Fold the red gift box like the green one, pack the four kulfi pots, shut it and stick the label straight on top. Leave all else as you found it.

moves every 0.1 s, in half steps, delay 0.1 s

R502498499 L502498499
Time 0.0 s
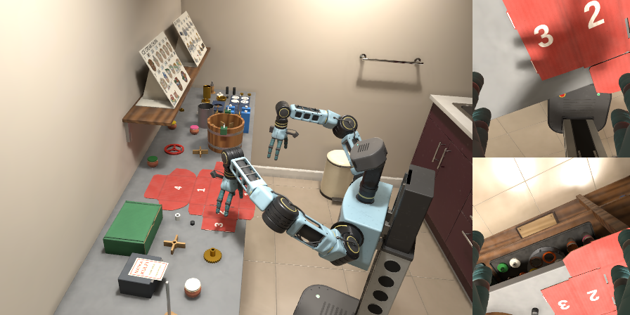C532 R561722631500600500454500411112t519434631i519566631m481566631r481434631e636682627 L504729535500600500546500589112t519566631i519434631m481434631r481566631e544688471

R502496499 L502496499
R502490499e497492499 L502490499e499492503
R502480499e497482499 L502480499e499482503
R502468499e497470499 L502470499e499470503
R503458498e497460499 L503458498e499460503
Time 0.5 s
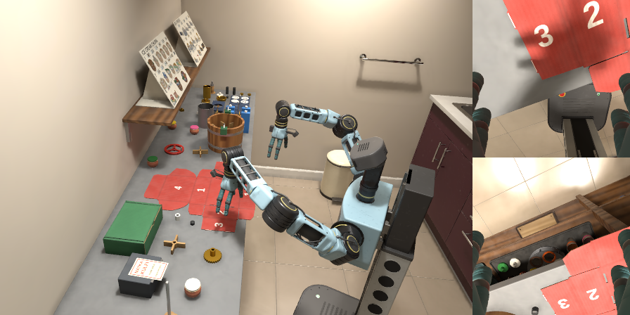C532 R561720631500600500454500411112t519434631i519566631m481566631r481434631e636680627 L504727535500600500546500589112t519566631i519434631m481434631r481566631e544685471

R502450499e496452498 L502448499e499454503
R502440499e494448499 L502438499e499448506
R502434499e493446497 L502434499e500444507
R502438499e494446499 L502440499e501446504
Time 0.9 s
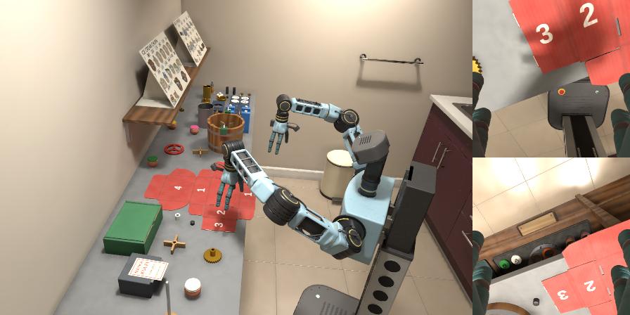C532 R561711631500600500454500411112t519434631i519566631m481566631r481434631e635671626 L504718535500600500546500589112t519566631i519434631m481434631r481566631e545677471

R503440498e496446498 L503442498e501446504
R503448498e497448499 L503448498e499450503
R502448499e496450498 L502446499e499450503
R502450499e496450501 L502450499e498452504
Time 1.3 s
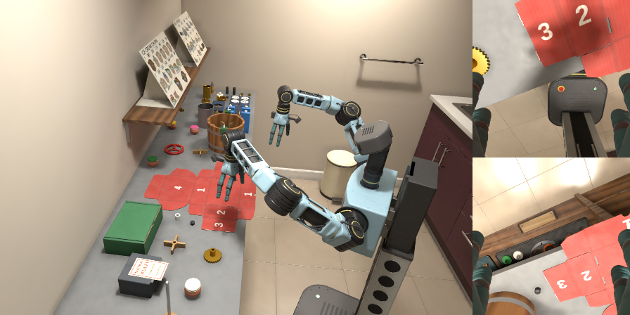C532 R561701631500600500454500411112t519434631i519566631m481566631r481434631e635661626 L504708535500600500546500589112t519566631i519434631m481434631r481566631e545667471

R502448499e494448499 L502448499e498450504
R502446499e496448498 L502446499e499448503
R502446499e497448499 L503446498e499448503
R503444498e496448501 L503444498e499448503
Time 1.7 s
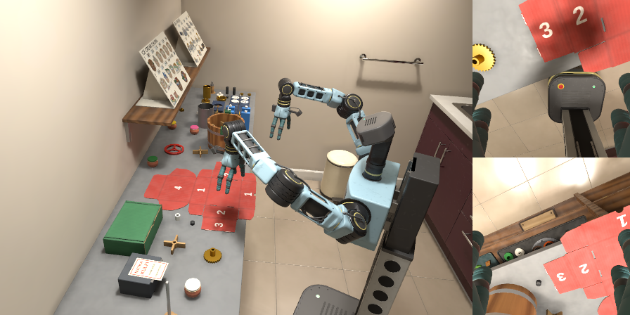C532 R561692632500600500454500411112t519434631i519566631m481566631r481434631e635652626 L504699535500600500546500589112t519566631i519434631m481434631r481566631e545658472

R503448498e496448501 L502448499e499448503
R502446499e494448499 L502446499e499448506
R502446499e494448499 L502446499e499448506
R502446499e494448499 L502446499e499448503
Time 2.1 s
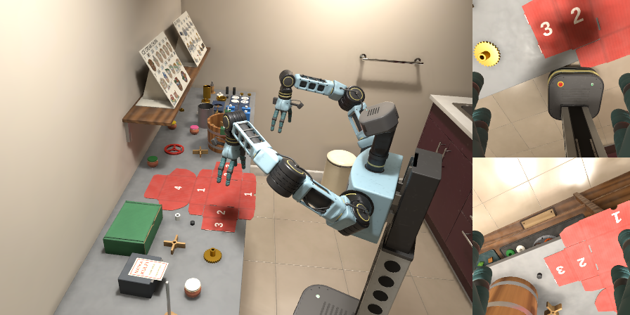C532 R561682632500600500454500411112t519434631i519566631m481566631r481434631e635643626 L504690535500600500546500589112t519566631i519434631m481434631r481566631e545649472

R502446496e497448499 L502448499e499448503
R503444498e496448498 L503444498e499448503
R502448499e497450499 L503448498e499450503
R502448499e494450499 L503446498e499450503
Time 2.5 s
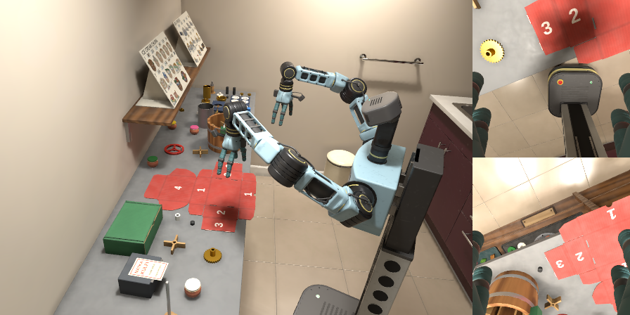C532 R561673631500600500454500411112t519434631i519566631m481566631r481434631e635634626 L504681535500600500546500589112t519566631i519434631m481434631r481566631e545640471

R502448499e494450499 L502448499e498450504
R502446499e494448499 L502446499e498450504
R503446498e497448499 L502448499e498450504
R503446498e497448499 L503446498e499448503
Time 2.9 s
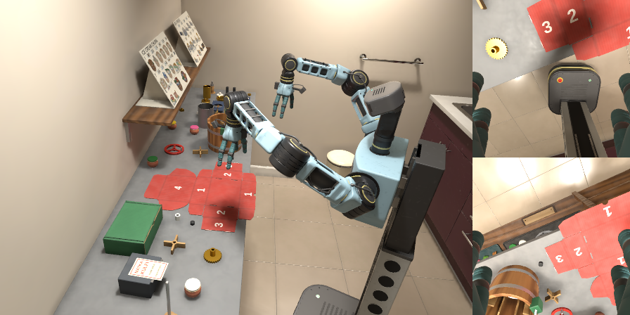C532 R561664632500600500454500411112t519434631i519566631m481566631r481434631e635625626 L504672535500600500546500589112t519566631i519434631m481434631r481566631e545631471

R503450498e497450499 L503450498e499450503
R502456499e496452501 L503456498e498452501
R502466499e497460502 L501468497e496460501
R502478499e497472502 L501478497e497474502
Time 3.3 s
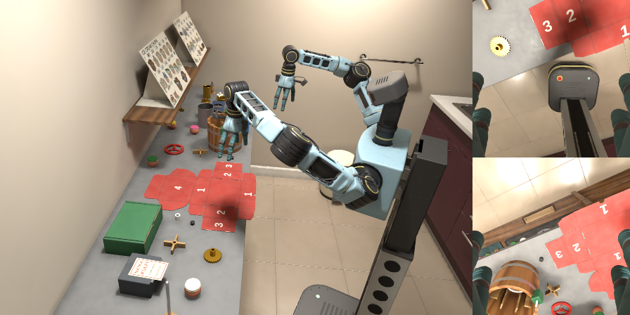C532 R561656631500600500454500411112t519434631i519566631m481566631r481434631e636616627 L504664535500600500546500589112t519566631i519434631m481434631r481566631e545622471

hold
hold
hold
B501499501
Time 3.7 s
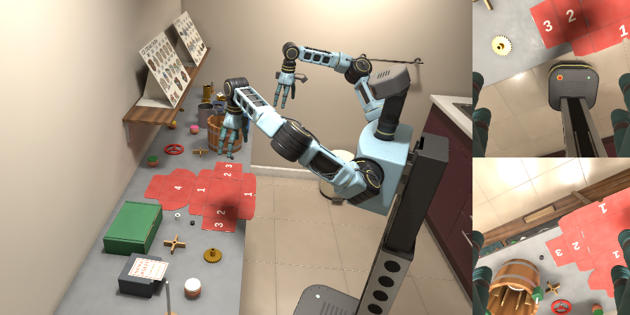C532 R561654632500600500454500411112t519434631i519566631m481566631r481434631e636615627 L504662535500600500546500589112t519566631i519434631m481434631r481566631e544621471

B504493507
B511483516
B518472526
B525463535
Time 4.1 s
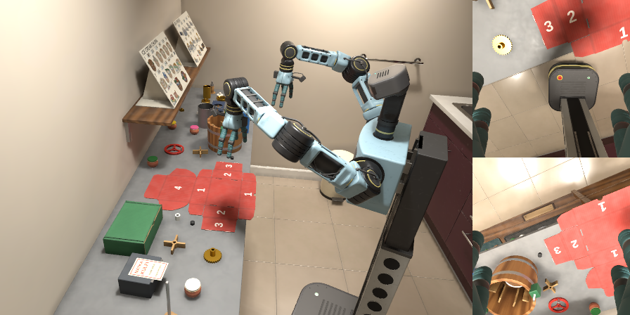C532 R555654634500600500458500409112t519434631i519566631m481566631r481434631e630615634 L503662534500600500542500591112t519566631i519434631m481434631r481566631e546621474

B530456543
B535450549
B538447553
B539445554
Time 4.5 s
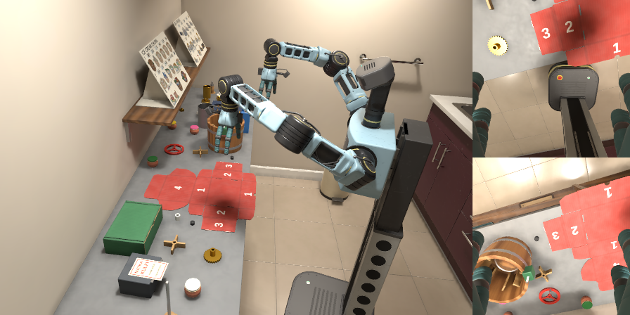C532 R536654646500600500470500404112t519434631i519566631m481566631r481434631e611615654 L497662541500600500530500596112t519566631i519434631m481434631r481566631e548621485

B538446553
B536449550
B532454545
L504498495 B527460539
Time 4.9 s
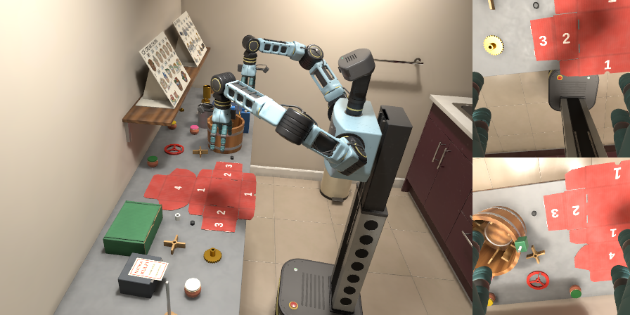C532 R514655655500600500485500401112t519434631i519566631m481566631r481434631e587615674 L491662545500600500515500599112t519566631i519434631m481434631r481566631e550621497

B521469531
B514479521
B507489510
hold
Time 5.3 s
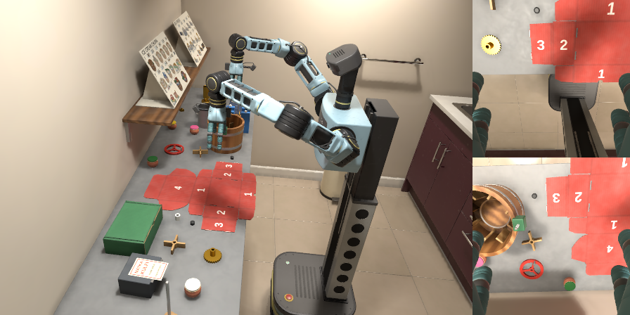C532 R503655658501600500491500400112t519434631i519566631m481566631r481434631e575615681 L488662547500600500509500600112t519566631i519434631m481434631r481566631e551621502

hold
hold
hold
hold
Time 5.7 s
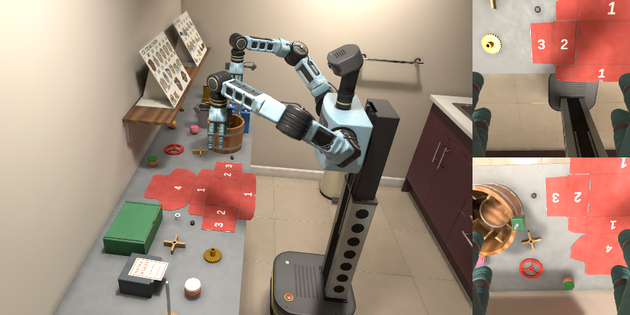C532 R504654657500600500491500400112t519434631i519566631m481566631r481434631e575615681 L489662546500600500509500600112t519566631i519434631m481434631r481566631e550621503

hold
L503504508504500499500
L504514524514502500500
L504528550529504500500
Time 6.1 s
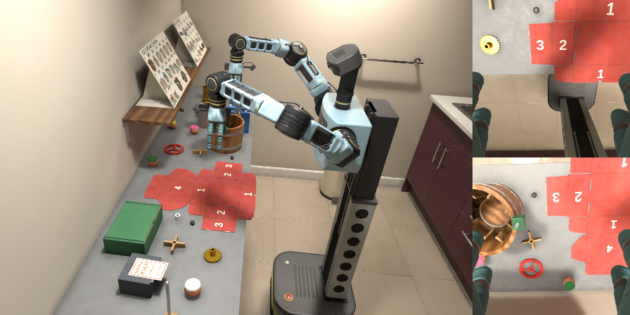C532 R504654657500600500491500400112t519434631i519566631m481566631r481434631e575615682 L488663548500600503509497600112t519566631i519434631m481434631r481566631e550621502

L503540580545504499500
L506544607560502496500
L510538630578498494500
L514522644592490490500e483566468
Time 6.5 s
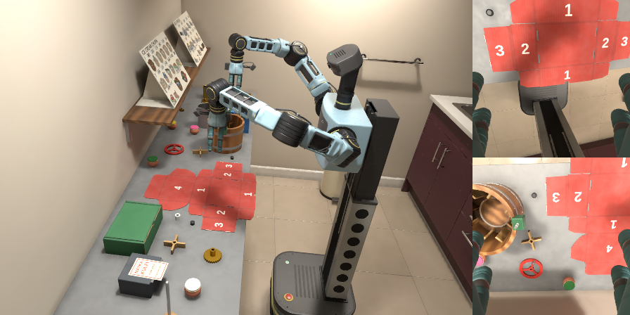C532 R504654657500600500491500400112t519434631i519566631m481566631r481434631e575615681 L489670565503594533510467594112t519566631i519434631m481434631r481566631e547628499

L517496648605480485500
L510466638615468478500
L496438613621452470500
L476420576624438456500
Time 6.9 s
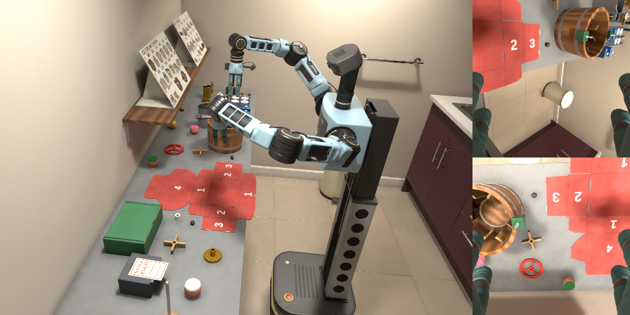C532 R504654657500600500491500400112t519434631i519566631m481566631r481434631e575615682 L490666591501556583491418556112t519566631i519434631m481434631r481566631e545642492

L457424533625426436500
L437452489618418414500
L423502446606414396500
L418564410590412382500
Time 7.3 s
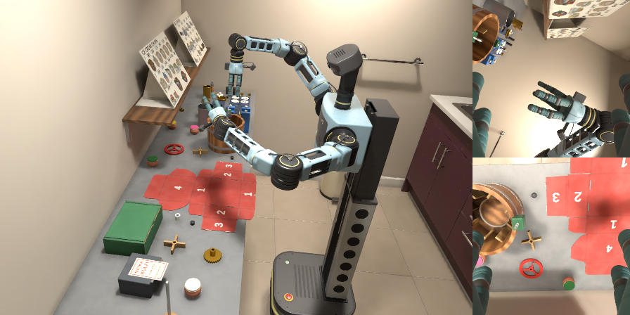C532 R504654657500600500491500400112t519434631i519566631m481566631r481434631e575615682 L480655593469498595443420480112t519566631i519434631m481434631r481566631e549661484

L430626388570414374500e558612461
L461680380550418366500e567598463
L506724383531426362500e572584464
L549744393512434362500e568570472
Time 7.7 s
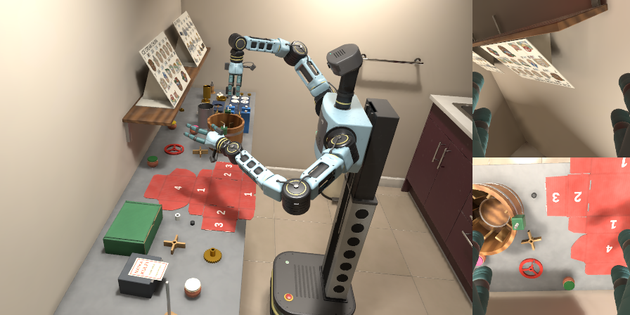C532 R504654657500600500491500400112t519434631i519566631m481566631r481434631e575615682 L470681573428510568431489428112t519566631i519434631m481434631r481566631e560678477

L568732407493442377500e549554487
L564698419477448400500
L546658428466452424500
L532620433461454442500
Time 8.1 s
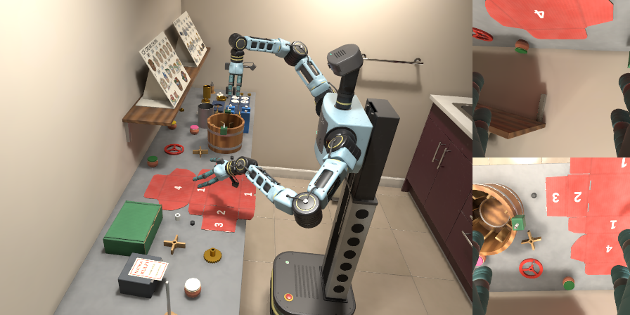C532 R504654657500600500491500400112t519434631i519566631m481566631r481434631e575615681 L480718557431560541462518409112t519566631i519434631m481434631r481566631e566686476

L525590440461458456500
L522564447466464467500
L522542457473472477500
L517528467479478483500
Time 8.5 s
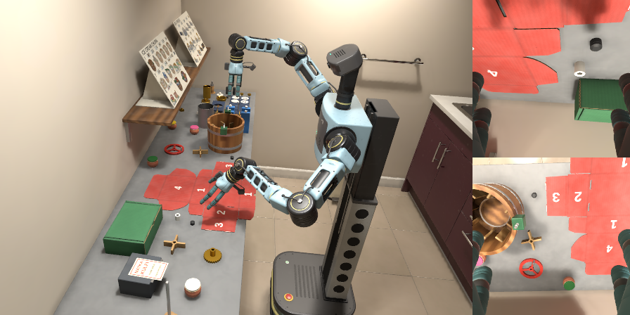C532 R504654657500600500491500400112t519434631i519566631m481566631r481434631e575615681 L484732547441580513485505401112t519566631i519434631m481434631r481566631e563688479

L511516481
L506506491494494494500
hold
hold
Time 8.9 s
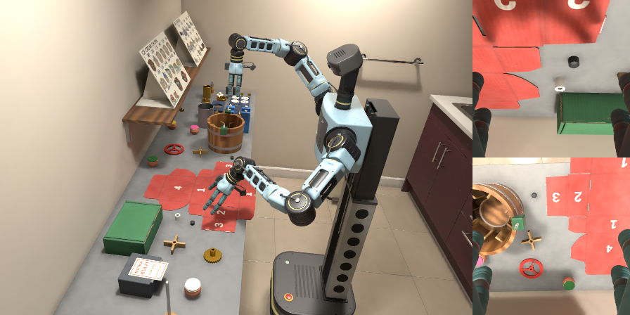C532 R504654657500600500491500400112t519434631i519566631m481566631r481434631e575615681 L485734545444583505491500400112t519566631i519434631m481434631r481566631e562688480

L502498499
hold
hold
L503498498
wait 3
R493536493498500508500t500507500i500493500m500493500r500507500 L477528530506498508500t500493500i500507500m500507500r500493500
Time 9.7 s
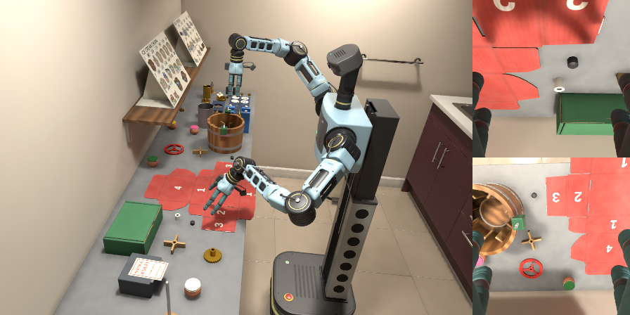C532 R504654657500600500491500400112t519434631i519566631m481566631r481434631e575615681 L485734544444583505491500400112t519566631i519434631m481434631r481566631e562688480

R483572485499500517500t500512500i500488500m500488500r500512500e498532530 L449558560511496517500t500493501i500504501m500504501r500495501
R476602478498500523500t500511500i500489500m500489500r500511500 L430582585517494522500t500490503i500516504m500516504r500484504
R473608477498500526500t500511499i500489499m500489499r500511499 L429582588518496524500t500496500i500504500m500504500r500496500
R473610477498500526500t500511500i500489500m500489500r500511500e494548535 L451558564512498518500t500499499
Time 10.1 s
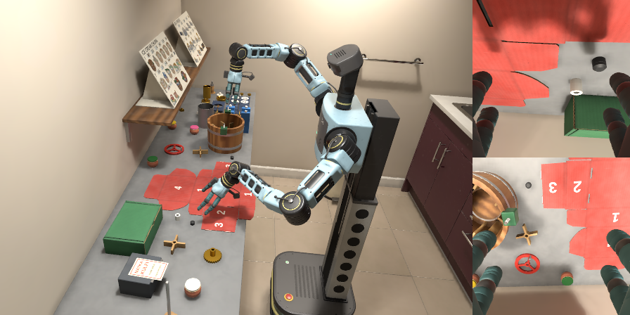C532 R500669654490599500491499400089t519448631i519553631m481553631r481447631e575620687 L474745556436576510493507400095t519556633i519445634m481445634r481555633e558697491

R476608475499500527500t500511500i500489500m500489500r500511500 Lt500501498r500502498
R476608475499502527500t500512500i500488500m500488500r500512500 L497506509503500505500t500498499i500501499m500501499r500499499
R475606473497502528500t500511500i500489500m500489500r500511500 Lm500502499r500498499
R473608474496500527500t500505500i500496500m500496500r500504500e481550515 Lt500492502i500512502m500512502r500488502
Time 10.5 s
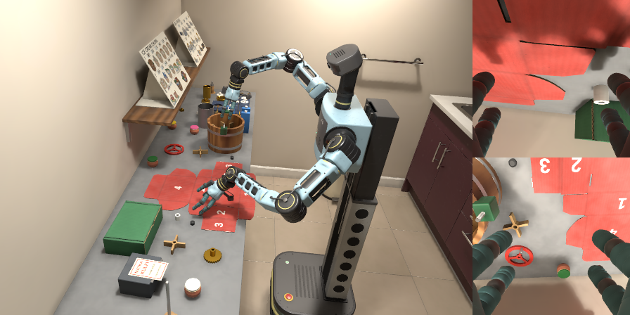C532 R495688650474597500490497401061t519463631i519540631m481540631r481460631e574628691 L472749560433573512493510401094t519555631i519444632m481444632r481555632e558699495

R473610474496500527500t500503500i500495500m500495500r500505500 L502500499t500499500i500501500m500501500r500499500
R472612476498500526500t500502500e474560508 Lt500493500i500509501m500509501r500491501
R473610474499500527500t500509498i500487498m500487498r500513498e473560503 Lt500503499i500496499m500496499r500504499
R473610474499500527500t500503499i500496499m500496499r500504499e471556496
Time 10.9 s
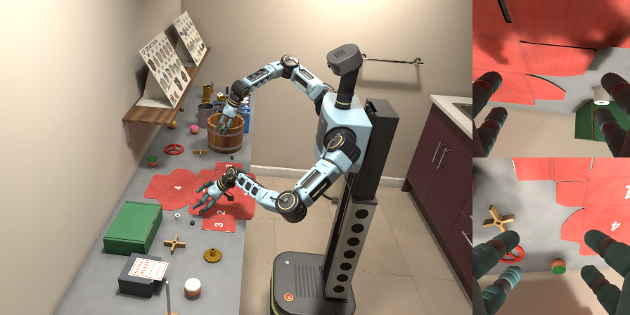C532 R489707646461592499491495401049t519468631i519533631m481533631r481467631e570637692 L472749560433573512493510401083t519550632i519451633m481451633r481549632e558699495

R473610474497500528500t500498500i500501500m500501500r500499500e468564492 Li500495498
R473610474497500528500e470568491 Lr500503499
R474610476499500527500e469572487 Lm500499499
R474610476499500527500
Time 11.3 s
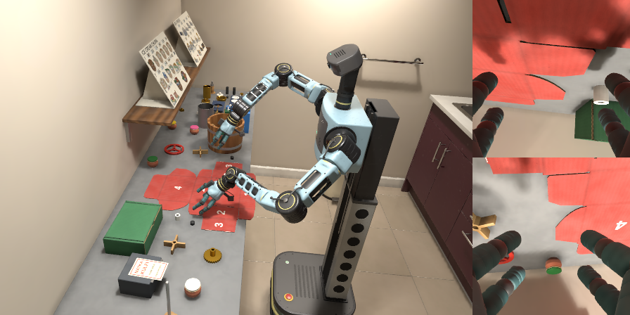C532 R484726642447585498492492401051t519466631i519534631m481534631r481466631e564648691 L472749560433573512493510401092t519554631i519446631m481446632r481554631e558699495

R473612474499500527500
R473612474497500528500
R474604476498500526500
R484574484498500518500
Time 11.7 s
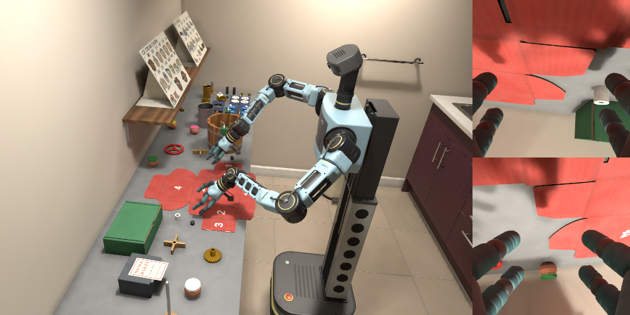C532 R478744638435576497493490401052t519466631i519534631m481534631r481466631e559662686 L472749560433573512493510401092t519554631i519446631m481446631r481554631e558699495

hold
hold
R500500500
hold
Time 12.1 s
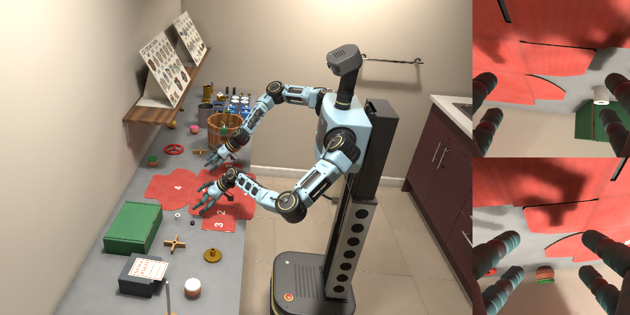C532 R477749637432573497493489401052t519466631i519534631m481534631r481466631e559666685 L472749560433573512493510401092t519554631i519446631m481446631r481554631e558699495

hold
R502512499 L500510500
R503522501 L502522499
R503532501 L503532501
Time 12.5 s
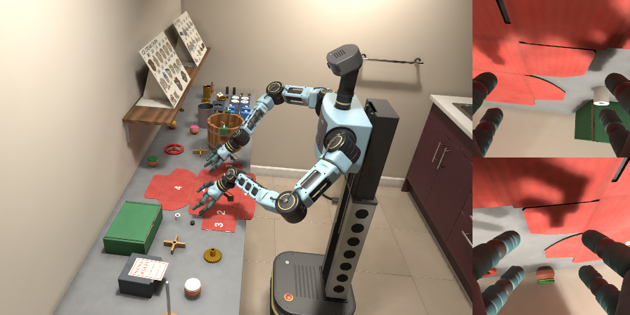C532 R477751637432573497493489401052t519466631i519534631m481534631r481466631e559668684 L471750560433573512493510401092t519554631i519446631m481446631r481554631e558700496

R506532501 L507534500
R521524498 L521524498
R537510497e508506509 L538512499
R550504496e514502517 L551504497
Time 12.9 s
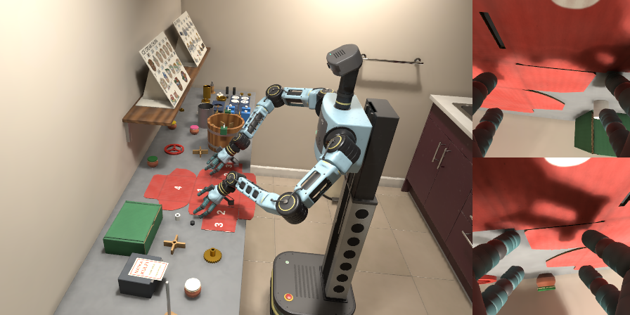C532 R479755637431573497493490401051t518466631i519534631m481534631r481466631e559670684 L474754560432573512493510401092t518554631i519446631m481446631r481555631e560701495

R555504497e515500519 L555504497
R555504497 L555502497
R557504496 L556502494
R557504496t501499501 L557502496t502500500
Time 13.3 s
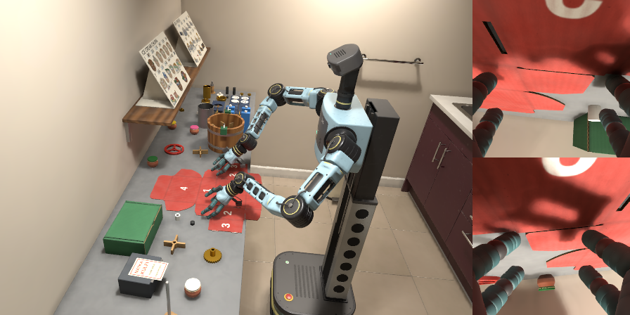C532 R488755636431572497494490401051t518466631i519534631m481534631r481466631e562670688 L483755560432573512493510401092t518554631i519446631m481446631r481555631e564702491

R557504496 L556502494
R558504497t502499501 L555502497
R554504498 L553504496
R539504498 L539504498
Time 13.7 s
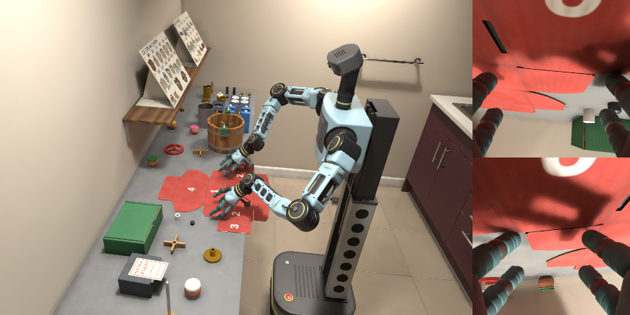C532 R497755635431572497494490401051t518466631i519534631m481534631r481466631e566671692 L492754559432573512493510401093t518554631i519446631m481446631r481555631e568702487

R522500497 L521498498
R507478496499502498500 L499474498505500497500
R504456485e493472500 L482452498512506492500t502500500
R527454451503502501500 L469452494529516478500t501500500
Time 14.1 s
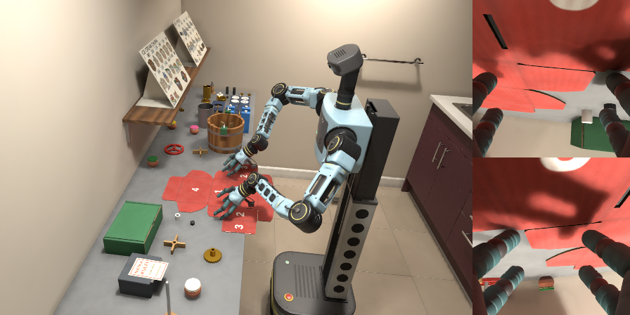C532 R500752634431573497493490401052t520466632i519534631m481534631r481466631e567670693 L493751559434574514492512401093t520554631i519446631m481446631r481555631e568701485

R561472414506500501500t499500499 L460470491548528463500t499500500
R588492386508500502500 L440484485568528455500
R595502376508500502500 L413486478580520454500
R597504375508500502500e447550403 L390482475586504460500
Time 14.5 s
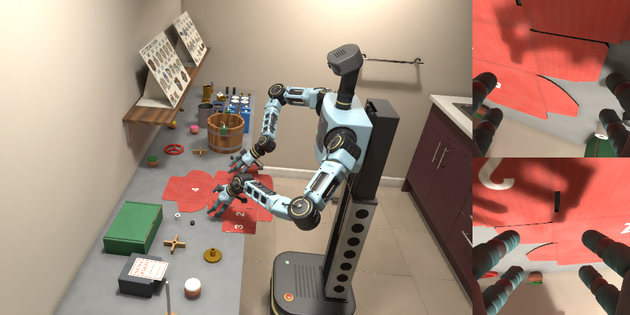C532 R512749618431572501493494400052t519466631i519534631m481534631r481466631e560673684 L485749558457577547485546412093t519554631i519446631m481446631r481555631e565693481

R597504378507500500500e451550391 L382482478587492471500
R598504380507500500500e461554380 L399486486585476494500
R592504386507500500500e472554379 L427492488574464513500
R567502420506500501500 L460500491548466518500
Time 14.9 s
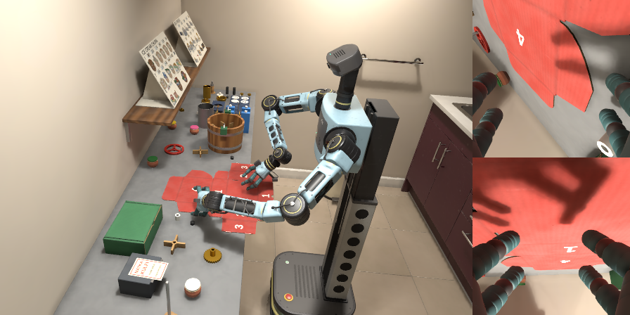C532 R527750597431572504493499400052t519466631i519534631m481534631r481466631e553682664 L466745555458550576497583444093t519554631i519446631m481446631r481555631e561699491

R537500458 L484502491522478512500
hold
L501500504501496502500
hold
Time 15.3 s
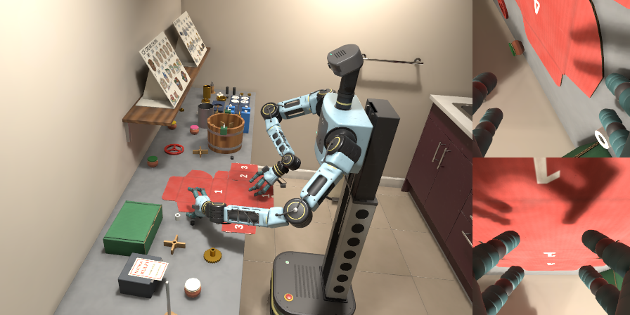C532 R532750592431572505493500400052t519466631i519534631m481534631r481466631e552685658 L464745554448540576498588453093t519554631i519446631m481446631r481555631e564703493

hold
hold
hold
L504500502
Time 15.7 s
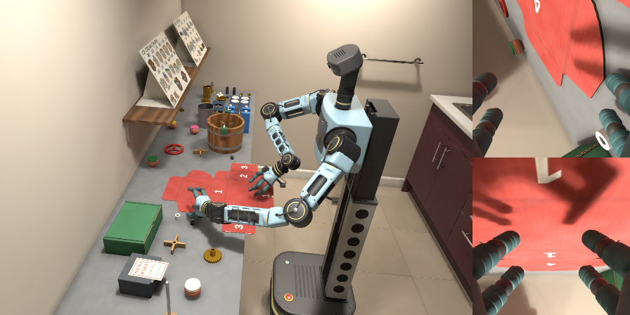C532 R532750592431572505493500400052t519466631i519534631m481534631r481466631e552685658 L464745554448539576498588453093t519554631i519446631m481446631r481555631e564703493

R502498503 L505500504
hold
hold
hold
R503514501
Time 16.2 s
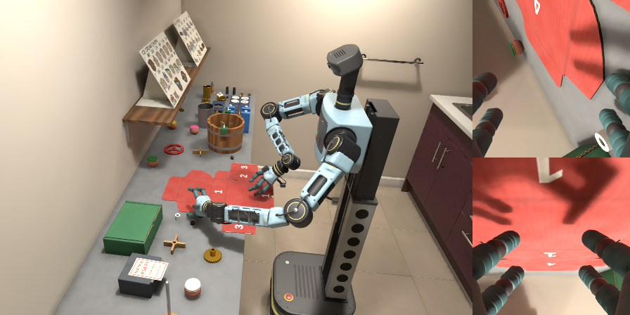C532 R532750592431572505493500400052t519466631i519534631m481534631r481466631e552685659 L464746555448539576498588453093t519554631i519446631m481446631r481555631e564704493

R503528501 L500498500498498501500
R504540502
R504538502500498500500 L502498503501498502500
R502528503 L501498516514498500500
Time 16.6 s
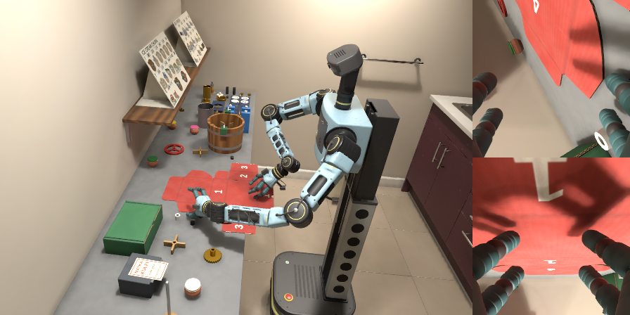C532 R532755592431572505493500400052t519466631i519534631m481534631r481466631e553687658 L464746554447540575498588452093t519554631i519446631m481446631r481555631e565704492

L501498531529496500500
L499498542538494499500
R501496502 L499498542540492499500
R503478501499500503500 L494490528533496499500
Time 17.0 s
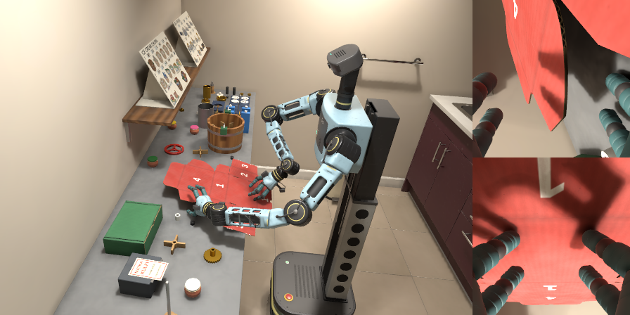C532 R532757592431572505494500400052t519466631i519534631m481534631r481466631e553688658 L464745560445525580500595470093t519554631i519446631m481446631r481555631e566709500

R500458500501500504500 L491484511527500501500
R475462502501500512500t500500501 L486476500521502503500
R447478504502500518500e492482498 L485474496518502505500
R437500506502500521500e494488494 L491480497511502502500
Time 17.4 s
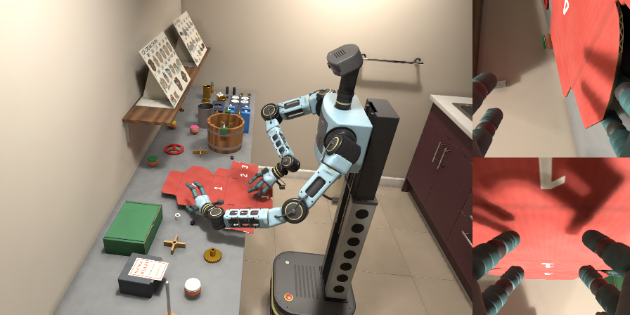C532 R528751592427568505494500400052t519466631i519534631m481534631r481466631e552685658 L461742561445513583499599484093t519555631i519446631m481446631r481555631e564710506

R446514505501500516500e496496491
R468524502499500510500t500500499
R487528502 L504494499501502502500
R499522503 L511468495509510506500
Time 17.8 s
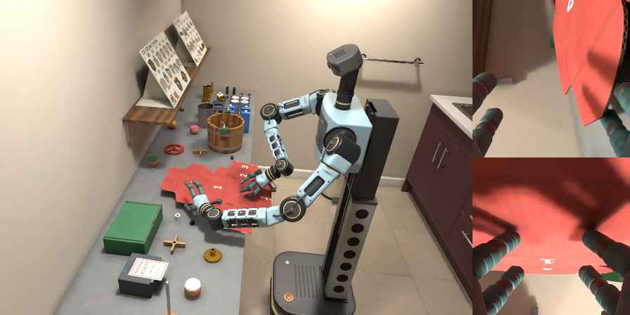C532 R521754592422562505493500400052t518465631i519534631m481534631r481466631e552686657 L461741561446510583498599487093t519555631i519446631m481446631r481555631e563710506

L519438492517520508500
L528416491522530507500
Rt501501501 L537412490522534504500t500498500
L547414491520538501500
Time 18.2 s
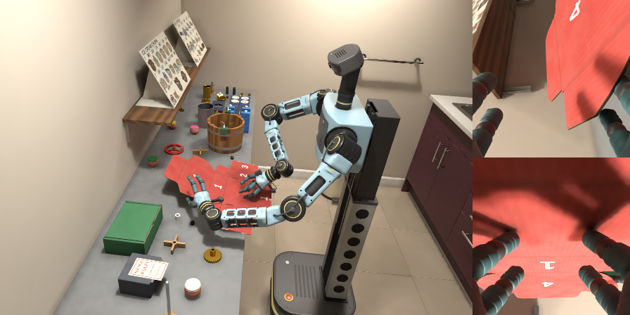C532 R521754593422562505493499400052t518465630i519534631m481534631r481466631e552686657 L465729560458499591493600498094t518556631i519446631m481446631r481555631e561708504

Ri500500501 L555420492516540499500t500497500
Rt502501501 L567432496512542497500e501484466
L575444498507542496500t501497501
L585456501503542493500
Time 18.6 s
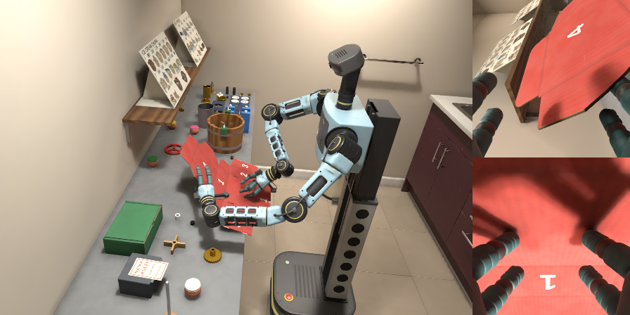C532 R521754592422562505493500400052t518465631i519534630m481534631r481466631e552686657 L476716559480492598495600507093t518555631i519446631m481446631r481555631e562705499

L589464503498540494500t501497501
Rt503502501 L593482510493536493500
L592500518484530491500
Ri500501502 L582526532474524491500e528494462
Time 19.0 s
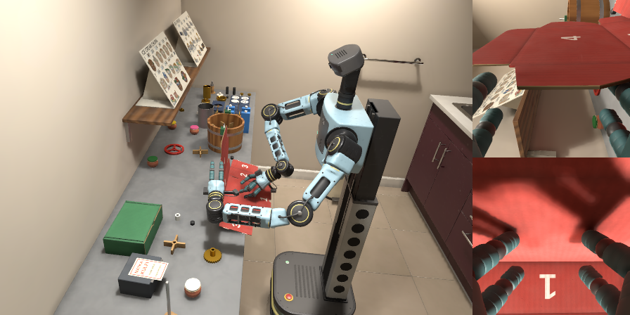C532 R521754592422562505493500400052t518466631i519534631m481534631r481466631e552686657 L492712559500496600500600504092t518554631i519446631m481446631r481555631e567705492

L569542543467518491500e518488469
L552554549462512494500
Ri500500501 L539558551459508496500
L522556548461504499500t501502500
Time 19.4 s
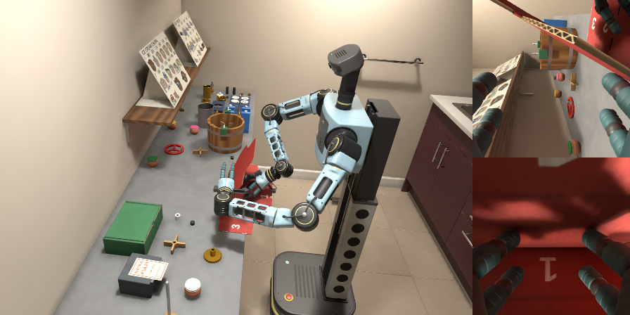C532 R521755593422562505494500400052t519466632i519534632m481534631r481466631e552686657 L503721567509517598504598483089t519551632i519446631m481446631r481555631e569703487

L512552543463502503500
Rt502501500 L504550538467500505500t500503499
Rt502501499 L501550538468500507500t500503499
Ri500499500 L502552535471498507500t500504499
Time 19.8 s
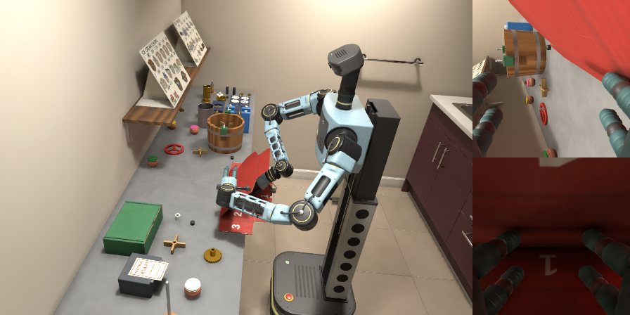C532 R521755593422562505494500400052t519466631i519535632m481534631r481466631e552686657 L504730574509537593501593463090t519552631i519446631m481446631r481555631e567702489

L502550532474498505500
L503536522483498504500t500505499
Ri500499500 Lt500507499
Lt500510499
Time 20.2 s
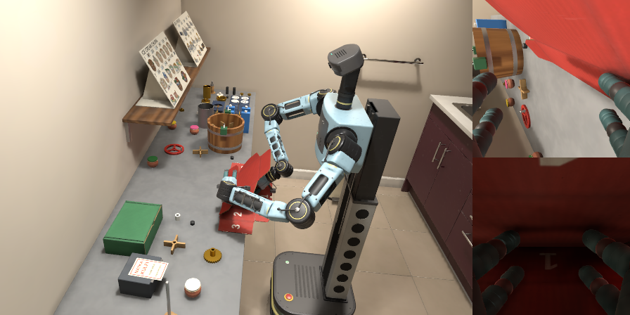C532 R521755593422562505494500400052t519466631i519534631m481534631r481466631e552686657 L504736577507548588499588452086t519547632i519446631m481446631r481555631e565702490

Ri500499500 Lt500512498
Lt500514498
Ri500499500 Lt501516497
L502508506t501517497
Rt502501501 Lt501518497
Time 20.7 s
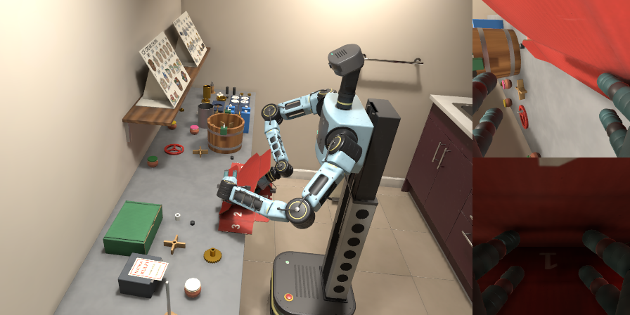C532 R521755593422562505494500400052t519466631i519535631m481534631r481466631e552686657 L504736577508548587499587451086t519548632i519446631m481446631r481555631e565702490

Lt500519496
Lt500519496
Ri500498500 Lt500520495
Rt501501500 Lt500520495
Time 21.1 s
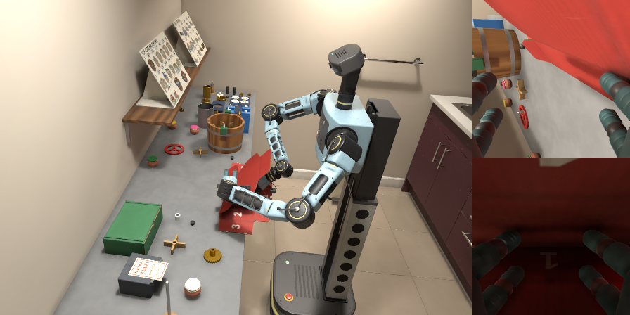C532 R521755593422562506493501400052t519466631i519535631m481534631r481466631e552686657 L504736578508548587499587452088t519550632i519446631m481446631r481555631e564702490

Lt500521494
L501510502504502502500t500505498i500507500m500506500r500494500
L492506491519516504500t500493499i500513500m500513500r500488500
Ri500497500 L482496481535532506500t500490500i500513500m500513500r500488500
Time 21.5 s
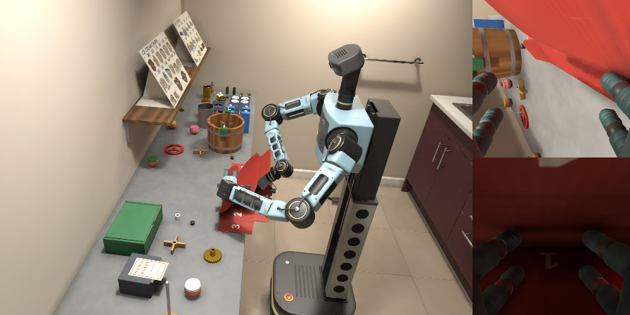C532 R521755593422562505493500400052t519466631i519535631m481534631r481466631e552686657 L504736577508548587499588452083t519548631i519449631m481448631r481552631e564702491

Rt501501500 L470488477540532509500t500488500i500513500m500512500r500488500
L464482478532520512500t500495500i500506500m500510500r500489500
L460486483517504511500t500496500i500505500m500505500r500495500
L457494486502492506500i500505500m500505500r500495500
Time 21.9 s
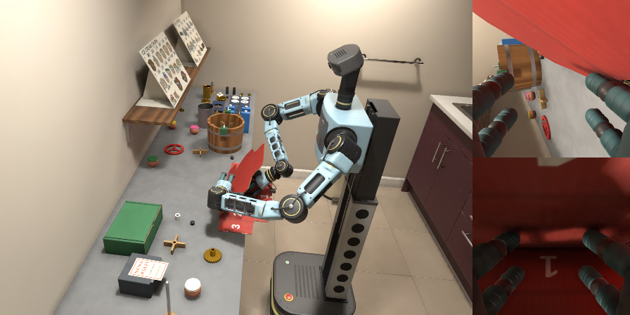C532 R521755593422562505493500400052t519466631i519535631m481534631r481466631e552686657 L499734574521531593488595471058t519536631i519462631m481463631r481538631e559703499

Rt502501501 L455500487492484498500t500495500i500507500m500506500r500494500
Ri500497500 L452506486486482493500t500490498i500514498m500514498r500486498
L453506483483482489500t500501500i500501500m500501500r500499500
R501508504 L454508478483484489500m500497500
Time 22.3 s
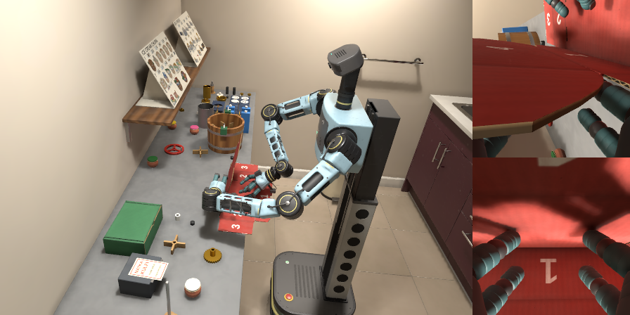C532 R521755593422562506493500400052t519466631i519535631m481534631r481466631e552686657 L491734571514534593491594466041t519528630i519471630m481472630r481529631e556700501

R496490508498500489500 L455506465483484489500t500507501i500494501
R491470516498500475500t501500500 L458504451484482491500t500503500
R480472528497500449500i500499500 L461502435484482491500e489474483
R474484537494500427500t499499500i500501500 L470496419488482493500t500499500e497474471
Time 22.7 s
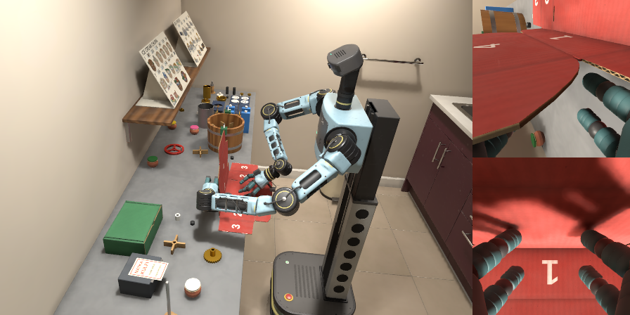C532 R519753594428569506493501400049t520467632i519532631m481534631r481466631e551682661 L483736564507542590501590457052t519535631i519466631m481467631r481533631e553697500

R468500543493500411500 L486490396493482497500t500499500
R464506543492500405500 L506484383498482501500
R465512538491500410500i500501500 L548484391505482504500
R471520532491500422500 L587486414508484504500
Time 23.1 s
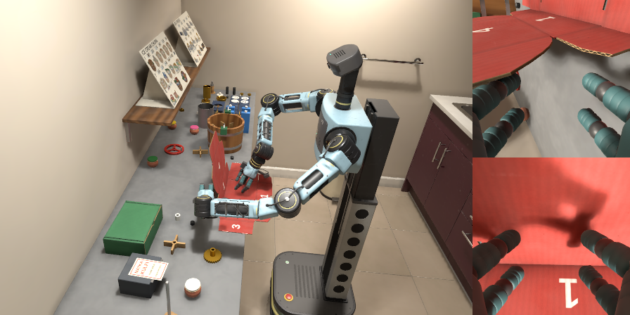C532 R515754602471595504493502400051t519466632i519533631m481534631r481466631e552675668 L480734547498546589507589455052t519534631i519466631m481467631r481534631e559695489

R482530519492500448500 L627492449510488508500e637494387
R493536512 L650494477510490508500
R501528504 L662498498512492507500
L664502511513494506500
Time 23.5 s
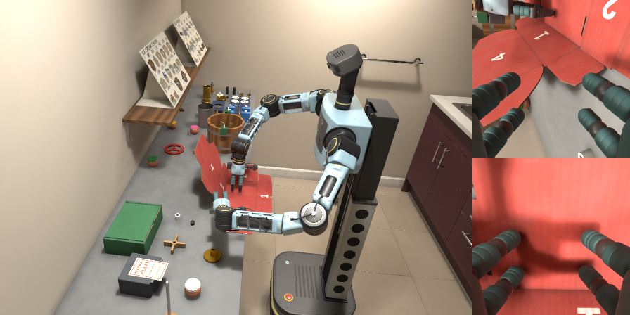C532 R512758604500600500493500400051t519466631i519534631m481534631r481466631e551678665 L500733537488541590507591459052t519534631i519466631m481467631r481534631e583691470

L651512529515496504500e597442447
L639524547514500503500e579466471
L629530561516502502500e571496491
Ri500501500 L625534566516504502500e580528509
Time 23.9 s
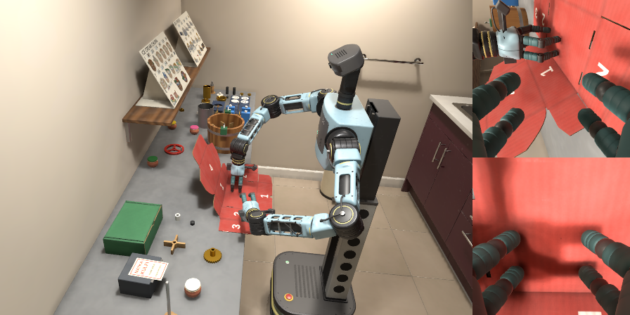C532 R512758604500600500493500400051t519466631i519533631m481534631r481466631e551678665 L526735542484534593506594466052t519534631i519466631m481466631r481534631e599684463

L623534565516504502500e582536518
L621536566513504501500e577534521
L618536566513504501500e570528523
Rt499500500 L611538566513502501500e567530528
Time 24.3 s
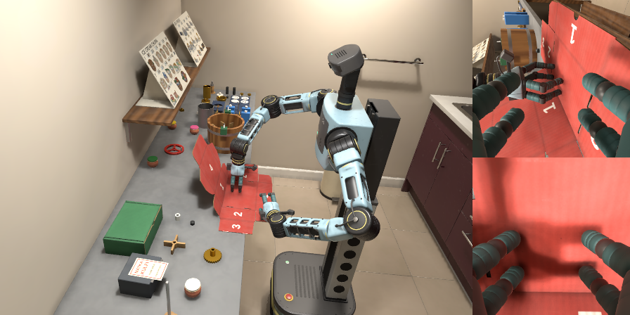C532 R512758604500600500493500400051t519466631i519534631m481534631r481466631e551678665 L547741553486526596504597475052t519534631i519466631m481466631r481534631e612690466

Ri500502501 L591544562513498501500e562540538
L569552560511492502500e555548547
L549558556511490502500
L536558550511488502500
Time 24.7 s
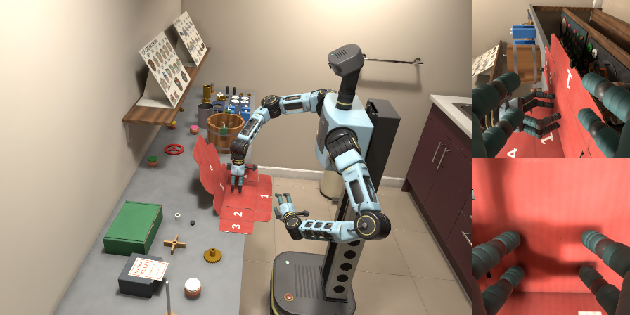C532 R512758604500600500493500400051t518466631i519534631m481534631r481466631e551678665 L562749564483518597503598482052t519534631i519466631m481466631r481534631e623698474

L523540535
hold
L503506508
Rt500499501
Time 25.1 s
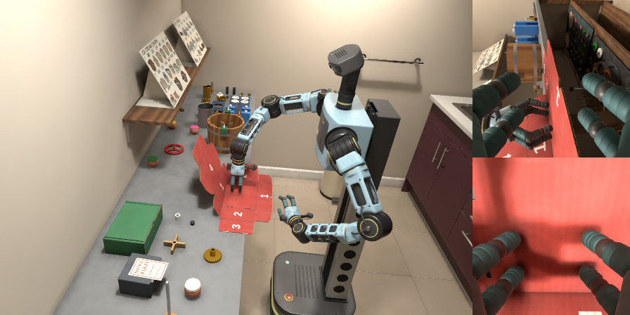C532 R512758604500600500493500400051t518466631i519534631m481534631r481466631e551678665 L566755569478513597503599487052t519534631i519466631m481466631r481534631e627702479

hold
Rm500500501r500500501 L500500500
Ri500503501
L497500499
Rt500499500
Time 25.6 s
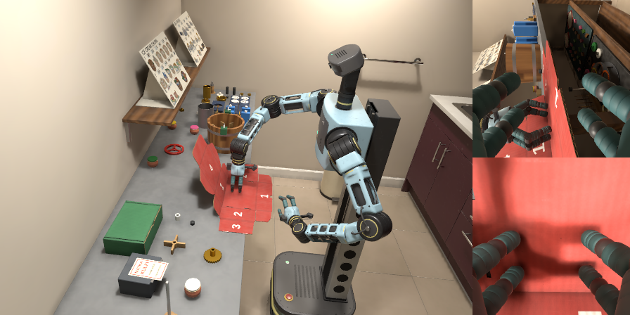C532 R512758604500600500493500400051t518466631i519534631m481534631r481466631e551678665 L566755569479514597503599486052t519534631i519466631m481466631r481534631e627702479

hold
Ri500503500 L498502501
hold
hold
Rm500500499
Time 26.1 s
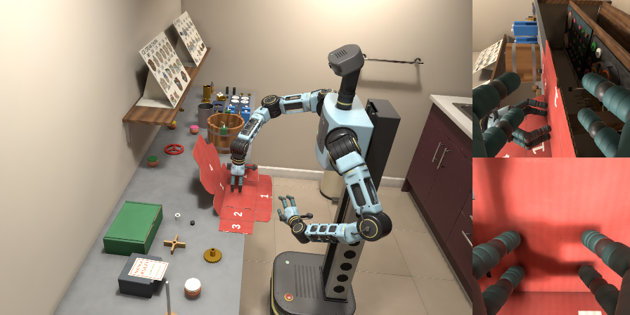C532 R512758604499600500493500400052t518466631i519534631m481534632r481466631e551678665 L566756569479514597503599486052t519534631i519466631m481466631r481534631e626703479

Ri500503500 L484502506500496500500
R502516503 L458510513500492500500
L442504517497490499500
L440486518497490499500
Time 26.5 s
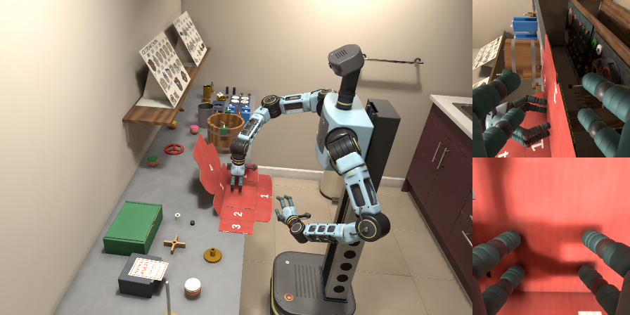C532 R512758604500600500493500400052t518466631i519534631m481534631r481466631e551678665 L560757571475514596504599487052t519534631i519466631m481466631r481534631e625706482

L450460514e469494482
L461438509494500499500e457476461
L461428507492510498500
Rr500499500 L454426507486520497500
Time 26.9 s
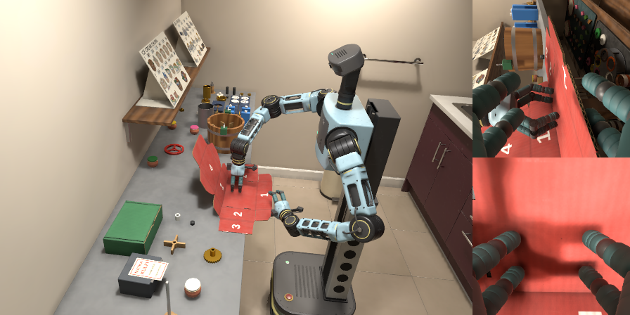C532 R512758604500600500493500400052t518466631i519535631m481534631r481466631e551678665 L553748572475517595505598483052t519534631i519466631m481466631r481541631e618703476

Ri500502501 L439436509483524497500r500492499
L425450514481522496500r500489499
Rt501498501 L416470515479518497500r500488499
Ri500501501 L415488516477512498500r500489500
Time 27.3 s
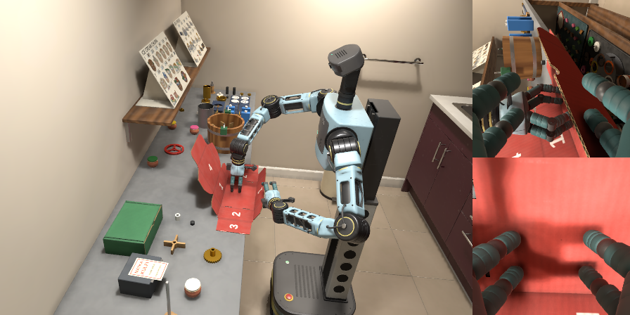C532 R512758604500600500493500400052t519466631i519535631m481534631r481465631e551678665 L542740573488528595505596472052t519534631i519466631m481466631r481538630e599698471

L422502516477506498500r500490500
L433512516480500499500r500491500
Rr500501501 L452514511486498500500
Rt500497501i500500501 L473510506
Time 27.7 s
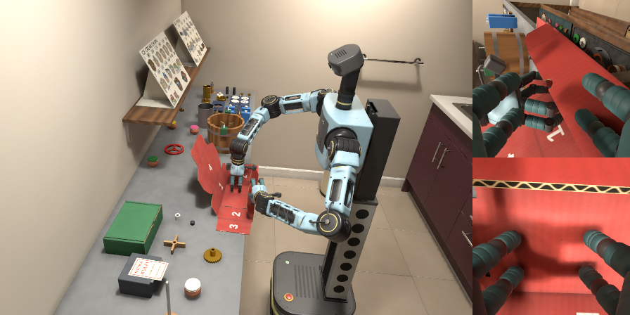C532 R511758604500600500493500400052t519467631i519535631m481534631r481466631e551678665 L530741576491539592506592461052t519534631i519466631m481466631r481528630e588700474

Lr500500501
Lr500503501
Rr500501500 L498502501498500501500r500505501
Ri500499500 Lr500506501
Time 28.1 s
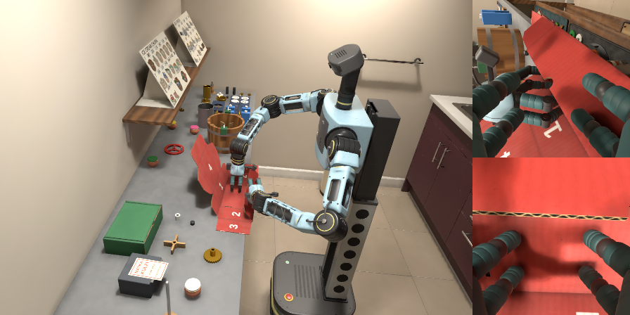C532 R512758604500600500493500400052t519466631i519535632m481534631r481465631e551678665 L529741576490540591506592460052t519534631i519466631m481466631r481527631e587700474

Rt500497500 Lr500507501
Lr500509501
Rt500496500 L507498500501502502500r500510501
L522488497504506502500r500511500
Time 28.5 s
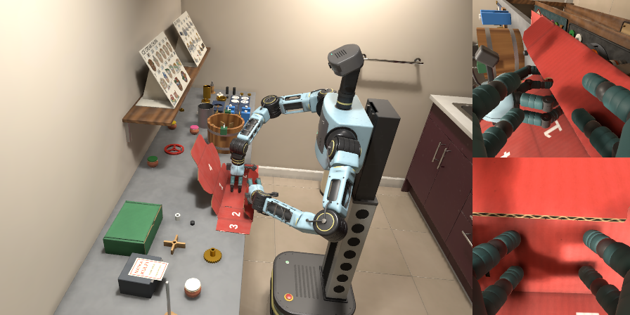C532 R512758604500600500493500400052t519466631i519535631m481534631r481465631e551678665 L529741576490540591506591460052t519534631i519466631m481466631r481529631e587700474

L538482492504506502500r500511500
Rr500502500 L547478491504508502500r500510500
Ri500498501 L551478490e519466471
Ri500498500 L551476490501502497500
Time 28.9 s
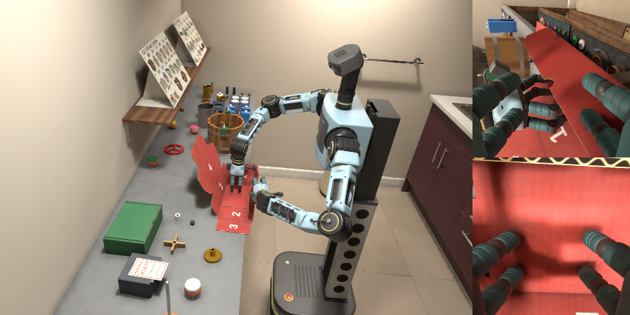C532 R512758604500600500493500400052t519466631i519535631m481534631r481465631e551678665 L536738574493538592503592462052t519534631i519466631m481466631r481538631e591696470

L536464481494494484500r500502500
L509446470488482467500
Rr500503500 L470442458482470452500r500498500
Rt500497501 L433458451479456440500r500497500
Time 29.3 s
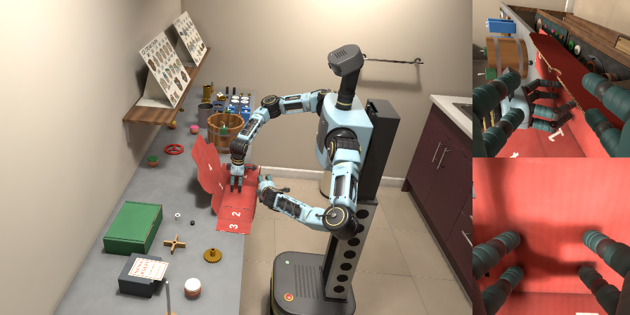C532 R512758604500600500493500400053t519466631i519535631m481534631r481465631e551678665 L539730569492545589521588458052t519534631i519466631m481466631r481540631e590684464

L408486446477446433500r500495500
L396512442478442431500
Rt500496501 L392534439477440429500r500496500
L392548439475438430500r500498500
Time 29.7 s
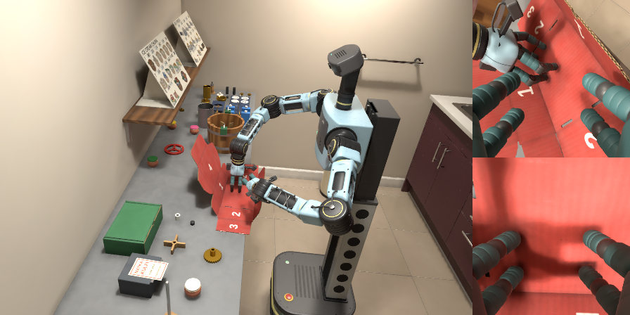C532 R512758604500600500493500400052t519466631i519535631m481534631r481465631e551678665 L522731558486561578566565461052t519534631i519466631m481466631r481535631e584682464

Ri500497500 L392556439475438430500
Ri500497501r500503501 L392560439473438431500
L392562439475438430500
Rt500496501 L391562441473438431500
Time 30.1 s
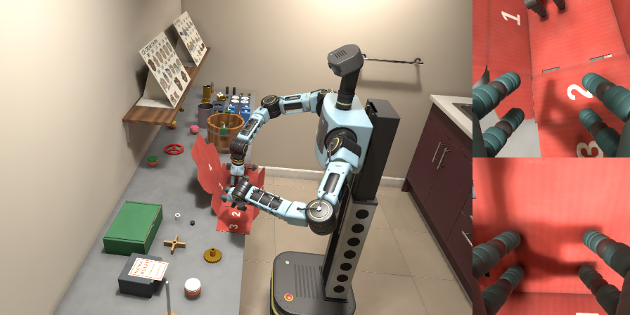C532 R512758604500600500493500400052t519466631i519535631m481534631r481465631e551678665 L503741547490576564595526484052t519534631i519466631m481466631r481535631e573689472

L411552453478450442500
Ri500497500r500504500 L446532473486470464500
hold
L497504499496496498500
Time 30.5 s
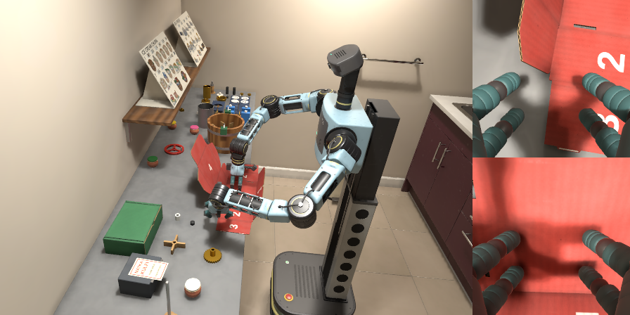C532 R512758604500600500493500400052t519466631i519535631m481534631r481466631e551678665 L492748541498584555600499505052t519534631i519466631m481466631r481535631e563691481

hold
L502500503
Ri500496500
hold
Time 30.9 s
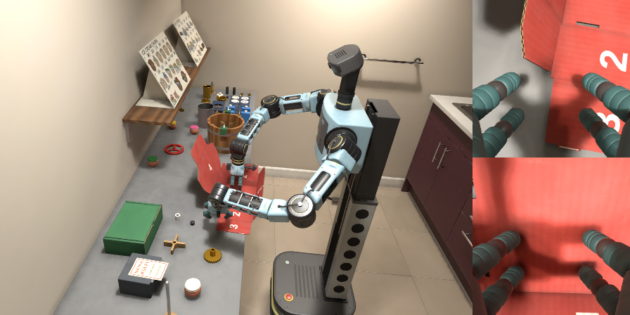C532 R512758604500600500493500400052t519466631i519535631m481534631r481466631e551678665 L492748541497584554600500505052t519534631i519466631m481466631r481535631e563691481

L500510514497502499500
L497528535494504499500
L504540550490504499500
Rr500504499 L519540547488504501500
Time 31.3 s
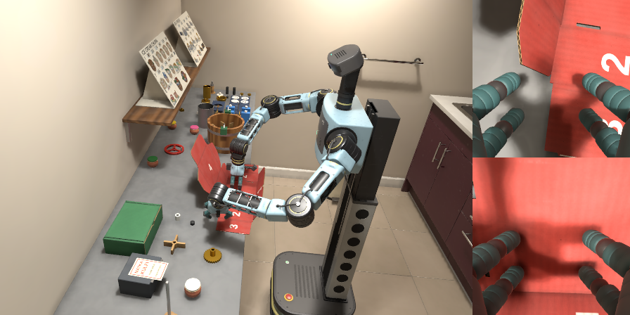C532 R512758604500600500493500400052t518466631i519535631m481534631r481466631e551678665 L492752545499585552600500503052t519534631i519466631m481466631r481535631e561693485

L541528533
Rt500496500 L562514517491502501500e526494473
Rr500499500 L574500513
Ri500496500 L577488521i500501500
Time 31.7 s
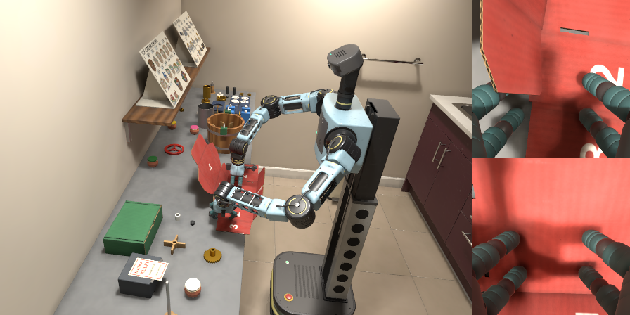C532 R512758604500600500493500400053t518465631i519534631m481534631r481469630e551678665 L500755549498588547600501502053t519534631i519465631m481466631r481535631e564693482

Rr500497501 L569484538502500499500
Rt500498501r500497501 L554482555507500500500
Rr500496501 L538488568516500499500
L523494578523498499500i500502500
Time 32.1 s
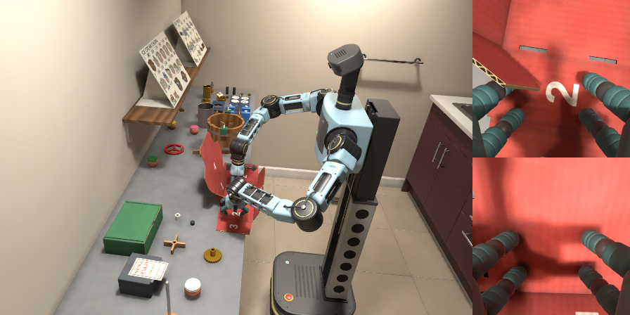C532 R512758604500600500493500400052t518465631i519534631m481534631r481468631e551678665 L510752556498587550600501503053t519534631i519465631m481466631r481535631e568693479

Rr500495501 L508502581529492500500i500502500
Ri500497500 L494508581530484502500
L482512577528476503500
Rt501499500r500494500 L472514574522470504500
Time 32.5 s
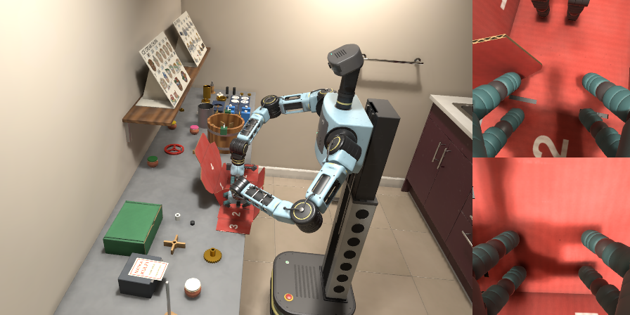C532 R512758604500600500493500400052t518465631i519534631m481534631r481468631e551678665 L510753570493577564599500511051t519534631i519467631m481466631r481535631e568699483

L473512561517472503500
Rr500494501 L482508538
Rt500499501i500498500r500495501 Li500499500
hold
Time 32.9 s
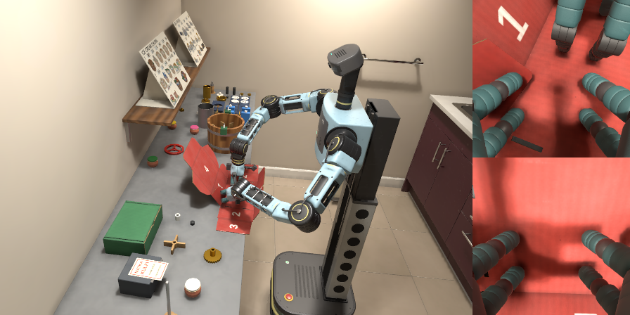C532 R512758604500600500494500400052t519465631i519534631m481534631r481466631e551678665 L506755578485572568597500523050t519534631i519467631m481467631r481535631e568703488

hold
Rr500495501 L517498467494514499500t500495500i500505500m500505500r500493500
L535498433490526499500r500490500
L543496402484534498500t500495500i500505500m500505500r500495500
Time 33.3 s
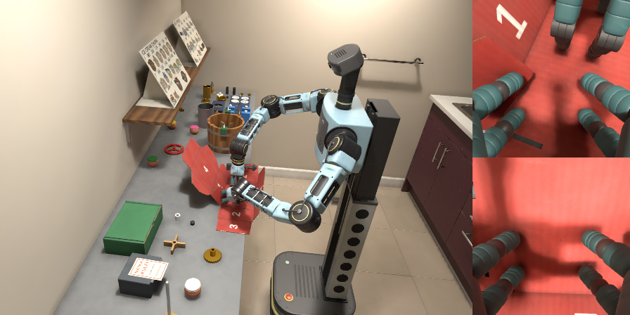C532 R512758604500600500494500400052t519466631i519534631m481534631r481466631e551678664 L509755573489574567599500517044t519531631i519471631m481469631r481530631e569701485

L541492389484532498500t500495500i500505500m500505500r500495500
Ri500498501 L530482379483522497500t500495500m500505500
L523474372484512498500t500498499i500504499r500495499e532432433
Rt501499501 L528458373489504498500t500492498i500513497m500513497r500486496
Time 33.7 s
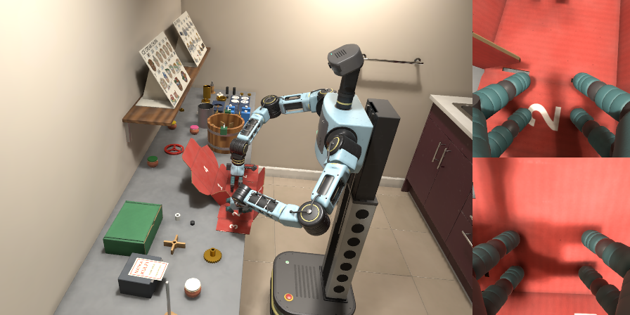C532 R512758604500600500494500400052t519465631i519534631m481534631r481466631e551678665 L515752553498579561600501503034t519525631i519475631m481475631r481525631e575692474

L544452382492502498500t500497499i500505499m500504499r500495499
L577466413492500498500t500493499i500510498m500510498r500490498
L601492450489500498500t500503502i500494502m500495502r500506502
Rt501500500 L592524497487500499500r500507502
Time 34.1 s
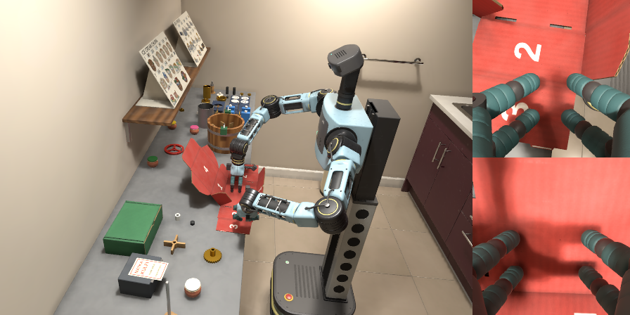C532 R512758604500600500494500400052t519465632i519534631m481534631r481465631e551678665 L525747536498583556600501503021t519520630i519483629m481482630r481517629e585676462

Rr500497500 L560544532487502499500t500504501
Rt501500500i500499500 L513546549487510502500
Rt500499500 L476534550488518508500
Rt500499500 L447518540488528515500i500499500m500499500
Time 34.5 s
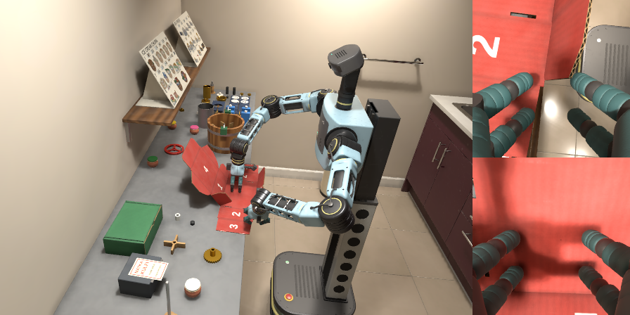C532 R512758604500600500494500400052t519466631i519534631m481534631r481465631e551678665 L531754541499586550600502498031t519524631i519476631m481476631r481524631e583681464

Rr500497500 L431504534491538523500
L432490538494554531500
L440480550496568537500
L452474561499576542500
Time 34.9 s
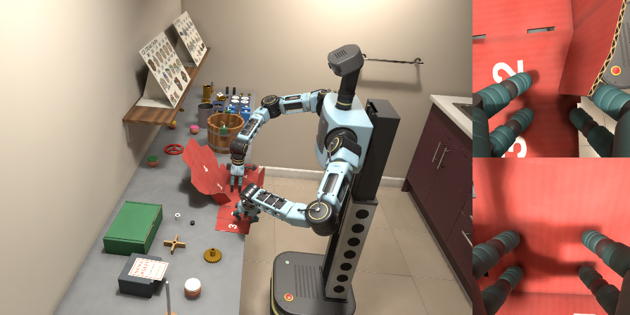C532 R511758604500600500494500400052t519465631i519533631m481534631r481464631e551678665 L520754548499588547594517469033t519525631i519476631m481476631r481526632e575689472

R505516504500500500500t499501500r500499500 L465474567501580545500
Rt499501501r500500501 L479476569505580547500
L492478570508580548500
L506480573513578549500
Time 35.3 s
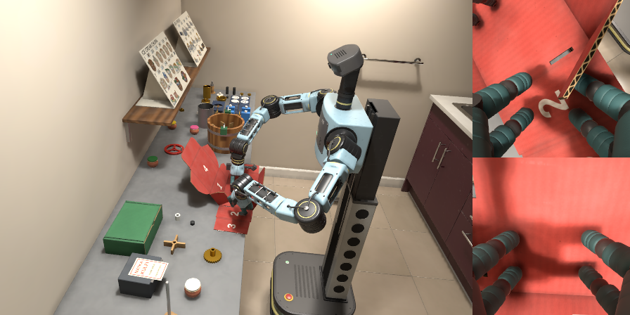C532 R512758604500600500493500400052t518465631i519534631m481534631r481464631e551678665 L515749559498587549561540432033t519525631i519476631m481476631r481525631e569693478

R505516504r500501500 L515482574519574547500t500499500
Rr500501500 L528488575525566545500
L536496572528556542500t500499500e509514506
Rt500501500i500500501r500502500 L550506568527540533500
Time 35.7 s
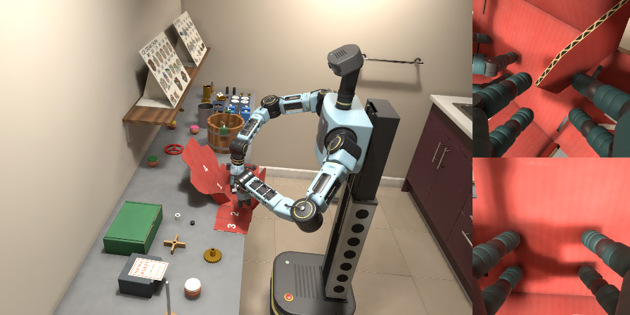C532 R512758604501600500493500400052t518466631i519534631m481534631r481464631e551678664 L518747572498579561517560422033t519525631i519476631m481476631r481525631e569696480

L555512557523526521500
L544512538
L522506519508504504500
Rr500502500
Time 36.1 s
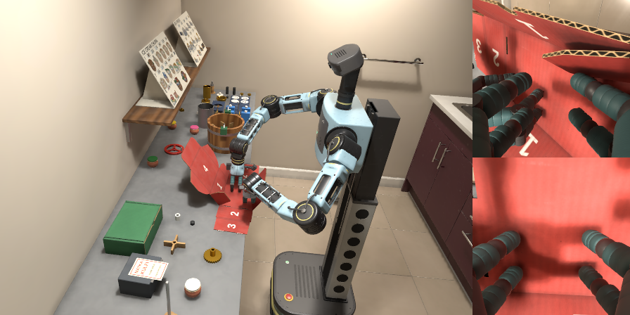C532 R512758604500600500493500400052t518466631i519534631m481534631r481465631e551678665 L526749579498573569502569428032t519524631i519476631m481476631r481525631e571698481

hold
Rr500503500
hold
Rr500503501
L497502499497502499500t500506500i500495500m500495500r500505500
Ri500499500r500504501 L480510492484514501500t500513500i500490500m500490500r500510500
L463516481468524502500t500514500
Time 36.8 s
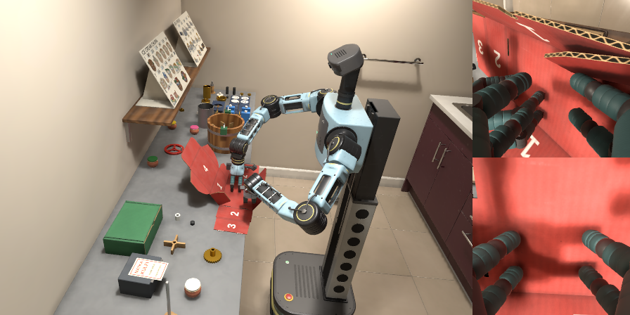C532 R512758604500600500493500400052t518466631i519534631m481534631r481465631e551678665 L525749579498573569501569427037t519526631i519473631m481473631r481527631e570698481

L453516469452528503500t500511500
R506512506 L455510458442522503500t500506499
R515490519496502501500 L465502447436512504500t500500499
R524466539488508501500r500504500 L471496442433504508500t500496500
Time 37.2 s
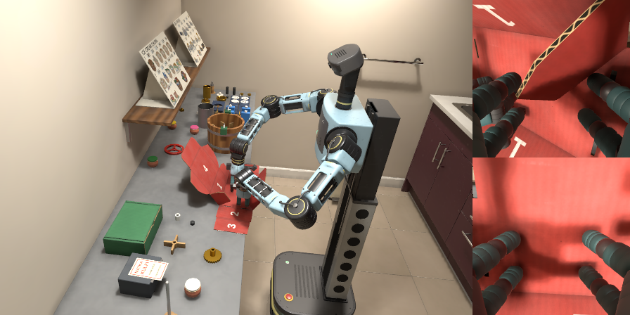C532 R512758605500600500493500400052t518467631i519535631m481534631r481466631e551677666 L518752573506588546489547412057t519539631i519466631m481466631r481534631e560695488

R530452578474522501500i500499500e548472615 L471500452435500514500t500495501
R532452613461536499500r500499500 L469510468442498517500
R527456631455552497500t500499500i500501500r500498500 L470522484453498517500
R518456628454564492500r500497500 L477530494467498512500
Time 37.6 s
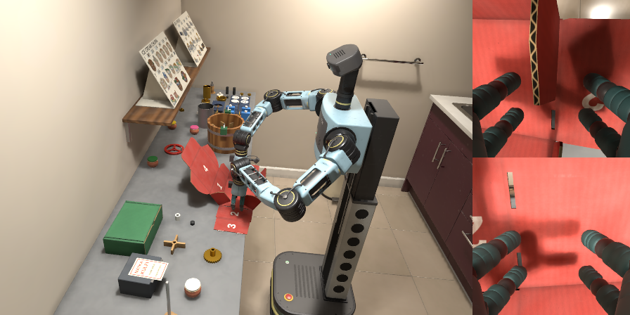C532 R516751618499599485479485403051t518466631i519534631m481534631r481468631e563673688 L512753564499599512486512402052t519534631i519466631m481466631r481534631e553693494

R499454599461574485500 L486534497481500508500
R485456568470580477500 L493534497
R474466544476584471500 L498524497
R472482533479584468500
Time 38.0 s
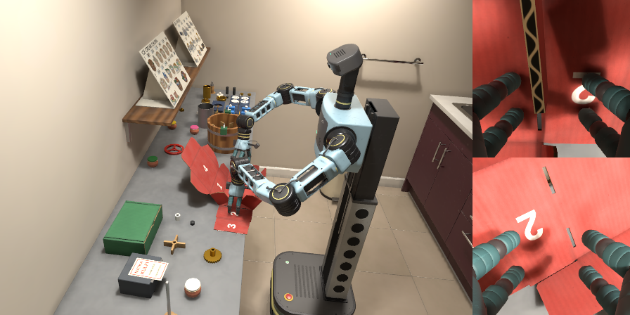C532 R516743634496593464439469427052t518466631i519534631m481534631r481466631e576672700 L510758564495600501486500401052t519534631i519466631m481466631r481534631e552694498

R468498531481584467500e509500506
R466506532481582467500e508502504 L501516497
R468512531479582468500e508502504
R469514530479582468500
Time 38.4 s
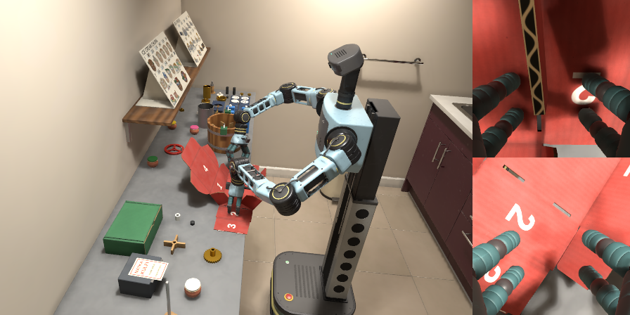C532 R510742639494589455407478470052t518466631i519534631m481534631r481466631e577672700 L510758564496600500485500401052t519534631i519466631m481466631r481534631e552694499

R469516530480582470500
R469516530482582469500
R468516528482582469500
R470514527482578469500
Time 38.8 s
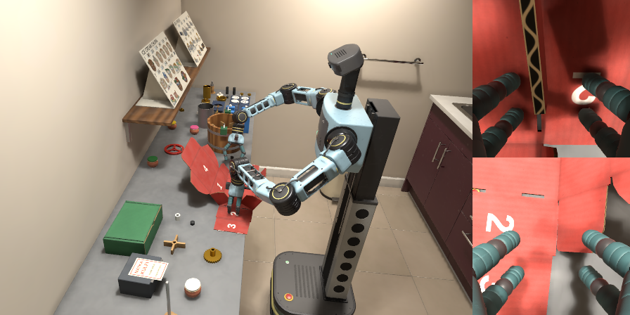C532 R505745645487585450402496519052t518466631i519534631m481534631r481466631e578674701 L510758564496600500485500401052t519534631i519466631m481466631r481534631e551694499

R479510519487556480500 Lt499501500
R489504509493530490500
hold
hold
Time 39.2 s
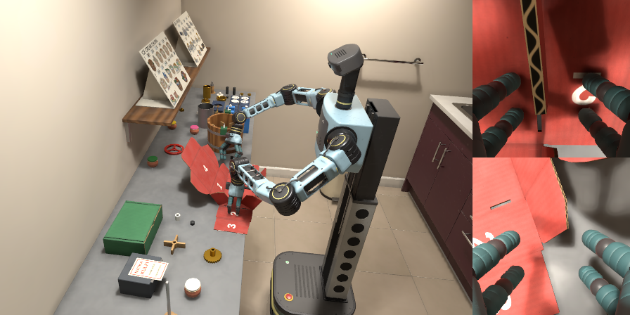C532 R501747648481583448413510548052t518466631i519534631m481534631r481466631e579674701 L510758564496600501486500401052t519534631i519466631m481466631r481534631e552694499

hold
Lt500500501i500500502
hold
R498500497
R497500495
Li500499501
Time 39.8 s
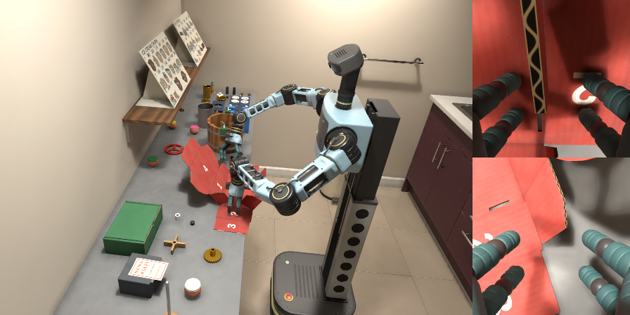C532 R501747648480583449413509548052t518466631i519534631m481534631r481466631e579674701 L510758564496600501486500401052t519534631i519466631m481466631r481534631e552694499

hold
hold
R497522478509488503500
R498542461518476505500
R514548452522472504500 Lt499500501
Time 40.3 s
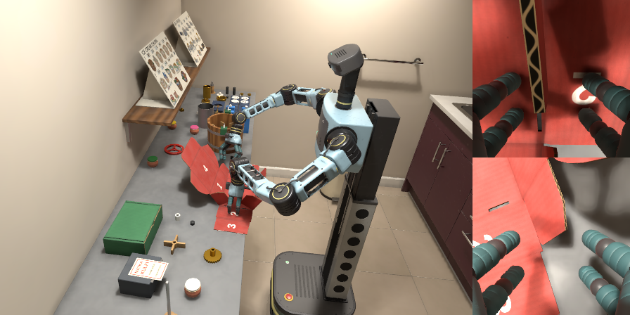C532 R501749646481585450411507545052t518466631i519534631m481534631r481466631e576676699 L510758564496600501486500401052t519534631i519466631m481466631r481534631e552694499

R534536461521476503500e483498489
R558520471516484502500e506488508
R569506478510490501500
R569490471504494499500i500499500
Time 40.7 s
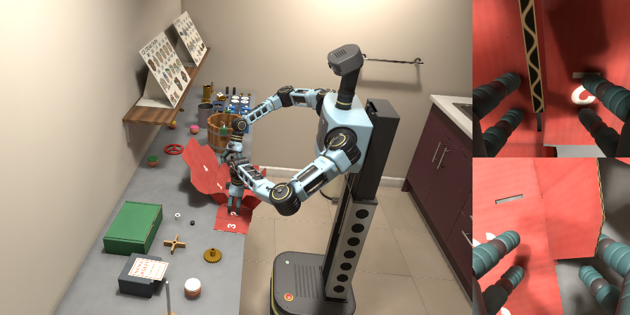C532 R507755640486589458406501534053t518466631i519535631m481534631r481466631e576675699 L510758564496600500486500401052t519534631i519466631m481466631r481534631e551694499

R559478456500496500500
R543474438494496502500i500498500
R526478427489496502500
R508488422482498505500
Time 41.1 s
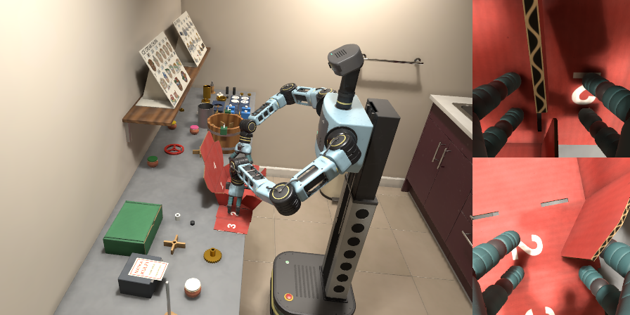C532 R517752633486589457405500532053t518466631i519535631m481534631r481466631e578673701 L510757564496600500486500401052t518534631i519466631m481466631r481534631e551694499

R496496421477504508500i500497500
R481506424473510511500
R470514426473518511500e480526477 Lt499500500
R460520433478524510500
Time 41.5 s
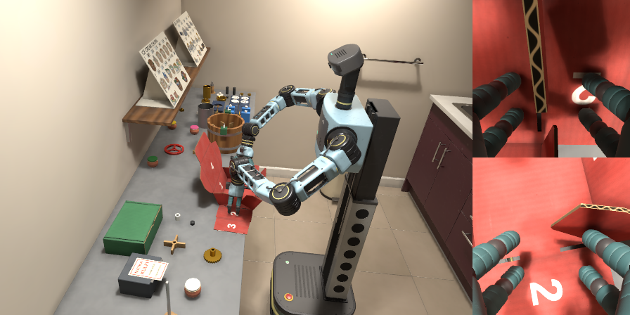C532 R516751619481582446406500534051t518466631i519533631m481534631r481466631e576678698 L510757564496600500486500401052t518534631i519466631m481466631r481534631e551694499

R456522441482528509500 Li500498501
R466516460489522505500
R481510479i500501500 Li500498500
R494502494498506501500 Lt500501500
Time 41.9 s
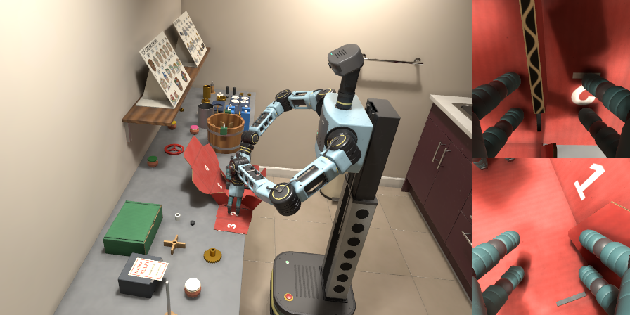C532 R509754610470576442412501547050t518466631i519532631m481534631r481466631e572681693 L510758564496600501486500401052t518534631i519466631m481466631r481534631e552694499

Ri500502500 Li500499500
Rm500501501
Li500499501
hold
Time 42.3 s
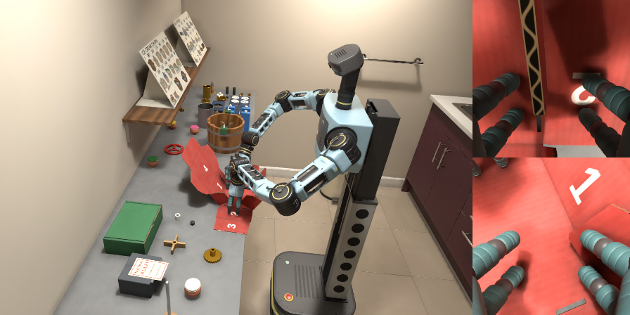C532 R509754610468575442413500549051t518466631i519533631m481533631r481466631e572681694 L510758564496600500486500401052t519534631i519466630m481466631r481534631e552694499

hold
hold
R499502498
Lt500501501i500499502
Rm500502500
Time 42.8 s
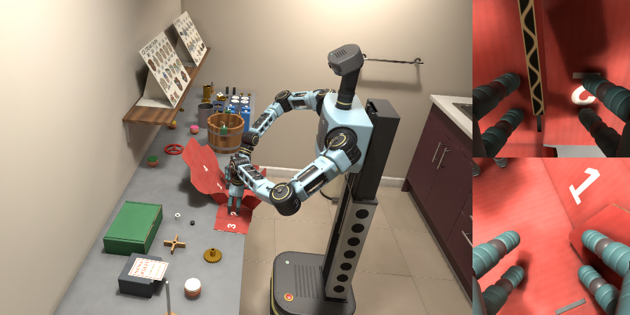C532 R508754610468575442413500549052t518466631i519534631m481533631r481466631e572681693 L510758564496600501486500401052t519534631i519466631m481466631r481534631e551694499

hold
hold
R527502523502486499500t500510500i500495500m500495500r500505500
R554502548503474501500
R572500572504466499500t500505500i500495500m500495500r500505500 Lt499501501
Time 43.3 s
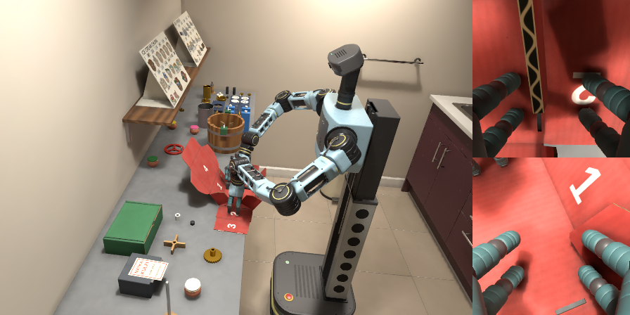C532 R511754612470576442411500545045t518471631i519532631m481532631r481468631e575680696 L510758564496600501485500401052t519534631i519466631m481466631r481534631e552694499

R575496584506466498500t500503500i500495500m500495500r500506500
R564490599509476496500i500495500m500495500r500506500
R554480610513486494500t500506498i500493498m500493498r500507498
R552466614t500510497i500486496m500485496r500515496
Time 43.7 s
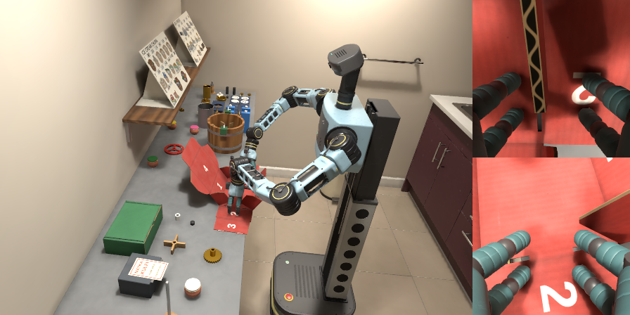C532 R523753627481578441405499530034t518476631i519526631m481526631r481474631e587675705 L510757564496600501486500401052t519534631i519466631m481466631r481534631e551694499

R561456606507498496500t500499500i500499500m500499500r500501500
R583462577505500497500r500497501
R601478543508500497500i500506502
R603504503511498495500
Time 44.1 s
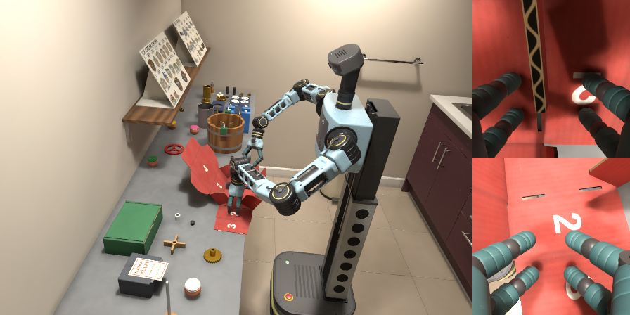C532 R534747644483581444404499529029t518477631i519522630m481522630r481478631e603667711 L510757564496600501486500401052t518534631i519466631m481466631r481534631e551694499

R589526475513498494500 Li500498500
R548542453511498495500 Lt500501500
R508548447512496497500
R467536457512486504500e432530485
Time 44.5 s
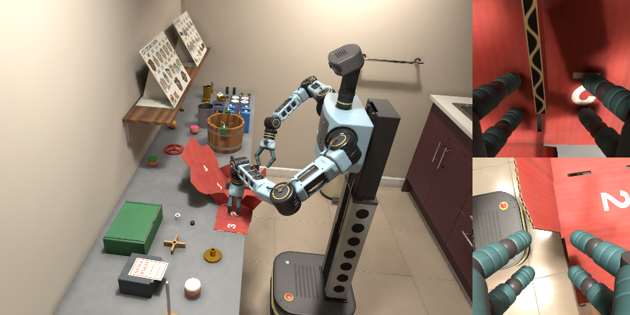C532 R548752641485585450404500528032t518476631i519524631m481524631r481476631e604668711 L510758564496600500486500401052t518534631i519466631m481466631r481534631e551694499

R440518478512476511500
R424500491512464518500 Li500498501
R423490489513454523500
R428480476513442530500
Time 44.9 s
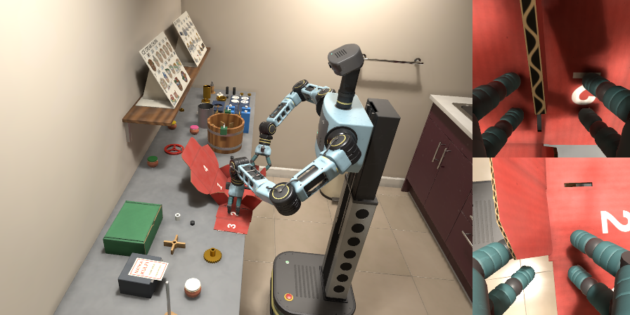C532 R538755637487588454401492513033t518475631i519524631m481524631r481476631e593672708 L510758564496600500486500401052t519534631i519466631m481466631r481534631e551694499

R437472463513432537500
R447470453511426541500
R459470446509424542500t500502500
R469474439506424544500
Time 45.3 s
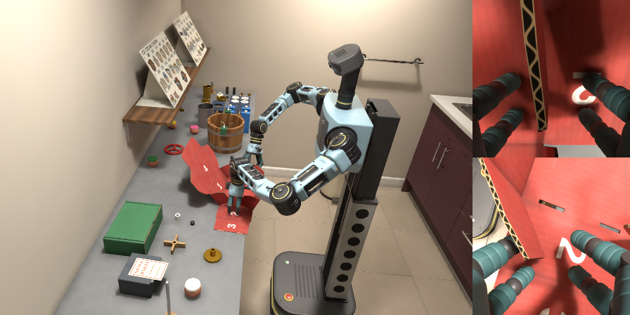C532 R527751631487588454408472472033t518475631i519524631m481524631r481476631e585673704 L510758564496600500486500401052t519534631i519466631m481466631r481534631e551694499

R480476434504426545500 Li500498502
R489480430499428549500t501502500e473504484
R497484427494432549500 Lt499501501
R508490425487438549500
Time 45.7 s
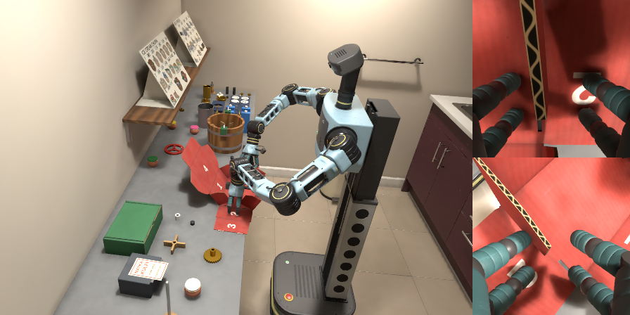C532 R524747620484585449440451437032t519475631i519524631m481524631r481476631e580674701 L510758564496600501486500401052t519534631i519466631m481466631r481534631e552694499

R517498424484446544500
R528510426483462535500
R535518433483476526500
R529516454
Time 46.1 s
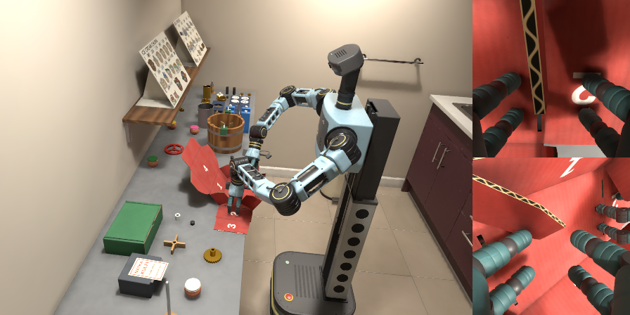C532 R527747607481575437475434429032t519476631i519524631m481524631r481476631e579679699 L510757564496600501486500401052t518534631i519466631m481466631r481534631e552694499

Rt499501499
Li500498501
Rt499500500
Rt500499500 Lt500501500
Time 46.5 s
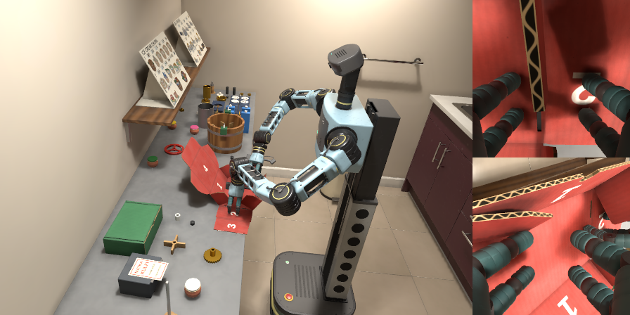C532 R530748603480572434480431431030t518477630i519524631m481524631r481476631e579680699 L510757564496600501486500401052t518534631i519466632m481466631r481534631e552694499

R499502498 Li500498500
Rt500498500
R497504502502498499500
R482512517517488496500t501498501 Li500498501
R467520534533478492500
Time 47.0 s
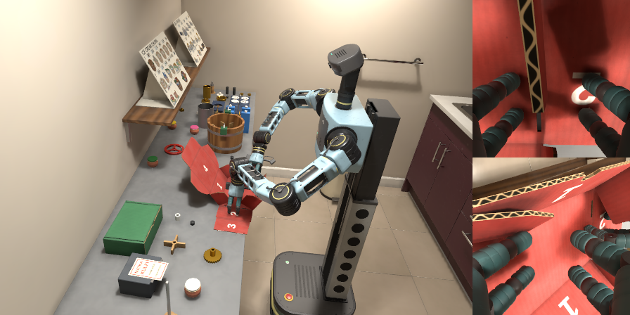C532 R529749604482574435480432429032t518476631i519524631m481524631r481476631e578680698 L510758564496600501486500401052t519534631i519466631m481466631r481534631e551694499

R467516548553476489500
R478510558563482487500
R493498565570490487500e447454471
R496490565570496489500e449458467 Lt499502501
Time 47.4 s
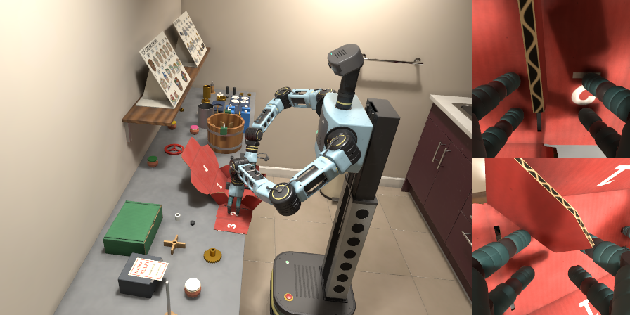C532 R525752613494592461486460409033t519475631i519524631m481524631r481476631e569675694 L510758564496600501485500401052t519534631i519466631m481466631r481534631e551694499

R483478550555500492500t499501500e456460469
R466470528534502497500e463472469
R451466513518500498500e471480474
R447466507511500498500
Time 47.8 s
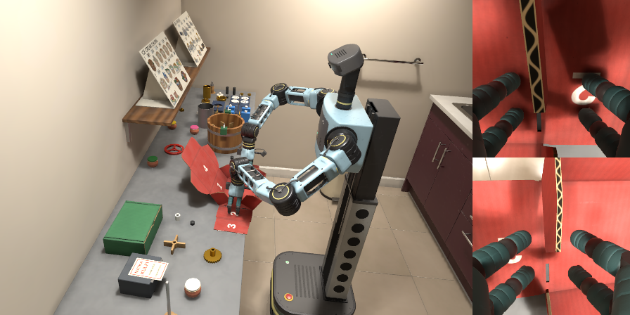C532 R521747621498599485486484402032t518476631i519524631m481524631r481476631e563669689 L510758564496600500486500401052t518534631i519466631m481466631r481534631e551694499

R446464505509500499500
R450466504507500500500
R463476503
R481488501503500501500
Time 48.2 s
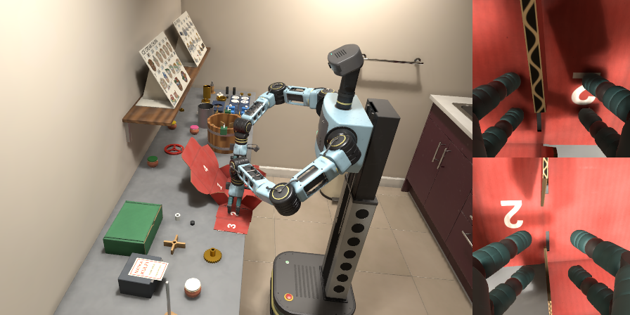C532 R512742622499599489486489402032t518476631i519524631m481524631r481476631e559667685 L510758564496600500486500401052t518534631i519466631m481466631r481534631e551694499

hold
hold
hold
Rm500493500r500507500
Rm500490498r500511498
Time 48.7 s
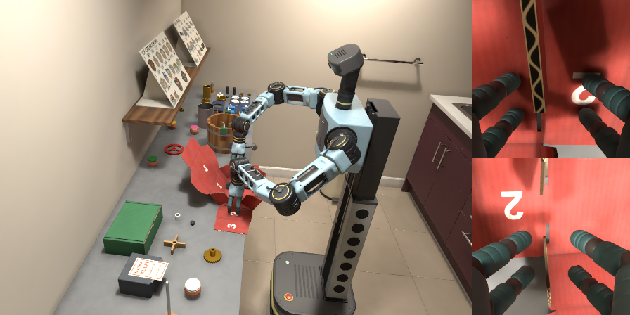C532 R512741622498599489486489402032t518476631i519524631m481523631r481477631e559667685 L510758564496600500486500401052t518534631i519466631m481466631r481534631e551694499

Rm500489498r500511498
Rm500490497r500511497
Rm500491498r500510498
Rm500491498r500509498
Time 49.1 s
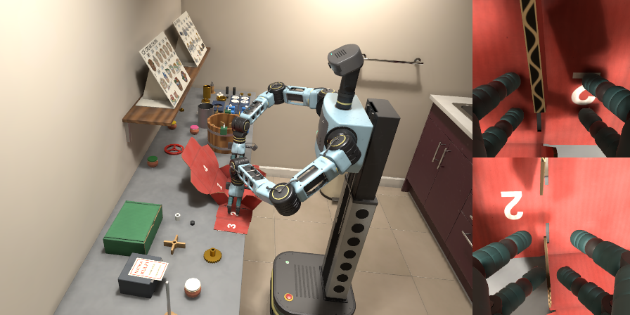C532 R512741622498599489486489402032t518476631i519524631m481510628r481490628e559667685 L510758564496600500486500401052t518534631i519466631m481466631r481534631e551694499

Rm500492498r500509497
Rm500491497r500510496
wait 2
R512508499
R523514499m500491496
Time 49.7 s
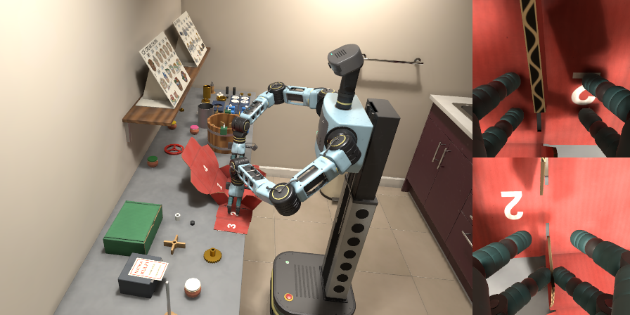C532 R512741622498599489486489402032t518476631i519524631m481508629r481493628e559667685 L510758564496600500486500401052t518534631i519466631m481466631r481534631e551694499

R532522498 Li500498502
R532526498
R531528499
R528530498 Lt500503500i500498501
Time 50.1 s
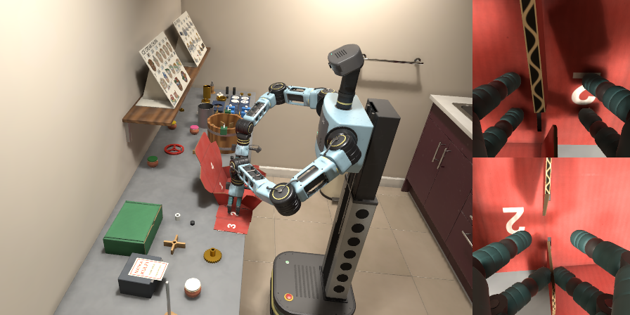C532 R517745622498599489486489402032t518476631i519524631m481508629r481493628e561669687 L510757564496600501486500401052t518534631i519466632m481466631r481534631e552694499

R526534499
R523534499
R517526501
hold
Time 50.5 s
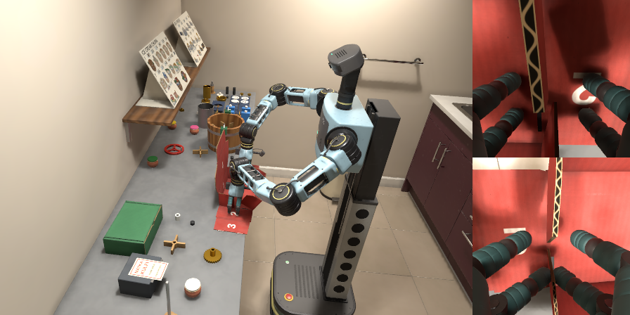C532 R522750621498599489486489402032t518476631i519524631m481508629r481493628e562671688 L510758564496600501486501401052t519535631i519466631m481466631r481534631e552694499

Lt500502501
Li500497501
hold
Rt500508500i500493500
Rt500513499i500489498
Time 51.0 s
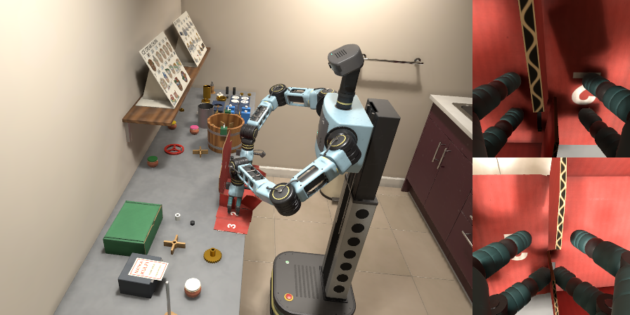C532 R522750622498599489486489402032t518476631i519524631m481508629r481493628e562671688 L510758564496600501486500401052t519534631i519466631m481466631r481534631e551694499

Rt500514499i500489498
Rt500514497i500489497
Rt500510498i500490497
Ri500491497
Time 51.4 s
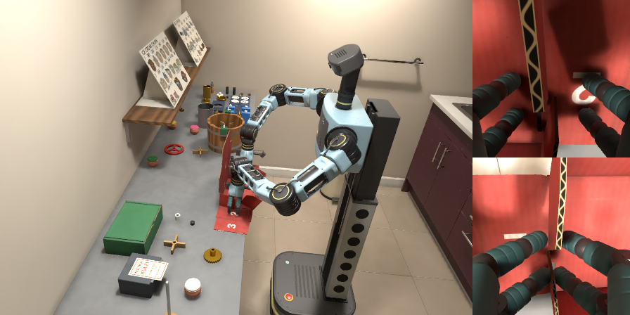C532 R522750622498599489486489402002t518493630i519511629m481508629r481493628e562671688 L510758564496600501486500401052t519534631i519466631m481466631r481534631e551694499

Rt501505498i500491497
Li500497501
Li500497500
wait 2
R500502500502496499500t500499500i500501501m500501501r500498501 L511516495499496503500
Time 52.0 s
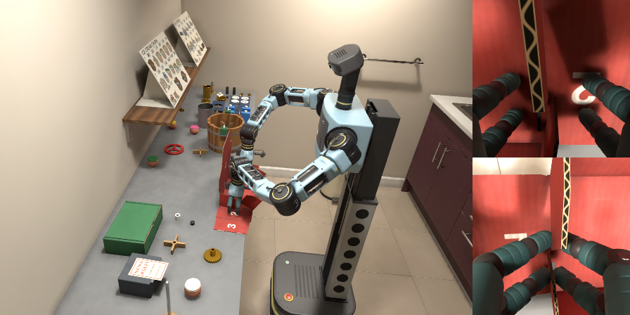C532 R522750622498599489486489402000t519495630i519510629m481508629r481493628e562671688 L510758564496600500485500401052t519534631i519466631m481466631r481534631e551694499

R502502499502492499500t500503499i500496499m500496499r500503499 L521516496501492502500
R504502499500490500500t500506498i500491497m500491497r500507498 L530516494501488502500
R506502498500488500500m500491496r500508497 L537516494501488502500t500502500
R507500500500490500500 L534516494501490502500i500498501
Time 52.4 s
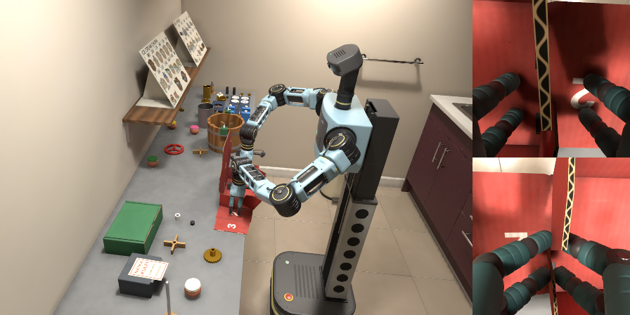C532 R522750622499599489491489401000t519495630i519510629m481508629r481493629e562671688 L512758564495600500491499400054t518536631i519465631m481466631r481534631e553695497

R506502498502492499500 L530516494500492500500
R502506489504496499500 Li500500501m500502499r500498499
R500512478510498501500 L512516497t501496500i500507500m500507499r500493499
R500518471514500500500 Lt501492499i500513499m500512498r500488498
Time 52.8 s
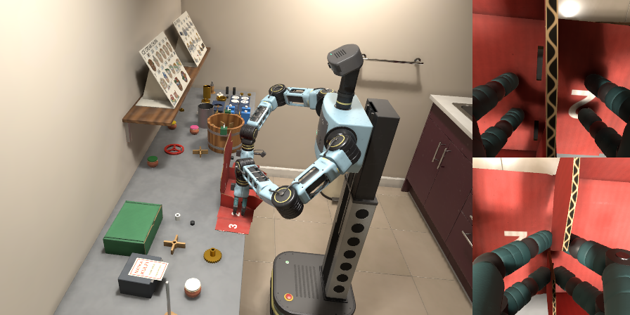C532 R522751620499600492494492401000t519495630i519509629m481508629r481493629e561671686 L515758563495600500495500400055t518536631i519464631m481468631r481532631e554695496

R501524468516500499500e465504451 Lm500510499
R499530474 Li500510500m500503500r500497500
R498536479508500497500 Lt500497500i500506500m500497500r500503500
R498538487 Lt500499501i500504501m500495501r500505501
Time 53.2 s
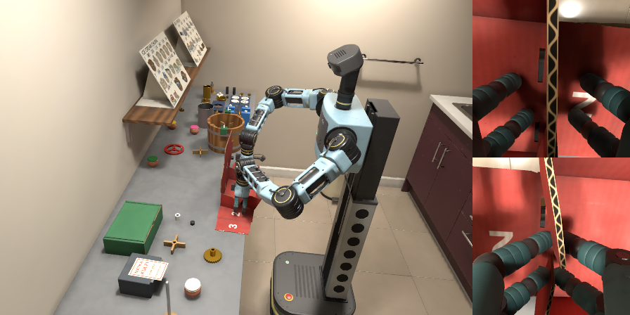C532 R521754616499600499494499400000t518495630i519510630m481507628r481492629e556672680 L515758563496600500495500400049t519532630i519466630m481475630r481525630e554695496

R499538491 L507508496t500500501i500503501m500495501r500505501
R498538494502498499500 L512474497t500501501m500495501r500504501e498486489
R499536496 L518434498501500502500i500503500r500504500
R501528497 L521394496506494501500t500503500i500499500m500495500r500505500
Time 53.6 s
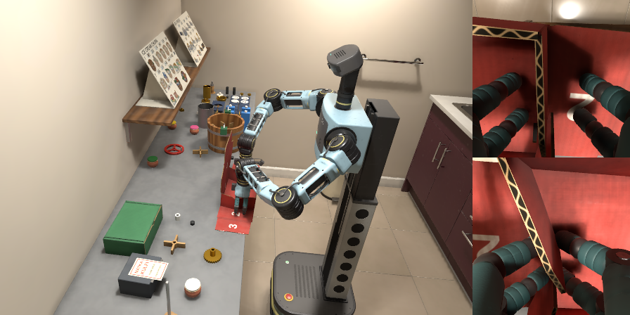C532 R520758615500600500494500400000t518495630i519510630m481507628r481492629e555674677 L517754563495600500495500400047t519532631i519468631m481470631r481530631e554694495

L525378491512484497500t500502500
L529384478527466487500
R502522499502500499500 L530396466543448478500
R502520496513500498500 L529406457554436473500
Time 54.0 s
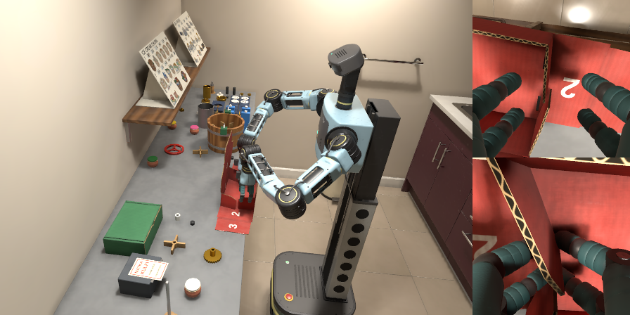C532 R520758615500600500494500400000t519495629i519510629m481507628r481492629e555674676 L522734560499599513512513402051t519534631i519466631m481466631r481534631e557688485

R503520493525500498500 L523408456558432468500
R502518492535500498500 L508410458557432462500
R502516492538500499500 L493412464555432456500
R503514493539500498500 L474414469552432451500
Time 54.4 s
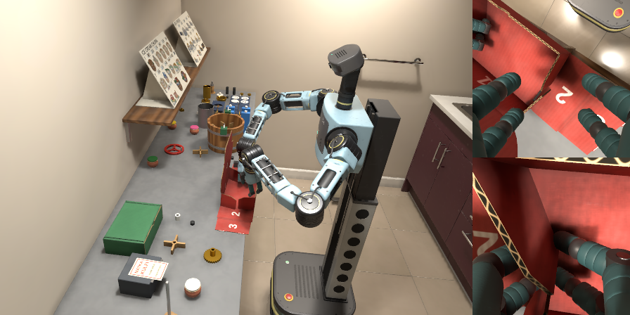C532 R520758614501599517495517402000t519493630i519508628m481506628r481490630e551674667 L524719554506589546553536423051t519534631i519466631m481466631r481534631e569682471

R503512493538500499500 L461416473551434447500
R502510496526500499500 L453416476550436445500e524476479
L445418482551438442500e514486488
R504510502506500501500 L430422503549442441500e487506509
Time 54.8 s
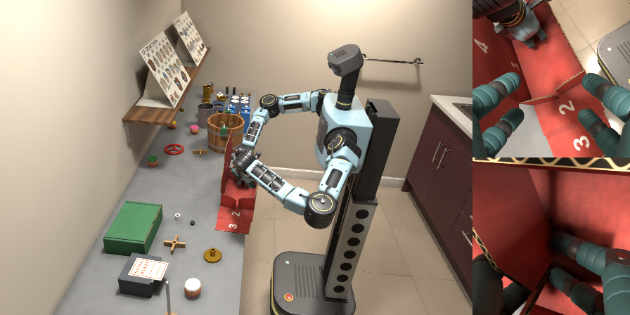C532 R520758613503594533495533406000t519492631i519507627m481505627r481488631e548675658 L517704550509569572587530461051t519534631i519466631m481466631r481534631e574677467

L412428530548450439500e456526534
L396438557545460441500e425542564
L392446572541468446500
Rt500508496i500495499m500496499r500513495 L421464558528480462500
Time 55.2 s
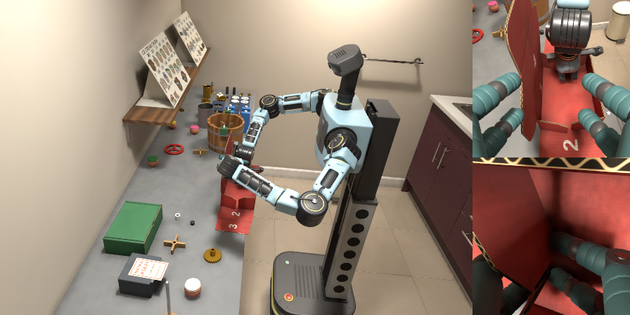C532 R520758613503594534494534406000t519492631i519507627m481505627r481488631e548674657 L501693557508544589599503490051t519534631i519466631m481466631r481534631e564683475

L460482534516488480500
L489494512
hold
L501498502
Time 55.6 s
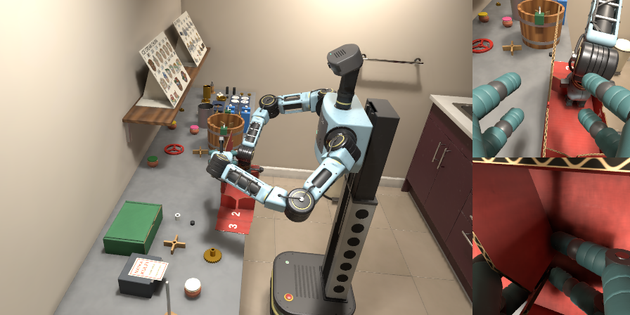C532 R520758613502594534494534406000t519492631i519507627m481504628r481488631e548674657 L495690561507538592600495494051t519534631i519466631m481466631r481534631e560684480

hold
hold
hold
L502498503
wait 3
Rt500511495i500493498m500493497r500517492 L502506521501504504500t500495500i500505500m500505500r500495500
Rt500517491i500484492m500484491r500526485 L504512538500506507500
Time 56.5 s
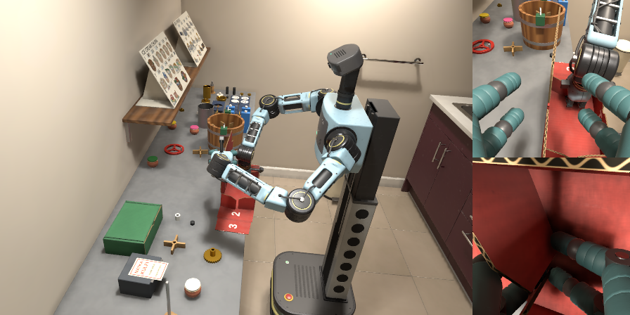C532 R520758613502594534494534406000t518492631i519507627m481504628r481488631e548674657 L495690562507538592600496494050t519533631i519467631m481467631r481533631e560685480

Rt500520489i500479489m500480487r500530481 L506518552501508509500t500495500i500505500m500505500
Rr500530481 L507518553501508512500t500495500i500505500m500505500r500495500
Rm500481488 L507518553501510512500t500495500i500505500m500505500r500495500
L507516550501510512500t500495500i500505500m500505500
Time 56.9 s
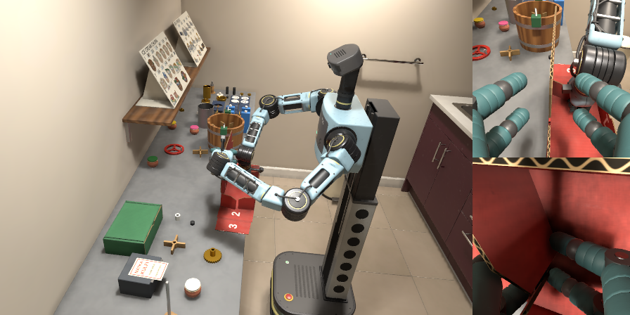C532 R520758613502594534494534406000t518493630i519506627m481503627r481489631e548675657 L496693570509538592599502489037t519526631i519473631m481473631r481527631e557687484

L504510536t500495500i500505500m500505500r500496500
L503504519t500495500i500505500m500505500r500496500
Lt500495500i500504500m500505500r500496500
Lt500495500i500504500m500505500r500496500
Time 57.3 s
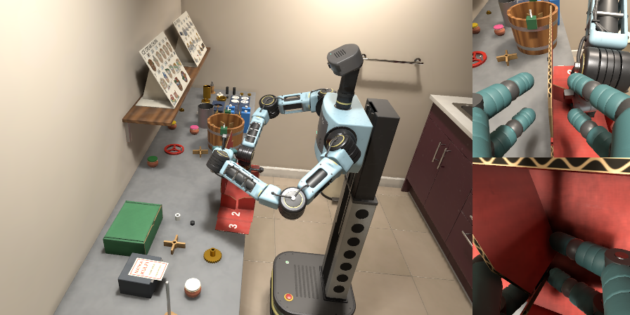C532 R520758613502594534494534406000t518493630i519506627m481503627r481489630e548675657 L497695575511538592599505486025t519520631i519479631m481479631r481523631e556688487

Lt500495500i500504500m500505500r500496500
Lt500495500i500504500m500505500r500496500
L501500502t500495500i500504500m500505500r500496500
Lt500495500i500504500m500505500r500496500
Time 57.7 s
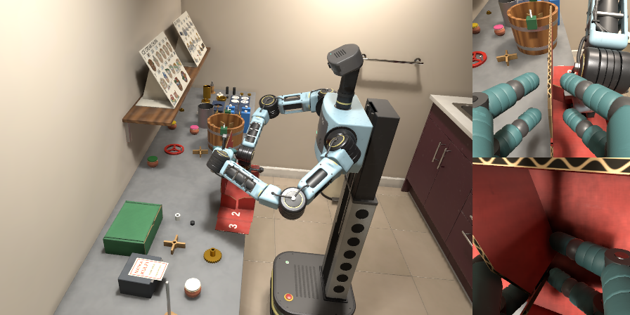C532 R520758613502594534494534406000t518493630i519506627m481503627r481489630e548675657 L497695575511538592599505486014t519514631i519483631m481484631r481518631e556688487

Lt500495500i500504500m500505500r500496500
L497500502501500504500t500495500i500504500m500505500r500496500
L476506504503500527500t500495500i500504500m500505500r500496500
L454512507507500550500t500495500i500504500m500505500r500496500
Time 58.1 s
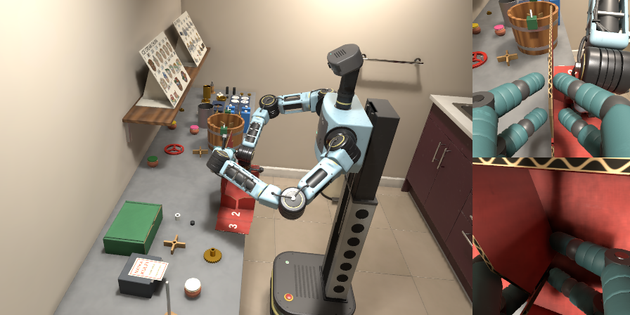C532 R520758613502594534494534406000t518493630i519506627m481503627r481489630e548675657 L495695575509538592599509486004t519507631i519488631m481490631r481513631e556689487

L439522509509500568500i500504500m500505500r500496500
L437534511510500573500t500499500i500501500m500501500r500499500e497524524
L442546510509500571500t500493496i500514494m500511494r500486494
L445558511508498567500t500486491i500528485m500521487r500473486
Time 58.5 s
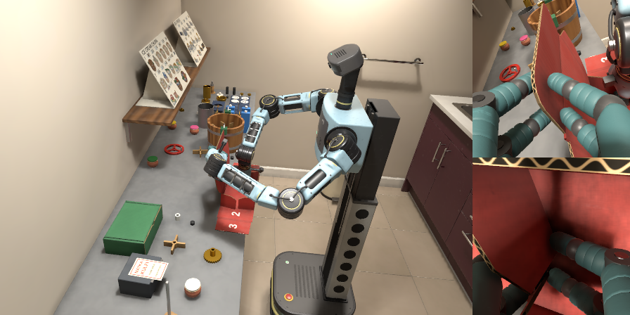C532 R520758613502594534494534406000t518493630i519506627m481503627r481489631e548675657 L485699576496533594587547488004t519503630i519483633m481495630r481516632e555693491

L451566509507498565500t500483489i500537478m500526482r500466480
L454572507507498560500t500487492i500535480r500470482
L462576504506500559500t500488493i500533481r500473484
L469576504506500552500
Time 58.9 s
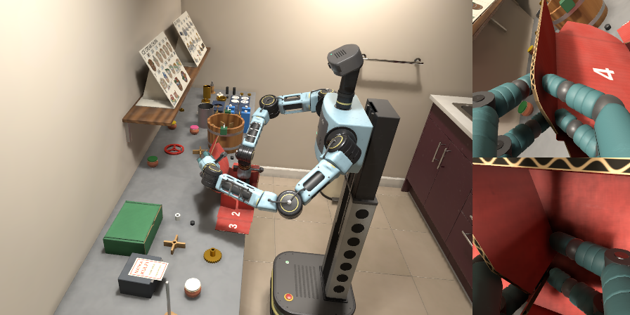C532 R520758613502594534494534406000t518493630i519506627m481503627r481489630e548675657 L476709578485524596564576492000t519499628i519486632m481496629r481509630e556699498

L483558504503500537500r500476485
L495536503r500476486
Ri499481490m499482489r499530481
hold
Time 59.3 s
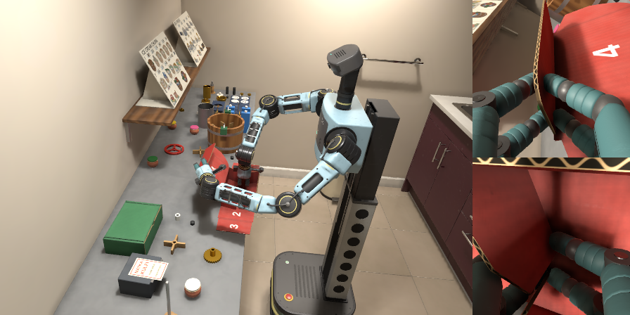C532 R520758613502594534494534406000t518493630i519506627m481503627r481489630e548675658 L473715578481519596550586493000t519499628i519487631m481495630r481508630e557703502

Lm500527482r500478487
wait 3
L507504503e505512518
Li500531482m500528481e508522531
L508502504499500496500t500489493i500527485m500524484r500481489e512528540
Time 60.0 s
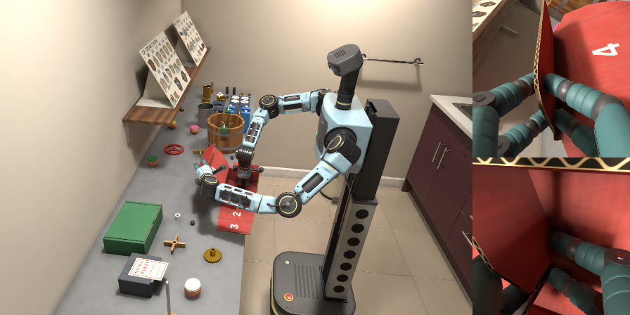C532 R520758613502594534494534406000t518493630i519506627m481503627r481489630e548675657 L473715578480519596550586493000t519500628i519487631m481495629r481508630e558704504

Rt501519489i499481490m499482489r499531480 L520480501496500476500t500495497i500512495m500511494r500492496e511520519
L537448497493498450500t500501500i500499500m500499500r500501500e505500489
L547426495491498425500t500503500i500497500m500498500r500503500
L549420491488498414500t500504500i500496500m500497500r500505500
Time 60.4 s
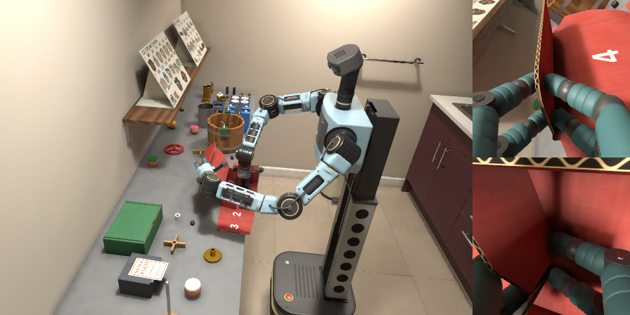C532 R520758613502594534494534406000t518492630i519506627m481503627r481489630e548675657 L476710577483524596563577492000t519501628i519485632m481492630r481509630e559705504

L539430469490500427500t500519501i500487499m500486500r500516500
L531442438493500450500t500528503i500478499m500474501r500531500
L533480408494498470500t500525502i500484499m500478501r500526500
L542522390491498479500t500515501i500492499r500511500
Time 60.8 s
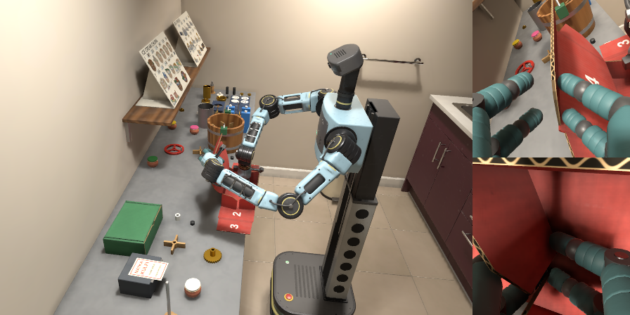C532 R520758613502594534494534406000t518492630i519506627m481503627r481489630e548675657 L483699571494534594588546489038t519523631i519469631m481475631r481529631e558700496

L551558385487496484500t500507500i500499500
L554576382486496486500
L557584387485496488500
L562588391484498491500
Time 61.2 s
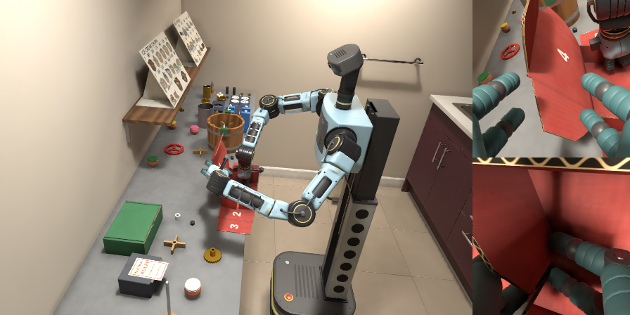C532 R520758613502594534494534406000t518492630i519506627m481503627r481489630e548675657 L491709551494541591592538489052t519534631i519466631m481467631r481535631e569701485

Rt501519490i499481490m499482489r499531480 L580582418483506514500
Ri499481490m499482489r499531480 L599574451483516543500
Ri499481490m499482489r499531480 L616564483482526567500e626502452
Ri499481490m499482489r499531480 L624560502484532580500
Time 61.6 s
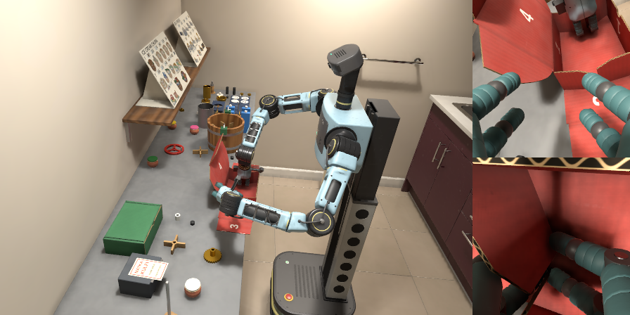C532 R520758613502594534495534406000t518492630i519506627m481503627r481489630e548675657 L504723537491548587586548482052t519534631i519466631m481466631r481535631e587702476

Ri499481490m499482489r499531479 L626556509484534585500
Ri499481490m499482489r499531479 L628556511486534587500
Ri499482490m499482489r499531479 L628556511486534587500
Ri499481490m499482489r499531480 L623554512486534587500
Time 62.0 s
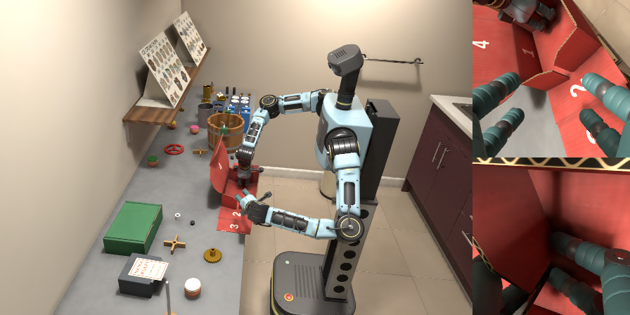C532 R520758613502594534494534406000t518492630i519506627m481503627r481489630e548675657 L525733538483549585548580464052t519534631i519466631m481466631r481535631e613703475

Ri499481490m499482489r499531480 L592540508490524564500
Ri499481490m499482489r499531480 L552522506493514536500
Ri499481490m499482489r499531480
Ri499481490m499482489r499531480
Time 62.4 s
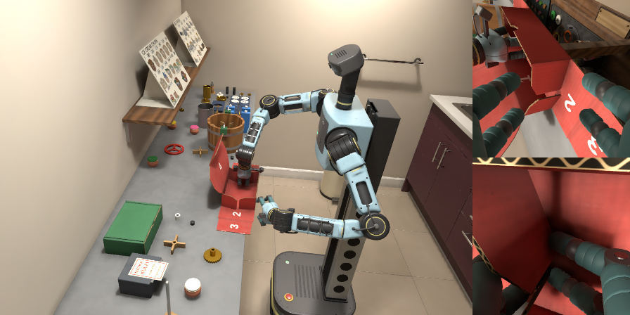C532 R520758613502594534494534406000t518492630i519506627m481503627r481489630e548675657 L539739539476547585513588455052t519534631i519466631m481466631r481535631e627703480

Ri499482490m499482489r499531480
Ri499482490m499482489r499531479 L503502501502500499500
R501510502i498482490m499482489r499531479 L519538499515488504500
Ri498482490m499482489r499531480 L540586499529474512500
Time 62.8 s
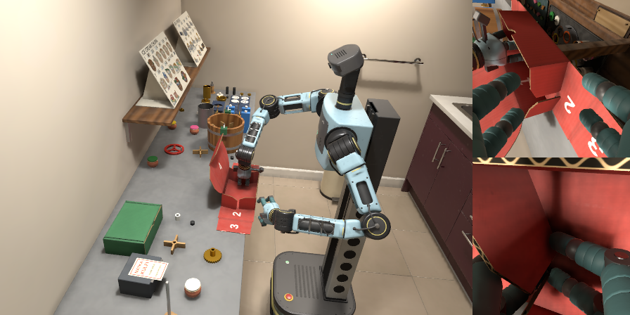C532 R520758613502594534494534406000t518492630i519506627m481503627r481489630e548675657 L540739539477547585512588455052t519534631i519466631m481466631r481535631e628704481

Ri498482491m498482489r499531480 L553626501540464517500
Ri498482491m498482490r499531480 L552638509542462520500
Ri498482490m498482489r499531479 L529630522535468517500
Ri498482491m498482489r499531480 L502616535529474514500
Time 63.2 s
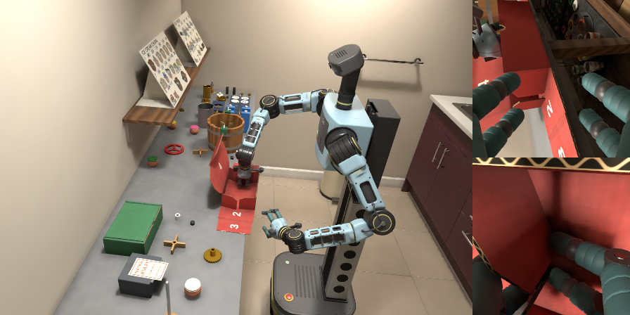C532 R520758613502594534494534406000t518492630i519506627m481503627r481489630e548675657 L547759539456523587510597479052t519534631i519466631m481466631r481535631e638712502

Ri498482491m498482489r498531480 L474590541518482509500
Ri498482491m498482489r498531480 L456566539512488507500
Ri498482491m498482489r498531480 L442538532
Ri498482491m498482489r498531480 L435516524
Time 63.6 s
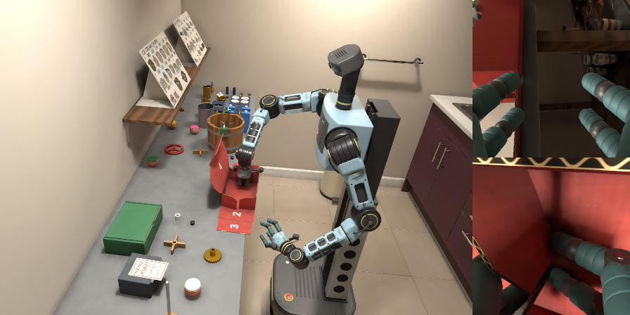C532 R520758613502594534494534406000t518492630i519506627m481503627r481489630e548675657 L543774546446509584505600493052t519534631i519466631m481466631r481535631e628720512

Ri498482491m498482489r498531480 L443486516499506498500
Ri498482491m498482489r498531480 L462460504497516499500
Ri498482491m498482489r498531480 L482440498492534498500e473490438
Ri498482490m498482489r498531479 L491428497487552499500e456484416
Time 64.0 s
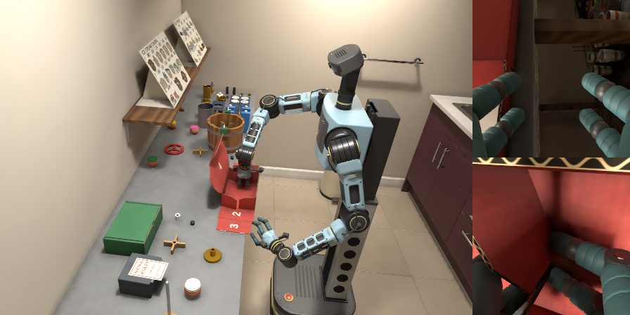C532 R520758613502594534494534406000t518493630i519506627m481503627r481489630e548675657 L534771548450509586504600492052t519534631i519466631m481468631r481535631e622721509

Rt500519489i500479487m500481488r500529482 L493426504480570499500m500497501
L493428512476580499500m500495501
L490430521474576501500m500493501
R504516502 L487432528477566501500m500490501
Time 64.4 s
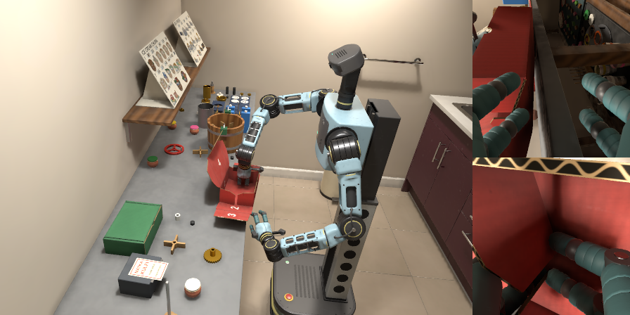C532 R520758613502594534494534406000t518492630i519505626m481501625r481488631e548674658 L534759549487520597499598480052t519534631i519466631m481473630r481535631e609718494

L481434532487548502500m500487501
Ri500480489m500484491 L472438533497536502500m500485502
L464446529503522501500m500485501
L461456528504512499500m500487501
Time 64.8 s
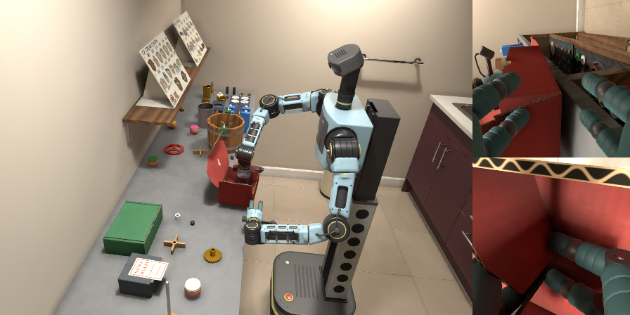C532 R520759613502594534494534406000t518492630i519505626m481501625r481488631e548675657 L530749554514527595492596474052t519534631i519466631m481467631r481535631e595717492

L458466528503502498500m500492500
L458472528501496497500m500496500
L457476529499492496500m500499500
L458476530498492497500m500502500
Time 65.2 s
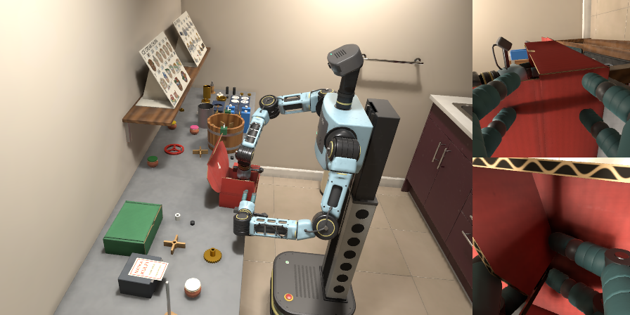C532 R520759613502594534494534406000t518492630i519505626m481501625r481488630e548675657 L523743558516525596493597476052t519534631i519466631m481458631r481535631e588717495

Rm500482489r500530483 L458478530495492496500m500503500
L458478530487492499500m500506500
L463480532465494502500m500506499
L470482534440496507500
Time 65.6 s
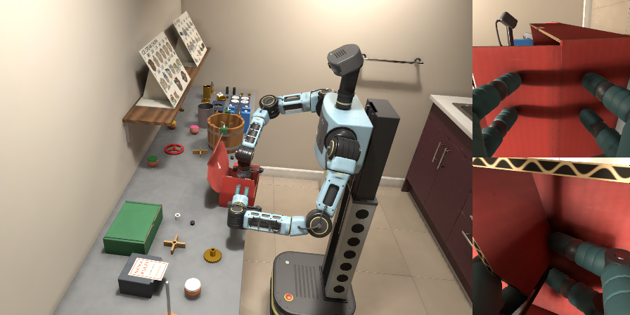C532 R520759613502594535494535406000t518492630i519505626m481501625r481488631e548675657 L515739563513529595496596472051t519534631i519466631m481462631r481535631e583716497

L476488535420498510500m500503500
L477494534413498510500
L479500533411498511500
L482508531411498511500
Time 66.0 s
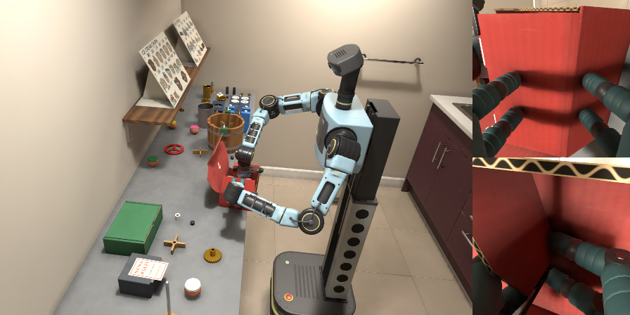C532 R520759613502594535494535406000t518492630i519505626m481501626r481488631e548675657 L511739568510568573492574433052t519534631i519466631m481466631r481535631e572710495

L484520527414498512500
L488534522421498512500t499499501
L491530516443500509500
L497520509467500505500
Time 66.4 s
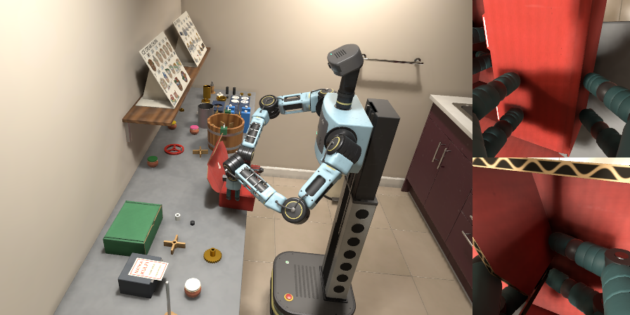C532 R520759613502594534494535406000t518492630i519505626m481502626r481488631e548675657 L508743571504594532489533406053t518535631i519466631m481466631r481535631e560706503

Lt500499500
hold
Rt501519490m500481488
Rt501518490i500481490m500482489r500529483 Li500503500m500504500r500497501
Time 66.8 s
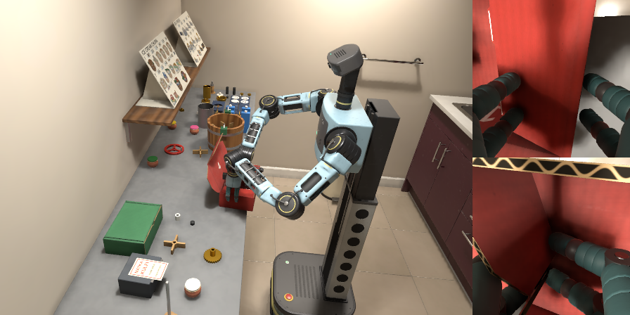C532 R520759613502594534494535406000t518492630i519505626m481502626r481488631e548675657 L508744571503597524488524404052t518534632i519466631m481466631r481535631e559705504

R505502504t501517491i500483491m500484490r500527484 L503506501494500516500i500505500m500505500r500495501
R505494504t501516492i500484492m500485491r500526486 L503514498486500536500i500505500m500505500
R505492504r500525486 L506520494477502556500i500505500m500505500r500500499
Rt501515493m500486492r500524487 L507524496474502565500i500501500m500505500r500501500
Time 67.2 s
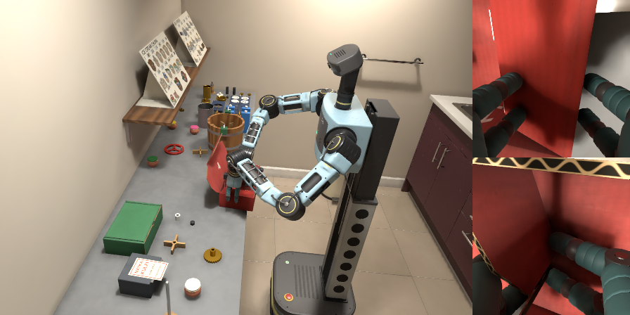C532 R520758613502594534494534406000t518493630i519506627m481502626r481488631e548674658 L507746571491598519486518403050t518534632i519468631m481470631r481531631e561706502

Rt501514493i500483491 L507524496473502571500m500505500
L507524496473502571500i500499500m500506500r500501500
R501498502m500486492r500523488 L507522496475502567500m500506500
L507518496476502562500m500506500
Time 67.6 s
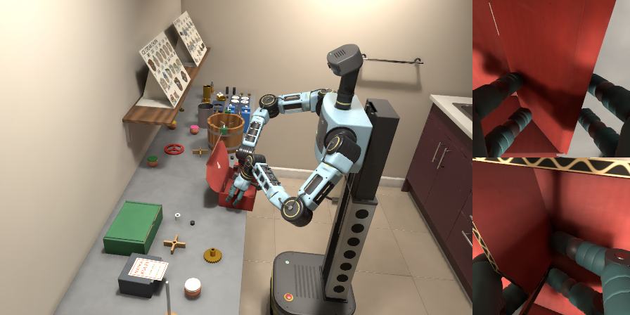C532 R521758613502594534494534406000t518493630i519506627m481502626r481488631e548674658 L507750570453588504482495402050t518534632i519467631m481476631r481533631e566709498

L504514495482502548500m500506500
Rt501513494 L504510495486502536500m500506500
L501506494m500506500
L501502494m500506500
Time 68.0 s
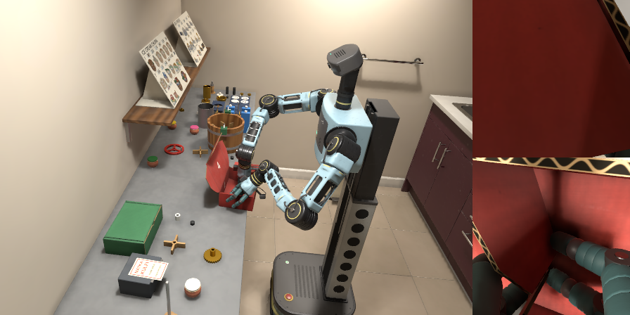C532 R520758613502594534494534406000t518493630i519506627m481502626r481488631e548674658 L507752569431572497484480403051t518534632i519467631m481482631r481533631e569710498

L500500493498500504500m500503500
L500498493t500494499i500509499m500508497r500491499
L499498491t500487497i500519496m500518492r500482496
L499498491t500483496i500526493m500525488r500475493
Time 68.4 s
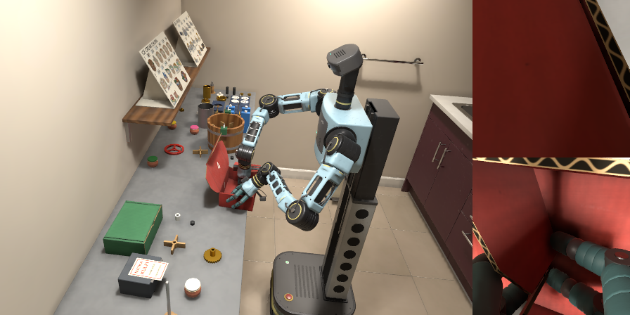C532 R520758613502594534494534406000t518493630i519506627m481502626r481488631e548674658 L507752568429570496484479403045t518530631i519469631m481485631r481529631e570710497

L499498491m500520489
Lt500494498m500516491r500485495
R502502503 Lt500499500i500515495
hold
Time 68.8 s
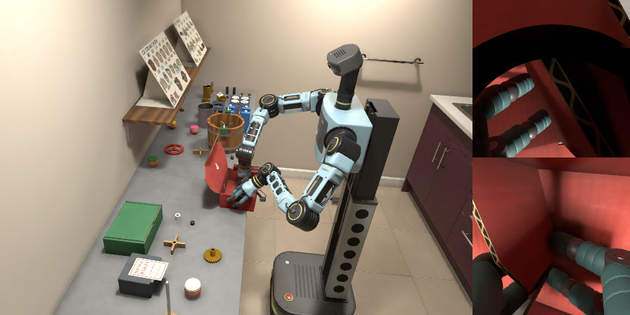C532 R520757613502594534494534406000t518493630i519506627m481502626r481489631e548674658 L507751567429570496485479403021t518517628i519480629m481493628r481521629e570710496

Rr500521489 Li500511496
Li500511496
Lm500513493
hold
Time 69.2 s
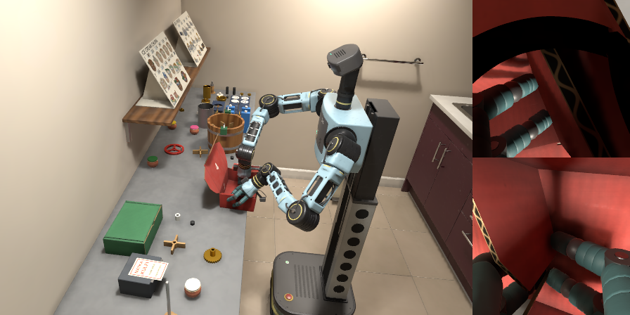C532 R520757613502594534494534406000t518493630i519506627m481502626r481489631e548674658 L507751567429570496485479403019t518517628i519482629m481494628r481520629e570710496

Lt500497498i500514494m500517490r500483493
Lt500494497i500518492m500520487r500479491
Li500518492m500521487r500478491
Li500515494
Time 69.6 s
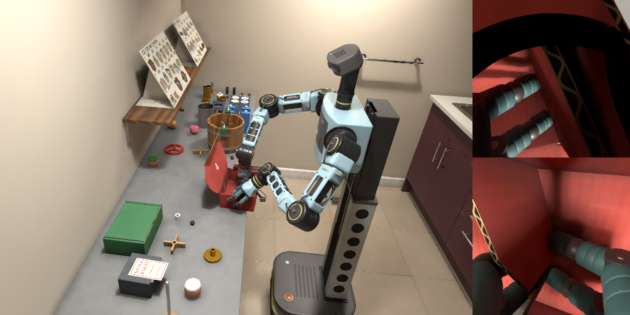C532 R520757613502594534494534406000t518493630i519506627m481502626r481489631e548674658 L507751567429570496485479403011t518514626i519487627m481496627r481518628e570710496

Li500506498
Lt500498500
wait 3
R502504503t500511495i500486492m500488493r500518491 L506508494500498500500t500502500i500501500m500513492r500487495
R502506503t500509496i500487494m500490495r500516493 L509518492500496500500t500504501i500497501m500510494r500491497
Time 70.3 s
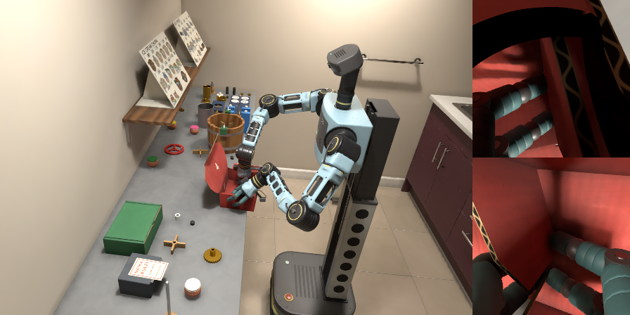C532 R520757613502594534494534406000t518493630i519506627m481502626r481489631e548674658 L507751567429570496485479403006t518513626i519490626m481497626r481517628e570710496

Rt500508497i500489495m500492496r500515494 L509524492t500506502i500494502m500507496r500494498
Rt501507497i500490495m500493496r500513494 L507528493t500506502i500497501m500506497r500496499
Rm500493497 L504526495t500505502i500497501m500504498r500498500
Rt501507497i500491496m500494497r500512495 Lt500504501i500497501m500504499r500499501
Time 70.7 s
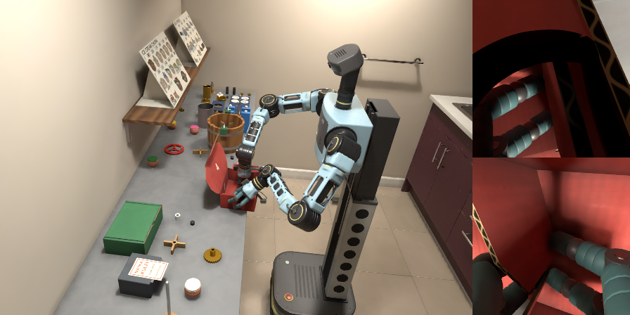C532 R520757613502594534494534406000t518492631i519506627m481502626r481488631e548674658 L508754566429570495487479403017t518519628i519486627m481496627r481517628e571711496

Rr500511495 Li500496501m500503499r500499500
R500500500t501506498 L500500500t500495499i500504499m500508498r500492498
Rm500493497 Lt500493499i500504500m500511498r500491498
hold
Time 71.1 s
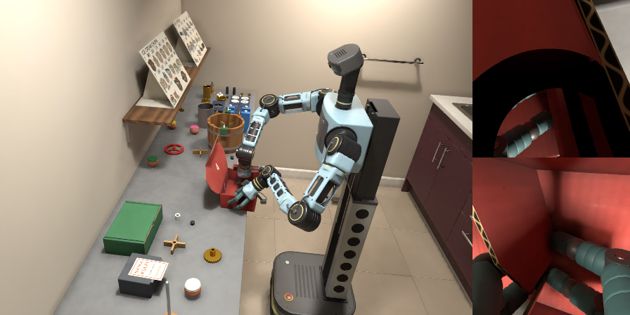C532 R520757613502594534494534406000t518492631i519506627m481503626r481488631e548674658 L508755566430571494487479403016t518519629i519487627m481496627r481518629e571711497

L501500497m500510497
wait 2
Li500500499m500509496r500492498
Lt500501501i500499500
Rr500510496
Lm500508496
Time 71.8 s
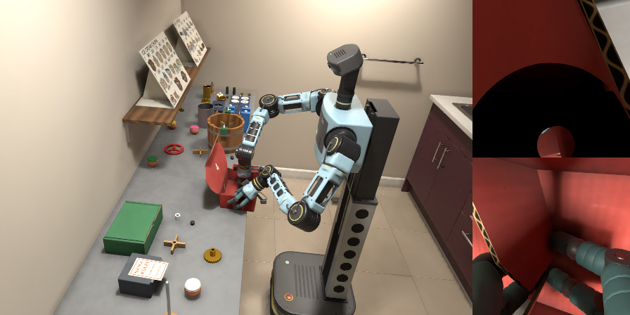C532 R520757613502594534494534406000t518492631i519507628m481503626r481488631e548674658 L508754566429570495486479403012t518516629i519488627m481497629r481518630e571711497

Rm500493497 Lr500493497
hold
hold
hold
hold
hold
Lr500493498
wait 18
Ri500490495m500492496 Lm500509496r500492497
R503500501t501513494i500481489m500484490r500519491e509526506 Lt500493497i500510496m500517490r500482493
Rt501519490i500474482m500477484r500528484e522562512 Lt500487494i500518491m500525483r500474487
R503500501m500477484r500528484e537590516 Li500517491m500525483r500474487
Re545600511 Lr500473486
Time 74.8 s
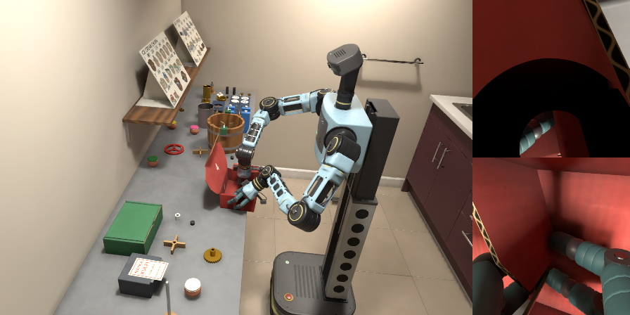C532 R520757613502594534495534406000t518493631i519506627m481501625r481489631e551682659 L508755566429570495487479403004t518512627i519492626m481498628r481518630e571711496

Re552602499
Re557598488
Re561594476
Re563586468
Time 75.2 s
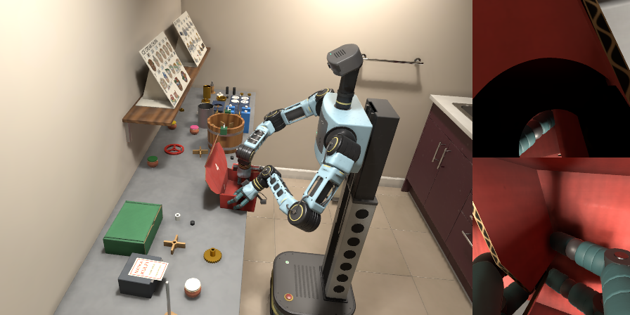C532 R520757613502594534495534406000t518493631i519506627m481501625r481489631e560698658 L508755566429570495487479403004t518512627i519492626m481498628r481518630e571711496

R502500503e565580457
R502500506498500501500t500509495i500486492m500488493r500515493e554562466 L502498496t500495498i500509495m500519488r500479490
R502496511492500503500t500501500i500501500m500501500r500501500e536536493 L502496489t500498499i500505497m500516491r500483493
R503494512488500503500t500498500i500502500m500502500r500498500e521514517 L503490486504498499500t501500500i500502499m500513493r500486494
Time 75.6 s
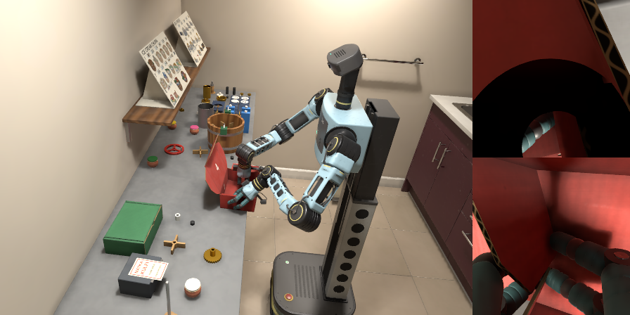C532 R520757613502595532495532405000t517493631i519507627m481502626r481488631e569710653 L508754565429570495487479403005t518513627i519491626m481498628r481518630e571711496

R504496514485500503500t501496500i500503500m500503500r500496500 L503482491512498499500t500501501i500501500m500511495r500489496
R503496512483500504500t501487499i500511501m500512502r500490499 L504462499520500494500t500501500i500499500m500510495r500490496
R503498512482500502500t501476499i500528503m500528504r500478499 L501438502526500485500t500503501i500494502m500505498r500495498
R502498511482500502500t500478500i500524503m500526504r500482500 L498416504523498466500m500505498r500496499
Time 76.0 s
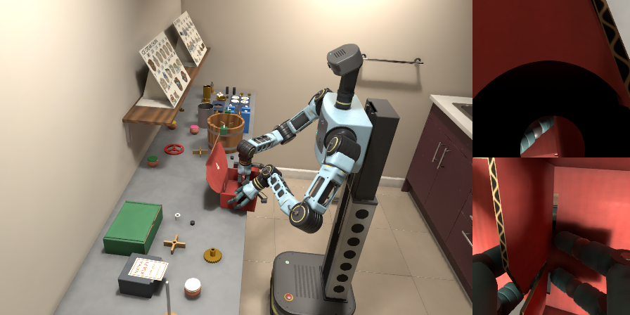C532 R520756615500597523494523403023t518479631i519518629m481515628r481478631e572711658 L508749564432573501487489402011t519518629i519490627m481497629r481518630e572708492

R502500511482500502500t500487500i500520502 L495398511515496440500t500498500i500498501m500507497r500494498
R502504511482500502500i500517502m500511502 L495408532503496418500t500492497i500506498m500513493r500489496
R502508513484500501500i500516501m500509502 L500434565496498407500t500487495i500512495m500519489r500486495
R502490513487500502500i500515501m500509502 L505482583493500413500t500486494m500522487r500488495e402470628
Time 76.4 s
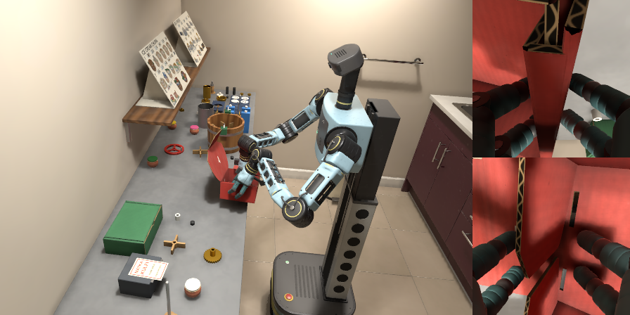C532 R520755617499599512494512401047t518466631i519530630m481528630r481466631e575711663 L508735568466594503488499401013t518522630i519492626m481495630r481516629e560704500

R503454512i500516501m500510502 L506538588494502430500m500520488e432476615
R504420509i500518502m500514502e476472526 L503588573497500452500t500485495m500520487r500481492e468492586
R505396511498500501500i500515501m500509501e459448539 L497620545t500489497i500504498r500480492
R518404517483504504500i500503500m500500499e483452564 L497618521t500493498i500505497
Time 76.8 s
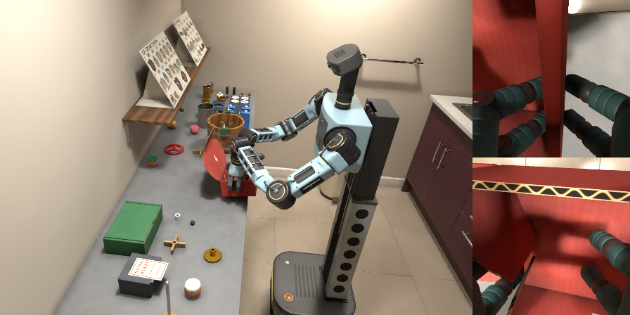C532 R520745619498600508494508401063t518466631i519545631m481539632r481466631e573708668 L509747580499600500487500401005t518516629i519495625m481497629r481517629e551702517

R535432527457510507500t500504500i500493500m500492499r500507499e543478589 L500596507t500495498i500504498m500517490r500482492
R553468539433516511500t500511498i500478498m500481496r500517496 L501566502500500500500t500495498i500502499m500515492r500486494
R564496549421522514500t500518496i500469494m500472493r500527492 Lt500494498i500498501r500487495
R572510553419524515500t500496501i500496500m500503501r500494501 Lt500493498i500500501m500516492r500485495
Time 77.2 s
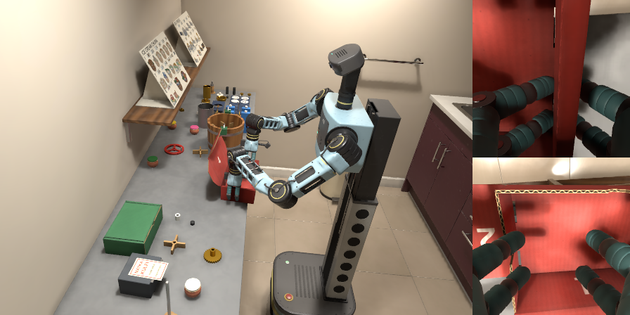C532 R528737623491597476486475404035t518476629i519527630m481522629r481481628e587706685 L508757581499600500486500401006t518517628i519496624m481497628r481517628e553704519

R579512551419526515500m500512502e711460597 Lt500491497i500502499m500518490r500483494
R581512549422526516500e710438574
R580516548425526517500t501490502e698430541
R575520548427528520500t501487501r500491501e691458488 L501516497
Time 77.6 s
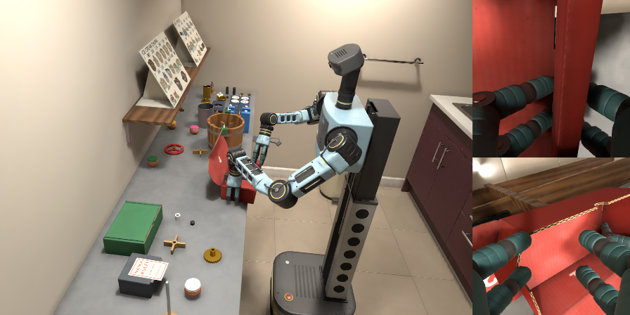C532 R541738631476574437478433429048t518469631i519533631m481533631r481473630e623698699 L508758582499600500486500401005t518517628i519495624m481497628r481516628e553704519

R568518544428534526500t500496500r500490501e686498426
R558516541438536527500t500500499i500501500r500492500e663522391
R539512529460528519500t500502500r500495500e606518410
hold
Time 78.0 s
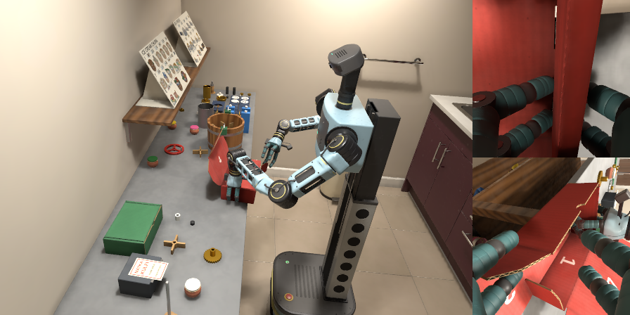C532 R551739637455543422480410462052t519465631i519534631m481534631r481463631e650698685 L508758581499600500486500401005t518517628i519495624m481497628r481516628e553704519

R503504505
Rr500499500
Rr500502500
Rt500505500i500495500m500495500r500508500 L501514494
R499500498r500512500 L501508490
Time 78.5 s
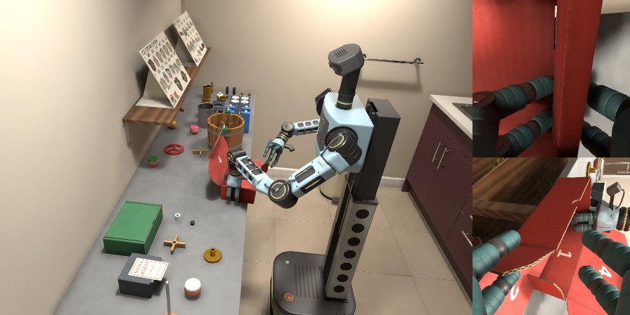C532 R552740638453540422481408465051t519466631i519534631m481534631r481463631e652699683 L508758582499600500486500401005t518517628i519495624m481497628r481516628e553704519

Rt500505500i500495500m500495500r500511500 L503504479
Rt500505500i500495500m500495500r500505500 L505504461499494498500
Rt500505500i500495500m500495500r500504500 L510506443499492498500t500494498i500503499m500518490r500485494
Rt500502500i500497500m500498500r500503500 L514506435499488498500
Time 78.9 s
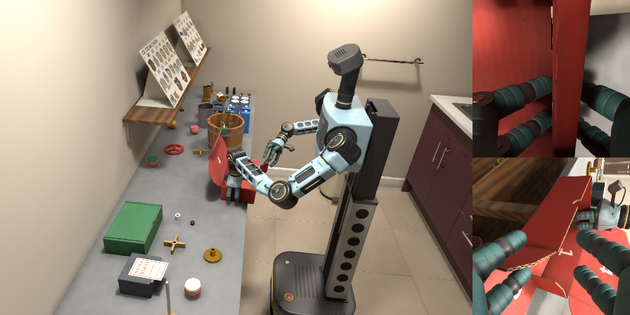C532 R552740638453540422480408465038t519473631i519528631m481528631r481473631e652699683 L509758578499600500487500401005t518516628i519494625m481496629r481516628e554705515

R500500500500506493500t500507498i500489497m500490498r500512497 L517506436499486498500t500495499i500503499m500517491r500487495
R493506507499520467500t500512496i500482494m500482495r500519494 L518506447499486498500
R486510514499536441500t500500501i500501500m500500501r500498500 L515506461499486498500t500496499i500503499m500516492
R480514521498546422500t500495502m500506502r500492502 L511506476t500497499i500502499m500515492r500488496
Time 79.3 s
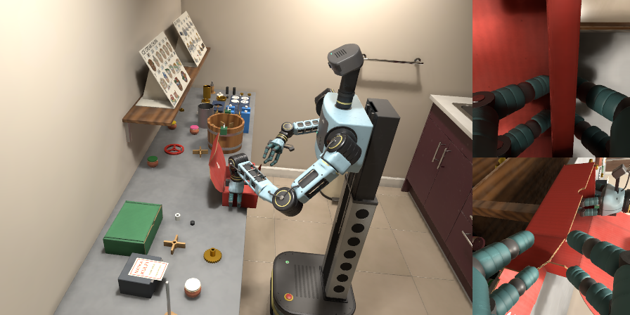C532 R551741638452545424469411467016t519482629i519515628m481516629r481486628e650696687 L511758569499600500494500400005t518515628i519494626m481496629r481516629e558705507

R478514522498550417500i500509503 Lt500498499i500501499m500513493r500490496
R477514523498550415500 Lt500499500i500500499m500513494r500491497
R476514521498550415500 L503506493m500512494
R476514521498550415500 Li500501500m500513494r500490497
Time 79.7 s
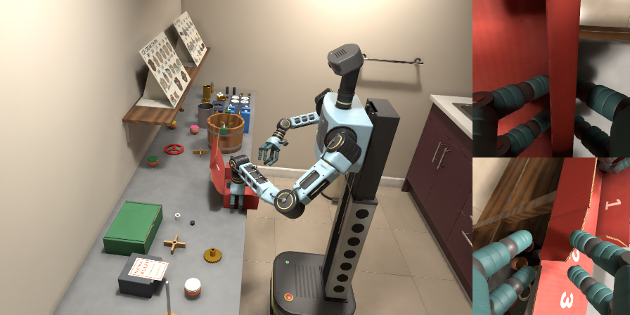C532 R547744643461566436423438483031t519476631i519524631m481524631r481476631e639690699 L512758568500600500497500400007t518516629i519493625m481496629r481516629e558705506

R477514523499552416500 Lt500498499
R478514524499552416500 Li500501500m500512494r500491497
R478514522499546423500 Lt500499499
R486508514501532447500
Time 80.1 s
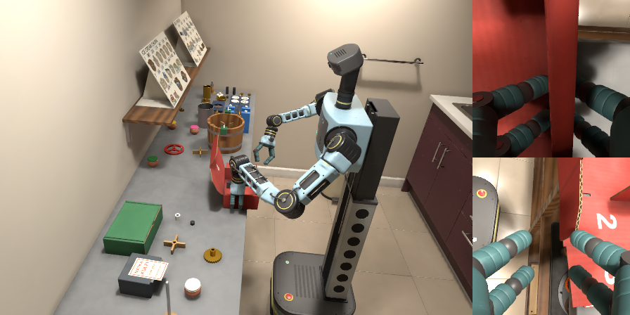C532 R543747647480581445402483510032t519476631i519524631m481524631r481476631e623689704 L512758567500600500497500400007t518516629i519493626m481496629r481516629e558705506

Lt500498500i500502499m500513494r500490497
Lt500497499i500504498m500515492r500488495
Lt500496499i500505498r500487495
Lt500497499i500503499r500488496
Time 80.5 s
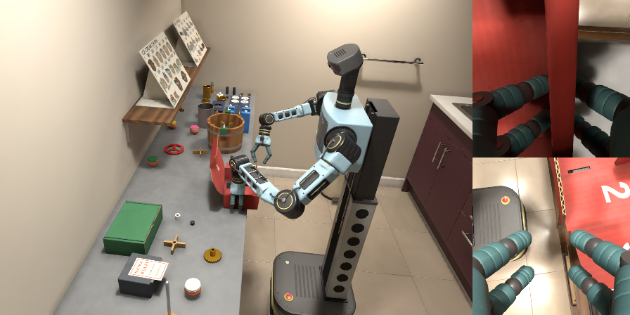C532 R542748649489584447402500521032t519476631i519524631m481524631r481476631e619690704 L512758567500600500497500400006t518516628i519493625m481496629r481516629e558705506

Lt500498499m500514493
Li500502499r500489496
Lm500513494
hold
Li500503498m500514493
Lr500488496
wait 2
L501506494500504500500i500504498
R503500493 L501506494500508500500
R507508478 L501506494500512500500
R509518460504502499500 L502506496499514498500r500487495
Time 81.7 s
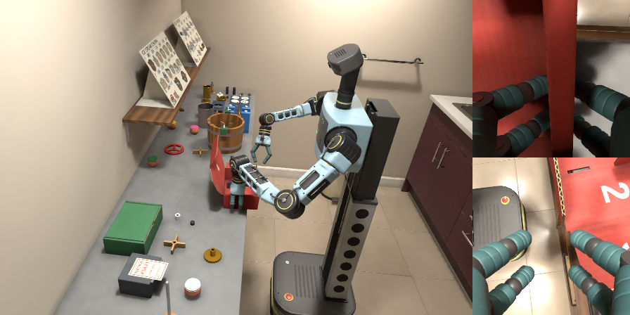C532 R542748648489584447402500520032t519476631i519524631m481524631r481476631e619691704 L512758567499600500494500400006t518516628i519493625m481497629r481517629e558705506

R507532450507502500500 L502508496
R499538448509500499500 L502510496
R483532461508494502500 L502510496502502499500
R469518475509488506500 L502512496r500485495
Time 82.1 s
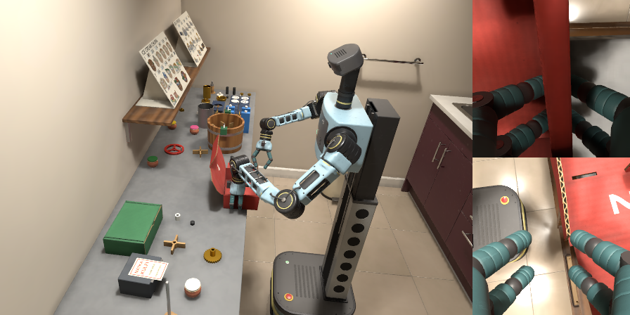C532 R543753640489586450402500521032t519476631i519524631m481524631r481476631e617697700 L512758567499600500489500401006t518515628i519493625m481497628r481517629e558705506

R459506489508482509500 Li500505498
R456500496507480510500 Lr500485494
R454498499507480510500
R455498501507482510500 Lm500513493
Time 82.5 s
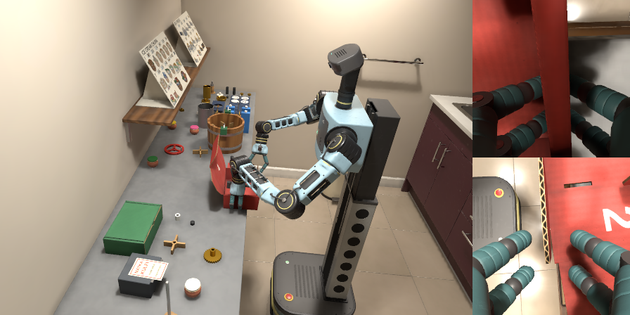C532 R536755639490588453401494510032t519476631i519524631m481524631r481476631e610701697 L512758567499600500489500401006t518515628i519493625m481498628r481517629e558705506

R468498499506486508500 Lr500484494
Lt500497499i500506497
Lm500514493
Lr500483494
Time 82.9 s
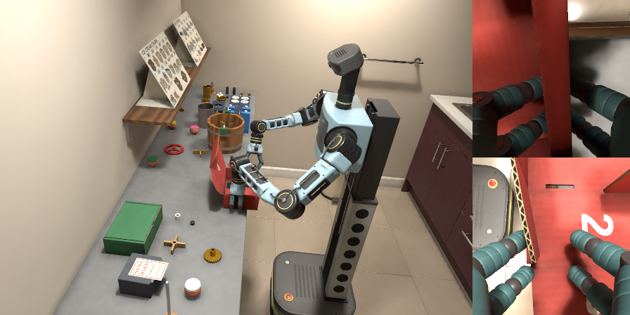C532 R531755639490588454401490503032t519476631i519524631m481524631r481476631e606702695 L512758567499600500489500401006t518515628i519493625m481498628r481518629e558705506

hold
hold
Re510526479 Lr500484494
Re519550453 Lt500497500
Re524566431 Lm500513493
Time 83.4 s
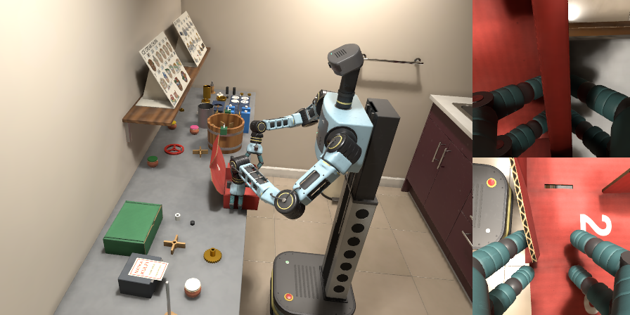C532 R531755639490588454401490503032t519476631i519524631m481524631r481476631e608706692 L512758567499600500489500401005t519515628i519494625m481498628r481518629e558705506

Re522568421
Re517564414 Lt500498500i500505498m500512494r500485495
R494498499501496502500e502550424 Lt500499500i500503499m500510496r500488496
R473492496501482504500 Lt500501500i500502499m500509496r500489496
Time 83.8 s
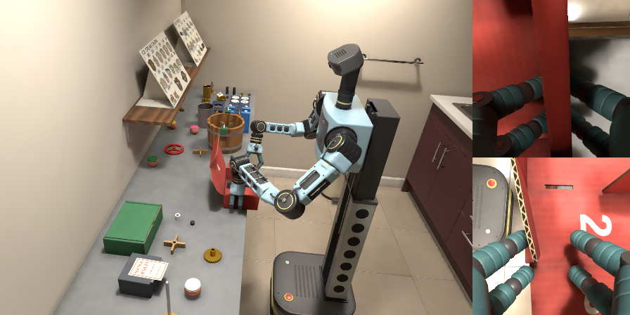C532 R531755639490588454401489502032t519476631i519524631m481524631r481476631e611717679 L512758567499600500489500401006t519515629i519493625m481498628r481518629e558705506

R452488489503462512500 Li500501499m500508497r500490497
R439486473506444523500
R440486456506430534500 Lt500498499i500499501m500510495
R451486444504424543500 Lt500496498i500501500m500513493r500487496
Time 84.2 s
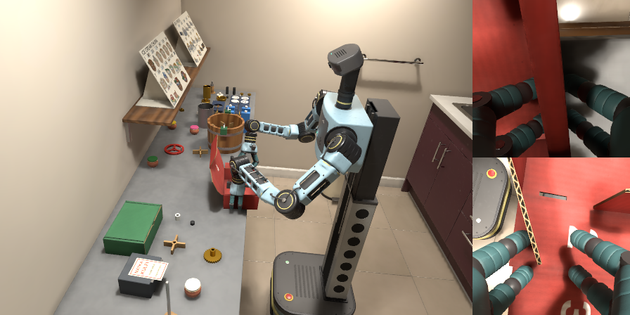C532 R522753635493588453406479474032t519475631i519524631m481524631r481475631e600716676 L512758567499600500489500401008t519516629i519492625m481498628r481518629e558705506

R462486439502422547500 Li500503500r500486496
R474486436499422546500 Li500504499r500485495
R485488431496422548500 Lm500514492
R497488427490426550500
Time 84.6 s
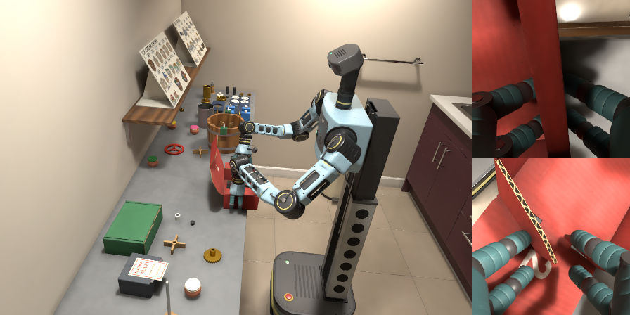C532 R516751625492586450437457436032t519475631i519524631m481524631r481475631e593715675 L512758567499600500489500401006t519514628i519492626m481498628r481518629e558705506

R509488427484432549500
R522488428479442545500t500501499 Lm500513493
R531490431478452539500
R543494435478468529500
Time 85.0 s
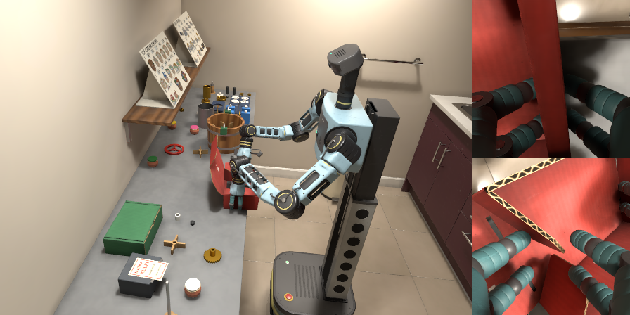C532 R519749612490578438478438425032t519475631i519524631m481524631r481475631e594716674 L512758567499600500489500401006t519515628i519492626m481498628r481518629e558705505

R547496445482480519500
R534498465t500501500 Lm500514493
R518500491502492503500 Lt500497499m500514492
R506508523529482497500 Li500504498r500484494
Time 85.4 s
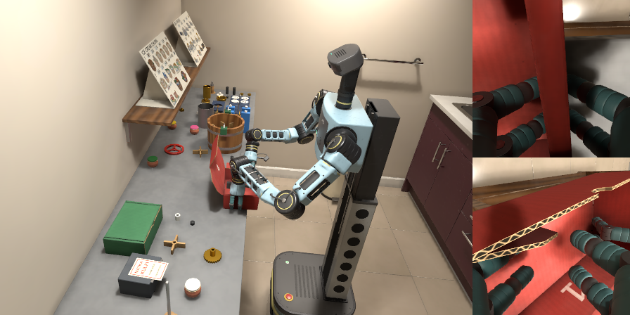C532 R525748605490573432490431428032t519476631i519524631m481524631r481475631e599718674 L512758567499600501489500401006t519515628i519493626m481498628r481518629e558705505

R502510547556474494500 Lr500484495
R502500564570478494500t500500501
R502476568569488495500e438470512
R503446563555496497500i500489498
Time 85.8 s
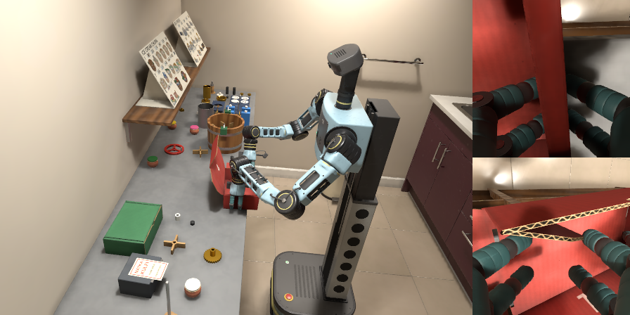C532 R525748614499592460499460408043t519476631i519536633m481524631r481475631e589713677 L512758567499600501489501401006t519514628i519492626m481498628r481518629e558705506

R508426552532502501500t500499500i500486498 Lr500486495
R525426545498510504500i500495499 L502506499i500503498
R549446549468520509500i500499500 L502502499i500503499m500514493
R572474558442528514500e669494573 L502500499499502498500t500498500
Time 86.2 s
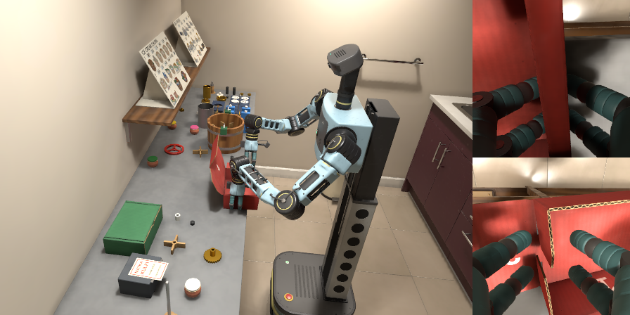C532 R529737623495594466495465406032t519475631i519524631m481524631r481475631e592710683 L512758567499600501489500401006t519515628i519492626m481498628r481518629e558705506

R585494563430534518500e717484559 L502498499499504498500
R592504566424536519500e741476522 L502500499500506500500
R592508566422538520500e738474471 L503500498500506500500i500502499m500512494r500487496
R593510570422542520500e717486411 Lt500499499i500501499m500511494r500488496
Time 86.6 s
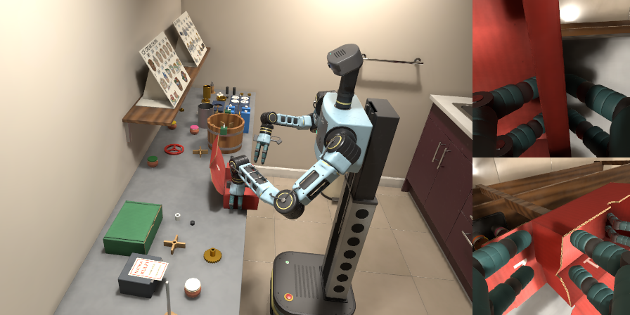C532 R543736633477569432485428432032t519475631i519524631m481524631r481475631e630707688 L512758567500600500486500401007t519515628i519492626m481498629r481518629e558705505

R590512570427542520500e677492380 Lt500501500i500500499m500510495r500490497
R566510552450532514500 Lt500503501i500497501m500507497r500493498
R536506529472518509500 Lt500504502i500496502m500505498r500495499
Lt500501500m500507497r500493498
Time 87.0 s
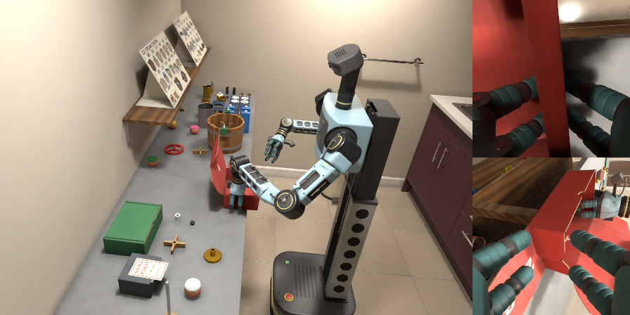C532 R554737642457541420482409463032t519475631i519524631m481524631r481475631e653706672 L512758567500600500485500401012t519517629i519489627m481497629r481519629e558705505

Lt500498499i500500501m500509495r500491497
Lt500496498i500503499m500511494r500488496
R502500499 Lt500495498i500506497m500513492r500486495
Lm500513493
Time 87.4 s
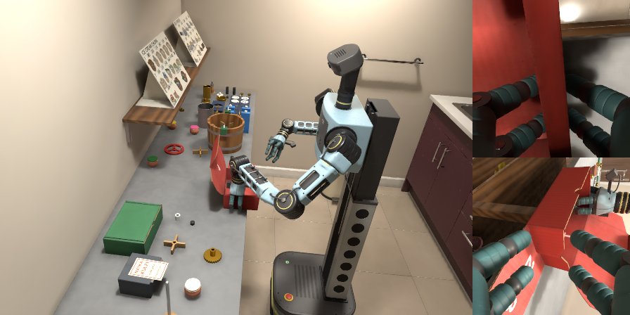C532 R554737642456540419482408465032t519475631i519524631m481524631r481475631e653706672 L512758567500600500485500401008t519515628i519491627m481498629r481518629e558705505

L502500499t500499500i500501499m500511494r500489496
R478496481520490494500 Lt500502501i500495502m500507496r500493498
R448492458544476487500
R464494471531484492500 L500500500
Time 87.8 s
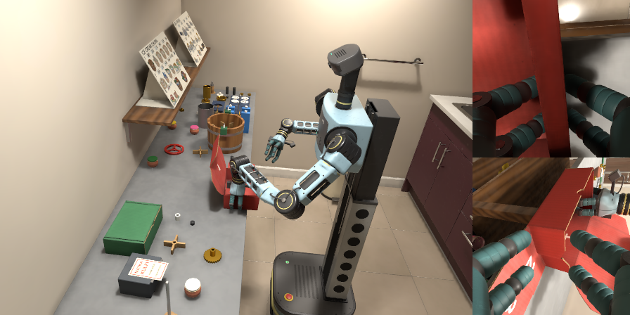C532 R551737639462548421482413455032t519475631i519524631m481524631r481475631e648707677 L512758567500600500485500401011t519516629i519488627m481497629r481519629e558705505

R514500510489506502500 Lt500502501i500497501m500505498r500495499
R545504532465520509500 Lt500501500i500501500m500507497r500493498
R543504524 Lt500498499i500503499m500509495r500490497
R518502509487508506500 L504500499t500496499i500506498m500512494r500488496
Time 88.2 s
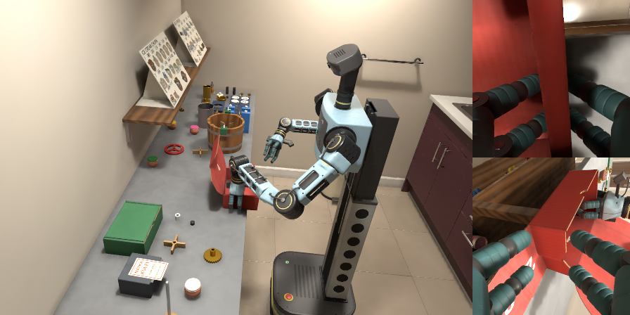C532 R554737642457542420481409463032t519475631i519524631m481524631r481475631e652706674 L512758567500600500485500401013t519517629i519488628m481497629r481519630e558705505

Lt500495498i500508497m500514492r500485495
Lt500498500i500503499m500512494r500488496
Lt500502501i500496502m500507497r500493498
Li500495502
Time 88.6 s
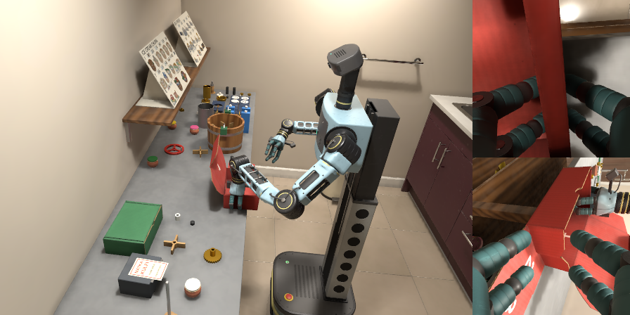C532 R554737642456540419482408464032t519475631i519524631m481524631r481475631e653706673 L512758567500600500485500401008t519515629i519491627m481497629r481518630e558705506

Lt500501500i500497501m500508496
Lt500504500i500494501m500503498r500498499
R503498501 Lt500503501i500496501m500504498r500497499
Lt500501500i500499500m500506497r500494498
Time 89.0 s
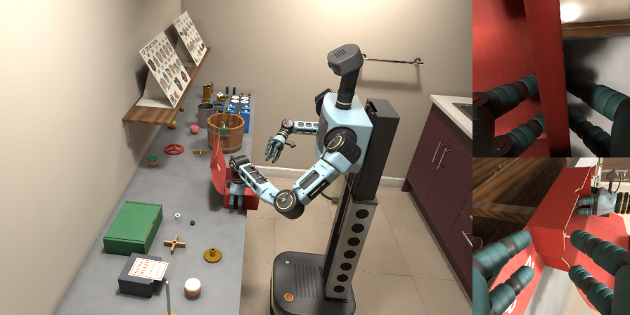C532 R554737642456540419482408464032t519475631i519524631m481524631r481475631e653706673 L512758567500600500485500401017t519519629i519485629m481497629r481519630e558705506

Lt500494499i500508497m500512494r500487496
Lt500489496i500515493m500518489r500480492
Rt500499500i500501500m500501500r500499500 Li500513494r500481492
Rt500490500i500510500m500510500r500490500 Lt500496498i500506498m500513492r500484494
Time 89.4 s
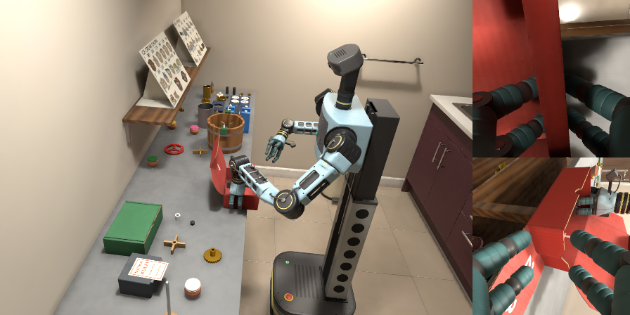C532 R554737642456540419482408464033t519475631i519524631m481524631r481475631e653706673 L512758567500600500485500401005t519514628i519492626m481498629r481518629e558705506

Rt500491500 Lt500502501i500496502m500499498r500493498
Lt500508503i500487505m500484502r500502501
Rr500497500 Lt500509503i500485505m500480503r500505502
Li500488503m500480502r500507502
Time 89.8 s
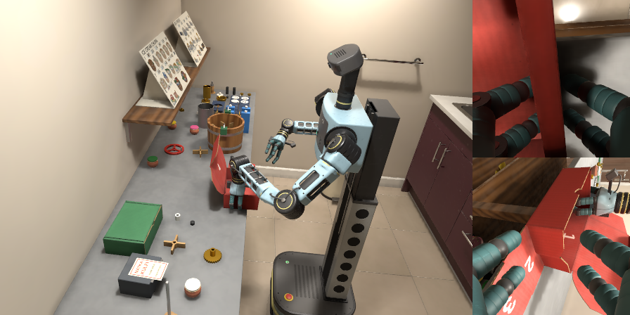C532 R554737642456540419482408464050t519466631i519533631m481533631r481466631e653706673 L512758567500600500485500401021t519520630i519483630m481486630r481519630e558705506

Li500494501m500489501r500505501
Li500496500m500493500r500502500
Lm500496500
L501500497500496500500i500497501
L501498494500490500500
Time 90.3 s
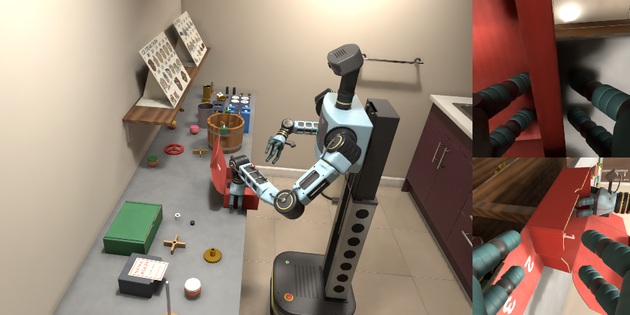C532 R554737642456540419482408464051t519466631i519534631m481534631r481466631e653706673 L512758567500600500485500401030t519523631i519477631m481475631r481523631e558705506

L501496490500484500500m500500501
L501494487500480500500m500502500
R503514498497502502500 L502470489500484500500i500501500m500503500
R505536497492506506500 L503434493500490500500
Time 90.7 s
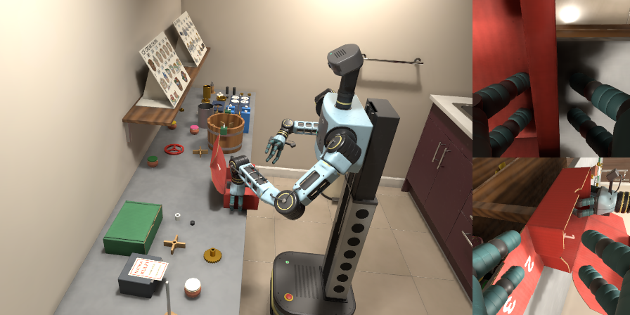C532 R554737642456540419482408464051t519466631i519534631m481534631r481466631e653706672 L512757566500600500495500400032t519523631i519475632m481475631r481523631e558705505

R508556497486510507500 L502404499
R509566496482512509500 L501388502e468462495
R509568496482512509500 L501404526e452448508
R508570494483512511500 L498432562e443446533
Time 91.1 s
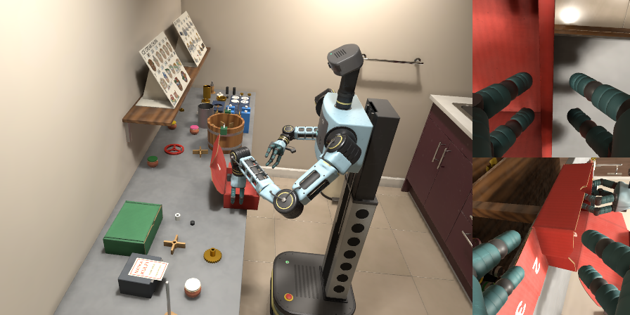C532 R555746642450530419485405474051t519466631i519534631m481534631r481466631e653709665 L512741565500600500497500400031t519523631i519476631m481476631r481523631e554700504

R507570496485512510500 L496482584e447458554
R508570497484512508500 L496532587e467482563
R508554497487510506500 L494580564
R507530496 L496616537
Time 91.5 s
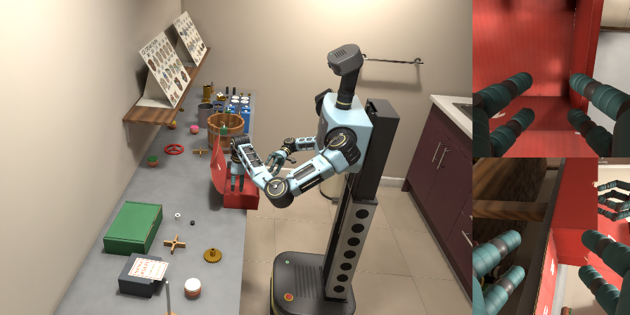C532 R556758642443519420489402485051t519466631i519534631m481534631r481466631e650714659 L511740579500600500497500400031t519523631i519476631m481476631r481523631e547695513

L497618514
R502500496500500500500 L499594503
R502500499 L502556499
hold
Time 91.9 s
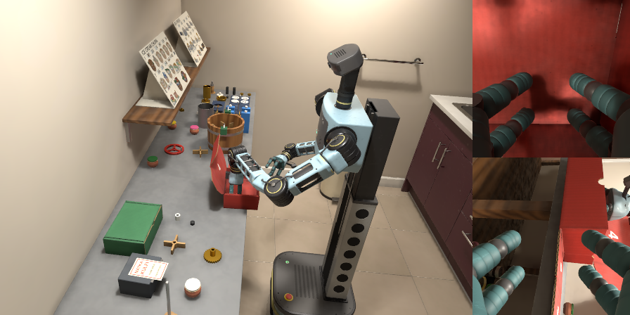C532 R556761641442517421490401487051t519466631i519534631m481534631r481466631e650714658 L510757582501600500497500400031t519523631i519476631m481477631r481523631e550699517

L502514496
hold
hold
hold
hold
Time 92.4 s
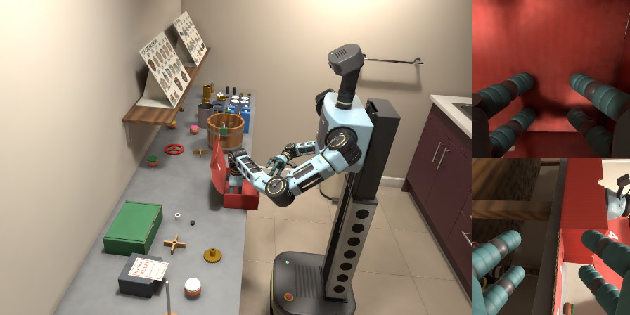C532 R557761641442517421490401487051t519466631i519534631m481534631r481466631e649714658 L510758582500600500497500400030t519523631i519477631m481477631r481523631e550699517

hold
Lr500499501
hold
Lm500499501
R497500499
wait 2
R493520493495504503500 Li500500501
R481556482489510509500 L502516496
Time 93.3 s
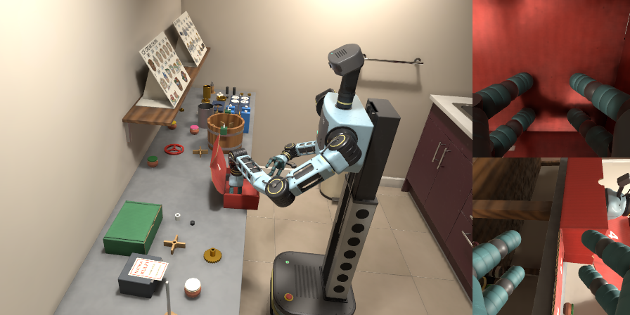C532 R556761641441516421490401487051t519466631i519534631m481534631r481466631e649715658 L510758582499600500497500400030t519523631i519477631m481477631r481523631e550700517

R466578470484514513500
R455582465484514513500
R445558467488510508500
R436532476493504504500 Lr500499500
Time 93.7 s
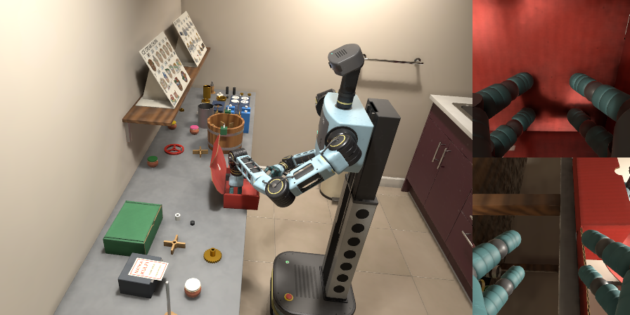C532 R549774636435503424498400497051t519466631i519534631m481534631r481466631e637722652 L510758582500600500497500400030t519523631i519477631m481477631r481523631e550700517

R436500487497498502500 Lt500500501i500501500m500499500
R449474496498490501500
R467452501503474501500
R483436504509458496500 Li500501500
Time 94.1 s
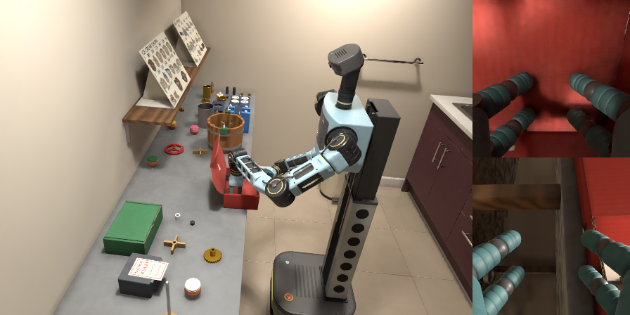C532 R540771634439501421499400499051t519466631i519534631m481534631r481466631e629724654 L510758582500600500497500400030t519523631i519477631m481477631r481523631e550699517

R491428501518440495500
R495428496526428495500
R491430487528424496500m500503500
R488432479528430496500
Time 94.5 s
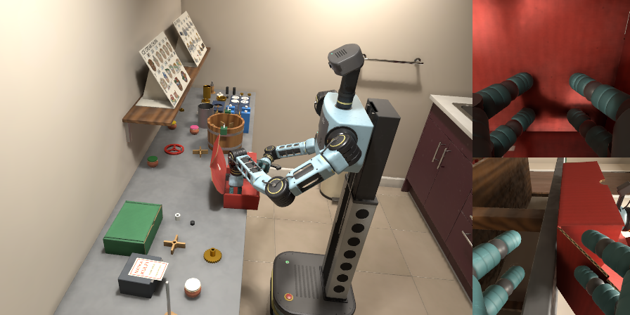C532 R540760634473514405499401486051t519466631i519534631m481529631r481466631e622722667 L510758582500600500497500400030t519523631i519477631m481477631r481523631e549699517

R483434475521442498500m500507500
R474436476510458501500m500508501
R466442477501474502500m500508501
R458450480498486501500m500507501
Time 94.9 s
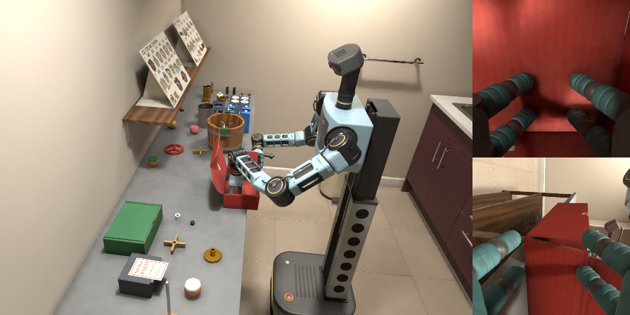C532 R536749630500522403504403478051t519466631i519534631m481533631r481466631e610719673 L510758582500600500497500400030t519523631i519477631m481477631r481523631e549699517

R455460479
R452468479500502500500m500504500
R454474478502506496500
R454476478504508495500m500501500
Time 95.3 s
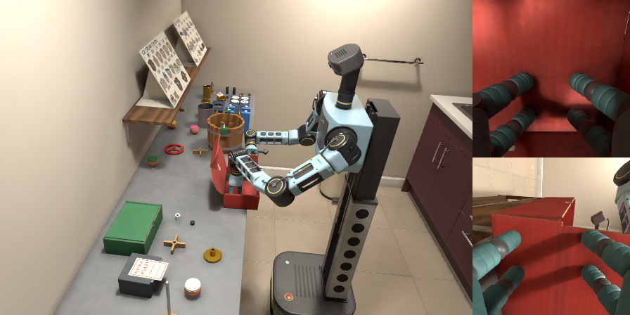C532 R528743627502522402504403478051t519466631i519534631m481538631r481466631e602719672 L510758582500600500497500400030t519523631i519477631m481477631r481523631e549699517

R452478479507508496500e472494502
R451476477512510497500m500499500e472494502 Lt501500500
R455480475531508496500m500498500e474488512
R460482472555506497500
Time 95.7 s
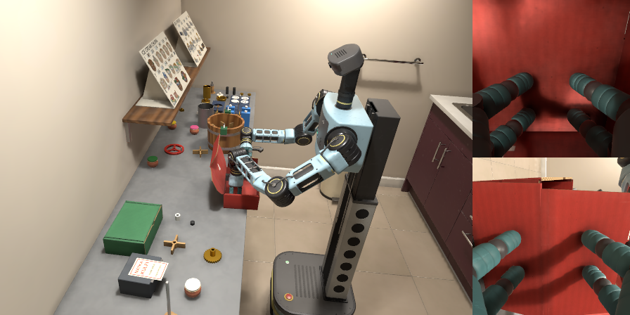C532 R520739623498529404500404471051t519466631i519534631m481537631r481466631e597718672 L510758582500600500497500400030t519523631i519477631m481477631r481523631e549700517

R466486470577502497500m500497500
R472492468587500497500 Lm500498501
R474498469590500498500
R477506472591500499500
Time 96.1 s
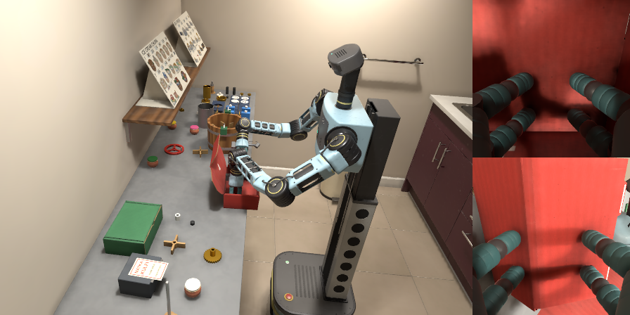C532 R515739619499570429498429430052t519466631i519534631m481535631r481466631e589713676 L510758582500600500497500400030t519523631i519477631m481477631r481523631e550700517

R478518474588502499500 Lt499500500
R483532478584502499500m500498500
R487534484564502498500
hold
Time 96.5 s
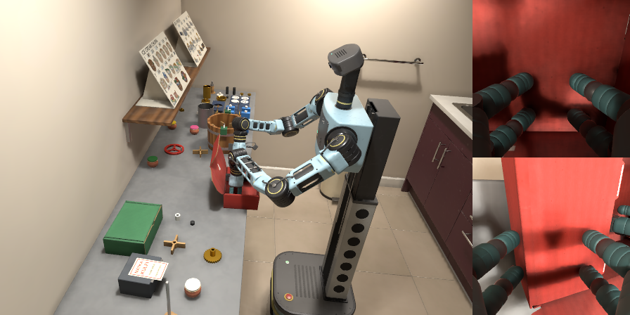C532 R512743616499595470497470405052t519466631i519534631m481534631r481466631e576708672 L510758582500600500497500400030t518523631i519477631m481477631r481523631e550700517

R498510497514500500500
hold
Lt500500501
Rt500501500i500499501m500498500r500501500
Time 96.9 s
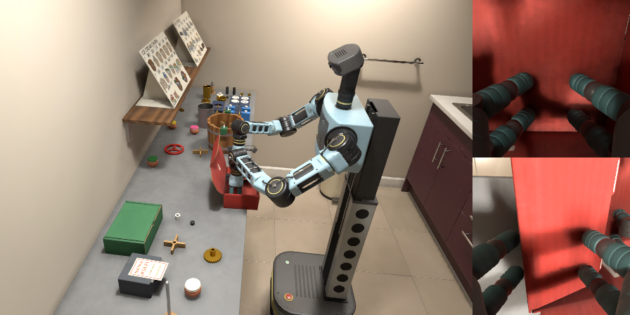C532 R512744616499597476497476403052t519466631i519534631m481534631r481466631e574707671 L510758582500600500497500400030t518523631i519477631m481477631r481523631e550700517

R502508499507500510500t500505500i500495500m500495500r500505500
R506514501519500528500t500501500 Lr500499500
R508522502529502548500i500495500m500495500r500500499
R509524503534502559500t500499500i500495500m500495500r500499500 Lt501501500m500498500
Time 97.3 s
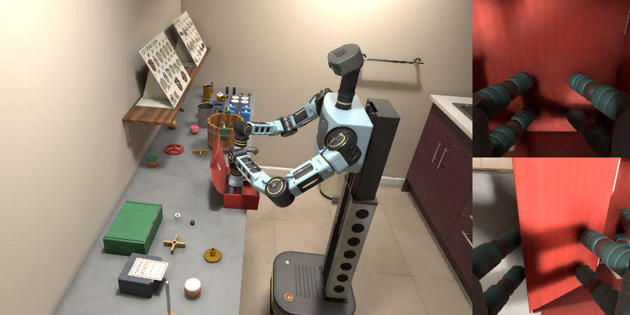C532 R512746617486598484500484401049t519467631i519532631m481530631r481468631e577708673 L510758582500600500497500400030t518523631i519476631m481477631r481523631e550700517

R509526503538502564500i500501500m500495500 Li500502501
R509526503539500565500i500502500m500495500r500499500
R510524501538500564500m500495500
R509520503534500559500m500495500 Lm500500501
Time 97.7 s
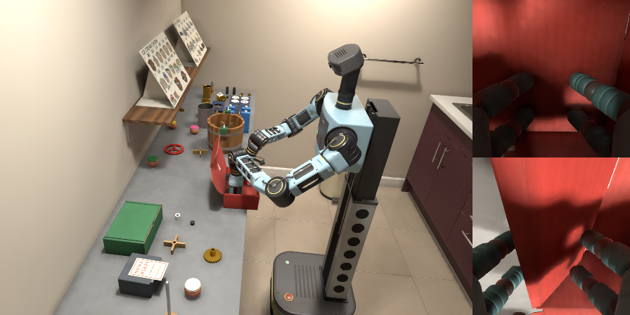C532 R513750618450587505501507400050t519467631i519533631m481524631r481467631e584711676 L510758582500600501497501400030t519523631i519477631m481475631r481523631e550700517

R508516502528500546500m500495500 Lm500501500
R505512504521500534500m500495500 Lt500501501i500501500
R503508505512500521500m500495500 Lm500502500
R502504506m500495500 Lr500498500
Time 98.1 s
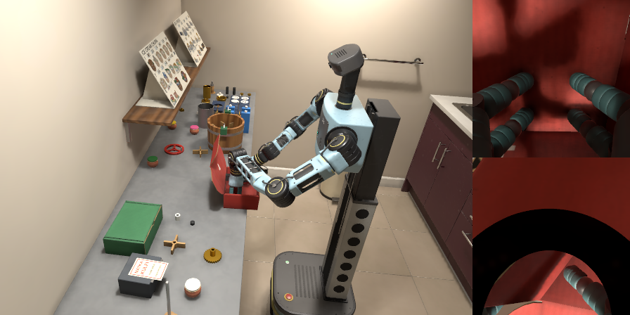C532 R513752619432572516498519402051t519467631i519534631m481518631r481466631e588712676 L510758582500600501497501400030t519523631i519477631m481476631r481523631e550700517

R501500509m500495500
R500500507503500501500m500495500 Lt499501500
R498498508t500504499i500495499m500495498r500505499
R498498508t500510498i500484497m500486494r500515497 Lm500503499
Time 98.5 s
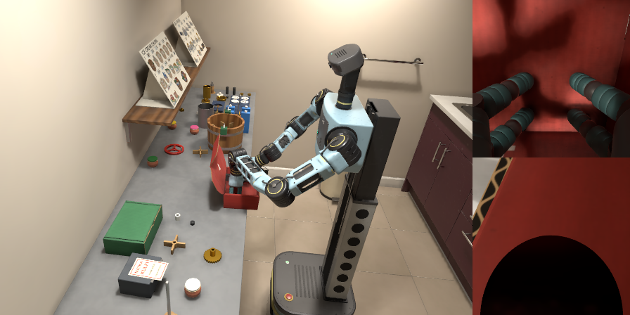C532 R513752620431570517497521402050t519467631i519534631m481516632r481467631e588712677 L510758582500600501497501400030t519523631i519477631m481476631r481523631e550700517

Rt500516496i500475494m500477489r500523494
R500498507t500514496i500477493m500477488r500522494 L502514496t500501501
Rt500513497i500476493m500476489r500519495 Lm500501500
Ri500478493r500518494 Lm500499500
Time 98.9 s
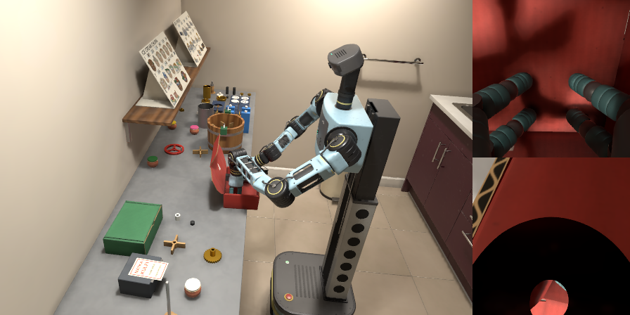C532 R513751620431570517498521402023t519484627i519523630m481509629r481480629e589712678 L510758582500600501497501400030t518522631i519476631m481478630r481522631e550700517

Rt500504499 Li500503500m500499501
Rt500503499i500484494 Lt500503501r500500501
Rt500503499i500489496m500480489
Ri500493498r500516494 Lt500503501i500503500m500499500r500500501
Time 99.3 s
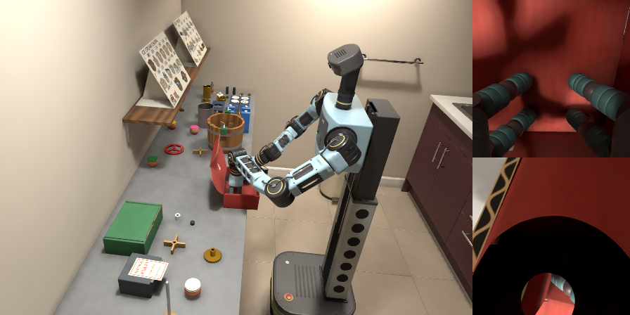C532 R513751621431570517497521402009t519487627i519512627m481505629r481483628e589712678 L510758582500600500497500400030t518522631i519476631m481478631r481522631e550700517

Ri500497499 Lt500503501i500503500
Lr500501500
R501500502t500501500i500499500m500483491r500512496 Lt500503501i500503500
R501508502t500499501i500502501m500486492r500509497
R502516503t500497501i500504501m500487493r500508497 Lt500503501
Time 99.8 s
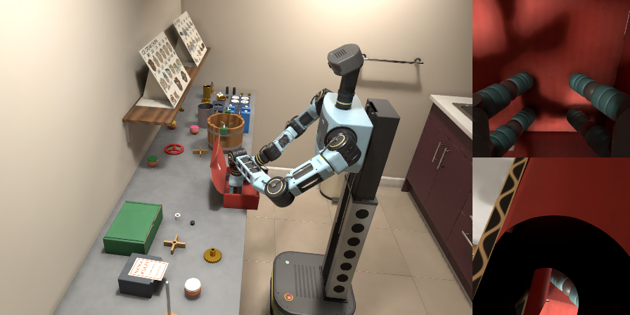C532 R513751621431570517497521402008t519488627i519512627m481505629r481484629e589712678 L510758582500600500497500400030t518523631i519477631m481477631r481523631e549700517

R502524503t500496501i500499499m500489494r500506498
R501528504i500499499m500490495r500505498 Lt500504501
R502528506t500497501i500499500m500491496r500505499 Lr500501501
R502520506i500501501m500492497r500505499
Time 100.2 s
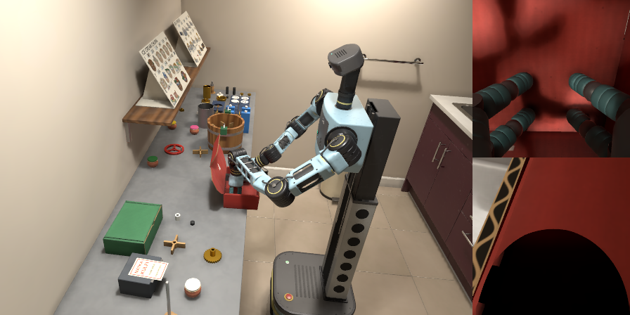C532 R513754621430570517498521402012t519484628i519512627m481504628r481482629e589712678 L510758582500600500497500400030t518523631i519477631m481477631r481523631e549700517

R502514506
R501512504499502498500m500493497r500504499
Ri500501500 Lr500502501
Ri500502500 Li500504499
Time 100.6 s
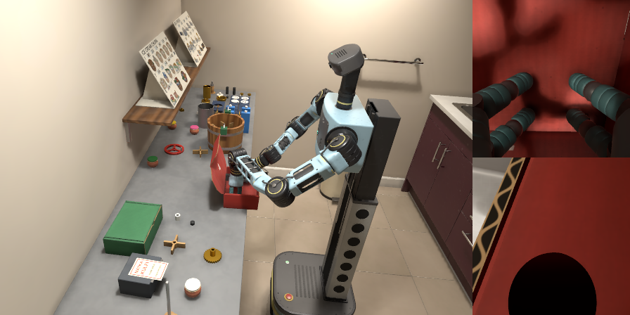C532 R513755620431570517497521402014t519483629i519512627m481504628r481482629e589713677 L510758582500600500497500400030t518523631i519477631m481477631r481522631e549700517

R500500500500500500500 L500500500
Ri500502501 Lt500505501
Li500501500
Li500498500r500502500
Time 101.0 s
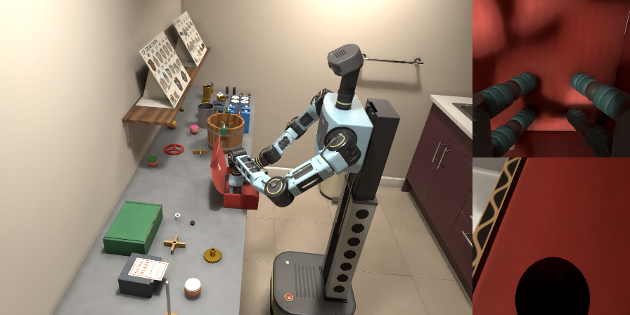C532 R513755620431570517497521402015t519483629i519514628m481504628r481482629e589713677 L510758583500600500497500400030t518526632i519480631m481477631r481523632e549700517

Lt500501500
Rt500499500 Li500497501
Lt501500500r500499500
Lt501499499i500499500
Lt500499500
Lt500498500
Lr500499499
hold
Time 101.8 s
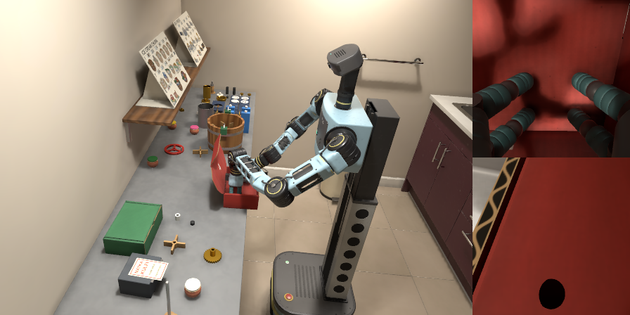C532 R513755621431570517497521402015t519482629i519513628m481503628r481481629e590713677 L510758582500600500497500400030t518523631i519477631m481477631r481523631e550700517

hold
Lt499499499
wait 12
R502498503t500499501i500503501m500496499r500503499 Lt501510500i500489500m500488500r500511500
R502492506499502498500t500491502i500512503m500511503r500494501 Lt501511500m500485500
R503484505493502500500t500480503i500524504m500530504r500481502 Lm500485500r500510500
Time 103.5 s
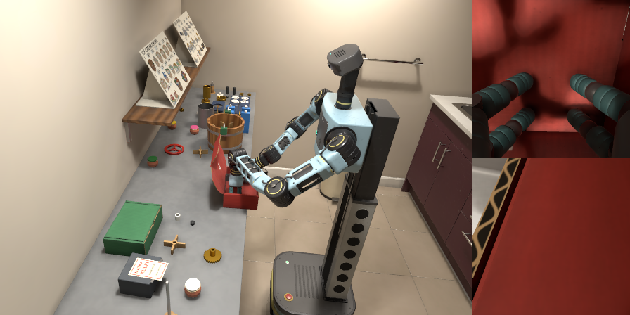C532 R513755621431570517497521402017t519481629i519514628m481504629r481481629e590712678 L510758583500600500497500400039t518527631i519472631m481472631r481527631e550700517

R504474502484502498500t500477502i500528503m500533503r500475502 Lt500507500m500489499r500508500
R503456501476500497500t500484500m500531500 Lt500505501m500493500r500504501
R500434500472500487500i500511499m500518498 L501498502m500501500r500501500
R495408503474504464500 L499492517501500504500t500500501m500505500
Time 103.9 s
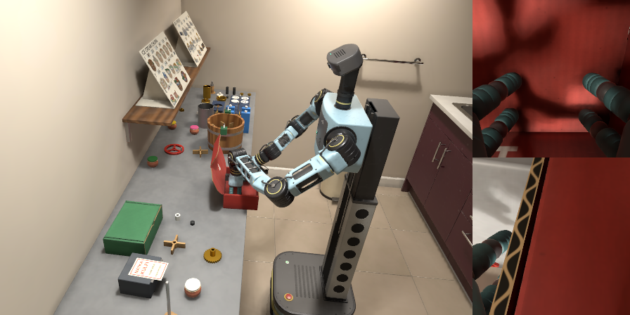C532 R514750621432573511496511401067t519457631i519541632m481538632r481459632e590710681 L510758582500600500497500400053t519536631i519467631m481460631r481535631e550700517

R493390507478506445500 L496486534502500511500t500496500i500505500r500495500
R496380529484514451500i500501500m500501500 L491486552502500518500t500491498i500512498m500511499r500488498
R498378554491522468500 L484490556500500522500t500499499i500499500m500502500r500501500
R499380578496530483500 L472494548501502519500t500502500r500504500
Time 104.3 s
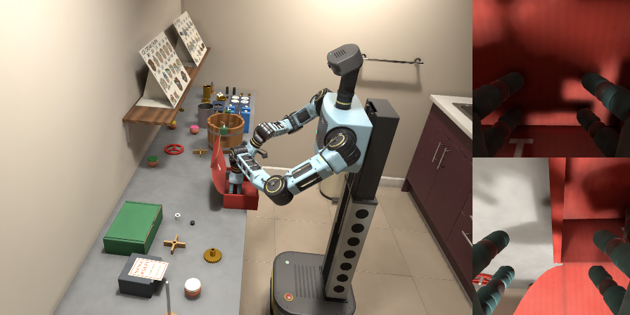C532 R513732624453588504492500400071t519456631i519544631m481544631r481456631e581705681 L508756588494600501497501400041t519530631i519473630m481468630r481528630e549699522

R499382589499536491500e467442537 L457496533500502514500r500506501
R498386590499536496500e466412557 L442498517500504507500
R498386590501538497500e469388569 L432498509
R498386590501538497500e479376569 L430498506501504502500
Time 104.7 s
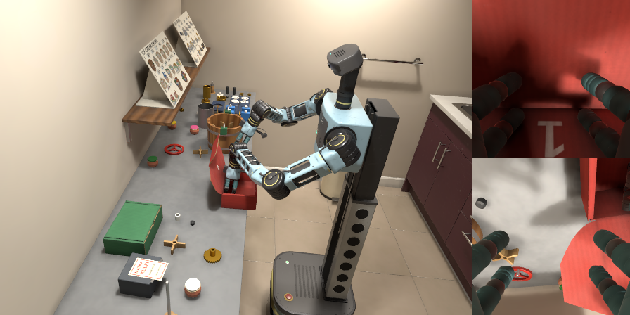C532 R513712639459591511473499404072t519456631i519544631m481544631r481456631e576693689 L500756594487599500496500400051t519534631i519467631m481466631r481534631e546696529

R498390588501536497500e491382559 L430498506
R501420562501526497500e497414538 L430498503501504502500
Re501456519 L436494502
L467470501501502502500
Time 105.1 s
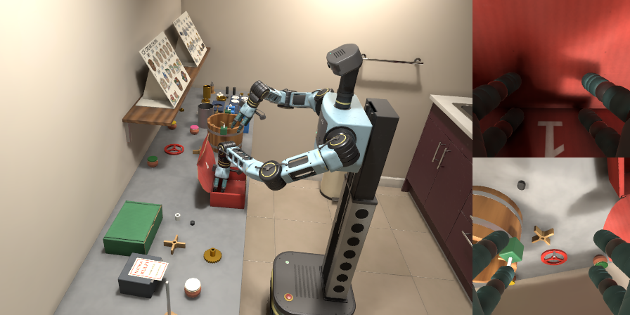C532 R512696652463591518456500410072t519456631i519544631m481544631r481456631e575677697 L488756596487599501494500400051t519534631i519466631m481466631r481534631e544691538

R500496500 L503442498
L532404493
L545380489
L546368472499496503500
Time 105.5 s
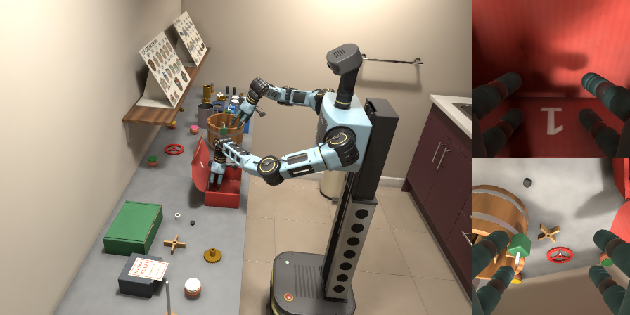C532 R512695653464592518455500411072t519456631i519544631m481544631r481456631e575676697 L488745596486599501493501400051t519534631i519466631m481466631r481534631e542689533

L542372451499492506500
L535390419498486508500
L531408391498482511500
L526422372497480514500e509480384
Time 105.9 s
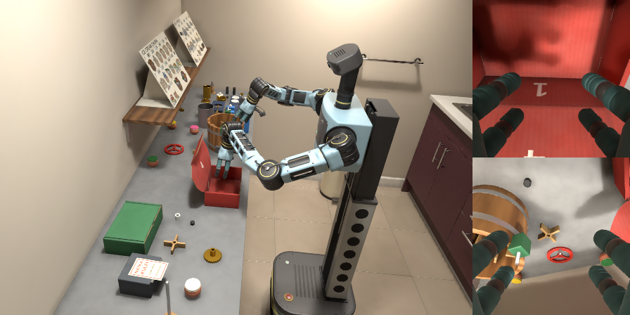C532 R512695653464591518455500411072t519456631i519544631m481544631r481456631e575677697 L494724587481598501498500400051t519534631i519466631m481466631r481534631e541687519

L524426364496478515500e513460376
L524428364496476515500e518440372
L523430365497476514500e530442379
L524430366497476514500e540440387
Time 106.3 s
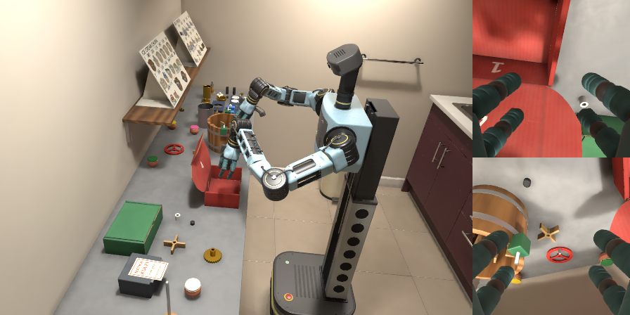C532 R512695653464591518455500411072t519456631i519544631m481544631r481456631e575677697 L497711564472596496511499401051t519534631i519466631m481466631r481534631e545679497

L523430365498476516500e554442390
L523430365497476517500
L523434372497478514500
L517452410497484509500
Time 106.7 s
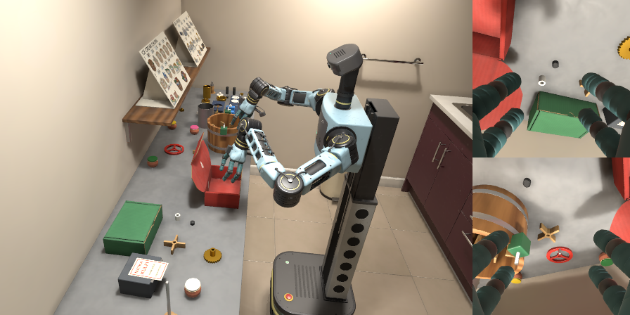C532 R512695653464591518455500411072t519456631i519544631m481544631r481456631e575677697 L501700541463593491524501403051t519534631i519466631m481466631r481534631e555670479

hold
L504492485
L502498499
hold
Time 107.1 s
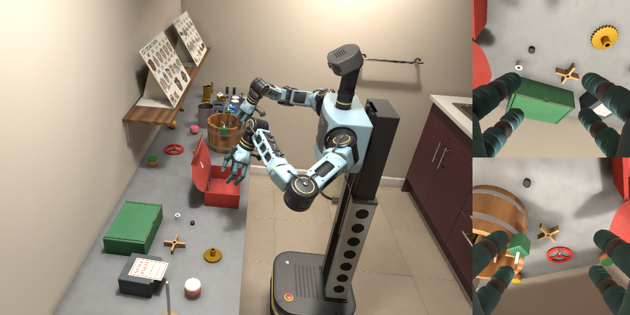C532 R512695653464591519455500411072t519456631i519544631m481544631r481456631e575677697 L502695533461591489529501404051t519534631i519466631m481466631r481534631e558668475

hold
hold
R504498499 L503500498
R504498499 L503500498
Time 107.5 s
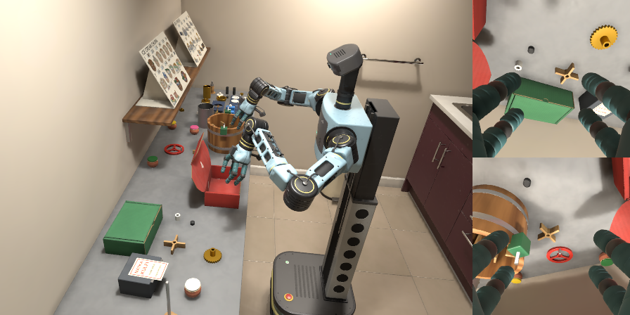C532 R512695653464591519455500411072t519456631i519544631m481544631r481456631e575677697 L502695533461591488530500404051t519534631i519466631m481466631r481534631e558668475

hold
hold
hold
R503500501 B500497503
B501487512
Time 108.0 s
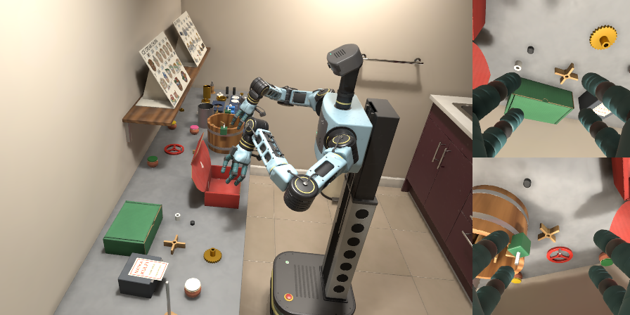C532 R512695653464591519455500411072t519456631i519544631m481544631r481456631e575677698 L502695532461591488530500405051t519534631i519466631m481466631r481534631e559668475

L503498501 B502473526
B503460539
B504449549
B505442555
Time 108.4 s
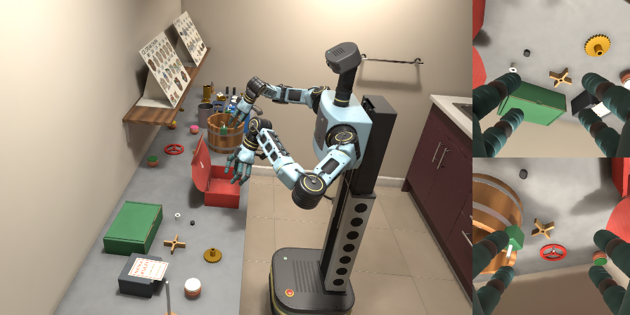C532 R506695656462591515464500407072t519456631i519544631m481544631r481456631e564677707 L508695535463591485539500408051t519534631i519466631m481466631r481534631e570668484

B505439558
B505440558
B505445554
B504453546
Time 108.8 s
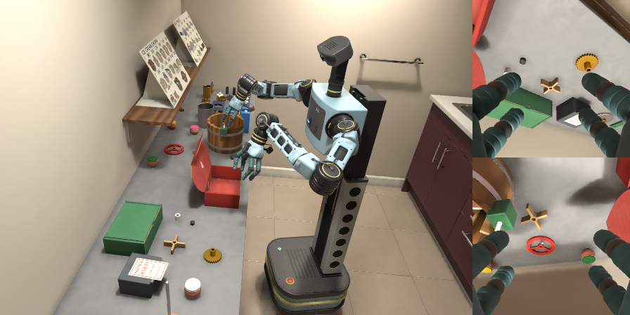C532 R495695661460591508480500402072t519456631i519544631m481544631r481456631e543677720 L517695542466591478554500416051t519534631i519466631m481466631r481534631e587668501

B503464535
B502477523
B500489511
B497491510
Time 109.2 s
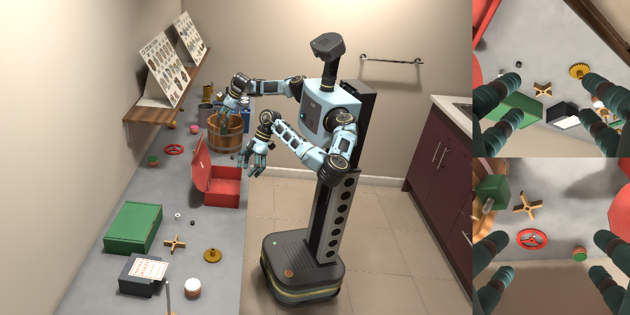C532 R489695662460592505487500401072t519456631i519544631m481544631r481456631e533677724 L520695545468591476560500420051t519534631i519466631m481466631r481534631e593668509

B494481519
B490465534
B487452546
B485444554
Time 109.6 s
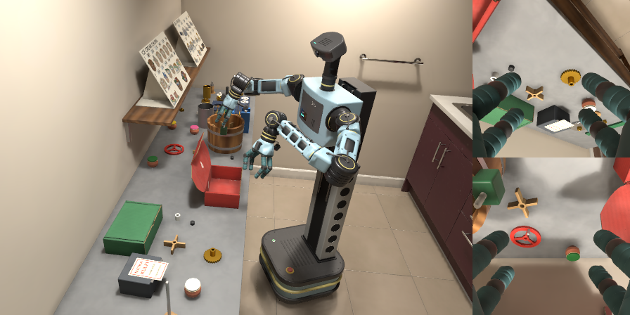C532 R488695662459591502496501400072t519456631i519544631m481544631r481456631e526677730 L529695548470592474567501426051t519534631i519466631m481466631r481534631e604668520

B485439558
B485439559
B486443557
B487450550
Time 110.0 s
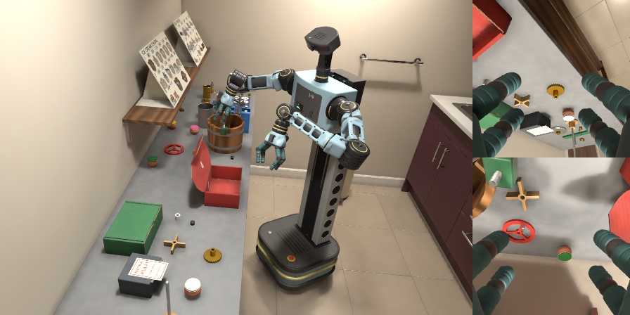C532 R484695666460591495513500401072t519456631i519544631m481544631r481456631e510677738 L543695561475591468578500438051t519534631i519466631m481466631r481534631e622668545

B489460540
B492472527
B496487513
hold
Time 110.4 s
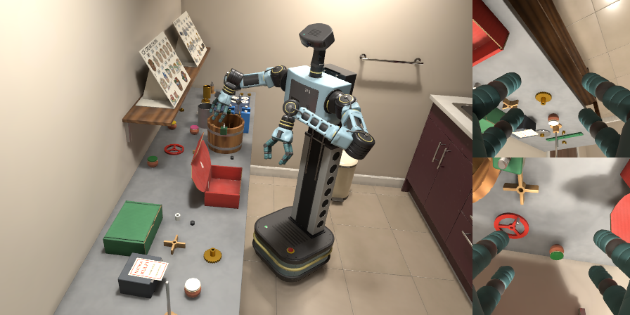C532 R481695668461591491521500402072t519456631i519544631m481544631r481456631e502677741 L550695569477591466583500445051t519534631i519466631m481466631r481534631e630668559

hold
hold
hold
hold
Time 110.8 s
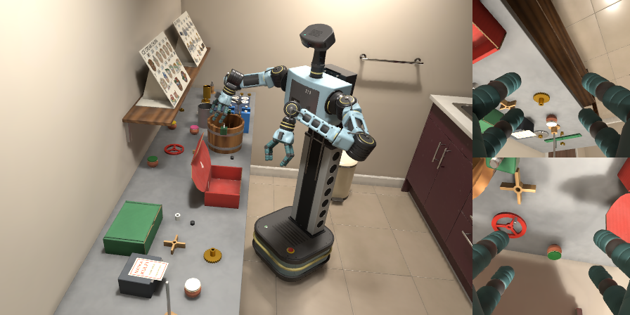C532 R482695666460591492521500402072t519456631i519544631m481544631r481456631e502677741 L550695566477591467583500445051t519534631i519466631m481466631r481534631e630668558

hold
hold
hold
hold
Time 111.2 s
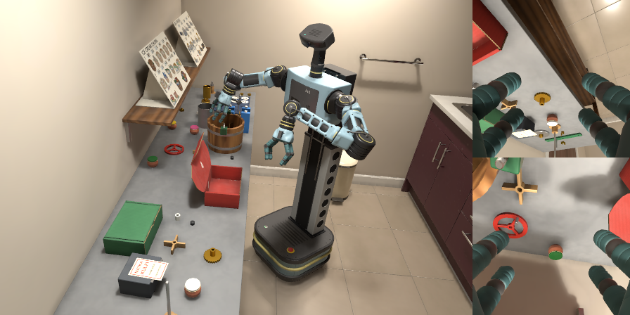C532 R482695667460591492521500402072t519456631i519544631m481544631r481456631e502677741 L550695567477591466583500445051t519534631i519466631m481466631r481534631e630668558

hold
hold
R492500553498504508500e514472560
R478506601498506516500e537452620
R457520634497508521500
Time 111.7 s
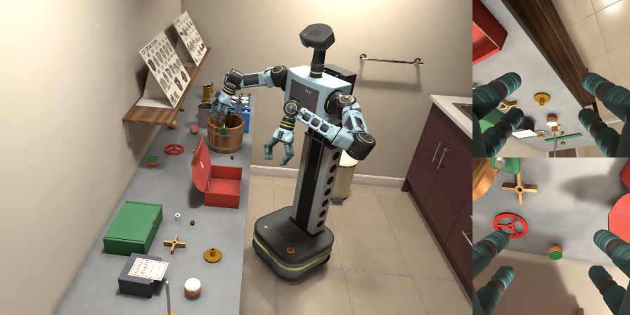C532 R481695671458590492520500402072t519456631i519544631m481544631r481456631e504673750 L550695567477591467583500445051t519534631i519466631m481466631r481534631e630668558

R439534636497508521500
R421546627499508520500
R414552620499508520500
R411556615498508518500
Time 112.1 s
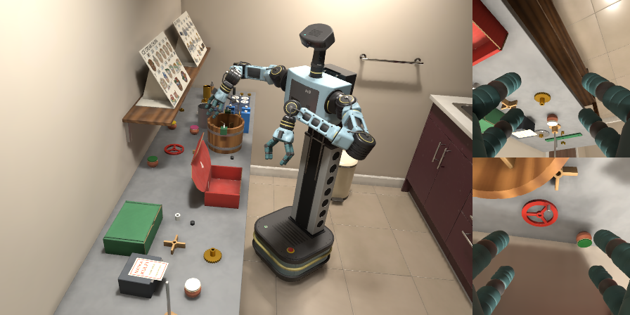C532 R470701693447584492515501401072t519456631i519544631m481544631r481456631e518661773 L550695568477591466583500445051t519534631i519466631m481466631r481534631e630668558

R411556615498508518500
R410554618498508518500
R410554618498508518500
R409556616498508518500
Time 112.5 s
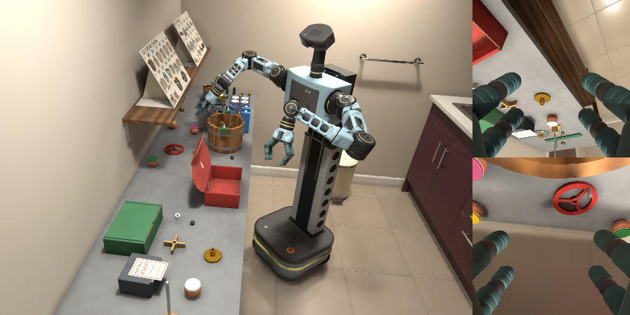C532 R454711713438578494511501401072t519456631i519544631m481544631r481456631e528650780 L550695567477591466583500445051t519534631i519466631m481466631r481534631e630668558

R409558616498508518500
R407562613498508518500
R405564609499508517500
R399568601499508517500
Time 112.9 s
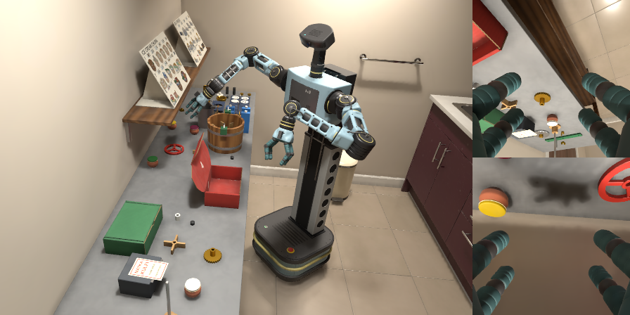C532 R437721732430571495507500400072t519456631i519544631m481544631r481456631e528650781 L550695567477591466583500445051t519534631i519466631m481466631r481534631e630668558

R403568589500508514500
R432550560499506510500
R467526529
R491506508
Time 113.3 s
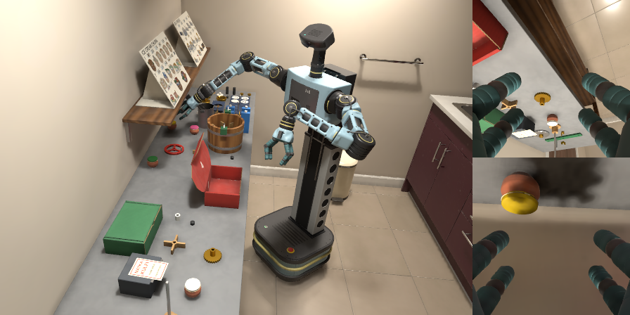C532 R422731746425566497503500400072t519456631i519544631m481544631r481456631e524658778 L550695567477591466583500445051t519534631i519466631m481466631r481534631e630668558

hold
hold
R478524514501502494500
R456550532499502488500
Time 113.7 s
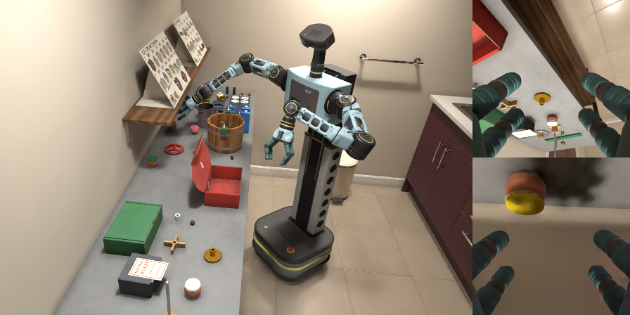C532 R421731747425566498503500400072t519456631i519544631m481544631r481456631e523659778 L550695567477591466583500445051t519534631i519466631m481466631r481534631e630668558

R441568542501502483500
R441572542500502478500
R457566529501502476500
R475560517500502471500
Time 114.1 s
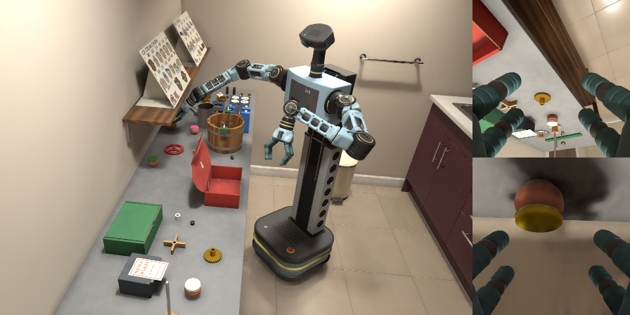C532 R412743754432573499502500400072t519456631i519544631m481544631r481456631e516672769 L550695567477591466583500445051t519534631i519466631m481466631r481534631e630668558

R489556505501500466500
R497550499501500466500
R502534496501500476500
R504516495
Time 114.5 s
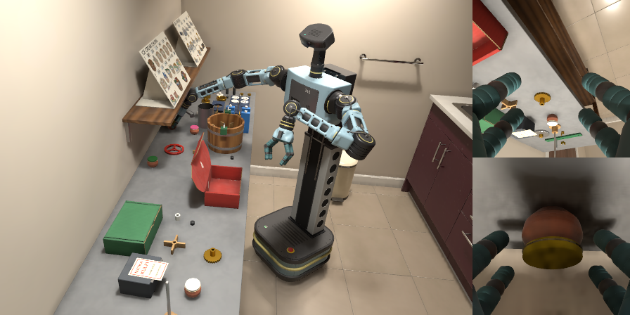C532 R409753755447585499502500400072t519456631i519544631m481544631r481456631e510680757 L550695567477591466583500445051t519534631i519466631m481466631r481534631e630668558

hold
hold
hold
hold
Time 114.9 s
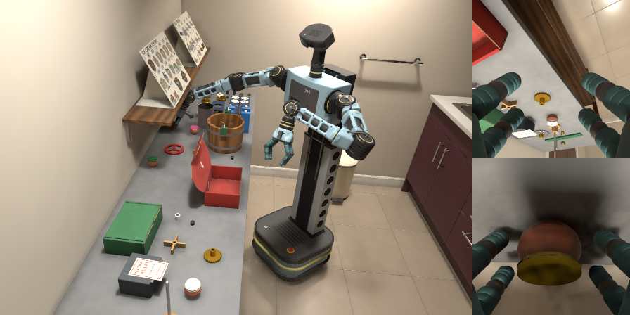C532 R410754755450587499501500400072t519456631i519544631m481544631r481456631e509680756 L550695567477591466583500445051t519534631i519466631m481466631r481534631e630668558

hold
hold
R503498498
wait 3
R500498500t500505500i500495500m500495500r500504500
R497496499
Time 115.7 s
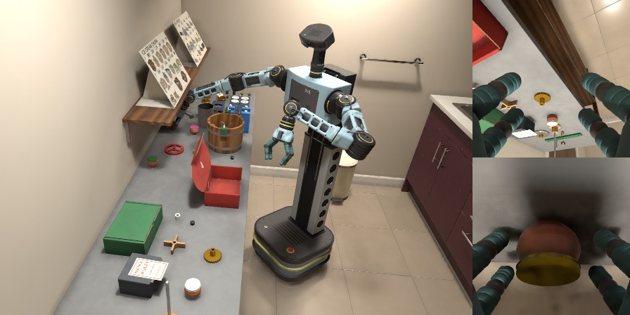C532 R409754755450587499501500400070t519457631i519543631m481543631r481457631e509680756 L550695567477591466583500445051t519534631i519466631m481466631r481534631e630668558

Rt500505500i500495500m500495500
Rt500505500i500495500m500495500r500504500
Rt500505500i500495500m500495500r500504500
R503498498t500505500i500495500m500495500r500504500
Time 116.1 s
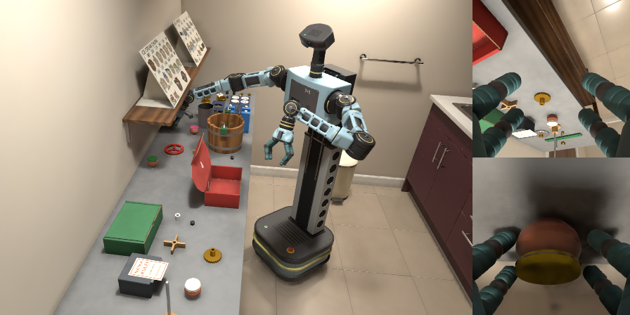C532 R409754755450587499501500400057t519464631i519537631m481537631r481461631e509680755 L550695567477591466583500445051t519534631i519466631m481466631r481534631e630668558

Rt500505500i500495500m500495500r500505500
Rt500505500i500495500m500495500r500505500
Rt500499500i500495500m500495500r500505500
Ri500499500m500495500r500505500
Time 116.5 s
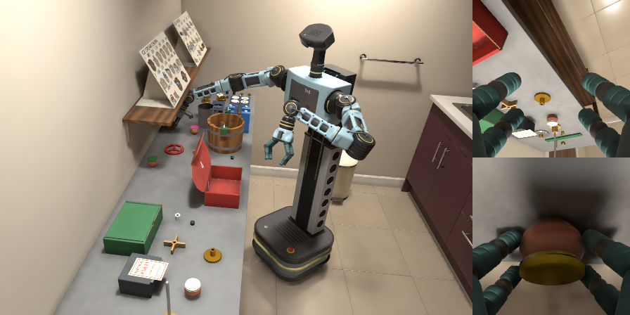C532 R409754754450587499501500400049t519467631i519533631m481531631r481467632e509680755 L550695567477591466583500445051t519534631i519466631m481466631r481534631e630668558

Rt500499500m500495500r500505500
Ri500501500m500495500r500506500
Rm500495500r500506500
Rm500495500r500506500
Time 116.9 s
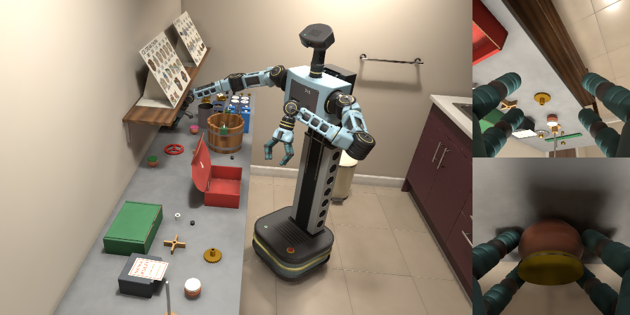C532 R409754754450587499501500400051t519466631i519534631m481526631r481473632e509680755 L550695567477591466583500445051t519534631i519466631m481466631r481534631e630668558

Rm500495500r500506500
Rm500499500r500506500
Rt500503499i500495499m500495498r500506498
Rt500508499i500488498m500489497r500511496
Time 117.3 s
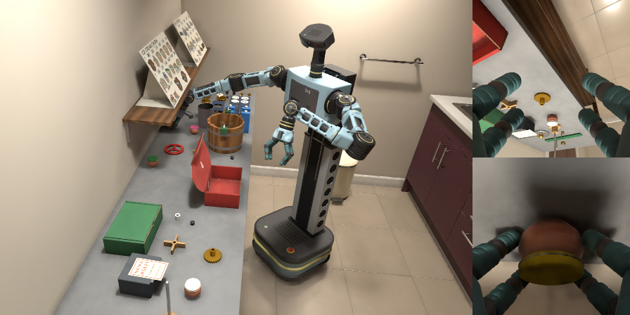C532 R409754754450587499501500400050t519467631i519533631m481524631r481476632e509680755 L550695567477591466583500445051t519534631i519466631m481466631r481534631e630668558

Rt500512498i500482496m500482494r500517494
hold
hold
R504470502499500517500m500485495
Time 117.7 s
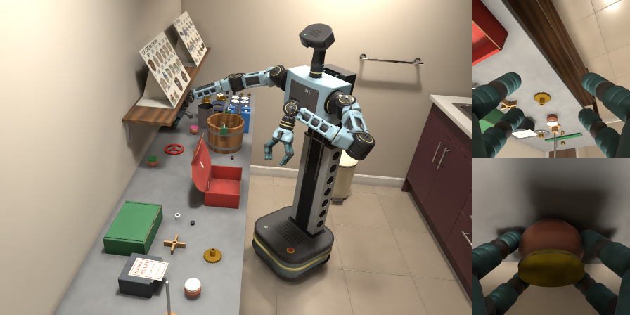C532 R409754754450587499501500400046t519469631i519531631m481522630r481478631e509680755 L550695567477591466583500445051t519534631i519466631m481466631r481534631e630668558

R505444504500500536500
R512422504499500549500
R521416498498498552500
R542416479497494538500
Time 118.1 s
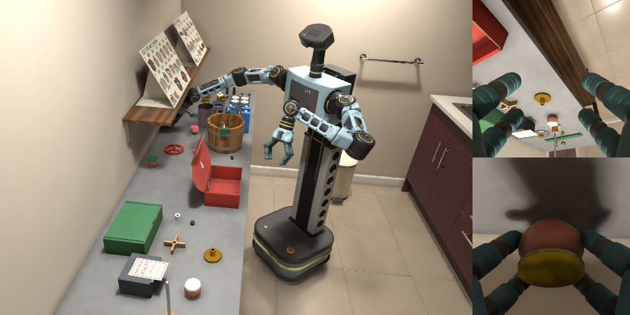C532 R409743756431572501500501400046t519469631i519531631m481521630r481479631e516672769 L550695568477591466583500445051t519534631i519466631m481466631r481534631e630668558

R564418460498488523500
R581424427499484506500
R589432402501480494500
R591438384502478489500
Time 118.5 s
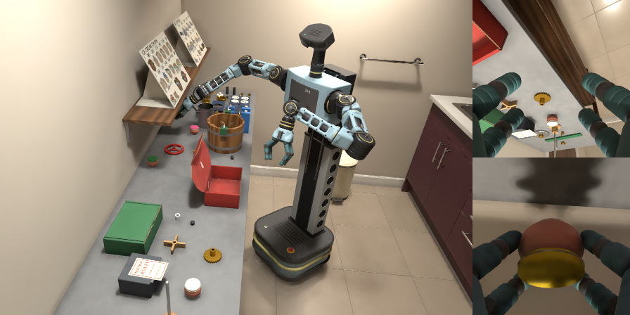C532 R421730745425566494508501400046t519469631i519531631m481521630r481479631e523658778 L550695567478591466583500445051t519534631i519466631m481466631r481534631e630668558

R590440380503476486500
R589442378504476485500
R588440376504476485500
R590442375504476485500
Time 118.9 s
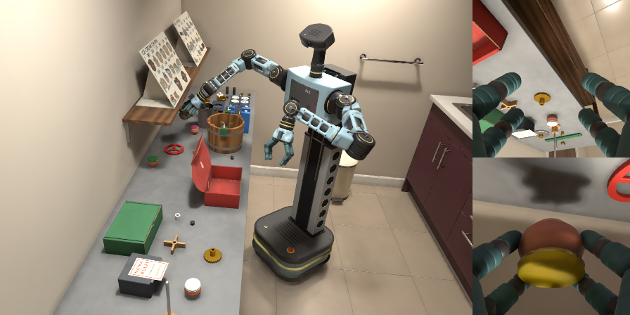C532 R436721724432572486522502402046t519469631i519531631m481521630r481479631e526652780 L550695567477591466583500445051t519534631i519466631m481466631r481534631e630668558

R590440375504478485500
R590442375504476485500
R588440376504476485500i500483496m500487496r500513496
R588442376504476485500
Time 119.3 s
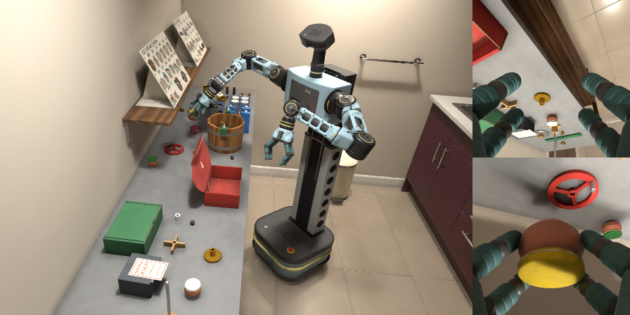C532 R451711703440578480535503406046t519469631i519531631m481521630r481479631e524655778 L550695567477591466583500445051t519534631i519466631m481466631r481534631e630668558

R588442376504476485500e447566453
R590442375503476483500
R589440374504476485500
R589440374504476485500
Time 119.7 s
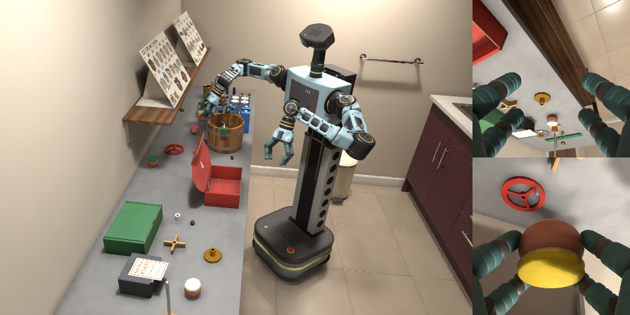C532 R466702682450583475547502412046t519469631i519531631m481521630r481479631e514666768 L550695567477591466583500445051t519534631i519466631m481466631r481534631e630668558

R586444380504478485500
R563460415502484489500
R535478455501490494500
hold
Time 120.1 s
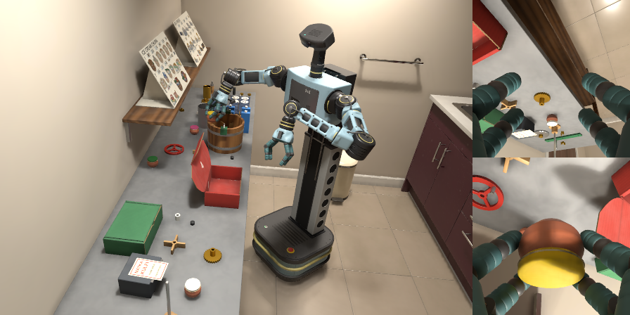C532 R477695665458587472556500417046t519469631i519531631m481521630r481479631e505674753 L550695567477591466583500445051t519534631i519466631m481466631r481534631e630668558

hold
hold
R501498502
hold
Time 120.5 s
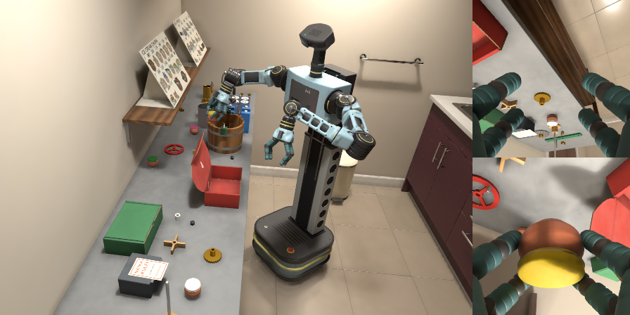C532 R477695665459587472556500417046t519469631i519531631m481521630r481479631e505674752 L550695567477591466583500445051t519534631i519466631m481466631r481534631e630668558

R501498502
R501500502
hold
hold
hold
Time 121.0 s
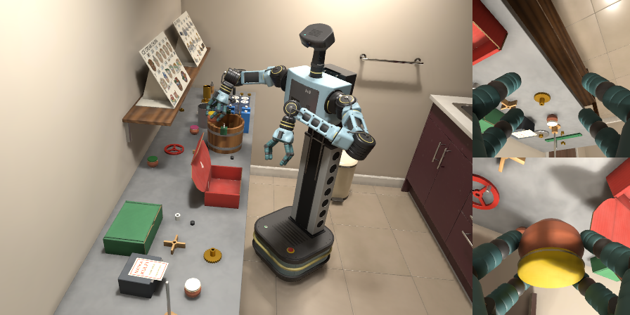C532 R477695665459587472556500417046t519469631i519531631m481521630r481479631e505674753 L550695567477591466583500445051t519534631i519466631m481466631r481534631e630668558

hold
B501505496
B504512489
B508522480
B511531472
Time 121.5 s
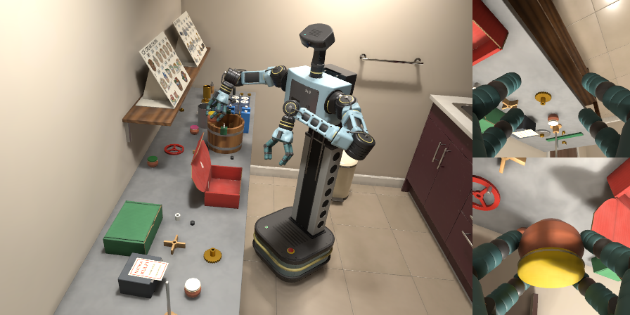C532 R478695666458587472555499416046t519469631i519531631m481521630r481479631e509674751 L548695566477591467582500443051t519534631i519466631m481466631r481534631e627668553

B513539464
B516546457
B519553451
B521558446
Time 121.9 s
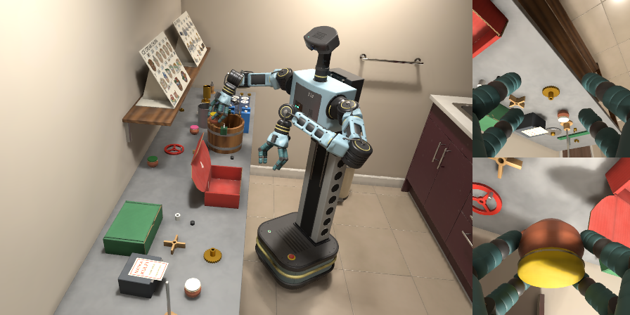C532 R481695663456587477545500411046t519469631i519531631m481521630r481479631e522674744 L540695556473591470575500434051t519534631i519466631m481466631r481534631e616668533

B523562442
B525565440
B526567438
B526568437
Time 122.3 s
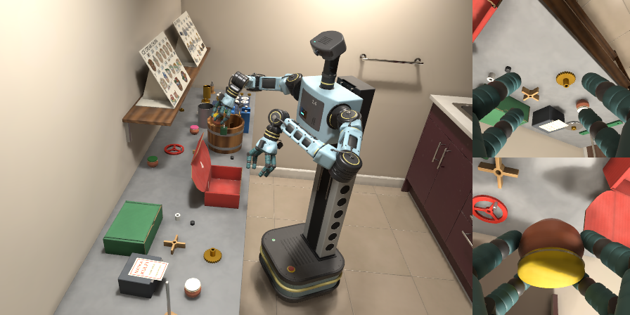C532 R485695658452587485530500404046t519469631i519531631m481521630r481479631e539674731 L525695543468591474563500423051t519534631i519466631m481466631r481534631e596668507

B525567437
Rt500511498m501488497r501512497 B525565439
B523562442
B522559446
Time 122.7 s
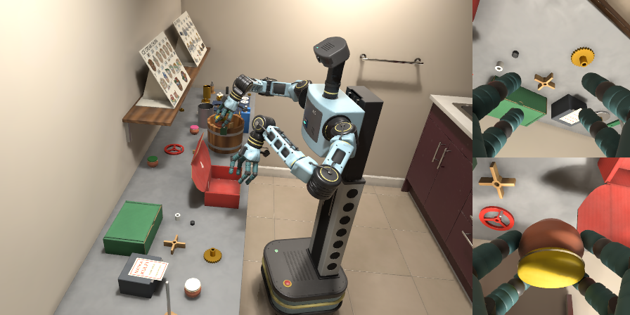C532 R488695652450587494512500401046t519469631i519531631m481521630r481479631e555674715 L507695531464591481548500412051t519534631i519466631m481466631r481534631e571668484

B519553451
B517547457
B514539463
B511531471
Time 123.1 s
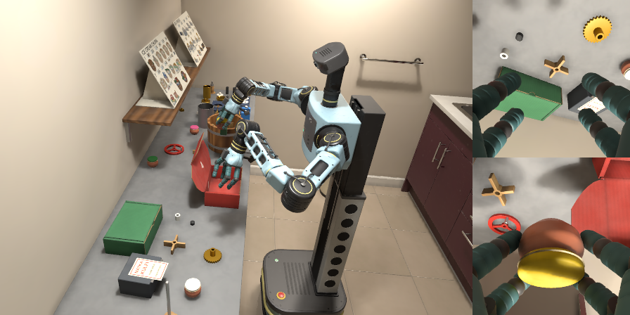C532 R489695647450587501498500400046t519469631i519531631m481521631r481479631e564674701 L492695525462592486536500407051t519534631i519466631m481466631r481534631e550668471

B507522479
B504514487
hold
hold
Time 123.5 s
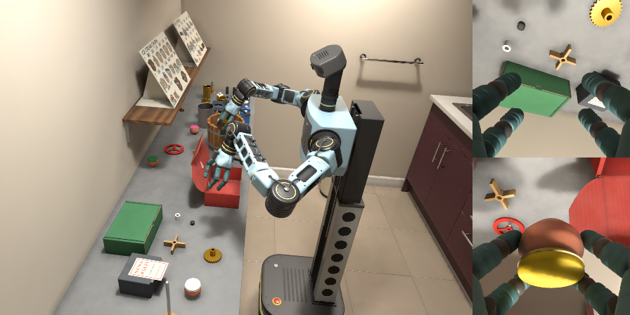C532 R490695646450587504493500400046t519469631i519531631m481521631r481479631e567674697 L486695524461591488531500405051t519534631i519466631m481466631r481534631e543668467

hold
hold
hold
hold
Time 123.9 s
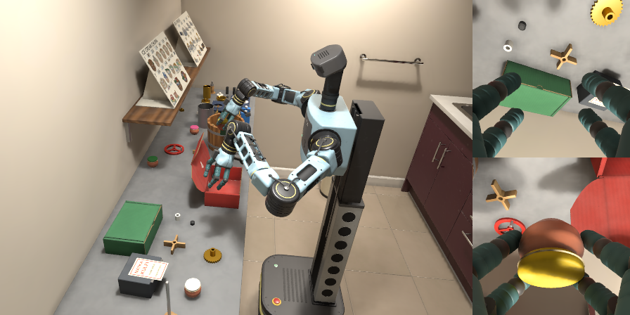C532 R490695646450587503493500400046t519469631i519531631m481521631r481479631e567674697 L486695524461591488531500405051t519534631i519466631m481466631r481534631e543668467

hold
hold
hold
R504516478501500497500 L499518452502508492500t500509500i500491500m500492500r500508500
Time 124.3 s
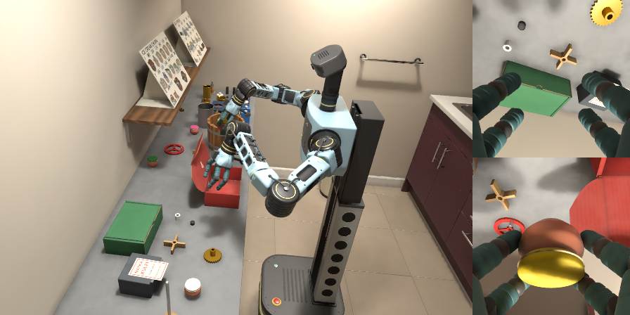C532 R490695646450587503493500400046t519469631i519531631m481521631r481479631e566674697 L486695524461591488531500405051t519534631i519466631m481466631r481534631e543668467

R505534453500500493500 L497538401502516482500t500510500i500490500m500490500r500510500
R506546433499500491500 L495554362502522474500i500491500
R506548426499500491500 L494558350504526473500
R506550429499500491500 L494558350504526473500
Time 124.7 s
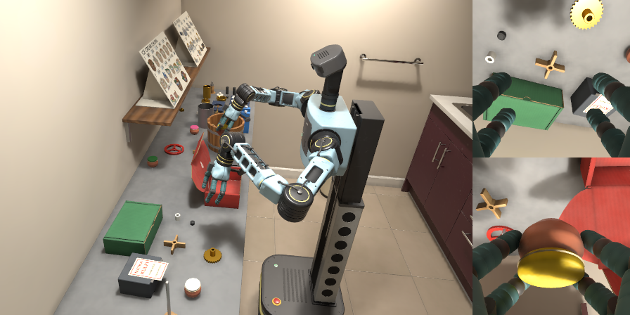C532 R491702637454589503493500400046t519469631i519531631m481521631r481479631e561678692 L485703505472596493520499402070t519543631i519457631m481457631r481543631e555666458

R506552433499498491500 L495556355504526473500
R507552435499498491500 L494556357501524473500
R508550432499500491500 L494556357501524473500
R507550431499500491500 L492560359499524474500
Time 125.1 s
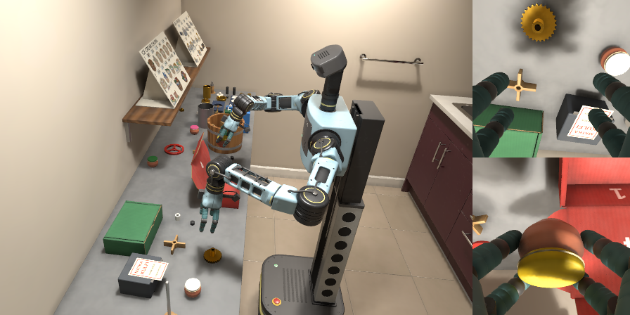C532 R492711625459591503493500400046t519469631i519531631m481521631r481479631e554684685 L484713480488599499504499400071t519544631i519456631m481456631r481544631e562665455

R507550431499500491500 L488564364502524477500
R506550433499498491500 L481574385501518483500
R506550433499498491500 L471582406
R507550435499500491500 L463588426
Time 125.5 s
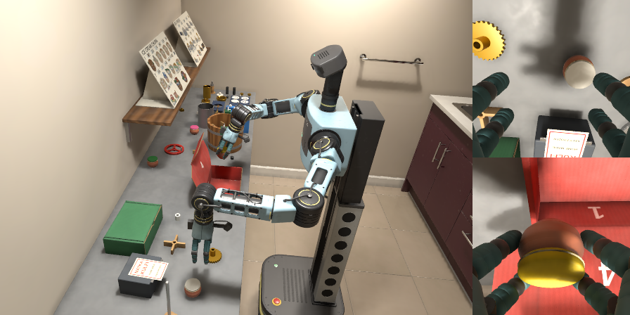C532 R492720613464593503493500400046t519469631i519531631m481521631r481479631e549688676 L480726458499600502493502400071t519544631i519456631m481456631r481544631e558669457

R507548438500500493500 L462586439
R507532457499500496500 L472560461
R504516478 L486530483
hold
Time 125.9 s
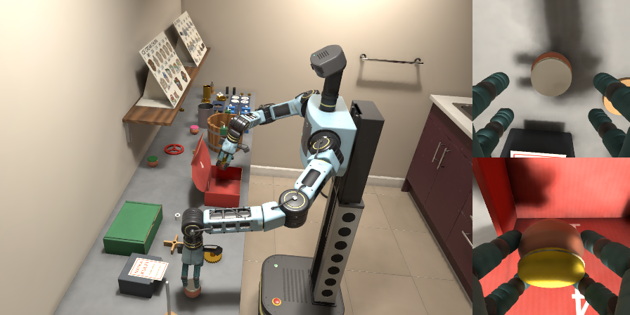C532 R493727604468595503493501400046t519469631i519531631m481521631r481479631e546692669 L475738450500600501493501400071t519544631i519456631m481456631r481544631e551673462

Ri501483496m501488497r501512497
Ri501483496m501488497r501512497
Ri501483496m501488497r501512497
Rt499511497i501483496m501488496r501512496 L501500502499500498500
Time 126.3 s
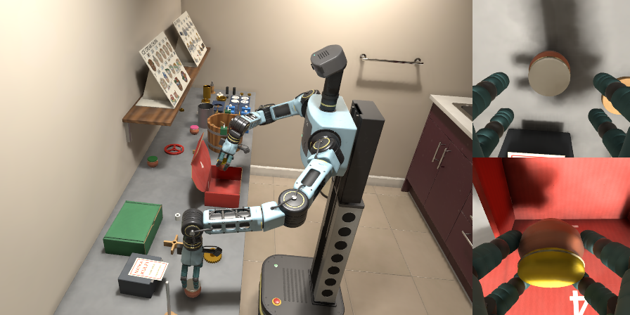C532 R493727604467594502493500400046t519469631i519531631m481521631r481479631e546692669 L475737450499600500493500400071t519544631i519456631m481456631r481544631e551674462

R502498503i501483496m501488496r501512496
Ri501483496m501488496r501512496
Ri501483496m501488497r501512497
Ri501483496m501488496r501511497
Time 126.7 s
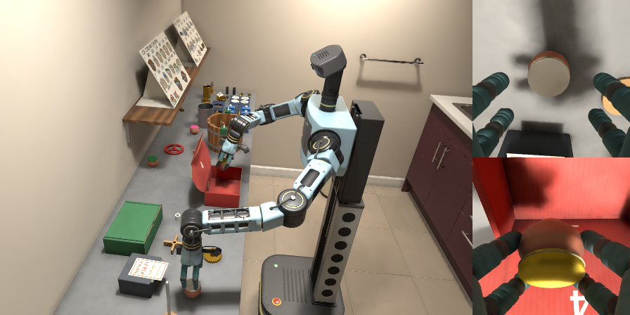C532 R493727605467594502493500400046t518469630i519531631m481521631r481479631e546692669 L475738450500600500493500400071t519544631i519456631m481456631r481544631e550674463

Ri501483496m501487496r501511497
Ri501483496m501487496r501512497
Ri501483496m501487496r501512496
R495516503i501483496m501487496r501512496 L502512503
R482546502i501483496m501487496r501512496 L504540502e491508508
R475574502i501482496m501487496r501511497 L505560504
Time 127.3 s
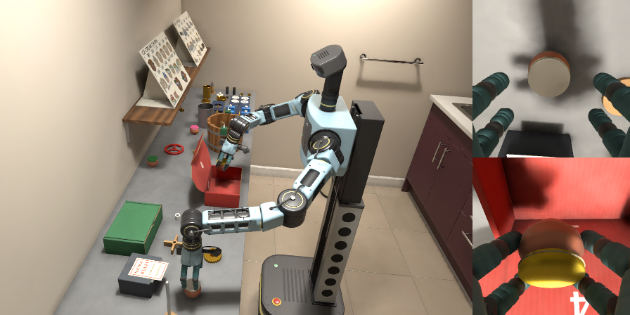C532 R492730605467595503493500400046t518469630i519531631m481521631r481479631e546692669 L475740450500600500493500400071t519544631i519456631m481456631r481544631e550674463

R475586502i501483496m501487496r501511497 L504564502
R482584502i501483496m501487496r501511497 L502556503
R494578502i501482496m501487496r501511497 L504550502
R501566502i501482496m501487496r501511497 L504538502
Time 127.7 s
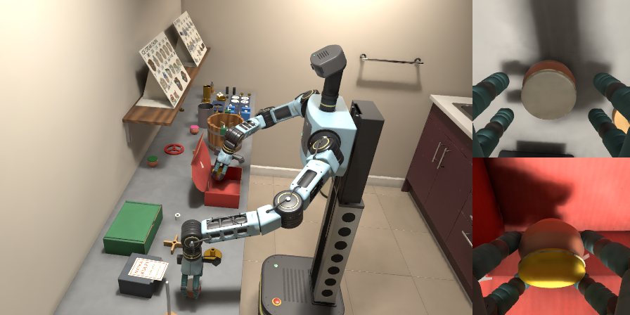C532 R488744605468595503493501400046t518469630i519531631m481521631r481479631e548696667 L475751450500600500493500400071t519544631i519456631m481456631r481544631e548677465

R504552502i501482496m501487496r501512497 L504522502
R504534502i501483496m501487496r501512497
Ri501483496m501487496r501512496
Ri501482496m501487496r501512496
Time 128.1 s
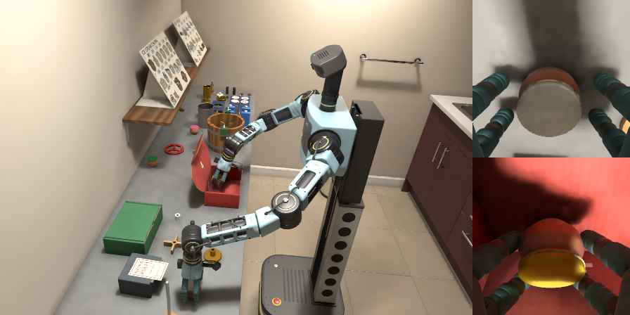C532 R488751605467594503493500400046t518469630i519531631m481521631r481479631e550699667 L475754450500600500493500400071t519544631i519456631m481456631r481544631e548679466

Ri501482496m501487496r501512496
Ri501483496m501487496r501511497
hold
Ri501483496m501487496r501511497
Ri501482496m501487496r501511496
L502496503
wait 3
R501500502t500508499i501487497m501490497r501509498 Lt500495500i500505500m500506500r500495500
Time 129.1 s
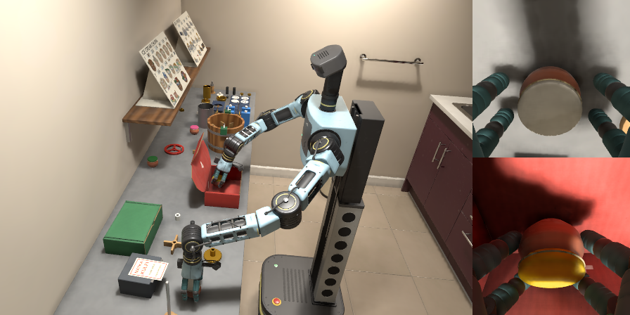C532 R488752605467594502493500400046t518469630i519531631m481521631r481479631e550699667 L475754450500600500493500400071t519544631i519456631m481456631r481544631e548679466

Rt500503499i500495499m500497499r500503499
Rt500499500i500501500m500501500r500499500 Lt500495500i500505500m500506500r500495500
Rt500497500i500503500m500503500r500497500 Lt500495500i500505500m500505500r500495500
Rt500495500i500505500m500505500r500495500 Lt500495500i500505500m500505500r500495500
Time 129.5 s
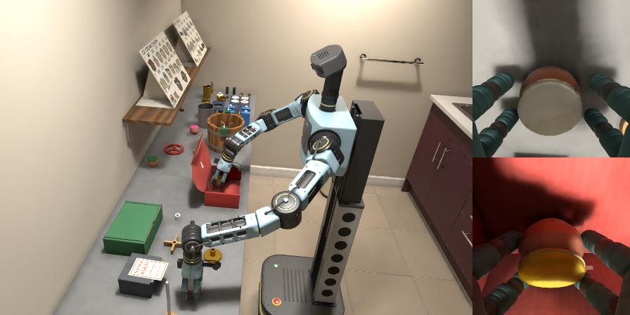C532 R488752605467594502493500400051t519467630i519534631m481523631r481477631e550699667 L475754450500600500493500400060t519538631i519461631m481463631r481539631e548679466

Rt500488500i500512500m500520499r500480499 Lt500495500i500505500m500505500r500495500
Rt500492501i500508500m500517500r500483500 Lt500495500i500505500m500505500r500495500
Rt500498501i500503500m500512500r500488500 L502498503t500495500i500505500m500505500r500495500
Rm500504500 Lt500495500i500505500m500505500r500495500
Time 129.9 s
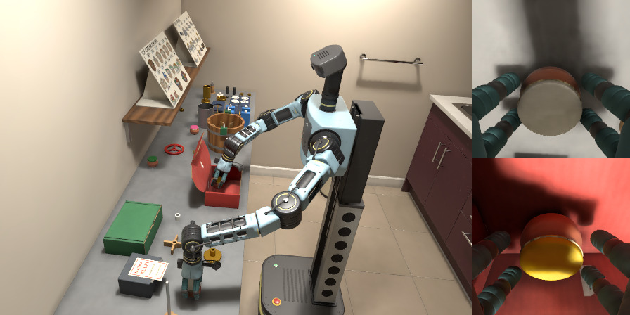C532 R488752605467594502493500400068t519458631i519542631m481540631r481461631e550699667 L475754450500600500493500400048t519531631i519467631m481468631r481533631e548679466

Lt500495500i500505500m500505500r500495500
Lt500495500i500505500m500505500r500495500
Lt500495500i500505500m500505500r500495500
Lt500501500i500505500m500499500r500495500
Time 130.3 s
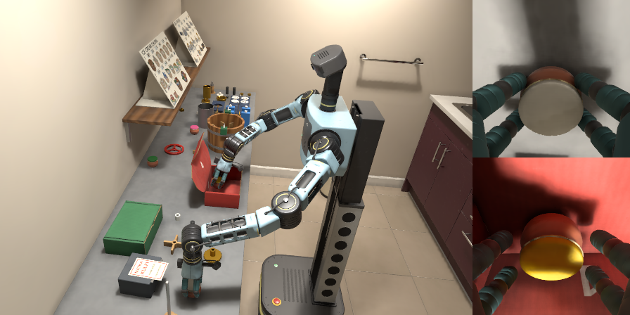C532 R488752605467594502493500400065t519460631i519541631m481540631r481460631e550699667 L475754450500600500493500400039t519527631i519472631m481472631r481528631e548679466

Lt500498499i500503499m500504499r500496499
Lt500493498i500509498m500511498r500490498
Lt500488497i500515496m500517496r500485496
Li500517495m500517495r500483495
hold
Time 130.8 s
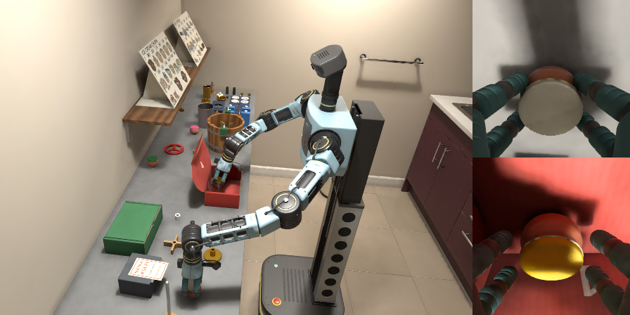C532 R488752605467594502493500400065t519460631i519541631m481540631r481460631e550699667 L475754451500600500493500400035t519525631i519474631m481474631r481526631e548679466

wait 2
R503496501 Lm500516496
R503482501
R503462501
R510432501
R517406503
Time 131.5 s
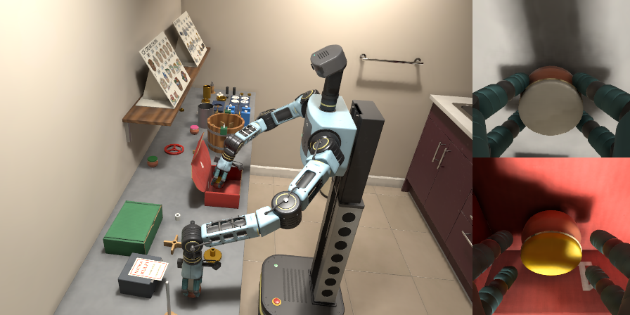C532 R488748605467594502493500400065t519460631i519541631m481540631r481460631e549697667 L475754450500600500493500400035t519525631i519474631m481474631r481526631e548679466

R523390516
R524384532
R519390562499500503500
R514396587501500504500 L504492502
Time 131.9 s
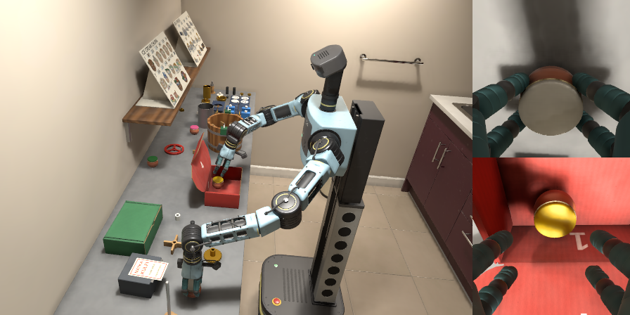C532 R492730608467594502493500400065t519460631i519541631m481541631r481459631e548692673 L475754450500600500493500400035t519525631i519474631m481474631r481526631e548679466

R512402605502500506500 L504468502
R510404609502500506500 L502438503
R511404610502500506500e544440574 L503412508
R511404610502502506500e548438569 L506402520
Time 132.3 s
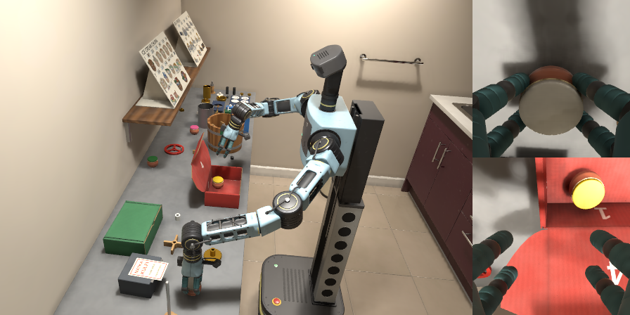C532 R493713624463593502494500400065t519460631i519541631m481541631r481459631e555683686 L475748451500600500493500400034t519525631i519474630m481474631r481526631e550676464

R511404610502502506500e554442563 L509412557
R509410604502502506500 L513432595
R507436575501500504500 L517458630
R505468540 L519476648
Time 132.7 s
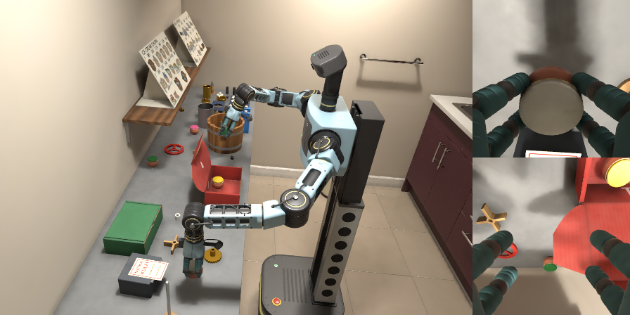C532 R495697642460592503493500400065t519460631i519541631m481541631r481459631e564674695 L476734461500600499493499400034t519525631i519474630m481474631r481526631e553672461

L520488657
R502498503 L520492660
L521494661e469514523
L521492661
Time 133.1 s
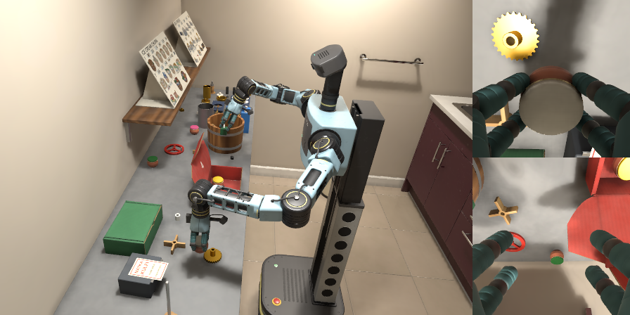C532 R495695645460591503493500400065t519460631i519541631m481541631r481459631e565673696 L479732487500600499493499400034t519525631i519474630m481474631r481526631e551674462

L521492661
L521492661
L521492661
L522490659
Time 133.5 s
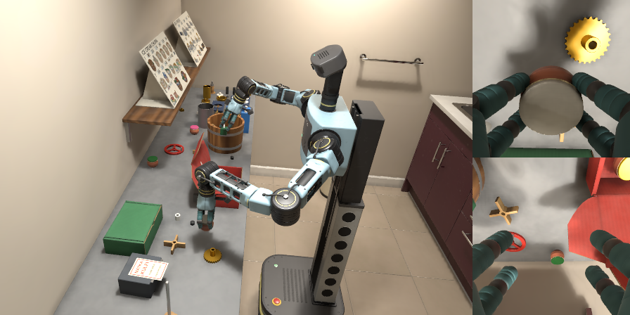C532 R495695645460591503493500400065t519460631i519541631m481541631r481459631e565674696 L483731514500600499493499400034t519525631i519474630m481474631r481526631e543678470

L522490659
L522490659
L522492659e440516598
L520490657
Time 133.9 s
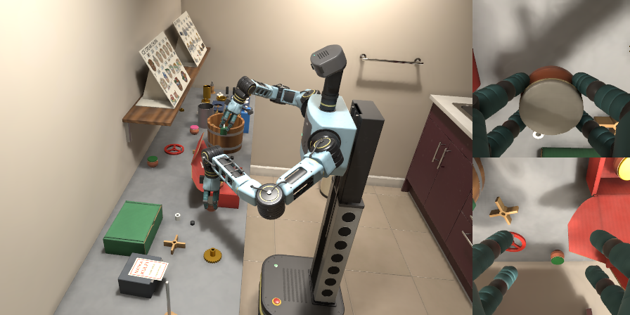C532 R495695645460591503493500400065t519460631i519541631m481541631r481459631e565674696 L486729542500600499493499400034t519525631i519474630m481474631r481526631e532682485

L520490657
L520490657
L522492656
L521492647
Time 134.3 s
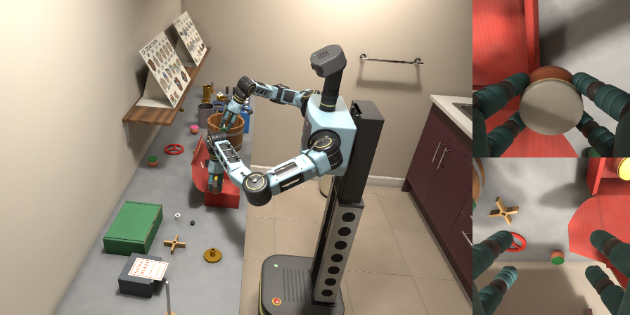C532 R495695645460591503493500400065t519460631i519541631m481541631r481459631e565674696 L489728569500600499493499400034t519525631i519474630m481474631r481526631e524683505

L515492603
hold
L503496512
hold
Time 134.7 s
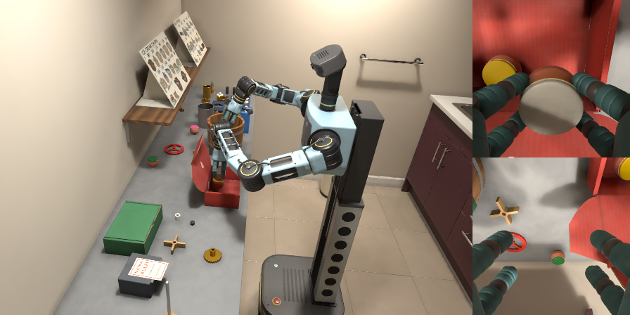C532 R495695646460591503493500400065t519460631i519541631m481541631r481459631e565674696 L491727586500600499493499400034t519525631i519474630m481474631r481526631e523683517

hold
hold
hold
L502500496
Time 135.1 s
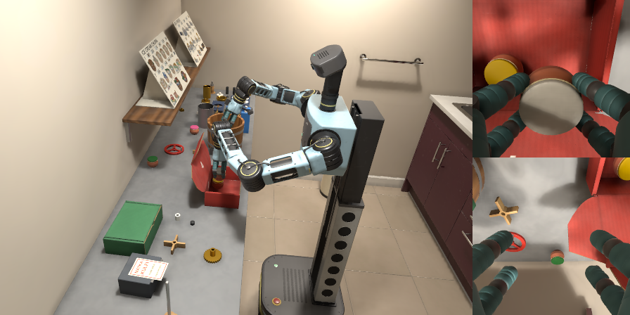C532 R495695646460591503493500400065t519460631i519541631m481541631r481459631e565674696 L491727586500600500493500400034t519525631i519474630m481474631r481526631e523683517

L501500494
hold
hold
Li501515496m501516495r501484495
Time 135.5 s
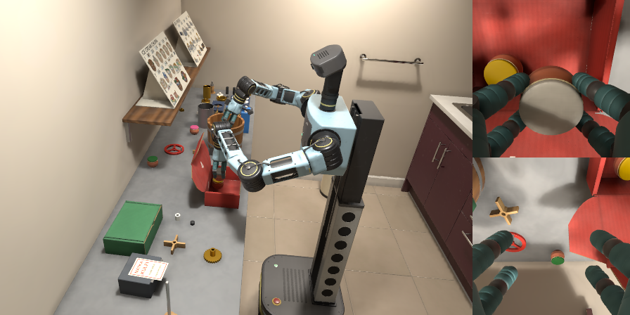C532 R495695645460591503493500400065t519460631i519541631m481541631r481459631e565674696 L491727585500600500493500400034t519525631i519474630m481474631r481526631e523683516

hold
hold
L489532498502498506500
L478564500502498511500
L476586499501500512500
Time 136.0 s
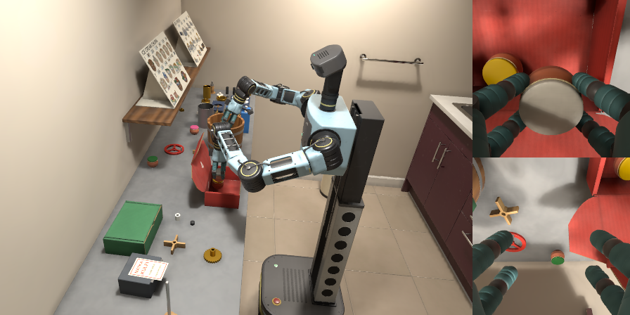C532 R495695646459591503493500400065t519460631i519541631m481541631r481459631e565674696 L489732586498600500494500400034t519525631i519474630m481474631r481526631e524684516

L480586499499500510500
L490580499
L497574499501500504500
L502558499
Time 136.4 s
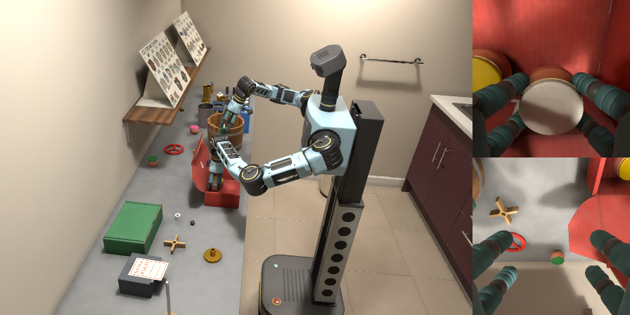C532 R495695646460591503493500400065t519460631i519541631m481541631r481459631e565674696 L486746586494600500494499400034t519525631i519474630m481474631r481526631e526689518

L502542496
L502524496
hold
hold
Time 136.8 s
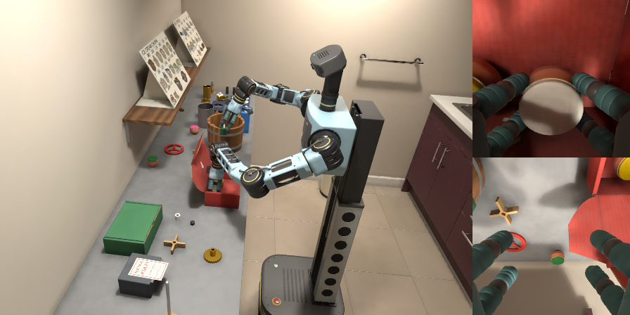C532 R495695646460591503493500400065t519460631i519541631m481541631r481459631e565674696 L486752586493600500493500400034t519525631i519474630m481474631r481526631e527691518

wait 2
Lt499495499i501507498m501508498r501492498
Lt500501500i500501500m500501500r500501500
Lt500502500i500498500m500498500r500502500
L502498499t500504500i500496500m500496500r500504500
Lt500507500i500492500m500492500r500507500
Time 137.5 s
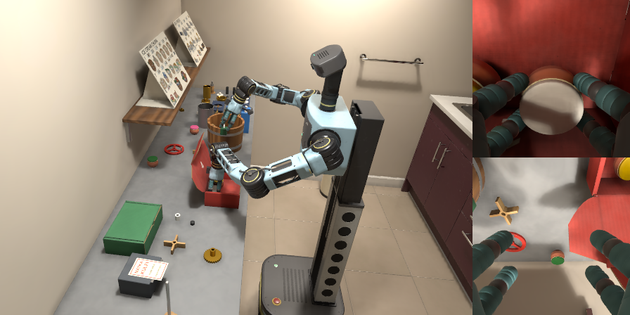C532 R495695646459591503493500400065t519460631i519541631m481541631r481459631e565674696 L486752586493600500494500400038t519527631i519473631m481473631r481528631e527691518

Lt500507500i500494500m500494500
hold
hold
hold
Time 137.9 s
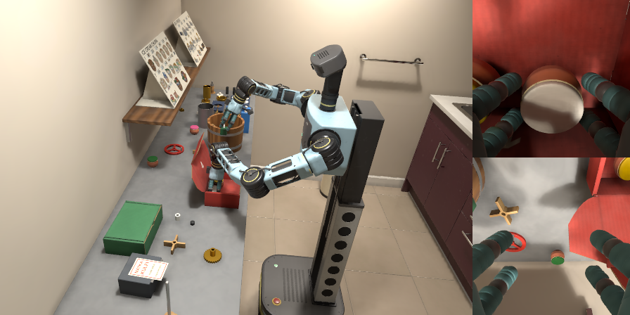C532 R495695646460591503493500400065t519460631i519541631m481541631r481459631e565674696 L486752586493600500494500400051t519534631i519467631m481466631r481534631e527691518

Lt499500500
L502488499e494490499
L502472499
L508444497
L518416495
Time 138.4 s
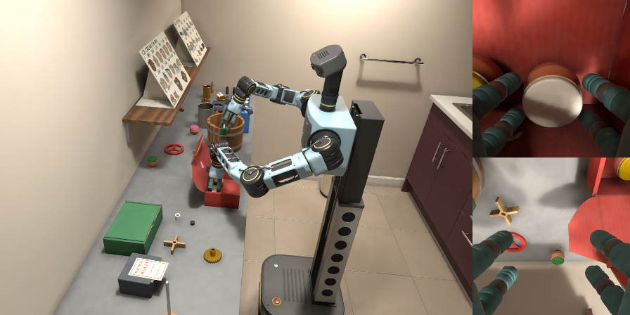C532 R495695646460591503493500400065t519460631i519541631m481541631r481459631e565674696 L486748586493600500494500400051t518534631i519467631m481466631r481534631e526689518

L523394484501500502500
L524386465501500504500
L517392436501500509500
L508404403500500514500
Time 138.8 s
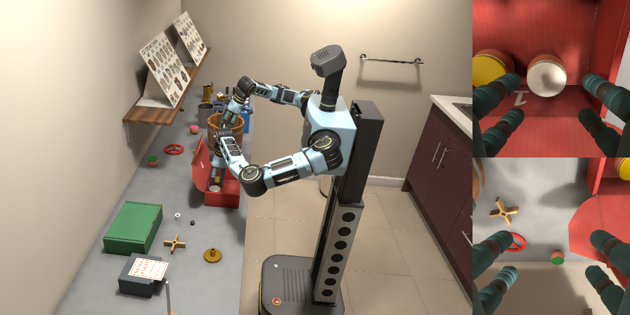C532 R495695646459591503493500400065t519460631i519541631m481541631r481459631e565674696 L490730581490599501494500400051t518534631i519466631m481466631r481534631e524684510

L499416383501500519500
L495422374501500519500
L494424372501500519500e536462385
L496422371501500519500
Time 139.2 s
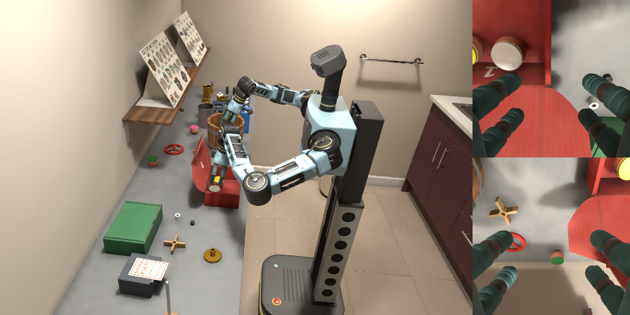C532 R495695645459591503493500400065t519460631i519541631m481541631r481459631e565674696 L489716561479598502493501400051t518534631i519466631m481466631r481534631e528680490

L495422369499500520500
R503500498 L495424369499500520500
L493424370500500522500
L494424372500500522500
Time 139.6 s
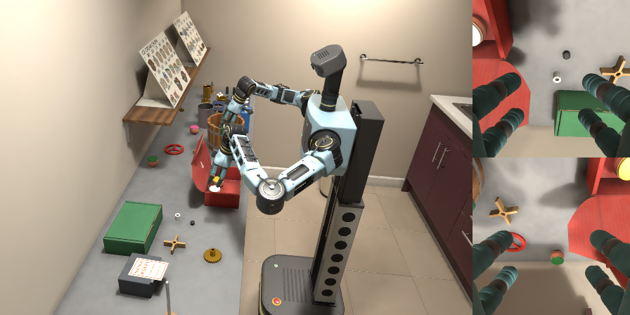C532 R495695645459591503493500400065t519460631i519541631m481541631r481459631e565674696 L487703539467594503493501400051t518534631i519466631m481466631r481534631e539672472

L495436395499500517500
L498460436
L499484474
hold
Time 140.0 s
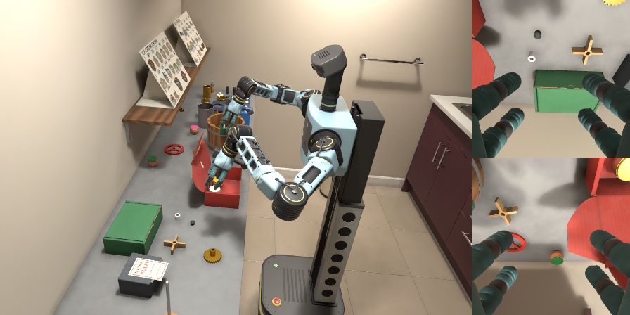C532 R495695645459591503493500400065t519460631i519541631m481541631r481459631e565674696 L486695525459591503493500400051t518534631i519466631m481466631r481534631e548668463

hold
hold
B499497500
B495487500
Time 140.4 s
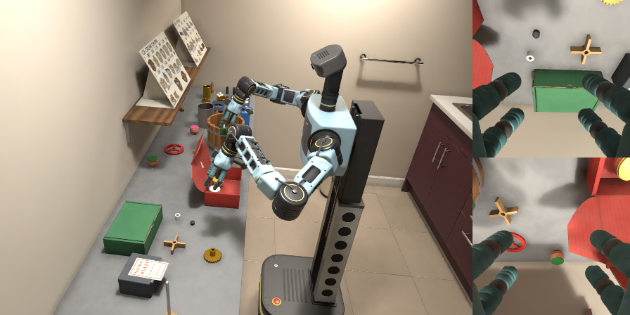C532 R495695645460591503493500400065t519460631i519541631m481541631r481459631e565674696 L486695525460591503493500400051t518534631i519466631m481466631r481534631e548667463

B489473500
B484459500
B481450500
B479444500
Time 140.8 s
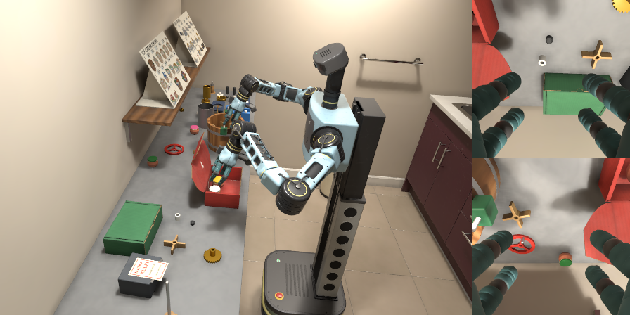C532 R502695660460591503493500400065t519460631i519541631m481541631r481459631e573673711 L493695540460591503493500400051t518534631i519466631m481466631r481534631e555668478

B478444500
B479447500
B482456500
B487467500
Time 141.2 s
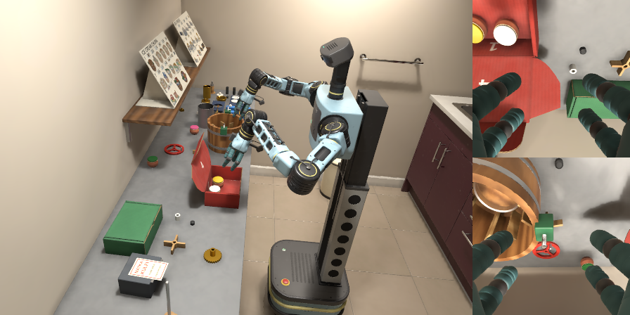C532 R512695682459591502493500400065t519460631i519541631m481541631r481459631e582674732 L504694562460591502493500400051t518534631i519466631m481466631r481534631e565668499

B493481500
B499491501
B506489506
B512478512
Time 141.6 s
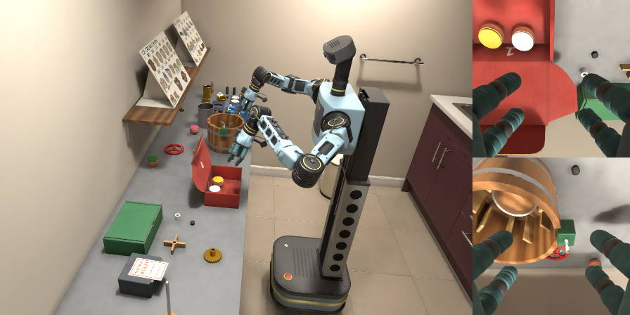C532 R513694686459591503494500400065t519460631i519541631m481541631r481459631e582674738 L505695566460591503494500400051t518534631i519466631m481466631r481534631e568668505

B519464519
B524453524
B527446528
B528445529
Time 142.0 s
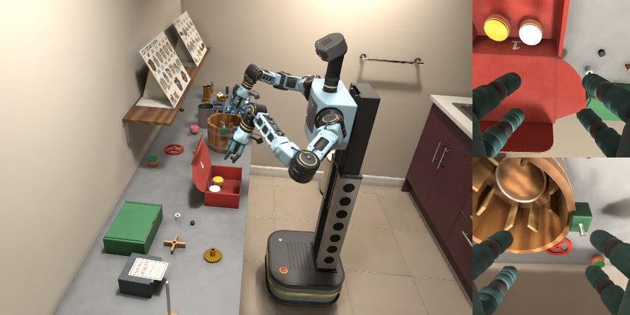C532 R501695698459591500500500400065t519460631i519541631m481541631r481459631e567674753 L501695578460591500500500400051t518534631i519466631m481466631r481534631e566668520

B528447528
B526452525
B521461521
B514472515
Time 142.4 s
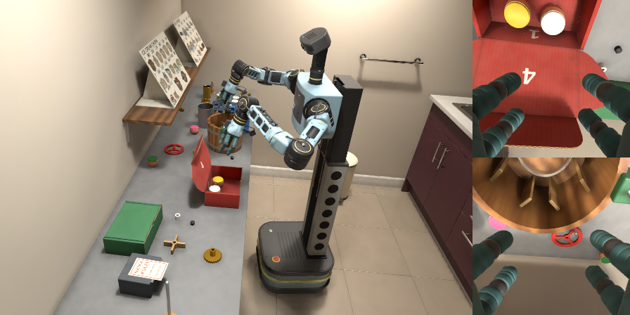C532 R485695709460591497508500400065t519460631i519541631m481541631r481459631e548674769 L494695589460592497508500400051t518534631i519466631m481466631r481534631e565667536

B507485508
hold
hold
hold
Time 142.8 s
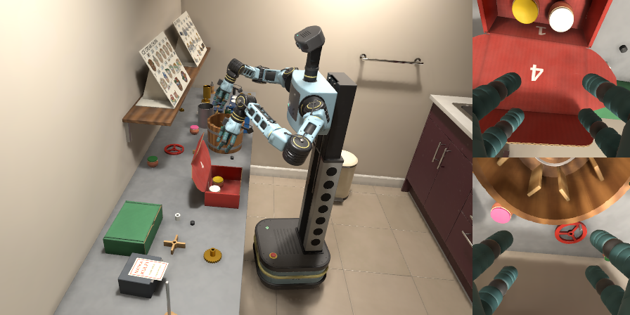C532 R484694710459591496509500400065t519460631i519541631m481541631r481459631e544674772 L494695591460591496509500400051t518534631i519466631m481466631r481534631e565667539

hold
hold
hold
hold
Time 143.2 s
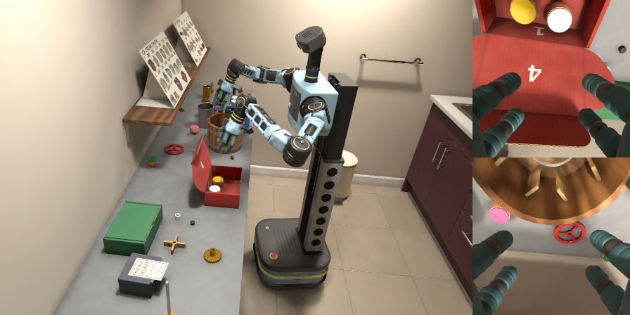C532 R483695711460591496509500400065t519460631i519541631m481541631r481459631e544674772 L493695591460592496509500400051t518534631i519466631m481466631r481534631e565668539

hold
hold
hold
hold
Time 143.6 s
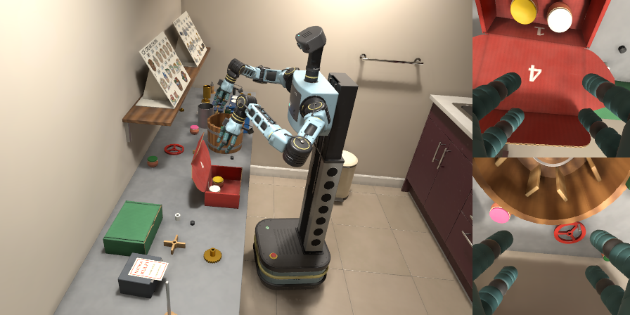C532 R483695710460591496509500400065t519460631i519541631m481541631r481459631e544674772 L493695591460591496509500400051t518534631i519466631m481466631r481534631e565668539

hold
R473522532501496497500t500496500i500503500m500504500r500496500
R444544564500492493500
R418562590502488489500t500497500m500503500r500497500
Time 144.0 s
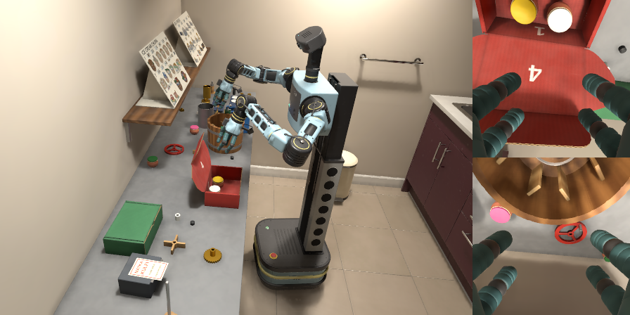C532 R479698714461592496511500401069t519457631i519543631m481543631r481457631e546674773 L493695591460591496509500400051t518534631i519466631m481466631r481534631e565668539

R411568598502488489500
R411568598502488492500
R415570595503488493500
R422574581502486499500
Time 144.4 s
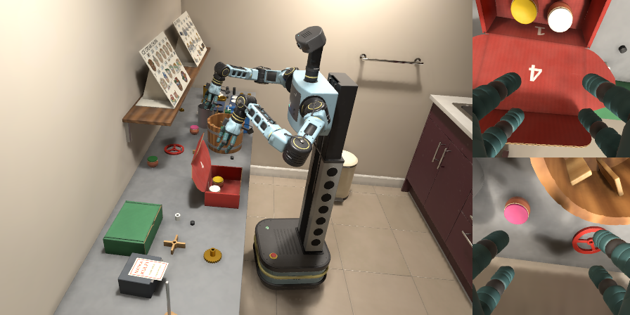C532 R464710731468595493518499402071t519456631i519544631m481544631r481456631e546675772 L493695591460591496509500400051t518534631i519466631m481466631r481534631e565668539

R427582563501484502500
R433588544500482507500
R442586529498482511500
R462562516
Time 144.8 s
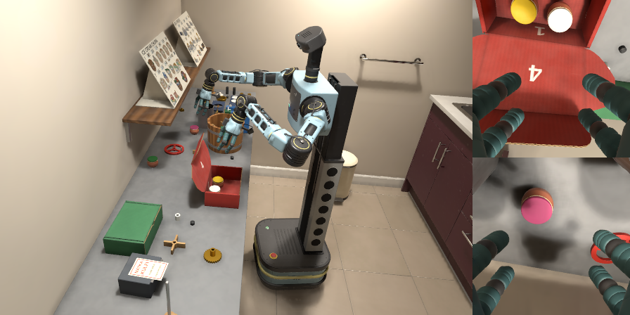C532 R452724740468594489528499404071t519456631i519544631m481544631r481456631e543680768 L493695591460591496509500400051t518534631i519466631m481466631r481534631e565667539

R483532507500494507500
hold
hold
hold
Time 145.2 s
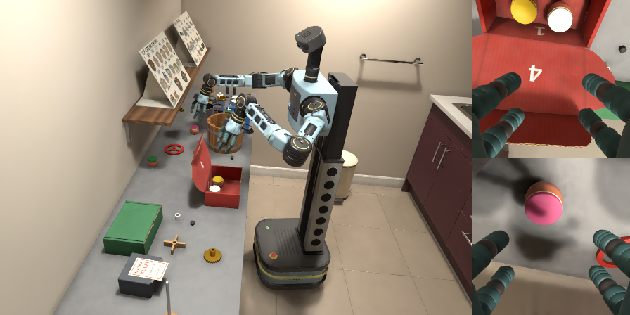C532 R449728741466593488531499405071t519456631i519544631m481544631r481456631e542681767 L493695591460591496509500400051t518534631i519466631m481466631r481534631e565667539

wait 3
R502498499
hold
hold
R486532500499492506500
R474562501498486508500
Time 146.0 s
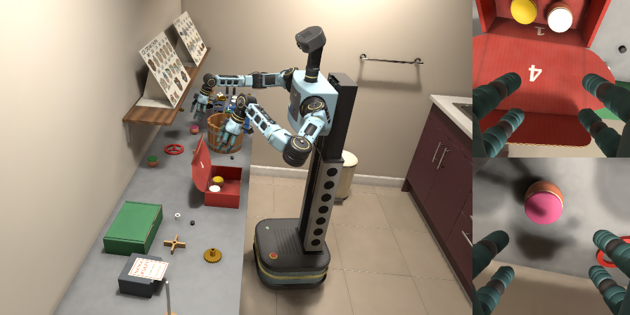C532 R448729741465593488532500405071t519456631i519544631m481544631r481456631e542681767 L493695591460591496509500400051t518534631i519466631m481466631r481534631e565667539

R474582501501486502500
R487578502504490492500
R498570501508496483500
R506564501510498479500
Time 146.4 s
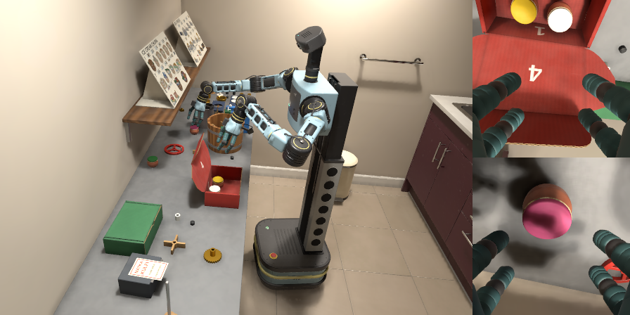C532 R445743741468594487538500408071t519456631i519544631m481544631r481456631e538686761 L493695591460591496509500400051t518534631i519466631m481466631r481534631e565667539

R508560502511500476500
R508554502511500476500
R507538503
R506518501504500492500
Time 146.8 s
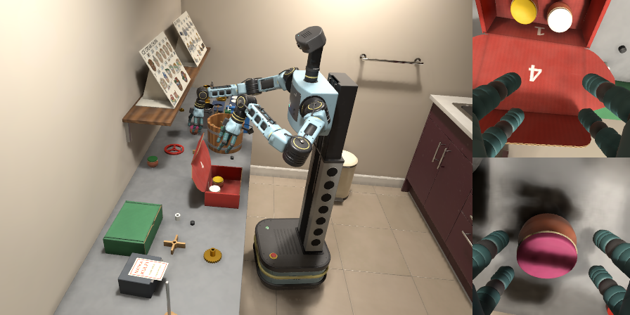C532 R446753741482598492539499408071t519456631i519544631m481544631r481456631e532687752 L493695591460591496509500400051t518534631i519466631m481466631r481534631e565667539

R503504501
hold
hold
Rt500504500i500494500m500495500r500505500 Lt500506500i500493500m500494500r500506500
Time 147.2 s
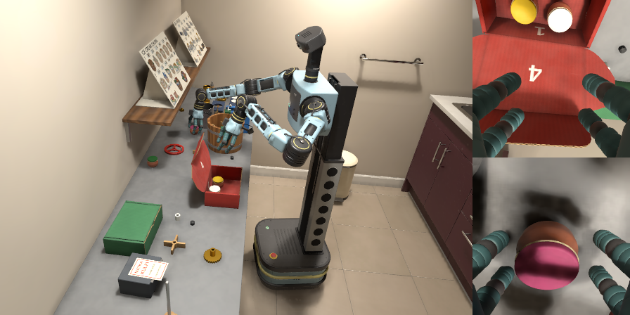C532 R446754741482598492539500408071t519456631i519544631m481544631r481456631e532687752 L493695591460591496509500400051t518534631i519466631m481466631r481534631e565667539

Lt500510500i500489500m500490500r500510500
Rt500504500m500495500r500505500
Rt500505500i500495500m500495500r500505500
Ri500495500m500495500r500505500
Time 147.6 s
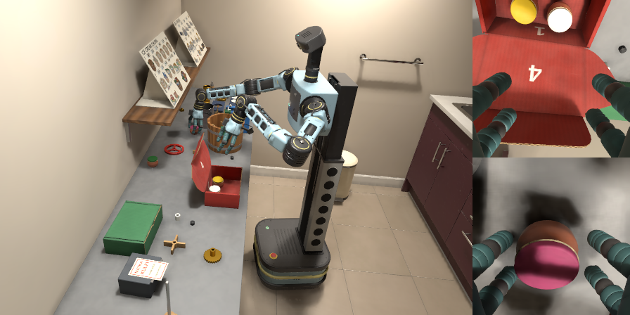C532 R446754741482598492539500408060t519461631i519538631m481539631r481461631e532687752 L493695591460591496509500400071t518544631i519457631m481457631r481543631e565667539

Rt500505500i500495500m500495500r500505500
Rt500505500i500495500m500495500r500505500
Rt500505500i500495500m500495500r500505500
Rt500505500i500495500m500495500r500505500
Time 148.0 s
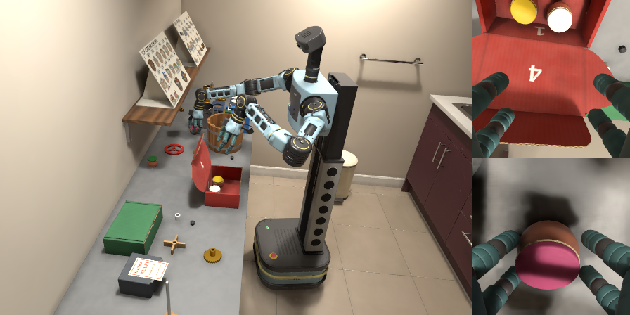C532 R446754741482598492539500408049t519467631i519532631m481533631r481467631e532687752 L493695591460591496509500400072t518544631i519456631m481457631r481544631e565667539

Rt500499500i500495500m500495500r500505500
Ri500495500m500495500r500505500
Ri500501500m500495500r500505500
Ri500501500m500495500r500505500
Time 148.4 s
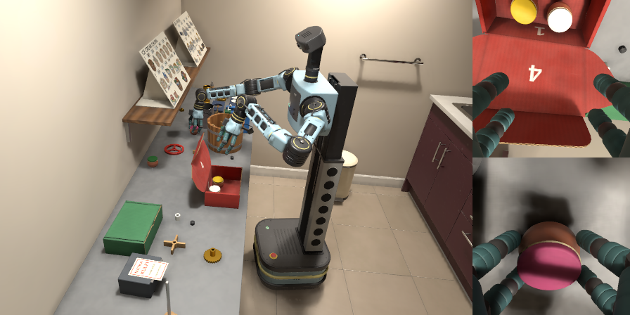C532 R446754741482598492539500408046t519466631i519529631m481527631r481472631e532687752 L493695591460591496509500400072t518544631i519456631m481457631r481544631e565667539

Rm500495500r500501500
Rm500495500r500499500
Rt500503499i500496499m500496499r500505499
Rt500507499i500490498m500491497r500512497
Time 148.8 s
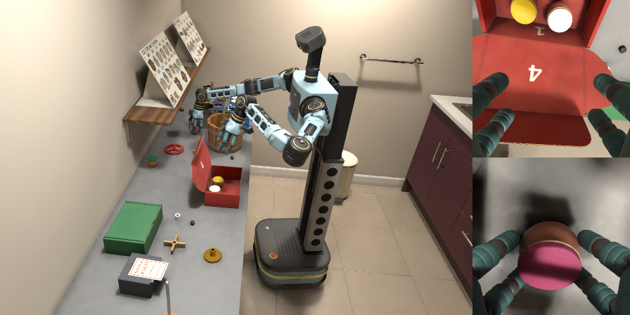C532 R446754741482598492539500408047t519467631i519529631m481524631r481472631e532687752 L493695591460591496509500400072t518544631i519456631m481457631r481544631e565667539

Rt500511498i500484496m500485495r500518495
Rt500510498i500484496m500484495r500518495
Ri500484496
hold
hold
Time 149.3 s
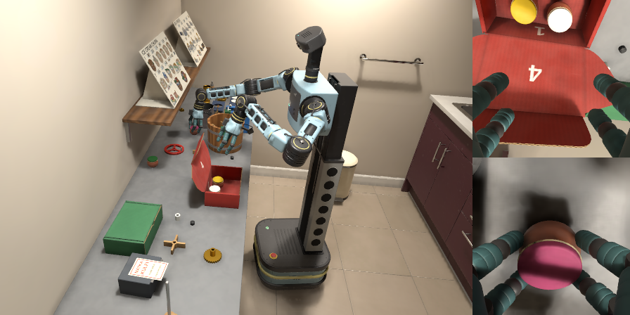C532 R446754741482598492539500408041t519470630i519527630m481522631r481475631e532687752 L493695591460591496509500400072t518544631i519456631m481457631r481544631e565667539

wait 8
R503494501499500503500
R500472500495500511500
R499446498492500520500
R498426497488500529500
R501416497488502529500
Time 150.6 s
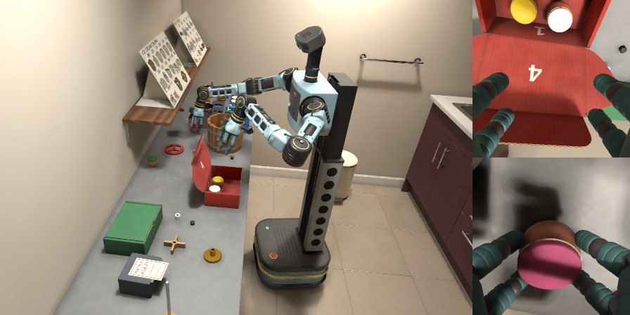C532 R445747741473596489538500408041t519470630i519527630m481522631r481475631e536686758 L493695591460591496509500400072t518544631i519456631m481457631r481544631e565667539

R511406495490506521500e535476553
R523396492494512509500
R537388490499518498500
R545386489502520489500
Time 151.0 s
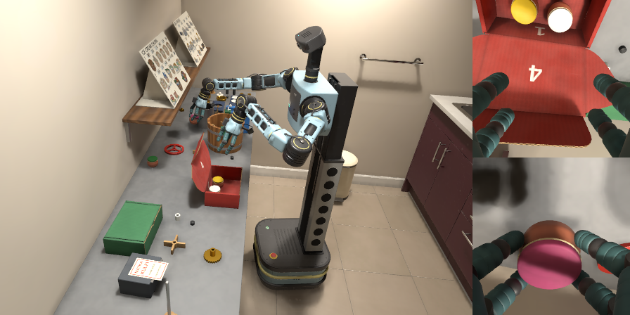C532 R448730740464592487533500406040t519470630i519527630m481521631r481475631e542682767 L493695591460591496509500400072t518544631i519456631m481457631r481544631e565668539

R555384485504522485500
R561386476503520483500
R569392463503518486500 L502490499
R576398452502514489500 L503482501
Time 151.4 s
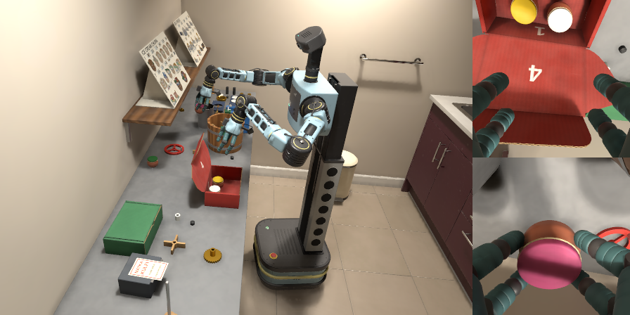C532 R458711736470595493521500402040t519470630i519527630m481521631r481475631e543676770 L493695591460592496509500400072t518544631i519456631m481457631r481544631e565668539

R589408438502510489500 L503474501
R599414432501510490500 L503474501
R610424424499510488500 L500472500
R620432420499510488500e496468505 L500474500
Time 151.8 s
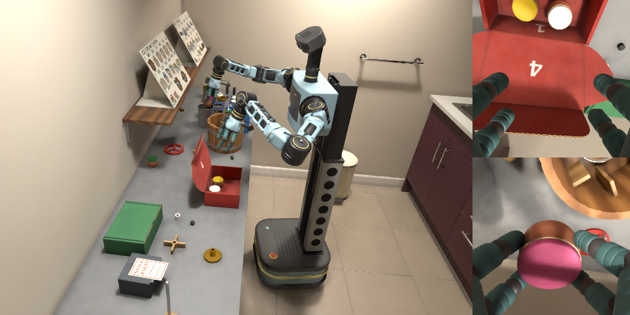C532 R474696725474597496514500401040t519470630i519526630m481521630r481475631e543672771 L493690591460592496509500400072t518544631i519456631m481457631r481544631e563667539

R625438417501510487500e491448504 L501474502501502502500
R619442423502510489500e492432506 L503476501
R586460445e491450501 L503482501
R546478472 L502490499
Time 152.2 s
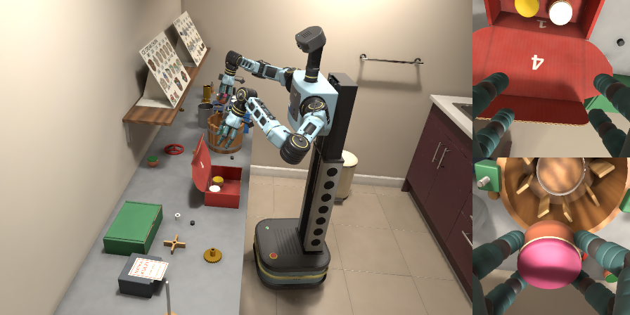C532 R493686712479598499509501400039t519470630i519526630m481521630r481476631e542663772 L493686591459591497508500400072t518544631i519456631m481457631r481544631e562665540

hold
hold
R501498502498500497500
R503498501
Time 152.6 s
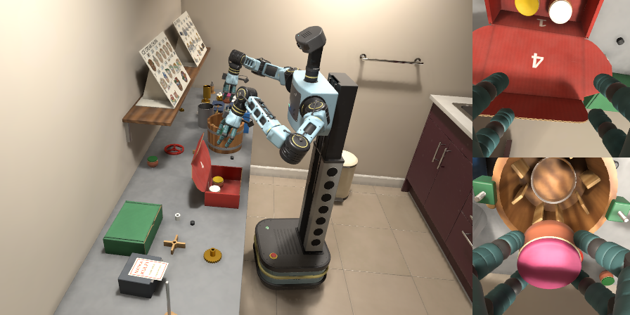C532 R495686712481598498509500400039t519470630i519526630m481521630r481476631e542662772 L493686591459591497508500400072t518544631i519456631m481457631r481544631e562665540

hold
hold
hold
B497497500
B488489500
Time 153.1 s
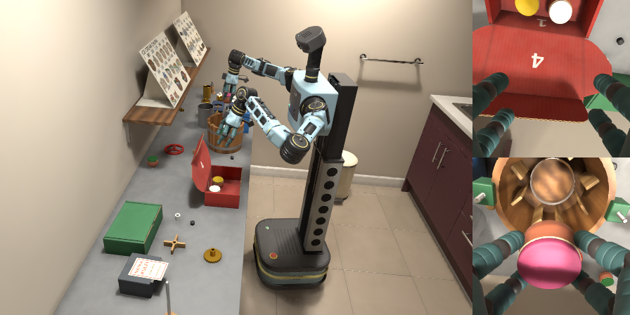C532 R495686711481598498508500400039t519470630i519526630m481521630r481476631e542662773 L493686591459591497508500400072t518544631i519456631m481457631r481544631e562665540

B476478501
B467469501
B465467500
B469471500
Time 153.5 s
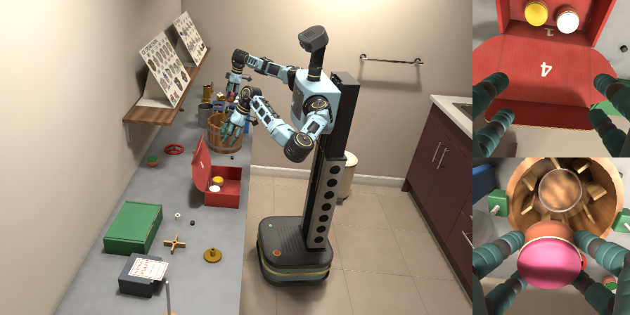C532 R504686721481598498509500400039t519471630i519526630m481521630r481476631e554662785 L503686601459591497508501400072t518544631i519456631m481457631r481544631e574665552

B479480500
hold
B501499494
R494500487503500501500 B504501484
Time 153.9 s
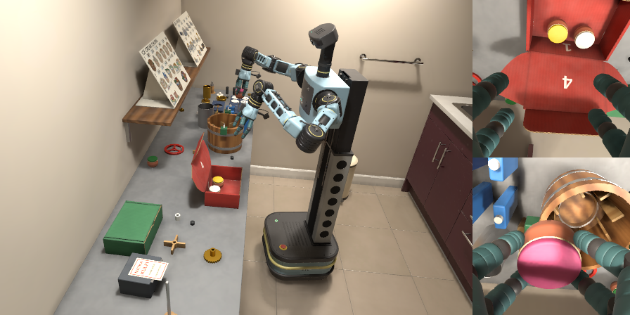C532 R512686730481598497509499400039t519471630i519526630m481521630r481476631e558662790 L510685610459591497508500400072t518544631i519456631m481457631r481544631e578665558

B504499472
B504497462
R511496512 B504496452
B505495444
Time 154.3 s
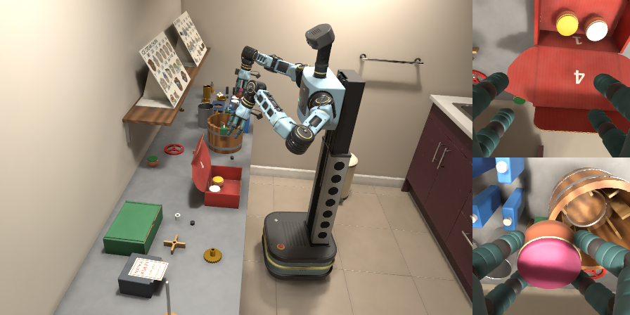C532 R514686739481598500500500400039t519471630i519526630m481521630r481476631e568662797 L502686619459591501500501400072t518544631i519456631m481457631r481544631e564665564

B506495436
B507495430
B508495424
B509494420
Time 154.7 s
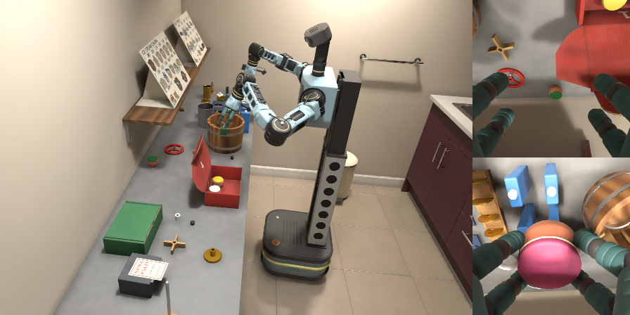C532 R525686760481598504481500402039t519471630i519526630m481521630r481476631e590662807 L490686645460591508481500402072t518544631i519456631m481457631r481544631e539665580

B509494417
B508494416
B508494417
B508493419
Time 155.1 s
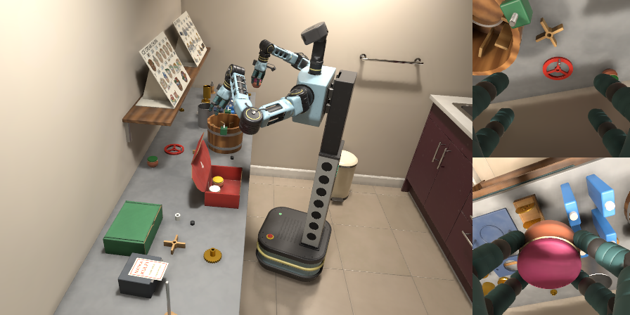C532 R543686784483598508458500409039t519471630i519526630m481521630r481476631e618662814 L482686681463591517458500409072t518544631i519456631m481457631r481544631e514665605

B508494421
Ri501485496m501487496r501517495 B508494425
B507495431
B506496439
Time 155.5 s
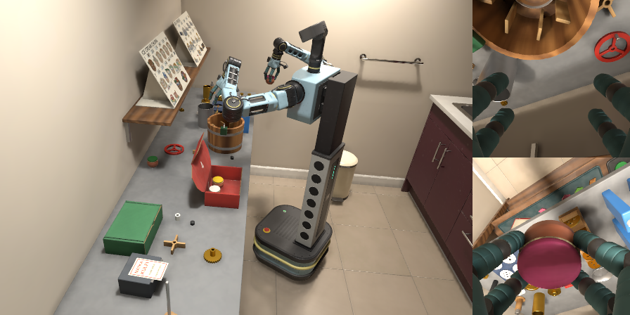C532 R566686801485598512439500421039t519471630i519526630m481521631r481476631e645662814 L483686714468591525439500421072t518544631i519456631m481457631r481544631e498665633

B505497447
B505497455
B504497465
B503498475
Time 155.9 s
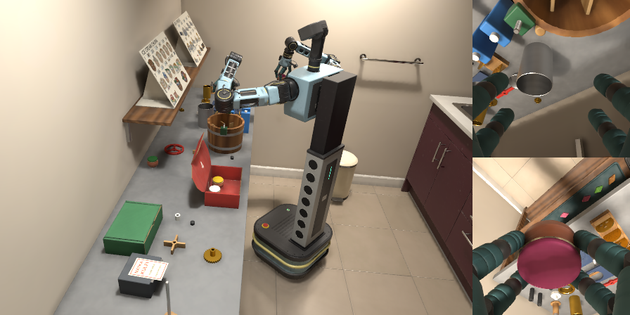C532 R582686810487598514428500431039t519471630i519526630m481521631r481476631e661662811 L488686735472591530428500431072t518544631i519456631m481457631r481544631e491665651

B501499486
hold
hold
hold
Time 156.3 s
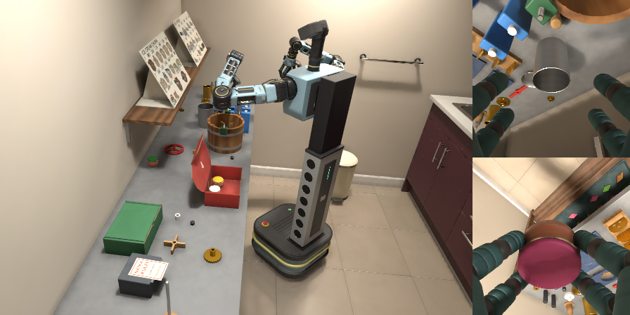C532 R587686811487598515425500433039t519471630i519526630m481521631r481476631e664662810 L489686741473591531425500434072t518544631i519456631m481457631r481544631e490665654

hold
hold
hold
hold
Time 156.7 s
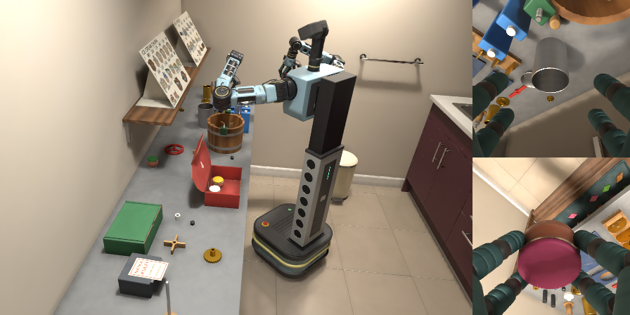C532 R586686811487598515425500433039t519471630i519526630m481521631r481476631e663662810 L489686740473591531425500434072t518544631i519456631m481457631r481544631e490665654

hold
L473518456501486504500
L445536417504472509500
L421552382504460514500
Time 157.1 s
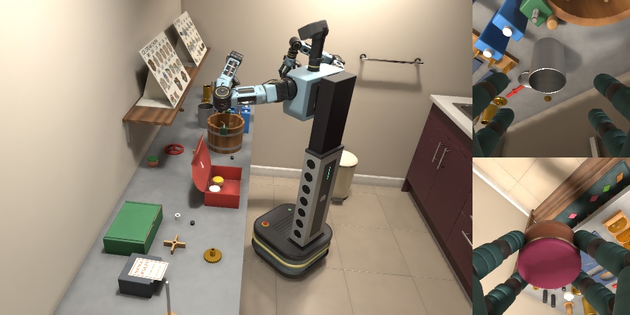C532 R586686812487598514425500433039t519471630i519526630m481521631r481476631e663662810 L485689735469590529430499429072t518544631i519456631m481457631r481544631e491665647

L417554372504458514500
L416554373503458515500
L418554377503458515500
L417554380503458515500
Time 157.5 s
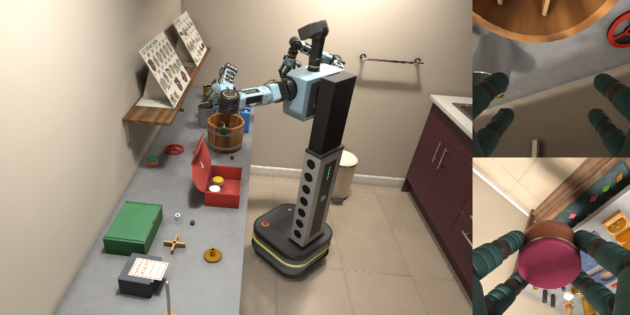C532 R586686811487598515425500433039t519471630i519526630m481521631r481476631e663662810 L470698714455586523450497414072t518544631i519456631m481457631r481544631e501657625

L419554381502458513500
L417556387502460513500
L418558391503462512500e536474467
L418560398503466512500
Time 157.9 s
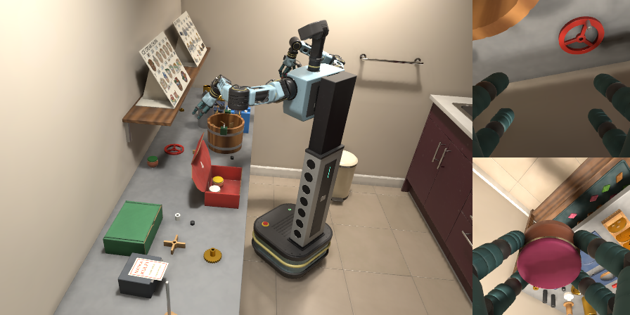C532 R586686811487598515425500433039t519471630i519526630m481521631r481476631e663662810 L455708694444582512472495404072t518544631i519456631m481457631r481544631e510649616

L420560402503466512500
L421562406502468511500
L420562409502468511500
L420564412502468511500
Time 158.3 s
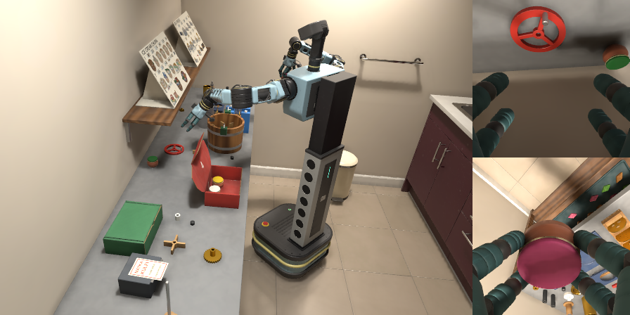C532 R586686811487598515425500433039t519471630i519526630m481521631r481476631e663662810 L441719677438578502491496400072t518544631i519456631m481457631r481544631e511648615

L421564413501468512500
Ri501485495m501487496r501517494 L421564413501468512500
L421564413503468512500
L419564415503468512500
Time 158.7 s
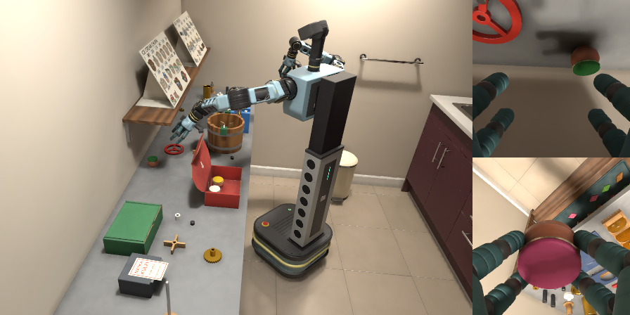C532 R586686811487598515425500433039t519471630i519526630m481521631r481476631e663662810 L426730662434574491510497401072t518544631i519456631m481457631r481544631e508652617

L420562416503470512500
L420552426502474511500
L425538442501480509500
L448522465500486507500
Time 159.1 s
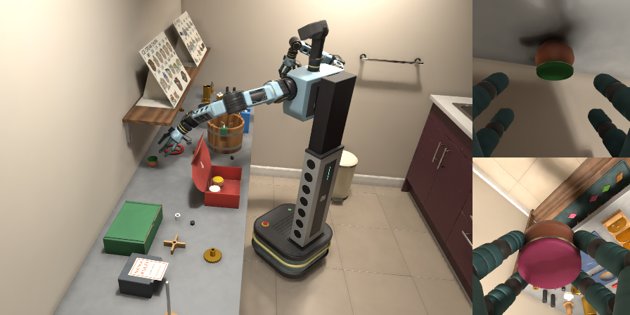C532 R586686811487598515425500433039t519471630i519526630m481521631r481476631e663662810 L412739648432571481526500403072t518544631i519456631m481457631r481544631e503659622

hold
hold
hold
L502498503
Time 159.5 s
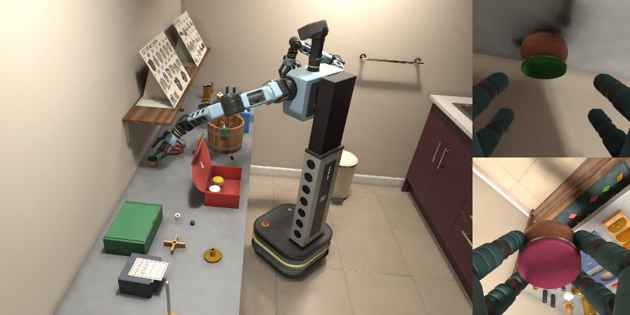C532 R586686811487598515425500433039t519471630i519526630m481521631r481476631e663662810 L409740646431569479529500404072t518544631i519456631m481457631r481544631e502661624

Ri501485496m501487496r501517495 L499500503
L481504501
L467512498501498497500
Ri501485496m501487496r501517495 L466522496503498491500
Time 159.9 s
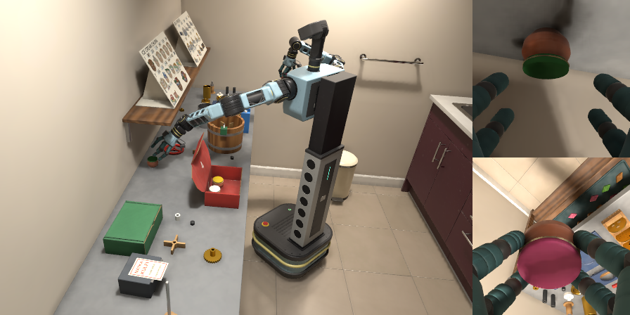C532 R586686811487598515425500433039t519471630i519526630m481521631r481476631e663662810 L406741646431570479529500404072t518544631i519456631m481457631r481544631e501663626

Ri501485496m501487496r501517495 L476534497505498482500
Ri501485496m501487496r501517495 L489540498508500476500
Ri501485496m501487496r501517495 L494542499508500473500
Ri501485496m501487496r501517495 L498540501508500473500
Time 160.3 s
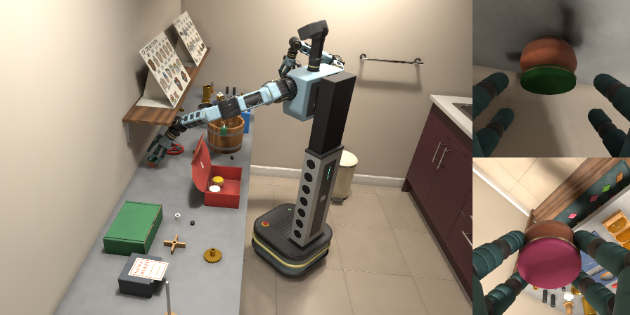C532 R586686811487598515425500433039t519471630i519526630m481521631r481476631e663662810 L402748645441579481530500405072t518544631i519456631m481457631r481544631e498669631

Ri501485496m501487496r501517495 L498538501509500474500
Ri501485496m501487496r501517495 L501528502507500481500
Ri501485496m501487496r501517495
Ri501485496m501487496r501517495
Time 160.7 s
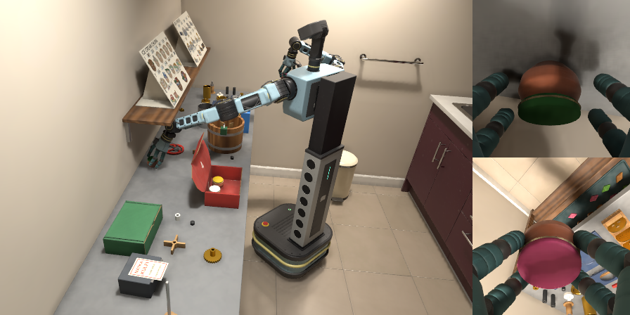C532 R586686811487598515425500433039t519471630i519526630m481521631r481476631e663662810 L402754646451586485530500405072t518544631i519456631m481457631r481544631e496673637

Ri501485496m501487496r501517495
Ri501485496m501487496r501517495
Ri501485496m501487496r501517495
Ri501485496m501487496r501517495
Ri501485496m501487496r501517495
Ri501485496m501487496r501517495 L503496501
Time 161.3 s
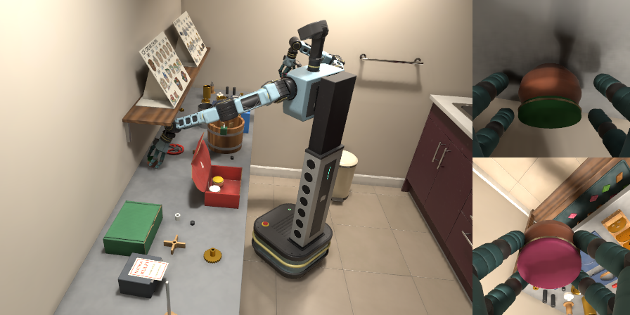C532 R586686811487598515425500433039t519471630i519526630m481521631r481476631e663662810 L402754646451586485530500405072t518544631i519456631m481457631r481544631e496674637

Ri501485496m501487496r501517495
Ri501485496m501487496r501517495 L504496499
Rt499507499i501485496m501487496r501517495
Ri501485495m501487496r501517494
Ri501485496m501487496r501517495
Ri501485496m501487496r501517495 Lt500494500i500506500m500506500r500495500
Ri501485496m501487496r501517495
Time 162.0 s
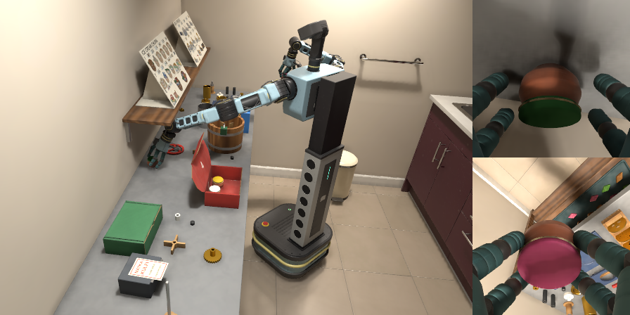C532 R586686811487598515425500433039t518470630i519526630m481521631r481476631e663662810 L402754646451586485530500405070t518543631i519457631m481458631r481543631e496673637

Ri501485496m501487496r501517495 Lt500494500i500506500r500495500
Ri501485496m501487496r501517495 Lt500495500i500506500m500505500r500495500
Ri501485496m501487496r501517495 Lt500495500i500505500m500505500r500495500
Ri501485496m501487496r501517495 Lt500495500i500505500m500505500r500495500
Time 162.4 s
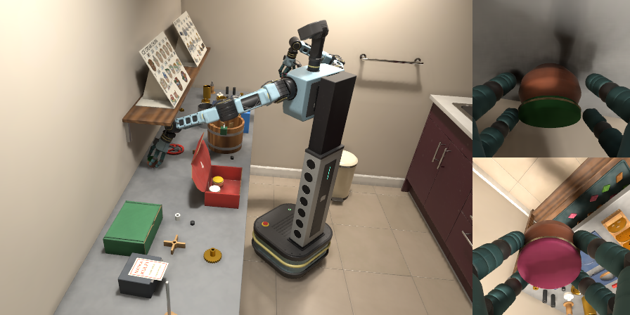C532 R586686811487598515425500433039t518470630i519526630m481521631r481476631e663662810 L402754646451586485530500405055t518535631i519464631m481464631r481537631e496673637

Ri501485496m501487496r501517495 Lt500495500i500505500m500505500r500495500
Ri501485496m501487496r501517495 Lt500495500i500505500m500505500r500495500
Rt500507499i501485496m501487496r501517495 Lt500495500i500505500m500505500r500495500
Ri501485496m501487496r501517495 Lt500495500i500500501m500505500r500495500
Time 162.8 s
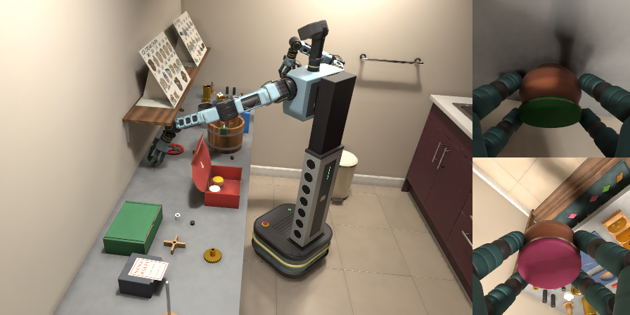C532 R586686811487598515425500433039t518470630i519526630m481521631r481476631e663662810 L402754646451586485530500405046t518530631i519468631m481470631r481531631e496673637

Ri501485496m501487496r501517495 Lt500501500i500499500m500505500r500495500
Ri501485496m501487496r501517495 Lm500499500r500495500
Ri501485496m501487496r501517495 Lm500499500r500495500
Ri501485496m501487496r501517495 Lt500497499i500504499m500505499r500496499
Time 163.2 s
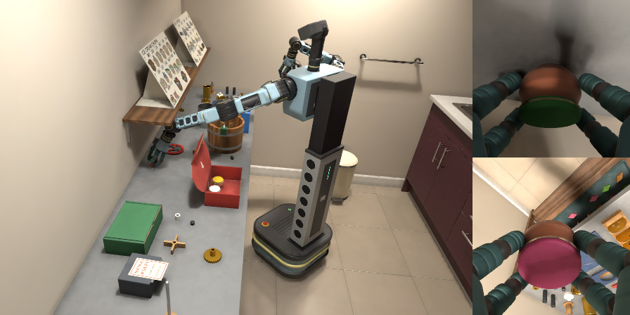C532 R586686811487598515425500433039t519470630i519526630m481521631r481476631e663662810 L402754646451586485530500405048t518531631i519467631m481469631r481527631e496673637

Ri501485496m501487496r501517495 Lt500492499i500511499m500512498r500490498
Ri501485496m501487496r501517495 Lt500488498i500517497m500518496r500484496
Ri501485496m501487496r501517495 Li500517497m500518496r500483495
Ri501485496m501487496r501517495
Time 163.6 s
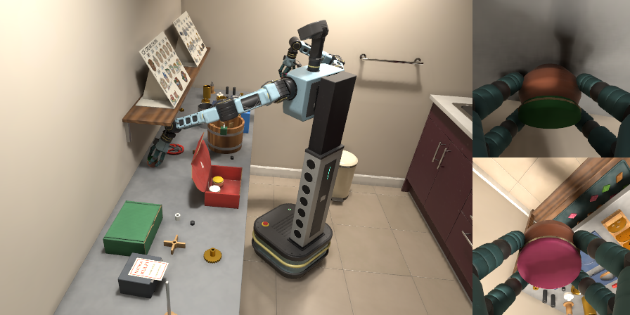C532 R586686811487598515425500433039t519470630i519526630m481521631r481476631e663662810 L402754646451586485530500405042t518528631i519469631m481472631r481526631e496673637

Ri501485496m501487496r501517495
Ri501485496m501487496r501517495
Ri501485496m501487496r501517495 Li500516496
Ri501485496m501487496r501517495
Ri501485496m501487496r501517495
Ri501485496m501487496r501517495
Ri501485496m501487496r501517495
Ri501485496m501487496r501517495
Ri501485496m501487496r501517495
Ri501485496m501487496r501517495
Ri501485496m501487496r501517495 L508486502497500507500
Ri501485496m501487496r501517495 L519468504495500518500
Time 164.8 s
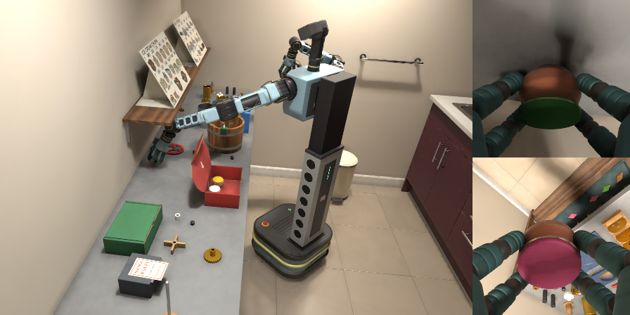C532 R586686811487598515425500433039t519470630i519526630m481521631r481476631e663662810 L402754646451586484530500405042t518528631i519470631m481472631r481525631e496673637

Ri501485496m501487496r501517495 L535448510492502527500
Ri501485496m501487496r501517495 L556438516491502530500
Ri501485496m501487496r501517495 L574432528492504527500
Ri501485496m501487496r501517495 L588430538494508521500
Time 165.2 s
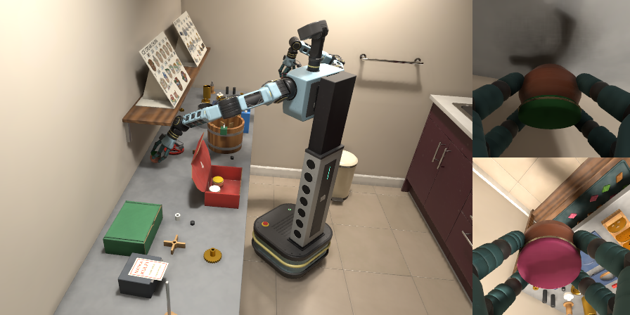C532 R586686811487598515425500433039t519470630i519526630m481521631r481476631e663662810 L410744648438576481529500404042t518528631i519470631m481472631r481525631e501663626

Ri501485496m501487496r501517495 L594426555496516512500
Ri501485496m501487496r501517495 L595422574496526501500e536450457
Ri501485496m501487496r501517495 L593416589496532493500e534458465
Ri501485496m501487496r501517495 L591414598497536488500
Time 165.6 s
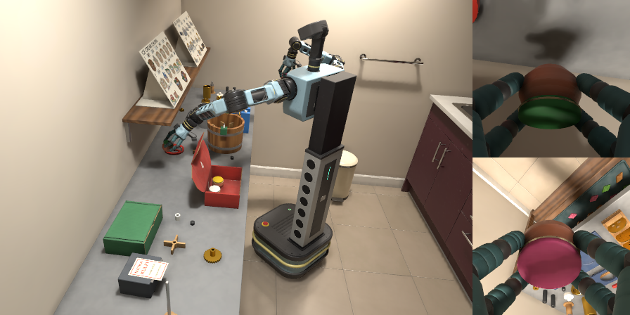C532 R586686811487598515425500433039t519470630i519526630m481521631r481476631e663662810 L425731660433573487517498402042t518528631i519470631m481472631r481525631e508653618

Ri501485496m501487496r501517495 L593414599496538486500
Ri501485496m501487496r501517495 L592414602494538484500
Ri501485496m501487496r501517495 L592414602494538484500
Ri501485496m501487496r501517495 L590414603496540483500
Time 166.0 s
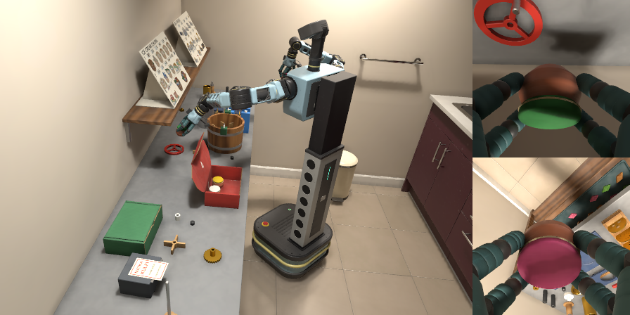C532 R586686811487598515425500433039t519470630i519526630m481521631r481476631e663662810 L441717677437578499495495400042t518528631i519470631m481472631r481525631e511648615

Ri501485496m501487496r501517495 L591416605496540483500
Ri501485496m501487496r501517495 L591420608496542483500
Ri501485496m501487496r501517495 L592424609497542485500
Ri501485496m501488496r501517495 L591430612496542483500
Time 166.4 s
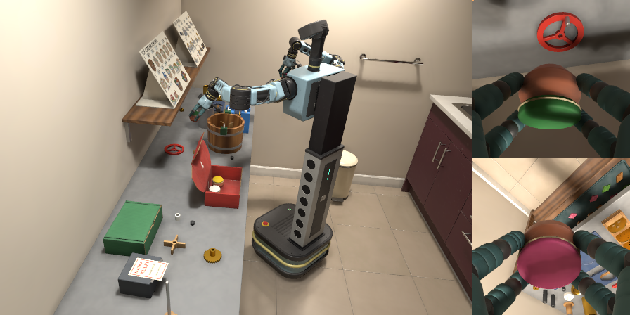C532 R586686811487598515425500433039t519470630i519526630m481521631r481476631e663662810 L457704695446583511472494404042t518528631i519470631m481472631r481525631e509650617

Ri501485496m501488496r501517495 L591434615496544483500
Ri501485496m501487497r501517495 L592436617496544483500
Ri501485496m501487497r501517495 L593438618496546483500
Ri501485496m501487496r501517495 L594440620496546483500
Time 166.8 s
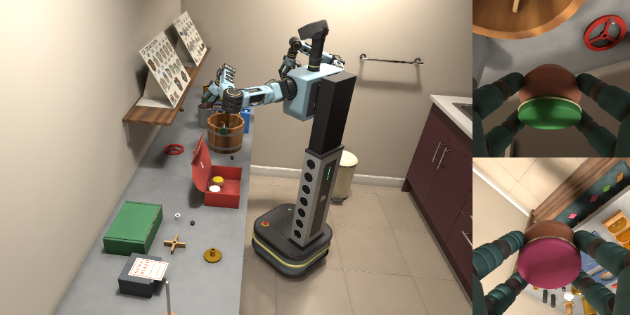C532 R586686811487598515425500433039t519471630i519526630m481521631r481476631e663662810 L472693715458588521449495414042t518528631i519470631m481472631r481525631e499658629

Ri501485496m501487496r501517495 L593440621496546483500e440544641
Ri501485496m501487496r501517495 L593440621496546483500e451530650
Ri501485496m501487496r501517495 L577450598497538488500e468512625
Ri501485496m501487496r501517495 L550468558
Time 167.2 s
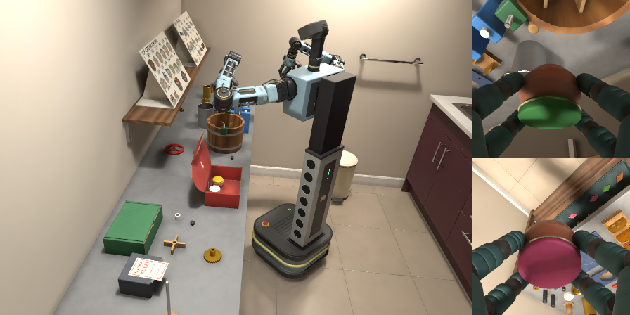C532 R586686811487598515425500433039t519471630i519526630m481521631r481476631e663662810 L487683736473592527428499431042t518528631i519470631m481472631r481525631e490664652

Ri501485496m501487496r501517495
Ri501485496m501487496r501517495
Ri501485496m501487496r501517495 L502498496502500499500
Ri501485496m501487496r501517495
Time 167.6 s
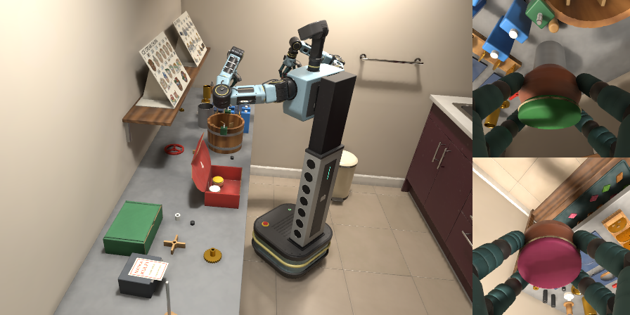C532 R587686811487598515425500433039t519471630i519526630m481521631r481476631e663662810 L490682738475593528425500433042t518528631i519470631m481472631r481525631e489664656

Ri501485496m501487496r501517495 B499501503
Ri501485496m501487496r501517495 B498502511
Ri501485496m501487496r501517495 B495505523
Ri501485496m501487496r501517495 B492508535
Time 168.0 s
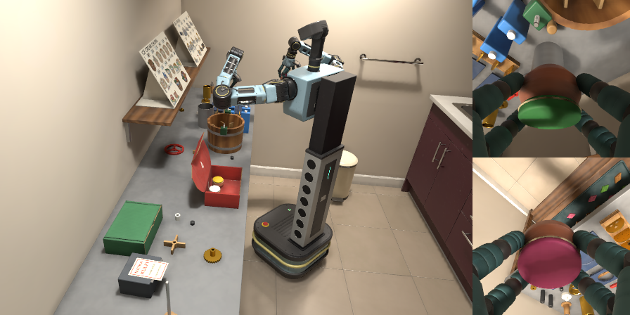C532 R583686810487598514427500431039t519471630i519526630m481521631r481476631e660662810 L489682734474593527427500431042t518528631i519470631m481472631r481525631e490664651

Ri501485496m501487496r501517495 B490511546
Ri501485496m501487496r501517495 B488512557
Ri501485496m501487496r501517495 B485514565
Ri501485496m501487496r501517495 B483515572
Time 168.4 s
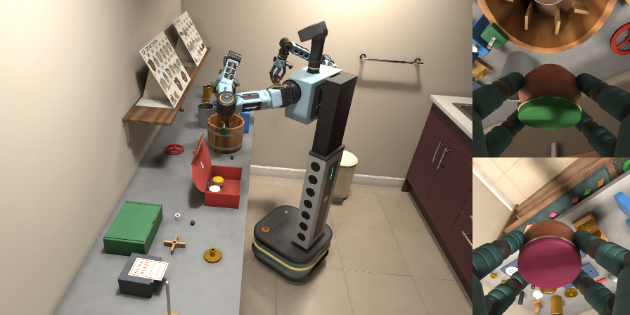C532 R564686796485598512439500421039t519471630i519526630m481521631r481476631e640662809 L483682707470593523439500421042t518528631i519470631m481472631r481525631e498664625

Ri501485496m501487496r501517495 B483516577
Ri501485496m501487496r501517495 B482516580
Ri501485496m501487496r501517495 B482517581
Ri501485496m501487496r501517495 L502498499 B482517580
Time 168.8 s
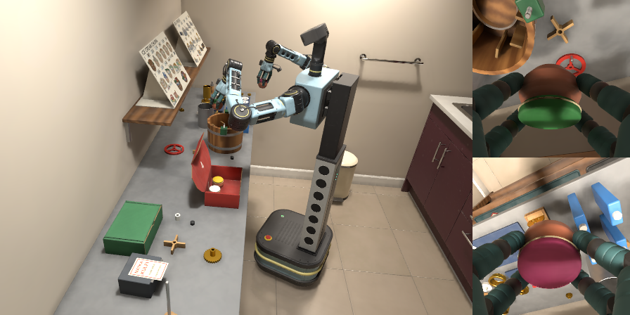C532 R542686772483598508459500409039t519471630i519526630m481521631r481476631e613662802 L484682667466593516459500409042t518528631i519470631m481472631r481525631e516664591

Ri501485496m501487496r501517495 B482516578
Ri501485496m501487496r501517495 B483515573
Ri501485496m501487496r501517495 B485514566
Ri501485496m501487496r501517495 B488513557
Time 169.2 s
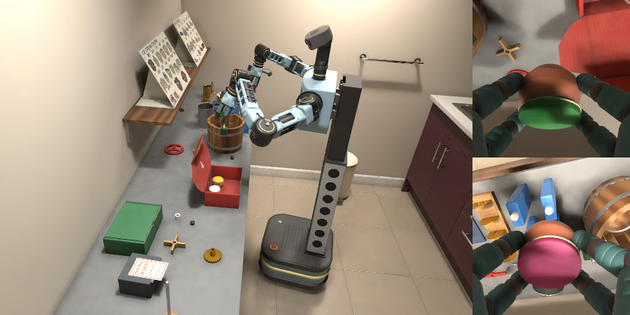C532 R527686745481598504479500402039t519471630i519526630m481521631r481476631e590662790 L492682630463593508479500402042t518528631i519470631m481472631r481525631e540664563

Ri501485496m501487495r501517495 B490510548
Ri501485496m501487495r501517495 B492508537
Ri501485496m501487496r501517495 B494505525
Ri501486496m501487496r501517495 B497503512
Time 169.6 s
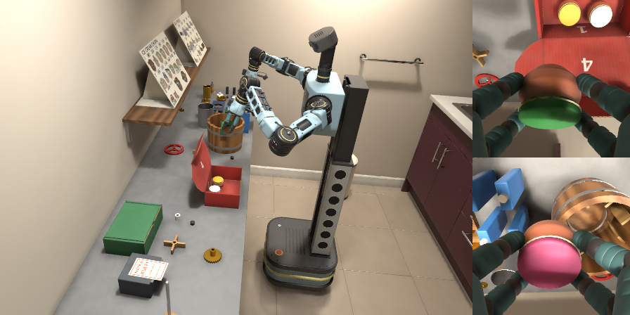C532 R521686730481598502490500400039t519471630i519525630m481521631r481476631e579662782 L499682612463593504490500400042t518528631i519470631m481472631r481525631e555664551

B499504503
B500512499
B499523499
B498535500
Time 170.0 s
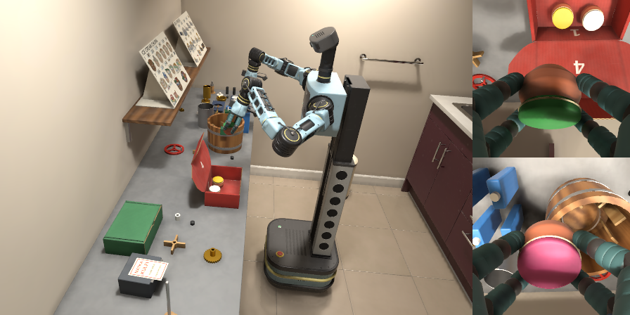C532 R521686727481598501491499400039t519471630i519526630m481521631r481476631e578662777 L499682609463593503491499400042t518528631i519470631m481472631r481525631e555664546

B496545500
B496553500
B496559500
B496563500
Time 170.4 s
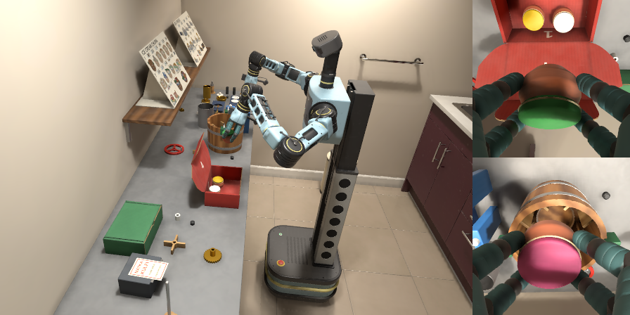C532 R521686704481598502491500400039t519471630i519526630m481521631r481476631e577662756 L499682586462593504491500400042t518528631i519470631m481472631r481525631e555664524

B495566500
Lr500485496 B495566500
B495564500
B496560500
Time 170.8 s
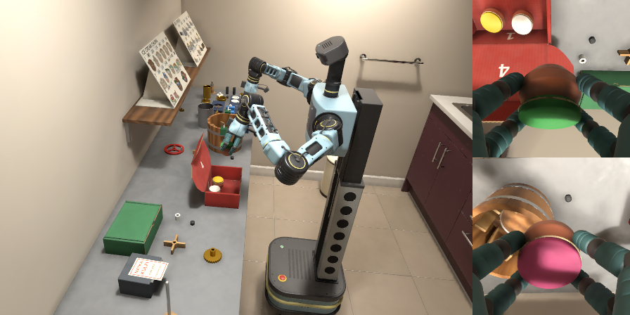C532 R520686677481598502491500400039t519471630i519526630m481521631r481476631e577662729 L499682558463593504491500400042t518528631i519470631m481472631r481525631e554664497

B496554500
B497547499
B498537499
B498527500
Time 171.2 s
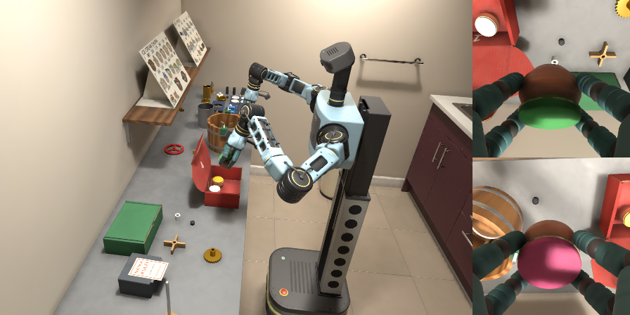C532 R519686656481598502490501400039t519471630i519526630m481521631r481476631e577662708 L498682538463593504490501400042t518528631i519470631m481472631r481525631e553664477

B499516501
hold
hold
hold
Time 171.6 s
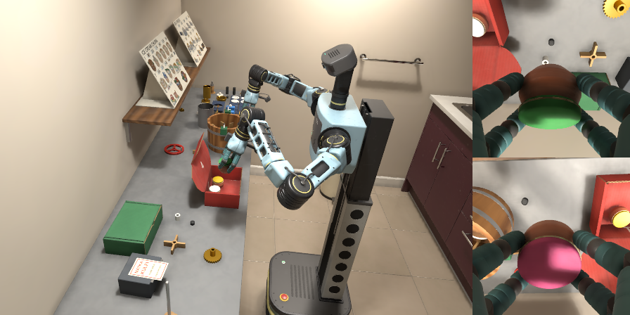C532 R519686653481598502491500400039t519471630i519526630m481521631r481476631e577662704 L498682534462593504491500400042t518528631i519470631m481472631r481525631e553664473

hold
hold
hold
hold
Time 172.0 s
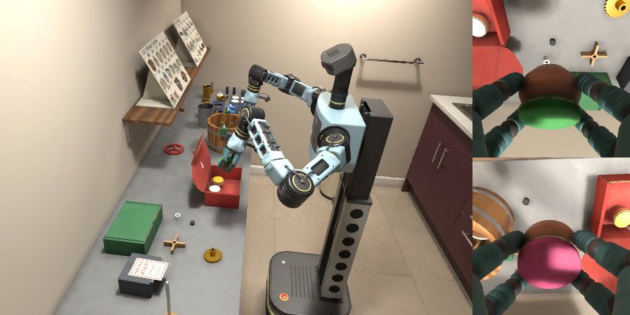C532 R519686653481598502491500400039t519471630i519526630m481521631r481476631e576662704 L498682534463593504491500400042t518528631i519470631m481472631r481525631e554664473

hold
hold
R492534462 L505532540
R481568424 L508568577499498498500
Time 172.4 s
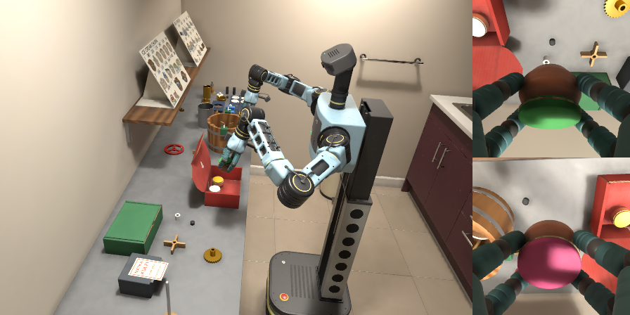C532 R519687652481598502491500400039t519471630i519526630m481521631r481476631e576663704 L498683536462593504491500400042t518528631i519470631m481472631r481525631e553665474

R470596393500498500500 L510596606499498496500
R465604386 L509602614
R467604385 L511602618501500497500
R471602385498498501500 L514596611501500497500
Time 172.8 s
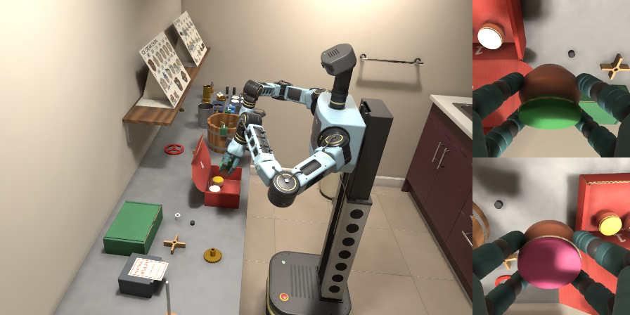C532 R512704634481598503491501400039t519471630i519526630m481521631r481476631e563671694 L499700554465593502492500400042t518528631i519470631m481472631r481525631e544673485

R471602385 L513568578
R470604383 L509534539
R467604382498498501500
R471598387
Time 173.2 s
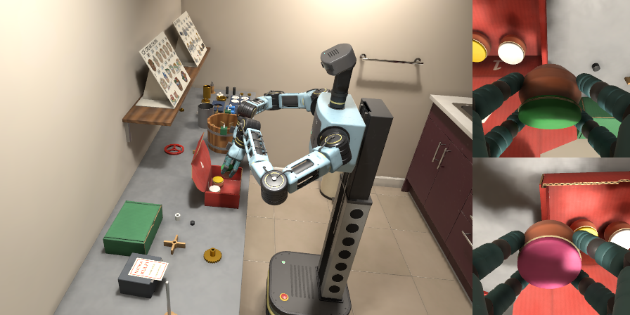C532 R507722614482598502492501400039t519471630i519526630m481521631r481476631e553679679 L500709564466594502492499400042t518528631i519470631m481472631r481525631e540677492

R481568421
R492536460
hold
R503500501
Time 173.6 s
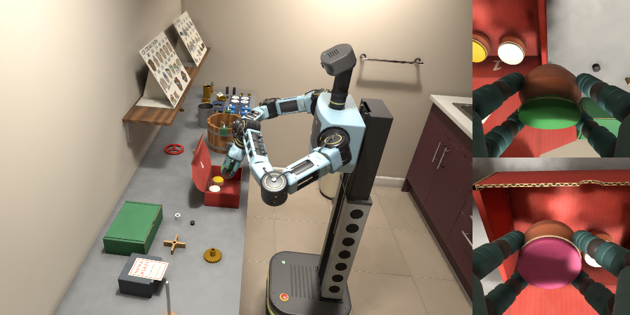C532 R504731604481598502492501400039t519471630i519526630m481521631r481476631e550683670 L500709564466594503492500400042t518528631i519470631m481472631r481525631e540677492

R503498501498498501500
hold
hold
R503498501 L503498501
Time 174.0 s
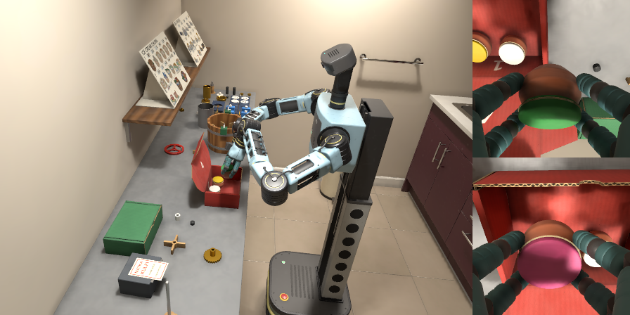C532 R504731604481598501493500400039t519471630i519526630m481521631r481476631e550683671 L500709564466594503492500400042t518528631i519470631m481472631r481525631e540677492

hold
R504498502
R505498504
hold
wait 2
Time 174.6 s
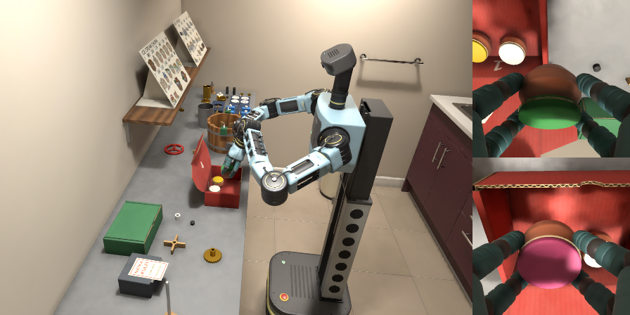C532 R504731604481598501493500400039t519471630i519526630m481521631r481476631e551683671 L500709564466594503492500400042t518528631i519470631m481472631r481525631e540677492

R503528501
R503556501e506516498
R503574501e509522496
R501572502e509522496
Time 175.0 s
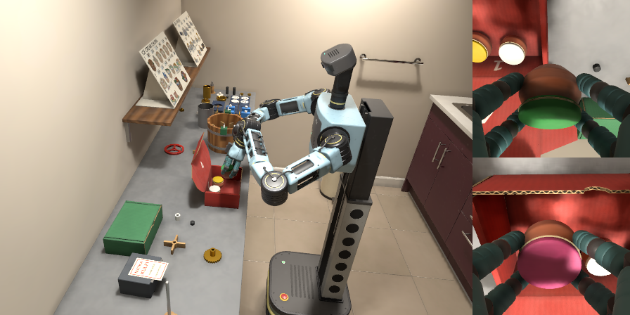C532 R504739604481598501493500400039t519471630i519526630m481521631r481476631e551686671 L500709564466594503492500400042t518528631i519470631m481472631r481525631e540677492

R504568502
R504562502
R503548501
R503532501
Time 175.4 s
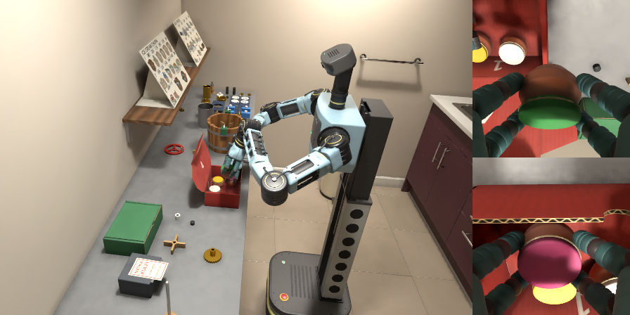C532 R504750605481598501493500400039t519471630i519526630m481521631r481476631e553690670 L500709564466594503492500400042t518528631i519470631m481472631r481525631e540677492

R503516501
hold
hold
R502500499t500505499i501489497m501490497r501513496
Rt500502500i500496499m500497499r500504499
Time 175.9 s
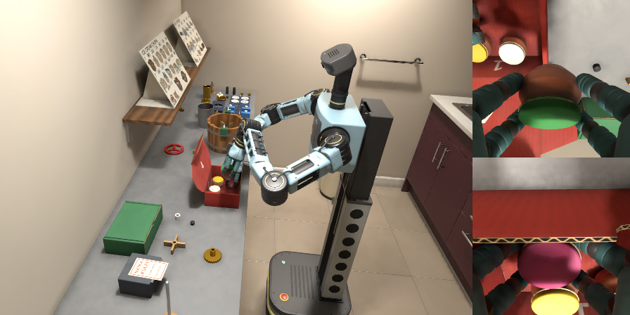C532 R504752605481598501493500400039t519471630i519526630m481521631r481476631e554690670 L500709564466594503492500400042t518528631i519470631m481472631r481525631e540677492

Rt500499500i500501500m500501500r500499500
Rt500497500i500503500m500503500r500497500
Rt500495500i500505500m500505500r500495500
Rt500490500i500511500m500516500r500488500
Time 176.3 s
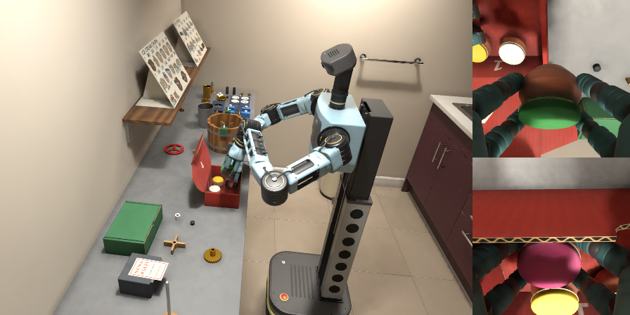C532 R504752604481598501493500400043t519468631i519528630m481524631r481473631e553690669 L500709564466594503492500400042t518528631i519470631m481472631r481525631e540677492

Rt500493501i500509501m500514500r500488500
Rt500499500m500509500r500493500
Rt500502500r500498500
hold
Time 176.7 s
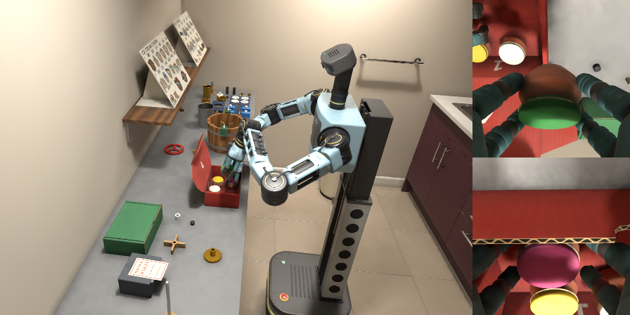C532 R504752604481598501493500400059t519462631i519537631m481536631r481462631e554690669 L500709564466594503492500400042t518528631i519470631m481472631r481525631e540677492

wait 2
R501496502
R501482502
R501462502
R503428501
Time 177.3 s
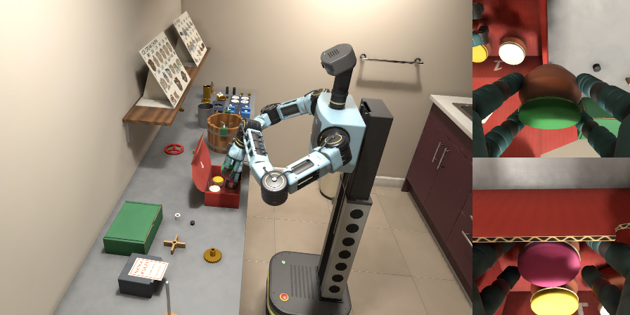C532 R504751605481598501493500400058t519463631i519537631m481537631r481463631e553690670 L500709564466594503492500400042t518528631i519470631m481472631r481525631e540677492

R502402503500498500500 L503502505
R491386518497488502500 L503526527
R475386538494474506500 L507552553500498500500
R457396565489454509500 L508574574501498497500
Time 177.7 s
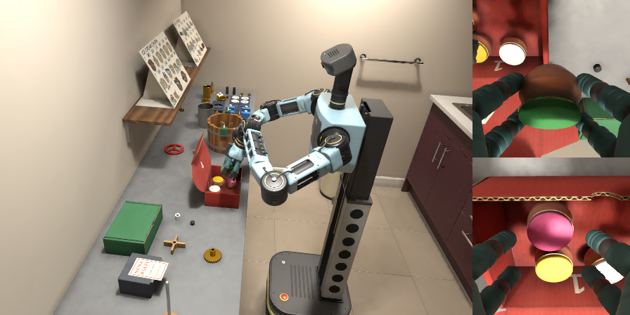C532 R503735606480598499497499400058t519463631i519537631m481537631r481463631e552683674 L500711566466594503492500400042t518528631i519470631m481472631r481525631e539679495

R441408585484438513500 L508580581
R433416598483428514500 L509582583
R429418603482424517500 L511576577499500498500
R426422602481422518500 L509554554
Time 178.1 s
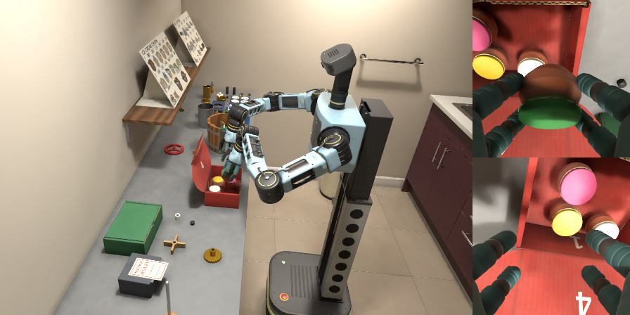C532 R493719620477596483533491406058t519463631i519537631m481537631r481463631e558676686 L501725580467594502493500400042t518528631i519470631m481472631r481525631e537686507

R423432604482420519500
R420456606482418519500
R423478604482422519500 L502500499
R447494572486444514500
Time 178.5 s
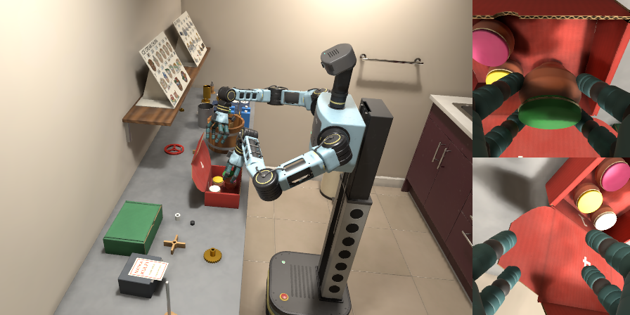C532 R479708638481590461573487433058t519463631i519537631m481537631r481463631e558673689 L502730585467595502493499400042t518528631i519470631m481472631r481525631e537687510

R474500537
hold
Li501517496m501516496r501486496
hold
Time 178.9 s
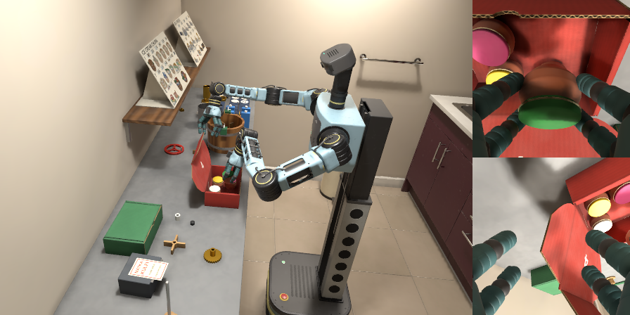C532 R474708645485587453585487449058t519463631i519537631m481537631r481463631e557673687 L502731585468595502493499400042t518528631i519470631m481472631r481526631e537687510

hold
hold
R502500496 L501500497
R503500493
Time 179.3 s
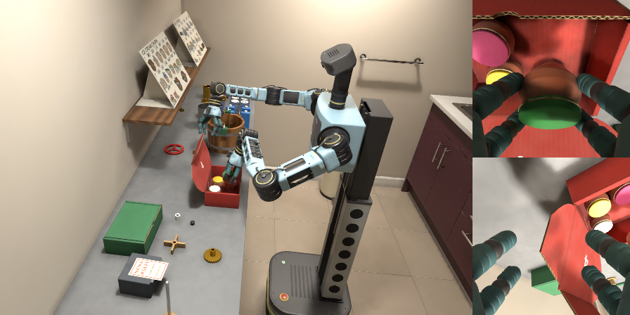C532 R474708645484587453585487448058t519463631i519537631m481537631r481463631e557673687 L502731585468595502493499400042t518528631i519470631m481472631r481526631e537687510

hold
L502498496
hold
hold
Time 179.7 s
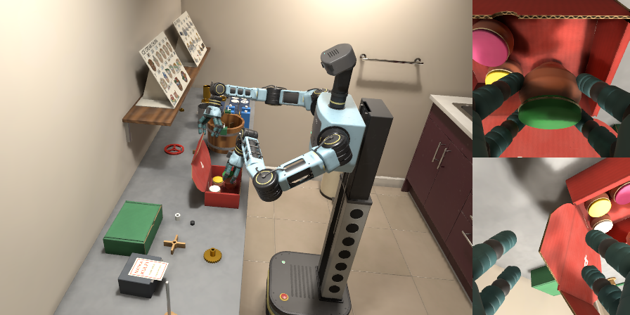C532 R474709644484587454585488448058t519463631i519537631m481537631r481463631e557673687 L502731585468595502493499400042t518528631i519470631m481472631r481526631e537687509

hold
L502528499
L502556499
L503576498
L503574498
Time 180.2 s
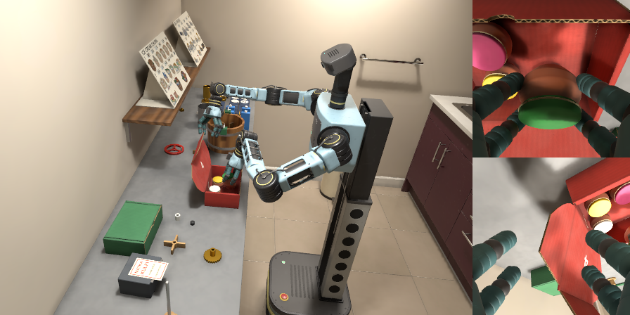C532 R474709644484587454585488448058t519463631i519537631m481537631r481463631e557673687 L502737585468595502493499400042t518528631i519470631m481472631r481526631e539690509

L503568498e510518501
L503562498
L502548499
L502532499
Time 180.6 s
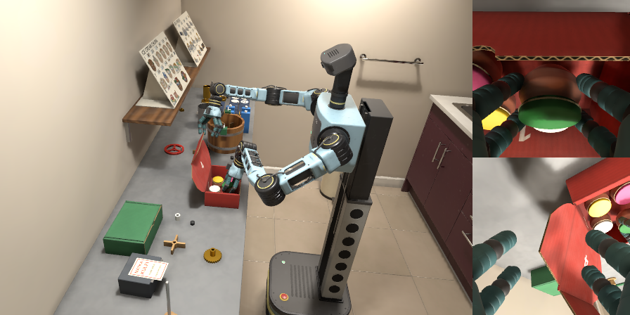C532 R474709644484587454585488448058t519463631i519537631m481537631r481463631e557673687 L502749584468595502493499400042t518528631i519470631m481472631r481526631e540693510

L502516499
L504506499
hold
hold
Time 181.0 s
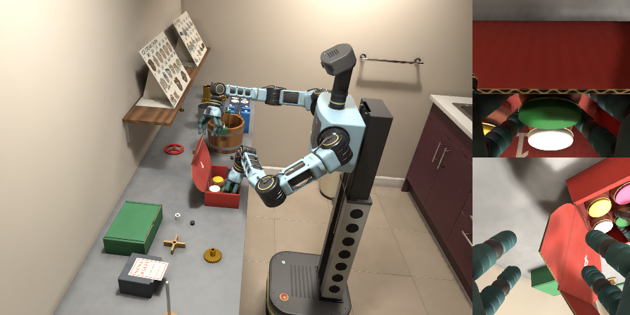C532 R474709644484587454585487448058t519463631i519537631m481537631r481463631e557673687 L502752584468595502493499400042t518528631i519470631m481472631r481526631e541694510

hold
Ri500499500m500499500 Lt500492498i501513497m501512497r501489497
Rt500506499i500492499m500492499r500508499 Lt500497499i500504499m500504499r500496499
Rt500503500i500497500m500497500r500503500 Lt500501500i500499500m500499500r500501500
Rt500507500i500489499m500489499r500511499 Lt500503500i500497500m500497500r500503500
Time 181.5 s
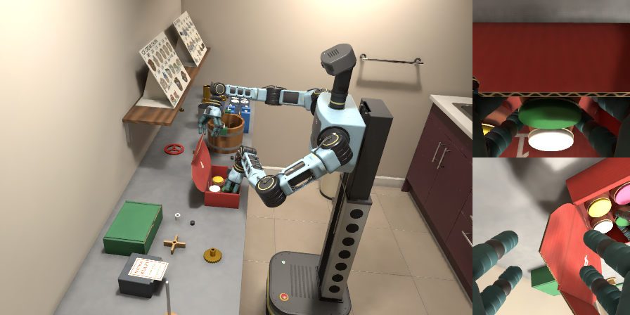C532 R474709644484587454585487448050t519466630i519533631m481533631r481467631e557673687 L502752585468595502493499400044t518529630i519468631m481471631r481527631e541694510

Rt500500501i500501500m500502500r500499500 Lt500505500i500495500m500495500r500505500
L502496499t500508500i500492500m500491500r500511500
Rt500497500 L502482499t500506500i500496500m500493500r500509500
L502462499m500496500r500506500
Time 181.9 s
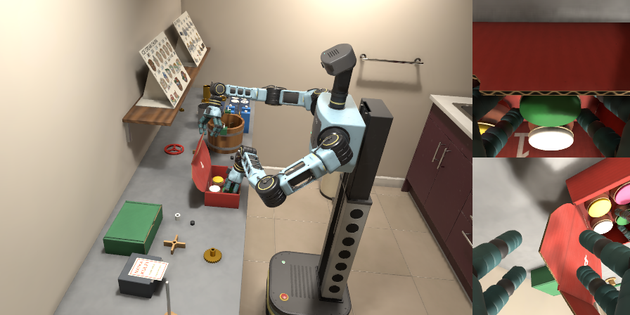C532 R474709644484587454585487448050t519467631i519533631m481533631r481467631e557673687 L502751585467595502493499400058t518536631i519462631m481464631r481535631e541694510

L502432499r500502500
L499406496
L488388486503510501500t500500501
L476384471506522501500
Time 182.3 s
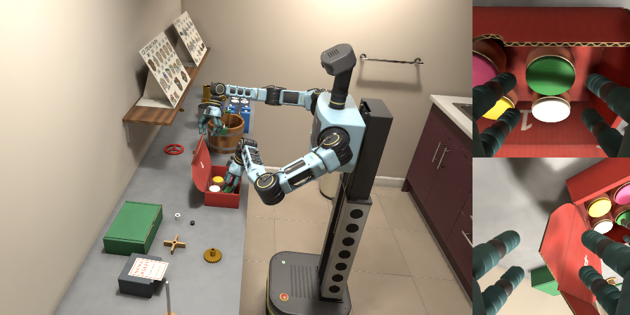C532 R474709644484587453585487448052t519466631i519534631m481534631r481466631e557673687 L501737584467594503492500400059t518537631i519462631m481463631r481537631e538689508

L456392448508540502500
L440404427509556503500
L426414415512568504500
L419424407513572506500
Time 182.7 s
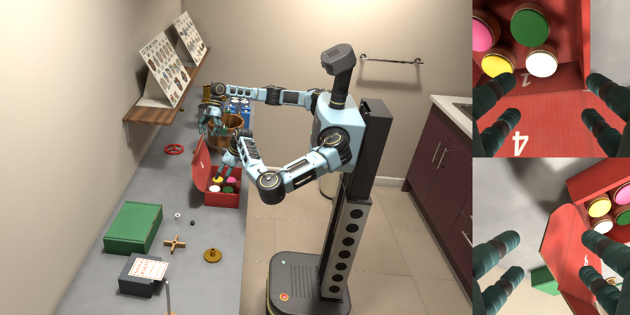C532 R474709644484587453585487448052t519466631i519534631m481534631r481466631e557673687 L492720574469594517463505407059t518537631i519462631m481463631r481537631e540680495

L414436403516576506500
L410448401516580506500
L405460397516584506500
L409470402514580507500
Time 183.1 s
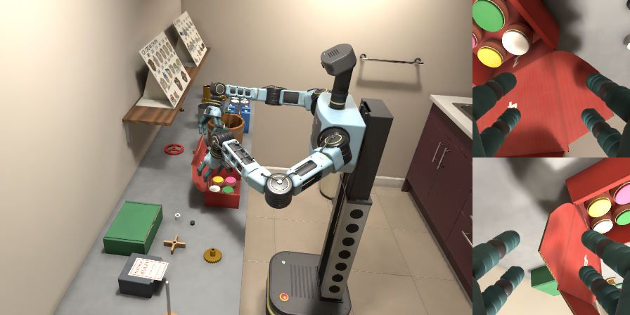C532 R474708644484587454585488448052t519466631i519534631m481534631r481466631e557673687 L477710558480590538425512434059t518537631i519462631m481463631r481537631e544675486

L437484431512558507500
hold
hold
hold
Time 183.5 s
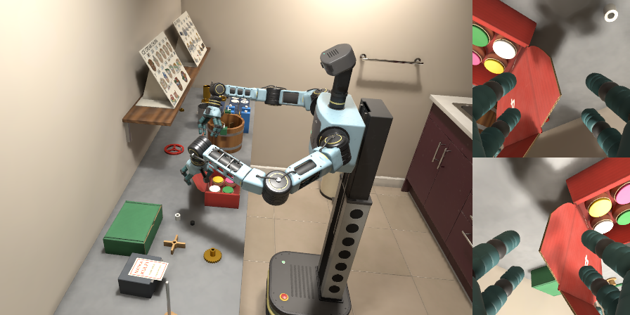C532 R474709644484587454585488448052t519466631i519534631m481534631r481466631e557673687 L468708549489587547411513456059t518537631i519462631m481463631r481537631e542674488

L506498501
hold
hold
hold
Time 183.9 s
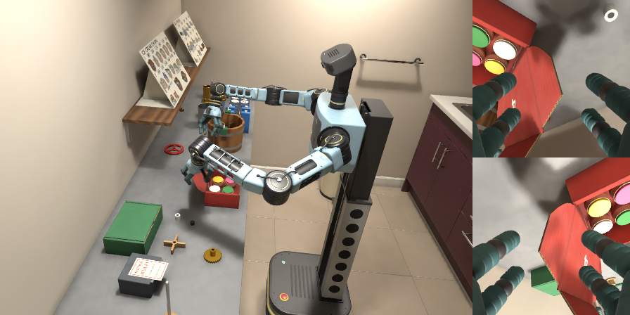C532 R474709644484587454585487448052t519466631i519534631m481534631r481466631e557673687 L469708549489588547411512456059t518537631i519462631m481463631r481537631e542674488

hold
hold
R500512493t500505500i500495500m500495500r500505500 L501512509500502500500t500495500i500505500m500505500r500495500
R497526485 L498528516
R496538479t500505500i500495500 L497540521t500495500i500505500m500505500r500495500
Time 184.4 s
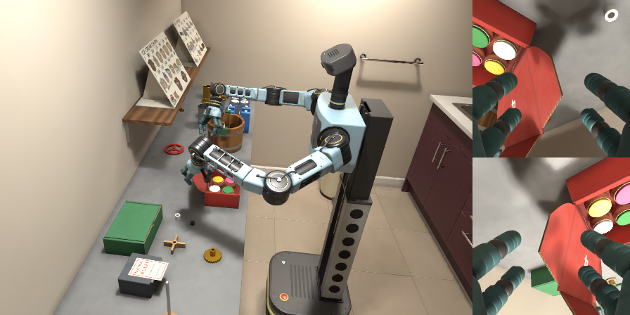C532 R474710643484587454585488448045t519469631i519531631m481531631r481469631e556673686 L469710550489588547411512456052t518534631i519465631m481466631r481534631e541675489

R494542477t500505500i500495500m500496500r500504500e489510483 L496542522500502500500t500495500i500505500m500505500r500495500
R496542476t500505500i500495500m500496500r500504500 L497542521t500494500i500505500m500505500r500495500
R496538479t500505500i500495500m500496500r500504500 L497538521501502502500t500494500i500505500m500505500r500495500
R497526485t500505500i500495500m500496500r500504500 L499526513t500494500i500505500m500505500r500495500
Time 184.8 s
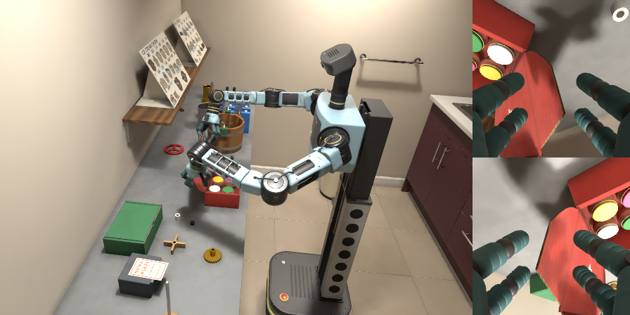C532 R472718639485587454585487448034t519475631i519525631m481527631r481473631e555676684 L467717554490588547410512457040t518527632i519471631m481471631r481529631e541677492

Rt500505500i500495500m500496500r500504500 Lt500494500i500505500m500505500r500495500
Rt500505500i500495500m500496500r500504500 Lt500494500i500505500m500505500r500494500
Rt500505500i500495500m500496500r500504500 Lt500494500i500505500m500505500r500494500
Rt500505500i500496500m500496500r500504500 Lt500494500i500505500m500505500r500494500
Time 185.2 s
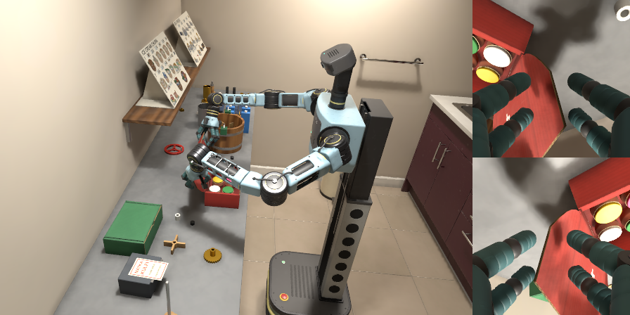C532 R472719638485587454585487448022t519481631i519520631m481523631r481478631e555676683 L467719555489587547410512458027t518520632i519476631m481477631r481523631e541678492

Rt500505500i500496500m500496500r500504500 Lt500494500i500505500m500505500r500494500
Rt500505500i500496500m500496500r500504500 Lt500494500i500505500m500505500r500494500
Rt500505500i500496500m500496500r500504500 Lt500494500i500505500m500505500r500494500
Rt500505500i500496500m500496500r500504500 Lt500494500i500505500m500505500r500494500
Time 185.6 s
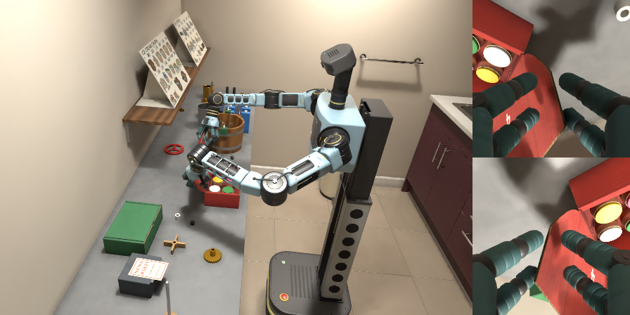C532 R472719638484587454585488448011t519487631i519515631m481518631r481482631e555676683 L467719555489587547410512458014t518512632i519482631m481483631r481516631e541678492

Rt500505500i500496500m500496500r500504500 Lt500494500i500505500m500505500r500494500
Rt500505500i500496500m500496500r500504500 Lt500494500i500505500m500505500r500494500
R506498498500504500500t500505500i500496500m500496500r500504500 L506498501500496500500i500505500m500505500r500494500
R517494496504528499500t500504500i500496500m500496500r500504500 L517496503496474501500i500505500m500505500r500494499e511496481
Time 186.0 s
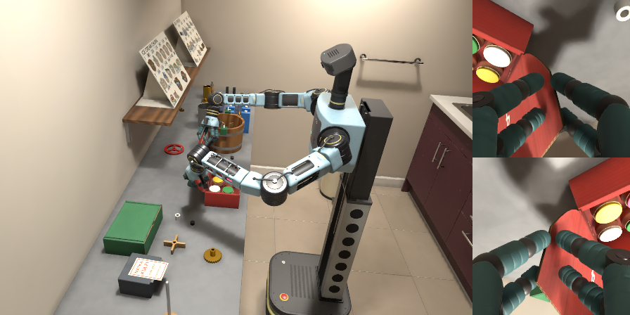C532 R472719638484587454584487448001t519494631i519511631m481513631r481487631e555676683 L467719555489587547410512457001t518505632i519488631m481488631r481509632e541678492

R532490491508554502500i500496500m500496500r500504500 L532492508492448503500i500505500m500505500r500495499e520494465
R547486483509574503500i500495500m500496500r500504500 L547486512491426504500i500505500m500500499r500499499e528490455
R555484478511582505500i500501500m500496501r500499501 L556486516492420506500t500499499i500505500m500500499
R556488472508580504500t500503499i500497498m500498499r500503499 L558488522492422506500t500496498i500503498m500505498r500494497
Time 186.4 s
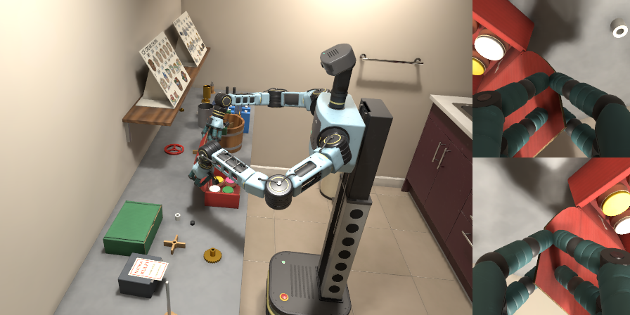C532 R478718636468589468560493420000t519495632i519509632m481510631r481488632e562676691 L473718556472589535431507428000t518505632i519492632m481489631r481510632e545677485

R553490467506574506500t500504498i500494497m500496498r500506497 L555492526493428507500t500495498i500505498m500508498r500491497
R552494463504562509500t500510495i500484493m500487493r500518492 L555494528497438509500t500495498i500504497m500507498
R551496461503550512500t500505497i500492497m500495497r500510496 L554496531499450513500i500505498
R551498461502532513500t500503499i500495498m500499499r500505498 L553498532500468514500
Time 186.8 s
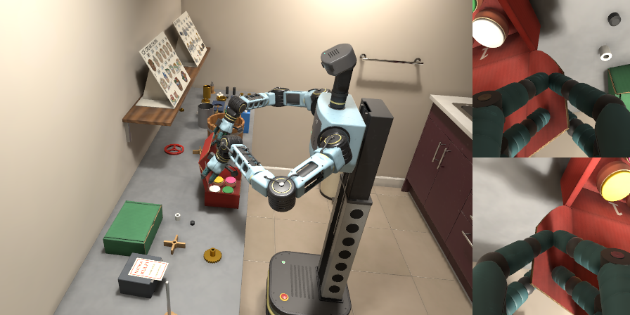C532 R486717631454588487525498403000t519496631i519508631m481507629r481489631e565677693 L482717560456588519463502407000t518504631i519491631m481492631r481511632e546678485

R545500463500516514500t500502499i500496498 L547500531500484514500
R530502473i500496498r500505498 L533500524
R516502484 L519500514501500504500i500504498
Rt500506497i500491496m500495498r500510496 L506500506
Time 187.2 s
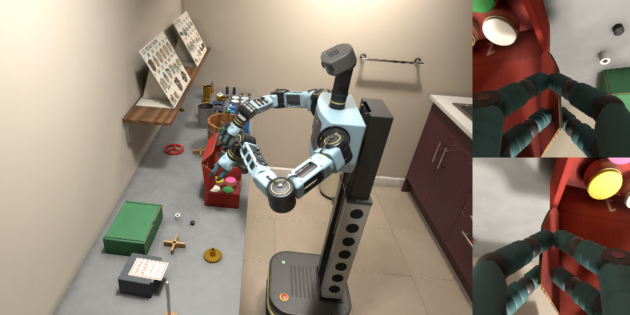C532 R492717626448585490517499402000t519496631i519508631m481507629r481488631e565678693 L488717564449585516470500405000t518504631i519491631m481493630r481509632e546679486

Rt500513493i500480489m500484492r500521489 Lt500497498
Rt500519488i500470481m500476485r500531482
Rr500529482
hold
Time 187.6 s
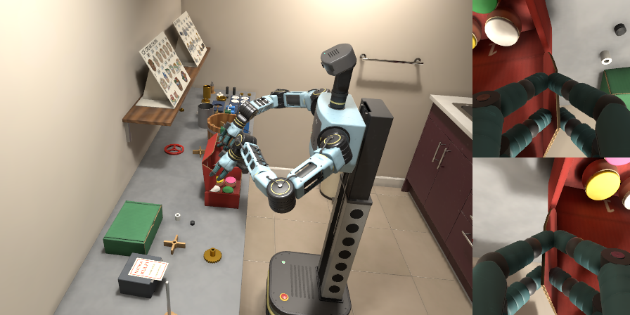C532 R492717626448585490518499402000t519498630i519507630m481504628r481491630e565678693 L488717564449585516470500405000t518504631i519491631m481493630r481509632e546679485

Rt500518490m500479487r500527483
R511502491502498503500t500514492i500476486m500483490r500523487 L511502509499502503500
R521504477502498506500t500512494i500479489m500487493r500520490 L523506521500504507500t500498499
R529512464502498513500t500511495i500482491m500489495r500517492 L533514531501504516500
R532518457502498521500t500509495i500483491m500491495r500516492 L537520533501504523500
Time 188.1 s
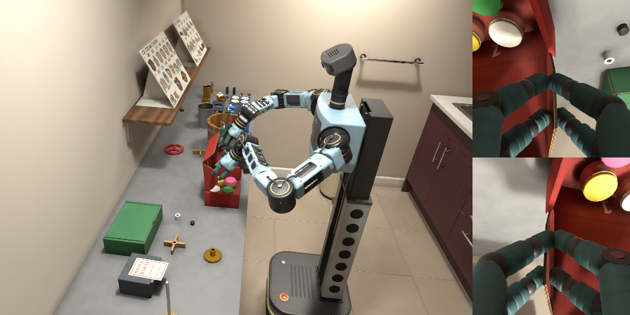C532 R494717624445583491518501402000t519497630i519508631m481504628r481490630e565679693 L491717567446583517469499405000t518504631i519491631m481493630r481509632e546681486

R535526462503498529500t500509496i500484492m500492496r500515493 L539528527501502531500i500503498
R538534475503498537500t500509496i500485493m500492496r500514494 L539534515502502535500
R540540485502498539500t500508496i500486493r500513494 L539540505502502539500
R540544492503498541500m500492496r500512495 L539544501502502539500
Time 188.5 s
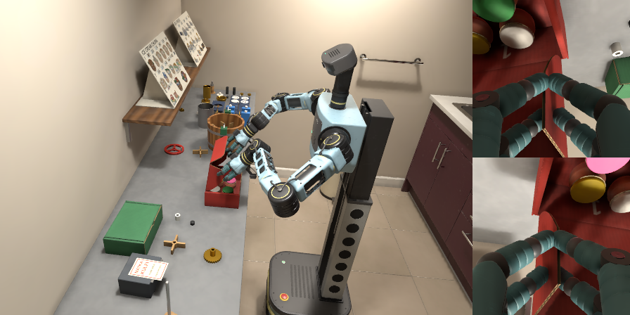C532 R500722619430571492518506402000t519497630i519508631m481506629r481491630e569684693 L497722570431570518469493405000t518504631i519491630m481492630r481508631e549686485

R537546494503498541500i500486494 L538546499502502539500
R536550496503498541500 L532548498502502539500
R532552498504496538500t500507497i500488495m500493497r500511496 L529550497502502539500
R529552497504496538500t500501499i500496498m500501500r500503499e535534498 L528552496502504539500
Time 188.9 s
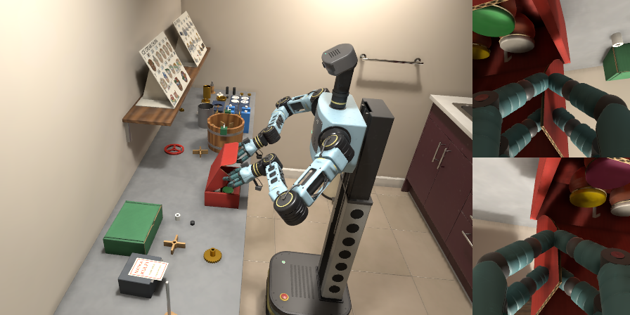C532 R506729619415552492516512402000t519497630i519508631m481507629r481491630e577691694 L502729569417552519470488405000t518504631i519491630m481492631r481508631e556693483

R524542496503496529500 L522540497501504531500
R515526497502498518500t500501499i500497498m500499500 L514524500
hold
L503502501498500501500
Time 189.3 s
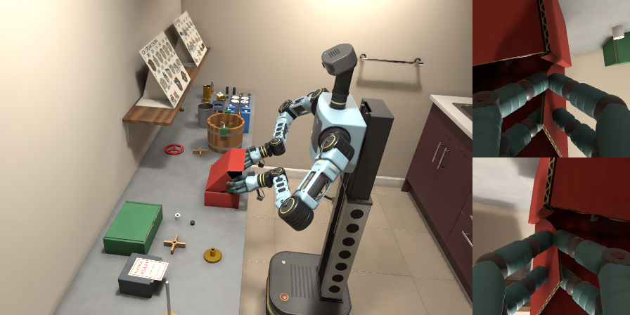C532 R508734618409540492515515402000t519496630i519509631m481508630r481490630e580695694 L505734569411540521471485406000t518504631i519491630m481492631r481508632e559696483

hold
hold
R509494499
R518488498t500494502i500503501m500505501r500497501
R535478498t500473504i500523503m500524503r500479503
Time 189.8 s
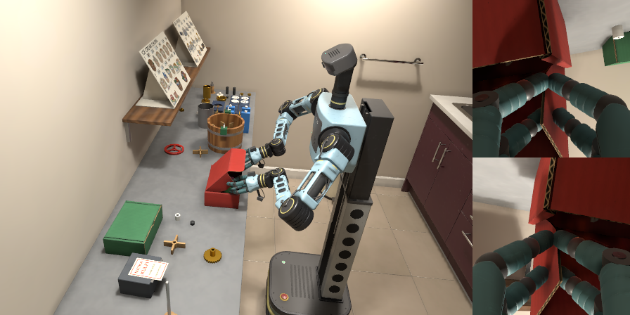C532 R509734618409540492515515402000t519495630i519509631m481508630r481489631e580695694 L505734569411540521471484406000t518504631i519491630m481492631r481508632e559696483

R545470503500496500500t500456502i500541502m500540502r500464502
R537470538501480502500i500541499m500539499r500463498
R519476576498462501500t500475497r500473497
R501478598488460493500i500513497r500487497
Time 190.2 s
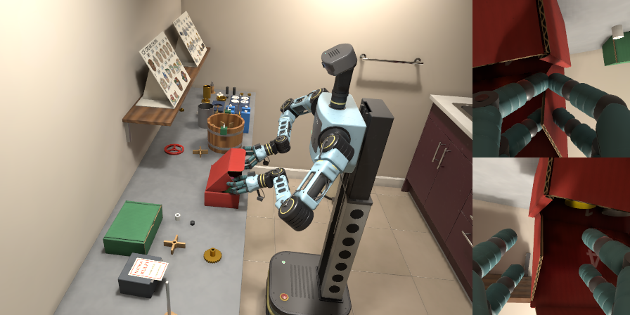C532 R515729621410540486522516404076t519454633i519546633m481545633r481455633e588687702 L505734569411540521471484406000t518504631i519491630m481492631r481508632e559696483

R485474597476472485500t500495498i500504499m500505499r500495499
R465464574458502470500
R448456549446526459500
R439452531438542450500
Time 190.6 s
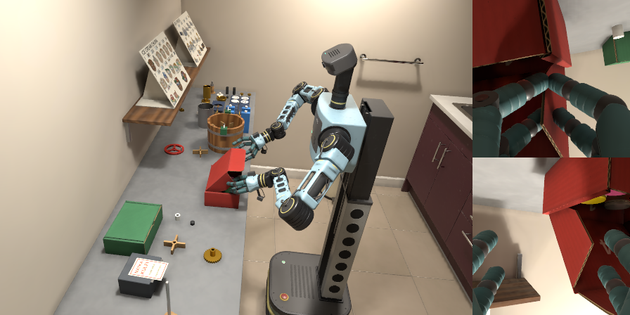C532 R512725635417546469533497406091t519446631i519554631m481553631r481447631e598671710 L505734569411540521471484406000t518504631i519491630m481492631r481509632e559696483

R436452523434548448500
R436452523434550448500
R440452521435548445500
R455452508437546441500
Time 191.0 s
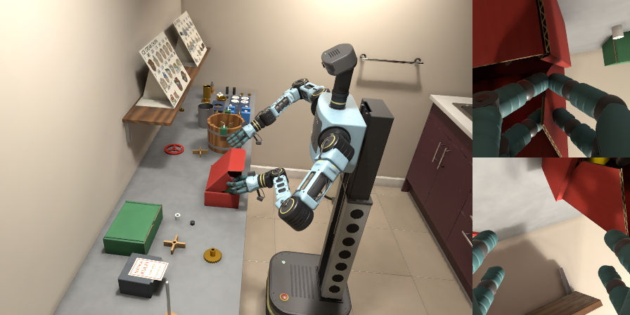C532 R501717640424559471499455411091t519446631i519554631m481553631r481446631e593668710 L505734569411540521471484406000t518504631i519491630m481492631r481508632e559696483

R475450488439542437500
R498450465443538432500e448484487
R514450450445534428500 Lt500498499
R525450440446532426500t500501500
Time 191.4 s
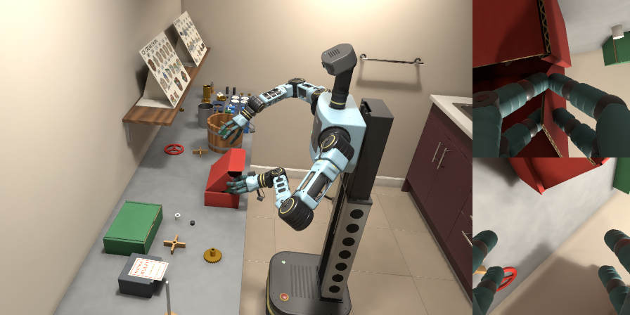C532 R497709638441573465458435437091t519446631i519554631m481553631r481446631e585666708 L505734569411540521471484406000t518504631i519491630m481492631r481508632e559696483

R526452435447532425500
R522464432455534422500
R516478427465536418500
R507494423478536413500
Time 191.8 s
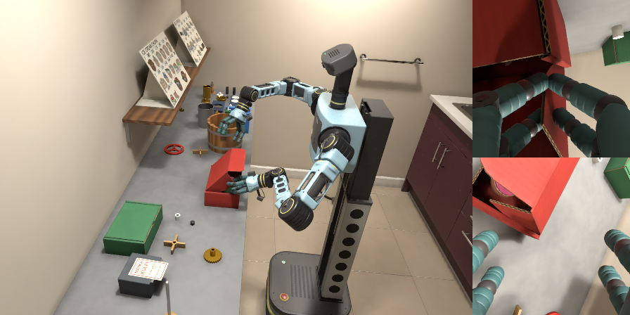C532 R501702627468581451420449467090t519447631i519554631m481553631r481446631e574665703 L505734569411540521471484406000t518504630i519491630m481492631r481508632e559696483

R500508421489534411500
R496516418497532408500e394498405 Li500503499
R494520420499532409500
R494520420501532411500
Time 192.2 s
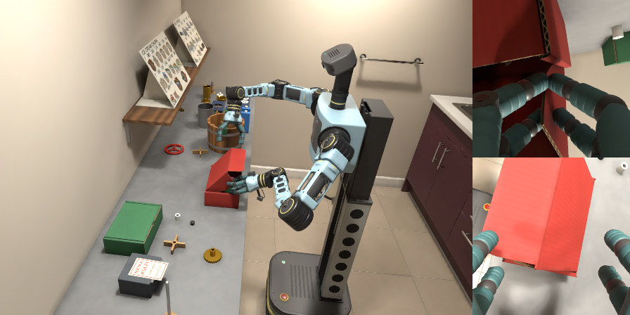C532 R501703613504585448401497488090t519447631i519554631m481553631r481446631e556666688 L505734569411540521471484406000t518504630i519491630m481492631r481508632e559697483

R495524424501530415500
R498534443500524435500
R498544465499516460500
R501536487
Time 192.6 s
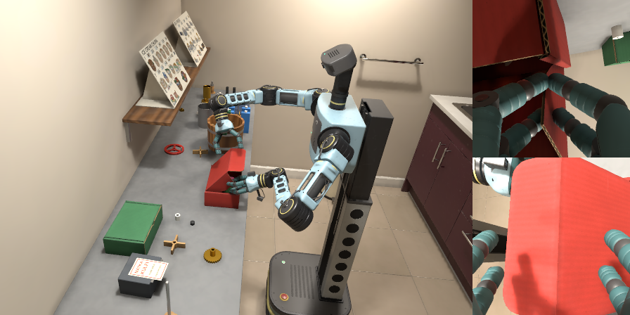C532 R501708601534576445410543504090t519447631i519554631m481553631r481446631e546669672 L505734569411540521471484406000t518504630i519491630m481492631r481508632e559697483

hold
R502506503
hold
R501500502
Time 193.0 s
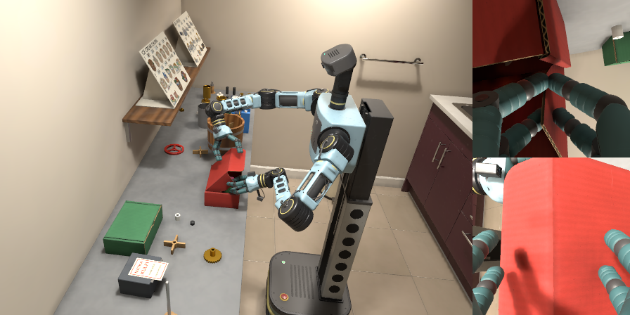C532 R501711600536575444412547506090t519447631i519554631m481553631r481446631e546671671 L505734569411540521471484406000t518504630i519491630m481492631r481508632e559697483

R501502502
R500514500 Lt500504500i500499499m500500499r500498498
R502526499 Lt500513500i500491500m500492500r500507499
R502524499 L508496502t500517501i500486501m500487501r500513500
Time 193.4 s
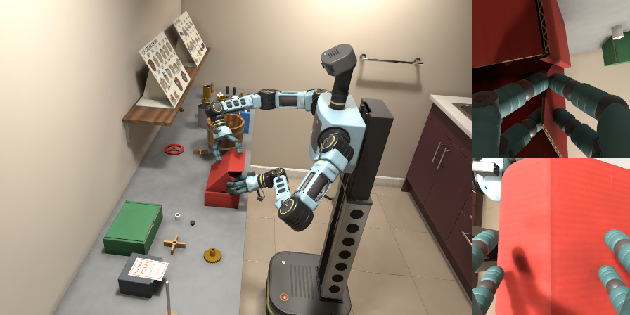C532 R501713600536575444412547506090t519447631i519554631m481553631r481446631e546672671 L505734569411540521471484406004t518509630i519489630m481490630r481510631e559697483

L519488499t500515501m500488501r500513500
L537476497t500508500r500510500e503492493
Rr500502500 L545468492500504500500r500504500
L532472462500518500500i500499500r500501500
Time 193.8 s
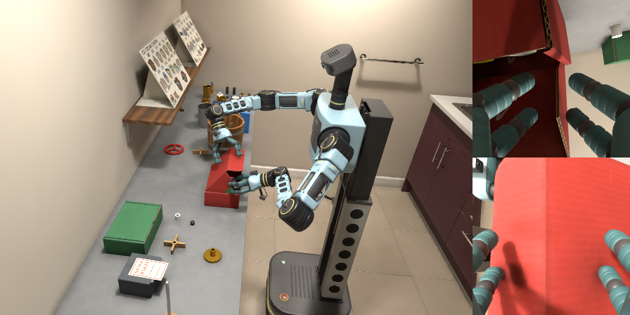C532 R501715600536575444412546506090t519447631i519554631m481553631r481445631e546672670 L510731569411540521470484406029t518523631i519477631m481479632r481523631e560695482

Rr500503501 L511478430500534500500r500499500
L490480408507540496500t500499500
L480478408514534488500i500501500
L465470432528508474500
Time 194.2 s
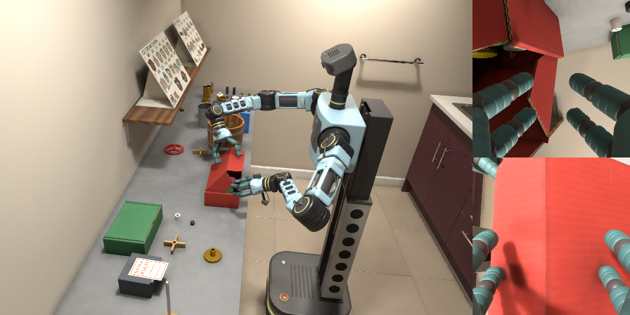C532 R501715600535575444412546506090t519447631i519554631m481554631r481446631e546672670 L510727556418542539452488413029t518522631i519477631m481478632r481523631e572677465

L452462460541484461500
Rr500503500 L442458481549464451500
Rm500499501 L438456486553458446500
L439456488552456444500
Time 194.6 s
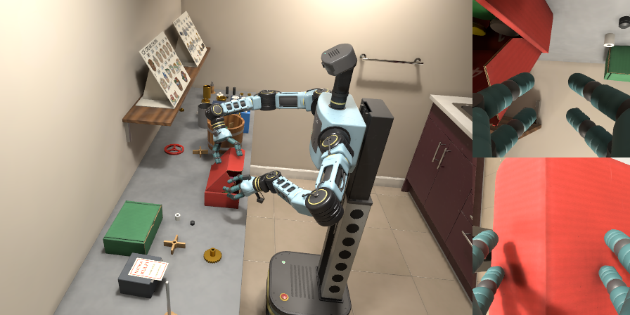C532 R500715600536575444412546506090t519447631i519554631m481554631r481447631e546672670 L500721550424552540467523408028t518522631i519478631m481478632r481522631e574670462

L439456488552456444500
L439458488552456444500
L442460488549458448500
L461470492535470462500
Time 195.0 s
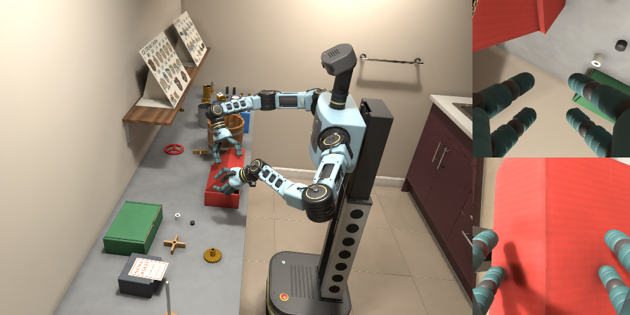C532 R501715600535575444412546506090t519447631i519554631m481554631r481447631e546672670 L490714548433563539503555417028t518522631i519478631m481478632r481522631e569668464

Rr500501501 L482482498
hold
hold
hold
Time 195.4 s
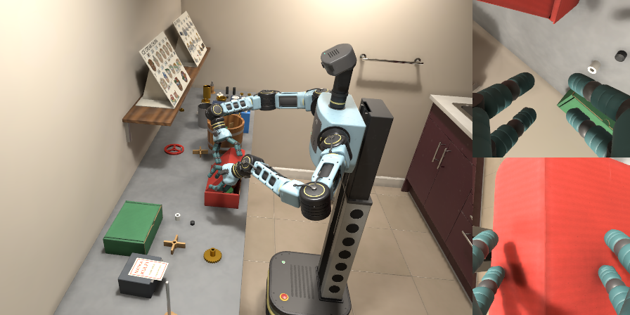C532 R500715600535575444412546506090t519447631i519554631m481553631r481447632e546672671 L487712547436566540514561422028t518522631i519478631m481478632r481522631e568667464

Rm500499500
Rr500501500
L504500502
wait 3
R504508499501500516500t500506500i500494500m500494500r500499500
R506514498501500531500t500513500i500488500m500488500
R509518499502500539500t500512500i500488500m500488500
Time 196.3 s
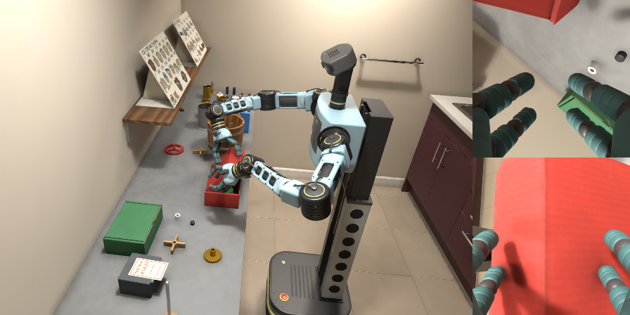C532 R500716599532577445410543506084t519450631i519551631m481551631r481446631e548672673 L487713547436566540514561422028t518522631i519478631m481478632r481522631e568667464

R513516501502500539500t500512500i500489500m500488500e524494547
R513516501502500539500t500512500i500489500m500488500r500501500e524494544
R513516501502502539500t500505500i500489500m500503500r500501500
R512516499502500539500t500505500i500495500m500506500r500501500
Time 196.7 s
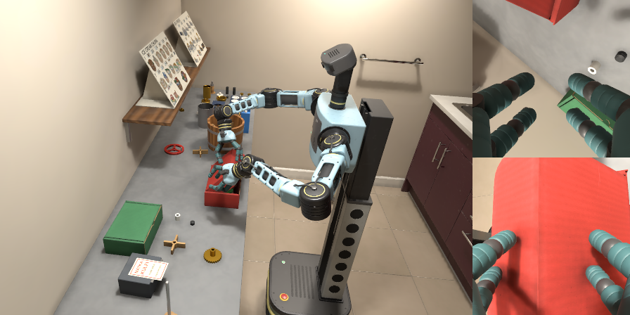C532 R502719599513583446402520507054t519466631i519537631m481538631r481444631e552671681 L487712547436566540514561422028t518522631i519478631m481478632r481522631e568667464

R513516501502500539500t500501500i500499500m500500499
R512516499502500539500t500506499i500493499m500487499r500511502
R510518501502500539500
R510518501502500539500t500506499i500492498m500489499r500511501
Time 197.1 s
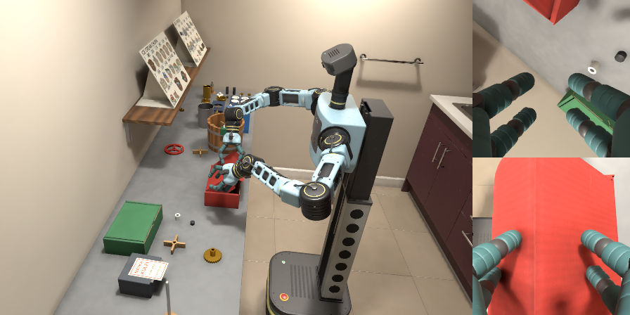C532 R503721599494585448400497507045t519469631i519531631m481536631r481447631e557672687 L487712547436566540514561422028t518522631i519478631m481478632r481522631e568667464

R508520502503500541500t500507499i500494499m500493499r500509500
R507520500502500542500
R508520502502500542500t499506500i500495500m500494500r500507500
R512518499502500542500m500493499r500507500
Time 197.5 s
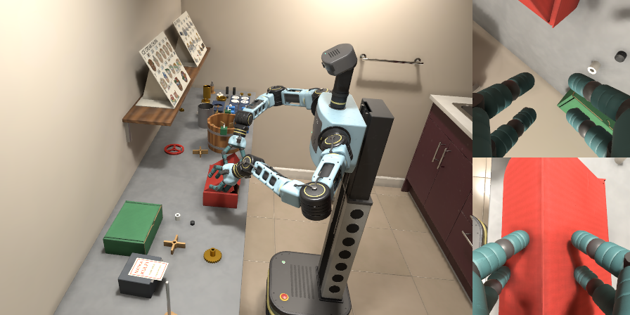C532 R504725599474582449404473507032t519475630i519524630m481529630r481454631e561673691 L487712547436566540514561422028t518522631i519478631m481478632r481522631e568667464

R514516500502500539500t500504500i500496499r500507500
R510510501502500528500
R506506501
hold
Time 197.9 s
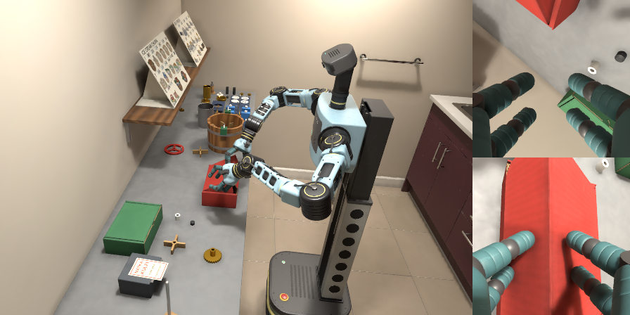C532 R506726599458575449411454506024t519479630i519520629m481526630r481457631e565676694 L487712547436566540514561422028t518522631i519478631m481478632r481522631e568667464

Rt500499500i500502501m500499500r500502500
Rt500498500i500504501m500501500r500501500
Rt500498501m500501501r500508500
Ri500503501r500513500
hold
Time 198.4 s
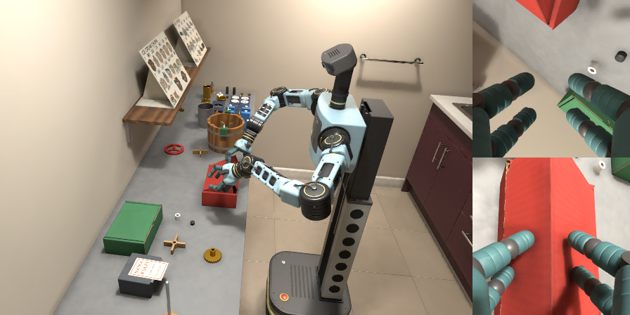C532 R506727599457575449412454506029t519477630i519523630m481527630r481458631e565676694 L487712547436566540514561422028t518522631i519478631m481478632r481522631e568667464

Rm500498500r500509500
Rm500495499r500507500
Rr500506500
hold
hold
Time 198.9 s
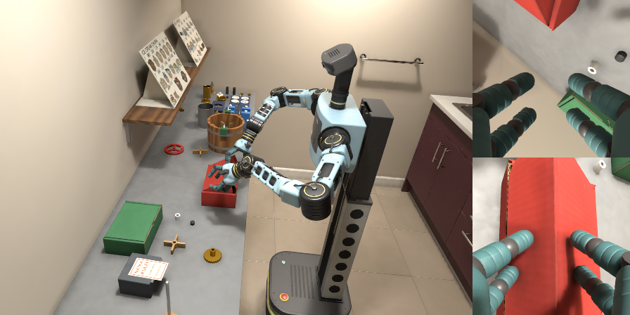C532 R506727599457575450412454506030t519477631i519524630m481528631r481460631e565676694 L487712547436566540514561422028t518522631i519478631m481478632r481522631e568667464

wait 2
L504536514505526482500
L507570524512552463500
L505594533517570450500
L503596537521572448500
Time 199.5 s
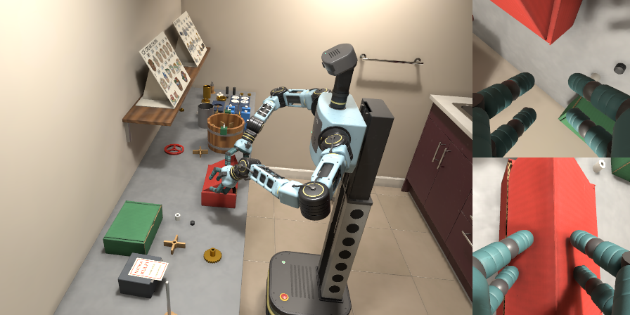C532 R506727599457575450412453506030t519477631i519524630m481528631r481460631e565676694 L489720550453572552508562422028t518522631i519478631m481478632r481522631e564669467

L504594543518570452500
L508588548518562459500e420558582
L509574547513542472500
L508560540
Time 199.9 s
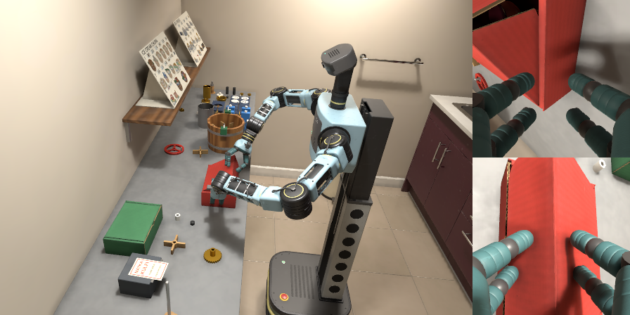C532 R506727599457575450412454506030t519477631i519524630m481528631r481460631e565676694 L490737557498572569496569428028t518522631i519478631m481478632r481522631e551678479

L505546526
L504534514
L503520505
hold
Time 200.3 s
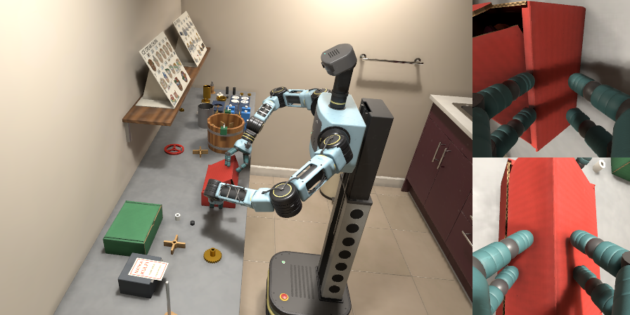C532 R506727599457575450412453506030t519477631i519524630m481528631r481460631e565676694 L491744562505571571495571430029t518522631i519477631m481477632r481522631e549682483

hold
hold
L501510502i500503500m500503499
L501512502m500504499
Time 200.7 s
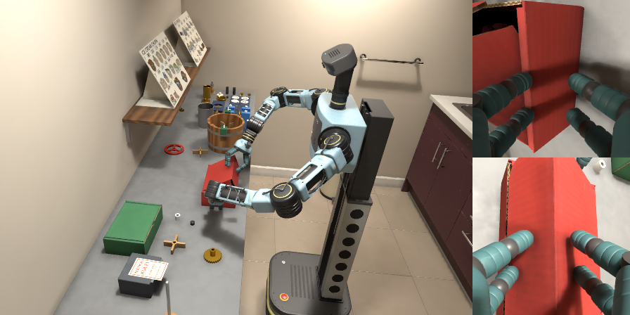C532 R506727599457575450412453506030t519477631i519524630m481528631r481461631e565676694 L491745561504570571495571430030t518522631i519476631m481476632r481522631e549682483

R496502501 Li500504500
R494504502 L502512503497500499500i500505500m500505499
R489506502499500498500e492494496 Li500506500m500506499
R487506502 Li500507500m500507499
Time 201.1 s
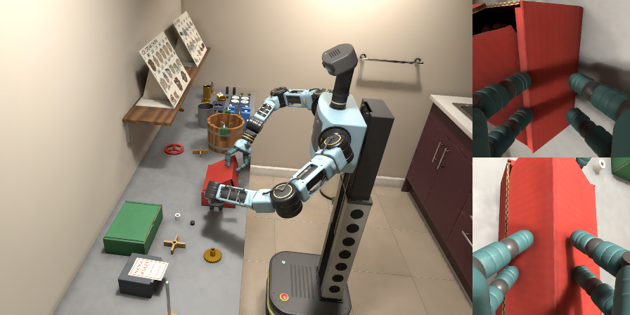C532 R505727599457575450412454506030t519477631i519524630m481527630r481460631e565676694 L491745561505570572495572430031t518522631i519475631m481475631r481522631e549682483

R485506503499502496500 Li500508500m500508499
R485506503499500496500 Li500508499
R485506503500500493500 Li500509499m500509498
R484506501499500491500 Li500509499m500509498
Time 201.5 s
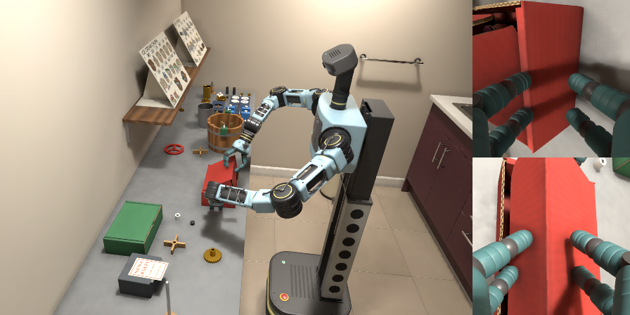C532 R504728599459576450410456506031t519476631i519524630m481526630r481461631e563675693 L491745561505570572495572431031t518522631i519475631m481475632r481522631e549683483

Rr500507500 Li500510499m500510498
R489504502t500502500m500498500r500507500
Rt500503500r500507500 Li500510499m500510498
Li500510499m500510498
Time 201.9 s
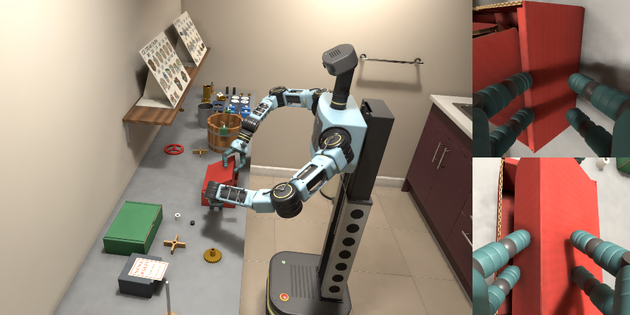C532 R503728599461577449409459506032t519475631i519524630m481526630r481463632e562675692 L491744561505569572495572431030t518522631i519476631m481476631r481522631e549683483

Rt500504499r500507499
Li500511498m500511497
R496506501
R498512501502502506500 Li500511498m500511497
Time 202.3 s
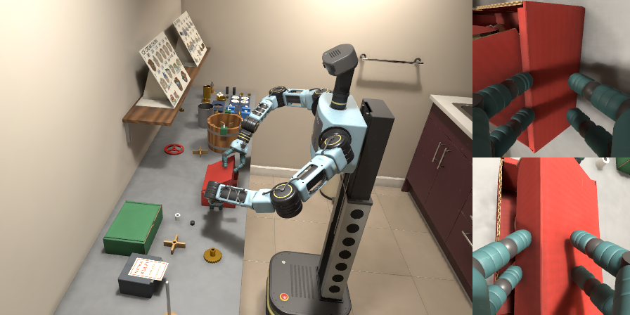C532 R502728599461577449409459506031t519476631i519524630m481526630r481465631e562675692 L491744562505569572495572431029t518522631i519477631m481477631r481522631e549683483

R503518501501500509500 Li500511498m500511497
R507522500501500509500 Li500511498m500511497
R507524500499500503500 Li500512498m500512497
R506522501498502494500
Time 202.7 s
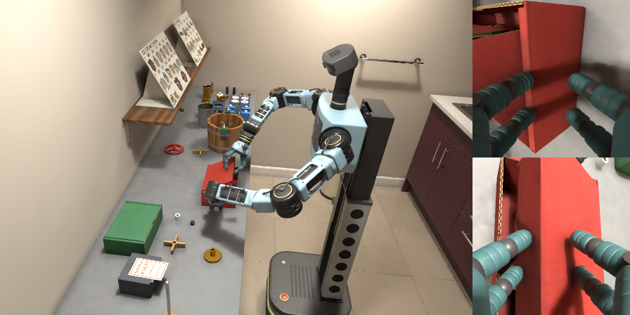C532 R504731599458575450411454506031t519476631i519524630m481528630r481465631e564677692 L491744562505569572495572431029t518522631i519477631m481477631r481522631e549683483

R506520501498502482500r500507499 L501506497494498502500
R503518501498500468500m500496500r500508499 L501484487491490501500
R501516502497500456500r500508499 L497464478487476499500
R498516501496500450500m500495500 L491452472484456498500
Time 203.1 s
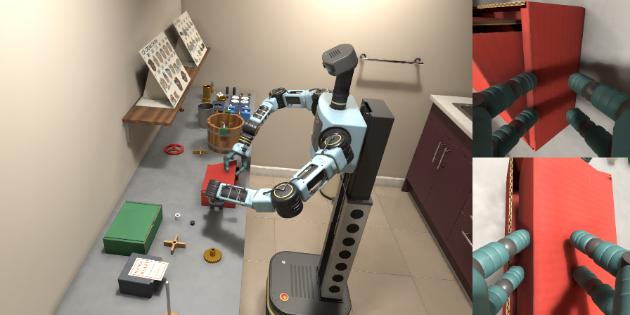C532 R505734599469580449406467506032t519475631i519524630m481530631r481467631e562676691 L490742560501572570499570428021t518522631i519485630m481485629r481522631e550680481

R502516499496500450500m500492499 L486452476483440497500i500497500m500496501
R503516498495500453500t500504499m500491498 L487458480485432496500i500492501m500492502e518448466
R503516498496500457500 L484462484487428494500i500491501m500491502e512458478
R502516499496500462500m500493498r500506499 L483464485488428496500i500494501e506466487
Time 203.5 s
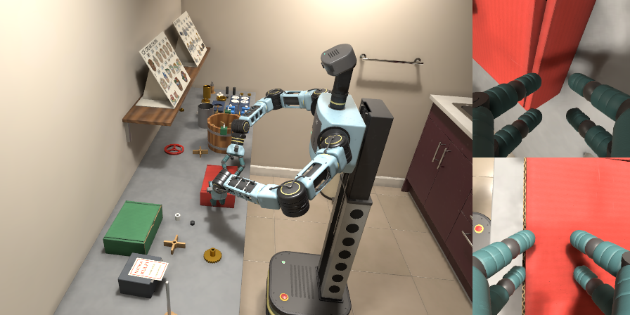C532 R505736599492585447400495507028t519479630i519524630m481526630r481470631e558677686 L487735556479578558528562427025t518522631i519481630m481481630r481522631e554672474

R502516499497500466500m500495499r500505499 L483468485491426497500e503474491
R500512500497500473500 L482470483495426503500e504484492
R501510502498500479500 L480474484500432507500
R504500499502500506500 L506506506502520499500
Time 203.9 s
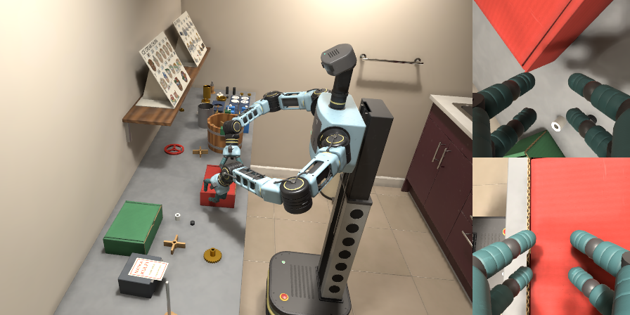C532 R504737599506584446401511507028t519480630i519524630m481524628r481475630e555678682 L483730553457580541556560443028t518522631i519478631m481478631r481522631e555669473

R506500501r500501500
hold
L506500506
hold
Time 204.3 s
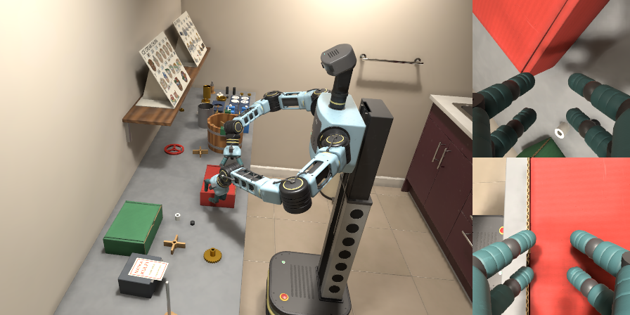C532 R505737599501585447400506507028t519480630i519524630m481522629r481476630e556678684 L485732554467581549546559433028t518522631i519478631m481478631r481522631e554669473

R503502501498500497500 L501494497499486503500
R503506501497500488500 L491484489501458504500
R503508501496500483500 L482476483502434511500
L477476479509426518500
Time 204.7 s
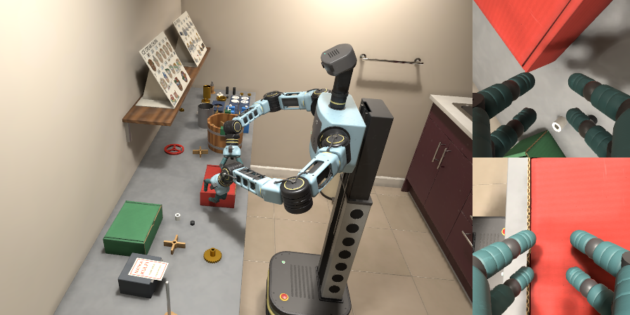C532 R505737599505584446401511507028t519480630i519524630m481522628r481476630e555678683 L483730552457580542556560443028t518522631i519478631m481478631r481522631e555668472

L474482479515428526500
L474484479517432529500
L473488477519438536500
L473490474520446544500
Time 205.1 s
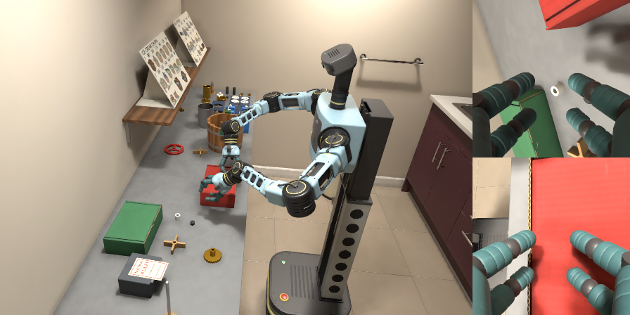C532 R505737599507584445401512507028t519480630i519524630m481522628r481476630e555678682 L478727548431568525563573474028t518522631i519478631m481478631r481522631e557673472

L471492471520460556500
L473496467519476564500
L479500473514490560500
L491502482508498540500
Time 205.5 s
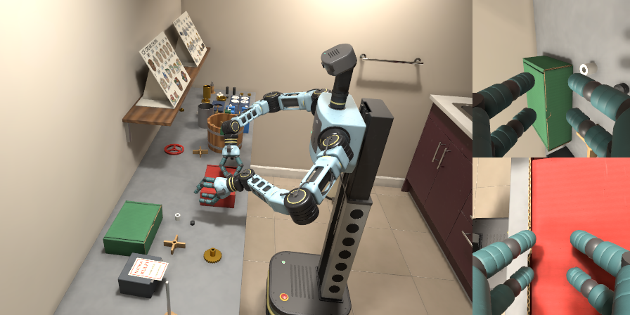C532 R505737599507584445401512507028t519480630i519524630m481522628r481476630e555678682 L472726542409539517538592493028t518522631i519478631m481478631r481522631e561681472

hold
hold
hold
hold
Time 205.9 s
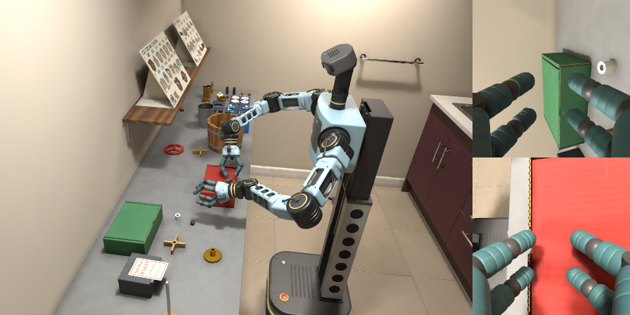C532 R505737599507584445401512507028t519480630i519524630m481522628r481476630e555678682 L472726542406530518530595494028t518522631i519478631m481478631r481522631e563683472

R508490502t499503501i500496500m500501503r500502501
R509470503
R506446513t500503501i500496501r500503502
R501428523t500504500i500496501m500498501r500503501
R498422537t500505500i500496500m500496500r500504500
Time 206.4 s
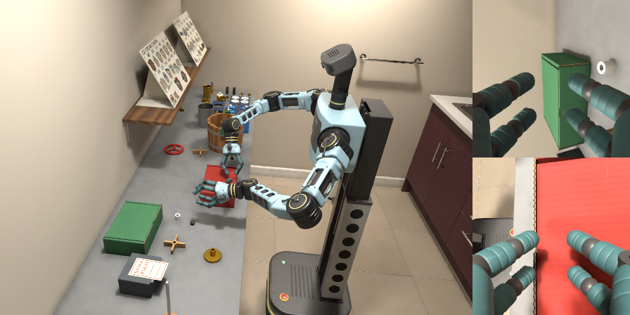C532 R505732600507583445401513507021t519483631i519520631m481523631r481478631e556676684 L472726542406531518530595494028t518522631i519478631m481478631r481522631e563683472

R494424545t500505500i500495500r500506500
R496446534t500505500i500495500m500496500
R498470518t500505500i500495500m500496501r500505500
R502492506t500505500i500495500m500496501r500505500
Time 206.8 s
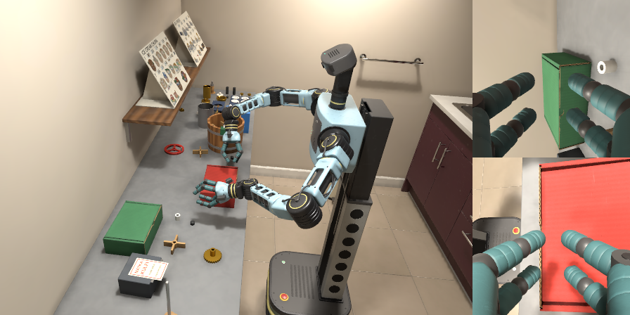C532 R504720606507583445401513507009t519489631i519515631m481519631r481483631e557672688 L472726542406531518530595494028t518522631i519478631m481478631r481522631e563683472

R501498502502500499500t500505500i500495500m500496500r500505500
Rt500504500i500495500m500495500r500505500
R503500501t500503500i500495500m500494500r500505500
Ri500495500m500495500r500505500
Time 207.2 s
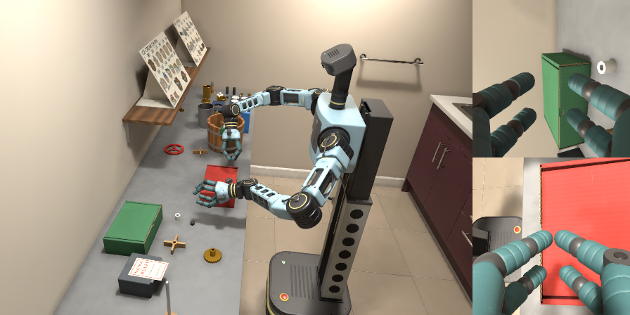C532 R504720607508584446401514507000t519495631i519509631m481514631r481489631e557672688 L472726542406531518530595494028t518522631i519478631m481478631r481522631e563683472

Ri500495500m500495500r500505500 B500505500
Rm500495500r500505500 B500514500
Rm500495500 B499526501
Rt500504498i500494497m500497498r500503498 B498536502
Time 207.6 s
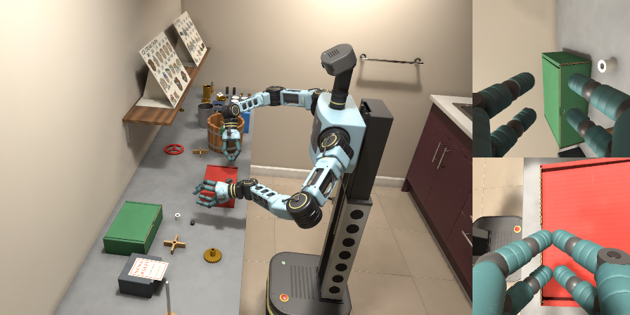C532 R504720605508583445401514507000t519494632i519507632m481508631r481494632e557672682 L472725539406531517530595494028t518522631i519478631m481478631r481522631e563683466

Ri500493497m500496498r500504498 B498545502
Ri500493497r500505498 B498553502
Rt500505498i500492497m500495498r500505498 B498559502
B497563502
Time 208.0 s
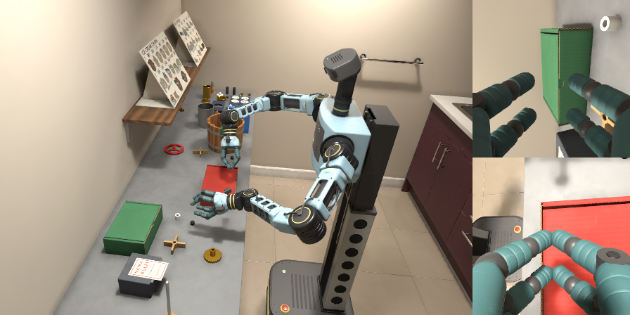C532 R503720583508584446401514506000t519495631i519507632m481508631r481495631e555672661 L471726518406531517530595494028t518522631i519478631m481478631r481522631e562683445

B497565502
Rt500504498i500493497 B497566502
B498566502
B498563502
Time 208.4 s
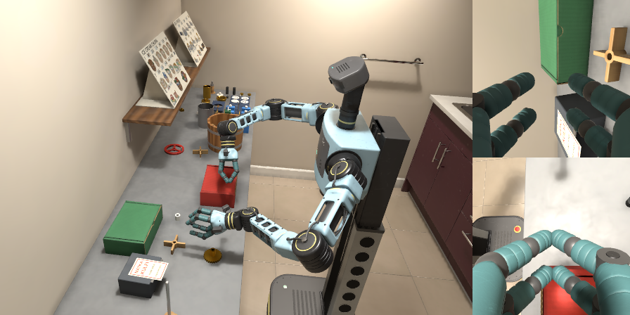C532 R502720555509584446401514506000t519495631i519507632m481508631r481495631e553672633 L470726489406531517530595495028t518522631i519478631m481478631r481522631e562683417

Rt500503498 B498558502
Ri500494497 B498552502
B498545502
Rm500496498 B498536501
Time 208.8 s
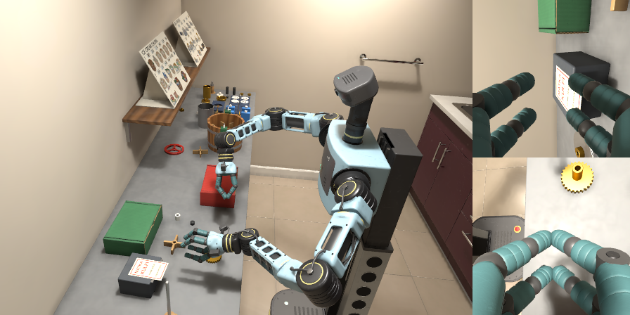C532 R500720530509584446401514505000t519494631i519506632m481508631r481495631e552672611 L469726465406531516530595495028t518522631i519478631m481478631r481522631e561683395

B499525501
B500514501
Rt500503499i500495497
hold
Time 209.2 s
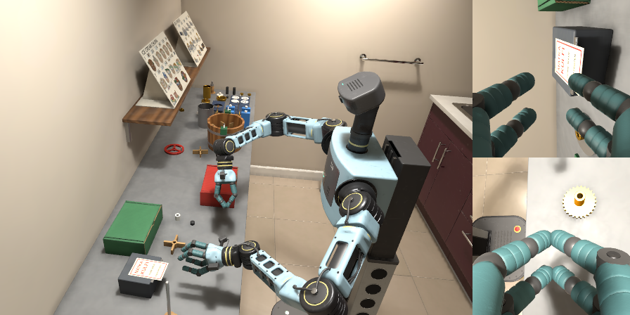C532 R500720521509584446401514505000t519494631i519506632m481508631r481495631e551672603 L469726455406531516530595495028t518522631i519478631m481478631r481522631e561683387

Rr500504498
hold
Ri500495498
Rt500502498
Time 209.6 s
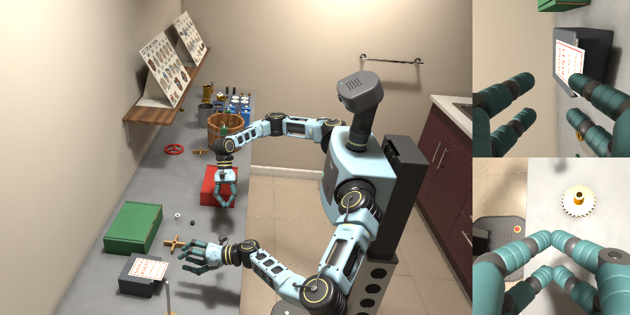C532 R500720522509584446401514505000t519494631i519507631m481508631r481495631e551672603 L469726456406531516530595495028t518522631i519478631m481478631r481522631e561683387

hold
hold
Ri500496498
hold
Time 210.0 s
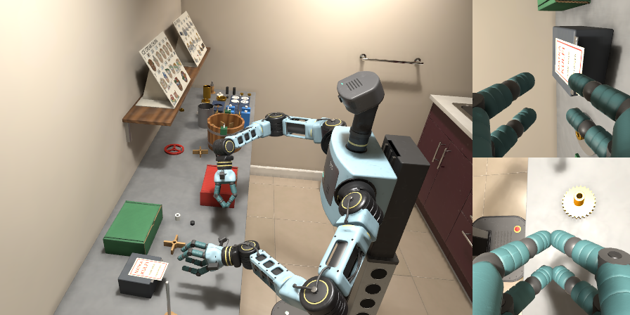C532 R500720521509584446401514505000t519494630i519506631m481508631r481495631e551672603 L469726455406531516530595495028t518522631i519478631m481478631r481522631e561683387

hold
L486524500
Rm500497498r500503498 L468550499
L456572498500498500500
L453574498
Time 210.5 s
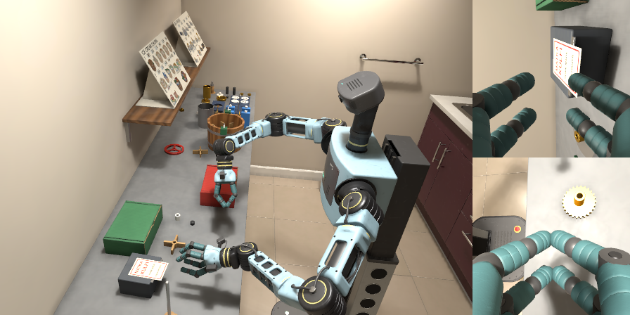C532 R500720521509584446401514505000t519494630i519506631m481508631r481495631e551672603 L465731455406530516530595495028t518522631i519478631m481478631r481522631e559686391

L452564501
Rt500502499 L453550502
L457530504
L462516504e474508529
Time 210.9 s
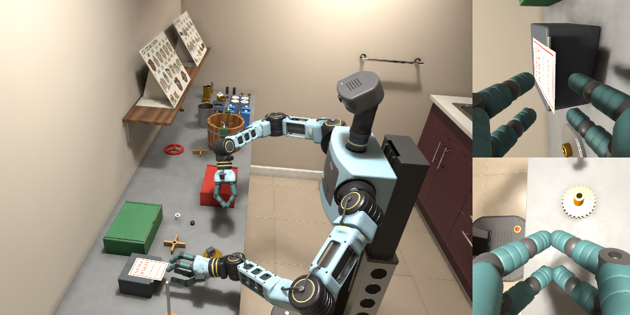C532 R500720521509584446401514505000t519493630i519506631m481508630r481495630e551672603 L457742455406530515530595495028t518522631i519478631m481478631r481522631e556692397

L464504504
L467500505
L479500504
hold
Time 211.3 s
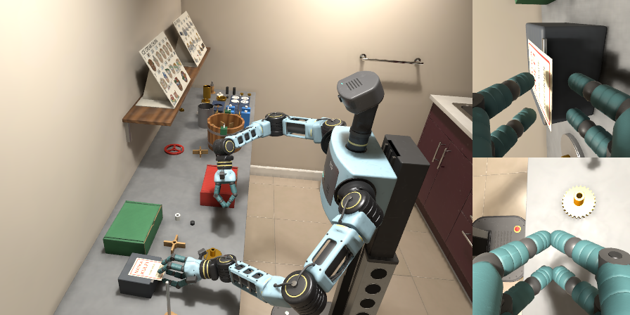C532 R500720521509584446401514505000t519493630i519506631m481508630r481495630e551672603 L450743456406530515530595495028t518522631i519478631m481478631r481522631e552693401

L498498501
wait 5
L502498499
Ri500497499
hold
hold
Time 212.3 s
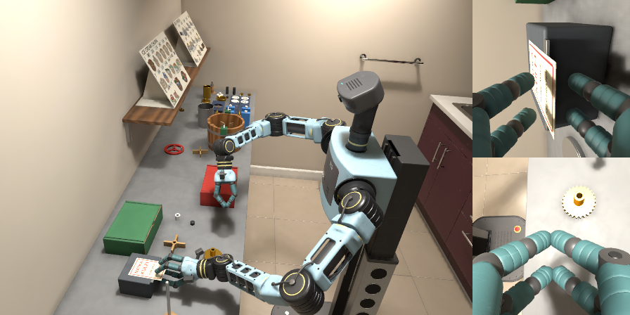C532 R500720521509584446401514505000t519493630i519506631m481508630r481495630e551672603 L449743456406531515530595495028t518522631i519478631m481478631r481522631e552693401

Rt500501499i500497498 Lt500496500i500505500m500504500r500495500
hold
Lt500496500i500505500m500504500r500495500
Lt500496500i500505500m500504500r500495500
Rt500502500 Lt500496500i500505500m500504500r500495500
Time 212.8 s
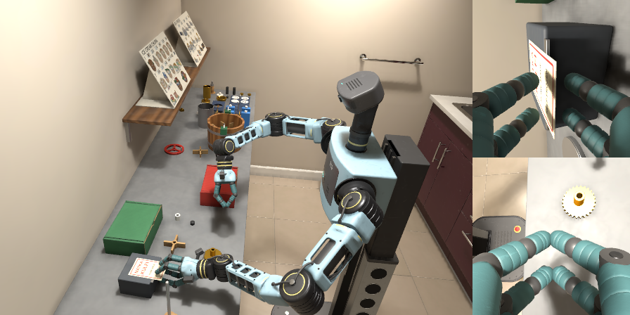C532 R500720521509584446401514505000t519493630i519506630m481508630r481495630e551672603 L449743456406531515530595495019t518518631i519483631m481482631r481517631e552693401

Rt500498501i500502501m500499501r500499501 Lt500496500i500505500m500504500r500495500
Lt500496500i500505500m500504500r500495500
Rt500499501m500498501 Lt500496500i500505500m500504500r500495500
Rt500501500i500500501m500497500r500501500 Lt500496500i500505500m500504500r500495500
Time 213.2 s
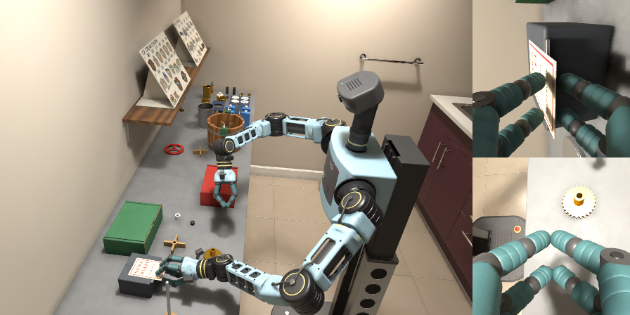C532 R500720521509584446401514505000t519491631i519508631m481508631r481493631e551672603 L449743456406531515530595495008t518513631i519489631m481487631r481512631e552693401

Rt500502500i500499500 Lt500496500i500505500m500504500r500495500
Rt500502498i500495497m500493496r500507496 Lt500496500i500505500m500504500r500495500
Rt500510494i500483490m500481489r500520489 Lt500495500i500500499m500504500r500496500
Rt500517490i500473482m500471481r500530481 Lt500496500i500499499m500502500
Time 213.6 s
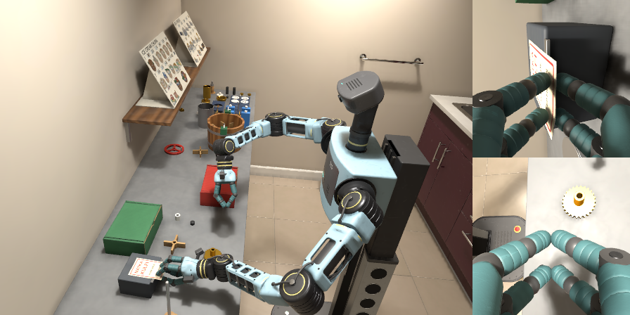C532 R500720521509584446401514505000t519493630i519506630m481506631r481494631e551672603 L449743456406531515530595495000t518508631i519492632m481491631r481507632e552693401

Rt500511494i500481489m500479487r500522487 Lt500497499i500508497m500505498r500493497
Rt500504498i500491496m500489494r500512494 Lt500495496i500516493m500512494r500487493
Rt500498501i500501500m500498499r500502499 Lt500492495i500520490m500516491r500483490
Li500518491r500484491
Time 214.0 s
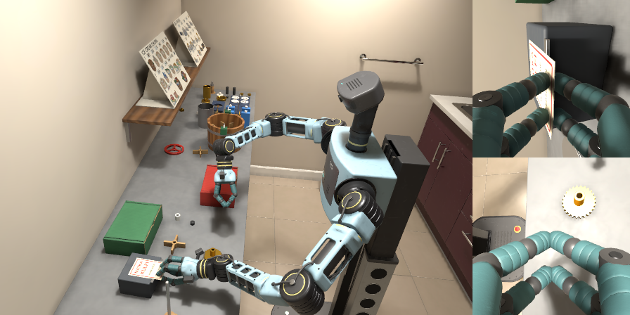C532 R500720521509584446401514505000t519493629i519505629m481506631r481495630e551672603 L449743456406530515530595495000t518506630i519493631m481492631r481505631e552693401

Rt500499500m500497498r500502498 Lm500514493
R501498504501496504500 L504498499i500516492
R486496526502478521500t500506497i500490495m500488493r500512493 L509484499
R469494552505456540500t500512494i500481489m500480488r500520488 L516468499
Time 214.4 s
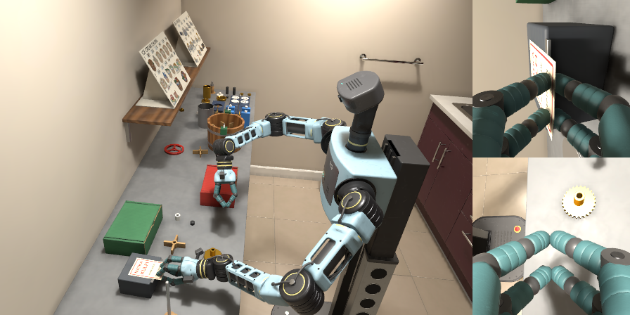C532 R500720522509584446401513504000t519492630i519506630m481507630r481494630e551671604 L449743456406530515530595495000t518505630i519493631m481493630r481505631e552692401

R459492568507440553500t500509496i500486492m500484491r500516491 L531450496
R456490575508434559500t500502499i500497498m500495497r500506497 L549438494500500500500
R456492578507434560500t500498501i500502501m500500499r500501500 L561434491
R454494579507432560500 L569436495
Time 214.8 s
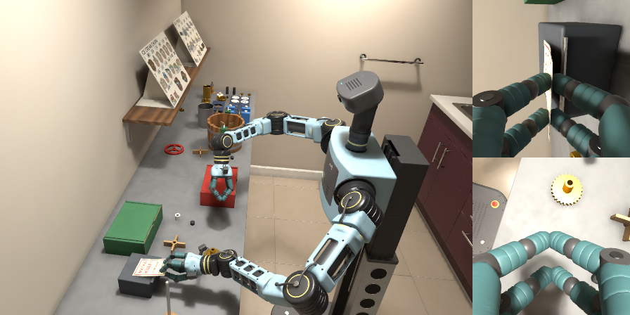C532 R492719533500587451406483470000t519493629i519505629m481507630r481495630e554671607 L455735455406531515530595495000t518505630i519494631m481493630r481504630e555688394

R454494579507432560500m500499499r500501499 L573438519500502500500e523466463
R452494580507432560500t500502499i500497498m500495498r500504497 L574442549500506500500
R451492578508432562500t500507497i500490495m500489495r500510494 L563452590499508498500
R452492580508434562500t500509496i500487493m500486493r500513493e518500517 L552464622499512498500
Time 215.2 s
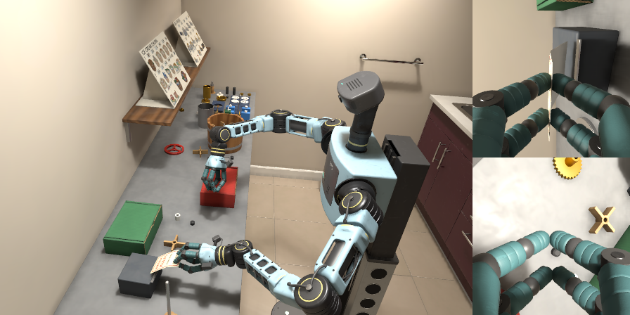C532 R484718547489587451436456437000t519492629i519506629m481507629r481494629e558671610 L467725459407531516531595495000t518505630i519494631m481493630r481504630e558684390

R454494579508434562500t500505498i500492497m500491496r500508496e513500513 L542472643499514498500
R456494575507436558500t500499501i500501501m500499500r500500501 L540476646498514497500
R469496552506454542500m500501500r500499500 L540478646499514496500e442530582
Rt500499500m500500499 L542478645499514496500e443528591
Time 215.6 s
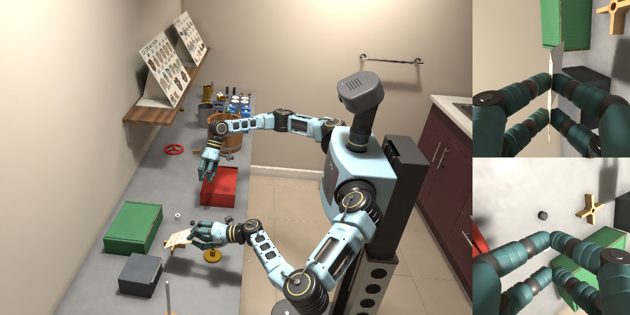C532 R475717560478583448483444419000t519492630i519506629m481507629r481494630e560671612 L474720483409533523532594491000t518505630i519494631m481493630r481504630e549689401

R497498507t500502499i500497498m500497498r500504498 L542478645501514497500e446524599
Rt500506497i500491495m500490495r500510495 L540478644501514497500e452524604
Rt500508496i500488493m500487493r500513493 L540478644501514497500e458518610
Rt500501500i500497499m500497499r500503499 L540478644499514496500e464514615
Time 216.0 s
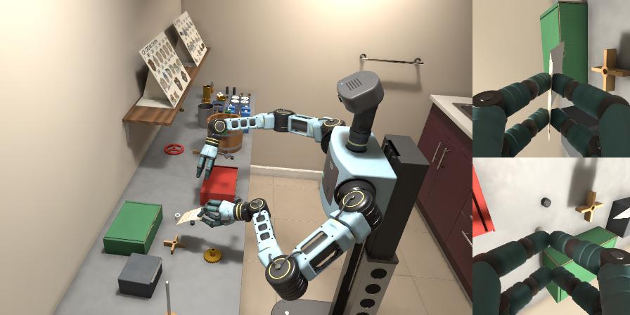C532 R474717562477582448491445417000t519493629i519505629m481507629r481495629e560672612 L481717508411535530533594489000t518505630i519494631m481493630r481504630e540694419

Rt500499501i500501501m500500501r500500501 L540478644498514497500e471508618
L539478635499514498500e480504614
Rm500499500r500501500 L530484595
Rt500502499i500497498m500496498r500504498 L518490548502506499500
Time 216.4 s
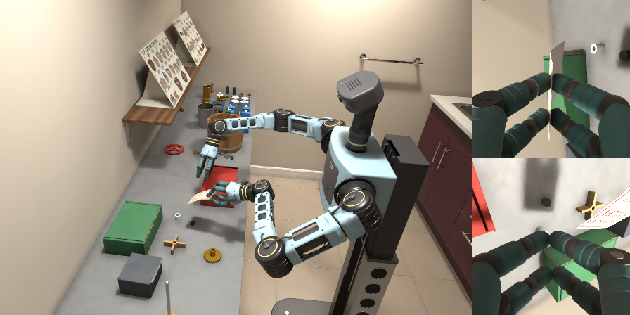C532 R474717562477582448491445417000t519491630i519506630m481508630r481493630e560671613 L487713533414537536534593485000t518505630i519494631m481493630r481504630e536695438

Rt500506497i500491496m500490495r500510495 Lt500493497i500516492m500515493r500487493
Rt500508496i500488494m500487493r500512493
Rt500505498i500493497m500492496r500508496
Rt500499500i500501500m500500501r500499500 L501500497
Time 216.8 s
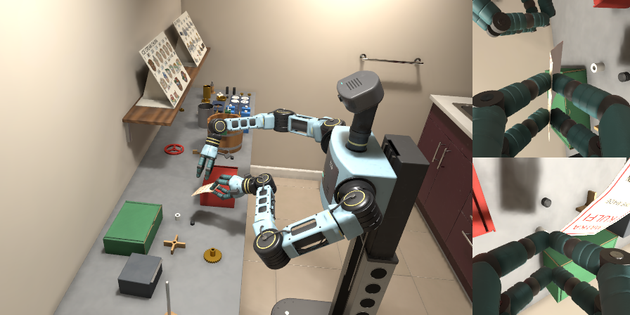C532 R474717562477582448491445417000t519493629i519504629m481506629r481495629e560671612 L489713537415537538534593485000t518505630i519494631m481493630r481504630e536695439

Rm500501500
Rt500499500 L501500497
R503496498t500502499i500497499m500497498r500503498 L501500494
Rt500506497i500491496m500491495r500509495
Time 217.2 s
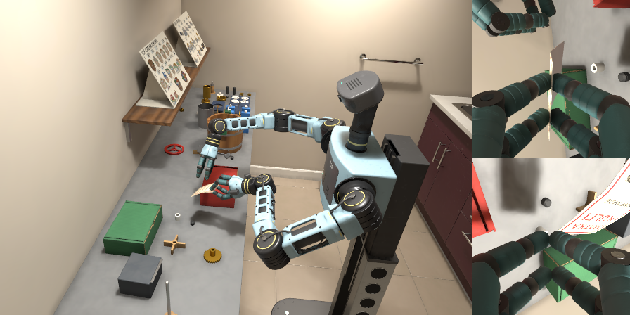C532 R474717562477582448491445417000t519491630i519506629m481508629r481493629e560671613 L488713537415537538534593485000t518506630i519494631m481493630r481504630e536695439

Rt500508497i500488494m500488494r500512494
R502498499t500505499i500493497m500492497r500508497
Rt500499501i500501501m500500501r500500501
Rm500501501r500499501
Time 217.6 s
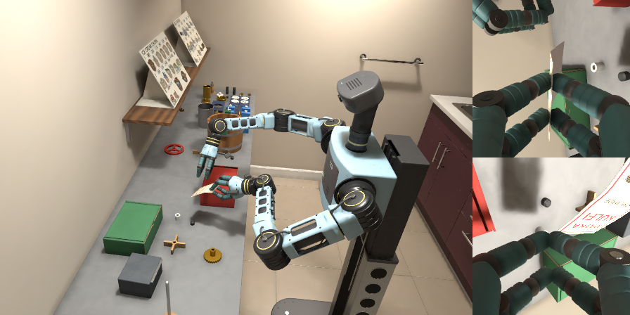C532 R474717562477582448491445417000t519492630i519505629m481507629r481494629e561671613 L488713536415537538534593485000t518506630i519494631m481493630r481504630e536695439

Ri500501500
B499495502
Rt500504498i500494497m500493497r500507497 B497488506
Rt500508496i500488493m500487493r500513493 B494479510
Ri500488494r500512493 B492470514
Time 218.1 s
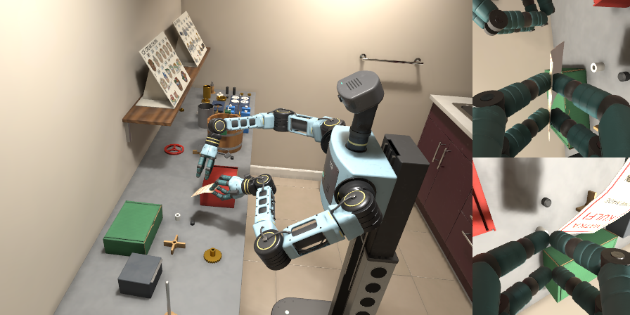C532 R474717563477582448492445417000t519492629i519505629m481507629r481494629e560671616 L489713537415537537534593486000t518506630i519494631m481493630r481504630e539695442

Rt500501500i500499500m500499499r500501499 B491462518
Rt500499501i500501501m500501500r500499500 B489456521
L499500503 B488450523
B487444526
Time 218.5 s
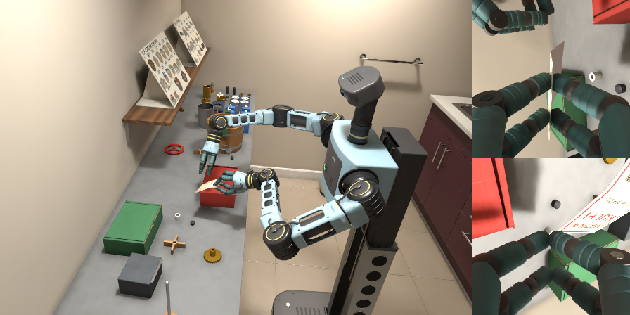C532 R476717572480582446497445417000t519492630i519506629m481508629r481493629e559671630 L492713547413537532535593487000t518506630i519494631m481493630r481504630e548695455

Rt500502499i500497499m500496499r500504499 B486440529
Rt500506497i500491495m500490495r500510495 B485437530
Rt500508496i500488494m500488494r500512494 B484435531
Rt500504498i500494497m500494497r500506497 B484433531
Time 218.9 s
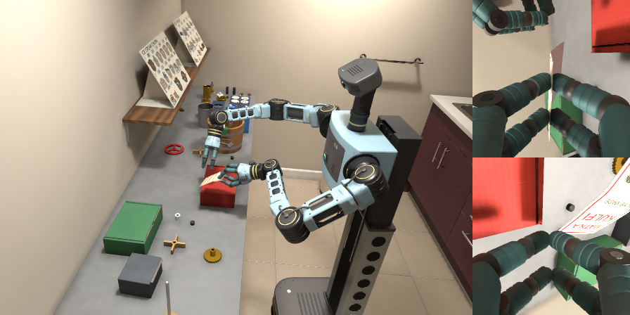C532 R478717585485582445504445417000t519493629i519505629m481506629r481495629e556671650 L496713562411537525536593490000t518506630i519494631m481493630r481504630e559695475

Rt500499501i500501501m500501501r500499501 B485434531
B485435531
Ri500501500 B485437530
Rt500502499i500497498m500496498r500504498 B486441528
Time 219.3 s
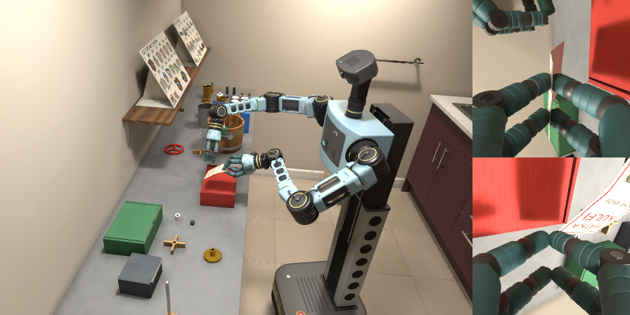C532 R479717599490582443511444418000t519491630i519506630m481508629r481493630e550671671 L499713578409537517537593493000t518506630i519494631m481493630r481504630e570695497

Rt500507497i500491495m500490495r500510495 B487446526
Rt500508496i500488494m500488493r500512493 B488451523
Rt500504498i500494497m500494497r500506497 B489457520
R503498498t500499500i500501500m500501500r500499500 B491464517
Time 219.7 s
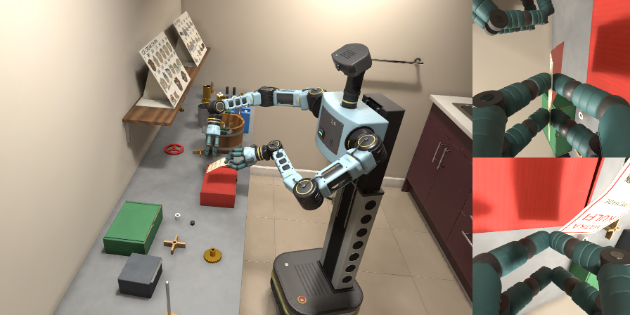C532 R479717611494582443517445419000t519493629i519505629m481506628r481495629e545671687 L500713591408537510537593496000t518506630i519494631m481493630r481504630e577695514

B493472513
Rt500499500 B496481509
Rt500502499i500497499m500497499r500503499 B498490505
Rt500506498i500491496m500491496r500509496
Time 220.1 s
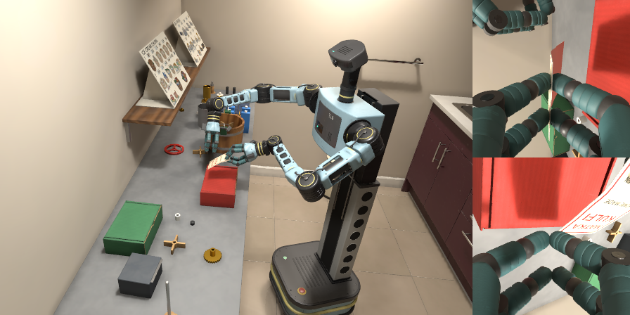C532 R478717617496582443520444419000t519491630i519506629m481508629r481493629e542671693 L500713597407537507537593497000t518506630i519494631m481493630r481504630e579695522

Rt500508496i500488494m500488494r500512494 Lm500515492
Rt500505498i500492496m500492496r500508496
Rt500499501i500501501m500501501r500499501
hold
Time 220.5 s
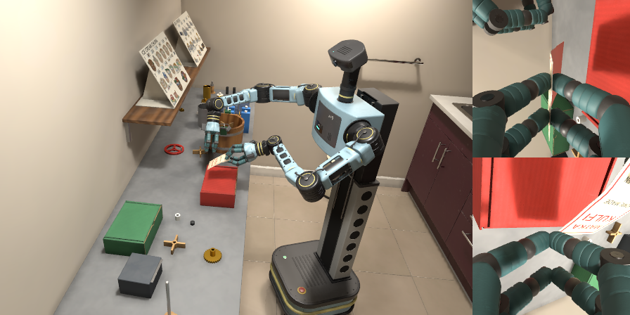C532 R478717616496582443520445419000t519493629i519505628m481506628r481495628e543671693 L500713597407537507537593498000t518506630i519494631m481493630r481504630e579695522

Rt500499500i500501500r500499500
Rt500501499i500498499m500498499r500502499
Rt500505497i500492496m500492496r500508495
Rt500508496i500488494m500488493r500512493
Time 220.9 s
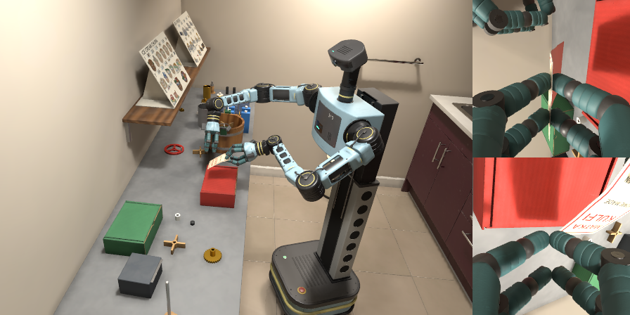C532 R478717616496582443520445419000t519492630i519506629m481507629r481493629e543671693 L500713597407537507537593498000t518506630i519494631m481493630r481504630e579695522

Rt500505498i500492496m500492496r500508496
Rt500499501i500502501m500501501r500499501
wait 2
Rt500502499i500497498m500497498r500503498
Rt500507497i500490495m500491495r500509495
Rt500509496i500488494m500488494r500512494
Rt500504498i500494497m500494497r500506497
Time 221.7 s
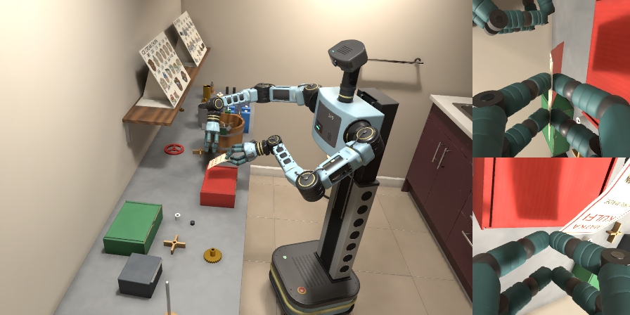C532 R478717616496582443520445419000t519492630i519506629m481507629r481494629e543671693 L500713597407537507537593498000t518506630i519494631m481493630r481504630e579695522

Rt500499501i500501501m500501501r500499501
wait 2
Rt500502498i500497498m500497498r500503498
R502502496t500507497i500491495m500491495r500509495 L503502498
R501518487t500508496i500488494m500488494r500511494 L503524491
R501538476t500501499i500498499m500498499r500502499 L503548483500498500500
R502552463500498500500t500499501i500501501m500501501r500499501 L502562482
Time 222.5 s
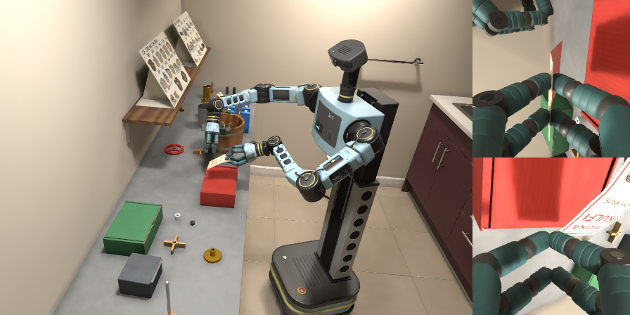C532 R478719615496582443520445419000t519493629i519505629m481506628r481494628e542673692 L500717596407537506537593498000t518506630i519494631m481493630r481504630e580696521

R501554451r500499501 L502562484
R499548441 L503556491e510514501
R498542432t500504498i500494497m500494497r500506497 L503550493m500516491r500488494
R499536426t500508496i500488494m500489494r500512494 L507544496499500496500
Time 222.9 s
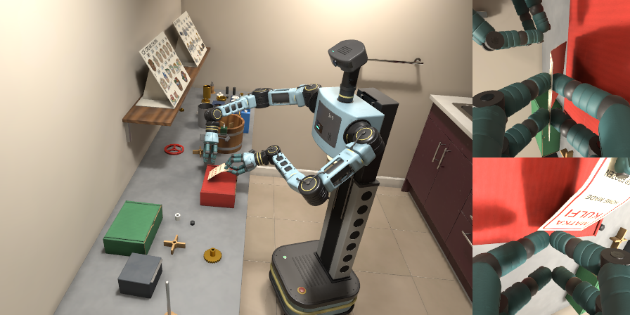C532 R477728606497582443521444420000t519492630i519506629m481507629r481493629e539677684 L500727594407537506537593498000t518506630i519494631m481493630r481504630e582699521

R500536428i500488494m500489494r500511494 L509536499499500491500
R501538447t500501499i500498499m500498499r500502499 L512530499499500484500
R502540470t500499501i500501501m500502501r500498501 L512526499499500481500
R502530489 L512522499500500478500
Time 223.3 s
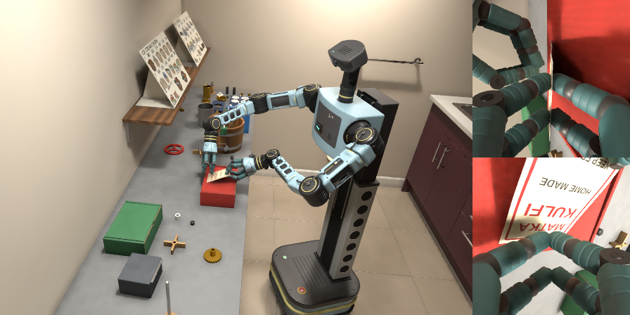C532 R477735596497582443521445419000t519492630i519505629m481507629r481494629e537680676 L502733594410544505544590497000t518506630i519494631m481493630r481504630e583700522

L512518499498500479500
R502510499t500502499i500497498m500497499r500503499 L509512499499500484500
R503516501t500506497i500491495m500490496r500510496
R503522501t500508496i500488494m500487494r500513494
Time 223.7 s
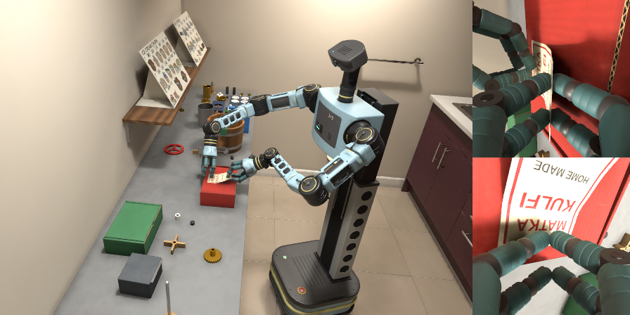C532 R477738595496582443521444419000t519493629i519505629m481507629r481494629e538681675 L503736594415553505553585497000t518506630i519494631m481493630r481504630e583700522

R503524498t500505498i500492496m500491496r500509496
R503522498t500502499i500493496m500493496r500507496
Rt500502499i500488494m500490494r500510494
R504516495t500499501i500490495m500492496r500508496
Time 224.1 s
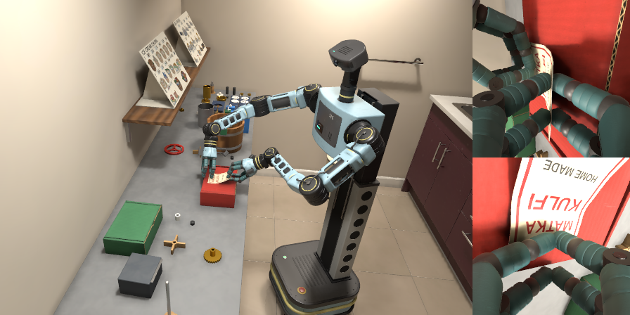C532 R477740596497582442521444420000t518498626i519508629m481506628r481495628e538682674 L503736594415553505553585497000t518505630i519494631m481493630r481505631e583700522

Rt500499500i500488493m500490494r500510494
Ri500488494r500509495
Rm500491494
Rt500498501i500489495m500491495
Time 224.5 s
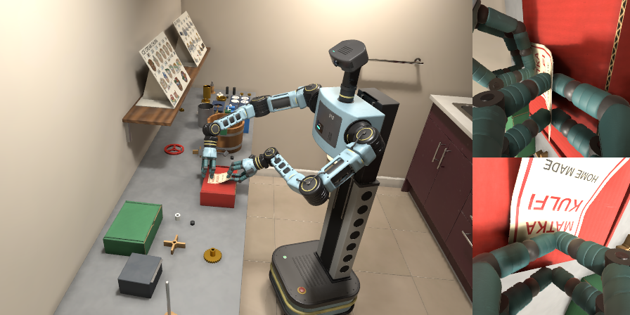C532 R477740596497582443520444419000t518497625i519508629m481506628r481495628e538682674 L503736594415553505553585497000t518505630i519494631m481493630r481505631e583700522

Ri500490495m500492495r500508495
hold
Rt500497501i500491495
hold
hold
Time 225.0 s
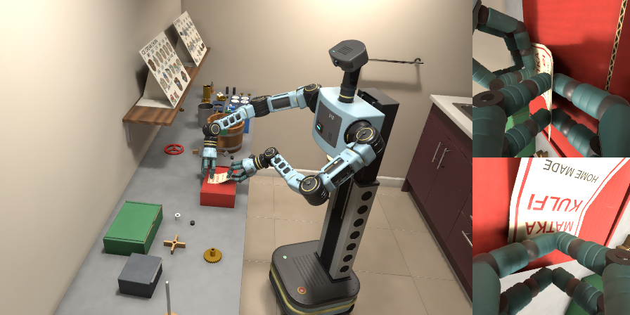C532 R477740596497582443520444419000t518497624i519508628m481507627r481495627e538682674 L503736594415553505553585497000t518505630i519494631m481493630r481505631e583700522

Rt500497502i500492496
hold
hold
hold
hold
hold
hold
Lm500514492r500486493
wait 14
L496498498498500472500t500494497i500513494m500512494r500489494
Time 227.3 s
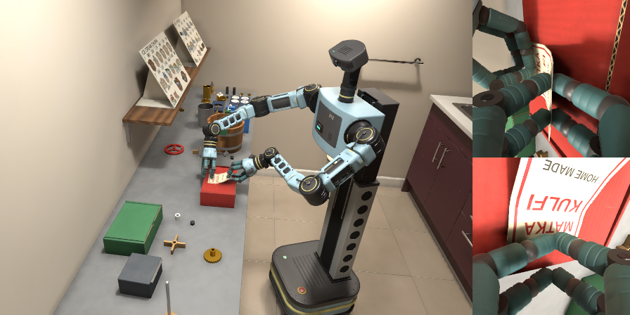C532 R477740596497582443520444419000t518497624i519508627m481507627r481495627e538682674 L503736594415553505553585497000t518505630i519494631m481493630r481505631e583700522

L493498497496500447500t500498499i500505498m500504498r500496498e464462519
L489498498496500426500t500501500i500499500m500499500r500501500
L489500498494500420500t500503500i500497500m500497500r500503500
L490500499495500417500t500505500i500495500m500495500r500505500
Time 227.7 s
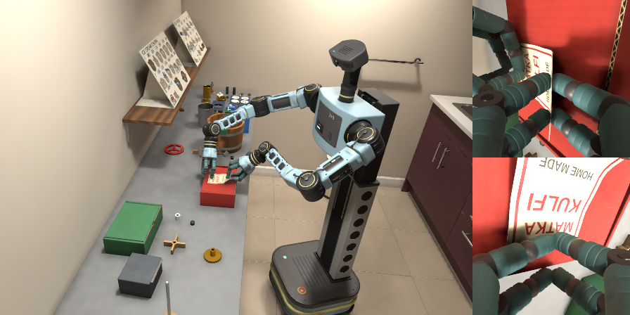C532 R477740596497582443520444419000t518497624i519508627m481507627r481495627e538682674 L502737594434575504575566495000t518506630i519493631m481492630r481506631e576693527

L488500501495500417500t500517501i500483500m500484501r500519500
L491500501497500423500t500527500i500476500m500477501r500530499
L493500500497500435500t500528499r500530498
Rt500496502i500491497 L498498501499500452500t500523498i500489500m500489500r500525497
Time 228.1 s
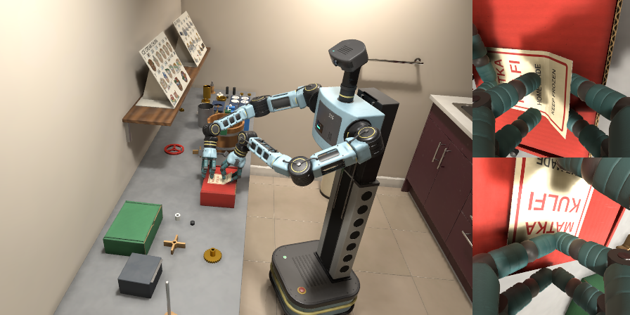C532 R477740595497582443520444419000t519498623i519509627m481507627r481495627e538682674 L500738594476597501597524494035t518526631i519475631m481475631r481525631e569685543

L504496502499500469500t500517498r500519497
L506496501499500484500
Ri500490496 L506496498t500496501i500506499m500506499r500499500
Lt500481500i500516496m500516496r500484499
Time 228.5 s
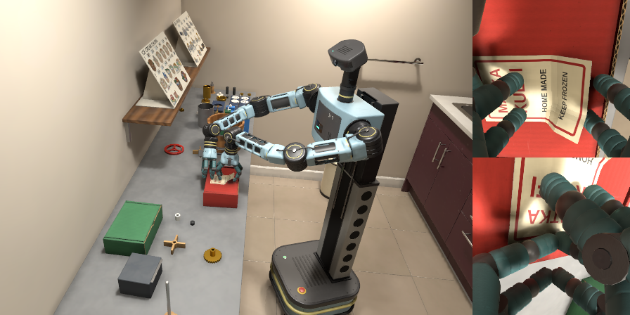C532 R477740595497582443520444419000t519498623i519509628m481507627r481495627e538682674 L500738594494600501600506494060t518545629i519468631m481469631r481540629e567680551

L503500498t500473497i500527491m500527491r500466494
L503502498t500497501i500493501m500493501r500498502
Lt500506502i500485503
L503500498
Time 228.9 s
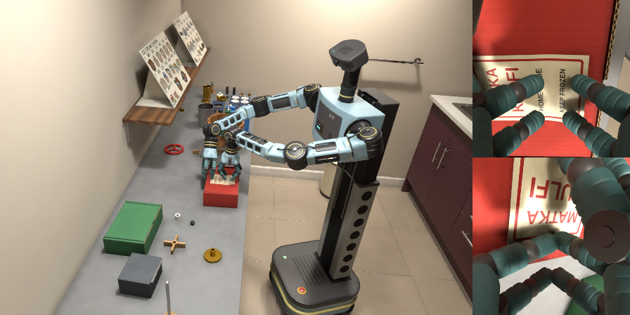C532 R477740595497582443520444420000t519498623i519509628m481507627r481495627e538682674 L501738594494600500600506494031t519527629i519480629m481480628r481522629e567680551

hold
hold
L502500499
hold
hold
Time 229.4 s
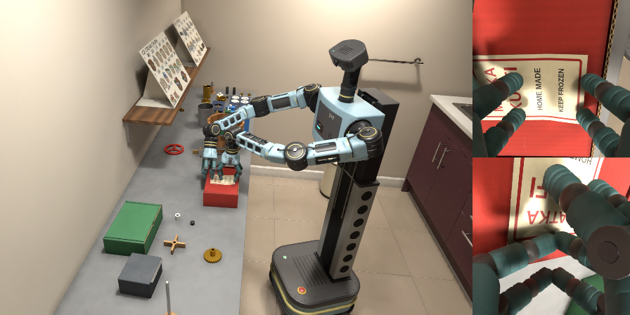C532 R477740595497582443520444419000t519498623i519509628m481507627r481495627e538682674 L501738594494600500600506494048t518533631i519468631m481468631r481532631e567680550

hold
hold
hold
hold
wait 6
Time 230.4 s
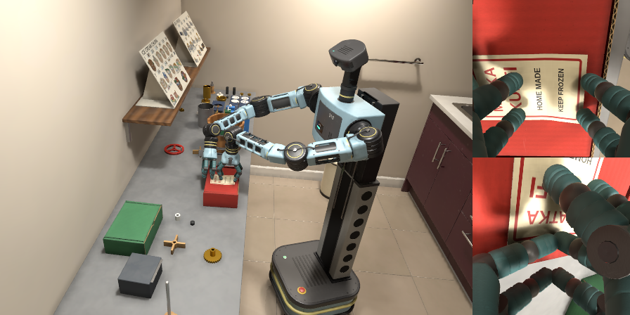C532 R477740595497582443520444419000t519498623i519509628m481507627r481495627e538682674 L501738594494600500600506494048t518533631i519468631m481468631r481532631e567680550

hold
hold
hold
hold
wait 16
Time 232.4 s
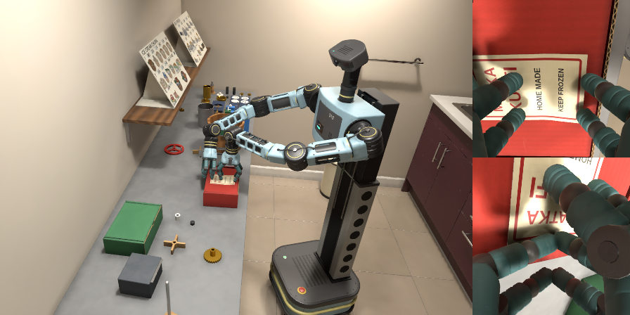C532 R477740595497582443520444419000t519498623i519509628m481507627r481495627e538682674 L501738594494600500600506494048t518533631i519468631m481468631r481532631e567680550

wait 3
L502500499
L506506498501498497500
L512512499501498494500
L516516499499496491500
L519514499499496491500
L521510498
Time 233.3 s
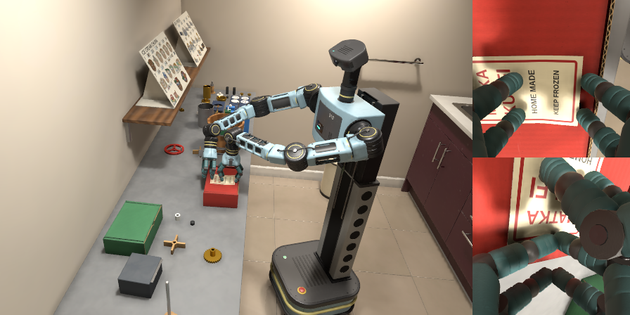C532 R477740595497582443520444419000t519498623i519509628m481507627r481495627e538682674 L503740594498600500600502496049t518533631i519468631m481468631r481532631e568681551

L527506497
L531506496m500501500
L534506497t500501501i500503500
L537506497t500503501m500502500
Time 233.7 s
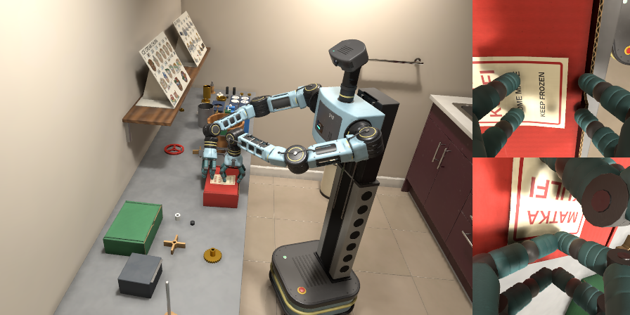C532 R477740595497582443520444420000t519498623i519509628m481507627r481495627e538682674 L507740594499600500600501497047t519529630i519466631m481466631r481529631e569684547

L538506496t500506501i500503500r500506500
L541506497t500510501m500501500r500511501
L538504496t500510501e507514471
L527490497501500502500t500502500r500503500
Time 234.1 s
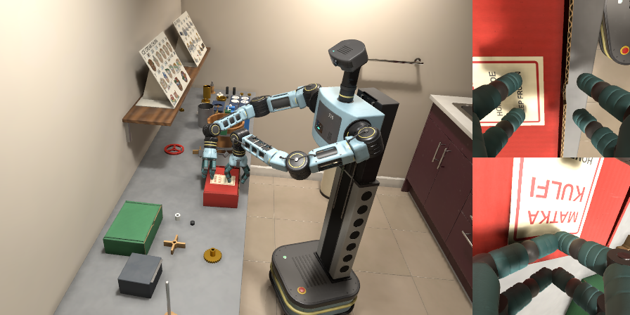C532 R477740595497582443520444419000t519498623i519509628m481507627r481495627e538682674 L513740594498600500600502497049t519533631i519467631m481467631r481532631e570688542

L519476497501500504500t500499500r500499500
L511474498t500498500
L506484498i500499500
Li500499500
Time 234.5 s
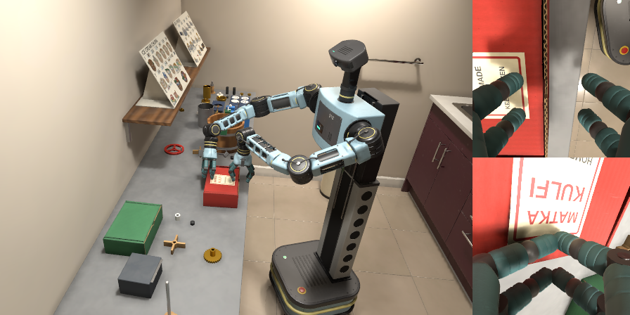C532 R477740595497582443520444419000t519498623i519509628m481507627r481495627e538682674 L516737593496600500600504497048t519533631i519468631m481468631r481533631e570688538

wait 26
Ri500490497
hold
hold
hold
Ri500491496
hold
hold
hold
hold
hold
hold
hold
hold
hold
hold
hold
Rt500495502
hold
hold
Ri500491496
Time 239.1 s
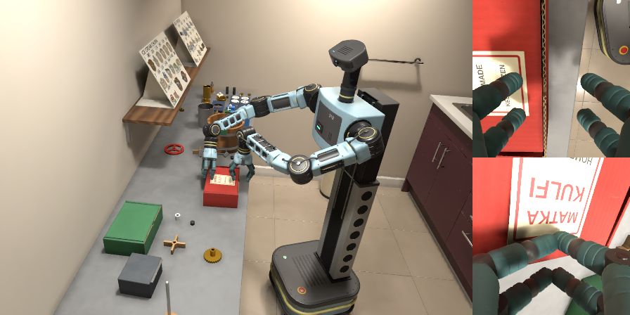C532 R477741595497582443520444419000t519498622i519508629m481507627r481495627e538682674 L516737593496600500600504497049t519533631i519468631m481468631r481533631e570688538

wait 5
R502478503t500496502i500492497m500493497r500506497e497484509 L496474462500522507500
R507448510501500502500t500488504i500503500m500504500r500495500 L491448422499542513500
R528424539504502499500t500477506i500519504m500520504r500479504 L489426390499560517500
R556416573507506496500t500473505i500529505m500529504r500470504 L491420381498564518500
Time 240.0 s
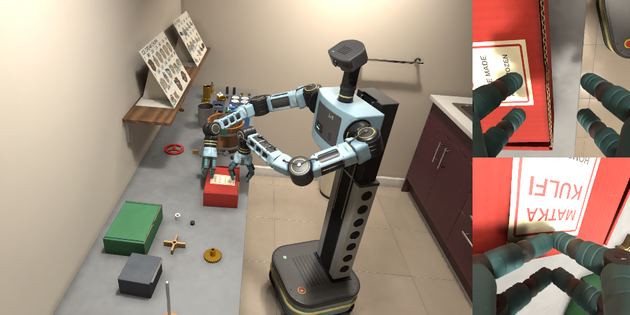C532 R477736596497582443520445419002t519490625i519508628m481509627r481492628e538679678 L514732586492600501598508482049t519533631i519468631m481468631r481533631e572686528

R579420604508508494500i500523503m500523503r500476503 L492420380498566518500
R586424618509508492500t500491501i500512500m500512500r500488500 L490420384498566518500
R588430622511508491500t500499501i500503499m500503500r500497500 L489420382497566517500
R585430621509508489500t500502501i500499499m500499500r500501500 L488426388497562517500
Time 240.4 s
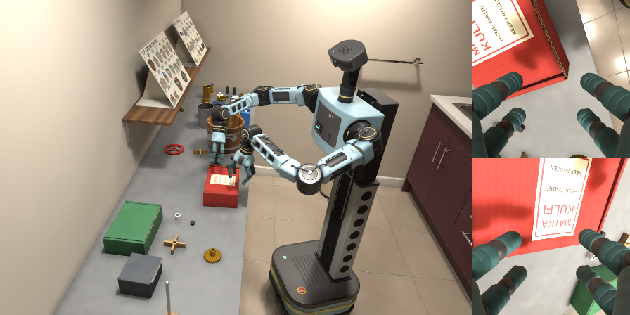C532 R489723613496585447515448416050t519467630i519533632m481533631r481467631e547672699 L512718566482598505582518446049t519533631i519468631m481468631r481533631e577680510

R586430618509510489500i500498499m500498500r500502500 L492448419498542511500
R583434613511508491500t500502501i500498500m500498500r500502500 L497472459499522506500
R562454582507506493500i500498500m500498500r500502500
Rt500502500m500498500r500502500
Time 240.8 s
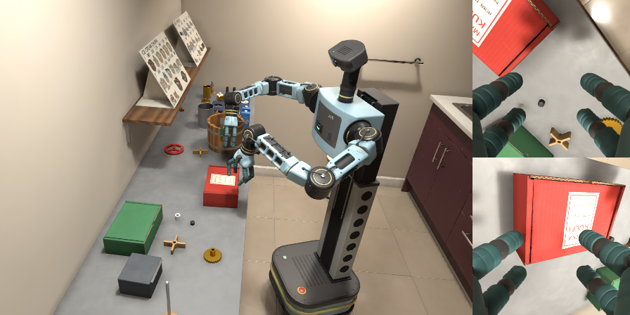C532 R503711633497588452507453412046t519469631i519531632m481532631r481469631e561664715 L510710554477597509566522428049t519533631i519468631m481468631r481533631e581677503

R511492512m500498500
Ri500499500 L501502497
Rr500501500
R504498499m500499500r500501500
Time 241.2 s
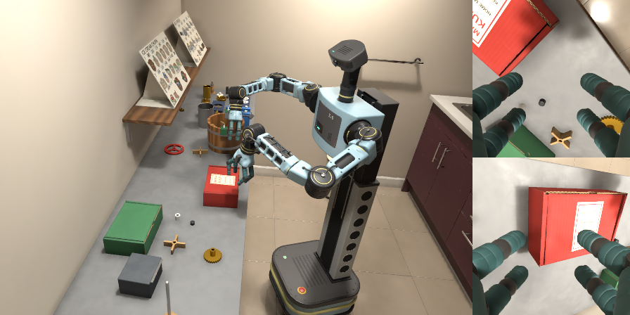C532 R505710636498588453506453412043t519471631i519530632m481530631r481470631e562663715 L510710554478597509566522428049t519533631i519468631m481468631r481533631e581677503

Rt500501500i500498499m500499500r500502500
L506498501
Rm500499500r500501500
L504498499
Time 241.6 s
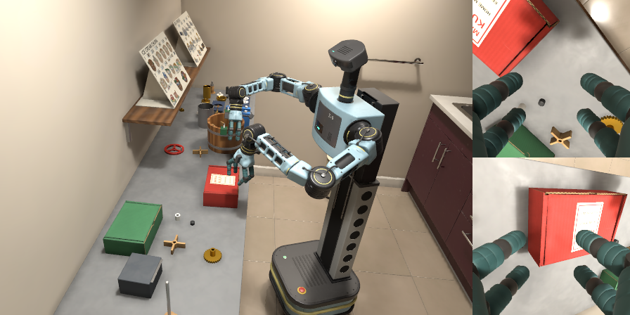C532 R506710637498588453506453412040t519471631i519528631m481529631r481471631e562663715 L511710554478597509566522428049t519533631i519468631m481468631r481533631e581677503

hold
hold
hold
hold
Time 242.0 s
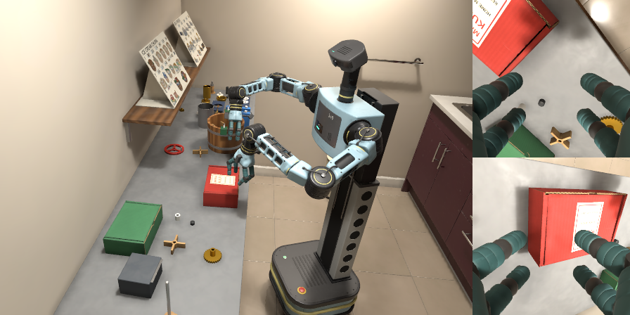C532 R506710637498588453506453412040t519471631i519528631m481529631r481471631e562663715 L511709554478597509566522428049t519533631i519468631m481468631r481533631e581677503

hold
hold
hold
hold
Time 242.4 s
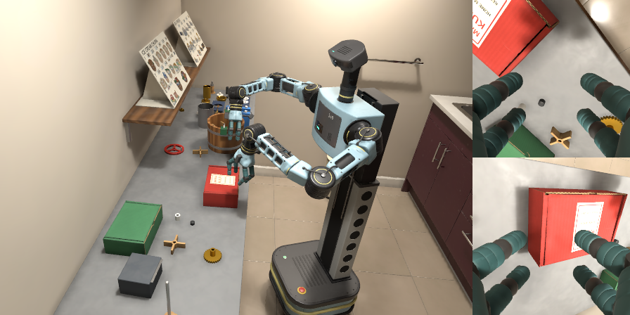C532 R506710637498588453506453412040t519471631i519528631m481529631r481471631e562663715 L511709554478597509566522428049t519533631i519468631m481468631r481533631e581677503

done
